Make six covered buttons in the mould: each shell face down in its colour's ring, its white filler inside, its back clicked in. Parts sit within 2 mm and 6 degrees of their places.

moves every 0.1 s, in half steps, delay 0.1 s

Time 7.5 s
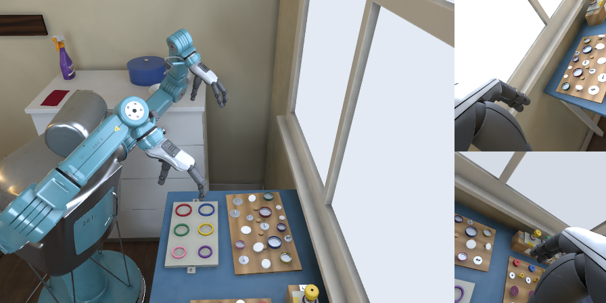C536 R472644409500600500592500461096t515488623i521606624m504606625e404627370 L483643524500600500408500539096t515512623i521394624m504394625e445654572

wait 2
R500496500 L500502500
R498492500e504502501 Le496498503
R498490502e506500501 Le495496505
R500490500e506498501 Le493494507
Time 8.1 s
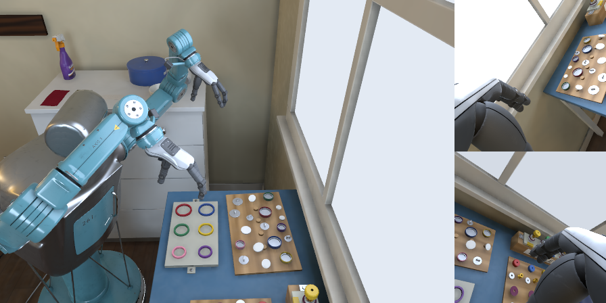C536 R472643409500600500592500461096t515488623i521606624m504606625e405627370 L483643524500600500408500539096t515512623i521394624m504394625e445653573

R500486500e504494501 Le493494507
R500484500e503492504 L502502500e491494507
R500480500e501488504 Le489492510
R498476500e499484506 Le487490510
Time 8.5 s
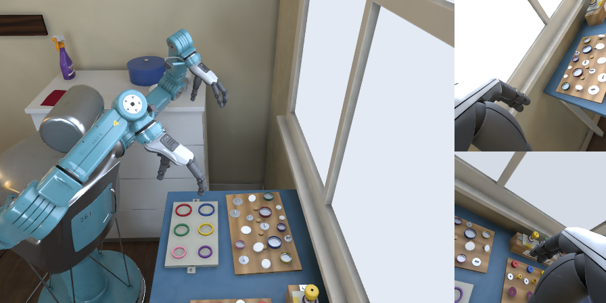C536 R472640409500600500592500461096t515488623i521606624m504606625e405626371 L483643524500600500408500539096t515512623i521394624m504394625e444652574

R498474500e497482507 Le486488512
R500474500e499482506 Le486488512
R500470500e497478508 Le484486512
R500466502e495474509 Le482484513
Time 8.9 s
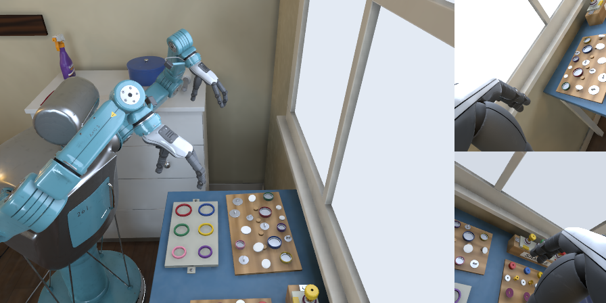C536 R472634409500600500592500461096t515488623i521606624m504606625e405622372 L483643524500600500408500539096t515512623i521394624m504394625e441650576

R500466500e495474509 L500502500e480482515
R500464500500500498500e493470509 Le480480515
R500464500e493470509 Le480480513
R500460500e494468513 Le480478513
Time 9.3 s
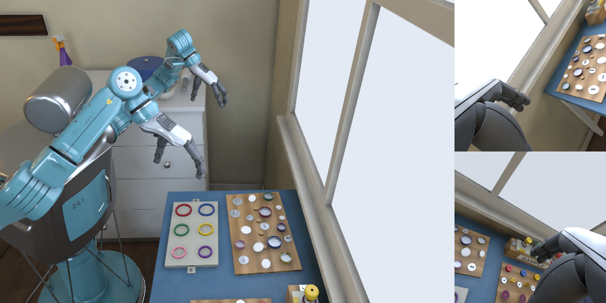C536 R472626409501600500592499461096t515488623i521606624m504606625e404616374 L483643524500600500408500539096t515512623i521394624m504394625e437646579

R500458500e496468515 Le480478513
R500458500e496466515 Le480478513
R500456500e494464515 Le480474513
R500456500e494464515 Le480474513
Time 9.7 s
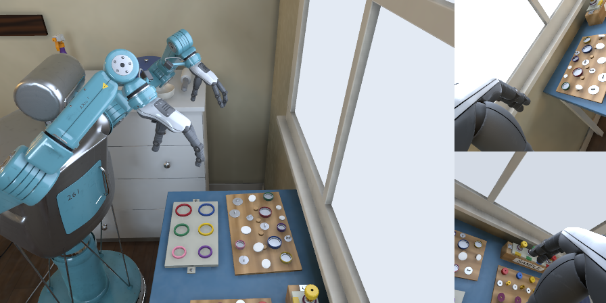C536 R472617409501600500592500461096t515488623i521606624m504606625e403609377 L483643524500600500408500539096t515512623i521394624m504394625e432641582

R500456500e494462517 Le479474511
R500458500e494464515 Le481474511
R500460500e494466513 Le481474511
R500462500e494466513 Le481474511
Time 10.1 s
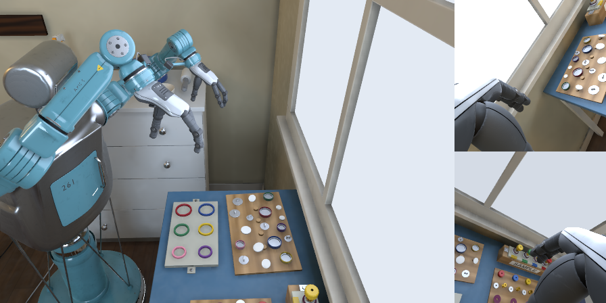C536 R472608409500600500592500461096t515488623i521606624m504606625e401601381 L483644524500600500408500539096t515512623i521394624m504394625e428635584

R500466500e496466513 Le483474508
R502468500e495468511 Le485476508
R502466500e495468511 Le485474508
R500462500e496466513 Le485472508
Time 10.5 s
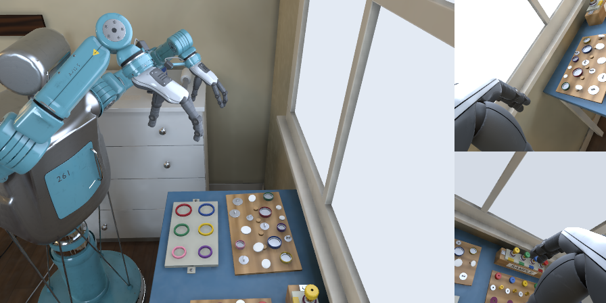C536 R472600409501600500592499461096t515488623i521606624m504606625e400594383 L483644524500600500408500539096t515512623i521394624m504394625e424630586

R500460500e494464513 Le485470508
R500462500e494464513 Le485468508
R500462500e496464513 Le485468508
R500460500e496462515 Le485466506
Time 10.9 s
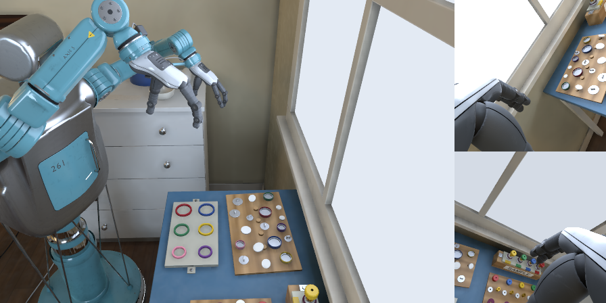C536 R472592409501600500592499461096t515488623i521606624m504606625e399587386 L483644524500600500408500539096t515512623i521394624m504394625e421623588

R500460500e496462515 Le485464506
R500458500e494460515 Le487462506
R500458498e494460515 Le487464506
R502460498e496462515 L500498500e489464506
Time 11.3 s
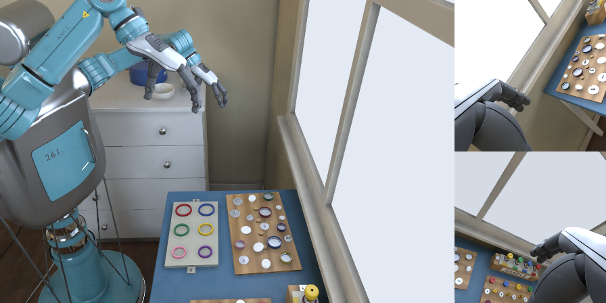C536 R472583409500600500592500461096t515488623i521606624m504606625e398579389 L483644524500600500408500539096t515512623i521394624m504394625e418616589

R502462500500500500500e496462515 Le490464503
R500462502e496464513 Le490464503
R500464500e497464510 L498500500e492464503
R502466498e497466508 Le492464503
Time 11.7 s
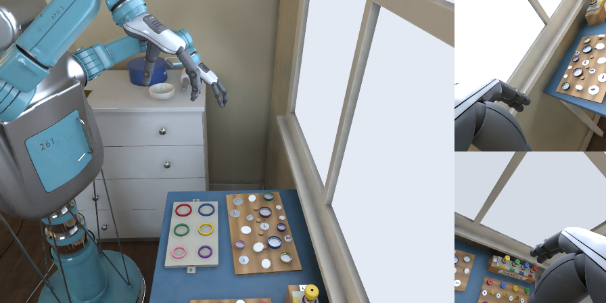C536 R472575409500600500592500461096t515488623i521606624m504606625e397571392 L483643524500600500408500539096t515512623i521394624m504394625e416608590

R502466500e497466508 Le494462503
R500470500e499468504 Le496462501
R500472500e499472504 Le496466501
R500474500e499476508 Le498472500
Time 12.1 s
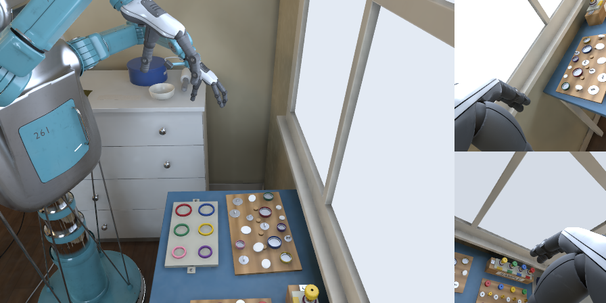C536 R472568409500600500592500461096t515488623i521606624m504606625e396564393 L483643524500600500408500539096t515512623i521394624m504394625e415600591

R500476500e499478510 Le498476500
R500478500e499480508 Le498478500
R500482500e499482508 Le500482500
R500484500e501486508 L500496500e500484500
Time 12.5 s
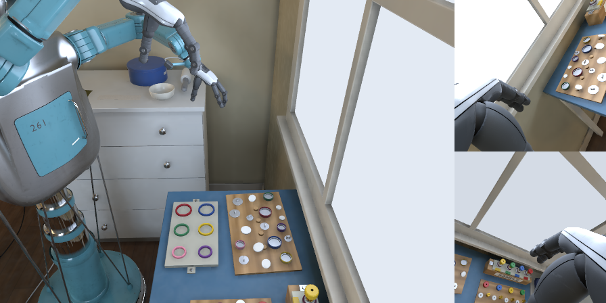C536 R472563409500600500592500461096t515488623i521606624m504606625e396559395 L483643524500600500408500539096t515512623i521394624m504394625e415595591

R502486500e501490508 Le500486500
R500490500e503492504
R500494500e502496502
hold
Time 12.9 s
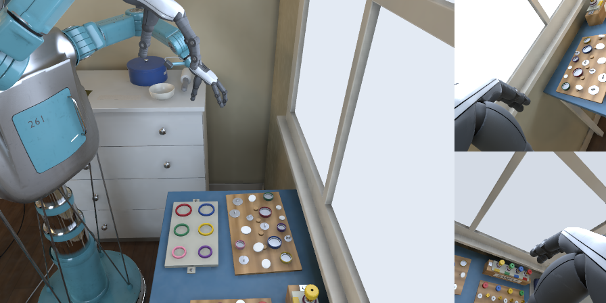C536 R472561409500600500592500461096t515488623i521606624m504606625e396557396 L483643524500600500408500539096t515512623i521394624m504394625e415592591

R500496500
R500498500
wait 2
B502500499
B510498492
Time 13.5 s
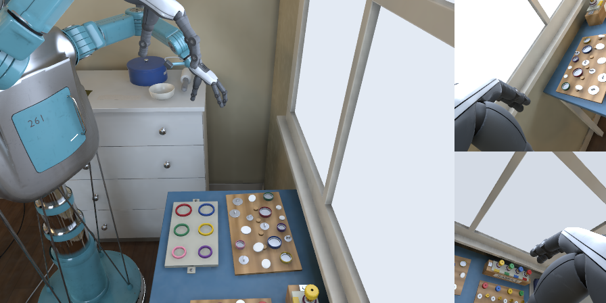C536 R472560409500600500592500461096t515488623i521606624m504606625e396557396 L483643524500600500408500539096t515512623i521394624m504394625e415592591

B522495481
B536491470
B547488461
B555486455
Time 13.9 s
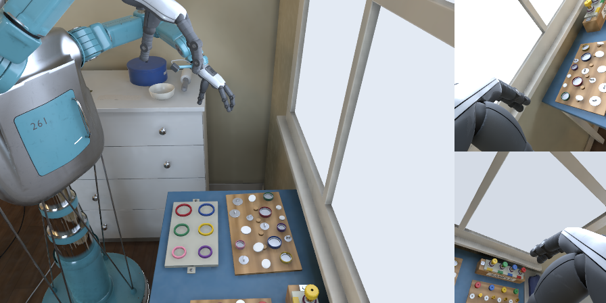C536 R476560398501600500590499457096t515488623i521606624m504606625e400557388 L492643512500600500410500543096t515512623i521394624m504394625e428592581

B558486453
B556486453
B551487457
B543489464
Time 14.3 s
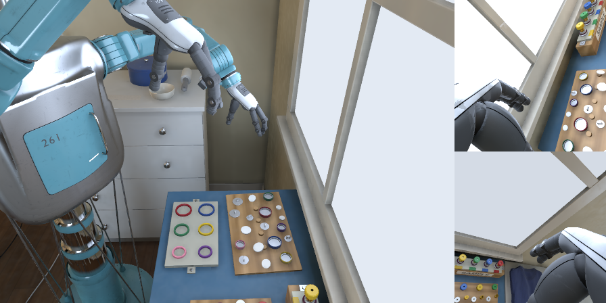C536 R485561363500600500583500444096t515488623i521606624m504606625e407557366 L517643474500600500417500556096t515512623i521394624m504394625e463591553

B532492473
B518496484
hold
hold
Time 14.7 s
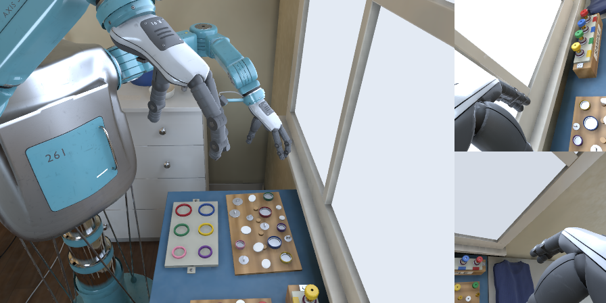C536 R487561341500600500578500437096t515488623i521606624m504606625e410556351 L529643449500600500422499563096t515512623i521394624m504394625e482591533

hold
hold
hold
hold
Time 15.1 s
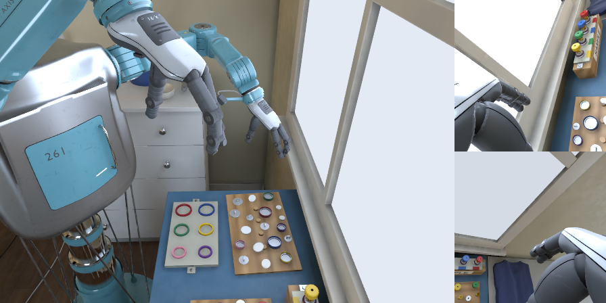C536 R486560344500600500578500437096t515488623i521606624m504606625e410556352 L528643451500600500422500563096t515512623i521394624m504394625e481592534

hold
hold
hold
Li501500500
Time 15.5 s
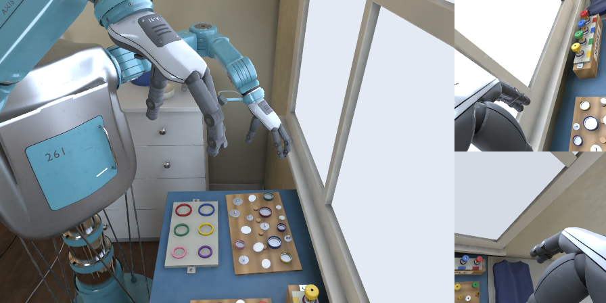C536 R486560343500600500578500437096t515488623i521606624m504606625e410556352 L528643451500600500422500563096t515512623i521394624m504394625e481592534

Li502500500m501500500
Lm502500500
Li502500500
hold
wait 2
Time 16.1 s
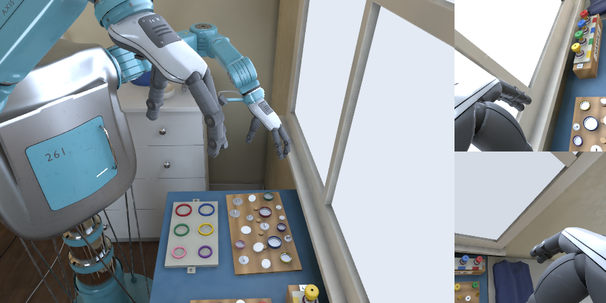C536 R486560343500600500578500437096t515488623i521606624m504606625e410556352 L528643451500600500422500563096t515512623i524395624m506394625e481592534

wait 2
L502500498
L501502496502502498500
L503504495505504495500
L505504491507504495500
L506506489507506495500
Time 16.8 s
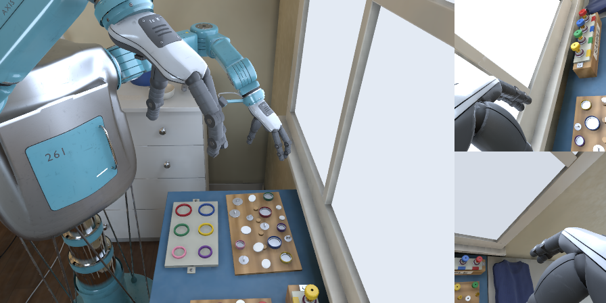C536 R486560343500600500578500437096t515488623i521606624m504606625e410556352 L529644450503600503423500564096t515512623i524395624m506394625e482591532

L506508485507508493500
Re500500500 L503510479507508493500e516504482
L503512475507510493500e519506477
L502516469507512493500e519506475
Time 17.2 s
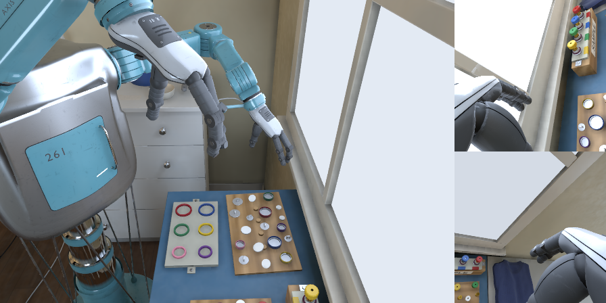C536 R486560343500600500578500437096t515488623i521606624m504606625e410556352 L530645447507599508427500568096t515512623i524395624m506394625e485590529

L501516464505512491500e520510471
L496522460505512493500e520520469
R500500500 L492526457505514493500e521526467
L487532453503514493500e519532467
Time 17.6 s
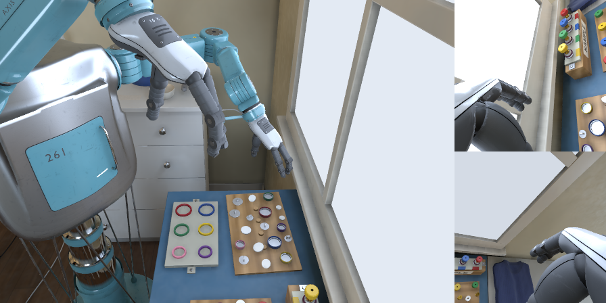C536 R486560343500600500578500437096t515488623i521606624m504606625e410556352 L530649439513599511433501575096t515512623i524395624m506394625e490593523

L483536452499514496500e517538465
L481538450498512498500e514542470
L477540453496510499500e508550473
L475544455494508501500e502558473
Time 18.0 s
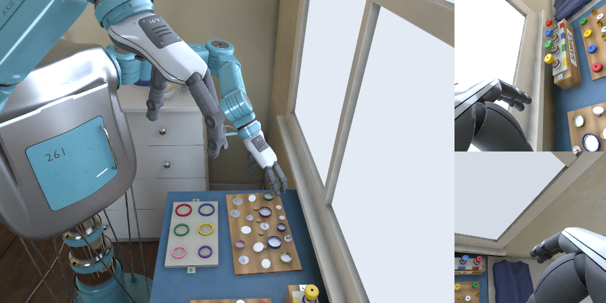C536 R486561343500600500578500437096t515488623i521606624m504606625e410557352 L527657428517598510441502581096t515512623i524395624m506394625e493600516

L472546460492506503500e497562476
L473548464492502503500e491564481
L474548471493500505500e484568486
L475548481493498505500e477568491
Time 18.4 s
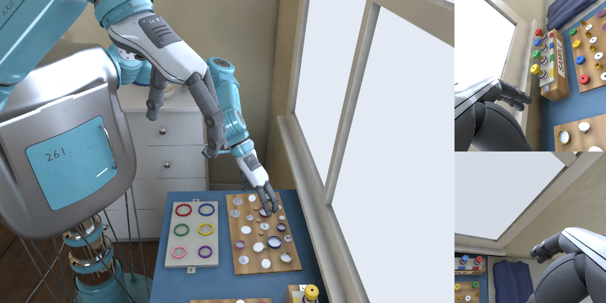C536 R486560343500600500578500437096t515488623i521606624m504606625e410557352 L521667420515599504443505582096t515512623i524395624m506394625e493613511

L476550489493494507500e471566496
L479550497493490507500e466564501
L483550507493488507500e460560506
L484550514495488507500e459556508
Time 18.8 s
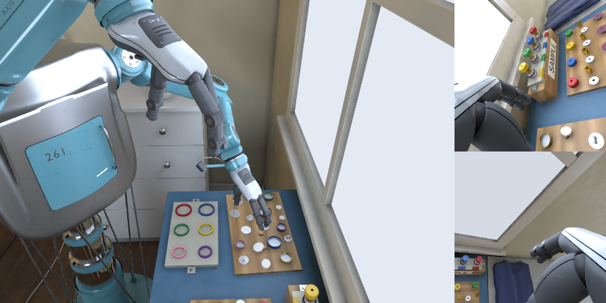C536 R486560343500600500578500437096t515488623i521606624m504606625e410557352 L516678418509600499439506579096t515512623i524395624m506394625e487627510

L487548520497486507500e457550510
L490546526499486506500e455544510
L492542529501486506500e457538512
L492540531501486506500e459532512
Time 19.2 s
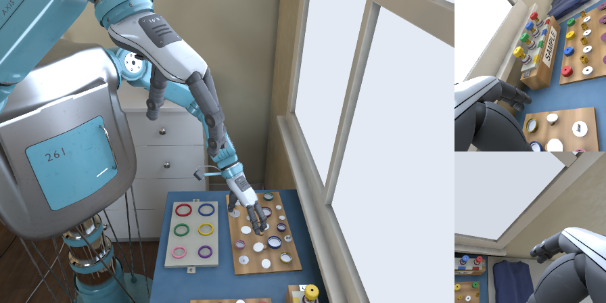C536 R486560343500600500578500437096t515488623i521606624m504606625e410556352 L513688422504600498431504572096t515512623i524395624m506394625e478638512

L492536531501486504500e462526514
L494530531503488504500e467520513
L494526527503490504500e473516510
L497520521502492502500e479512507
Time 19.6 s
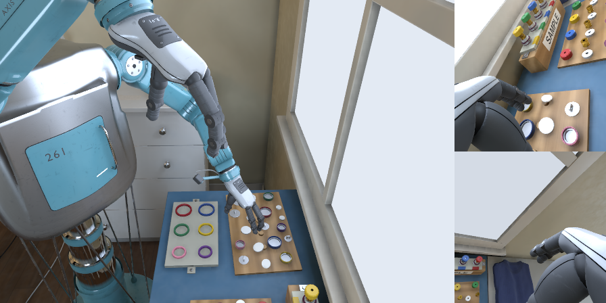C536 R486560343500600500578500437096t515488623i521606624m504606625e410557352 L512695429501600499424501565096t515512623i524395624m506394625e470644515

L498514514e484508504
L499506508500498500500
L498502502500498500500
hold
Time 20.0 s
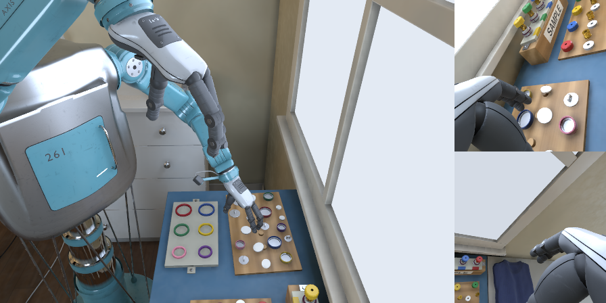C536 R486560343500600500578500437096t515488623i521606624m504606625e410557352 L511697432500600500422501563096t515512623i524395624m506394625e466646516

hold
hold
L499496496t500497501i500507501m500504500
L501494492t500491501i500512501m500509500
L500496488t500489501i500514500m500512500
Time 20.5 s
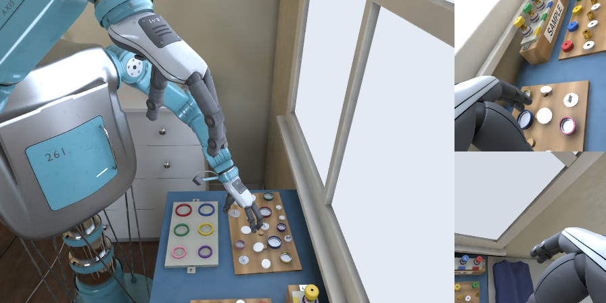C536 R486560343500600500578500437096t515488623i521606624m504606625e410557352 L511697431500600500422500562096t515511624i524399625m506396625e466646516

L500498486t500489500i500512500m500512500
L500498484t500489500i500512500m500512500
L501500482t500488500i500513500m500512500
L501506480t500487500i500511500m500512500
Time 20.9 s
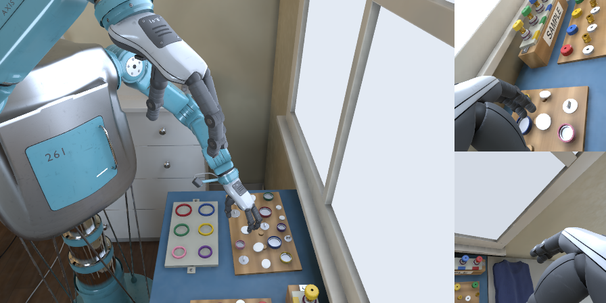C536 R486560343500600500578500437096t515488623i521606624m504606625e410557352 L511696428500600500422500563068t515496624i524416625m506411625e467647513

L501516482t500488500i500505500m500511500
L500524486t500496500i500503500m500505500
L501528490t500497500m500504500
L501528490t500497500
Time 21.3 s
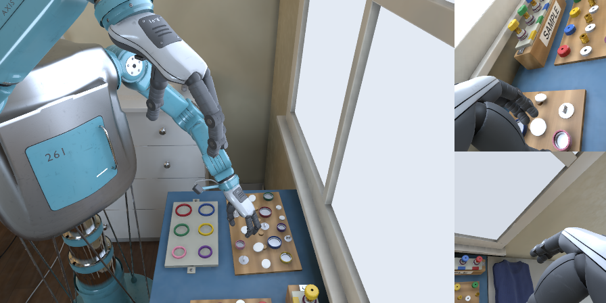C536 R486560343500600500578500437096t515488623i521606624m504606625e410557352 L511700425500600500422500563047t515485624i524424625m506422625e467650509

L501528494t500492499i499504499m500505499
L499528496t500499500i500501500m500501500
L498526498t500493499i500503500m500504499
L500520498t500502500i500498500m501499500
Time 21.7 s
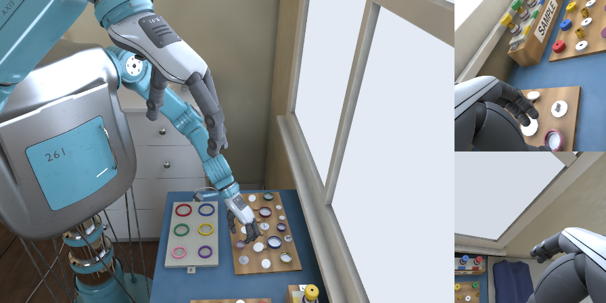C536 R486560343500600500578500437096t515488623i521606624m504606625e410557352 L511707423500600500422500563039t515480624i524426625m506426625e465652506

L500518498
L500516498i500498500
L500514500
L500510502
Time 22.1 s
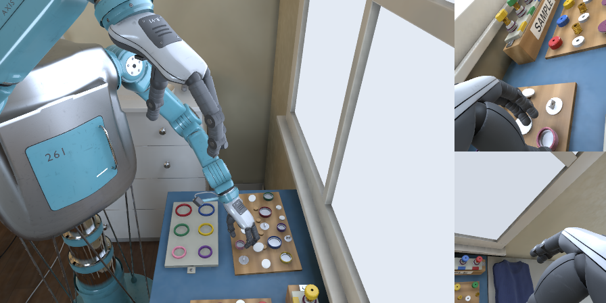C536 R486560343500600500578500437096t515488623i521606624m504606625e410557352 L511710423500600500422500563041t515481624i524425625m507425625e464653505

L500506500
L500504500
hold
hold
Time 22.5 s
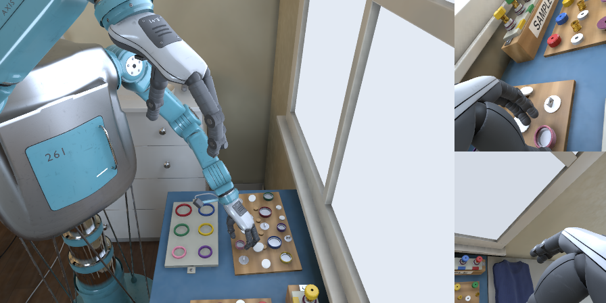C536 R486560343500600500578500437096t515488623i521606624m504606625e410557352 L511711423500600500422500563042t515482624i524425625m507425625e464653505

hold
L500510500t500495500i500504500m500504500
L500520500
L500520500i500504500m500504500
L500514498t500496500i500504500m500504500
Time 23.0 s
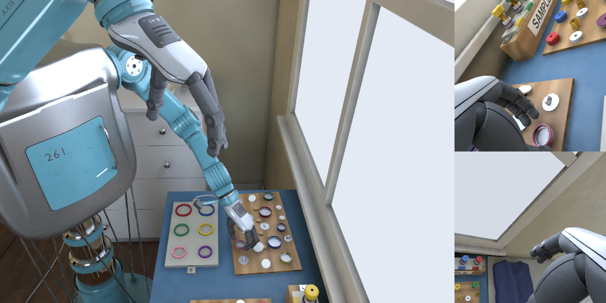C536 R486560343500600500578500437096t515488623i521606624m504606625e410557352 L511713423500600500422500562036t515479624i524427625m507428625e463654505

Li500504500m500504500
L500502500t500497500i500504500m500504500
Lt500497500i500504500m500504500
Lt500497500i500504500m500504500
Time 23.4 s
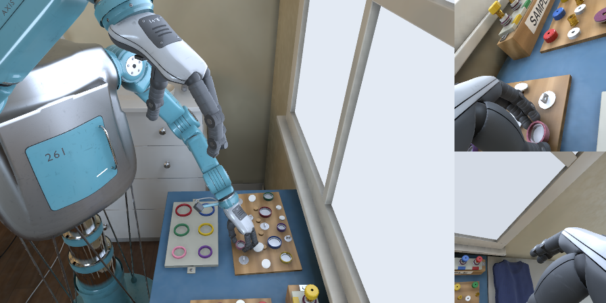C536 R486560343500600500578500437096t515488623i521606624m504606625e410557352 L511715423500600500422500563028t515475624i524432625m507432625e463654504

Lt500501500i500504500m500499500
Lt500497500i500500499m499501500
Lt500493498i500501499m499502499
L500498500t501491498m500504499
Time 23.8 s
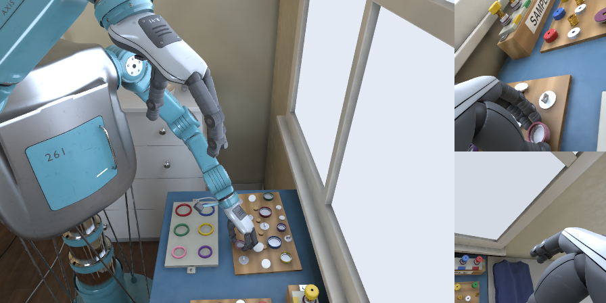C536 R486560343500600500578500437096t515488623i521606624m504606625e410557352 L511715423500600500422500563027t515475624i524434625m506433625e463654504

L500488500t500494499m500503499
L496474499i499503500
L475466497
L450466493t500494499m500504499
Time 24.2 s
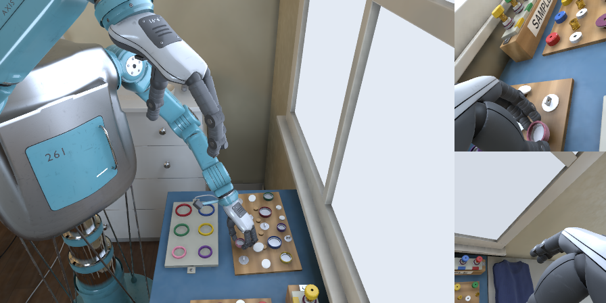C536 R486560343500600500578500437096t515488623i521606624m504606625e410557352 L510711423500600500422500562025t515474624i524434625m506434625e463654505

L428478490t500493499i500504499
L411490486
L403498486m500504499
L403500486t501492498e455518498
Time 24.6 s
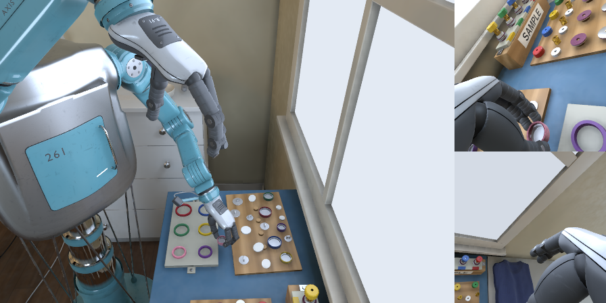C536 R486560343500600500578500437096t515488623i521606624m504606625e410557352 L492707420500600500422500562025t515474625i524434625m506434625e454657507

L403500486
L403502486
L411506486i499504499m500505498
L426510488t501492498
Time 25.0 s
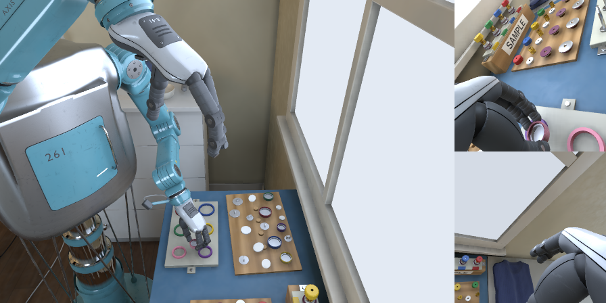C536 R486560343500600500578500437096t515488623i521606624m504606625e410556352 L474708418500600500422501562025t515474624i524434625m506434625e446660506

L450516493
L471520496t501491498
L488514500
hold
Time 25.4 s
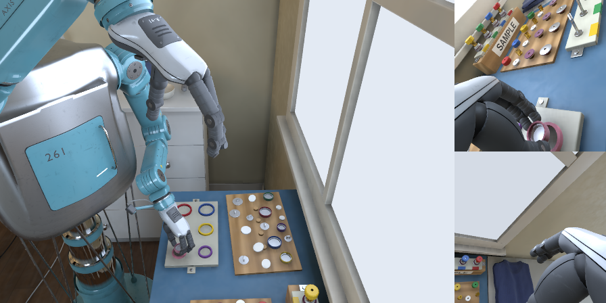C536 R486560343500600500578500437096t515488623i521606624m504606625e410557352 L464711416500600500422500562024t516474624i524434625m507434625e438662505

hold
L502506500t500493498i499503499m500503499
L502512498t500498500i500501500m500501500
L502510498t500501500i500499500m500499500
L500506500t500501500i500499500m500499500
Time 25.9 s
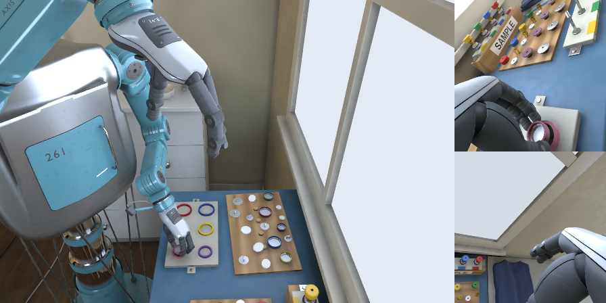C536 R486560343500600500578500437096t515488623i521606624m504606625e410557352 L464712416500600500422500563025t516474624i524434625m507434625e438662505

L500504500t500502500i500498500m500498500
L500502500t500502500i500497500m500497500
Lt500505500i500494500m500493500
Lt500509500i500490500m500486500
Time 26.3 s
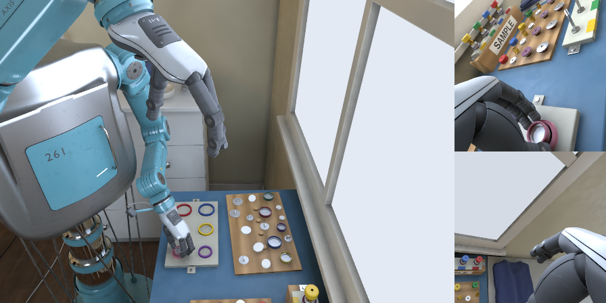C536 R486560343500600500578500437096t515488623i521606624m504606625e410557352 L464713416500600500422500563029t516476624i524432625m507433625e438662505

Lm500487500
L500496500m500494500
L505480505i500498500m499500500
L516468514m500502500
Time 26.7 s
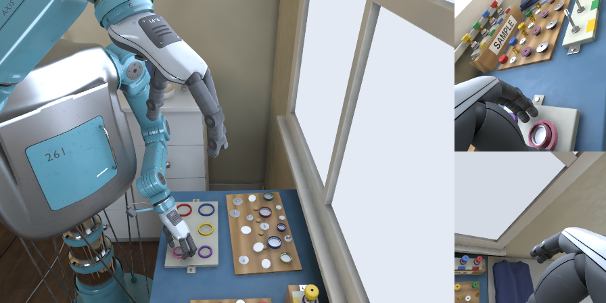C536 R486560343500600500578500437096t515488623i521606624m504606625e410557352 L464713416500600500422500563049t515485624i524422625m507419625e438662505

L541474532500498500500
L564488553500494500500e541474545
L578496566500488502500e544466552
L585498571500486502500
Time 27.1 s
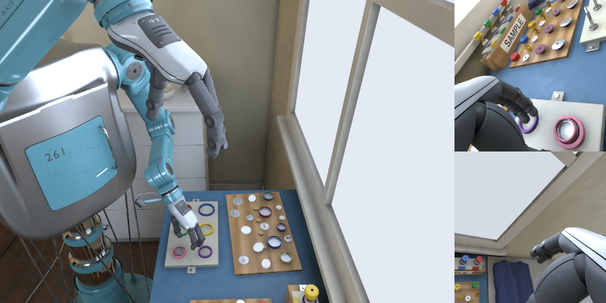C536 R486560343500600500578500437096t515488623i521606624m504606625e410557352 L472708423500600500421500561049t515485624i524422625m507421625e443659511

L587500570500486500500
L587500570502486498500
L587500570502484500500
L585500571500484500500
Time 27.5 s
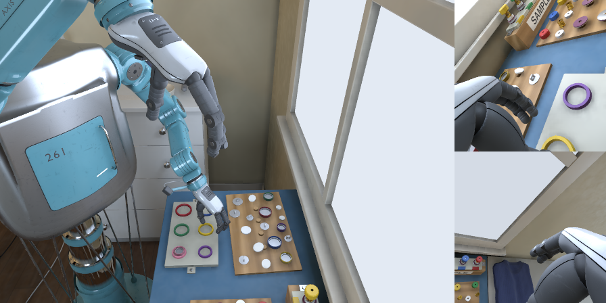C536 R486560343500600500578500437096t515488623i521606624m504606625e410557352 L490708438500600500415500553049t515485624i524422625m507421625e450651521

L587500572500486500500e531456534
L587500572500486500500e533456530
L587500570500486498500e530460524
L585500571500486498500
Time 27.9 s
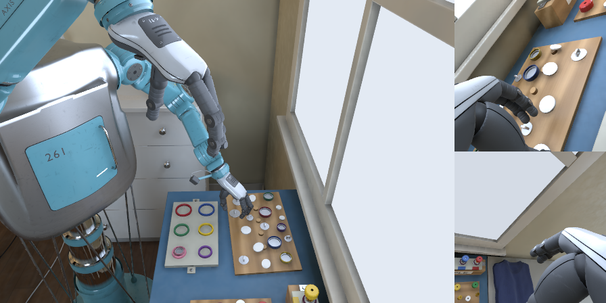C536 R486560343500600500578500437096t515488623i521606624m504606625e410557352 L509708453499600500410499543049t515485624i524422625m507421625e457642528

L585500571500484500500
L585500571502484500500
L580502565502486500500
L571506559500486500500
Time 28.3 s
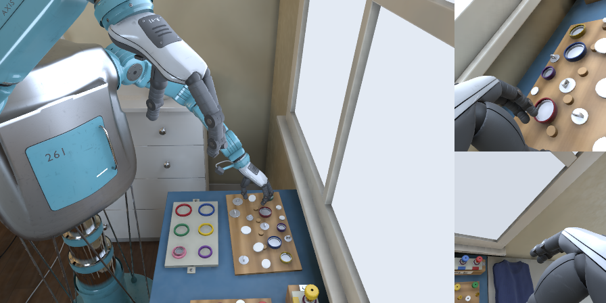C536 R486560343500600500578500437096t515488623i521606624m504606625e410557352 L527708468500600500405500533049t515485624i524422625m507421625e463635531

L550514541500488498500
L530520524500492498500
L512514510
L503506504502498500500
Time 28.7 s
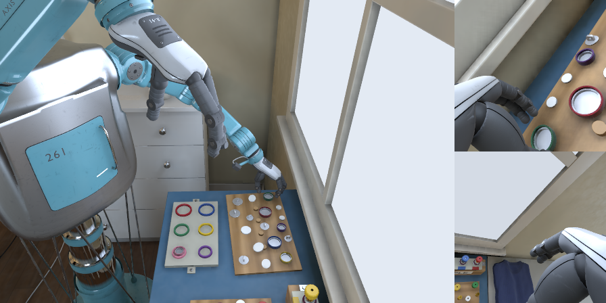C536 R486560343500600500578500437096t515488623i521606624m504606625e410557352 L539711477500600500403500525049t515485624i524422625m507421625e465634530

L500502500
L500500500500500500500
hold
hold
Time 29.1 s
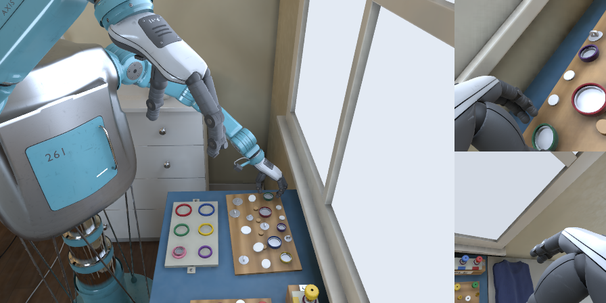C536 R486560343500600500578500437096t515488623i521606624m504606625e410557352 L539711478500600500403500524049t515485624i524422625m507421625e465635529

L500510500t500497500i500503500m500503500
L498520500t500495500i500505500m500505500
L498520500
L500514500t500495500i500505500m500505500
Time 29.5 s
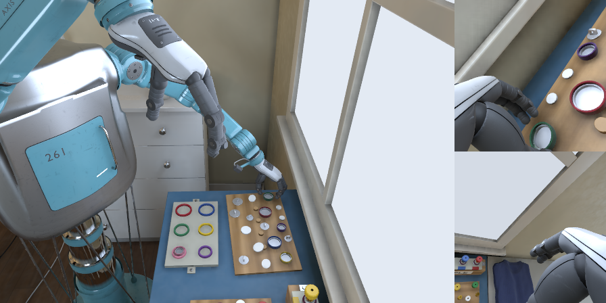C536 R486560343500600500578500437096t515488623i521606624m504606625e410557352 L539714478500600500403500524043t516482624i524425625m507424625e465637528

Lt500496500i500505500m500505500
L500502500t499496500i500505500m500505500
Lt499496500i500505500m500505500
Lt499500500i500501500m499500500
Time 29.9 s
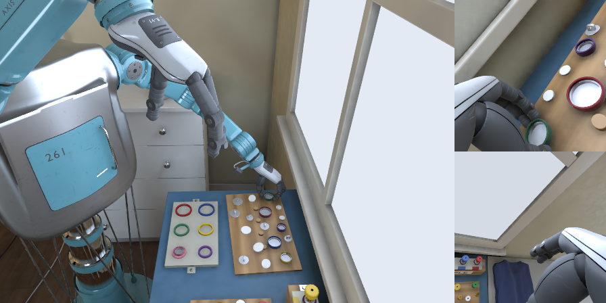C536 R486560343500600500578500437096t515488623i521606624m504606625e410557352 L539715478500600500403500524034t515479625i524430625m507429625e465637528

Lt501496499i500501499m500501499
Lt501491498i499502499m500503499
Lt501490498i499504499m500504499
L500498500m500505499
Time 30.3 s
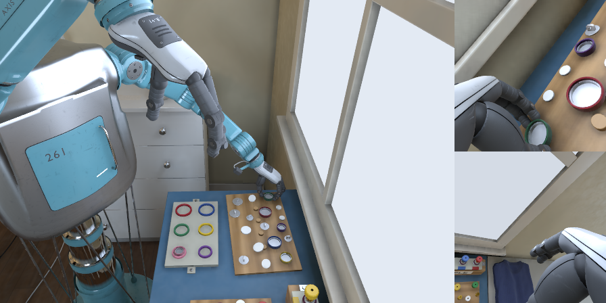C536 R486560343500600500578500437096t515488623i521606624m504606625e410557352 L539715478500600500403500524033t515478624i524431625m506430625e465637528

L500488500
L495474497
L474464488
L450464475
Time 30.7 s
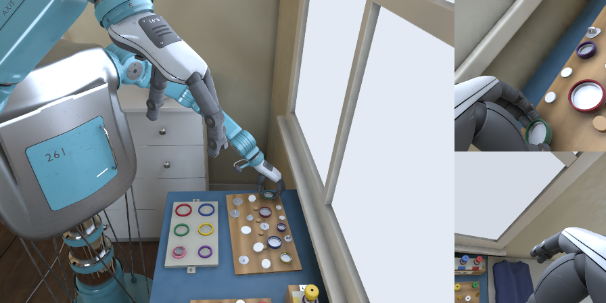C536 R486560343500600500578500437096t515488623i521606624m504606625e410557352 L539712478500600500403500524032t515477624i524431625m506430625e465636529

L428478464e474500518
L415492456
L408500451
L408500451
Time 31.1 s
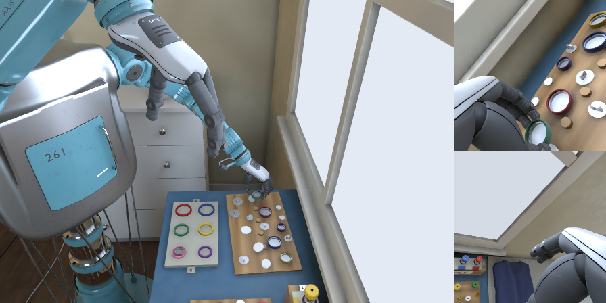C536 R486560343500600500578500437096t515488623i521606624m504606625e410557352 L525707471500600500403500524032t515477624i524431625m506430625e459636533

L408502453
L408500453
L408500453e455534484
L408500451e455534480
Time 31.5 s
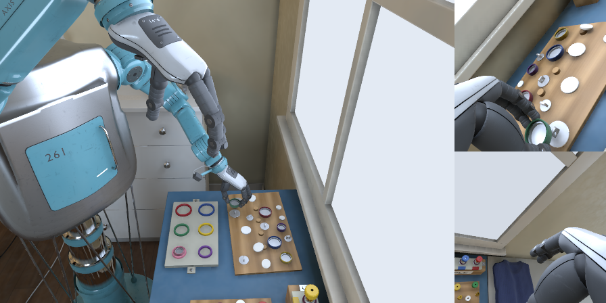C536 R486560343500600500578500437096t515488623i521606624m504606625e410557352 L505707460500600500403500524032t515477624i524431625m506430625e449643531

L406502451e452536475
L408502453e447536471
L408502453e445534468
L410500452e445530466
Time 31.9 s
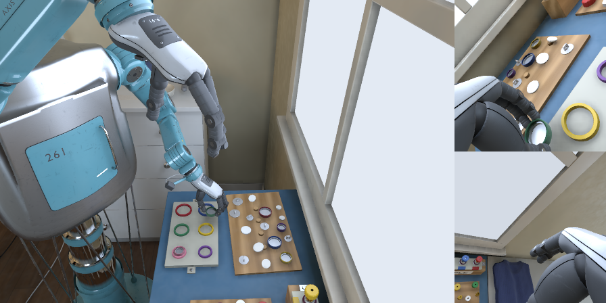C536 R486560343500600500578500437096t515488623i521606624m504606625e410557352 L485707450500600500403500524032t515477624i524431625m506430625e439651526

L417504455e449526467
L428508462e453522470
L448516475e467514479
L470522486
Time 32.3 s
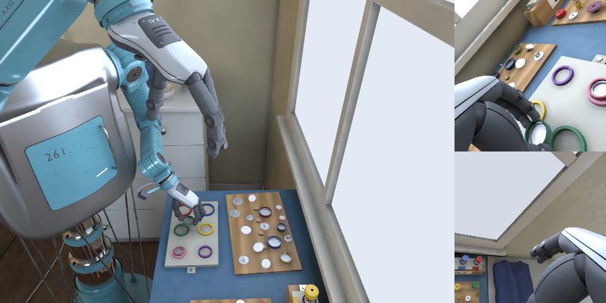C536 R486561343500600500578500437096t515488623i521606624m504606625e410557352 L468708441500600500403500524032t515477624i524431625m506430625e427657519

L487516494
hold
hold
hold
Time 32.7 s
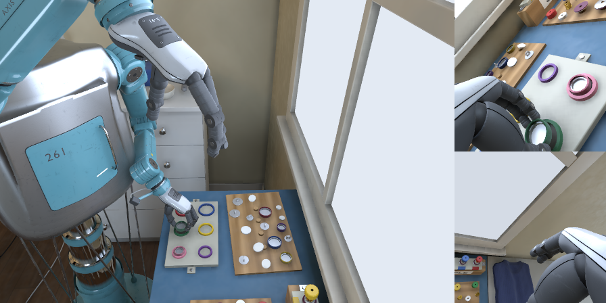C536 R486560343500600500578500437096t515488623i521606624m504606625e410557352 L463711439500600500403500524032t515477624i524431625m506430625e425658517

L502506500t501496499i500502499m500502499
L502512500t500501500i500501500m500501500
L500510500i500499500m500499500
L500506500t500501500i500498500m500498500
L500504500t500501500i500497500m500497500
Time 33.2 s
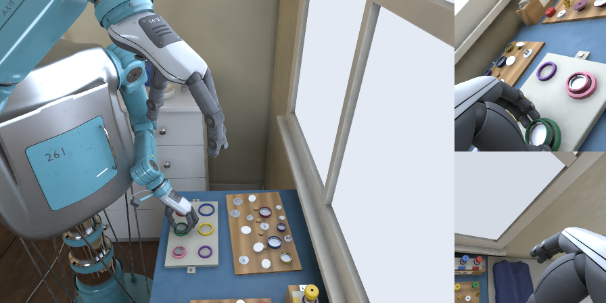C536 R486560343500600500578500437096t515488623i521606624m504606625e410557352 L464713439500600500403500524034t515479624i524430625m506430625e425658517

Lt500503500i500497500m500497500
Lt500508500i500491500m500489500
Lt500509500i500490500m500486500
Lm500491500
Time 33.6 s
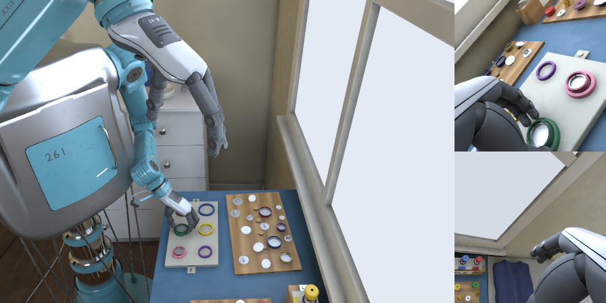C536 R486560343500600500578500437096t515488623i521606624m504606625e410557352 L464713439500600500403500524042t515482624i524426625m506425625e425658517

L500496500t500503500m500498500
L504482499
L514470498
L543474492
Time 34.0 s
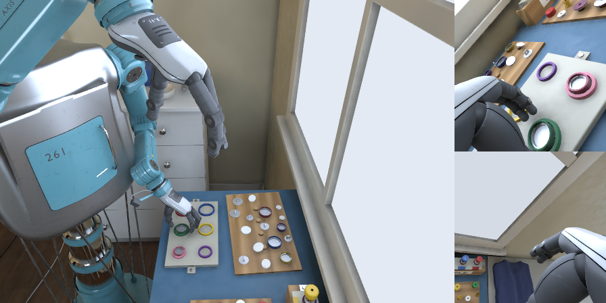C536 R486560343500600500578500437096t515488623i521606624m504606625e410557352 L464712439500600500403500524056t515489624i524418625m506417625e425658517

L571484486
L591494485e561510475
L599498484e567506474
L600500482e566504470
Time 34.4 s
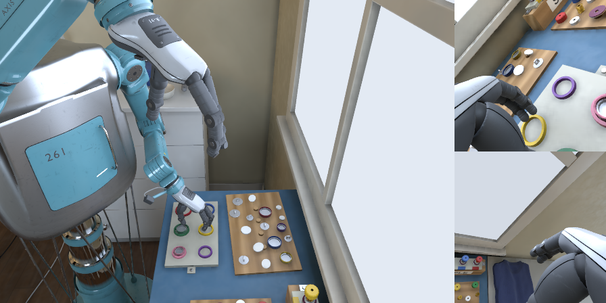C536 R486560343500600500578500437096t515488623i521606624m504606625e410557352 L477708436500600500403500524056t515489624i524418625m506417625e433659513

L600500482
L600500482
L603498483
L601498484
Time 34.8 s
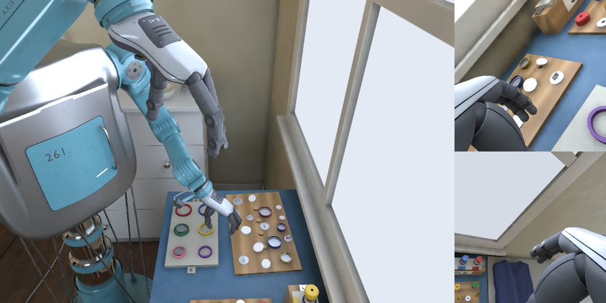C536 R486560343500600500578500437096t515488623i521606624m504606625e410557352 L499708432500600500403500524056t515489624i524418625m506417625e447660507

L600500482
L600500482
L598500482
L590502483
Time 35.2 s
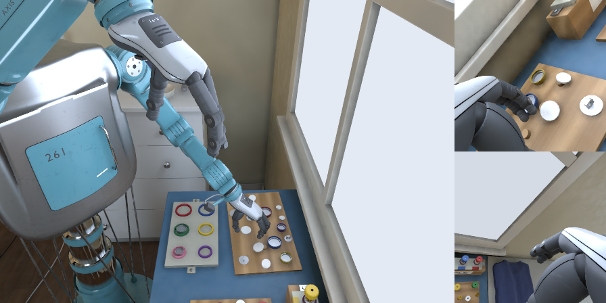C536 R486560343500600500578500437096t515488623i521606624m504606625e410557352 L520708429499600500403499524056t515489624i524418625m506417625e459658498

L577506487
L553512490
L531518493
L512514496
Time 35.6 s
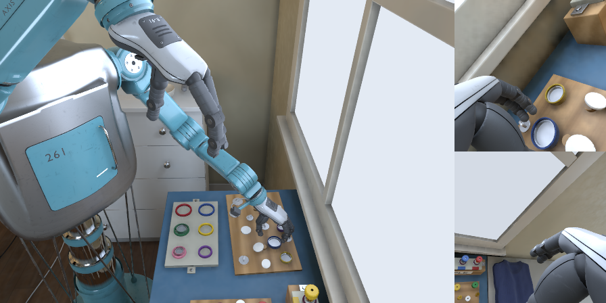C536 R486560343500600500578500437096t515488623i521606624m504606625e410557352 L537709426499600500403499524056t515489624i524418625m506417625e468655489

hold
hold
hold
L500512502t500496500i500503500m500503500
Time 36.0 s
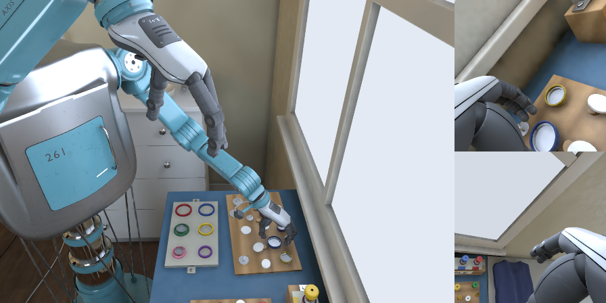C536 R486560343500600500578500437096t515488623i521606624m504606625e410557352 L538711425500600500403500524056t515489624i524418625m506417625e468655488

L500522502t500494500i500505500m500505500
L500520502m500505500
L500512500t500495500i500505500m500505500
L500506500t500496500i500505500m500505500
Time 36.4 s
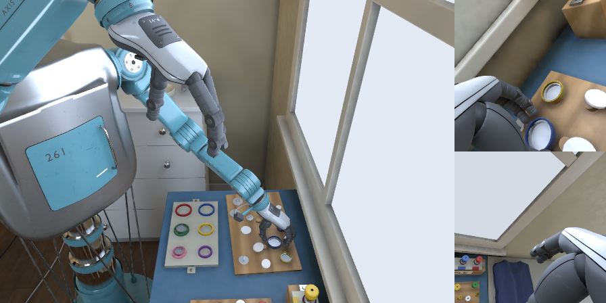C536 R486560343500600500578500437096t515488623i521606624m504606625e410557352 L538714426500600500403500524047t515484624i524422625m506422625e468656487

Lm500505500
Lt500496500i500504500m500505500
Lt500498500i500500501m500501500
Lt500494499i500501500m500501499
Lt501490498i499503499m500503498
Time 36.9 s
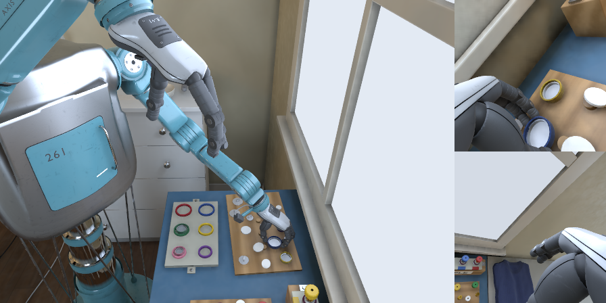C536 R486560343500600500578500437096t515488623i521606624m504606625e410557352 L538715426500600500403500524040t515482625i524426625m506427626e468656487

Lt501491499
L500498500t501491499i499505499m500506499e505496503
L500486500e507494509
L495472505
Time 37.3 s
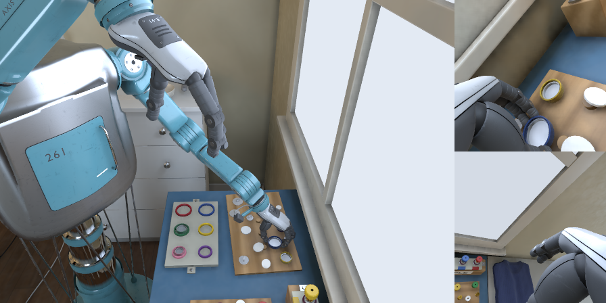C536 R486560343500600500578500437096t515488623i521606624m504606625e410557352 L538715426500600500403500524039t515480624i524426625m506426625e468655487

L472464518500496500500m500505499
L448466534500494500500
L428478549500492500500
L417492554500490500500
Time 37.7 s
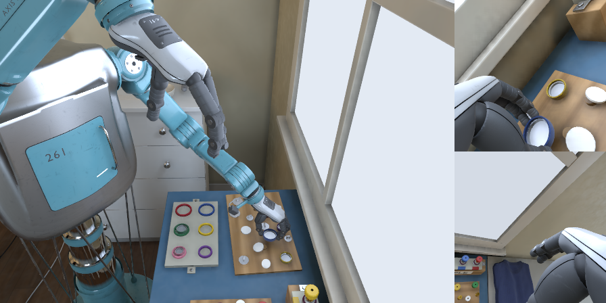C536 R486561343500600500578500437096t515488623i521606624m504606625e410557352 L533708429500600500402500522039t516480624i523427625m506427625e465656494

L411500557500488502500
L410502559500488502500
L410502559500488500500e437494566
L410500559502488500500
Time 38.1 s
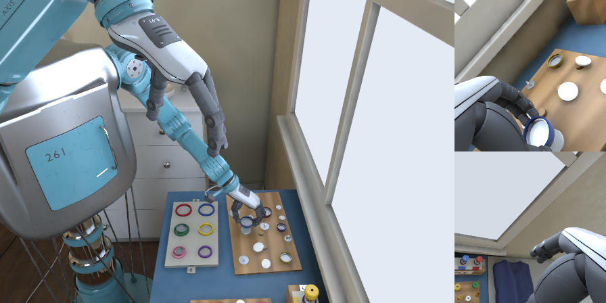C536 R486560343500600500578500437096t515488623i521606624m504606625e410557352 L514707441500600500401500514039t516480624i523427625m506427625e452657509

L410500559502488502500
L411502557500488502500
L419506554500488500500
L428510547500490500500t499491498e439478539
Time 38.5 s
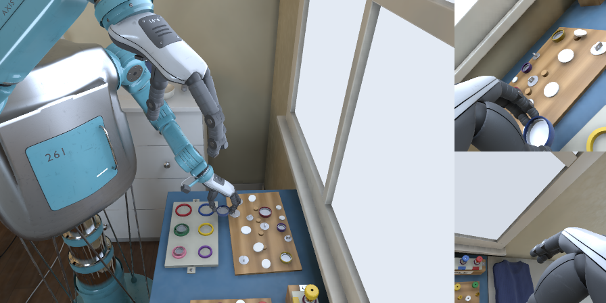C536 R486560343500600500578500437096t515488623i521606624m504606625e410557352 L495707454500600500400500505039t516480624i523427625m506427625e437654521

L448516534500492500500e459482524
L470522518502494502500
L487516508502496502500
hold
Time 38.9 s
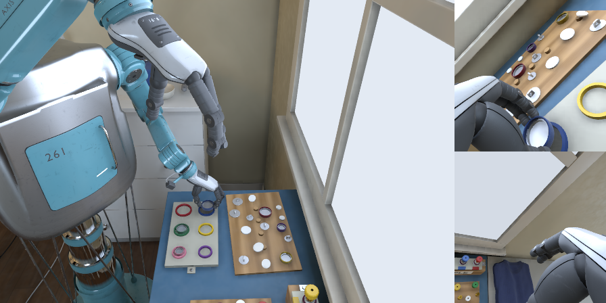C536 R486560343500600500578500437096t515488623i521606624m504606625e410556352 L484710462500600500400500499039t514480624i523427625m506427625e427651527

hold
hold
L500506500t501495500i500502500m500502500
L498512498t501500500i500501500m500501500
L498512498t500501500i500499500m500499500
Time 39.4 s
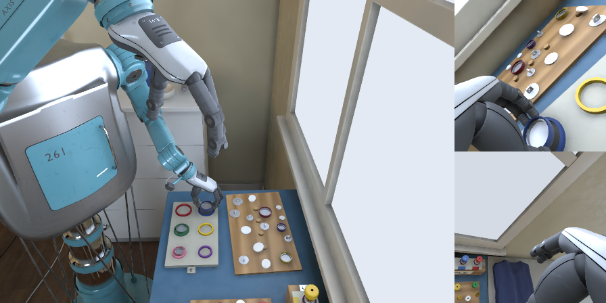C536 R486560343500600500578500437096t515488623i521606624m504606625e410557352 L483712462500600500400500498040t514481624i524427625m506426625e426651527

L500508500t500501500i500498500m500498500
Lt500502500i500497500m500497500
Lt500503500i500497500m500496500
Lt500504500i500497500m500494500
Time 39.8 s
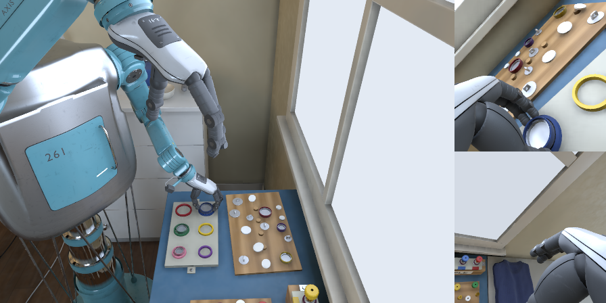C536 R486560343500600500578500437096t515488623i521606624m504606625e410557352 L483713462500600500400500498043t515483624i524425625m506425625e426651526

Lt500503500
L500500500t500501500i500498500m500496500
L502496500m500499500
L506482499
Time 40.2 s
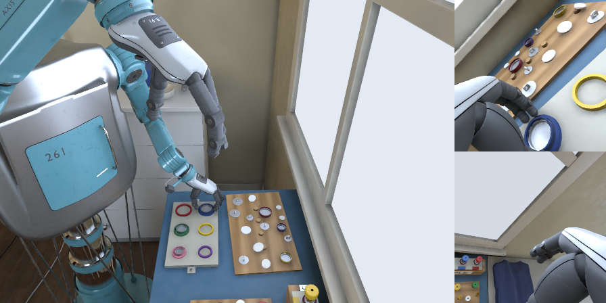C536 R486560343500600500578500437096t515488623i521606624m504606625e410557352 L483713462500600500400500498050t514486624i524422625m506420625e426651526

L516470496i500499500m500501500
L540474486500504498500
L569484476500512498500
L589494471500518498500t501500500e579504485
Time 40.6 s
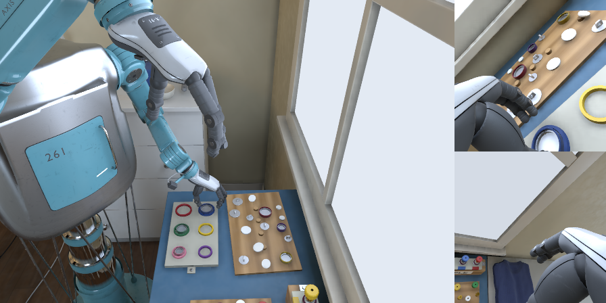C536 R486560343500600500578500437096t515488623i521606624m504606625e410557352 L487709460500600500400500499051t514486624i524421625m506420625e430652526

L596498468498522498500e585498484
L598500468498522498500e580494478
L598498468500522498500
L596498468500524498500
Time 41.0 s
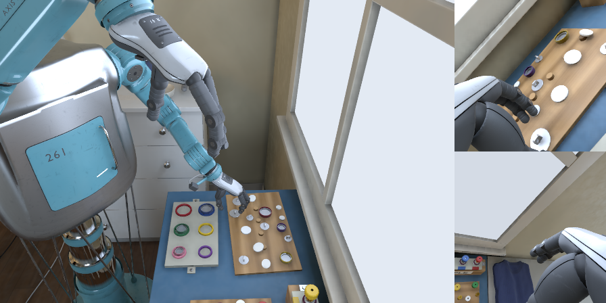C536 R486560343500600500578500437096t515488623i521606624m504606625e410557352 L507708454501600499401501514051t515486624i524421625m506420625e446652522

L598500468500524498500
L598500468497522496500
L596500468497522496500
L587502471499524496500
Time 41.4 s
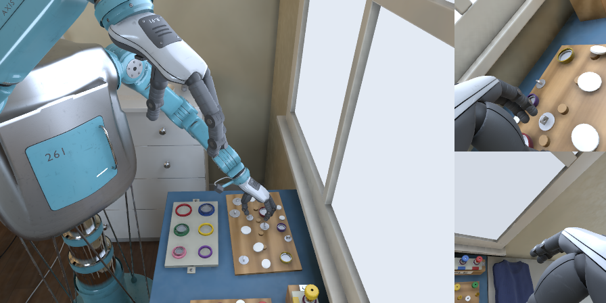C536 R486560343500600500578500437096t515488623i521606624m504606625e410557352 L528708447503600499405503530051t515486624i524421625m506420625e462650514

L577506475500524498500
L554512482498518498500
L531518491498512498500
L512514496500508498500
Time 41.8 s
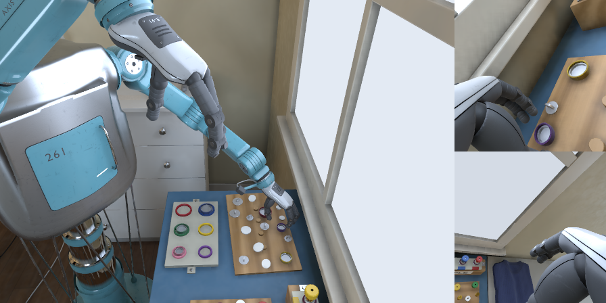C536 R486560343500600500578500437096t515488623i521606624m504606625e410557352 L544709441504600498411504545051t515486624i524421625m506420625e473646506

hold
hold
hold
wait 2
L498502500
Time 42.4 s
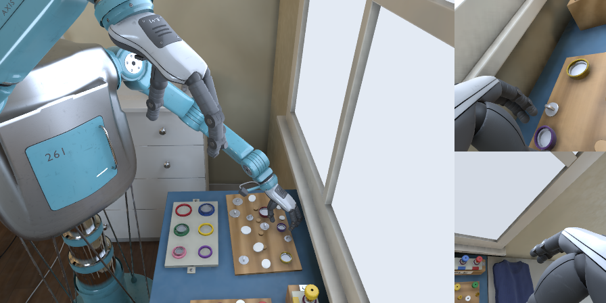C536 R486560343500600500578500437096t515488623i521606624m504606625e410557352 L546711441505600498413505548051t515486624i524421625m506420625e474646505

hold
hold
hold
L500510500t500495500i500505500m500505500
L502520500
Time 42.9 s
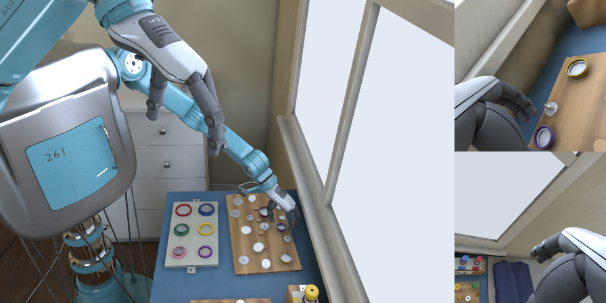C536 R486560343500600500578500437096t515488623i521606624m504606625e410557352 L546711441505600498413505548051t515486624i524421625m506420625e473646505

L502520500t500495500i500505500m500505500
L502514500t500496500i500505500m500505500
L500506500t500496500i500505500m500504500
L500502500t500496500i500504500m500504500
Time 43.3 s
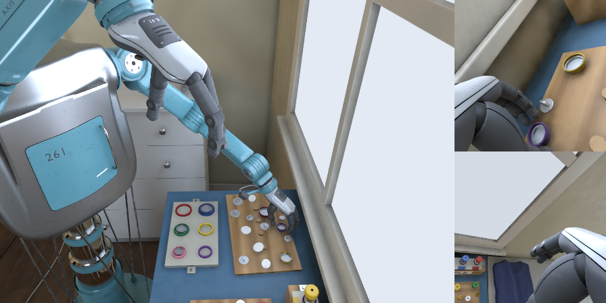C536 R486560343500600500578500437096t515488623i521606624m504606625e410557352 L546715441504600498413505548039t515481624i524426625m506426625e473647503

Lt500496500i500505500m500504500
Lt500496500i500504500m500504500
Lt500496500i500505500m500504500
Lt500495500i500505500m500504500
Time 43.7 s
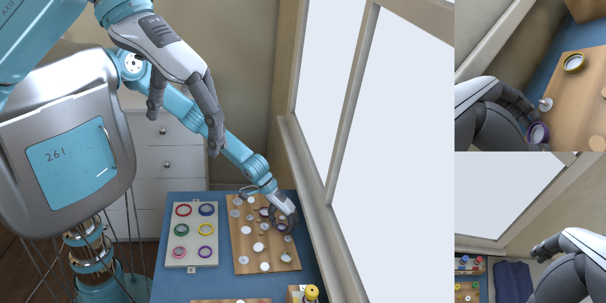C536 R486560343500600500578500437096t515488623i521606624m504606625e410557352 L546715441504600498413505548030t516477624i524432625m506431625e473647503

Lt500495500i500505500m500504500
Lt499500500i500499500m500505500
Lt500495499i500502500m500501500
Lt500491498i499504499m500502499
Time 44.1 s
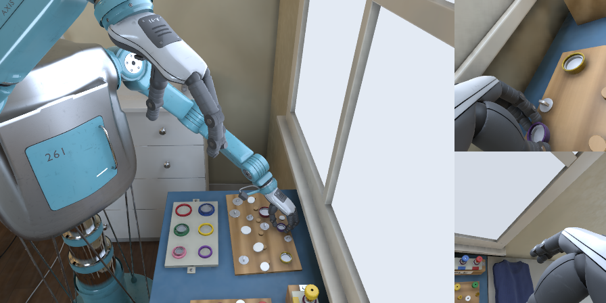C536 R486560343500600500578500437096t515488623i521606624m504606625e410557352 L546715441504600498413505548026t515476625i524435626m506435626e473647503

Lt501488497m500502498
L500498500m500504498
L498486500i499506498m500505498
L493472497i499507498
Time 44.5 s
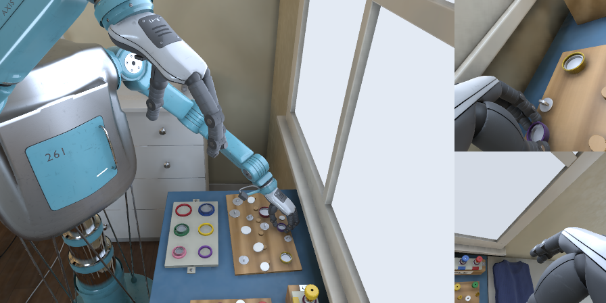C536 R486560343500600500578500437096t515488623i521606624m504606625e410557352 L546715441504600498413505548024t515474624i524435626m506434625e473647503

L470464488
L442466478
L419480469500500502500
L406492461e467520511
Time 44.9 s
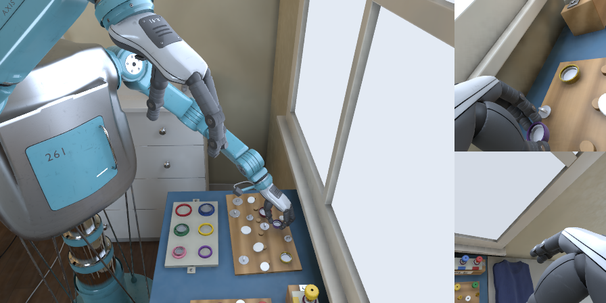C536 R486560343500600500578500437096t515488623i521606624m504606625e410557352 L540708439505600498413505548024t515474624i524435626m506435625e471647507

L399500460501500504500
L399500460
L399500460502500502500
L399500460502500502500
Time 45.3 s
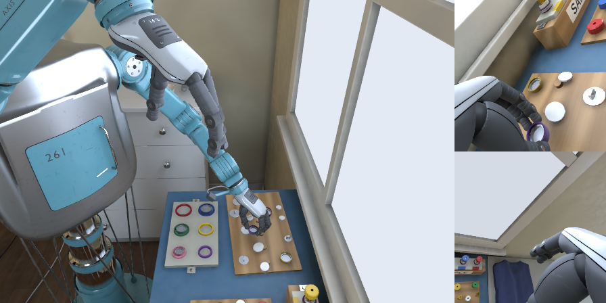C536 R486560343500600500578500437096t515488623i521606624m504606625e410557352 L516707429503600498412504548024t515474624i524435626m506435625e460654508

L399502460
L402502462501500504500
L408504465
L420508467e464518477
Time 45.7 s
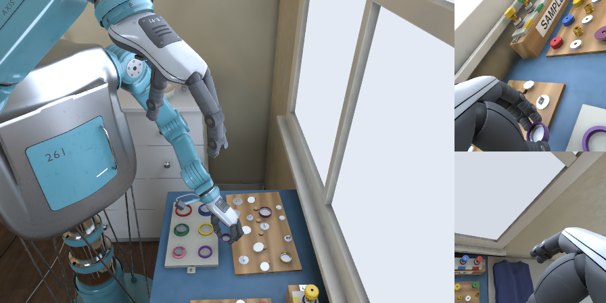C536 R486560343500600500578500437096t515488623i521606624m504606625e410557352 L497708422502600499412502548024t515474624i524435626m506435625e452659504

L442516476502500502500
L466522487
L485516494500500502500
hold
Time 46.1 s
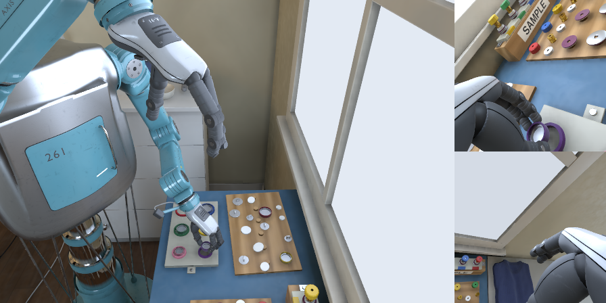C536 R486560343500600500578500437096t515488623i521606624m504606625e410557352 L484710417501600500412501548024t515474624i524435626m506435625e446662501

hold
hold
hold
L502500502
hold
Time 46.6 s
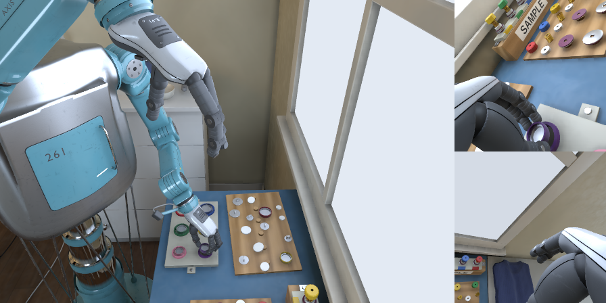C536 R486560343500600500578500437096t515488623i521606624m504606625e410557352 L484711417500600500412500548024t515474624i524435626m506435625e445662500

hold
hold
L502506500t501495499i500503499m500503499
L502512498t501500500i500501500m500501500
L500510498t500501500i500499500m500499500
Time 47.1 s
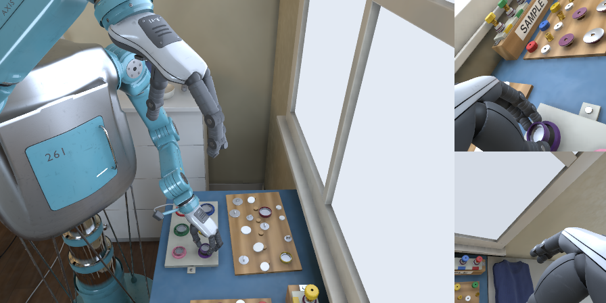C536 R486560343500600500578500437096t515488623i521606624m504606625e410557352 L484712417500600500412500548025t515475624i524435625m506435625e446662501

L500506498t500501500i500498500m500498500
Lt500502500i500497500m500497500
Lt500502500i500497500m500497500
Lt500508500i500490500m500490500
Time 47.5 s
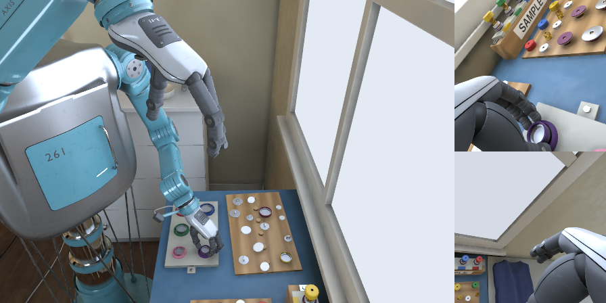C536 R486560343500600500578500437096t515488623i521606624m504606625e410557352 L484713417500600500412500548029t516477624i524433626m506432625e445662500

Lt500509500i500489500m500486500
Lt500507500m500490500
L500496500m500497500
L506482499
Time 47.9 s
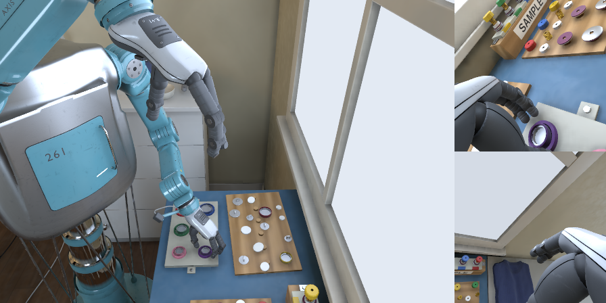C536 R486560343500600500578500437096t515488623i521606624m504606625e410557352 L484713417500600500412500548049t515485625i524422626m507420625e445662500

L520468499
L552472495500504500500
L584486492500508500500
L604496491500510500500
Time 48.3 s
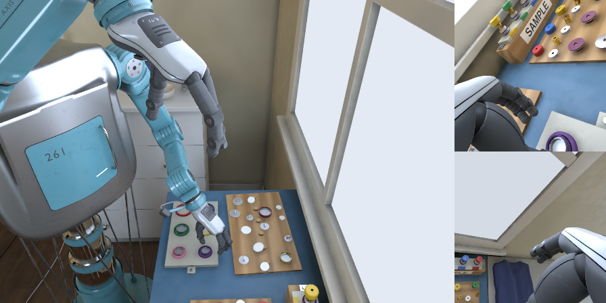C536 R486560343500600500578500437096t515488623i521606624m504606625e410557352 L492708416500600500413500550049t515485625i524421626m507421625e449662499

L610500490500512500500
L611498488500514500500
L612498490500514500500
L612500490500514500500
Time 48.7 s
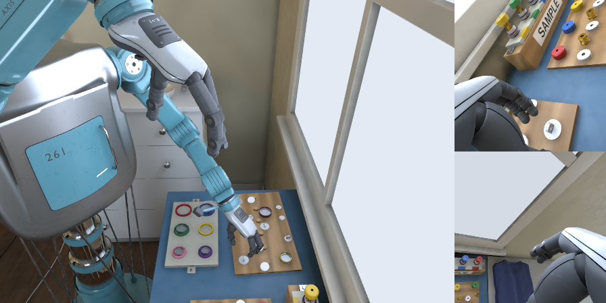C536 R486560343500600500578500437096t515488623i521606624m504606625e410557352 L515708414500600500418500557049t515485625i524421626m507421625e463657495

L612500490498514500500
L604500489498514498500
L592504491500512498500
L564514495500510500500
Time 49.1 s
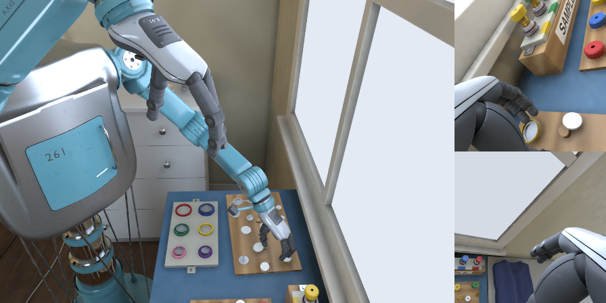C536 R486560343500600500578500437096t515488623i521606624m504606625e410557352 L538708411500600500424500566049t515485625i524421626m507421625e476649486

L538520499500508500500
L518516499
hold
hold
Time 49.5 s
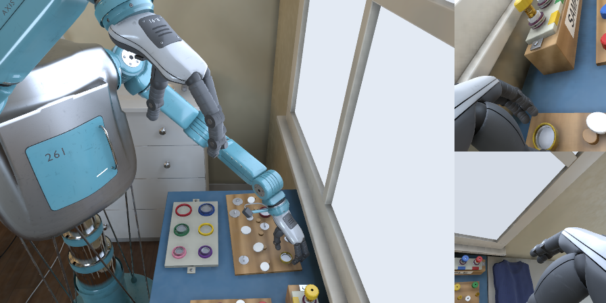C536 R486560343500600500578500437096t515488623i521606624m504606625e410557352 L546711411500600500428500569049t515485625i524421626m507421625e481645479

hold
hold
L498512502t500496500i500504500m500503500
L498522502t500494500i500506500m500505500
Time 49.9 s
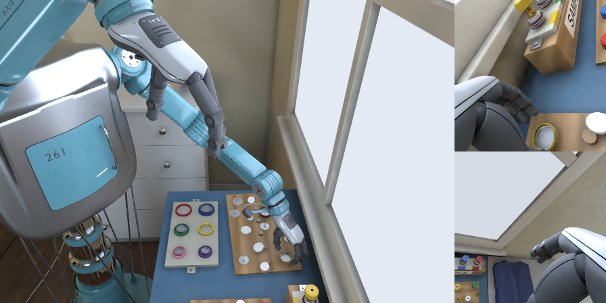C536 R486560343500600500578500437096t515488623i521606624m504606625e410557352 L545711411500600500428500569049t515485624i524421626m507421625e481646479

L498522500t500494500
L500512500t500495500i500506500m500505500
L500506500t500496500i500506500m500505500
Lt499496500i500506500m500505500
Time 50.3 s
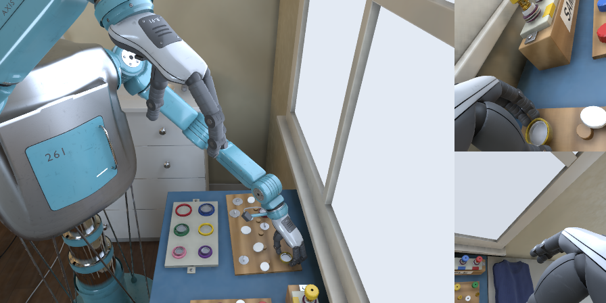C536 R486560343500600500578500437096t515488623i521606624m504606625e410557352 L545715411500600500427500569036t516479625i524428626m506427625e480646478

Lt500501500i499501500m500505500
Lt500499499i499503499m499500500
Lt501494499i499504499m500501500
Lt501489498i500506499m500502499
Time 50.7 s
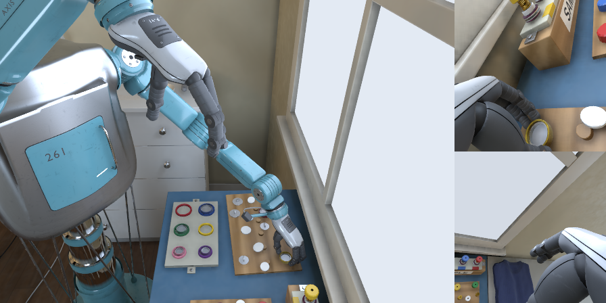C536 R486560343500600500578500437096t515488623i521606624m504606625e410557352 L545715411500600500428500569034t515480624i524431626m506430625e480646477

Lt501488498m500504499
L500498500
L500486500i499506499
L494472503t500491499
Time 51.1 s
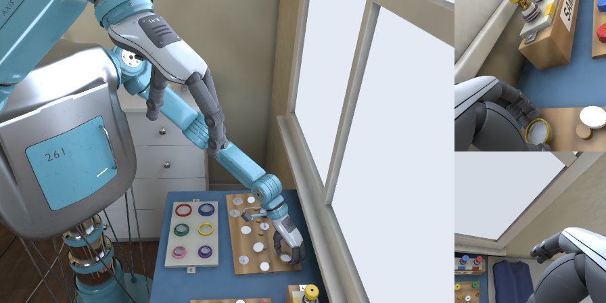C536 R486560343500600500578500437096t515488623i521606624m504606625e410557352 L545715411500600500428500569032t515477624i525431626m506431625e480646478

L470464514
L443466528
L419478538e472512589
L405492544
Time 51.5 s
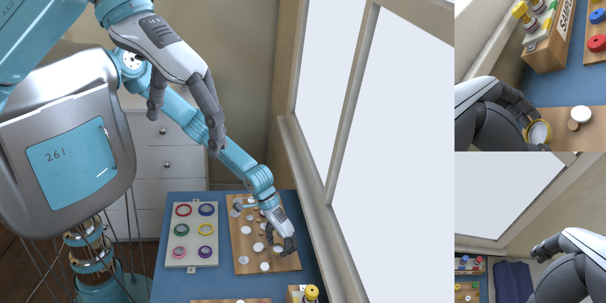C536 R486560343500600500578500437096t515488623i521606624m504606625e410557352 L537708415500600500427500569032t515478625i524431626m506431625e478648487

L399500545
L399502545
L399500545
L400500547
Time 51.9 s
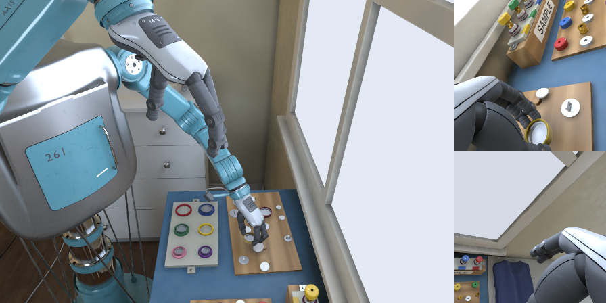C536 R486560343500600500578500437096t515488623i521606624m504606625e410557352 L516707425500600500427500569032t515478625i524431626m506431625e469650505

L402500546
L401502544
L409504541
L418508536
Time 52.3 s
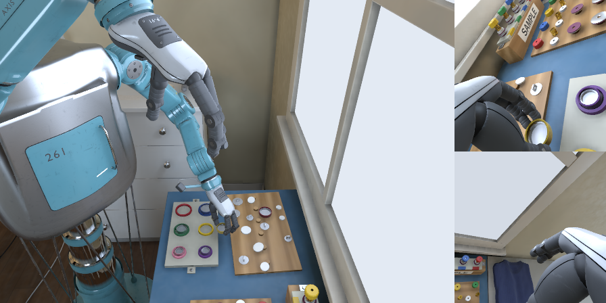C536 R486560343500600500578500437096t515488623i521606624m504606625e410557352 L495707434500600500427500569032t515478625i524431626m506431625e458649519

L443516526
L466522515
L485518506
Lt502490498
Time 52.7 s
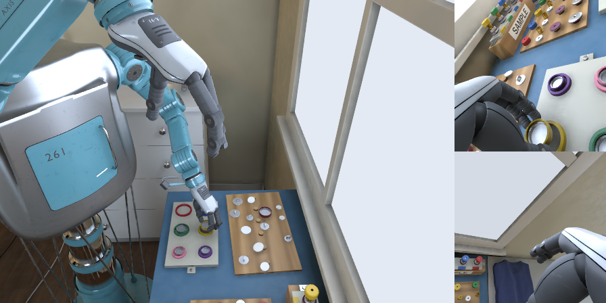C536 R486560343500600500578500437096t515488623i521606624m504606625e410557352 L484711439500600500427500569032t515478625i524431626m506431625e449648526

hold
hold
L500506500t500495499i499503499m500502499
L500510500t499500500i500501500m500501500
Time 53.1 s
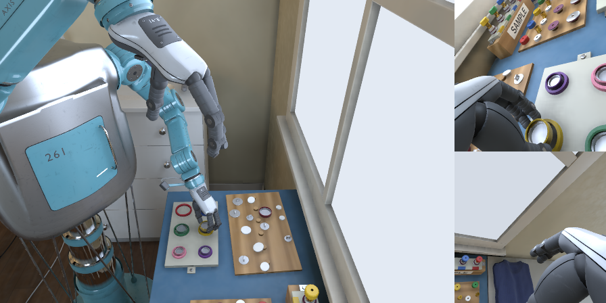C536 R486560343500600500578500437096t515488623i521606624m504606625e410557352 L484711439500600500427500569032t516477625i524431626m506431625e448648526

L500510500t499501500i500499500m500499500
L502506500t499502500i500498500m500498500
Lt500502500i500498500m500497500
L500502500t500503500i500497500m500497500
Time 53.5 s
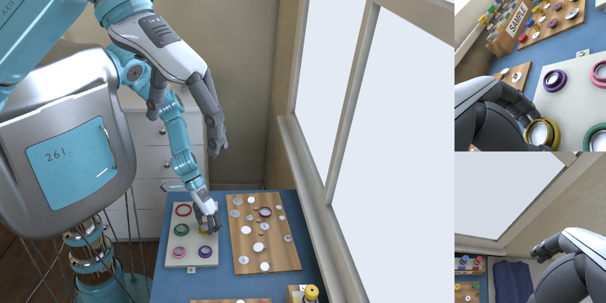C536 R486560343500600500578500437096t515488623i521606624m504606625e410557352 L484713439500600500427500569036t515480625i524429626m506429625e448649525

Lt500507500i500491500m500490500
Lt500509500i500489500m500488500
L500498500t500506500i499491499m500492500
L500496500i499496499
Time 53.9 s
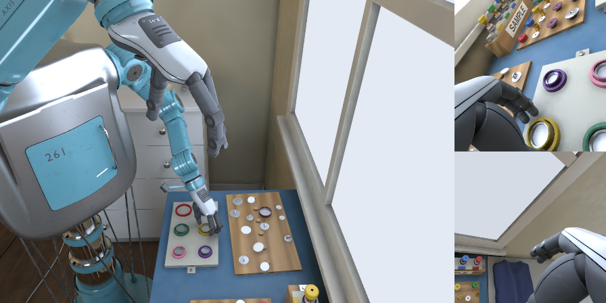C536 R486560343500600500578500437096t515488623i521606624m504606625e410557352 L484713439500600500427500569055t515488625i524419626m506418625e448649525

L504482501
L515472506500502500500
L541476516500506500500
L566486525500512500500
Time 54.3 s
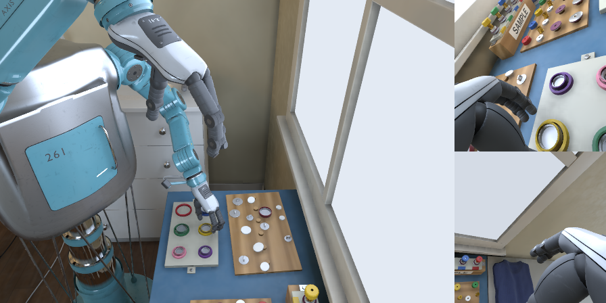C536 R486560343500600500578500437096t515488623i521606624m504606625e410557352 L486709440500600500428500570056t515489625i523418625m506418625e449647526

L585494530500518500500
L594498533500520500500
L596498537500522500500
L596498537500524500500
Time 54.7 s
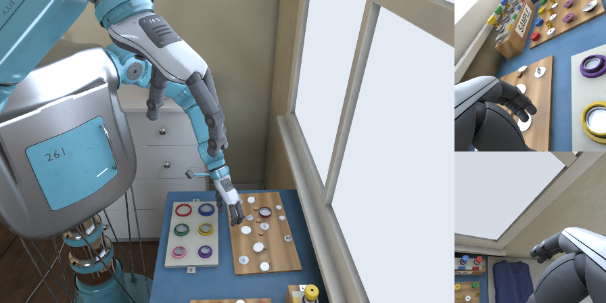C536 R486560343500600500578500437096t515488623i521606624m504606625e410557352 L504708447500600500438500579056t515489625i523418625m506418625e463636530

L594500535500522500500
L592500535500520500500
L586502534500522500500
L577504529500522500500
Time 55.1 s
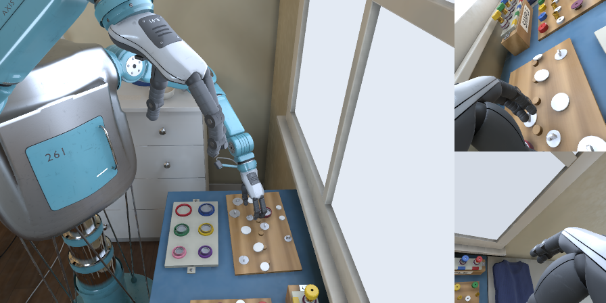C536 R486560343500600500578500437096t515488623i521606624m504606625e410557352 L524708455500600501452500588056t515489625i523418625m506418625e477624527

L555512518498520500500
L530520510498516500500
L513514504
hold
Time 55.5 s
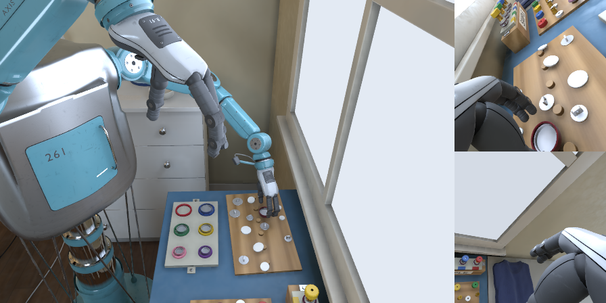C536 R486560343500600500578500437096t515488623i521606624m504606625e410557352 L534711458500600500463500593056t515489625i523418625m506418625e480627522

hold
hold
L498502500
hold
L498502498
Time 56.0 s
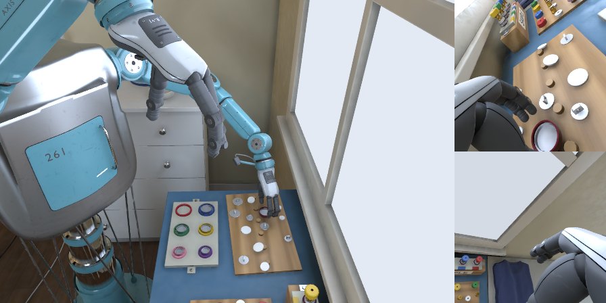C536 R486560343500600500578500437096t515488623i521606624m504606625e410557352 L534711458500600500463500593056t515489625i523418625m506418625e480628521

L498502498
hold
hold
hold
L498510500t500494500i500505500m500505500
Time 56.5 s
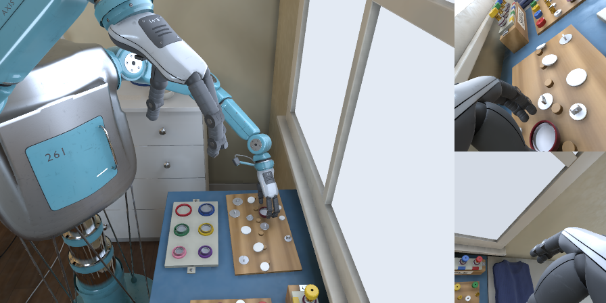C536 R486560343500600500578500437096t515488623i521606624m504606625e410557352 L534711458500600500463500593056t515489625i523418625m506418625e480628521

L498520500
L500520502i500505500m500505500
L502512502t500496500i500505500m500505500
L500506500t500496500i500505500m500505500
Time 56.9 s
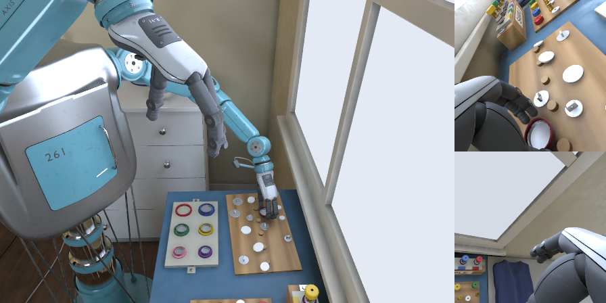C536 R486560343500600500578500437096t515488623i521606624m504606625e410557352 L534715458500600500463500593046t515484625i523422625m506422625e479630520

Lt500496500i500504500m500505500
Lt500500499i500504500m500505500
Lt500496499i500501500m500501499
Lt501491499i500502500m500502499
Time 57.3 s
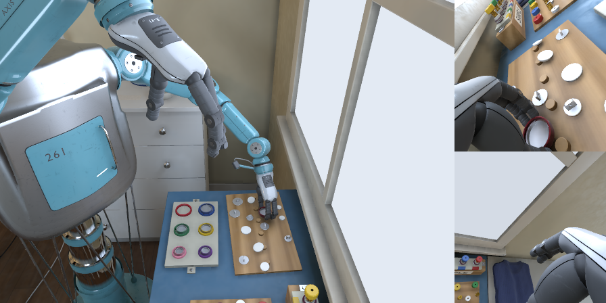C536 R486560343500600500578500437096t515488623i521606624m504606625e410557352 L534715458500600500463500593041t515483625i524427625m506427626e479630519

Lt501488499m500502499
Lt501490498i500503499
L500496500t500490498i500505499m500506499
L498484500i499506499
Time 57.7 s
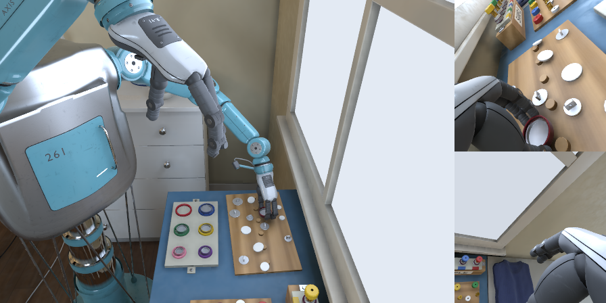C536 R486560343500600500578500437096t515488623i521606624m504606625e410557352 L534715458500600500463500593039t516480624i524426625m506426625e479630519

L490470501500502500500t500491499
L462466501500506500500
L432470504500508500500
L406482503500510502500
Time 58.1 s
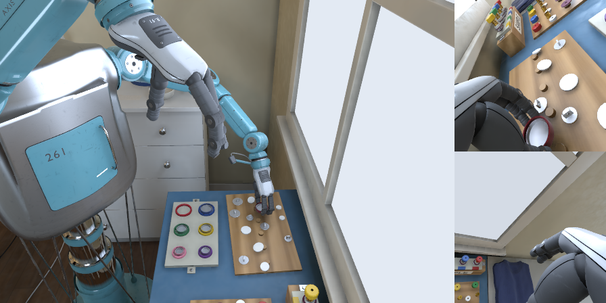C536 R486560343500600500578500437096t515488623i521606624m504606625e410557352 L528709459500600500466500594039t515480625i524427625m506427625e479625524

L391494503500514502500
L385500504500516500500
L385502504500516500500
L385500504500516502500
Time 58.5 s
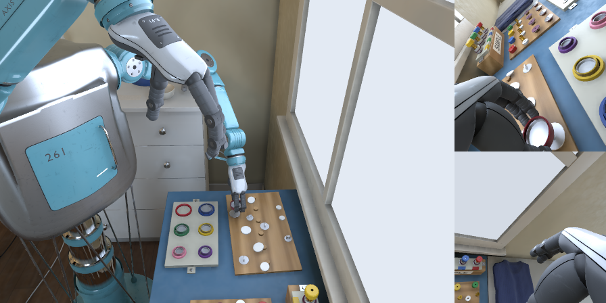C536 R486560343500600500578500437096t515488623i521606624m504606625e410557352 L506708460501600500475500597039t515481625i524427625m506427625e477615532

L385500504500516502500
L385500504498516500500
L387500504500514500500
L394502505500514502500
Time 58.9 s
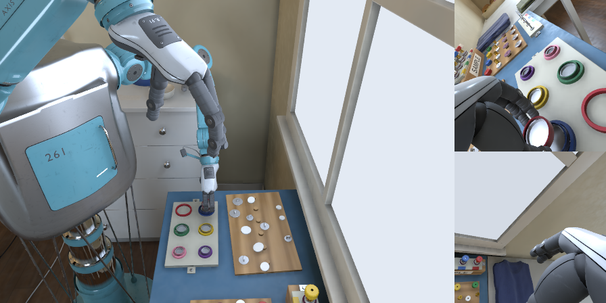C536 R486560343500600500578500437096t515488623i521606624m504606625e410557352 L481708461500600500487500599039t515481625i524427625m506427625e473612537

L406506505500514500500
L434516505500514500500
L460522504500510500500
L482516501
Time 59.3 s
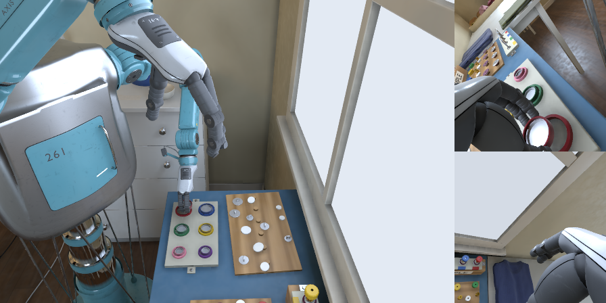C536 R486560343500600500578500437096t515488623i521606624m504606625e410557352 L464710461500600500496500600039t515481625i524427625m506427625e466615541

L494506501500502502500
hold
hold
hold
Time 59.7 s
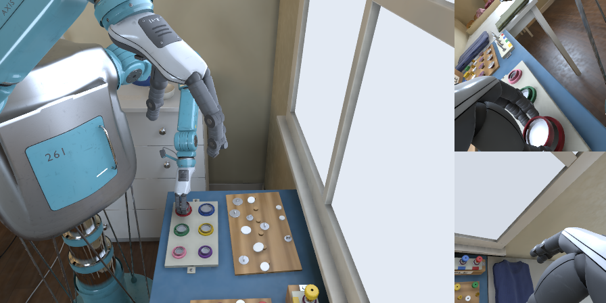C536 R486560343500600500578500437096t515488623i521606624m504606625e410557352 L463711461500600500498500600039t515481625i524427625m506427625e465617541

hold
L502500500
L502498502
L502498502
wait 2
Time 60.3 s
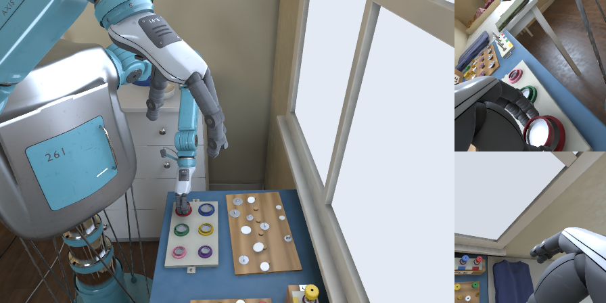C536 R486560343500600500578500437096t515488623i521606624m504606625e410557352 L463711462500600500498500600039t515481625i524427625m506427625e466616541

L500506498t500495499i500502499m500502499
L497512496t500501500i500501500m500501500
L497512496i500499500m500499500
L498506498t500501500i500498500m500498500
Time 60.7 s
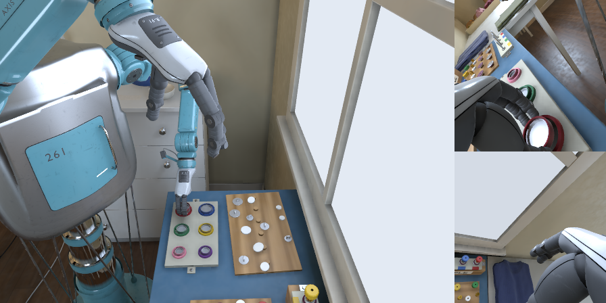C536 R486560343500600500578500437096t515488623i521606624m504606625e410557352 L463713461500600500498500600041t515482625i524426625m506427626e465618540

L500502500t500501500i500497500m500497500
Lt500502500i500497500m500496500
Lt500504500i500496500m500493500
hold
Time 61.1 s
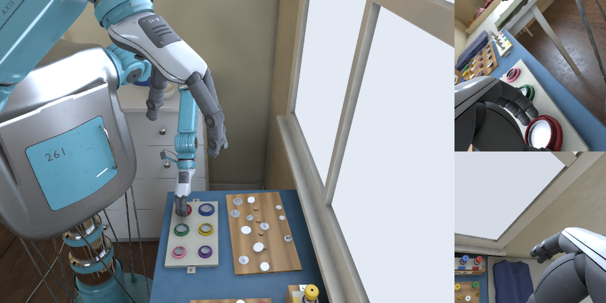C536 R486560343500600500578500437096t515488623i521606624m504606625e410557352 L463713461500600500498500600045t515484625i524423625m506424625e465619540

Lm500497500
L500498500i500499500
L500490500m500501500
L500482500
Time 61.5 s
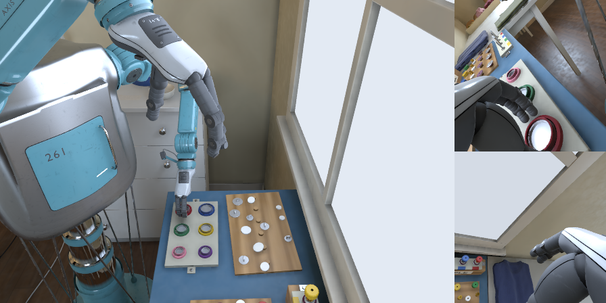C536 R486560343500600500578500437096t515488623i521606624m504606625e410557352 L463713461500600500498500600052t515486625i524421625m506419625e465618540

L500478500
L500478500
L500484500
hold
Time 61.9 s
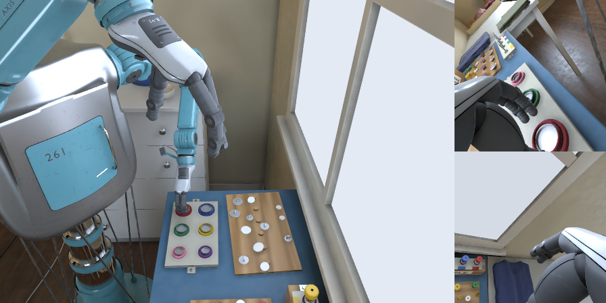C536 R486560343500600500578500437096t515488623i521606624m504606625e410557352 L463708461500600500498500600051t515487625i524421625m506420625e466615541

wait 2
Li500498501m500501500
Lt500506501i498492502m499512495
Lt500515501i495483501m499529479
Lt500522499i494479498m500534460
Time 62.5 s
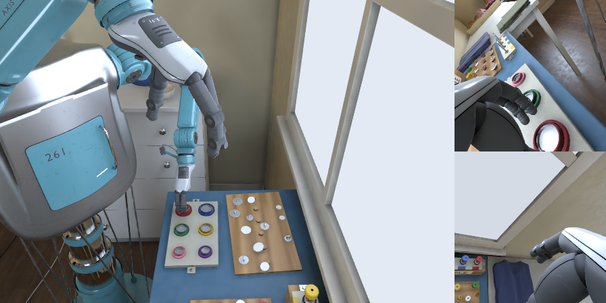C536 R486560343500600500578500437096t515488623i521606624m504606625e410557352 L463708461500600500498500600055t515493626i522412627m505434619e466614541

Lt500519498i493483497m501523457
Lt500512497m501509474
Lm501501488
Lm500500495
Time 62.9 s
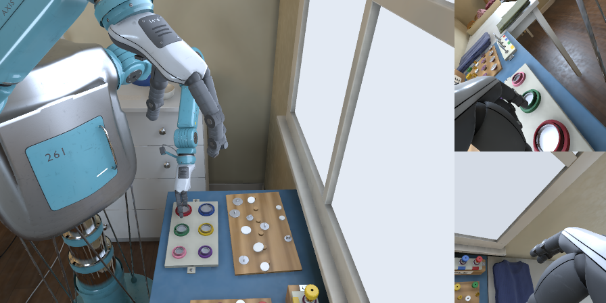C536 R486560343500600500578500437096t515488623i521606624m504606625e410557352 L463708461500600500498500600070t515511623i515395624m506457578e466614541

hold
L502498500502498498500t500489502i500505502
L506490501501492496500t500484502i500510502
L517488504503486495500t500484498i500512501
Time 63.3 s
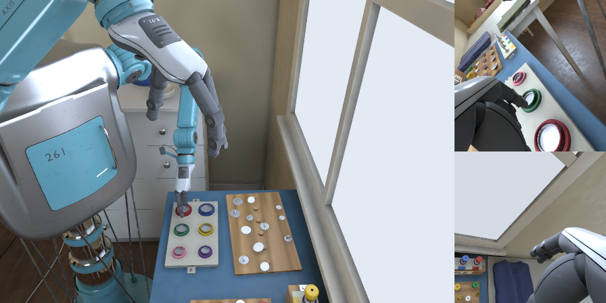C536 R486560343500600500578500437096t515488623i521606624m504606625e410557352 L463708461501600500497500600065t515507624i515397625m506457574e466614541

L527490506505480495500t500488493i500512497
L539494506505478493500t500489486i500510492
L550498509505476491500t501490485i500511485
L558500512505476491500t501491489i501511485
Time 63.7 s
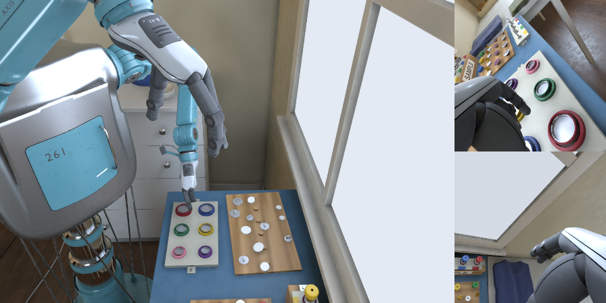C536 R486560343500600500578500437096t515488623i521606624m504606625e410557352 L470706462505600504482497598038t515489615i515414620m506457574e463614543

L561500514505478491500i501510490
L562500511505478491500i501503496
L564500511505476491500t500497499i500503499
L564500511505476493500
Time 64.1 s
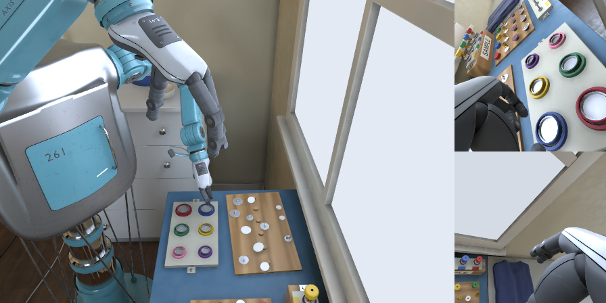C536 R486560343500600500578500437096t515488623i521606624m504606625e410557352 L483706465509599508465495594026t516482607i516425608m506457574e461616543

L563500513507478493500t500496499i500504499m500500497
L562500511507478491500t500501500i500501500m501500500
L564500511505476491500t500499500i500502500m500500499
L564500511505476491500t500501500i500499500m500500502
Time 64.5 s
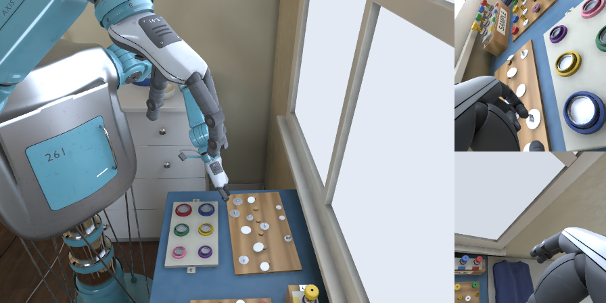C536 R486560343500600500578500437096t515488623i521606624m504606625e410557352 L497706468513598515450493586023t516480606i517427607m506457573e460619542

L562502511505478491500i500499500
L562506511505478491500m500500501
L562510511505476491500
L558516510507476493500
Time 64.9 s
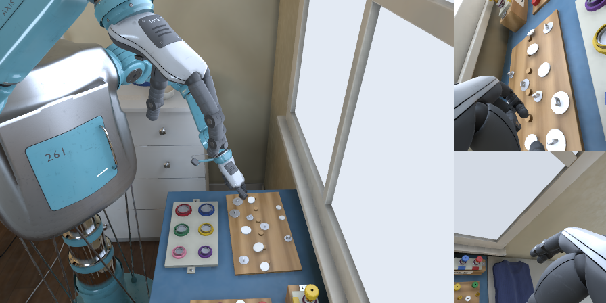C536 R486560343500600500578500437096t515488623i521606624m504606625e410557352 L512707471515596521433494574023t516480606i517426607m506457574e460628538

L552522511507478493500
L542526508505478491500
L529528504505478491500
L518526501505480491500
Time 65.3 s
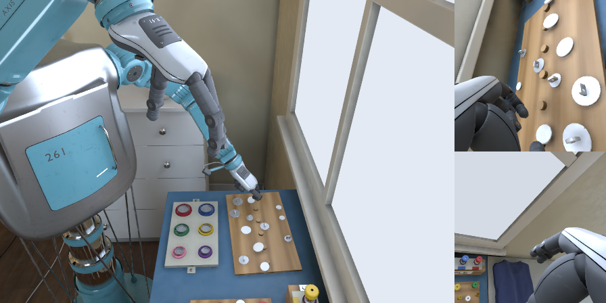C536 R486560343500600500578500437096t515488623i521606624m504606625e410557352 L521711473516595527423495564023t516480606i517426607m506457574e459635533

L510520501503484493500
L502512500501490496500
L500506500502494498500
hold
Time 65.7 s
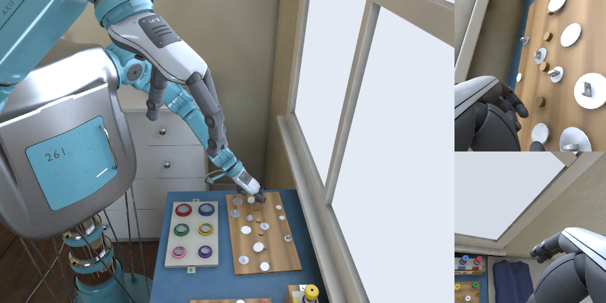C536 R486560343500600500578500437096t515488623i521606624m504606625e410557352 L523715473517594531417497555023t516480606i517426607m506457574e456643528

hold
hold
L501510504t501495500i500505500
L503518508
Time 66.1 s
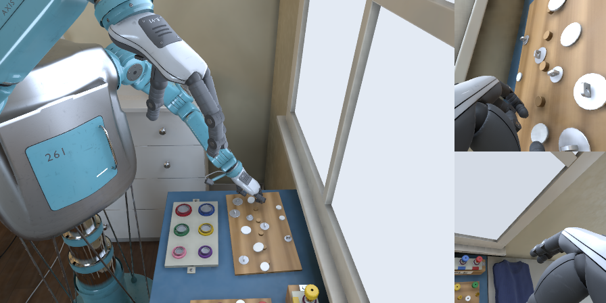C536 R486560343500600500578500437096t515488623i521606624m504606625e410557352 L523715473517593531416497555023t516480606i517427607m506457574e455643528

L503518506
L503512504i500505500
L500508502t500498500
Li500505500
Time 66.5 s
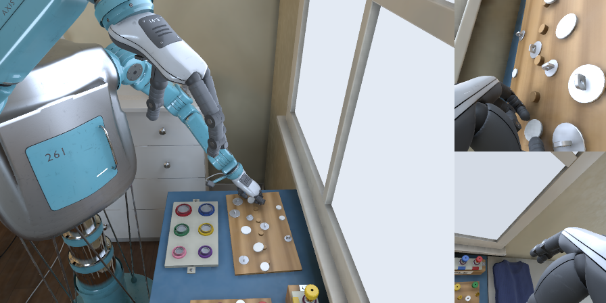C536 R486560343500600500578500437096t515488623i521606624m504606625e410557352 L523719475517593532416497555015t517475606i517433607m506457574e455644527

L500500500t500497500i500505500
Lt501497500i501505500
Lt500500499i500501500
Lt500498499i500502499m500500498
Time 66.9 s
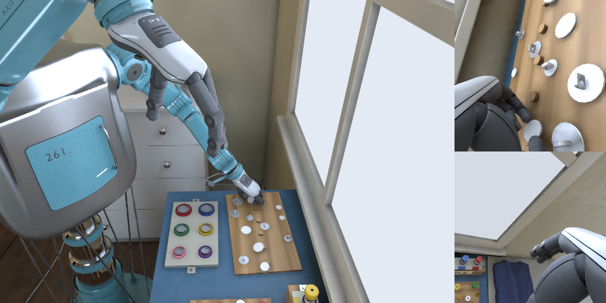C536 R486560343500600500578500437096t515488623i521606624m504606625e410557352 L523719475517593531416497555012t517473607i518436608m506457574e455644527

Lm500500497
L500500500t500497499i500503498m500500497
L500494500m500500497
L500488500m500500497
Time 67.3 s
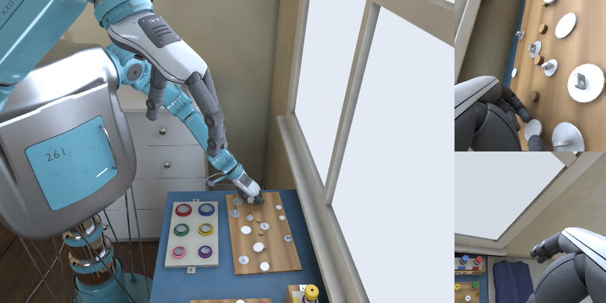C536 R486560343500600500578500437096t515488623i521606624m504606625e410557352 L523718475517593531416497555011t517472607i517435608m506457571e455644527

L500480500m500500497
L500478500
L500484500m500499498
hold
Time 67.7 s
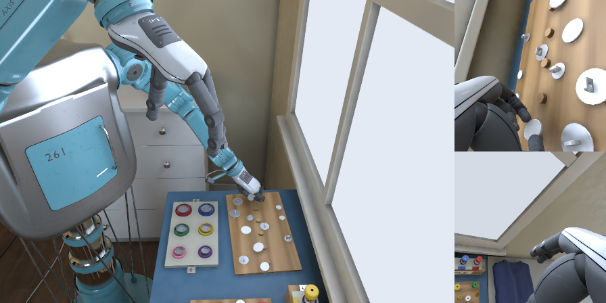C536 R486560343500600500578500437096t515488623i521606624m504606625e410557352 L523715475517593531416497555011t517472607i517435608m506457568e456642529

L500500500
hold
L500500500
L493494495496502501500
L486486486492502503500
L470488474491500505500
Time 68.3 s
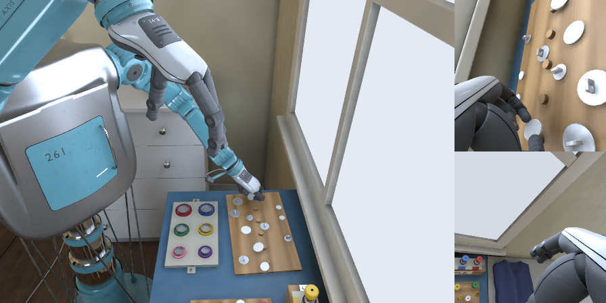C536 R486560343500600500578500437096t515488623i521606624m504606625e410557352 L522713474517594530417497555012t517472607i517435608m506456567e455641530

L454494460489498508500
L438500446485500508500
L431500439485500508500
L426500438485500508500
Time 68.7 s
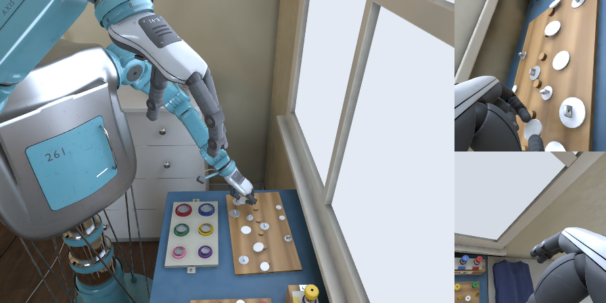C536 R486560343500600500578500437096t515488623i521606624m504606625e410557352 L513712466512597522417498555012t517472607i517435608m506456567e452644529

L426500436485500508500
L426500436487500508500e467528481
L426500436487500508500e469526478
L433500443485500508500
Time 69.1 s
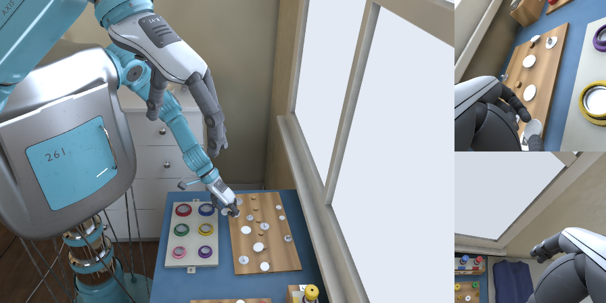C536 R486560343500600500578500437096t515488623i521606624m504606625e410557352 L495712450506599511417499555012t517472607i517435608m506456567e443651524

L445502451485500508500
L461508465489500506500
L475514477491500505500
L488512490
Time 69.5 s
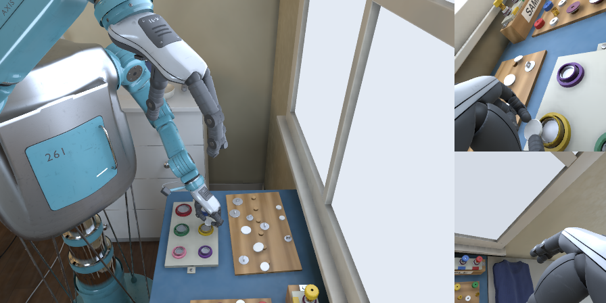C536 R486560343500600500578500437096t515488623i521606624m504606625e410557352 L485713441501600502417500555012t517472607i517435608m506456567e438654521

hold
hold
hold
L500502502t500499499i501502499
L502506502t500499500i500501500
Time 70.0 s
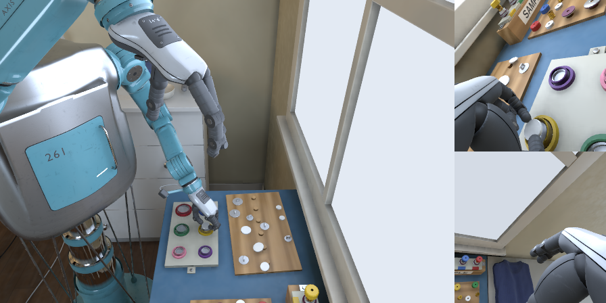C536 R486560343500600500578500437096t515488623i521606624m504606625e410557352 L484714440500600500417500555012t517472607i517435608m506456567e437655521

L502506502t500501500i500499500
L500504500t500502500i500498500
Lt500503500i500497500
Lt499507500i499492500m500501503
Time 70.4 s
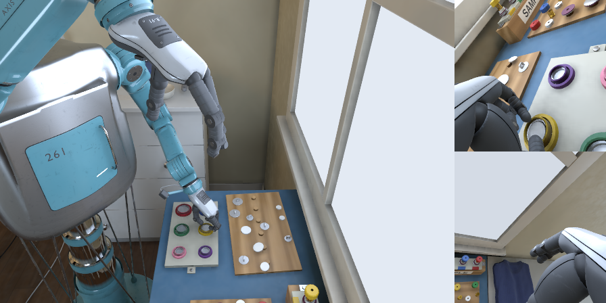C536 R486560343500600500578500437096t515488623i521606624m504606625e410557352 L484716440500600500417500555014t517473606i518434608m506456567e437655521

Lm500501505
Lm500500505
Lm500500504
L502496500
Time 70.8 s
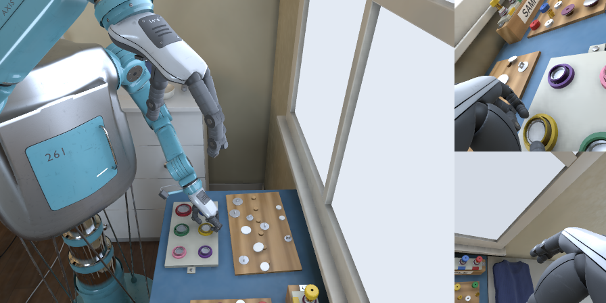C536 R486560343500600500578500437096t515488623i521606624m504606625e410557352 L484716440500600500417500555023t516480606i517427608m506456572e437655521

L506482497m500500502
L513468490
L536470469504500497500
L559484449508498497500
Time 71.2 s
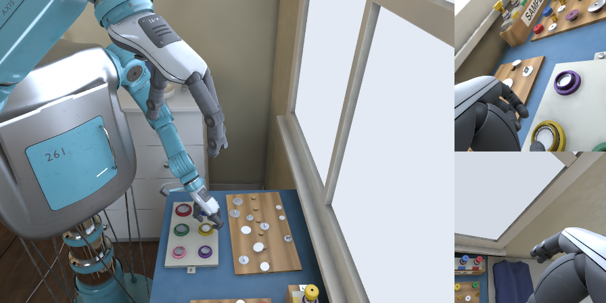C536 R486560343500600500578500437096t515488623i521606624m504606625e410557352 L486711438500600500417500555023t516480606i517427608m506456574e438655520

L575494435511496494500
L581498428515496492500
L583498428517496492500
L583498428515496492500
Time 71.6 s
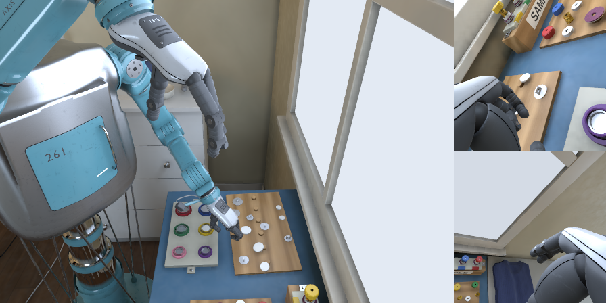C536 R486560343500600500578500437096t515488623i521606624m504606625e410557352 L502710425505599510415499553024t516480606i517427608m506456574e449661503

L583500428515496490500
L581502430517496490500
L573508435515496492500
L565516444515496492500
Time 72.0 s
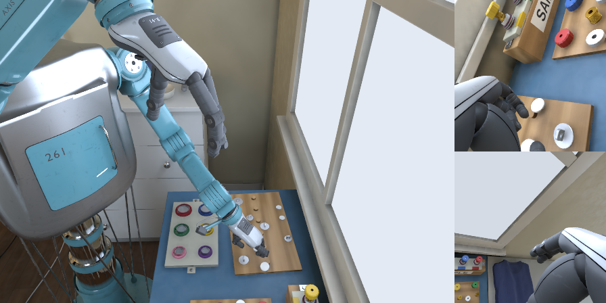C536 R486560343500600500578500437096t515488623i521606624m504606625e410557352 L520710410510597522414498550024t516480606i517427608m506456574e459660480

L545524461513496492500
L523526478509498493500
L509518491
hold
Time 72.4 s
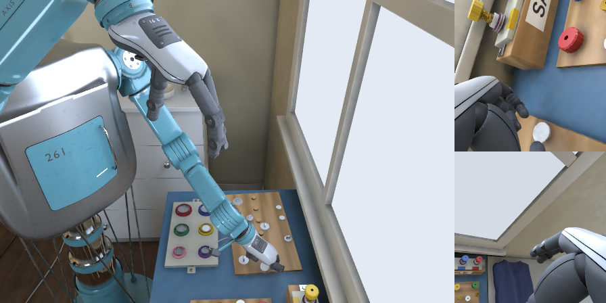C536 R486560343500600500578500437096t515488623i521606624m504606625e410557352 L528715403514594531412497548024t516480606i517427608m506456574e465656463

hold
hold
L501512504t500497500i500503500
L501520508t501495500i501505500
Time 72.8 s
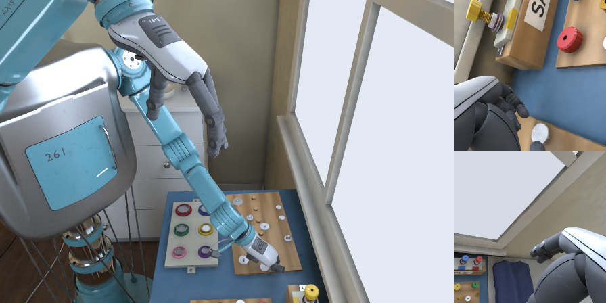C536 R486560343500600500578500437096t515488623i521606624m504606625e410557352 L529715403515594530412498548023t516480606i517427608m506456574e465655463

L501520508i501505500
L503514506i501505500
Lt500498500i500505500
Lt500498500i500505500
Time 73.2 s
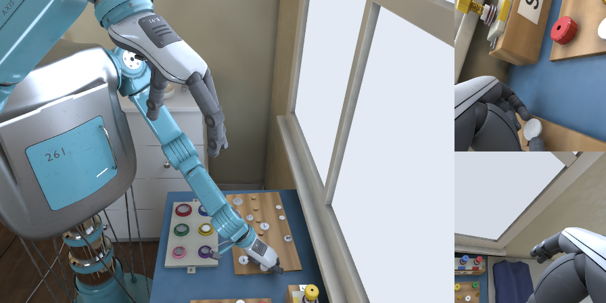C536 R486560343500600500578500437096t515488623i521606624m504606625e410557352 L529719404514594530412498548016t517475606i518433608m506456574e464656463

Lt500498500i500505500
Lt501497500i501505500
L500500500500498502500t500500499i500501499
Lt500498499i501502498m500500497
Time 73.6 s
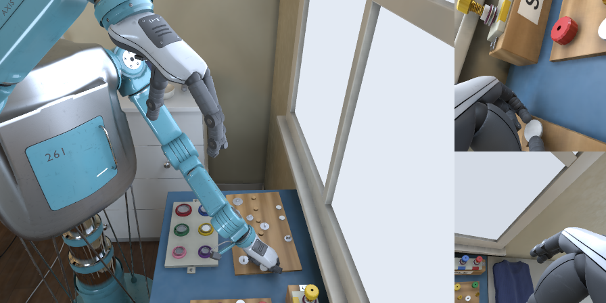C536 R486560343500600500578500437096t515488623i521606624m504606625e410557352 L529719404514594530412498548012t517474607i518437609m506456574e464656463

L500502500500500500500
L500500500t500497499i500504499m500500497
L500494500i500504499m500500497
L500486500m500500497
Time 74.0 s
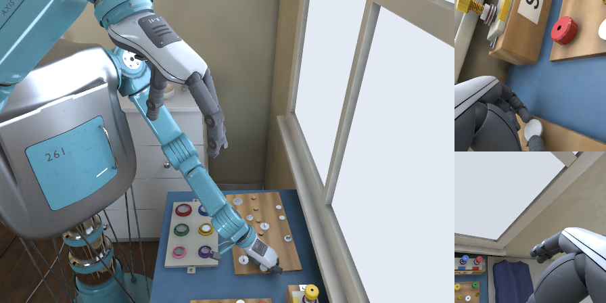C536 R486560343500600500578500437096t515488623i521606624m504606625e410557352 L529719404514594530412498548012t517473607i518436608m506456571e464655463

L500480500m500500497e507498509
L500478500
L500486500m500500498
L500494500
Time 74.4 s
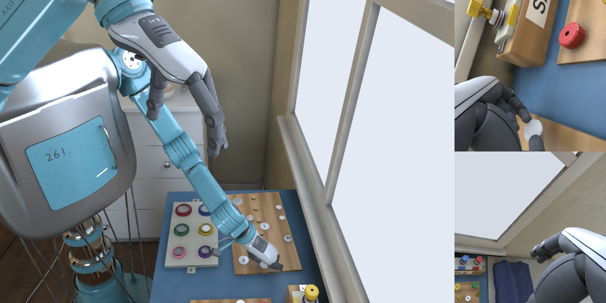C536 R486560343500600500578500437096t515488623i521606624m504606625e410557352 L529715404514594530412498548012t518473607i518436608m506456568e465655464

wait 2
L500500500
hold
L494496503498500500500
L485488508496500503500
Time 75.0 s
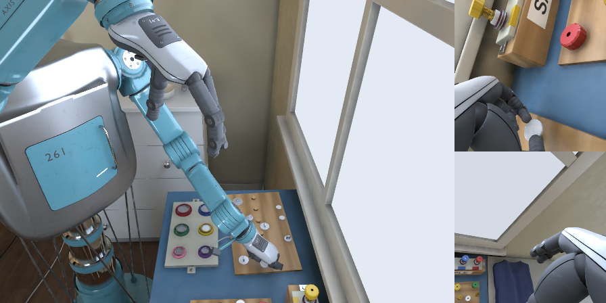C536 R486560343500600500578500437096t515488623i521606624m504606625e410557352 L529714404514594530412498548012t518473607i518436608m506456567e465655464

L467488521492500503500
L442494535491500505500
L422498546489500506500
L408498552489500506500
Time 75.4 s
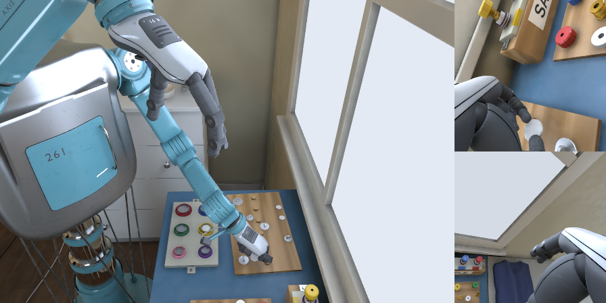C536 R486560343500600500578500437096t515488623i521606624m504606625e410557352 L520712409511596525412498548012t518473607i518436608m506456567e462659473

L403500554489500506500
L403500554489500506500e446510587
L403502554489500506500
L403502554489500506500
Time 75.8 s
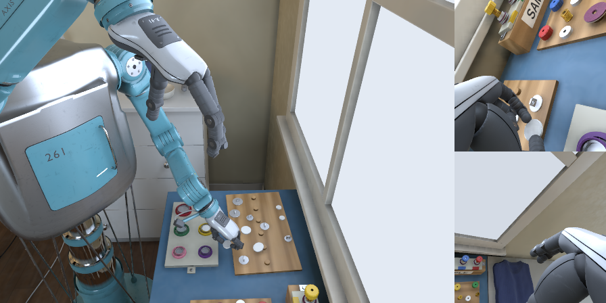C536 R486560343500600500578500437096t515488623i521606624m504606625e410557352 L499712420508598516412499548012t518473607i518436608m506456567e449663491

L403500554489498506500
L403500554489498508500
L406502552491500507500e444474577
L412502549491500505500e450468572
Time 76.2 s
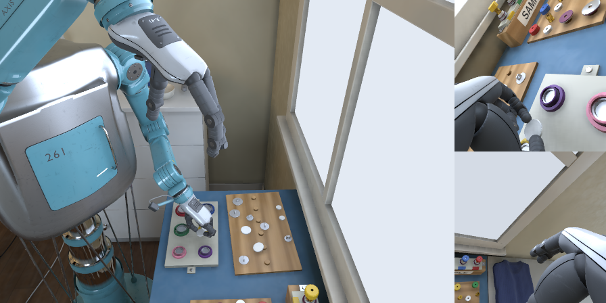C536 R486560343500600500578500437096t515488623i521606624m504606625e410557352 L478712432503600507412500548012t518473607i518436608m506456567e436661509

L429506540491500505500e456470559
L451514527491500505500
L474514514
L491508505
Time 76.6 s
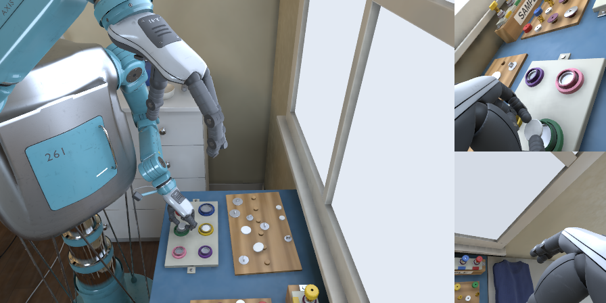C536 R486560343500600500578500437096t515488623i521606624m504606625e410557352 L464714439500600500412500548012t518473607i518436608m506456567e426655521

hold
hold
L502504500i501503499
L502506500t500499500i500501500
L502506500t500501500i500499500
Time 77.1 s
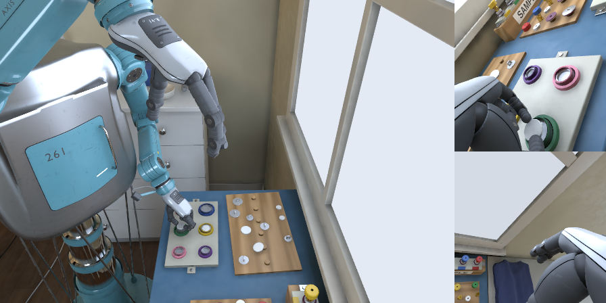C536 R486560343500600500578500437096t515488623i521606624m504606625e410557352 L464715439500600500412500548012t518473607i518436608m506456567e425655522

L502504500t500502500
Lt500503500i500497500
Lt499507501i499492500m500500503
Lt498510501i499488499m500500505
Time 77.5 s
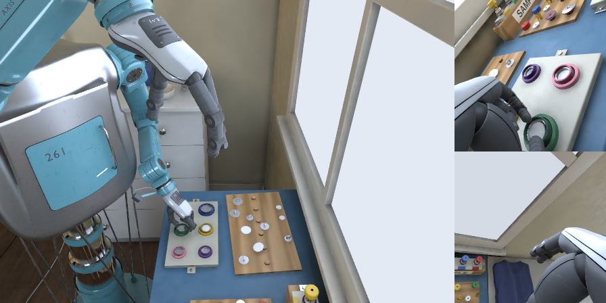C536 R486560343500600500578500437096t515488623i521606624m504606625e410557352 L464716439500600500412500548014t517474607i518435608m506456567e425655522

Lt498507500m500500506
Li499494499
L502498500t500501499i499498500m500500503
L508488501
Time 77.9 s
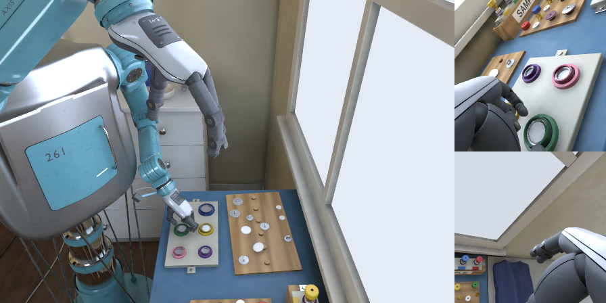C536 R486560343500600500578500437096t515488623i521606624m504606625e410557352 L464716439500600500412500548028t516483607i516423607m506456573e425655522

L520478499
L544482500500502500500
L571494500500506500500
L589500501500508500500
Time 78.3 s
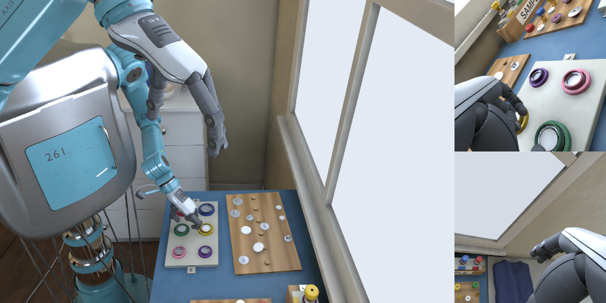C536 R486560343500600500578500437096t515488623i521606624m504606625e410557352 L469712439500600500413500548029t516483607i516423608m506456574e429655522

L597500500500508500500
L599498500500508500500e580484497
L599498500498510500500
L599498502498510500500
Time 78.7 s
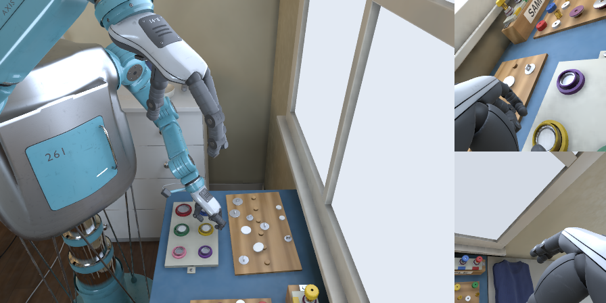C536 R486560343500600500578500437096t515488623i521606624m504606625e410557352 L489712439500600501416500554029t516483607i516423608m506456574e445653521

L597500502500508500500
L589504499500508498500
L575508499500508498500
L551516501500508500500
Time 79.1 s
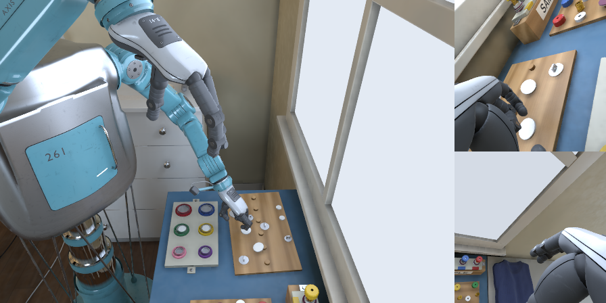C536 R486560343500600500578500437096t515488623i521606624m504606625e410557352 L509713439500600500419500559029t516483607i516423608m506456574e459649519

L529520502500506500500
L510514501
hold
hold
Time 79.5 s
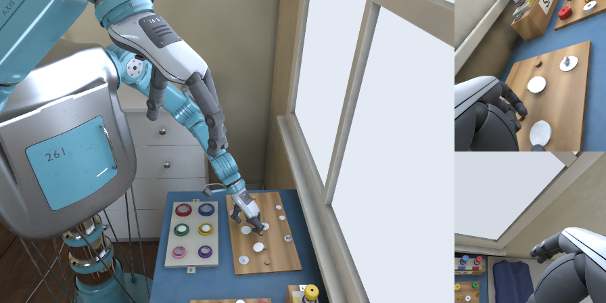C536 R486560343500600500578500437096t515488623i521606624m504606625e410557352 L517716440500600500422500563029t516483607i516423608m506456574e464647516

L500500500
L500502500t500498500i500503500
L500512500t501495500i501505500
L498522500i501505500
L498522500t501496500i501505500
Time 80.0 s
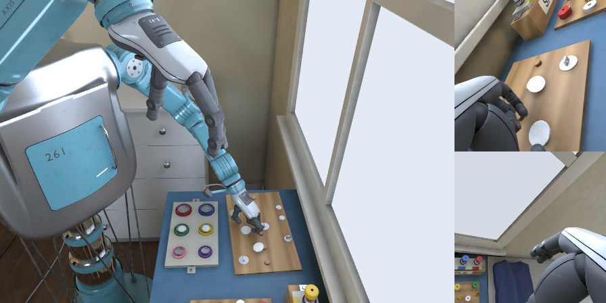C536 R486560343500600500578500437096t515488623i521606624m504606625e410557352 L517717440500600500422500562026t516482607i516425608m506456574e463648516

L500516500t500497500i500505500
Li500505500
L500502500i500505500
Lt501497500i501505500
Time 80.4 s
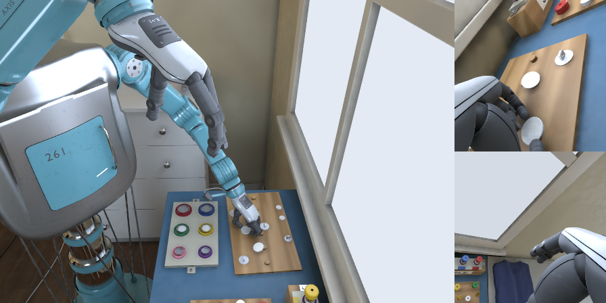C536 R486560343500600500578500437096t515488623i521606624m504606625e410557352 L517720439500600500422500562018t516477607i517432608m506456574e463649514

Lt500500499i500501499
Lt500498499i500502499m500500497
hold
L500502500t500497499i500503499m500500497
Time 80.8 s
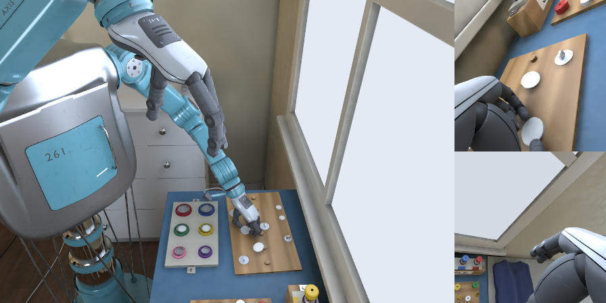C536 R486560343500600500578500437096t515488623i521606624m504606625e410557352 L517720440500600500422500562018t517477606i517433607m506456574e463649514

Lm500500497
L500494500m500500497
L498484500m500500497
L493472505500492500500
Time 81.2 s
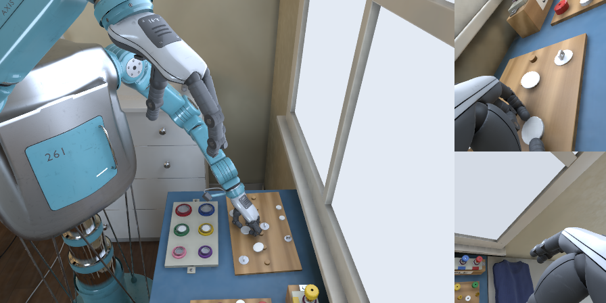C536 R486560343500600500578500437096t515488623i521606624m504606625e410557352 L516720440500600500422500563017t517476607i517432607m506456569e463649515

L483466510500484500500
L467470523500474500500m500500498
L452480533500468500500
L441490539500466500500
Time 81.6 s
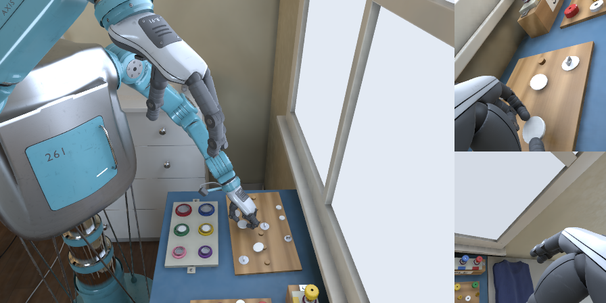C536 R486560343500600500578500437096t515488623i521606624m504606625e410557352 L511713443500600500414500551017t517476606i517432608m506456567e455650520

L437496541500466500500e433510524
L438500543500464500500e430508522
L438502543500464500500
L438502543502466500500
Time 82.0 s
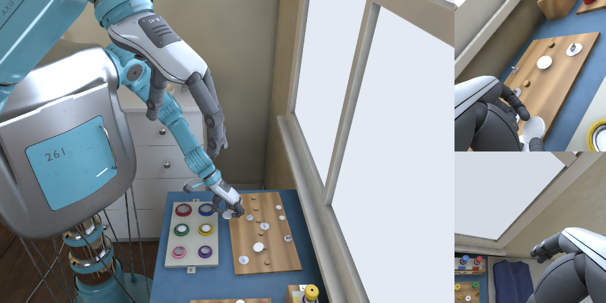C536 R486560343500600500578500437096t515488623i521606624m504606625e410557352 L500712451500600500405500530017t517476606i517432608m506456566e444651524

L441500541502466500500
L450502533500466500500
L460506528500466500500
L470510518502472500500
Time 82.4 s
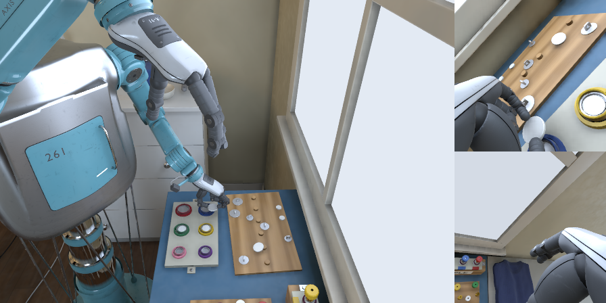C536 R486560343500600500578500437096t515488623i521606624m504606625e410557352 L488712459500600499400500505017t517476606i517432608m506456566e428653525

L481512511502480500500
L491508505500490502500
L498504500500496502500
hold
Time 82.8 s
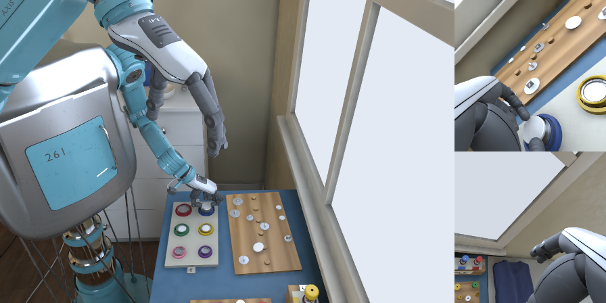C536 R486560343500600500578500437096t515488623i521606624m504606625e410557352 L483714462500600500401500489017t517476606i517432608m506456566e420654522

L500500500
hold
L500504502t500499500i500501500
L500508502t500501500i500499500
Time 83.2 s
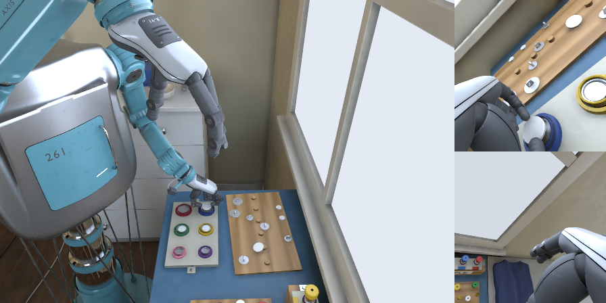C536 R486560343500600500578500437096t515488623i521606624m504606625e410557352 L483714462500600500401500489017t517476606i517432608m506456566e420654522

L500508500t500502500i500498500
Lt500503500i500497500
Lt499504500i499495500m500500503
L500500500m500500506
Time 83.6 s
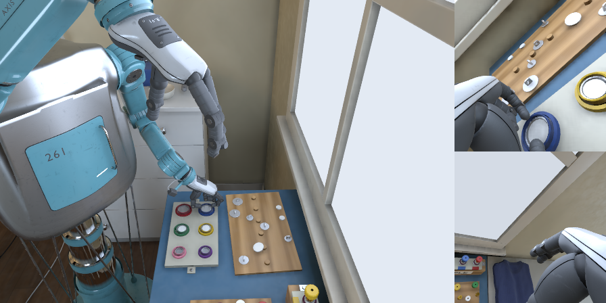C536 R486560343500600500578500437096t515488623i521606624m504606625e410557352 L483716462500600500401500489020t517478607i517430608m506456566e420654522

Lt500502500m500500506
Lm500500505
hold
L500496500
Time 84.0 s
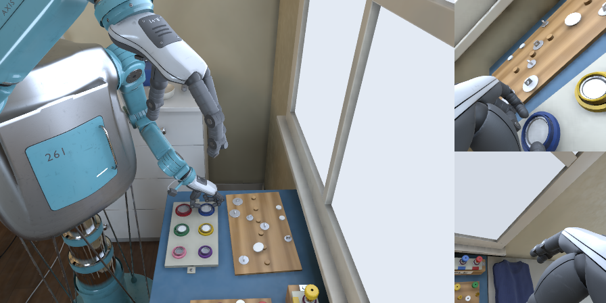C536 R486560343500600500578500437096t515488623i521606624m504606625e410557352 L483716462500600500401500489024t516480607i516426608m506457573e420654522

L508488501m500500501
L520480501500502500500e522496509
L547484501500508498500e546496512
L573492504502518498500
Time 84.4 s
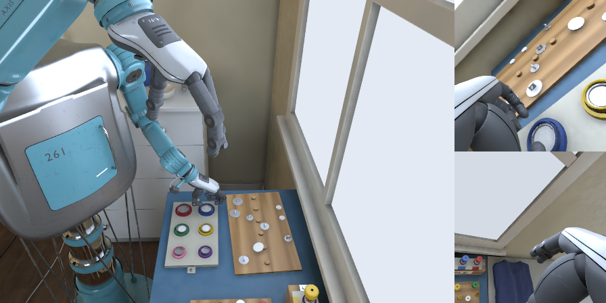C536 R486560343500600500578500437096t515488623i521606624m504606625e410556352 L486713463500600500400500491024t517480607i516426608m506457574e422654522

L589498503506528499500
L598498504506536497500
L600500504506538497500
L600500504506538497500
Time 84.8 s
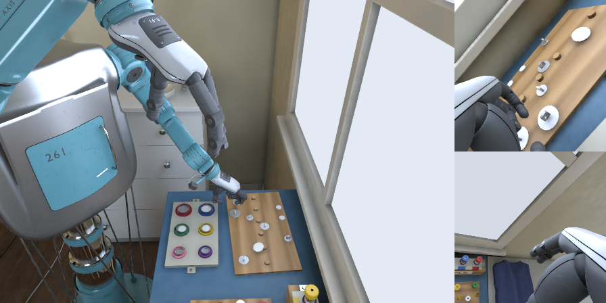C536 R486560343500600500578500437096t515488623i521606624m504606625e410557352 L505712464502600504401502512024t517480607i516426608m506457574e438651525

L599500502506538497500
L598500504504540497500
L598500504504538497500
L598500504506538497500
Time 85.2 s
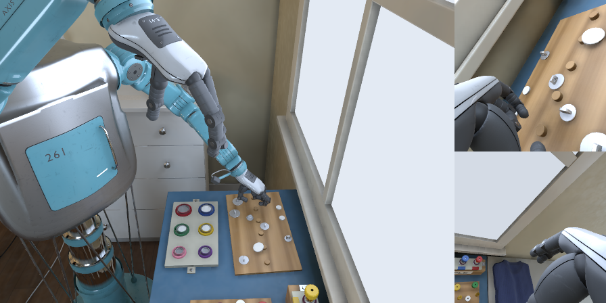C536 R486560343500600500578500437096t515488623i521606624m504606625e410557352 L529713464506600507410502543024t517480607i516426608m506457574e461642526

L589502503506538497500
L575506503504538497500
L551514503504532497500
L531520504504522497500
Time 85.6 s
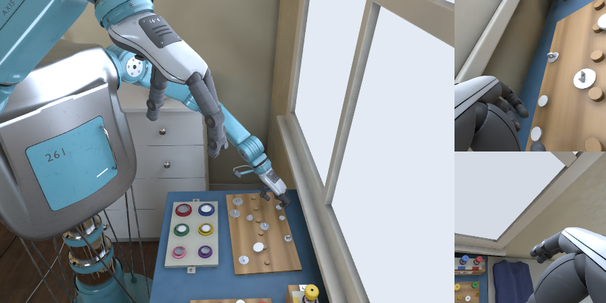C536 R486560343500600500578500437096t515488623i521606624m504606625e410557352 L544714465509599509423502563024t517480607i516426608m506457574e473636522

L512514500502512498500
L502506500
hold
hold
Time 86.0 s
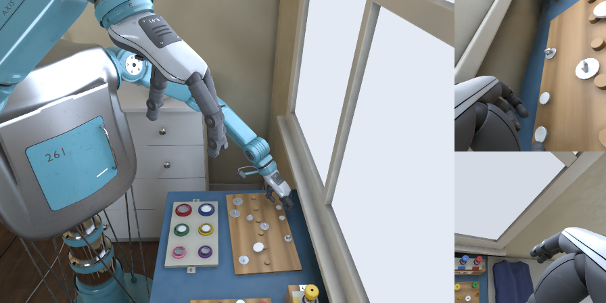C536 R486560343500600500578500437096t515488623i521606624m504606625e410557352 L547716465511599509428502569024t517480607i516426608m506457574e476635519

hold
hold
L498500498
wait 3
L500512502t500496500i501505500
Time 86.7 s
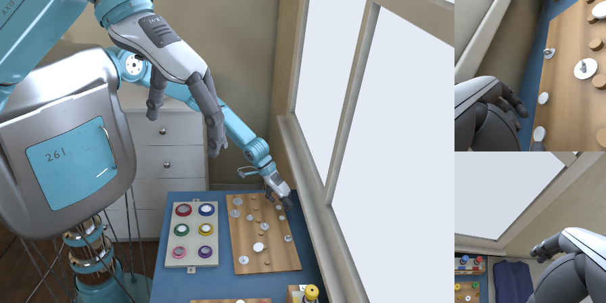C536 R486560343500600500578500437096t515488623i521606624m504606625e410557352 L547716465511599509428502569024t517480607i516426608m506457574e476635519

L502522502
L502522502i501505500
L502514502t500496500i500505500
Li500505500
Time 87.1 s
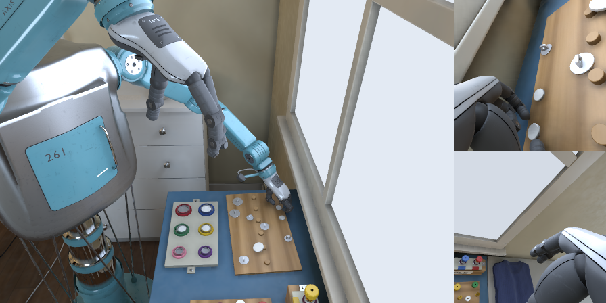C536 R486560343500600500578500437096t515488623i521606624m504606625e410557352 L547719466511599509428502569018t517477607i517431608m506457574e476636517

L500502500i500505500
Lt501497500i501505500
Lt501497500i501505500
Lt501496500i501505500
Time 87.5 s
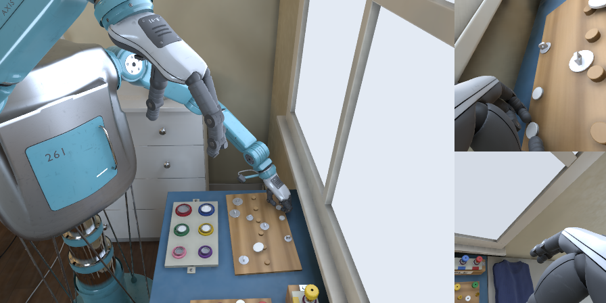C536 R486560343500600500578500437096t515488623i521606624m504606625e410557352 L547720466511599509428502569012t517474607i518437608m506457574e476637517

Lt500496500i500505501
Li500502500
Lt500499499i500501499m500500499
Lt500498498i500502498m500500497
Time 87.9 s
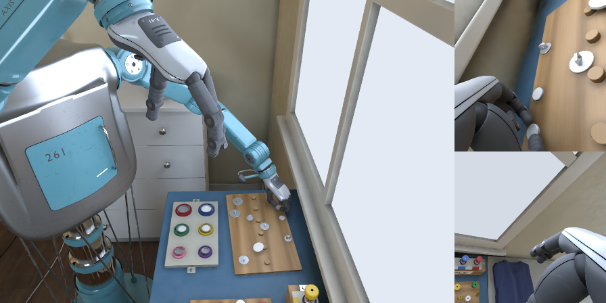C536 R486560343500600500578500437096t515488623i521606624m504606625e410557352 L547720466511599509428502569007t517471607i518441608m506457574e476637517

hold
Lm500500497
L500500500m500500497
L498486500
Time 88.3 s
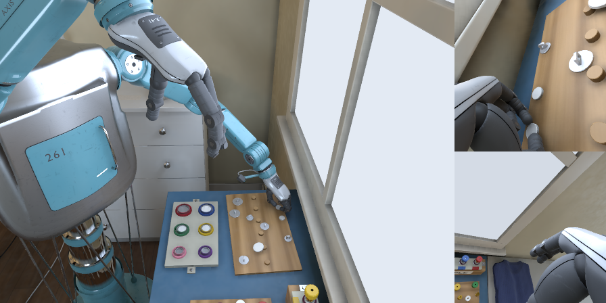C536 R486560343500600500578500437096t515488623i521606624m504606625e410557352 L547720466511599509428502569007t517470607i518440608m507456571e476637517

L493472495m500500497
L475464479
L450466463
L432478447
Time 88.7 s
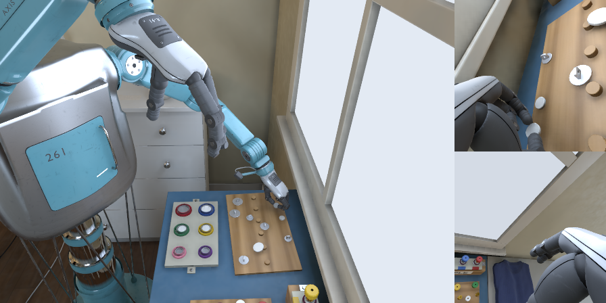C536 R486560343500600500578500437096t515488623i521606624m504606625e410557352 L543714463511599509428502569007t517470606i518440608m507456567e475635520

L420490439t500500499
L416498433500500502500e471532494
L414500434e472534486
L414502434
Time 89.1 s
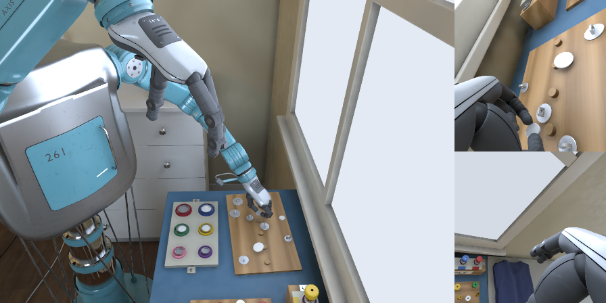C536 R486560343500600500578500437096t515488623i521606624m504606625e410557352 L527712450511599509428501569008t517471606i518440608m507456567e469640521

L414502434i500502499
L413500432m500500501
L413500432
L414500434
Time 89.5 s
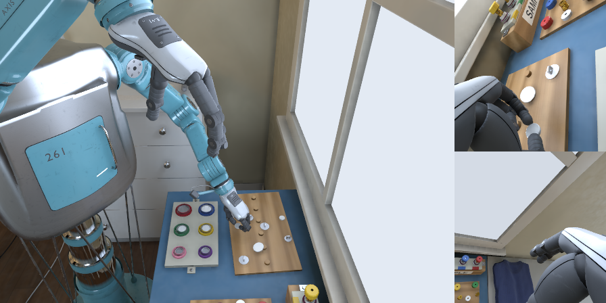C536 R486560343500600500578500437096t515488623i521606624m504606625e410557352 L508712435511599509428501569008t517471606i518440608m507457568e461649516

L414500436502500502500
L420502439
L431502443
L448508459
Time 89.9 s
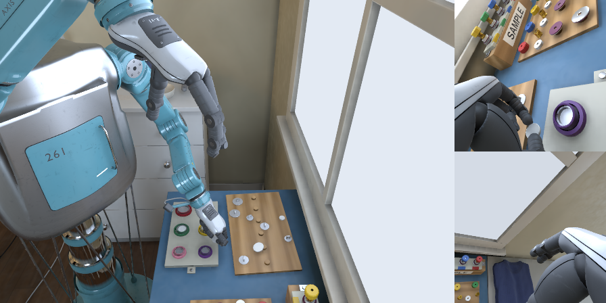C536 R486560343500600500578500437096t515488623i521606624m504606625e410556352 L491712422510599510428500569008t517471606i518440608m507457568e452658506

L466512475e487512480
L484512488
hold
L500500500
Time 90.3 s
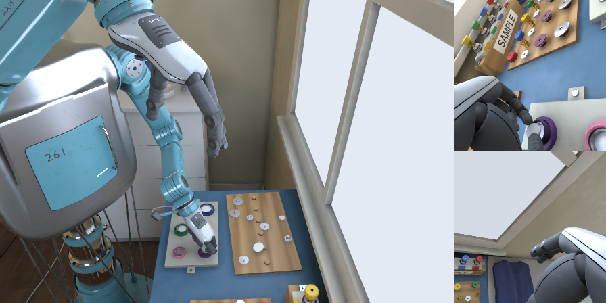C536 R486560343500600500578500437096t515488623i521606624m504606625e410557352 L484714417510599510428500569008t517471606i518440608m507456568e448661501

hold
hold
hold
L502500502
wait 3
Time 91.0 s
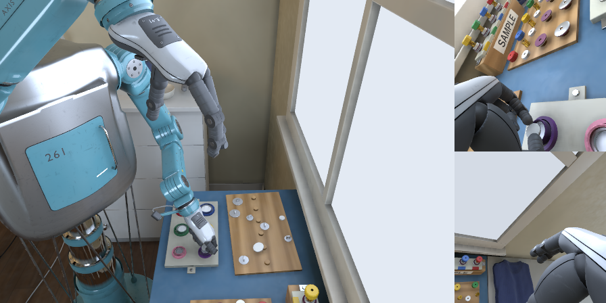C536 R486560343500600500578500437096t515488623i521606624m504606625e410557352 L485714417510599510428500569008t517471606i518440608m507456568e449661501

L502504500489500510500
L504506501479500521500
L505506503473500526500
L504504501475500524500
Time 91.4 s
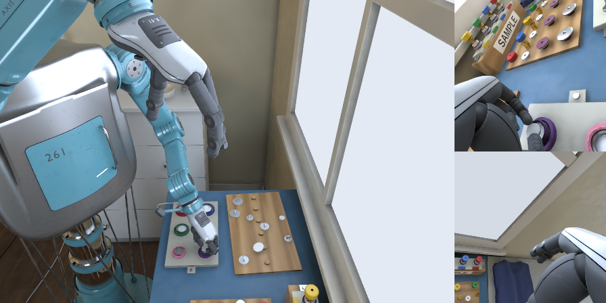C536 R486560343500600500578500437096t515488623i521606624m504606625e410557352 L485715417500600500428500569008t517471606i518440608m507456568e450660504

L504502499484500514500
L502502500
L500502500
hold
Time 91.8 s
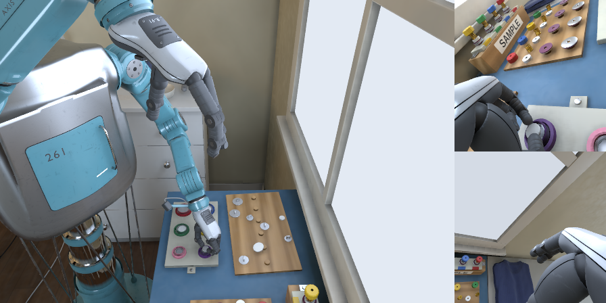C536 R486560343500600500578500437096t515488623i521606624m504606625e410557352 L485716417491599491428500569008t517471606i518440608m507456568e452658508

hold
Li500501499
Li500501500
Lt500501500i500499500
Lt500502500i500498500
Lt500503500i500497500
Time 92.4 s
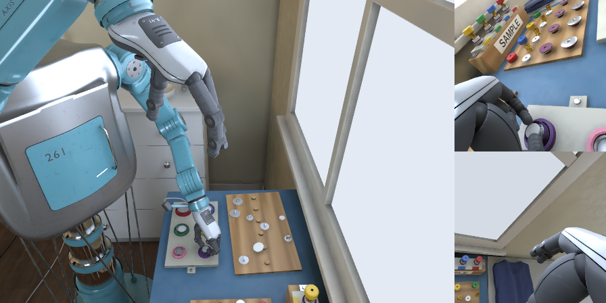C536 R486560343500600500578500437096t515488623i521606624m504606625e410557352 L485716417491599491428500569009t517472606i518439608m507456568e452658508

Lt499508501i499490500m500500503
Lt497512502i498486500m500500504
Lt498510501i498487500m500500505
Lt499504500
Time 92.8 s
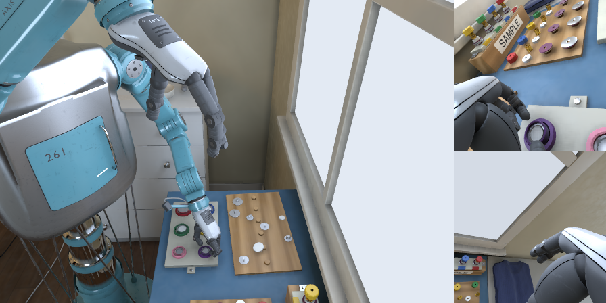C536 R486560343500600500578500437096t515488623i521606624m504606625e410557352 L485716417491599491428500569024t516481607i517428608m507457571e452658508

Lt501500499
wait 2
Lm500500501
hold
L500494500
L500482500
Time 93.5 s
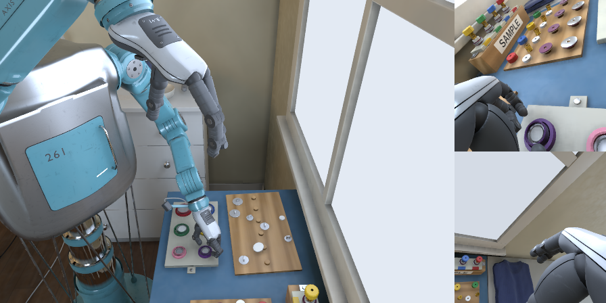C536 R486560343500600500578500437096t515488623i521606624m504606625e410557352 L485716417491599491428500569028t516483607i516423608m507457574e452658508

L510476503500504498500
L527474502503510493500
L543480504505518489500
L557490504506526487500
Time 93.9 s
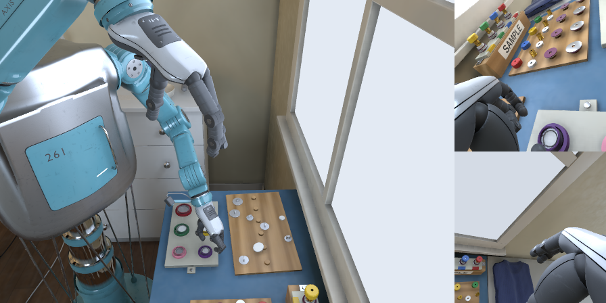C536 R486560343500600500578500437096t515488623i521606624m504606625e410557352 L489710417494600492431502573028t516483607i516423608m507457574e455656509

L568496506508530483500
L572498506508530483500
L572500508508530483500
L572500508507530481500
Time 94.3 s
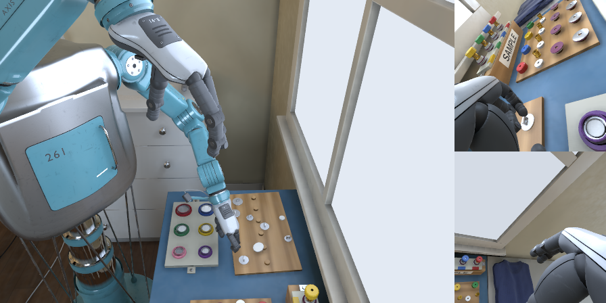C536 R486560343500600500578500437096t515488623i521606624m504606625e410557352 L503710418505600498449504586028t516483607i516423608m507457574e466650509

L570502508507530481500
L568506506508530483500
L559510506510530482500
L547516505510530482500
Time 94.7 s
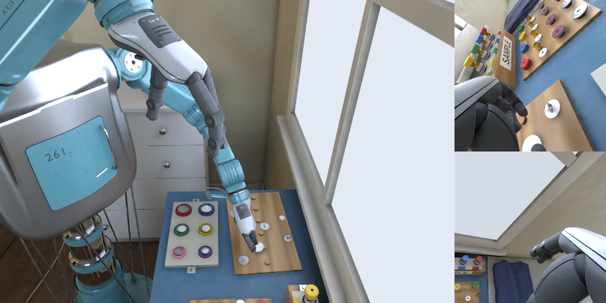C536 R486560343500600500578500437096t515488623i521606624m504606625e410557352 L518711420519598501470505595028t516483607i516423608m507457574e476643507

L531520504508528483500
L516520502504522487500
L506516501503514492500
hold
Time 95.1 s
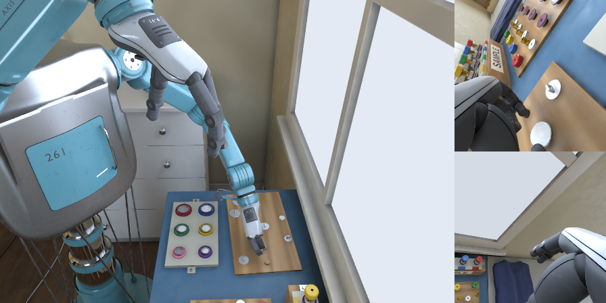C536 R486560343500600500578500437096t515488623i521606624m504606625e410557352 L525714421529596502488502599028t516483607i516423608m507457574e481640504

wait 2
L500500500
L500502500t500497500i500503500
L502510500t501495500i501505500
L504518499i501505500
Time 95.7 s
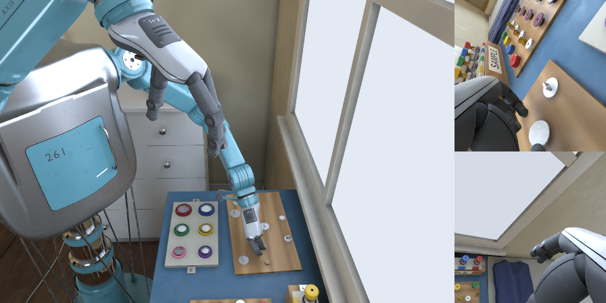C536 R486560343500600500578500437096t515488623i521606624m504606625e410557352 L525715421530595502489502599027t516482607i516424608m507457574e481640503

L504518499i501505500
L504512499t500498500i500505500
L504506501i500505500
Lt499504500i500505500
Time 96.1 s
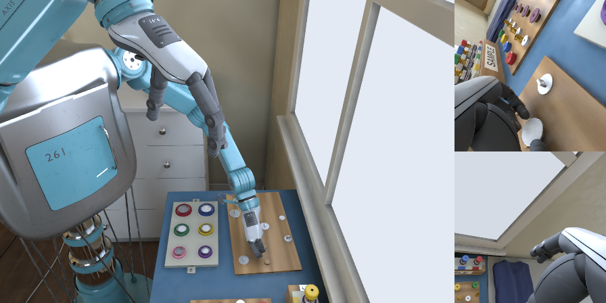C536 R486560343500600500578500437096t515488623i521606624m504606625e410557352 L526718421530595502489502599019t517478607i517430608m507457574e481641501

Li500505500
L500500500502500500500t500499499i500501499
Lt500495499i500501499m500500497
hold
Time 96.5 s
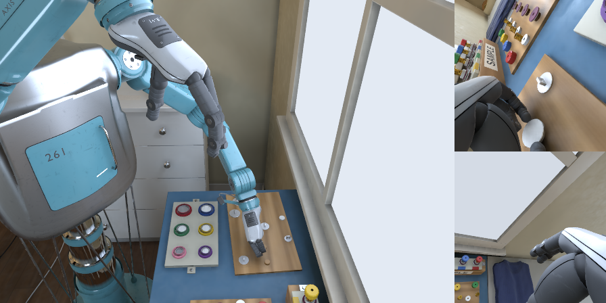C536 R486560343500600500578500437096t515488623i521606624m504606625e410557352 L526719421530595502489501599020t516480606i517435608m507457574e481641501

Li500502499m500500497
Lm500500497
L500494500m500500497
L500488500m500500497
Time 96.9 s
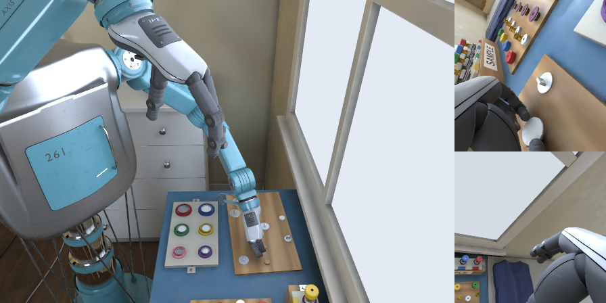C536 R486560343500600500578500437096t515488623i521606624m504606625e410557352 L526719421530595502489501599017t517477607i517433608m507456571e481641501

L500480500
L500478502m500499498
L500484500
hold
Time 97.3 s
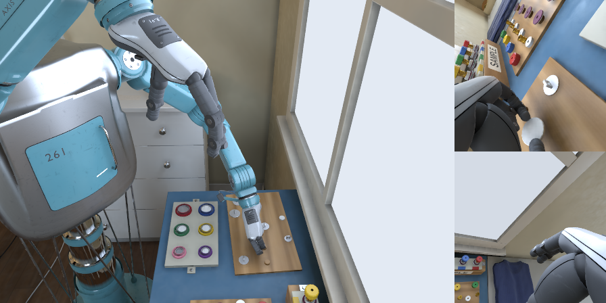C536 R486560343500600500578500437096t515488623i521606624m504606625e410557352 L526715421531595502489501599017t517477607i517433608m507456568e481640503

hold
hold
L489494508499500504500
L476488516499500506500
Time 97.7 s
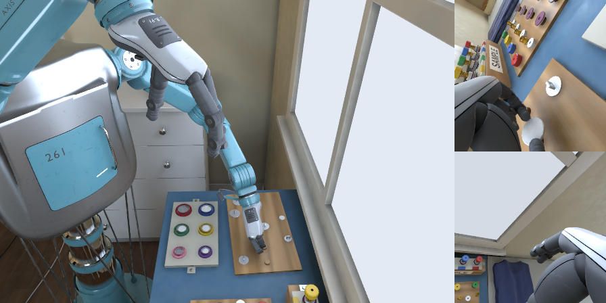C536 R486560343500600500578500437096t515488623i521606624m504606625e410557352 L526714421530595502489501599018t517477607i517433608m507455567e482639503

L456490531499500508500
L434496544499500510500
L419498554500500512500
L410500559500500512500
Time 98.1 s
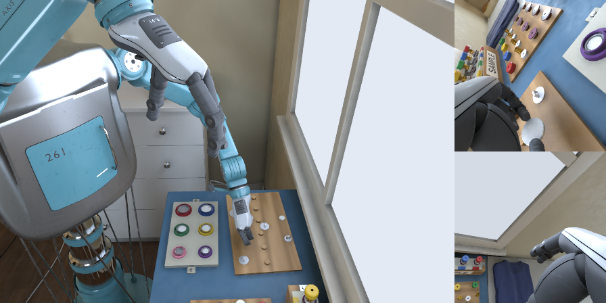C536 R486560343500600500578500437096t515488623i521606624m504606625e410557352 L514712428524597502489501599018t517477607i517433608m507455567e479637511

L408500560500500512500
L406500560500500512500
L408500560500500512500
L408500560498500512500
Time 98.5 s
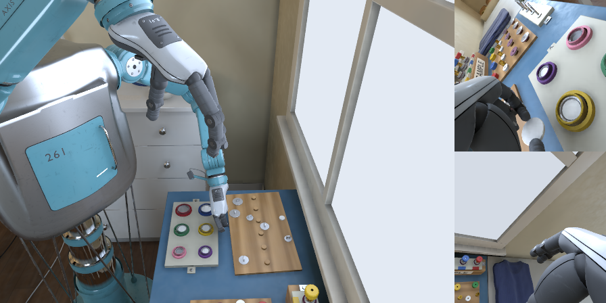C536 R486560343500600500578500437096t515488623i521606624m504606625e410557352 L492712443515599501489500599018t517477607i517433608m507455567e472630528

L408500562500500512500
L408500560500500512500
L413502557500500512500
L423504552500500512500
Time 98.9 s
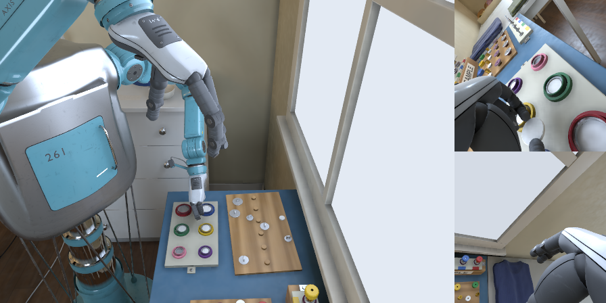C536 R486560343500600500578500437096t515488623i521606624m504606625e410557352 L474712454507600500489501599018t517477607i517433608m507455567e467624536

L443510539499500510500
L463514524499500508500
L481512511
hold
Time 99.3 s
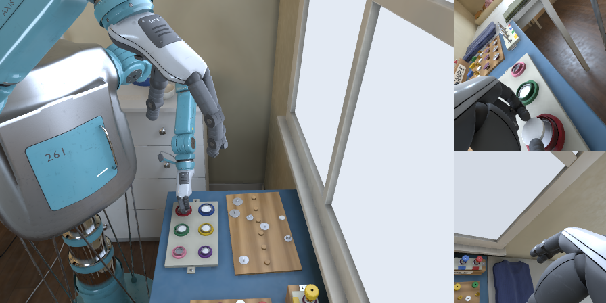C536 R486560343500600500578500437096t515488623i521606624m504606625e410557352 L463714461500600499489501599018t517477607i517433608m507455567e462620541

hold
hold
L502504500t500499500i501502500
L502506500t501500500i500501500
L502506500t500501500i500499500
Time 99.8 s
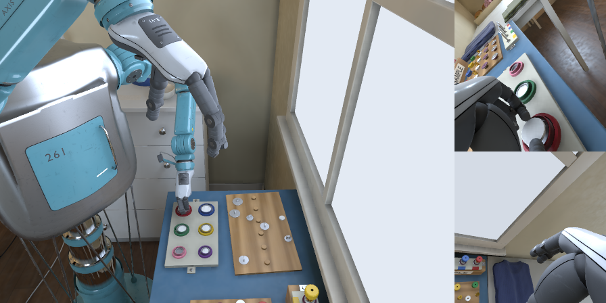C536 R486560343500600500578500437096t515488623i521606624m504606625e410557352 L463715461500600500489500599017t517476607i517433608m507455567e462621541

Lt499502500i499498500
Lt499503500i499497500
L500500498t499504500i499494500m500501503
Lt500502500m500501505
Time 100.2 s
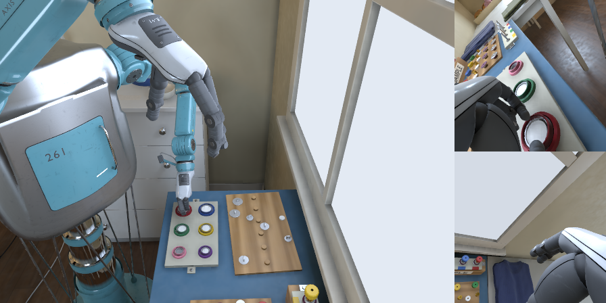C536 R486560343500600500578500437096t515488623i521606624m504606625e410557352 L463716461500600500489500599021t516479607i517431608m507455567e462621541

Lm500500505
Lm500500504
L502498500
L512488500m500500502
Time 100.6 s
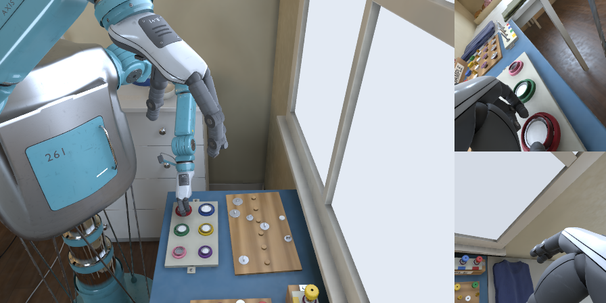C536 R486560343500600500578500437096t515488623i521606624m504606625e410557352 L463716461500600500489500599024t516480607i516426608m507456573e462622541

L526478498
L556482494
L584494492502498498500
L604500491501494496500
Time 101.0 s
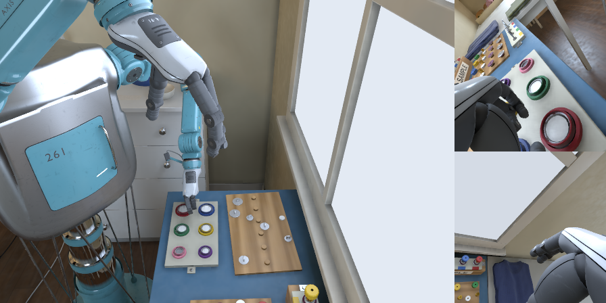C536 R486560343500600500578500437096t515488623i521606624m504606625e410557352 L472712460501600500489500599024t516480607i516426608m507456574e467618539

L607500489499494496500
L609500488499494494500
L611498488501492494500
L611498488501492494500
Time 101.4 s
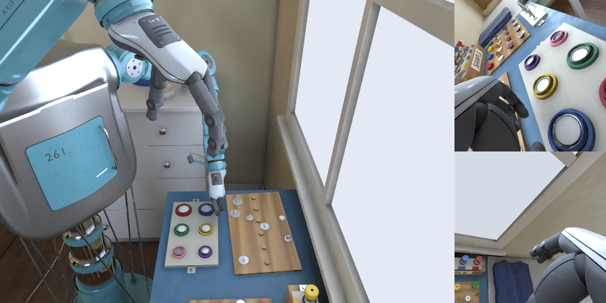C536 R486560343500600500578500437096t515488623i521606624m504606625e410557352 L495713458504600500484500599024t516480607i516426608m507456574e476615533

L613500488499494494500
L611500488499494494500
L611498488499494494500
L609498488501494494500
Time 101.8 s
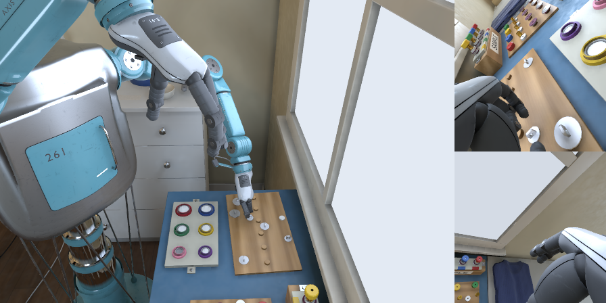C536 R486560343500600500578500437096t515488623i521606624m504606625e410557352 L518713456508600501479501598024t516480607i516426608m507456574e482617526

L609500488501494494500
L602502489501492494500
L590506491499492494500
L564516495499494496500
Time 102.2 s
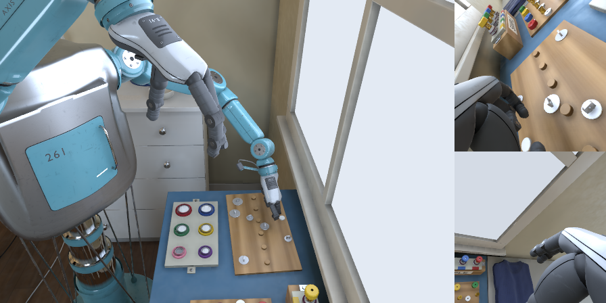C536 R486560343500600500578500437096t515488623i521606624m504606625e410557352 L541713453511599502474501597024t516480607i516426608m507456574e485625516

L538522499501496496500
L518516499
hold
hold
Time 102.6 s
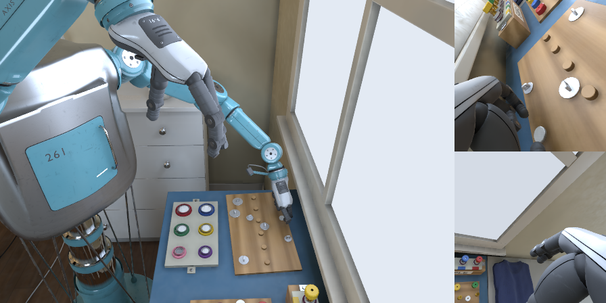C536 R486560343500600500578500437096t515488623i521606624m504606625e410557352 L548716453513599502472502596024t516480607i516426608m507456574e486631507

hold
L500512502t500496500i500503500
L502522502t501494500i501505500
L500522500i501505500
L500516502i501505500
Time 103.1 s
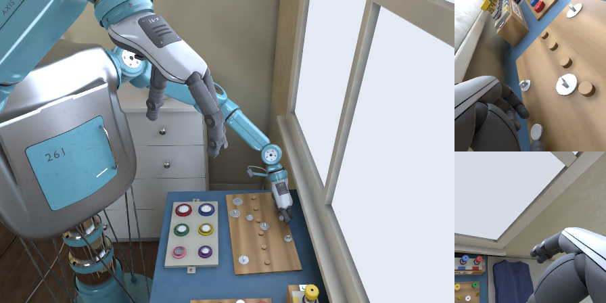C536 R486560343500600500578500437096t515488623i521606624m504606625e410557352 L548718453513599502472502596020t516478607i517429608m507456574e486633506

Li500505500
Lt500499500i500505500
Lt500498500i500505500
Lt500497500i500505500
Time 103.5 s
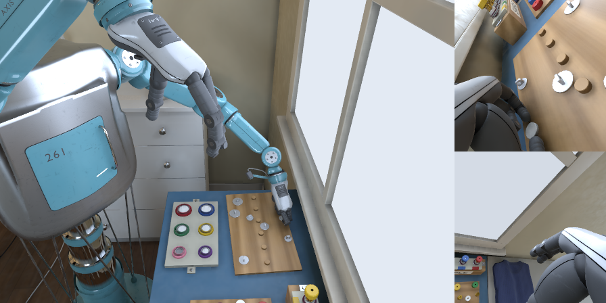C536 R486560343500600500578500437096t515488623i521606624m504606625e410557352 L548720453514599502472502596014t517474607i517435608m507456574e485634504

Lt501496499i501505500
Lt501496500i501505501
Lt500496500i500505501
Lt500500499i500501500
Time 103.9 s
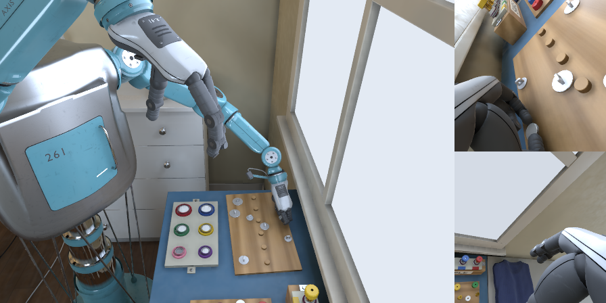C536 R486560343500600500578500437096t515488623i521606624m504606625e410557352 L548720453514599502472502596008t518471606i518440608m507456574e485634504

L500504502t500498498i500502498m500500498
L500502502m500500497
L500488500t500496499i500503499m500500497
L495472497t500497499m500500497
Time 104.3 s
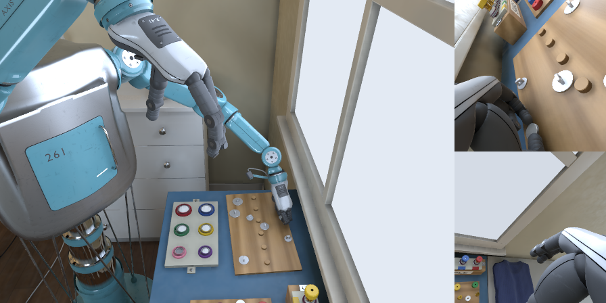C536 R486560343500600500578500437096t515488623i521606624m504606625e410557352 L548720453514599502472502596008t518471606i518440608m507456573e485634504

L472462486500498500500
L444464476500496500500m500500497
L429478470500494500500
L423492469500492500500i501505498m500500497
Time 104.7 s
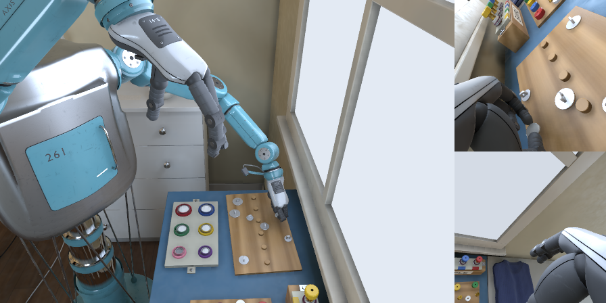C536 R486560343500600500578500437096t515488623i521606624m504606625e410557352 L543713450514599503471501596007t518469607i518439608m507456569e486627512

L416500464500492502500
L411500460500494502500
L409500460500492502500e464538519
L405500459500490500500e458546514
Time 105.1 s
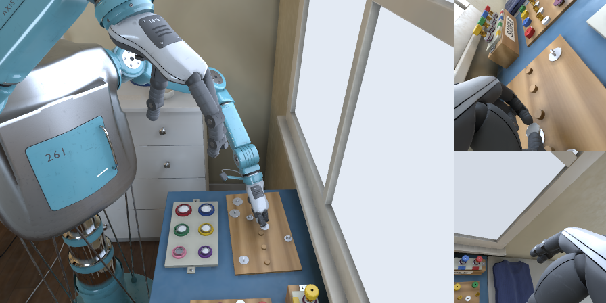C536 R486560343500600500578500437096t515488623i521606624m504606625e410557352 L525713443513599504467501594007t518469607i518439609m507456567e484625517

L403500457500490500500
L403500455500492500500
L401500456500492500500
L401500456500490500500
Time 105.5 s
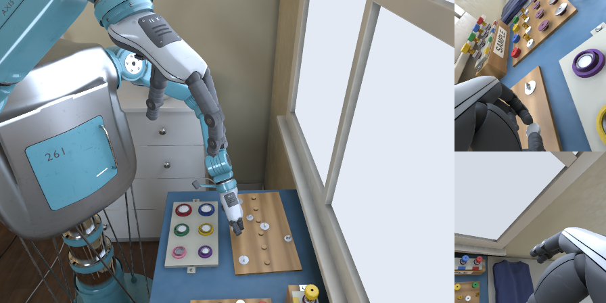C536 R486560343500600500578500437096t515488623i521606624m504606625e410556352 L504712434513599505460500592007t518469607i518439609m507456566e475635519

L401500458500490500500
L401500458500492500500
L401500458500492500500
L407502459502492500500
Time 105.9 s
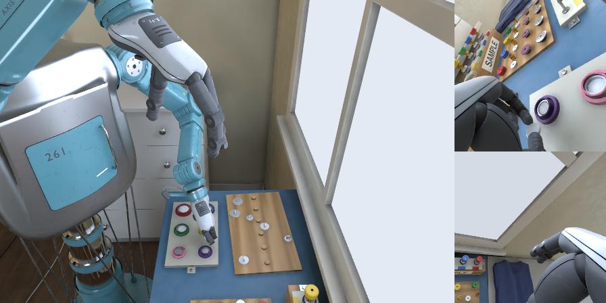C536 R486560343500600500578500437096t515488623i521606624m504606625e410556352 L480712423512599506453501589007t518469607i518439609m507456566e462650513

L422504465502492500500
L444510476500494500500e466530473
L465512485500496500500
L485510494
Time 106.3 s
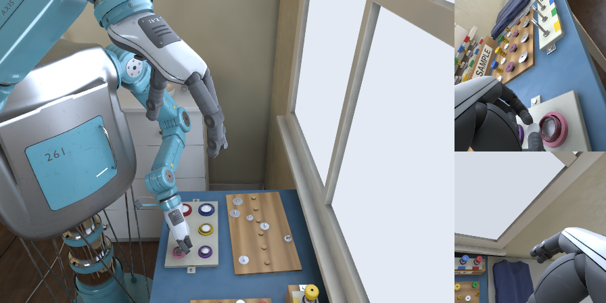C536 R486560343500600500578500437096t515488623i521606624m504606625e410557352 L467713417512599507449500586007t518469607i518439609m507456566e454657508

hold
hold
hold
L502502500494500511500
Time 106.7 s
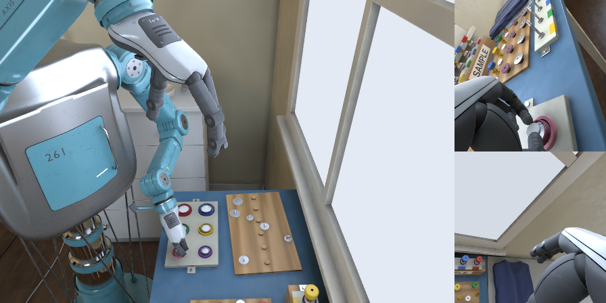C536 R486560343500600500578500437096t515488623i521606624m504606625e410557352 L465714417512599507448500586007t518469607i518439609m507456566e453658507

L502504500487500520500
L504504501485500524500
L504504501487500524500
L504504499492500515500
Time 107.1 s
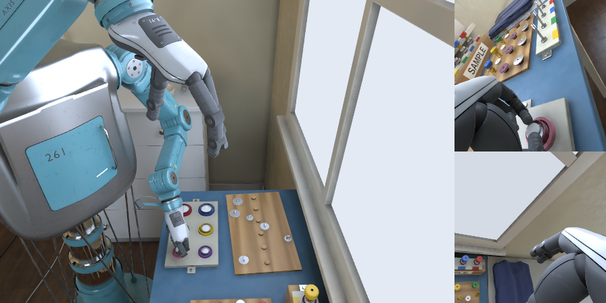C536 R486560343500600500578500437096t515488623i521606624m504606625e410557352 L464715416498600499448500586007t518469607i518439609m507456566e456655510

hold
L500502500498500500500
hold
hold
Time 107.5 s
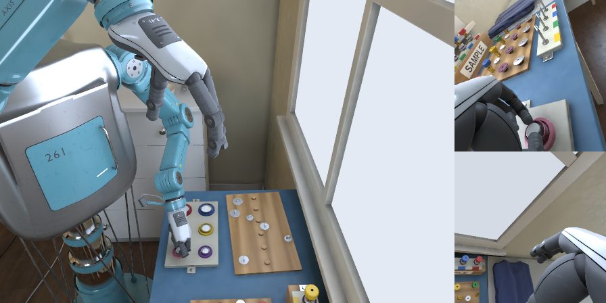C536 R486560343500600500578500437096t515488623i521606624m504606625e410557352 L465716416494600496448500586007t518469607i518439609m507456566e457654511

Lt499499499i501505497
Li501504498
Lt500499500i500501500
Lt500501500i500499500
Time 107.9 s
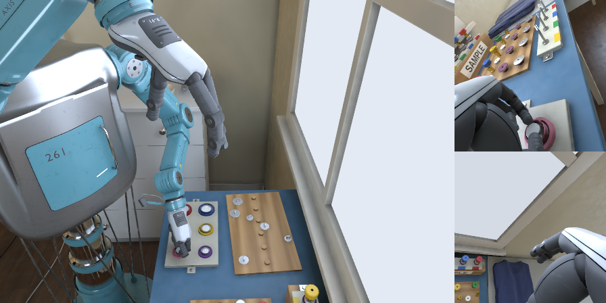C536 R486560343500600500578500437096t515488623i521606624m504606625e410557352 L465716416494600496448500586007t518470607i518440608m507456566e457654511

Li499498500
Lt500503500i500497500
Lt500505500i499494500m500500503
Lt500503500m500500505
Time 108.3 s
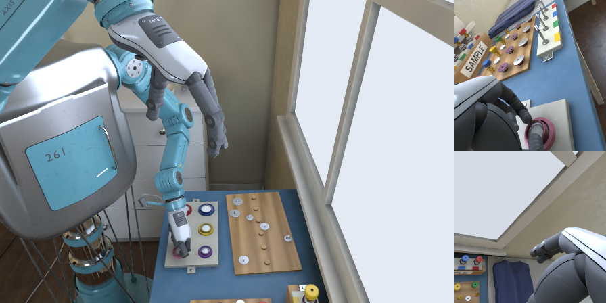C536 R486560343500600500578500437096t515488623i521606624m504606625e410557352 L465716416494600496448500586010t518471607i518437608m507456566e457654511

Lm500500506
Li500499499
Lm499500503
L500496500
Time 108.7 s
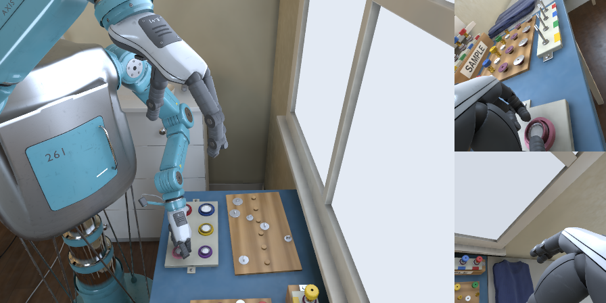C536 R486560343500600500578500437096t515488623i521606624m504606625e410557352 L465716416494600496448500586014t518474607i517433608m507456573e457654511

L500486500m500500501
L500474500
L500466500
L500466500
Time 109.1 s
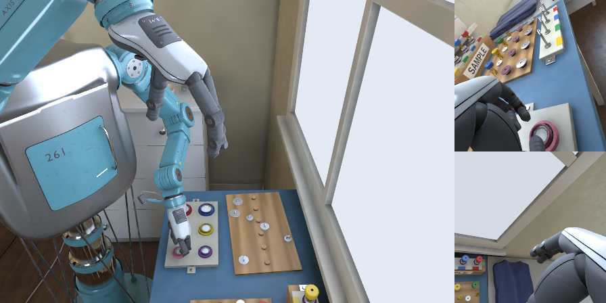C536 R486560343500600500578500437096t515488623i521606624m504606625e410557352 L465712416494600496448500586014t518474607i517433607m506456574e458654511

L500478500
hold
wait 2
Lt500500501i500499503
Lt500506508i498491511
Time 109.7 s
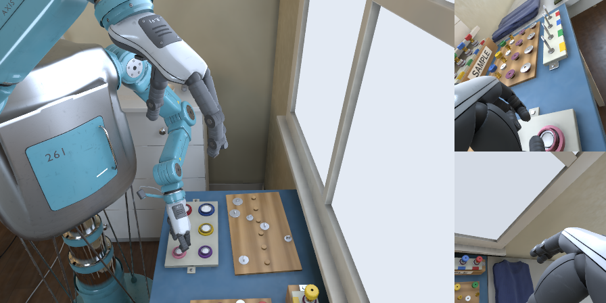C536 R486560343500600500578500437096t515488623i521606624m504606625e410557352 L465708416494600496448500586014t518474607i517433608m506456574e459653512

Lt501519516i497477517
Lt500531515i498469513
Lt498531508i500475505
Lt498520501i501484499
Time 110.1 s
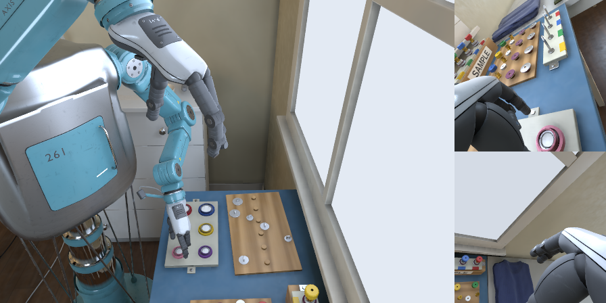C536 R486560343500600500578500437096t515488623i521606624m504606625e410557352 L465708416494600496448500586059t518503624i514401625m506456574e459653512

Lt498510499
hold
hold
hold
L508500499500494500500t499494502i500505502
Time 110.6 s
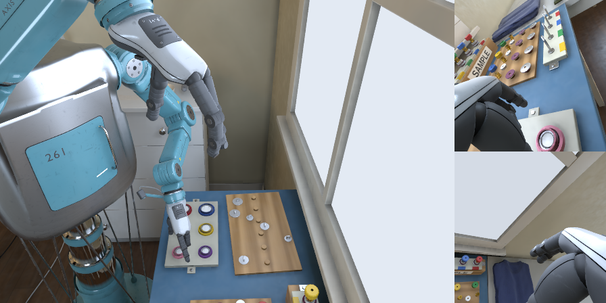C536 R486560343500600500578500437096t515488623i521606624m504606625e410557352 L465708416494600496448500586072t516512623i515394624m506456574e459653512

L516500498502490500500t499488502i500511502
L522500497502486500500t500485501i500511501
L526500496502482498500t500488500i500512500
L532500497502480498500t500492499i500511500
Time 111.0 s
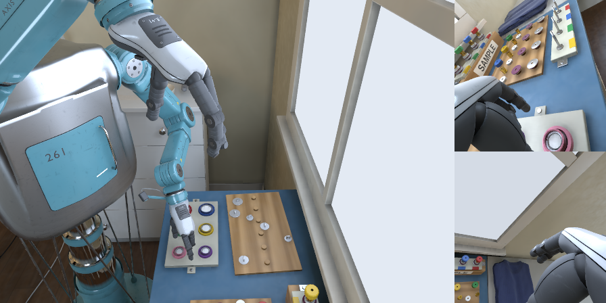C536 R486560343500600500578500437096t515488623i521606624m504606625e410557352 L468708416494600496442500581053t515499625i515406625m506456574e458654511

L538500497502482500500t500490500i500513500
L546500493502482500500t500487500i500512500
L549500493502480498500t500488500i500512500
L549500493502480498500t500490500i500512500
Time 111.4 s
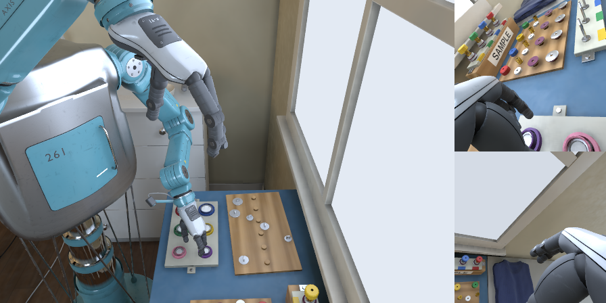C536 R486560343500600500578500437096t515488623i521606624m504606625e410557352 L477708415495600497431499572033t515487625i515421625m506456574e458655508

L552498495500482498500t500491500i500512500e513500480
L552500495500482498500t500491500i500505500
L554500494502480498500t500492500i500505500
L551500493502480500500t500498499i500505499
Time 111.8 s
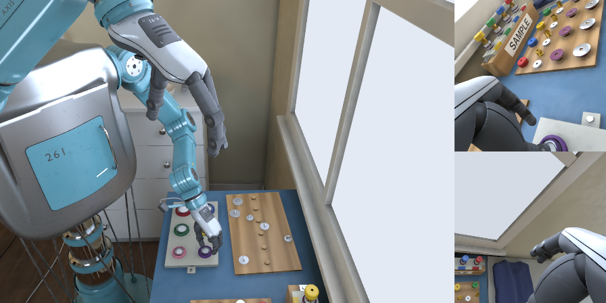C536 R486560343500600500578500437096t515488623i521606624m504606625e410557352 L488708413497600497421499562017t515476625i515432626m507456574e460656504

L551500493502482500500t500499500i500502500
L551500493502482498500t500498500i500502500
L551498493502480498500t500494499i500504499m500500498
L549500493502480498500t500499500i500501500m500500501
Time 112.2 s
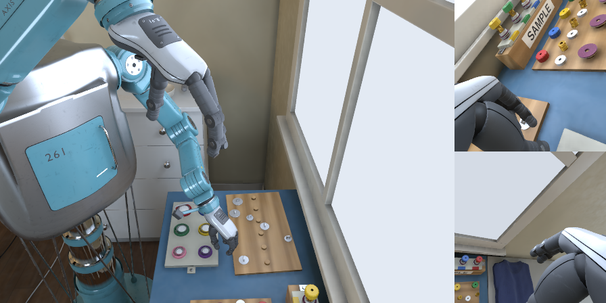C536 R486560343500600500578500437096t515488623i521606624m504606625e410557352 L499708412498600498413499550012t515473624i515435625m507456574e462657498

L548500493502482498500t500499500
L542502496502482498500
L538502497502480498500
L530506496502480498500
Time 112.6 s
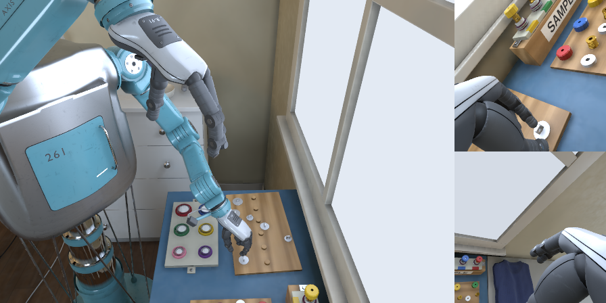C536 R486560343500600500578500437096t515488623i521606624m504606625e410557352 L509708411499600499407499537010t515471624i515436625m507456575e463658491

L522508497502482500500t500501500
L514510498500486500500
L508510499500490498500
L504506499500494498500
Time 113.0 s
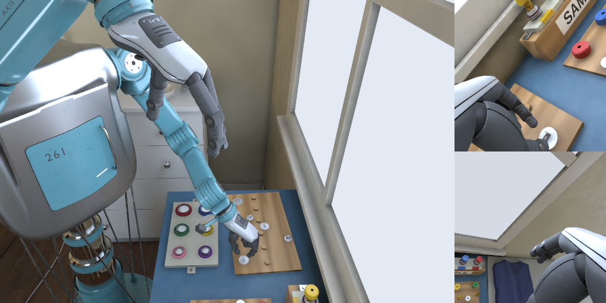C536 R486560343500600500578500437096t515488623i521606624m504606625e410557352 L513710410499600500403500526010t515471624i515436625m507456575e463658486

hold
L500500500
hold
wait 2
L500510500t500495500i500505500
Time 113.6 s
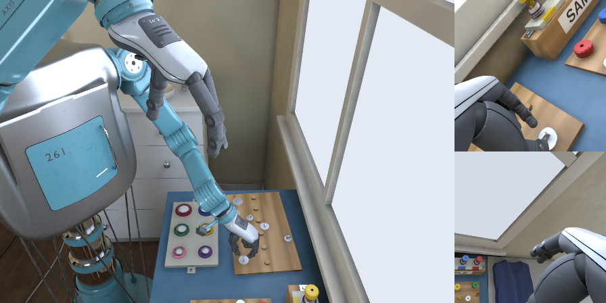C536 R486560343500600500578500437096t515488623i521606624m504606625e410557352 L513711410500600500403500524011t515472624i515436625m507456575e462659485

L500520500
L500520500i500505500
L500512500t500496500i501505500
L500506500t500496500i501505500
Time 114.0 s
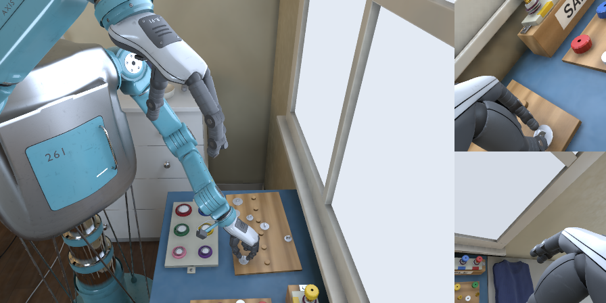C536 R486560343500600500578500437096t515488623i521606624m504606625e410557352 L513714410500600500403500524003t515467624i516441626m507456575e462659484

Lt500496500i501505500
Lt500496500i500505500
Lt500496500i500505500
Lt500499499i500502499
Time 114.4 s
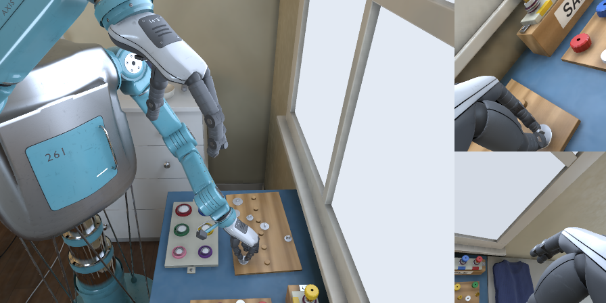C536 R486560343500600500578500437096t515488623i521606624m504606625e410557352 L513715410500600500403500524000t515463625i516445626m507456575e462659484

Lt500496498i501506497m500500498
Lt501491497i502508497m500500497
L500498500t501489496i501506497m500500497
L500486500i501504498m500500497
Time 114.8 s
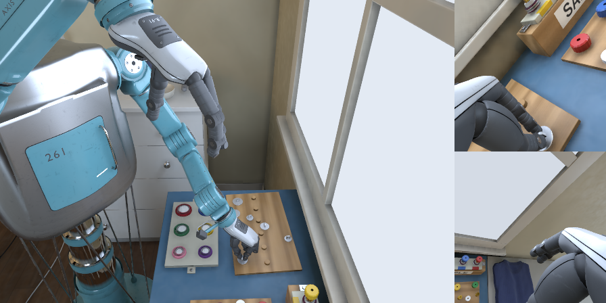C536 R486560343500600500578500437096t515488623i521606624m504606625e410557352 L513715410500600500403500524000t515464624i517450625m507456572e462659484

L497474505t502490497i500503498m500500497e509494509
L479466521i500503498m500500497e505496532
L459466540500502500500i500503498m500500497
L441478557500504500500
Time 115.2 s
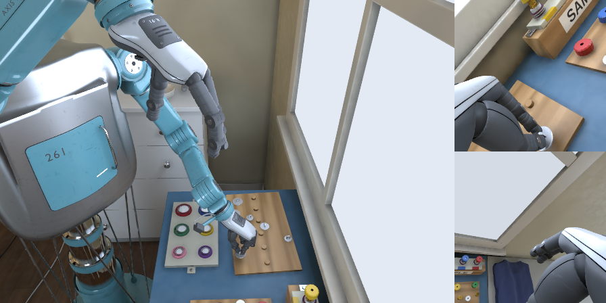C536 R486561343500600500578500437096t515488623i521606624m504606625e410557352 L510709413500600500403500524000t514464624i517450625m507456569e462658487

L431492567500506500500i501503498m500500497
L426500573502506502500
L427502571502506502500t503490497i501503498m500500497
L433502566500506500500e471476577
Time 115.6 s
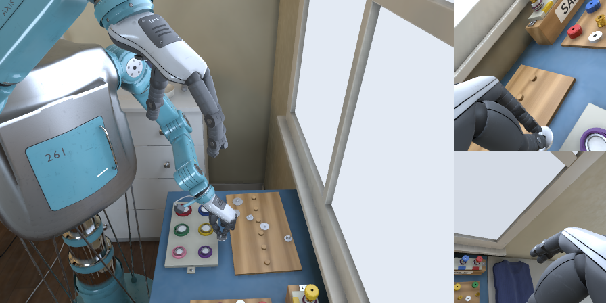C536 R486560343500600500578500437096t515488623i521606624m504606625e410557352 L496707427500600500404500528000t514464624i517450625m507456566e456658504

L440502557500506500500i500503498m500499498e475472568
L456508543e481478547
L472512528500502502500e486488528
L488510512
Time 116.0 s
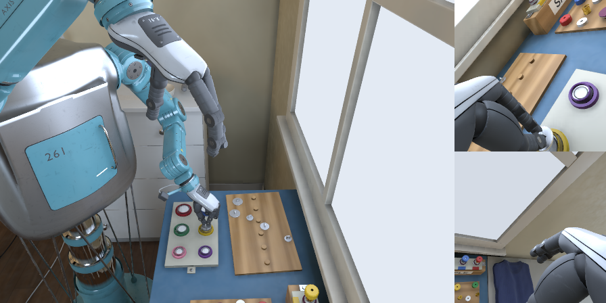C536 R486560343500600500578500437096t515488623i521606624m504606625e410556352 L484708438500600500405500531000t515464624i517450625m507455564e450653518

hold
L500500500
hold
L500502500
L506508501
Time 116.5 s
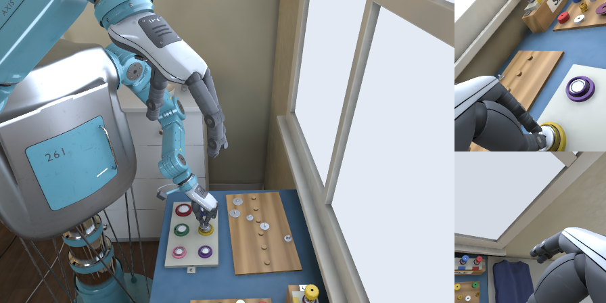C536 R486560343500600500578500437096t515488623i521606624m504606625e410557352 L483709439500600500405500532000t515464624i517450625m507455564e449652520

L510512501
L508512499
L502510500
L500510500
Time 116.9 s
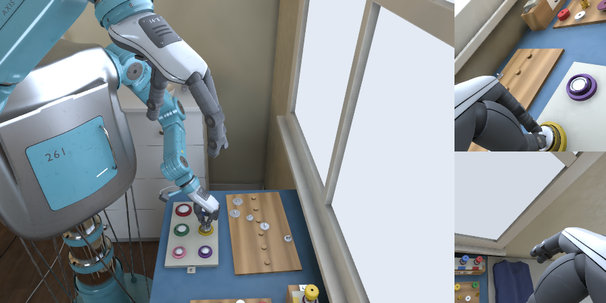C536 R486560343500600500578500437096t515488623i521606624m504606625e410557352 L485711439500600500405500532000t515464624i517450625m507455564e449652519

L500512500
L500516500
L500522500
L500524502
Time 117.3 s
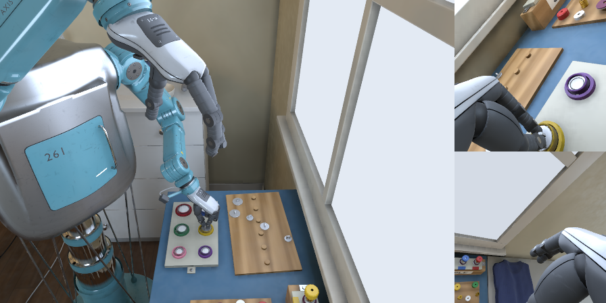C536 R486560343500600500578500437096t515488623i521606624m504606625e410557352 L485712439500600499405500532000t514464624i517451625m507455564e449653519

L500526502502500500500t502490497i501505497m500500499
hold
hold
L501520504
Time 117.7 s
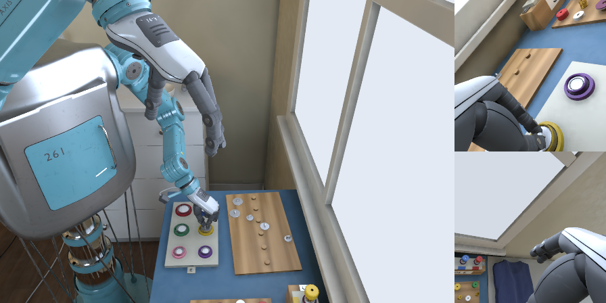C536 R486560343501600500578499437096t515488623i521606624m504606625e410557352 L485712439500600499405500532000t514465624i517451625m507455563e449653519

L501512504
L500506502
L500500502
L498500500
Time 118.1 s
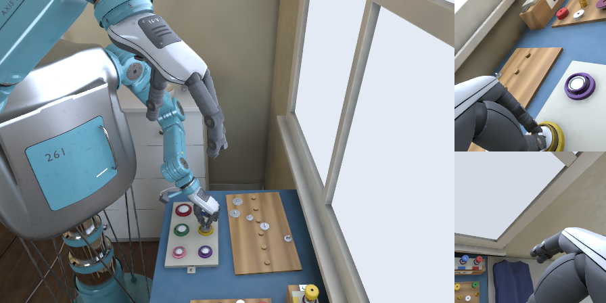C536 R486561343500600500578500437096t515488623i521606624m504606625e410557352 L485712439499600500405499532000t514465624i517452625m507455563e449653519

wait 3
L500500500
Lt501492498i500503498
Lt500497500i500501500
L500498500t500501500i500499500
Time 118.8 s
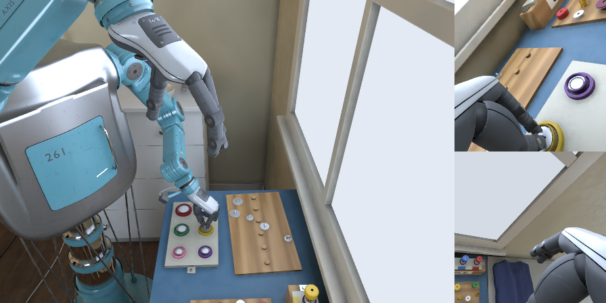C536 R486560343500600500578500437096t515488623i521606624m504606625e410556352 L485712439500600500405500532000t514465624i517452625m507455563e449653519

Lt500501500i500498501
L500498500t501502499
L500496500t500502499i499497501
L500494500t501505500i499492501m500500502
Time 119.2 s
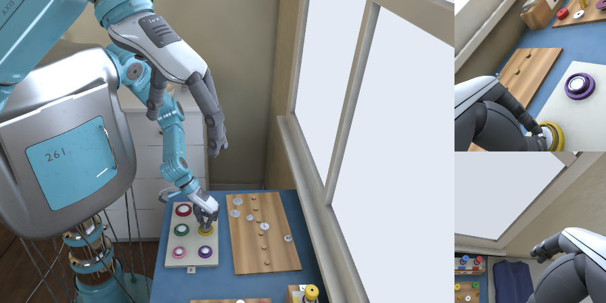C536 R486560343500600500578500437096t515488623i521606624m504606625e410557352 L485711439500600500405500532000t514468624i517450625m507455563e449653519

Lt501510500i498484500m500501506
L500496500t501507500i498486500m500502507
L500494500t501503500m500501507
L502492500t500498500m500502504
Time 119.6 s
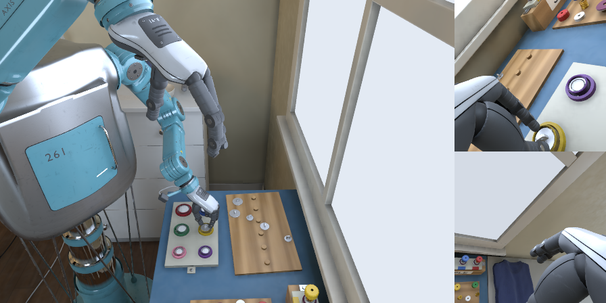C536 R486560343500600500578500437096t515488623i521606624m504606625e410557352 L485710439500600500405500532013t515475624i516439626m507456568e449653519

L510482501t500496501i500499500m500500503
L525474503m500500502
L553480504500498500500t500497500e536484501
L582490506500494500500m499499502
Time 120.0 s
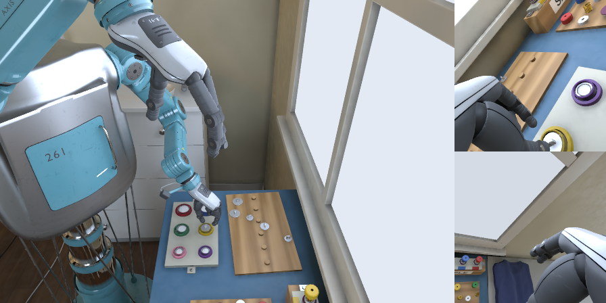C536 R486560343500600500578500437096t515488623i521606624m504606625e410557352 L487707439500600500405500532012t515473625i515435626m507457572e451652520

L600498510500492500500
L609500511500490500500
L611498510500488500500
L606500509500488500500
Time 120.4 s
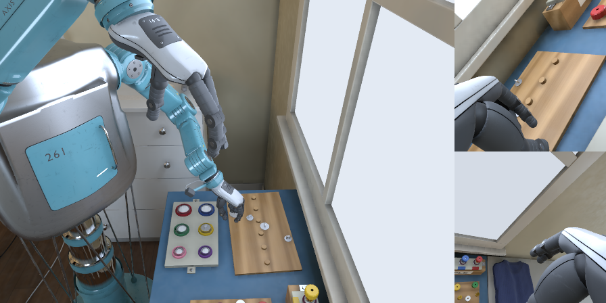C536 R486560343500600500578500437096t515488623i521606624m504606625e410557352 L507706441500600500404500527011t515471624i515435626m506456574e460649517

L598508510500488500500
L588514508500490498500
L559522506500492498500
L533526503500492498500
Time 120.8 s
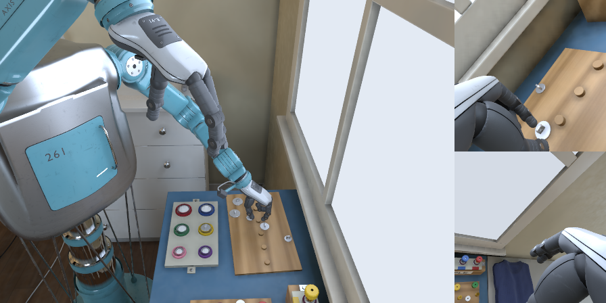C536 R486560343500600500578500437096t515488623i521606624m504606625e410557352 L528707443500600500402499518011t515471624i515435626m506456574e467648511

L512518502
hold
L500500500500500500500
hold
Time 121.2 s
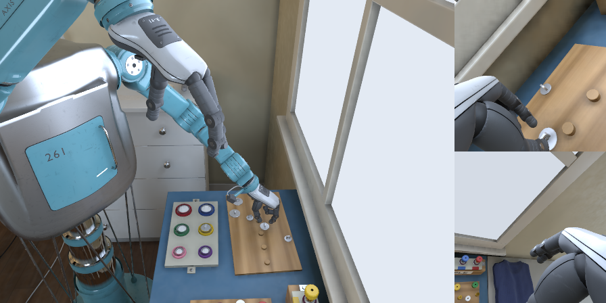C536 R486560343500600500578500437096t515488623i521606624m504606625e410557352 L532711444500600500401500515011t515471624i515435626m506456574e468649508

hold
L500512500t500498500i500504500
L500520502t500495500i500506500
L500520502i501506500
L500514500t500496500i501507500
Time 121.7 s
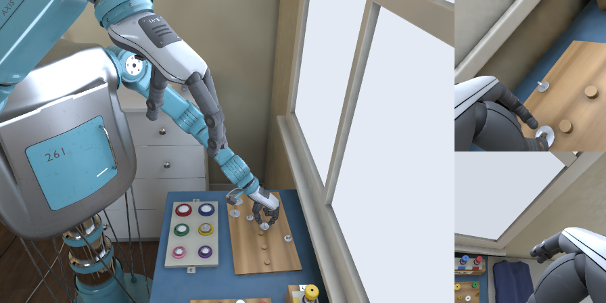C536 R486560343500600500578500437096t515488623i521606624m504606625e410557352 L532713444500600500401500515006t515468624i515439626m506456574e467650507

Lt500496500i501506500
Lt500496500i501506500
Lt500496500i501506499
hold
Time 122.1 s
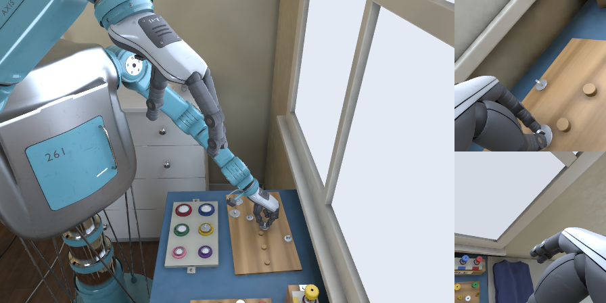C536 R486560343500600500578500437096t515488623i521606624m504606625e410557352 L532715444500600500401500515000t515464624i517445626m506456574e467651506

Lt500497499i500505498m500500499
Lt501493497i501508497m501500497
Lt501491497i501509497
L500498500m500500497
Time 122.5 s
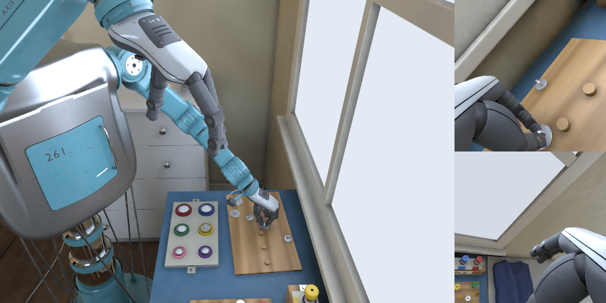C536 R486560343500600500578500437096t515488623i521606624m504606625e410557352 L532715444500600500401500515000t515463624i517448625m506456573e467651506

L498484500m500500497
L492468499t501491497m500500497e508488515
L469456498m500500497
L441454496
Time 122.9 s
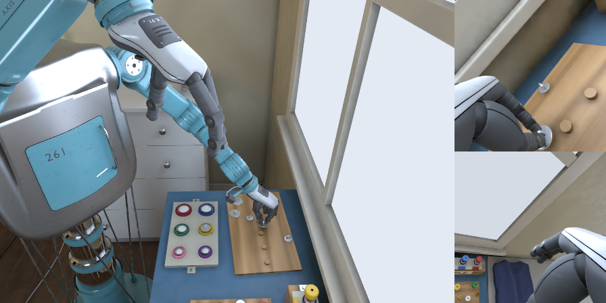C536 R486560343500600500578500437096t515488623i521606624m504606625e410557352 L531710444500600500401500515000t515462624i517448626m506456569e468649508

L412470494m500500497
L394486493
L388498492
L388500492m500500497
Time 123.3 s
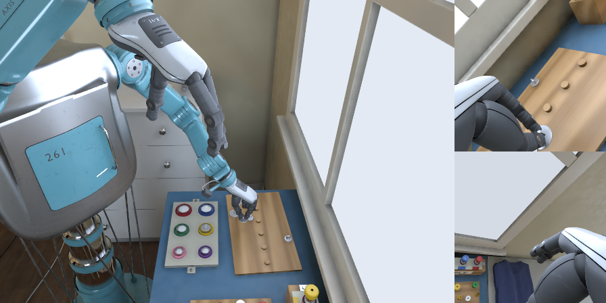C536 R486560343500600500578500437096t515488623i521606624m504606625e410557352 L512704442500600500401500515000t515462624i517448626m506456566e462650514

L388502492e453516511
L388502492
L388500492
L388502492
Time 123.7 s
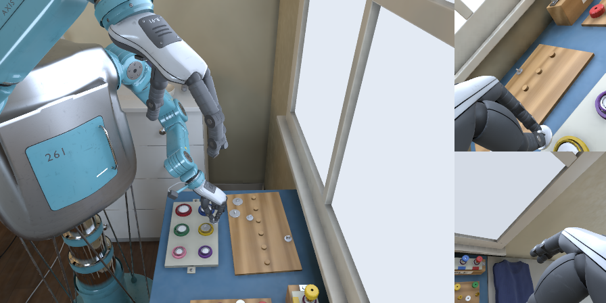C536 R486560343500600500578500437096t515488623i521606624m504606625e410557352 L488704441500600500401500515000t515462624i517448626m506456563e451653517

L396506493
L408510493
L435518495e467508497
L461524497
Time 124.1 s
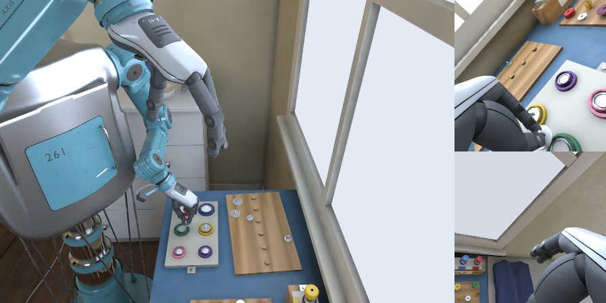C536 R486560343500600500578500437096t515488623i521606624m504606625e410557352 L467706439500600500401500515000t515462624i517448626m506456563e438657517

L484518498
L496508499
hold
hold
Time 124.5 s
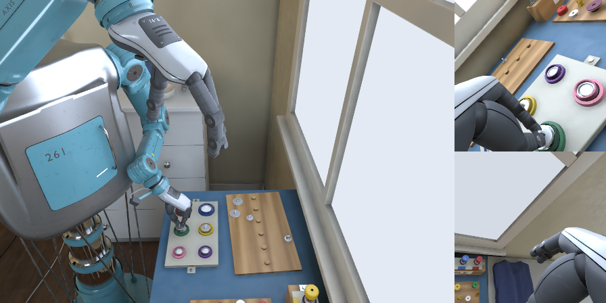C536 R486560343500600500578500437096t515488623i521606624m504606625e410557352 L463709439500600500401500515000t515462624i517448626m506456563e436658516

L506506501
L508512501
L506512501
L502508500
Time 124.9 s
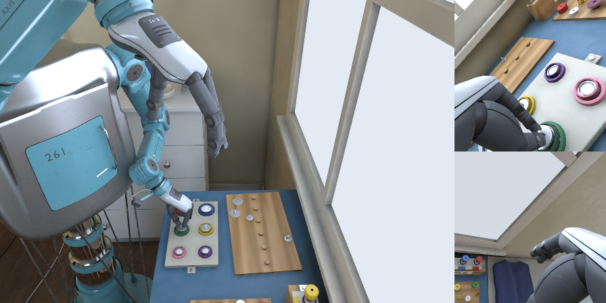C536 R486560343500600500578500437096t515488623i521606624m504606625e410557352 L464710439500600500401500515000t515462624i517448626m506456563e436658516

L500510500
L500514500
L500516500
L500522500
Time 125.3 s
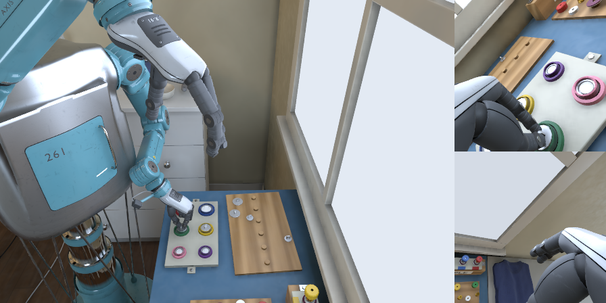C536 R486560343500600500578500437096t515488623i521606624m504606625e410556352 L465712439500600500401500515000t515463624i517449625m506456563e436658516

L500526502
L500526502
L500526502
hold
L500518502
L500512502
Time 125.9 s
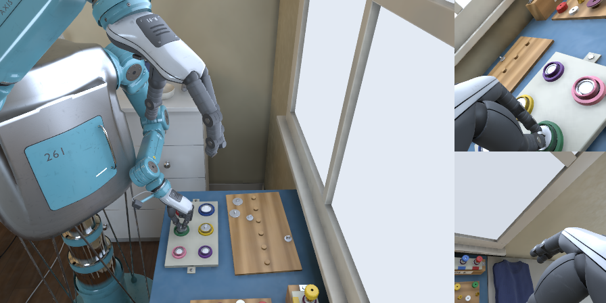C536 R486560343500600500578499437096t515488623i521606624m504606625e410557352 L465712439500600499401500515000t514464624i517450625m506456563e436658516

L500506502
L498500502
L498500500
L498500500
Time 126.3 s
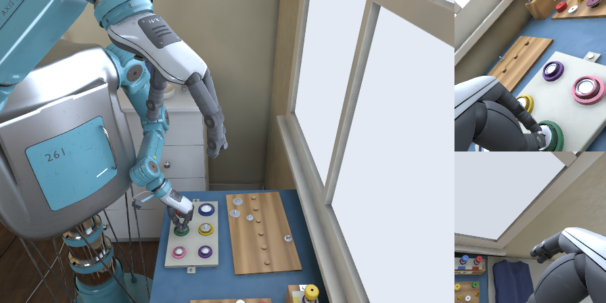C536 R486561343500600500578500437096t515488623i521606624m504606625e410557352 L464712439500600500401500515000t515463624i517449625m506456563e436658516

hold
hold
Lt501492498i502509497m500499499
hold
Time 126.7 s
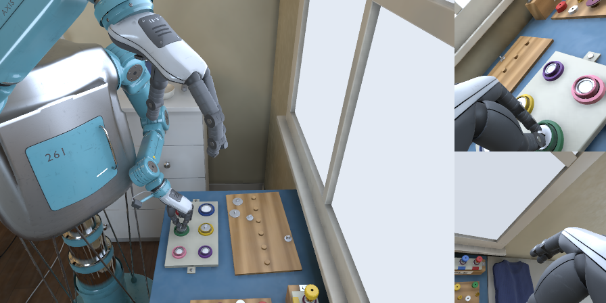C536 R486560343500600500578500437096t515488623i521606624m504606625e410556352 L464712439500600500401500515000t515463624i517449625m506456563e436658516

Lt501494498i501507497m500499500
Lt500498499i499502499m500500501
L500498500t500500499i499499500m500501501
Lt500501500i500498500
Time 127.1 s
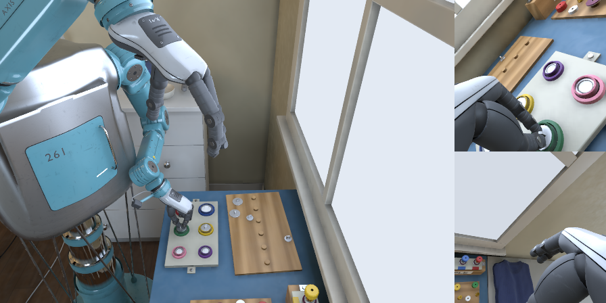C536 R486560343500600500578500437096t515488623i521606624m504606625e410557352 L464712439500600500401500515000t514464624i517449625m506455563e436658516

L500498500t501501500i500498500
L500498500t501502500i500497500
L500496500t500506500i499492500m500500501
L500494500t500508500i498489500m500500504
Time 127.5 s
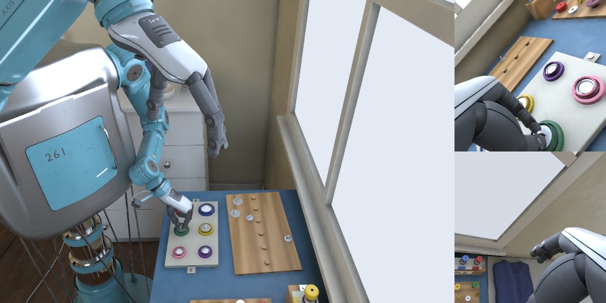C536 R486560343500600500578500437096t515488623i521606624m504606625e410557352 L464711439500600500401500515000t515465624i517446625m506456564e436658516

L500494500t500506500
L500494500t500502500m500501507
L502492500i500498500
L508482503m500500505
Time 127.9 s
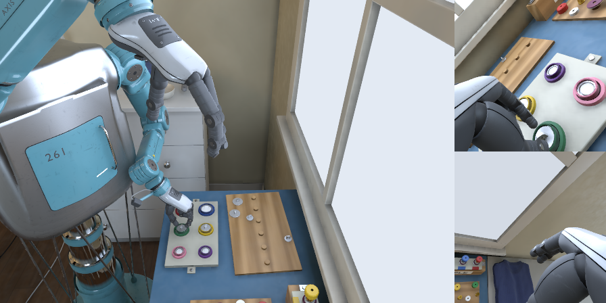C536 R486560343500600500578500437096t515488623i521606624m504606625e410557352 L464710439500600500401500515011t515472624i515436625m506456568e436658516

L522474509m500500502
L548480521m500500502e538480523
L576492534m500500502e553470531
L593498541e558462536
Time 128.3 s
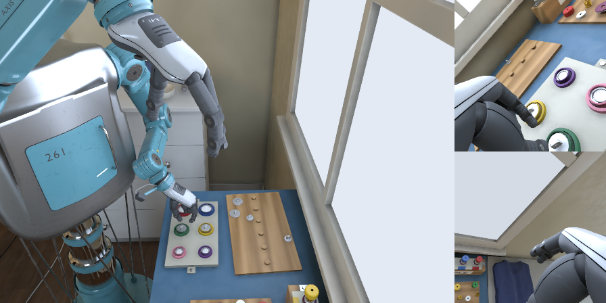C536 R486560343500600500578500437096t515488623i521606624m504606625e410556352 L469706441500600500401500515011t515472624i515435625m507457573e439656518

L599500544
L599500544
L599500544
L591506542
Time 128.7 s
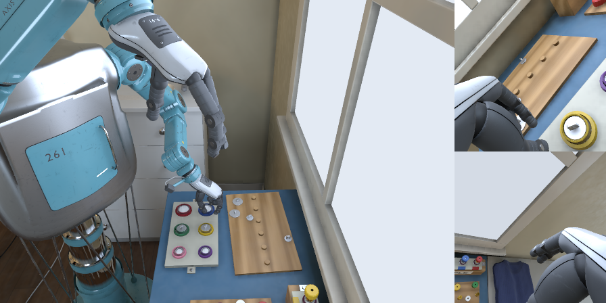C536 R486560343500600500578500437096t515488623i521606624m504606625e410557352 L490706450500600500401500515011t515472624i515435625m507457574e451647526

L580514535
L556522524
L530526514e510494499
L511518506
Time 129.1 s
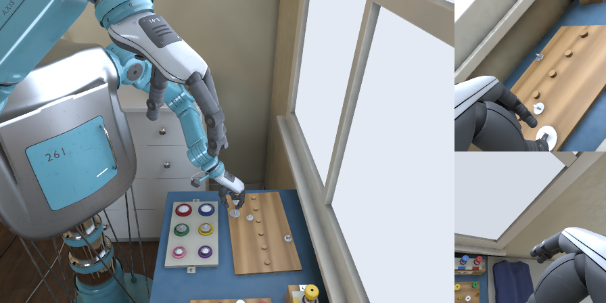C536 R486560343500600500578500437096t515488623i521606624m504606625e410557352 L506708458500600500401499515011t515472624i515435625m507457574e457642528

hold
hold
hold
hold
L500510500t501498500i500502500
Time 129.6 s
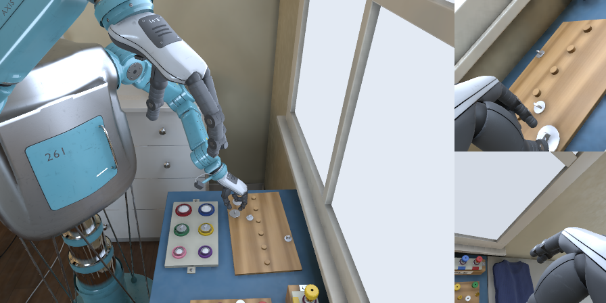C536 R486560343500600500578500437096t515488623i521606624m504606625e410556352 L508711458500600500401500515011t515472624i515435625m507457574e458641528

L500520500t500496500i500505500
L500520500
L500512500t500497500i500505500
L500506500t500497500i500505500
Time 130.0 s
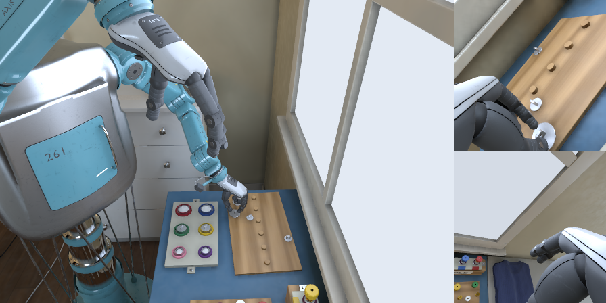C536 R486560343500600500578500437096t515488623i521606624m504606625e410556352 L508714458500600500401500515005t515468624i515440625m507457574e457643527

Lt500497500i500505500
Lt500497500i501505500
Lt500497501i501506500
Lt500497501
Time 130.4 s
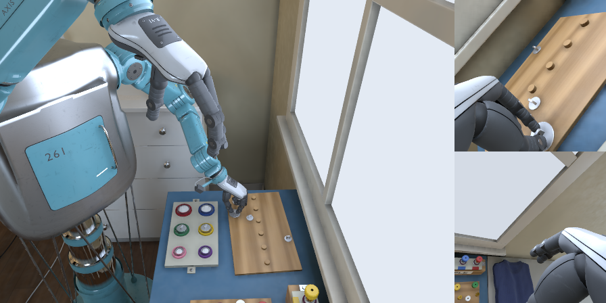C536 R486560343500600500578500437096t515488623i521606624m504606625e410556352 L508715458500600500401500515000t515465624i516444626m507457574e457643527

Lt500496500
Lt500497499i500504499
L500498500t501493497i501508497m500500498
L500488500t501491496i502511496m500500497
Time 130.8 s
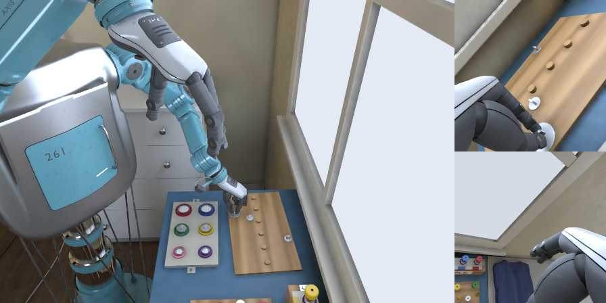C536 R486560343500600500578500437096t515488623i521606624m504606625e410556352 L508714458500600500401500515000t515464625i516447626m507457574e457643527

L496474501i502509497m500500497
L480462503500504500500t502490497i502509497m500500497
L458458506500508500500i501509497m500500497
L433466510500512500500m500500497
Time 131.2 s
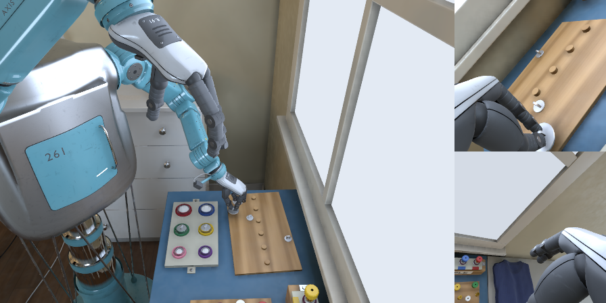C536 R486560343500600500578500437096t515488623i521606624m504606625e410556352 L506710459500600500401500516000t515463624i517449626m507457571e457641529

L417480512500514500500
L417498512500514500500m500500497e478478531
L428510508500514500500
L451518507500512500500
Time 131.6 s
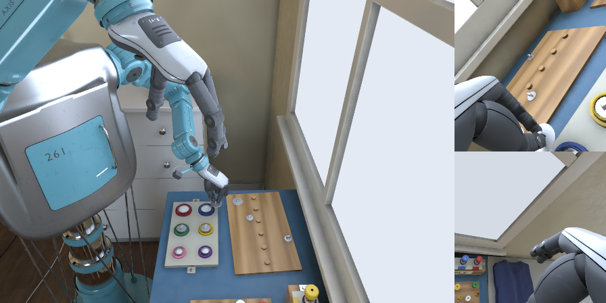C536 R486560343500600500578500437096t515488623i521606624m504606625e410557352 L490705461500600500403500525000t515463624i517449625m507457568e453635537

L472522504500510502500m500500497
L488516502
hold
Lm500499499
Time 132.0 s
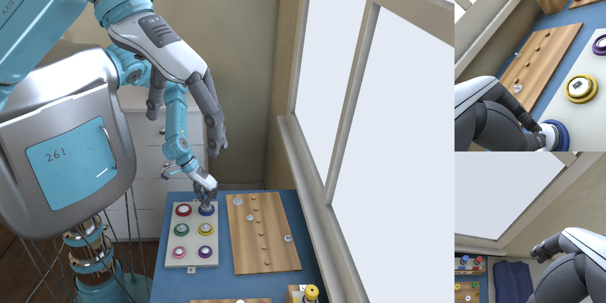C536 R486560343500600500578500437096t515488623i521606624m504606625e410557352 L483709462500600500405500532000t515463624i517449625m507457564e451634538

hold
L500502500
L504508497
L505512495
L504512497
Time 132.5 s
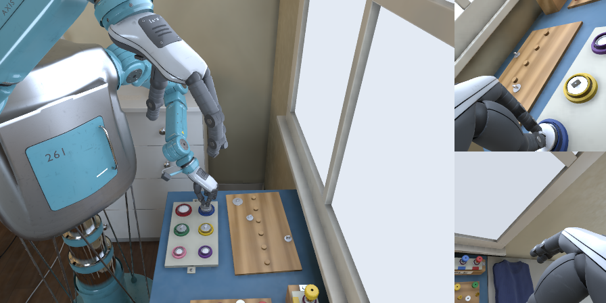C536 R486560343500600500578500437096t515488623i521606624m504606625e410557352 L483710462500600500405500532000t515463624i517449625m507456563e450635538

L502508500
L500510500
L500512500
L500516500
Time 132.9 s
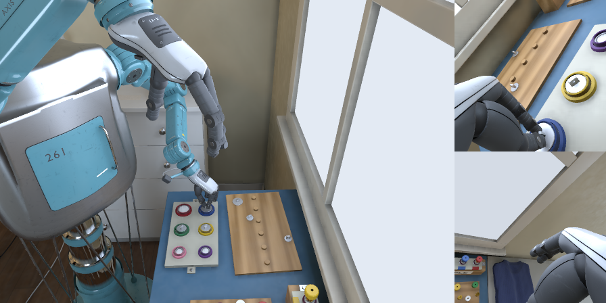C536 R486560343500600500578500437096t515488623i521606624m504606625e410557352 L484711461500600500405500532000t514463624i517450625m507456563e450636537

L500522500
L500526502
L498528502
hold
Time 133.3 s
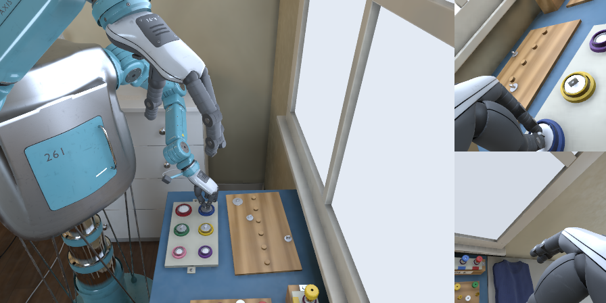C536 R486560343501600500578499437096t515488623i521606624m504606625e410557352 L484712461500600500405500532000t513464624i517450625m507456563e450637537

L501526504
L501520504
L501512504
L501506504
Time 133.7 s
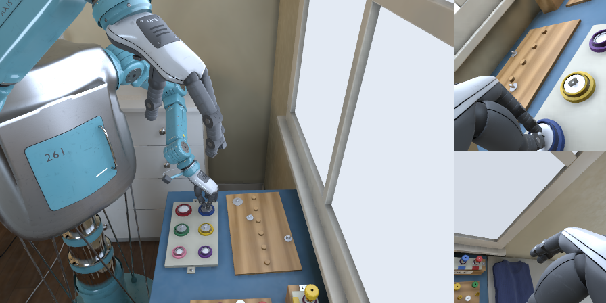C536 R486560343500600500578500437096t515488623i521606624m504606625e410557352 L484712461499600500405499532000t513464624i517450625m507456563e450637537

L501502504
L500500502
L500500502
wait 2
Lt501490497i501509497m500499499
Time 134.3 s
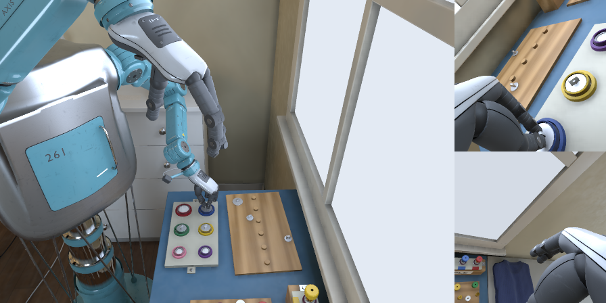C536 R486560343500600500578500437096t515488623i521606624m504606625e410557352 L484712462500600500405500532000t514464624i517450625m507456563e450636537

hold
Lt501492498i501506498
Lt501497499i501502499m500501500
L500498500t501501500i500499500m500501501
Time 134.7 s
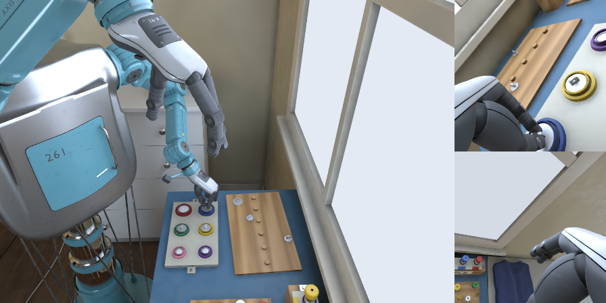C536 R486560343500600500578500437096t515488623i521606624m504606625e410557352 L484712462500600500405500532000t514464624i517450625m507455562e449636537

Lt501501500i500499500
L500498500t501501500i499497501
L500496500t500501500i499496501
L500494500t501505500i499490501m500500502
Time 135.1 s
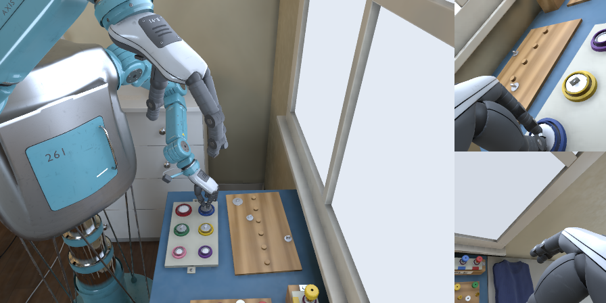C536 R486560343500600500578500437096t515488623i521606624m504606625e410557352 L484711462500600500405500532000t514467625i517450625m507456563e450636537

Lt501509500i498483500m500501506
L500496500t501507500i498486500m500501507
L500494502t501503500m500501507
L500492502t501498500i500497499m500500502
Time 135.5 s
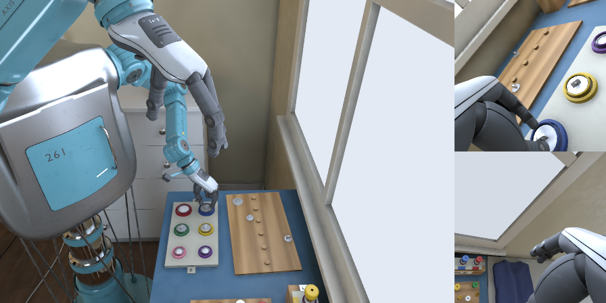C536 R486560343500600500578500437096t515488623i521606624m504606625e410557352 L484710462500600500405500532013t515474625i515436626m507457570e450636538

L502486500t500497500m500500502
L508478497500502500500m500500502
L527480492500508500500
L547488489500516500500m499499502
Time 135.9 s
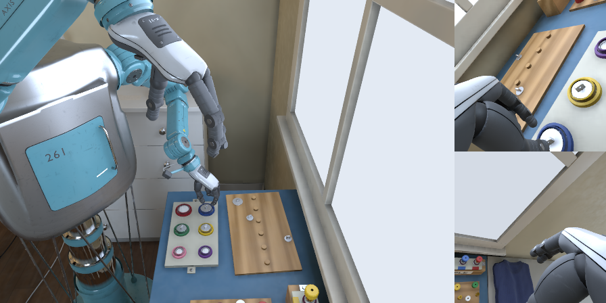C536 R486560343500600500578500437096t515488623i521606624m504606625e410557352 L485707461500600500406500533011t515472625i515435625m507457573e451634538

L564496485500524500500e557470492
L574498483500530500500
L578500483500532500500
L578500481498532500500
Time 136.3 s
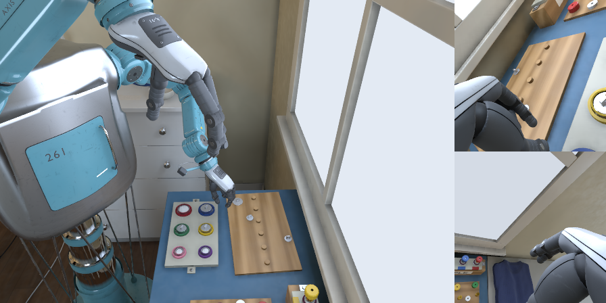C536 R486560343500600500578500437096t515488623i521606624m504606625e410557352 L499706458500600501413500550011t515472625i516435625m506456574e462628536

L576500481498532500500
L572504484500532500500
L563512487500532500500
L549518489500530500500
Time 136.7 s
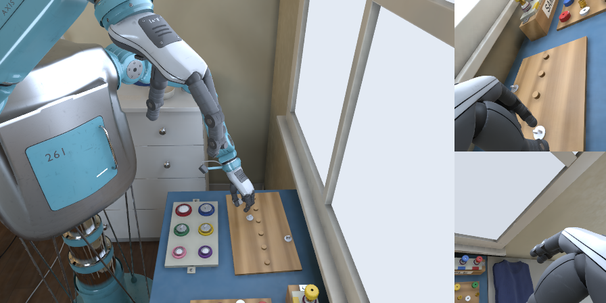C536 R486560343500600500578500437096t515488623i521606624m504606625e410557352 L516707454500600500430500571011t515472625i516435625m506456574e474624530

L529520494500526500500
L516520496500520500500
hold
hold
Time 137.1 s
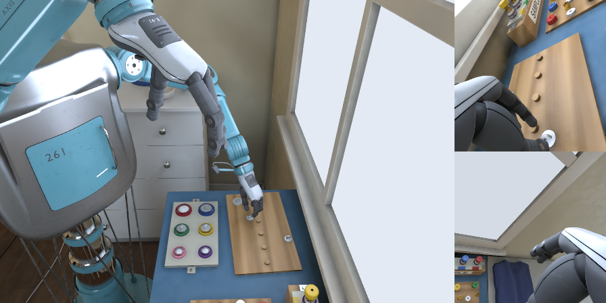C536 R486560343500600500578500437096t515488623i521606624m504606625e410557352 L521711453500600500440500580011t515472625i516435625m506456574e478624527

hold
L500500500
L500502500t500497500i500502500
L500512500t500494500i500504500
L498520500i500504500
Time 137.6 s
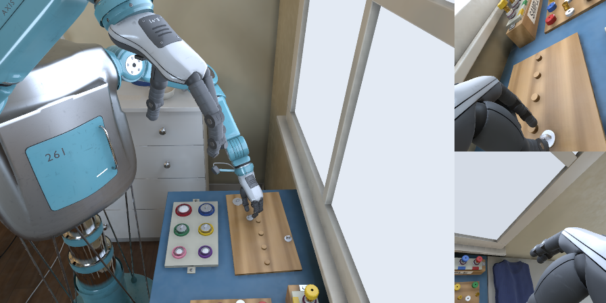C536 R486560343500600500578500437096t515488623i521606624m504606625e410557352 L521711453500600500440500580010t515470625i516435625m506456574e478624526

L498518500t500494500i500505500
L500514500t500495500i500505500
Lt500495500i500505500
Lt500495500i500505500
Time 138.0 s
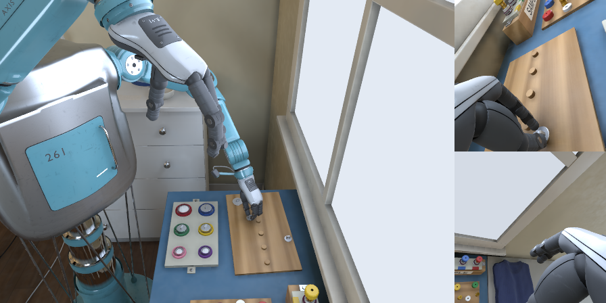C536 R486560343500600500578500437096t515488623i521606624m504606625e410557352 L520715453500600501440499580000t515463625i516441626m506456574e477626525

Lt500495500i501505500
Li500503500
Lt501495498i501505498m500500499
Lt501491496i502508496m501500497
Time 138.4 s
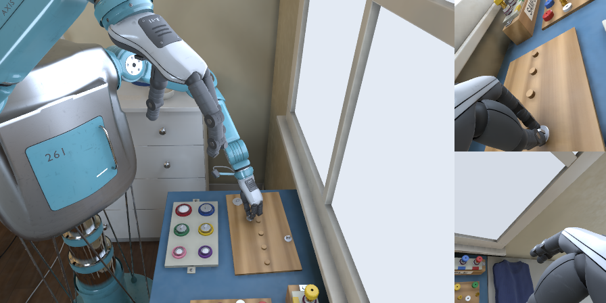C536 R486560343500600500578500437096t515488623i521606624m504606625e410557352 L520714453500600500440500580000t515461625i516444626m506456574e477627525

Lt501490496i502509496
L500498500i501509497m500500497
L498486498m500500497
L495472497m500500497
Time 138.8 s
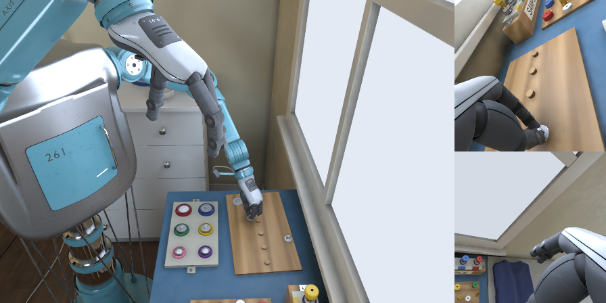C536 R486560343500600500578500437096t515488623i521606624m504606625e410557352 L520714453500600500440499580000t516459624i516445625m506456571e477627525

L483460482m500500497
L465456465
L444466445m500500497
L432482433
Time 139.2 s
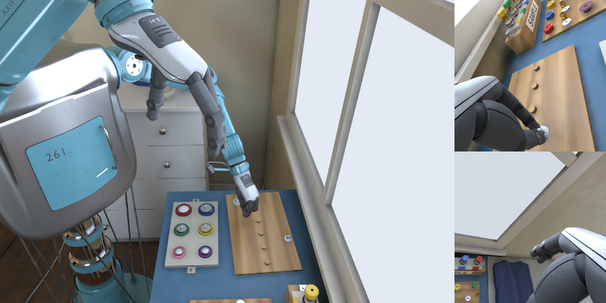C536 R486560343500600500578500437096t515488623i521606624m504606625e410557352 L515706448500600501440500580000t516459624i516445625m506456568e477624527

L425494426498502500500
L426498424m500500497
L425500426500500500500
L427502428
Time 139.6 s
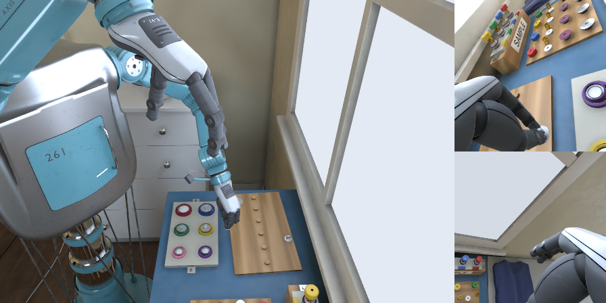C536 R486560343500600500578500437096t515488623i521606624m504606625e410557352 L500705432500600500441500581000t516459624i516445625m506456565e473635522

L432506431e479556451
L441510440
L460518459
L477524477
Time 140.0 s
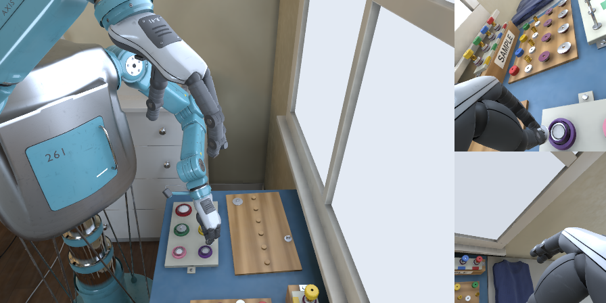C536 R486560343500600500578500437096t515488623i521606624m504606625e410557352 L486706419500600500441500581000t516459624i516445625m507456563e468647512

L489516492
hold
hold
L502508502
L503514504
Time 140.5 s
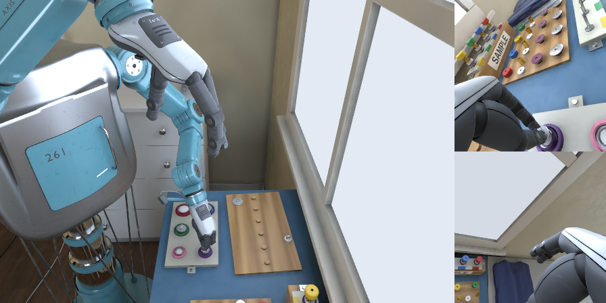C536 R486560343500600500578500437096t515488623i521606624m504606625e410557352 L484709417500600500441500581000t516459624i516445625m507456563e466650509

L500514502
L500510500
L500510500
L500512500
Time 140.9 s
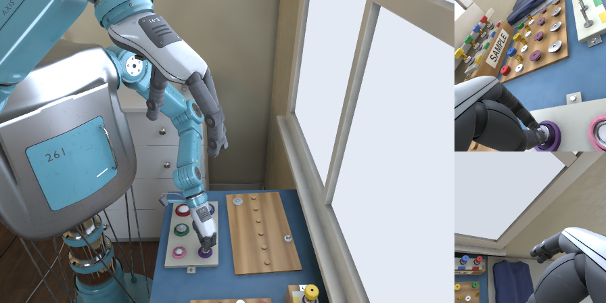C536 R486560343500600500578500437096t515488623i521606624m504606625e410557352 L484711417500600500441500581000t516459624i516445625m507456563e466651509

L498516500
L498522502
L500526502
L500528502
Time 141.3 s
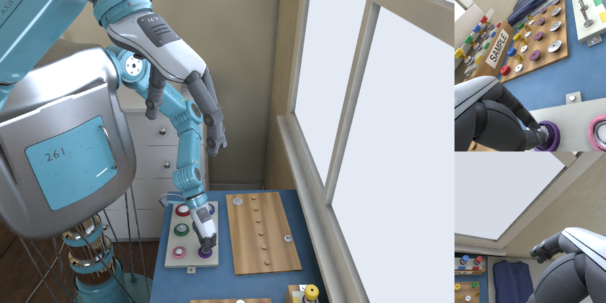C536 R486560343500600500578499437096t515488623i521606624m504606625e410557352 L484712417500600499441501581000t515460624i516446625m506456563e465651509

hold
hold
L498522502
L498514502
L498508502
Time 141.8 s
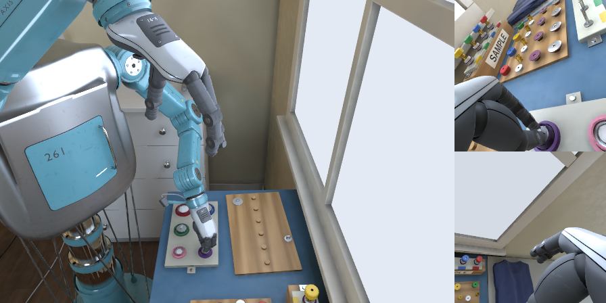C536 R486560343500600500578499437096t515488623i521606624m504606625e410557352 L484712417500600499441500581000t515460624i516446625m506456563e465651509

L498502502
L498502502
L498502502
hold
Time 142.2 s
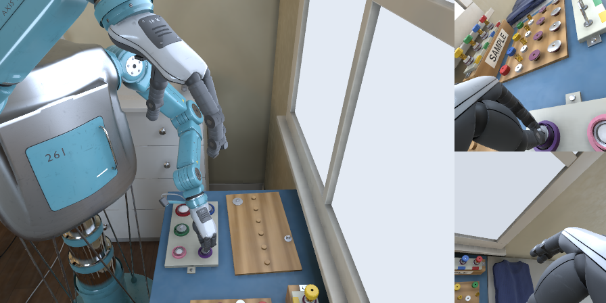C536 R486560343500600500578500437096t515488623i521606624m504606625e410557352 L484712417500600500441500581000t515460624i516446625m506456563e465651509

hold
hold
L498500500t500495499i501504499
Lt500501500i500501500
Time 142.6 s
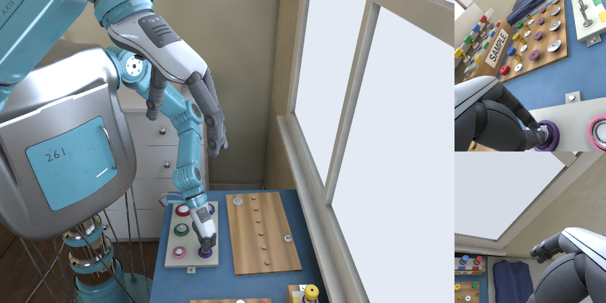C536 R486560343500600500578500437096t515488623i521606624m504606625e410557352 L484712417500600500441500581000t515460624i516445625m506456563e465651509

L500500500i500499500
L500498500t500502500i500498500
L500496500t500502500i500498500
L500494500t500503500i499497500
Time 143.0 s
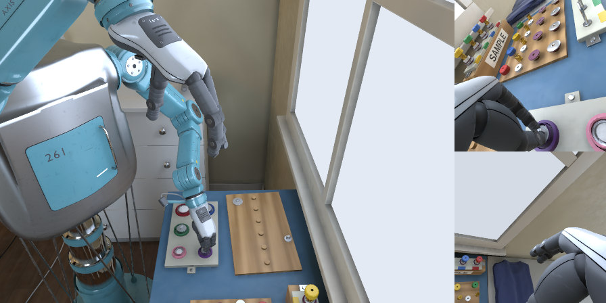C536 R486560343500600500578500437096t515488623i521606624m504606625e410557352 L484711417500600500441500581000t515461624i516444626m506456563e465651509

L502494500t500510500i499492500m500500502
L502496500m500501507
L500496500
L500492502t500502500m500500503
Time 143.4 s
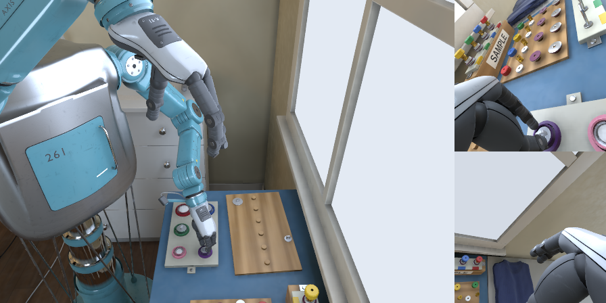C536 R486560343500600500578500437096t515488623i521606624m504606625e410557352 L484710417500600500441500581007t515469625i515438626m507456566e465650509

L503480510m500500502
L511472523m500500502
L525480551500504500500
L537492577500510500500m500500502
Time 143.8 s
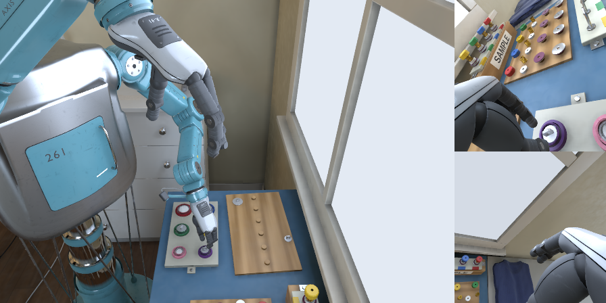C536 R486560343500600500578500437096t515488623i521606624m504606625e410557352 L485707419500600500441500581010t515471625i515435626m507457570e467648512

L546498594500514500500m500500502
L549500600500516500500m500500502
L549502602500518500500m500500502
L547502600500520500500
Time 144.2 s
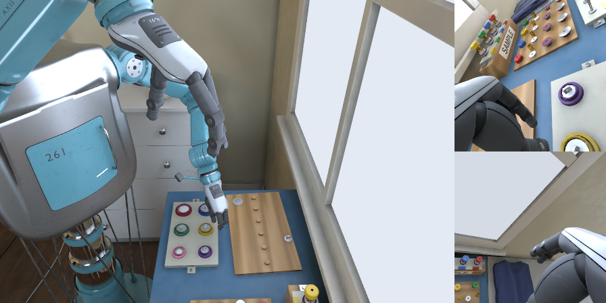C536 R486560343500600500578500437096t515488623i521606624m504606625e410557352 L494706438500600500449500586010t515471625i515435626m507457573e472631527

L549502602500520502500
L546500596500518502500
L536500570500512500500
L520504540500506500500
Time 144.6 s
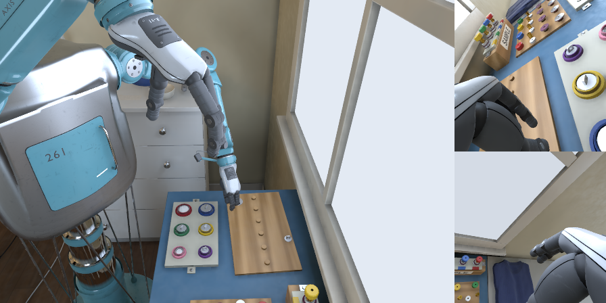C536 R486560343500600500578500437096t515488623i521606624m504606625e410557352 L504706459500600500461500592010t515471625i515435626m507457574e478611533

L512506525500506500500
L509506523500506500500
L512504525500504500500
L512506525500504500500
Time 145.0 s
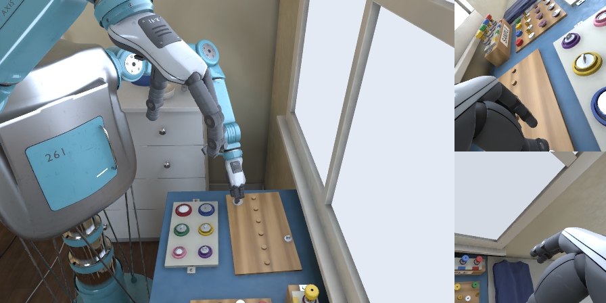C536 R486560343500600500578500437096t515488623i521606624m504606625e410557352 L508707467500600500466500594010t515471625i515435626m507457574e479606534

L512508525500506500500
L511518523500510500500
L508524517500510500500e497520496
L503516510
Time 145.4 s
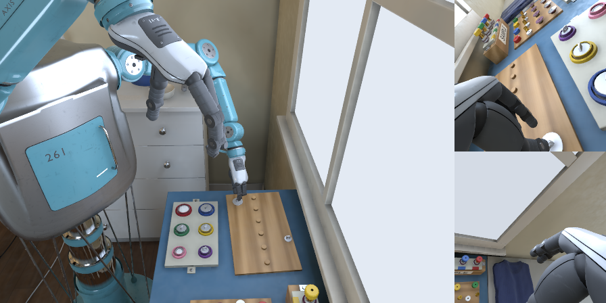C536 R486560343500600500578500437096t515488623i521606624m504606625e410557352 L510709472500600500470500595010t515471625i515435626m507457574e478607534

L503504504500502500500
hold
hold
hold
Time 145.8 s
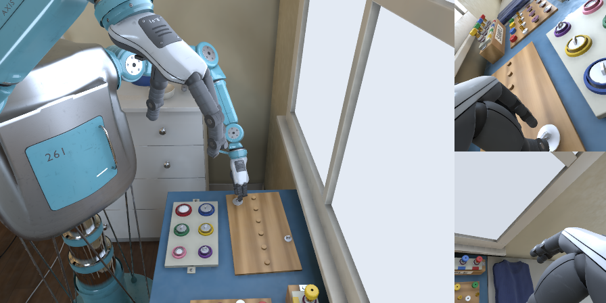C536 R486560343500600500578500437096t515488623i521606624m504606625e410557352 L511711473500600500472500596010t515471625i515435626m507457574e478608533

L500500498e493506505
Le489508508
hold
Le489514506
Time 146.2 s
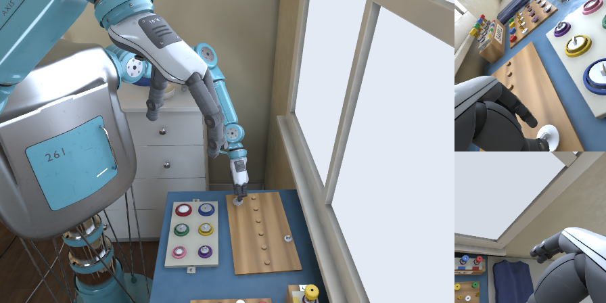C536 R486560343500600500578500437096t515488623i521606624m504606625e410557352 L511711473500600500472500596010t515471625i515435626m507457574e477609534

Le479520511
Le479520511
Le479520509
Le475526510
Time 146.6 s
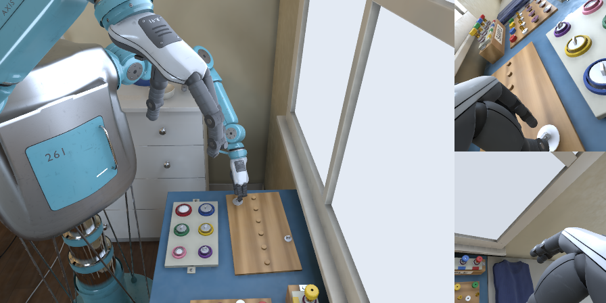C536 R486560343500600500578500437096t515488623i521606624m504606625e410557352 L511711473500600500472500596010t515471625i515435626m507457574e474613536

Le469532510
Le465538509
Le460544506
L500506500t500494500i500506500e464544501
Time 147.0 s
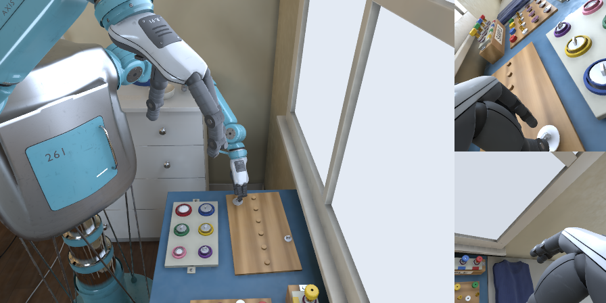C536 R486560343500600500578500437096t515488623i521606624m504606625e410557352 L511711473500600500472500596010t515471625i515435626m507457574e468619538

L498516500e473538496
L500520500i501506500e485528492
L500514500t500495500i501506500
L500508498t500495500i501506500
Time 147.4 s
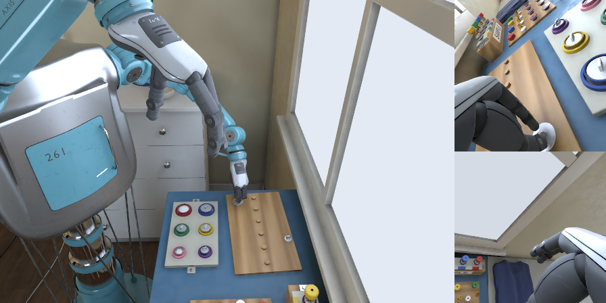C536 R486560343500600500578500437096t515488623i521606624m504606625e410556352 L510714473500600500472500596000t515465625i516442626m507457574e462628537

L500504498t500495500i501506500
Lt500495499i501505499
Lt500497499
Lt500493497i501508497m500499498
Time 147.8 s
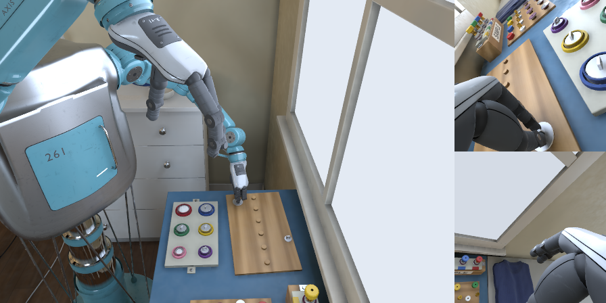C536 R486560343500600500578500437096t515488623i521606624m504606625e410557352 L510714473500600500472500596000t515462625i517446626m507457574e462628537

Lt501491497i501510496m500500497
Lt501491497m500500497
Lt501490497m500500497
L500492500t502490497m500500497
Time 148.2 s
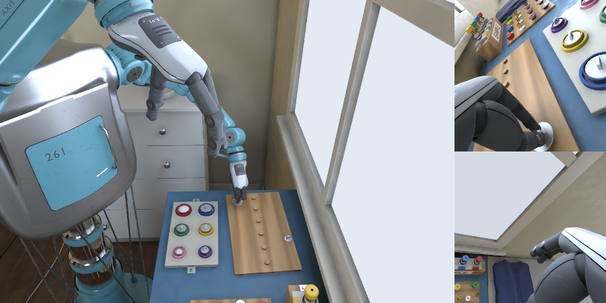C536 R486560343500600500578500437096t515488623i521606624m504606625e410557352 L510715473500600500472500596000t515461624i516447625m507457571e462628537

L500480500m500500497
L488466498500498500500
L467456495500496500500t502491497m500500497
L439462486500494500500
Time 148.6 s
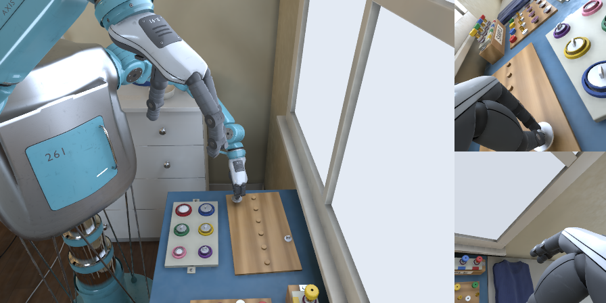C536 R486560343500600500578500437096t515488623i521606624m504606625e410557352 L509709473500600500471500596000t515461624i516447626m507457568e462624539

L416476478500494500500e469478527
L403488473498492502500m500500497e429524524
L402496476498490500500
L402498476500490500500
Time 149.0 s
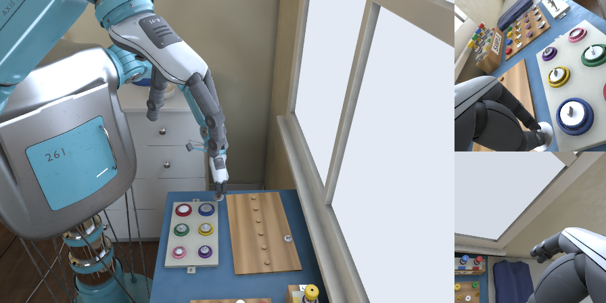C536 R486561343500600500578500437096t515488623i521606624m504606625e410557352 L491705468500600500466500594000t515461624i516447626m507456565e455620544

L402500476500492500500m500499499
L408504477500492500500
L416510480500490500500
L435514483500492500500
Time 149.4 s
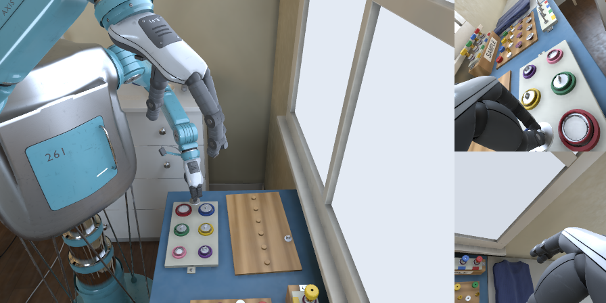C536 R486560343500600500578500437096t515488623i521606624m504606625e410557352 L468705463500600500459500591000t515461624i516447626m507456563e427632544

L458520490500494500500
L481520495
L494512499
hold
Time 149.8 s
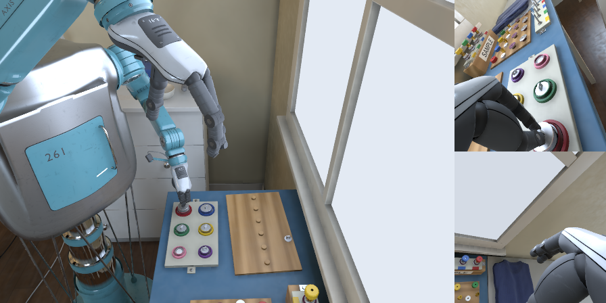C536 R486560343500600500578500437096t515488623i521606624m504606625e410557352 L463709461500600500456500590000t515461624i516447626m507456563e419635542

hold
L500506500
L502512498
L502512498
L500510500
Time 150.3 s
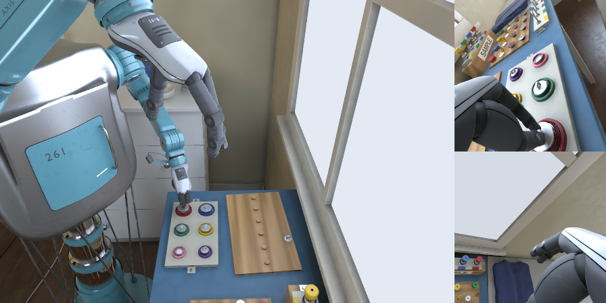C536 R486560343500600500578500437096t515488623i521606624m504606625e410557352 L463710461500600500456500590000t515461624i516447626m507456563e420636541

L500510500
L500512500
L500516502
L500522502
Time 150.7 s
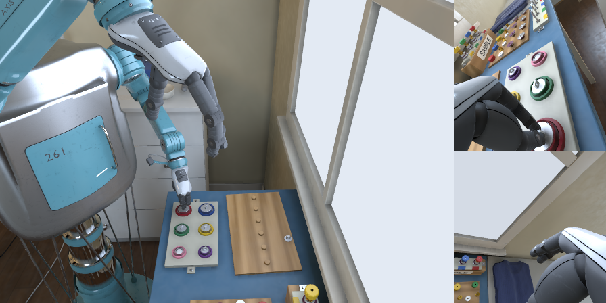C536 R486560343500600500578500437096t515488623i521606624m504606625e410556352 L463711461500600499456501590000t515461624i516447625m507456563e420636541

L498526502
L498528502
hold
hold
L498520502
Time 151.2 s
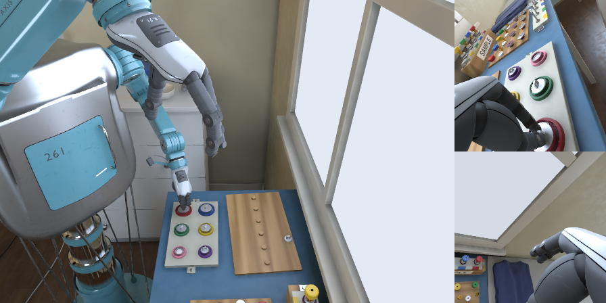C536 R486560343500600500578499437096t515488623i521606624m504606625e410557352 L463712461501600499456501590000t515462624i517448625m507456563e420637540

L498512502
L498506502
L498502502
L498500502
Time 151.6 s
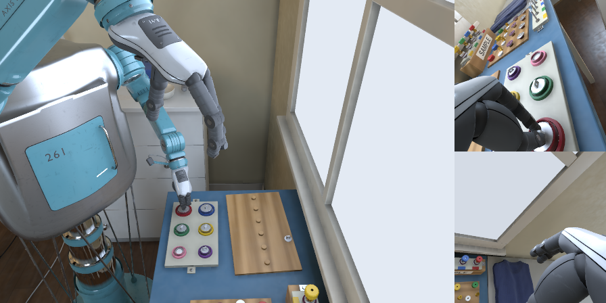C536 R486561343500600500578500437096t515488623i521606624m504606625e410557352 L463712461500600500456500590000t515461624i516447625m507456563e420637540

hold
L498500500
hold
hold
hold
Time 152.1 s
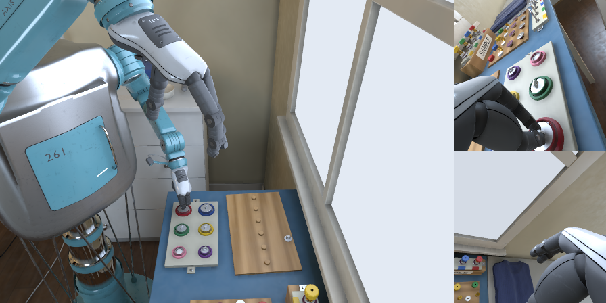C536 R486560343500600500578500437096t515488623i521606624m504606625e410556352 L463712461500600500456500590000t515461624i516447625m507456563e420636541

Lt501495499i501505499
L500498500t500501500i500501500
Li500499500
Lt500502500i500499500
L500496500i500498500
L500494500t500502500i499497500
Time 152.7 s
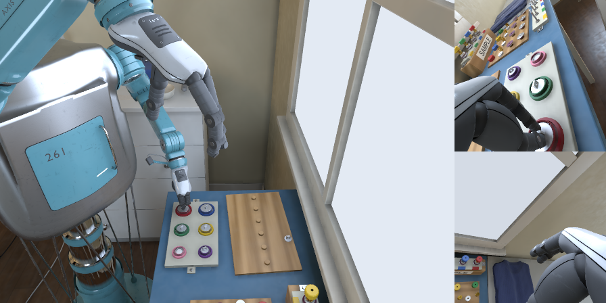C536 R486560343500600500578500437096t515488623i521606624m504606625e410556352 L462711461500600500456500590000t515463624i516446626m507455563e419636541

Lt501508500i499490500m500500503
L500496500m500501504
L500494500t500505500m500501508
L502492500t500502500
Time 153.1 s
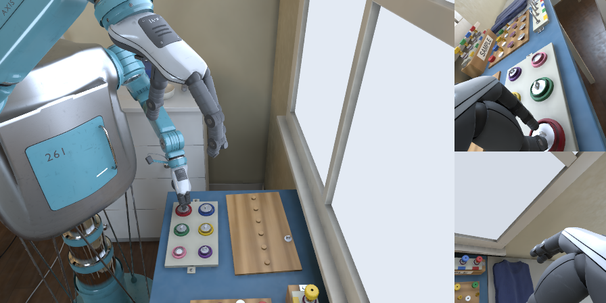C536 R486560343500600500578500437096t515488623i521606624m504606625e410557352 L462710461500600500456500590007t515469625i516438626m507456565e419636541

L506478499
L515466494m499500502
L544468484m499500502
L573480475498500498500m500500502
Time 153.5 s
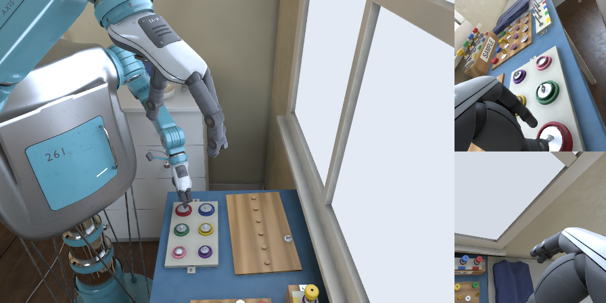C536 R486560343500600500578500437096t515488623i521606624m504606625e410556352 L464706461500600500456500590010t515471624i515435626m507457572e421635542

L593492471493502497500m500500502
L600496467492502497500e588518477
L604498465492502497500e587516471
L604500465493504497500e584512468
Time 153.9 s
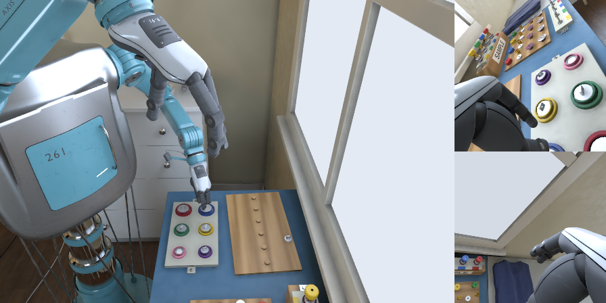C536 R486560343500600500578500437096t515488623i521606624m504606625e410557352 L482703454502600496457504590010t515471624i515435626m506457574e437638539

L602500467493504497500
L602500467491502495500
L602500465491502495500
L602500465493502497500
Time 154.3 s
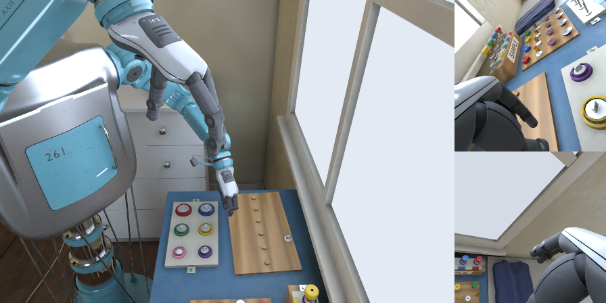C536 R486560343500600500578500437096t515488623i521606624m504606625e410557352 L504703447504599491459510591010t515471624i515435626m506457574e455640531

L604498467493502497500
L602500467491504495500
L602502465491504495500
L602506467493502495500
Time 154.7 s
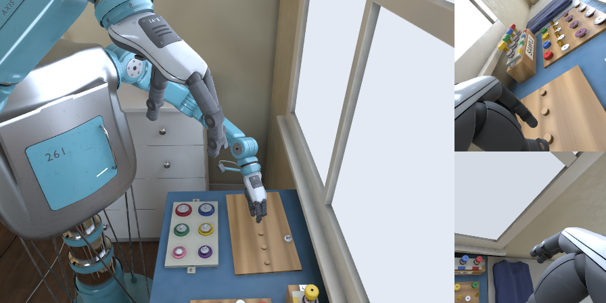C536 R486560343500600500578500437096t515488623i521606624m504606625e410557352 L526703439506599485462516591010t515471624i515435626m506457574e468642519

L593516471493502495500
L577528475493502495500
L552534482493502497500
L527534492
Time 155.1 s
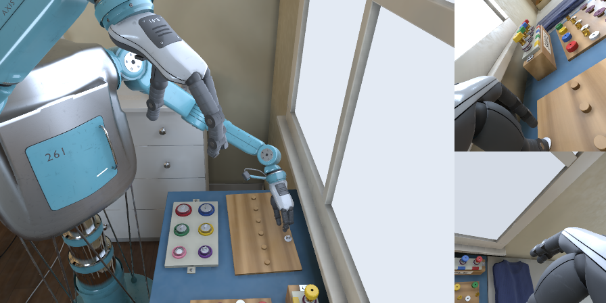C536 R486560343500600500578500437096t515488623i521606624m504606625e410557352 L546706433508598479464522591010t515471624i515435626m506457574e477645500

L510522499500500498500
L502508502
hold
hold
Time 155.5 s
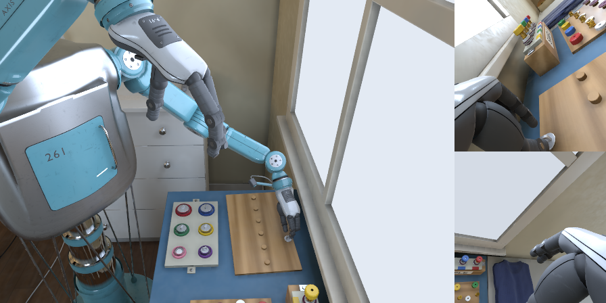C536 R486560343500600500578500437096t515488623i521606624m504606625e410556352 L549711431508597477465524590010t515471624i515435626m506457574e479645492

L502510500t500497500i500505500
L502520498t500495500i500507500
L502518498t500495500i501507500
L500512498t500495500i501507500
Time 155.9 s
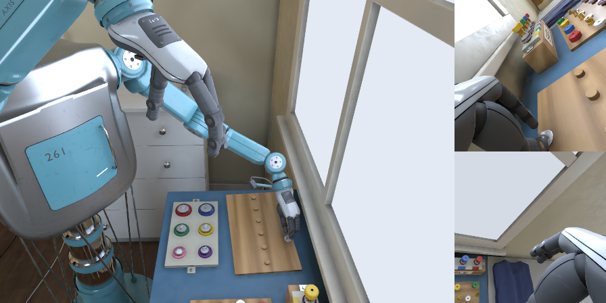C536 R486560343500600500578500437096t515488623i521606624m504606625e410557352 L550713431509597478465524590005t515468625i515440626m506457574e479646490

L500506498t500495500i501507500
Lt500495500i501507499
L500502500t500495500
Lt500498499i500504499
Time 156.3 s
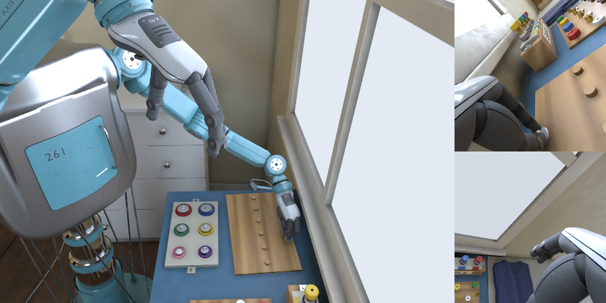C536 R486560343500600500578500437096t515488623i521606624m504606625e410556352 L550714431509597478465524590000t515464625i516446626m506457574e480646489

Lt500494497i501508497m500500499
Lt501491497i502512496m500500497
Lt501490497
L500500500m500500497
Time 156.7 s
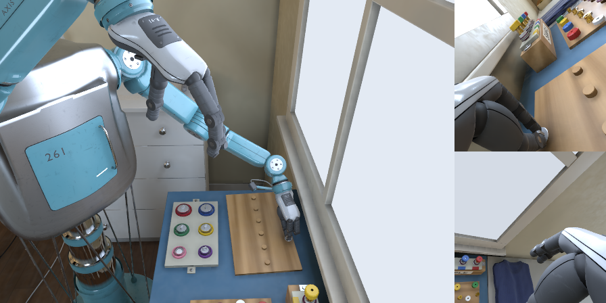C536 R486560343500600500578500437096t515488623i521606624m504606625e410557352 L550714431509597478465524590000t515464624i517447626m506457573e480646489

L500488500t502489497m500500497
L494472501m500500497
L475456497500498500500
L448454491502498502500i501509497m500500497
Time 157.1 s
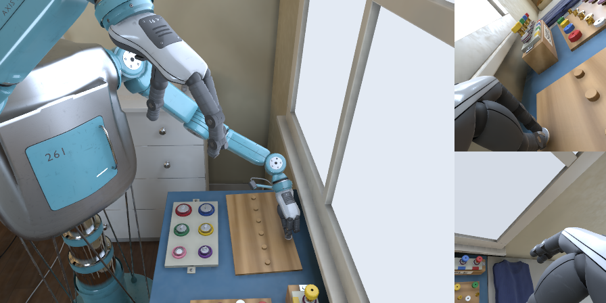C536 R486561343500600500578500437096t515488623i521606624m504606625e410557352 L549712431509597478465524591000t514464625i517448626m506457569e479646492

L419468485505496503500
L402484480507494503500t503488496i501510496m500500497
L394494477507494505500e457512551
L394496479505496505500m500499497e452520533
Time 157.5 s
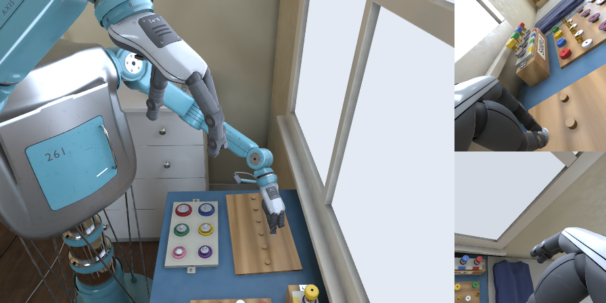C536 R486560343500600500578500437096t515488623i521606624m504606625e410556352 L534705429508598482462520590000t515463625i517449626m506457566e473646507

L394498479507496505500
L394498479507494505500
L394500481507494505500
L396500481507494503500
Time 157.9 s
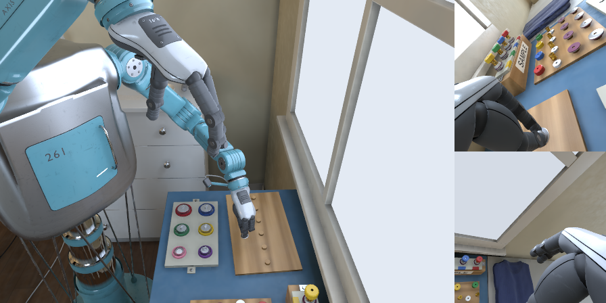C536 R486560343500600500578500437096t515488623i521606624m504606625e410557352 L508705424505599488457513589000t515462624i517448626m506456563e458652513

L396500481507494503500
L396500481507494503500
L396500481509494505500
L396502481509494505500
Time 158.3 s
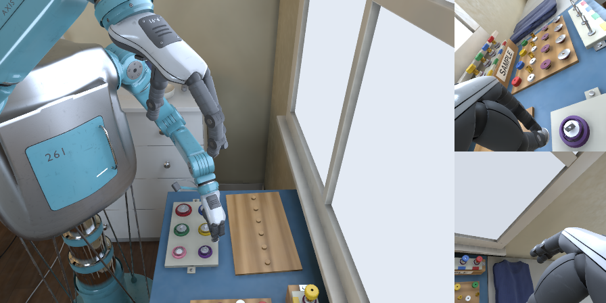C536 R486560343500600500578500437096t515488623i521606624m504606625e410557352 L486704420503600493453508588000t515462624i517448626m506456563e443659511

L405506483508494503500
L417510486507496503500
L442518488507496503500
L467524493505498503500
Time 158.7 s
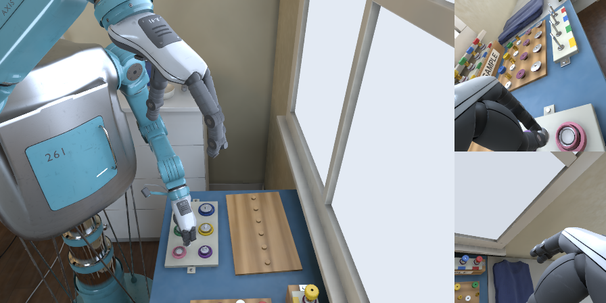C536 R486560343500600500578500437096t515488623i521606624m504606625e410557352 L469706417501600498449503586000t515462624i517448626m506456563e433662508

L488518498
hold
L500500500
hold
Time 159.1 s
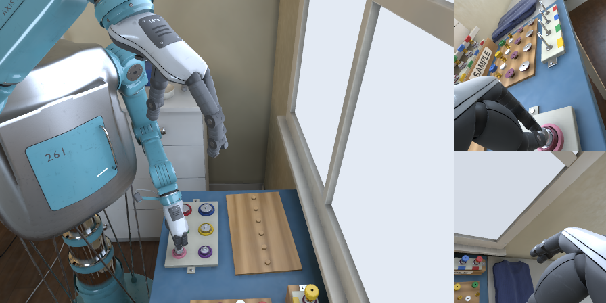C536 R486560343500600500578500437096t515488623i521606624m504606625e410557352 L464709416500600500448500586000t515462624i517448626m506456563e429663506

L500500500
L502508498
L502514498
L502512498
L500508500
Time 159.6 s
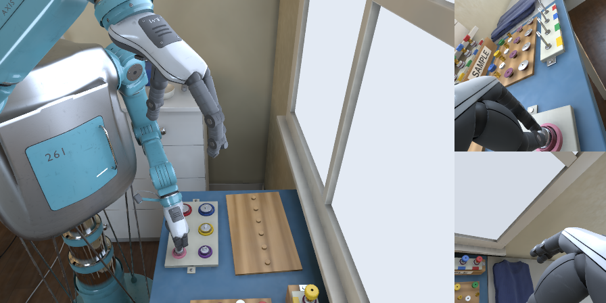C536 R486560343500600500578500437096t515488623i521606624m504606625e410557352 L464710416500600500449500586000t515462624i517448626m506456563e429663506

L500510500
L500512500
L500516500
L500522500
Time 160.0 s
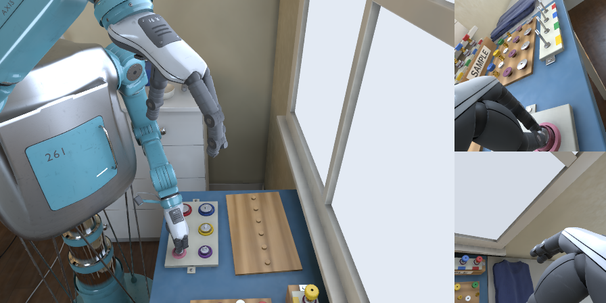C536 R486560343500600500578500437096t515488623i521606624m504606625e410556352 L464712416500600499449501586000t515463624i517449625m506456563e429663505

L498526502
L498528502t501489497m500499500
hold
hold
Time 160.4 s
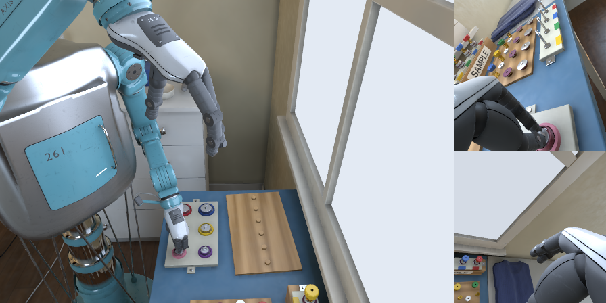C536 R486560343500600500578499437096t515488623i521606624m504606625e410557352 L464712415500600499448501586000t515463624i517450625m506455563e429663505

L498520502
L499514504
L498508502
L498502502
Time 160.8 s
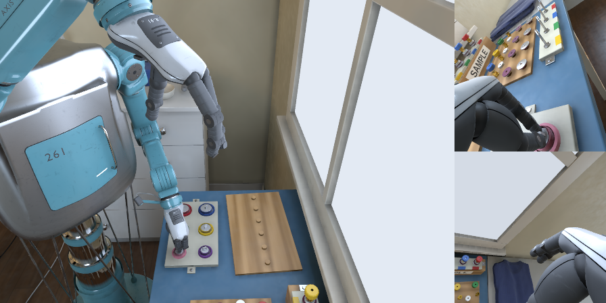C536 R486561343500600500578500437096t515488623i521606624m504606625e410557352 L464712415500600500449500586000t515463624i517449625m506455563e429663505

hold
L500502502
hold
hold
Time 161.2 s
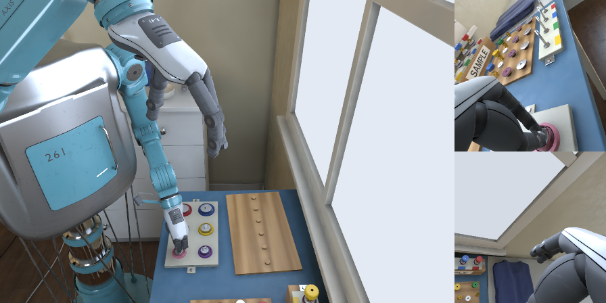C536 R486560343500600500578500437096t515488623i521606624m504606625e410557352 L464712416500600500449500586000t515463624i517449625m506455563e429663505

L500500502t501495499i501505499
Lt500501500i500501500
L500498500i500499500
Lt500502500i500499500
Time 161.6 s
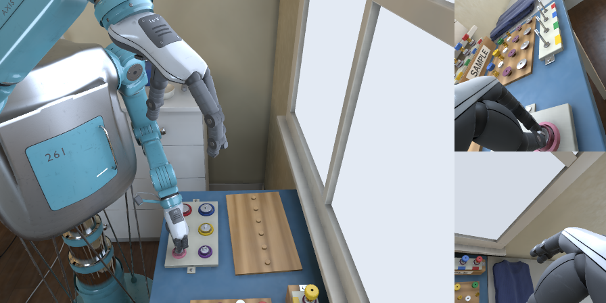C536 R486560343500600500578500437096t515488623i521606624m504606625e410557352 L464712416500600500448500586000t514464625i517448626m506455563e429663506

L500496500t500502500i499497500
L500496500t500502500i499495500
L500496500t501507499i498485499m500501504
L500496500t501515499i498474498m500500506
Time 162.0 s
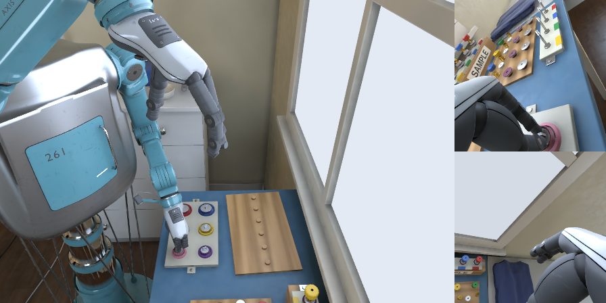C536 R486560343500600500578500437096t515488623i521606624m504606625e410557352 L464711416500600500449500586000t514466625i517449626m506455563e429663506

L500494500t501519499i499474497m500500506
L500492500t500516500i499481500m500499504
L500486500t500508500i500492501m500501505
L500476500500498500500i500499501
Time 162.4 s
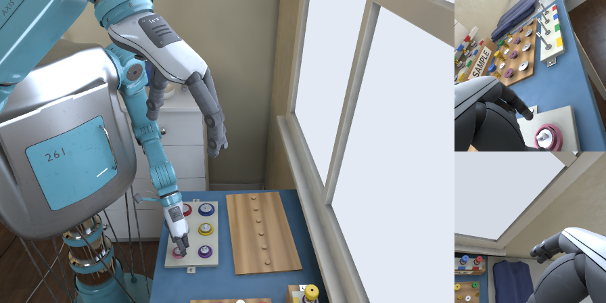C536 R486560343500600500578500437096t515488623i521606624m504606625e410557352 L464709416500600500448500586033t515485624i515420625m506455570e429663506

L500466500500492500500m500501503
L500458498500484500500
L501450494500478500500m500500501
L505446489500472500500t500499500e482512462
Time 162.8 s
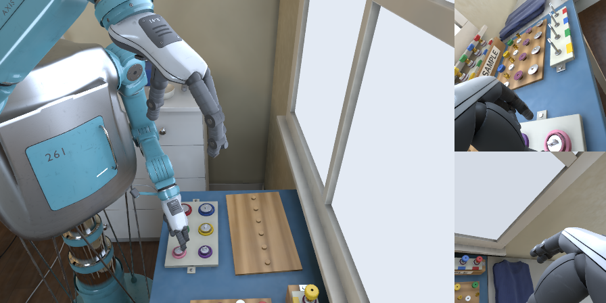C536 R486560343500600500578500437096t515488623i521606624m504606625e410557352 L464702416500600500442500581033t515486624i515421625m506456574e427663504

L509454480502470500500e500512456
L510468474502470500500e514510454
L510484474500476500500e514508460
L509494477500482500500e510508468
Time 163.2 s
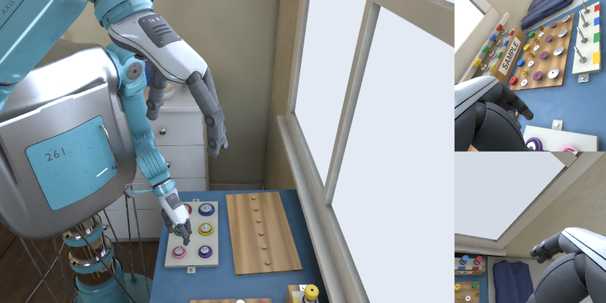C536 R486560343500600500578500437096t515488623i521606624m504606625e410556352 L466693411500600500426500567032t515486624i515421625m506456574e426666495

L506500485500490500500e505504481
L503500495
hold
hold
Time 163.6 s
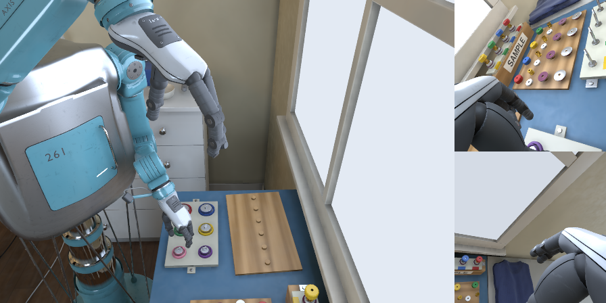C536 R486560343500600500578500437096t515488623i521606624m504606625e410556352 L467693409500600500422500562032t515486624i515421625m506456574e428667491

hold
hold
hold
hold
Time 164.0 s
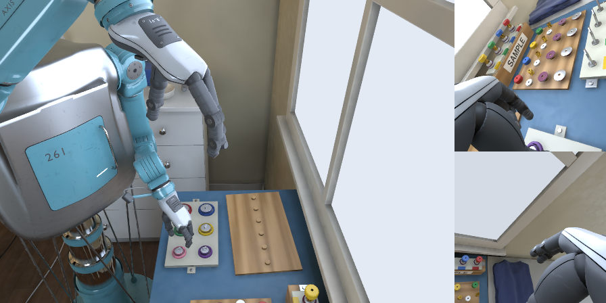C536 R486560343500600500578500437096t515488623i521606624m504606625e410557352 L467693409500600500422500562032t515486624i515421625m506456574e428667491

hold
hold
hold
hold
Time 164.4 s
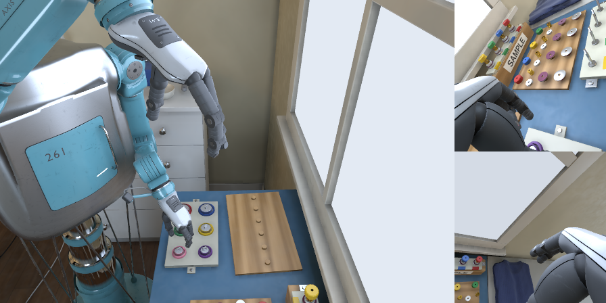C536 R486560343500600500578500437096t515488623i521606624m504606625e410557352 L467693409500600500422500562032t515486624i515421625m506456574e428667491

done
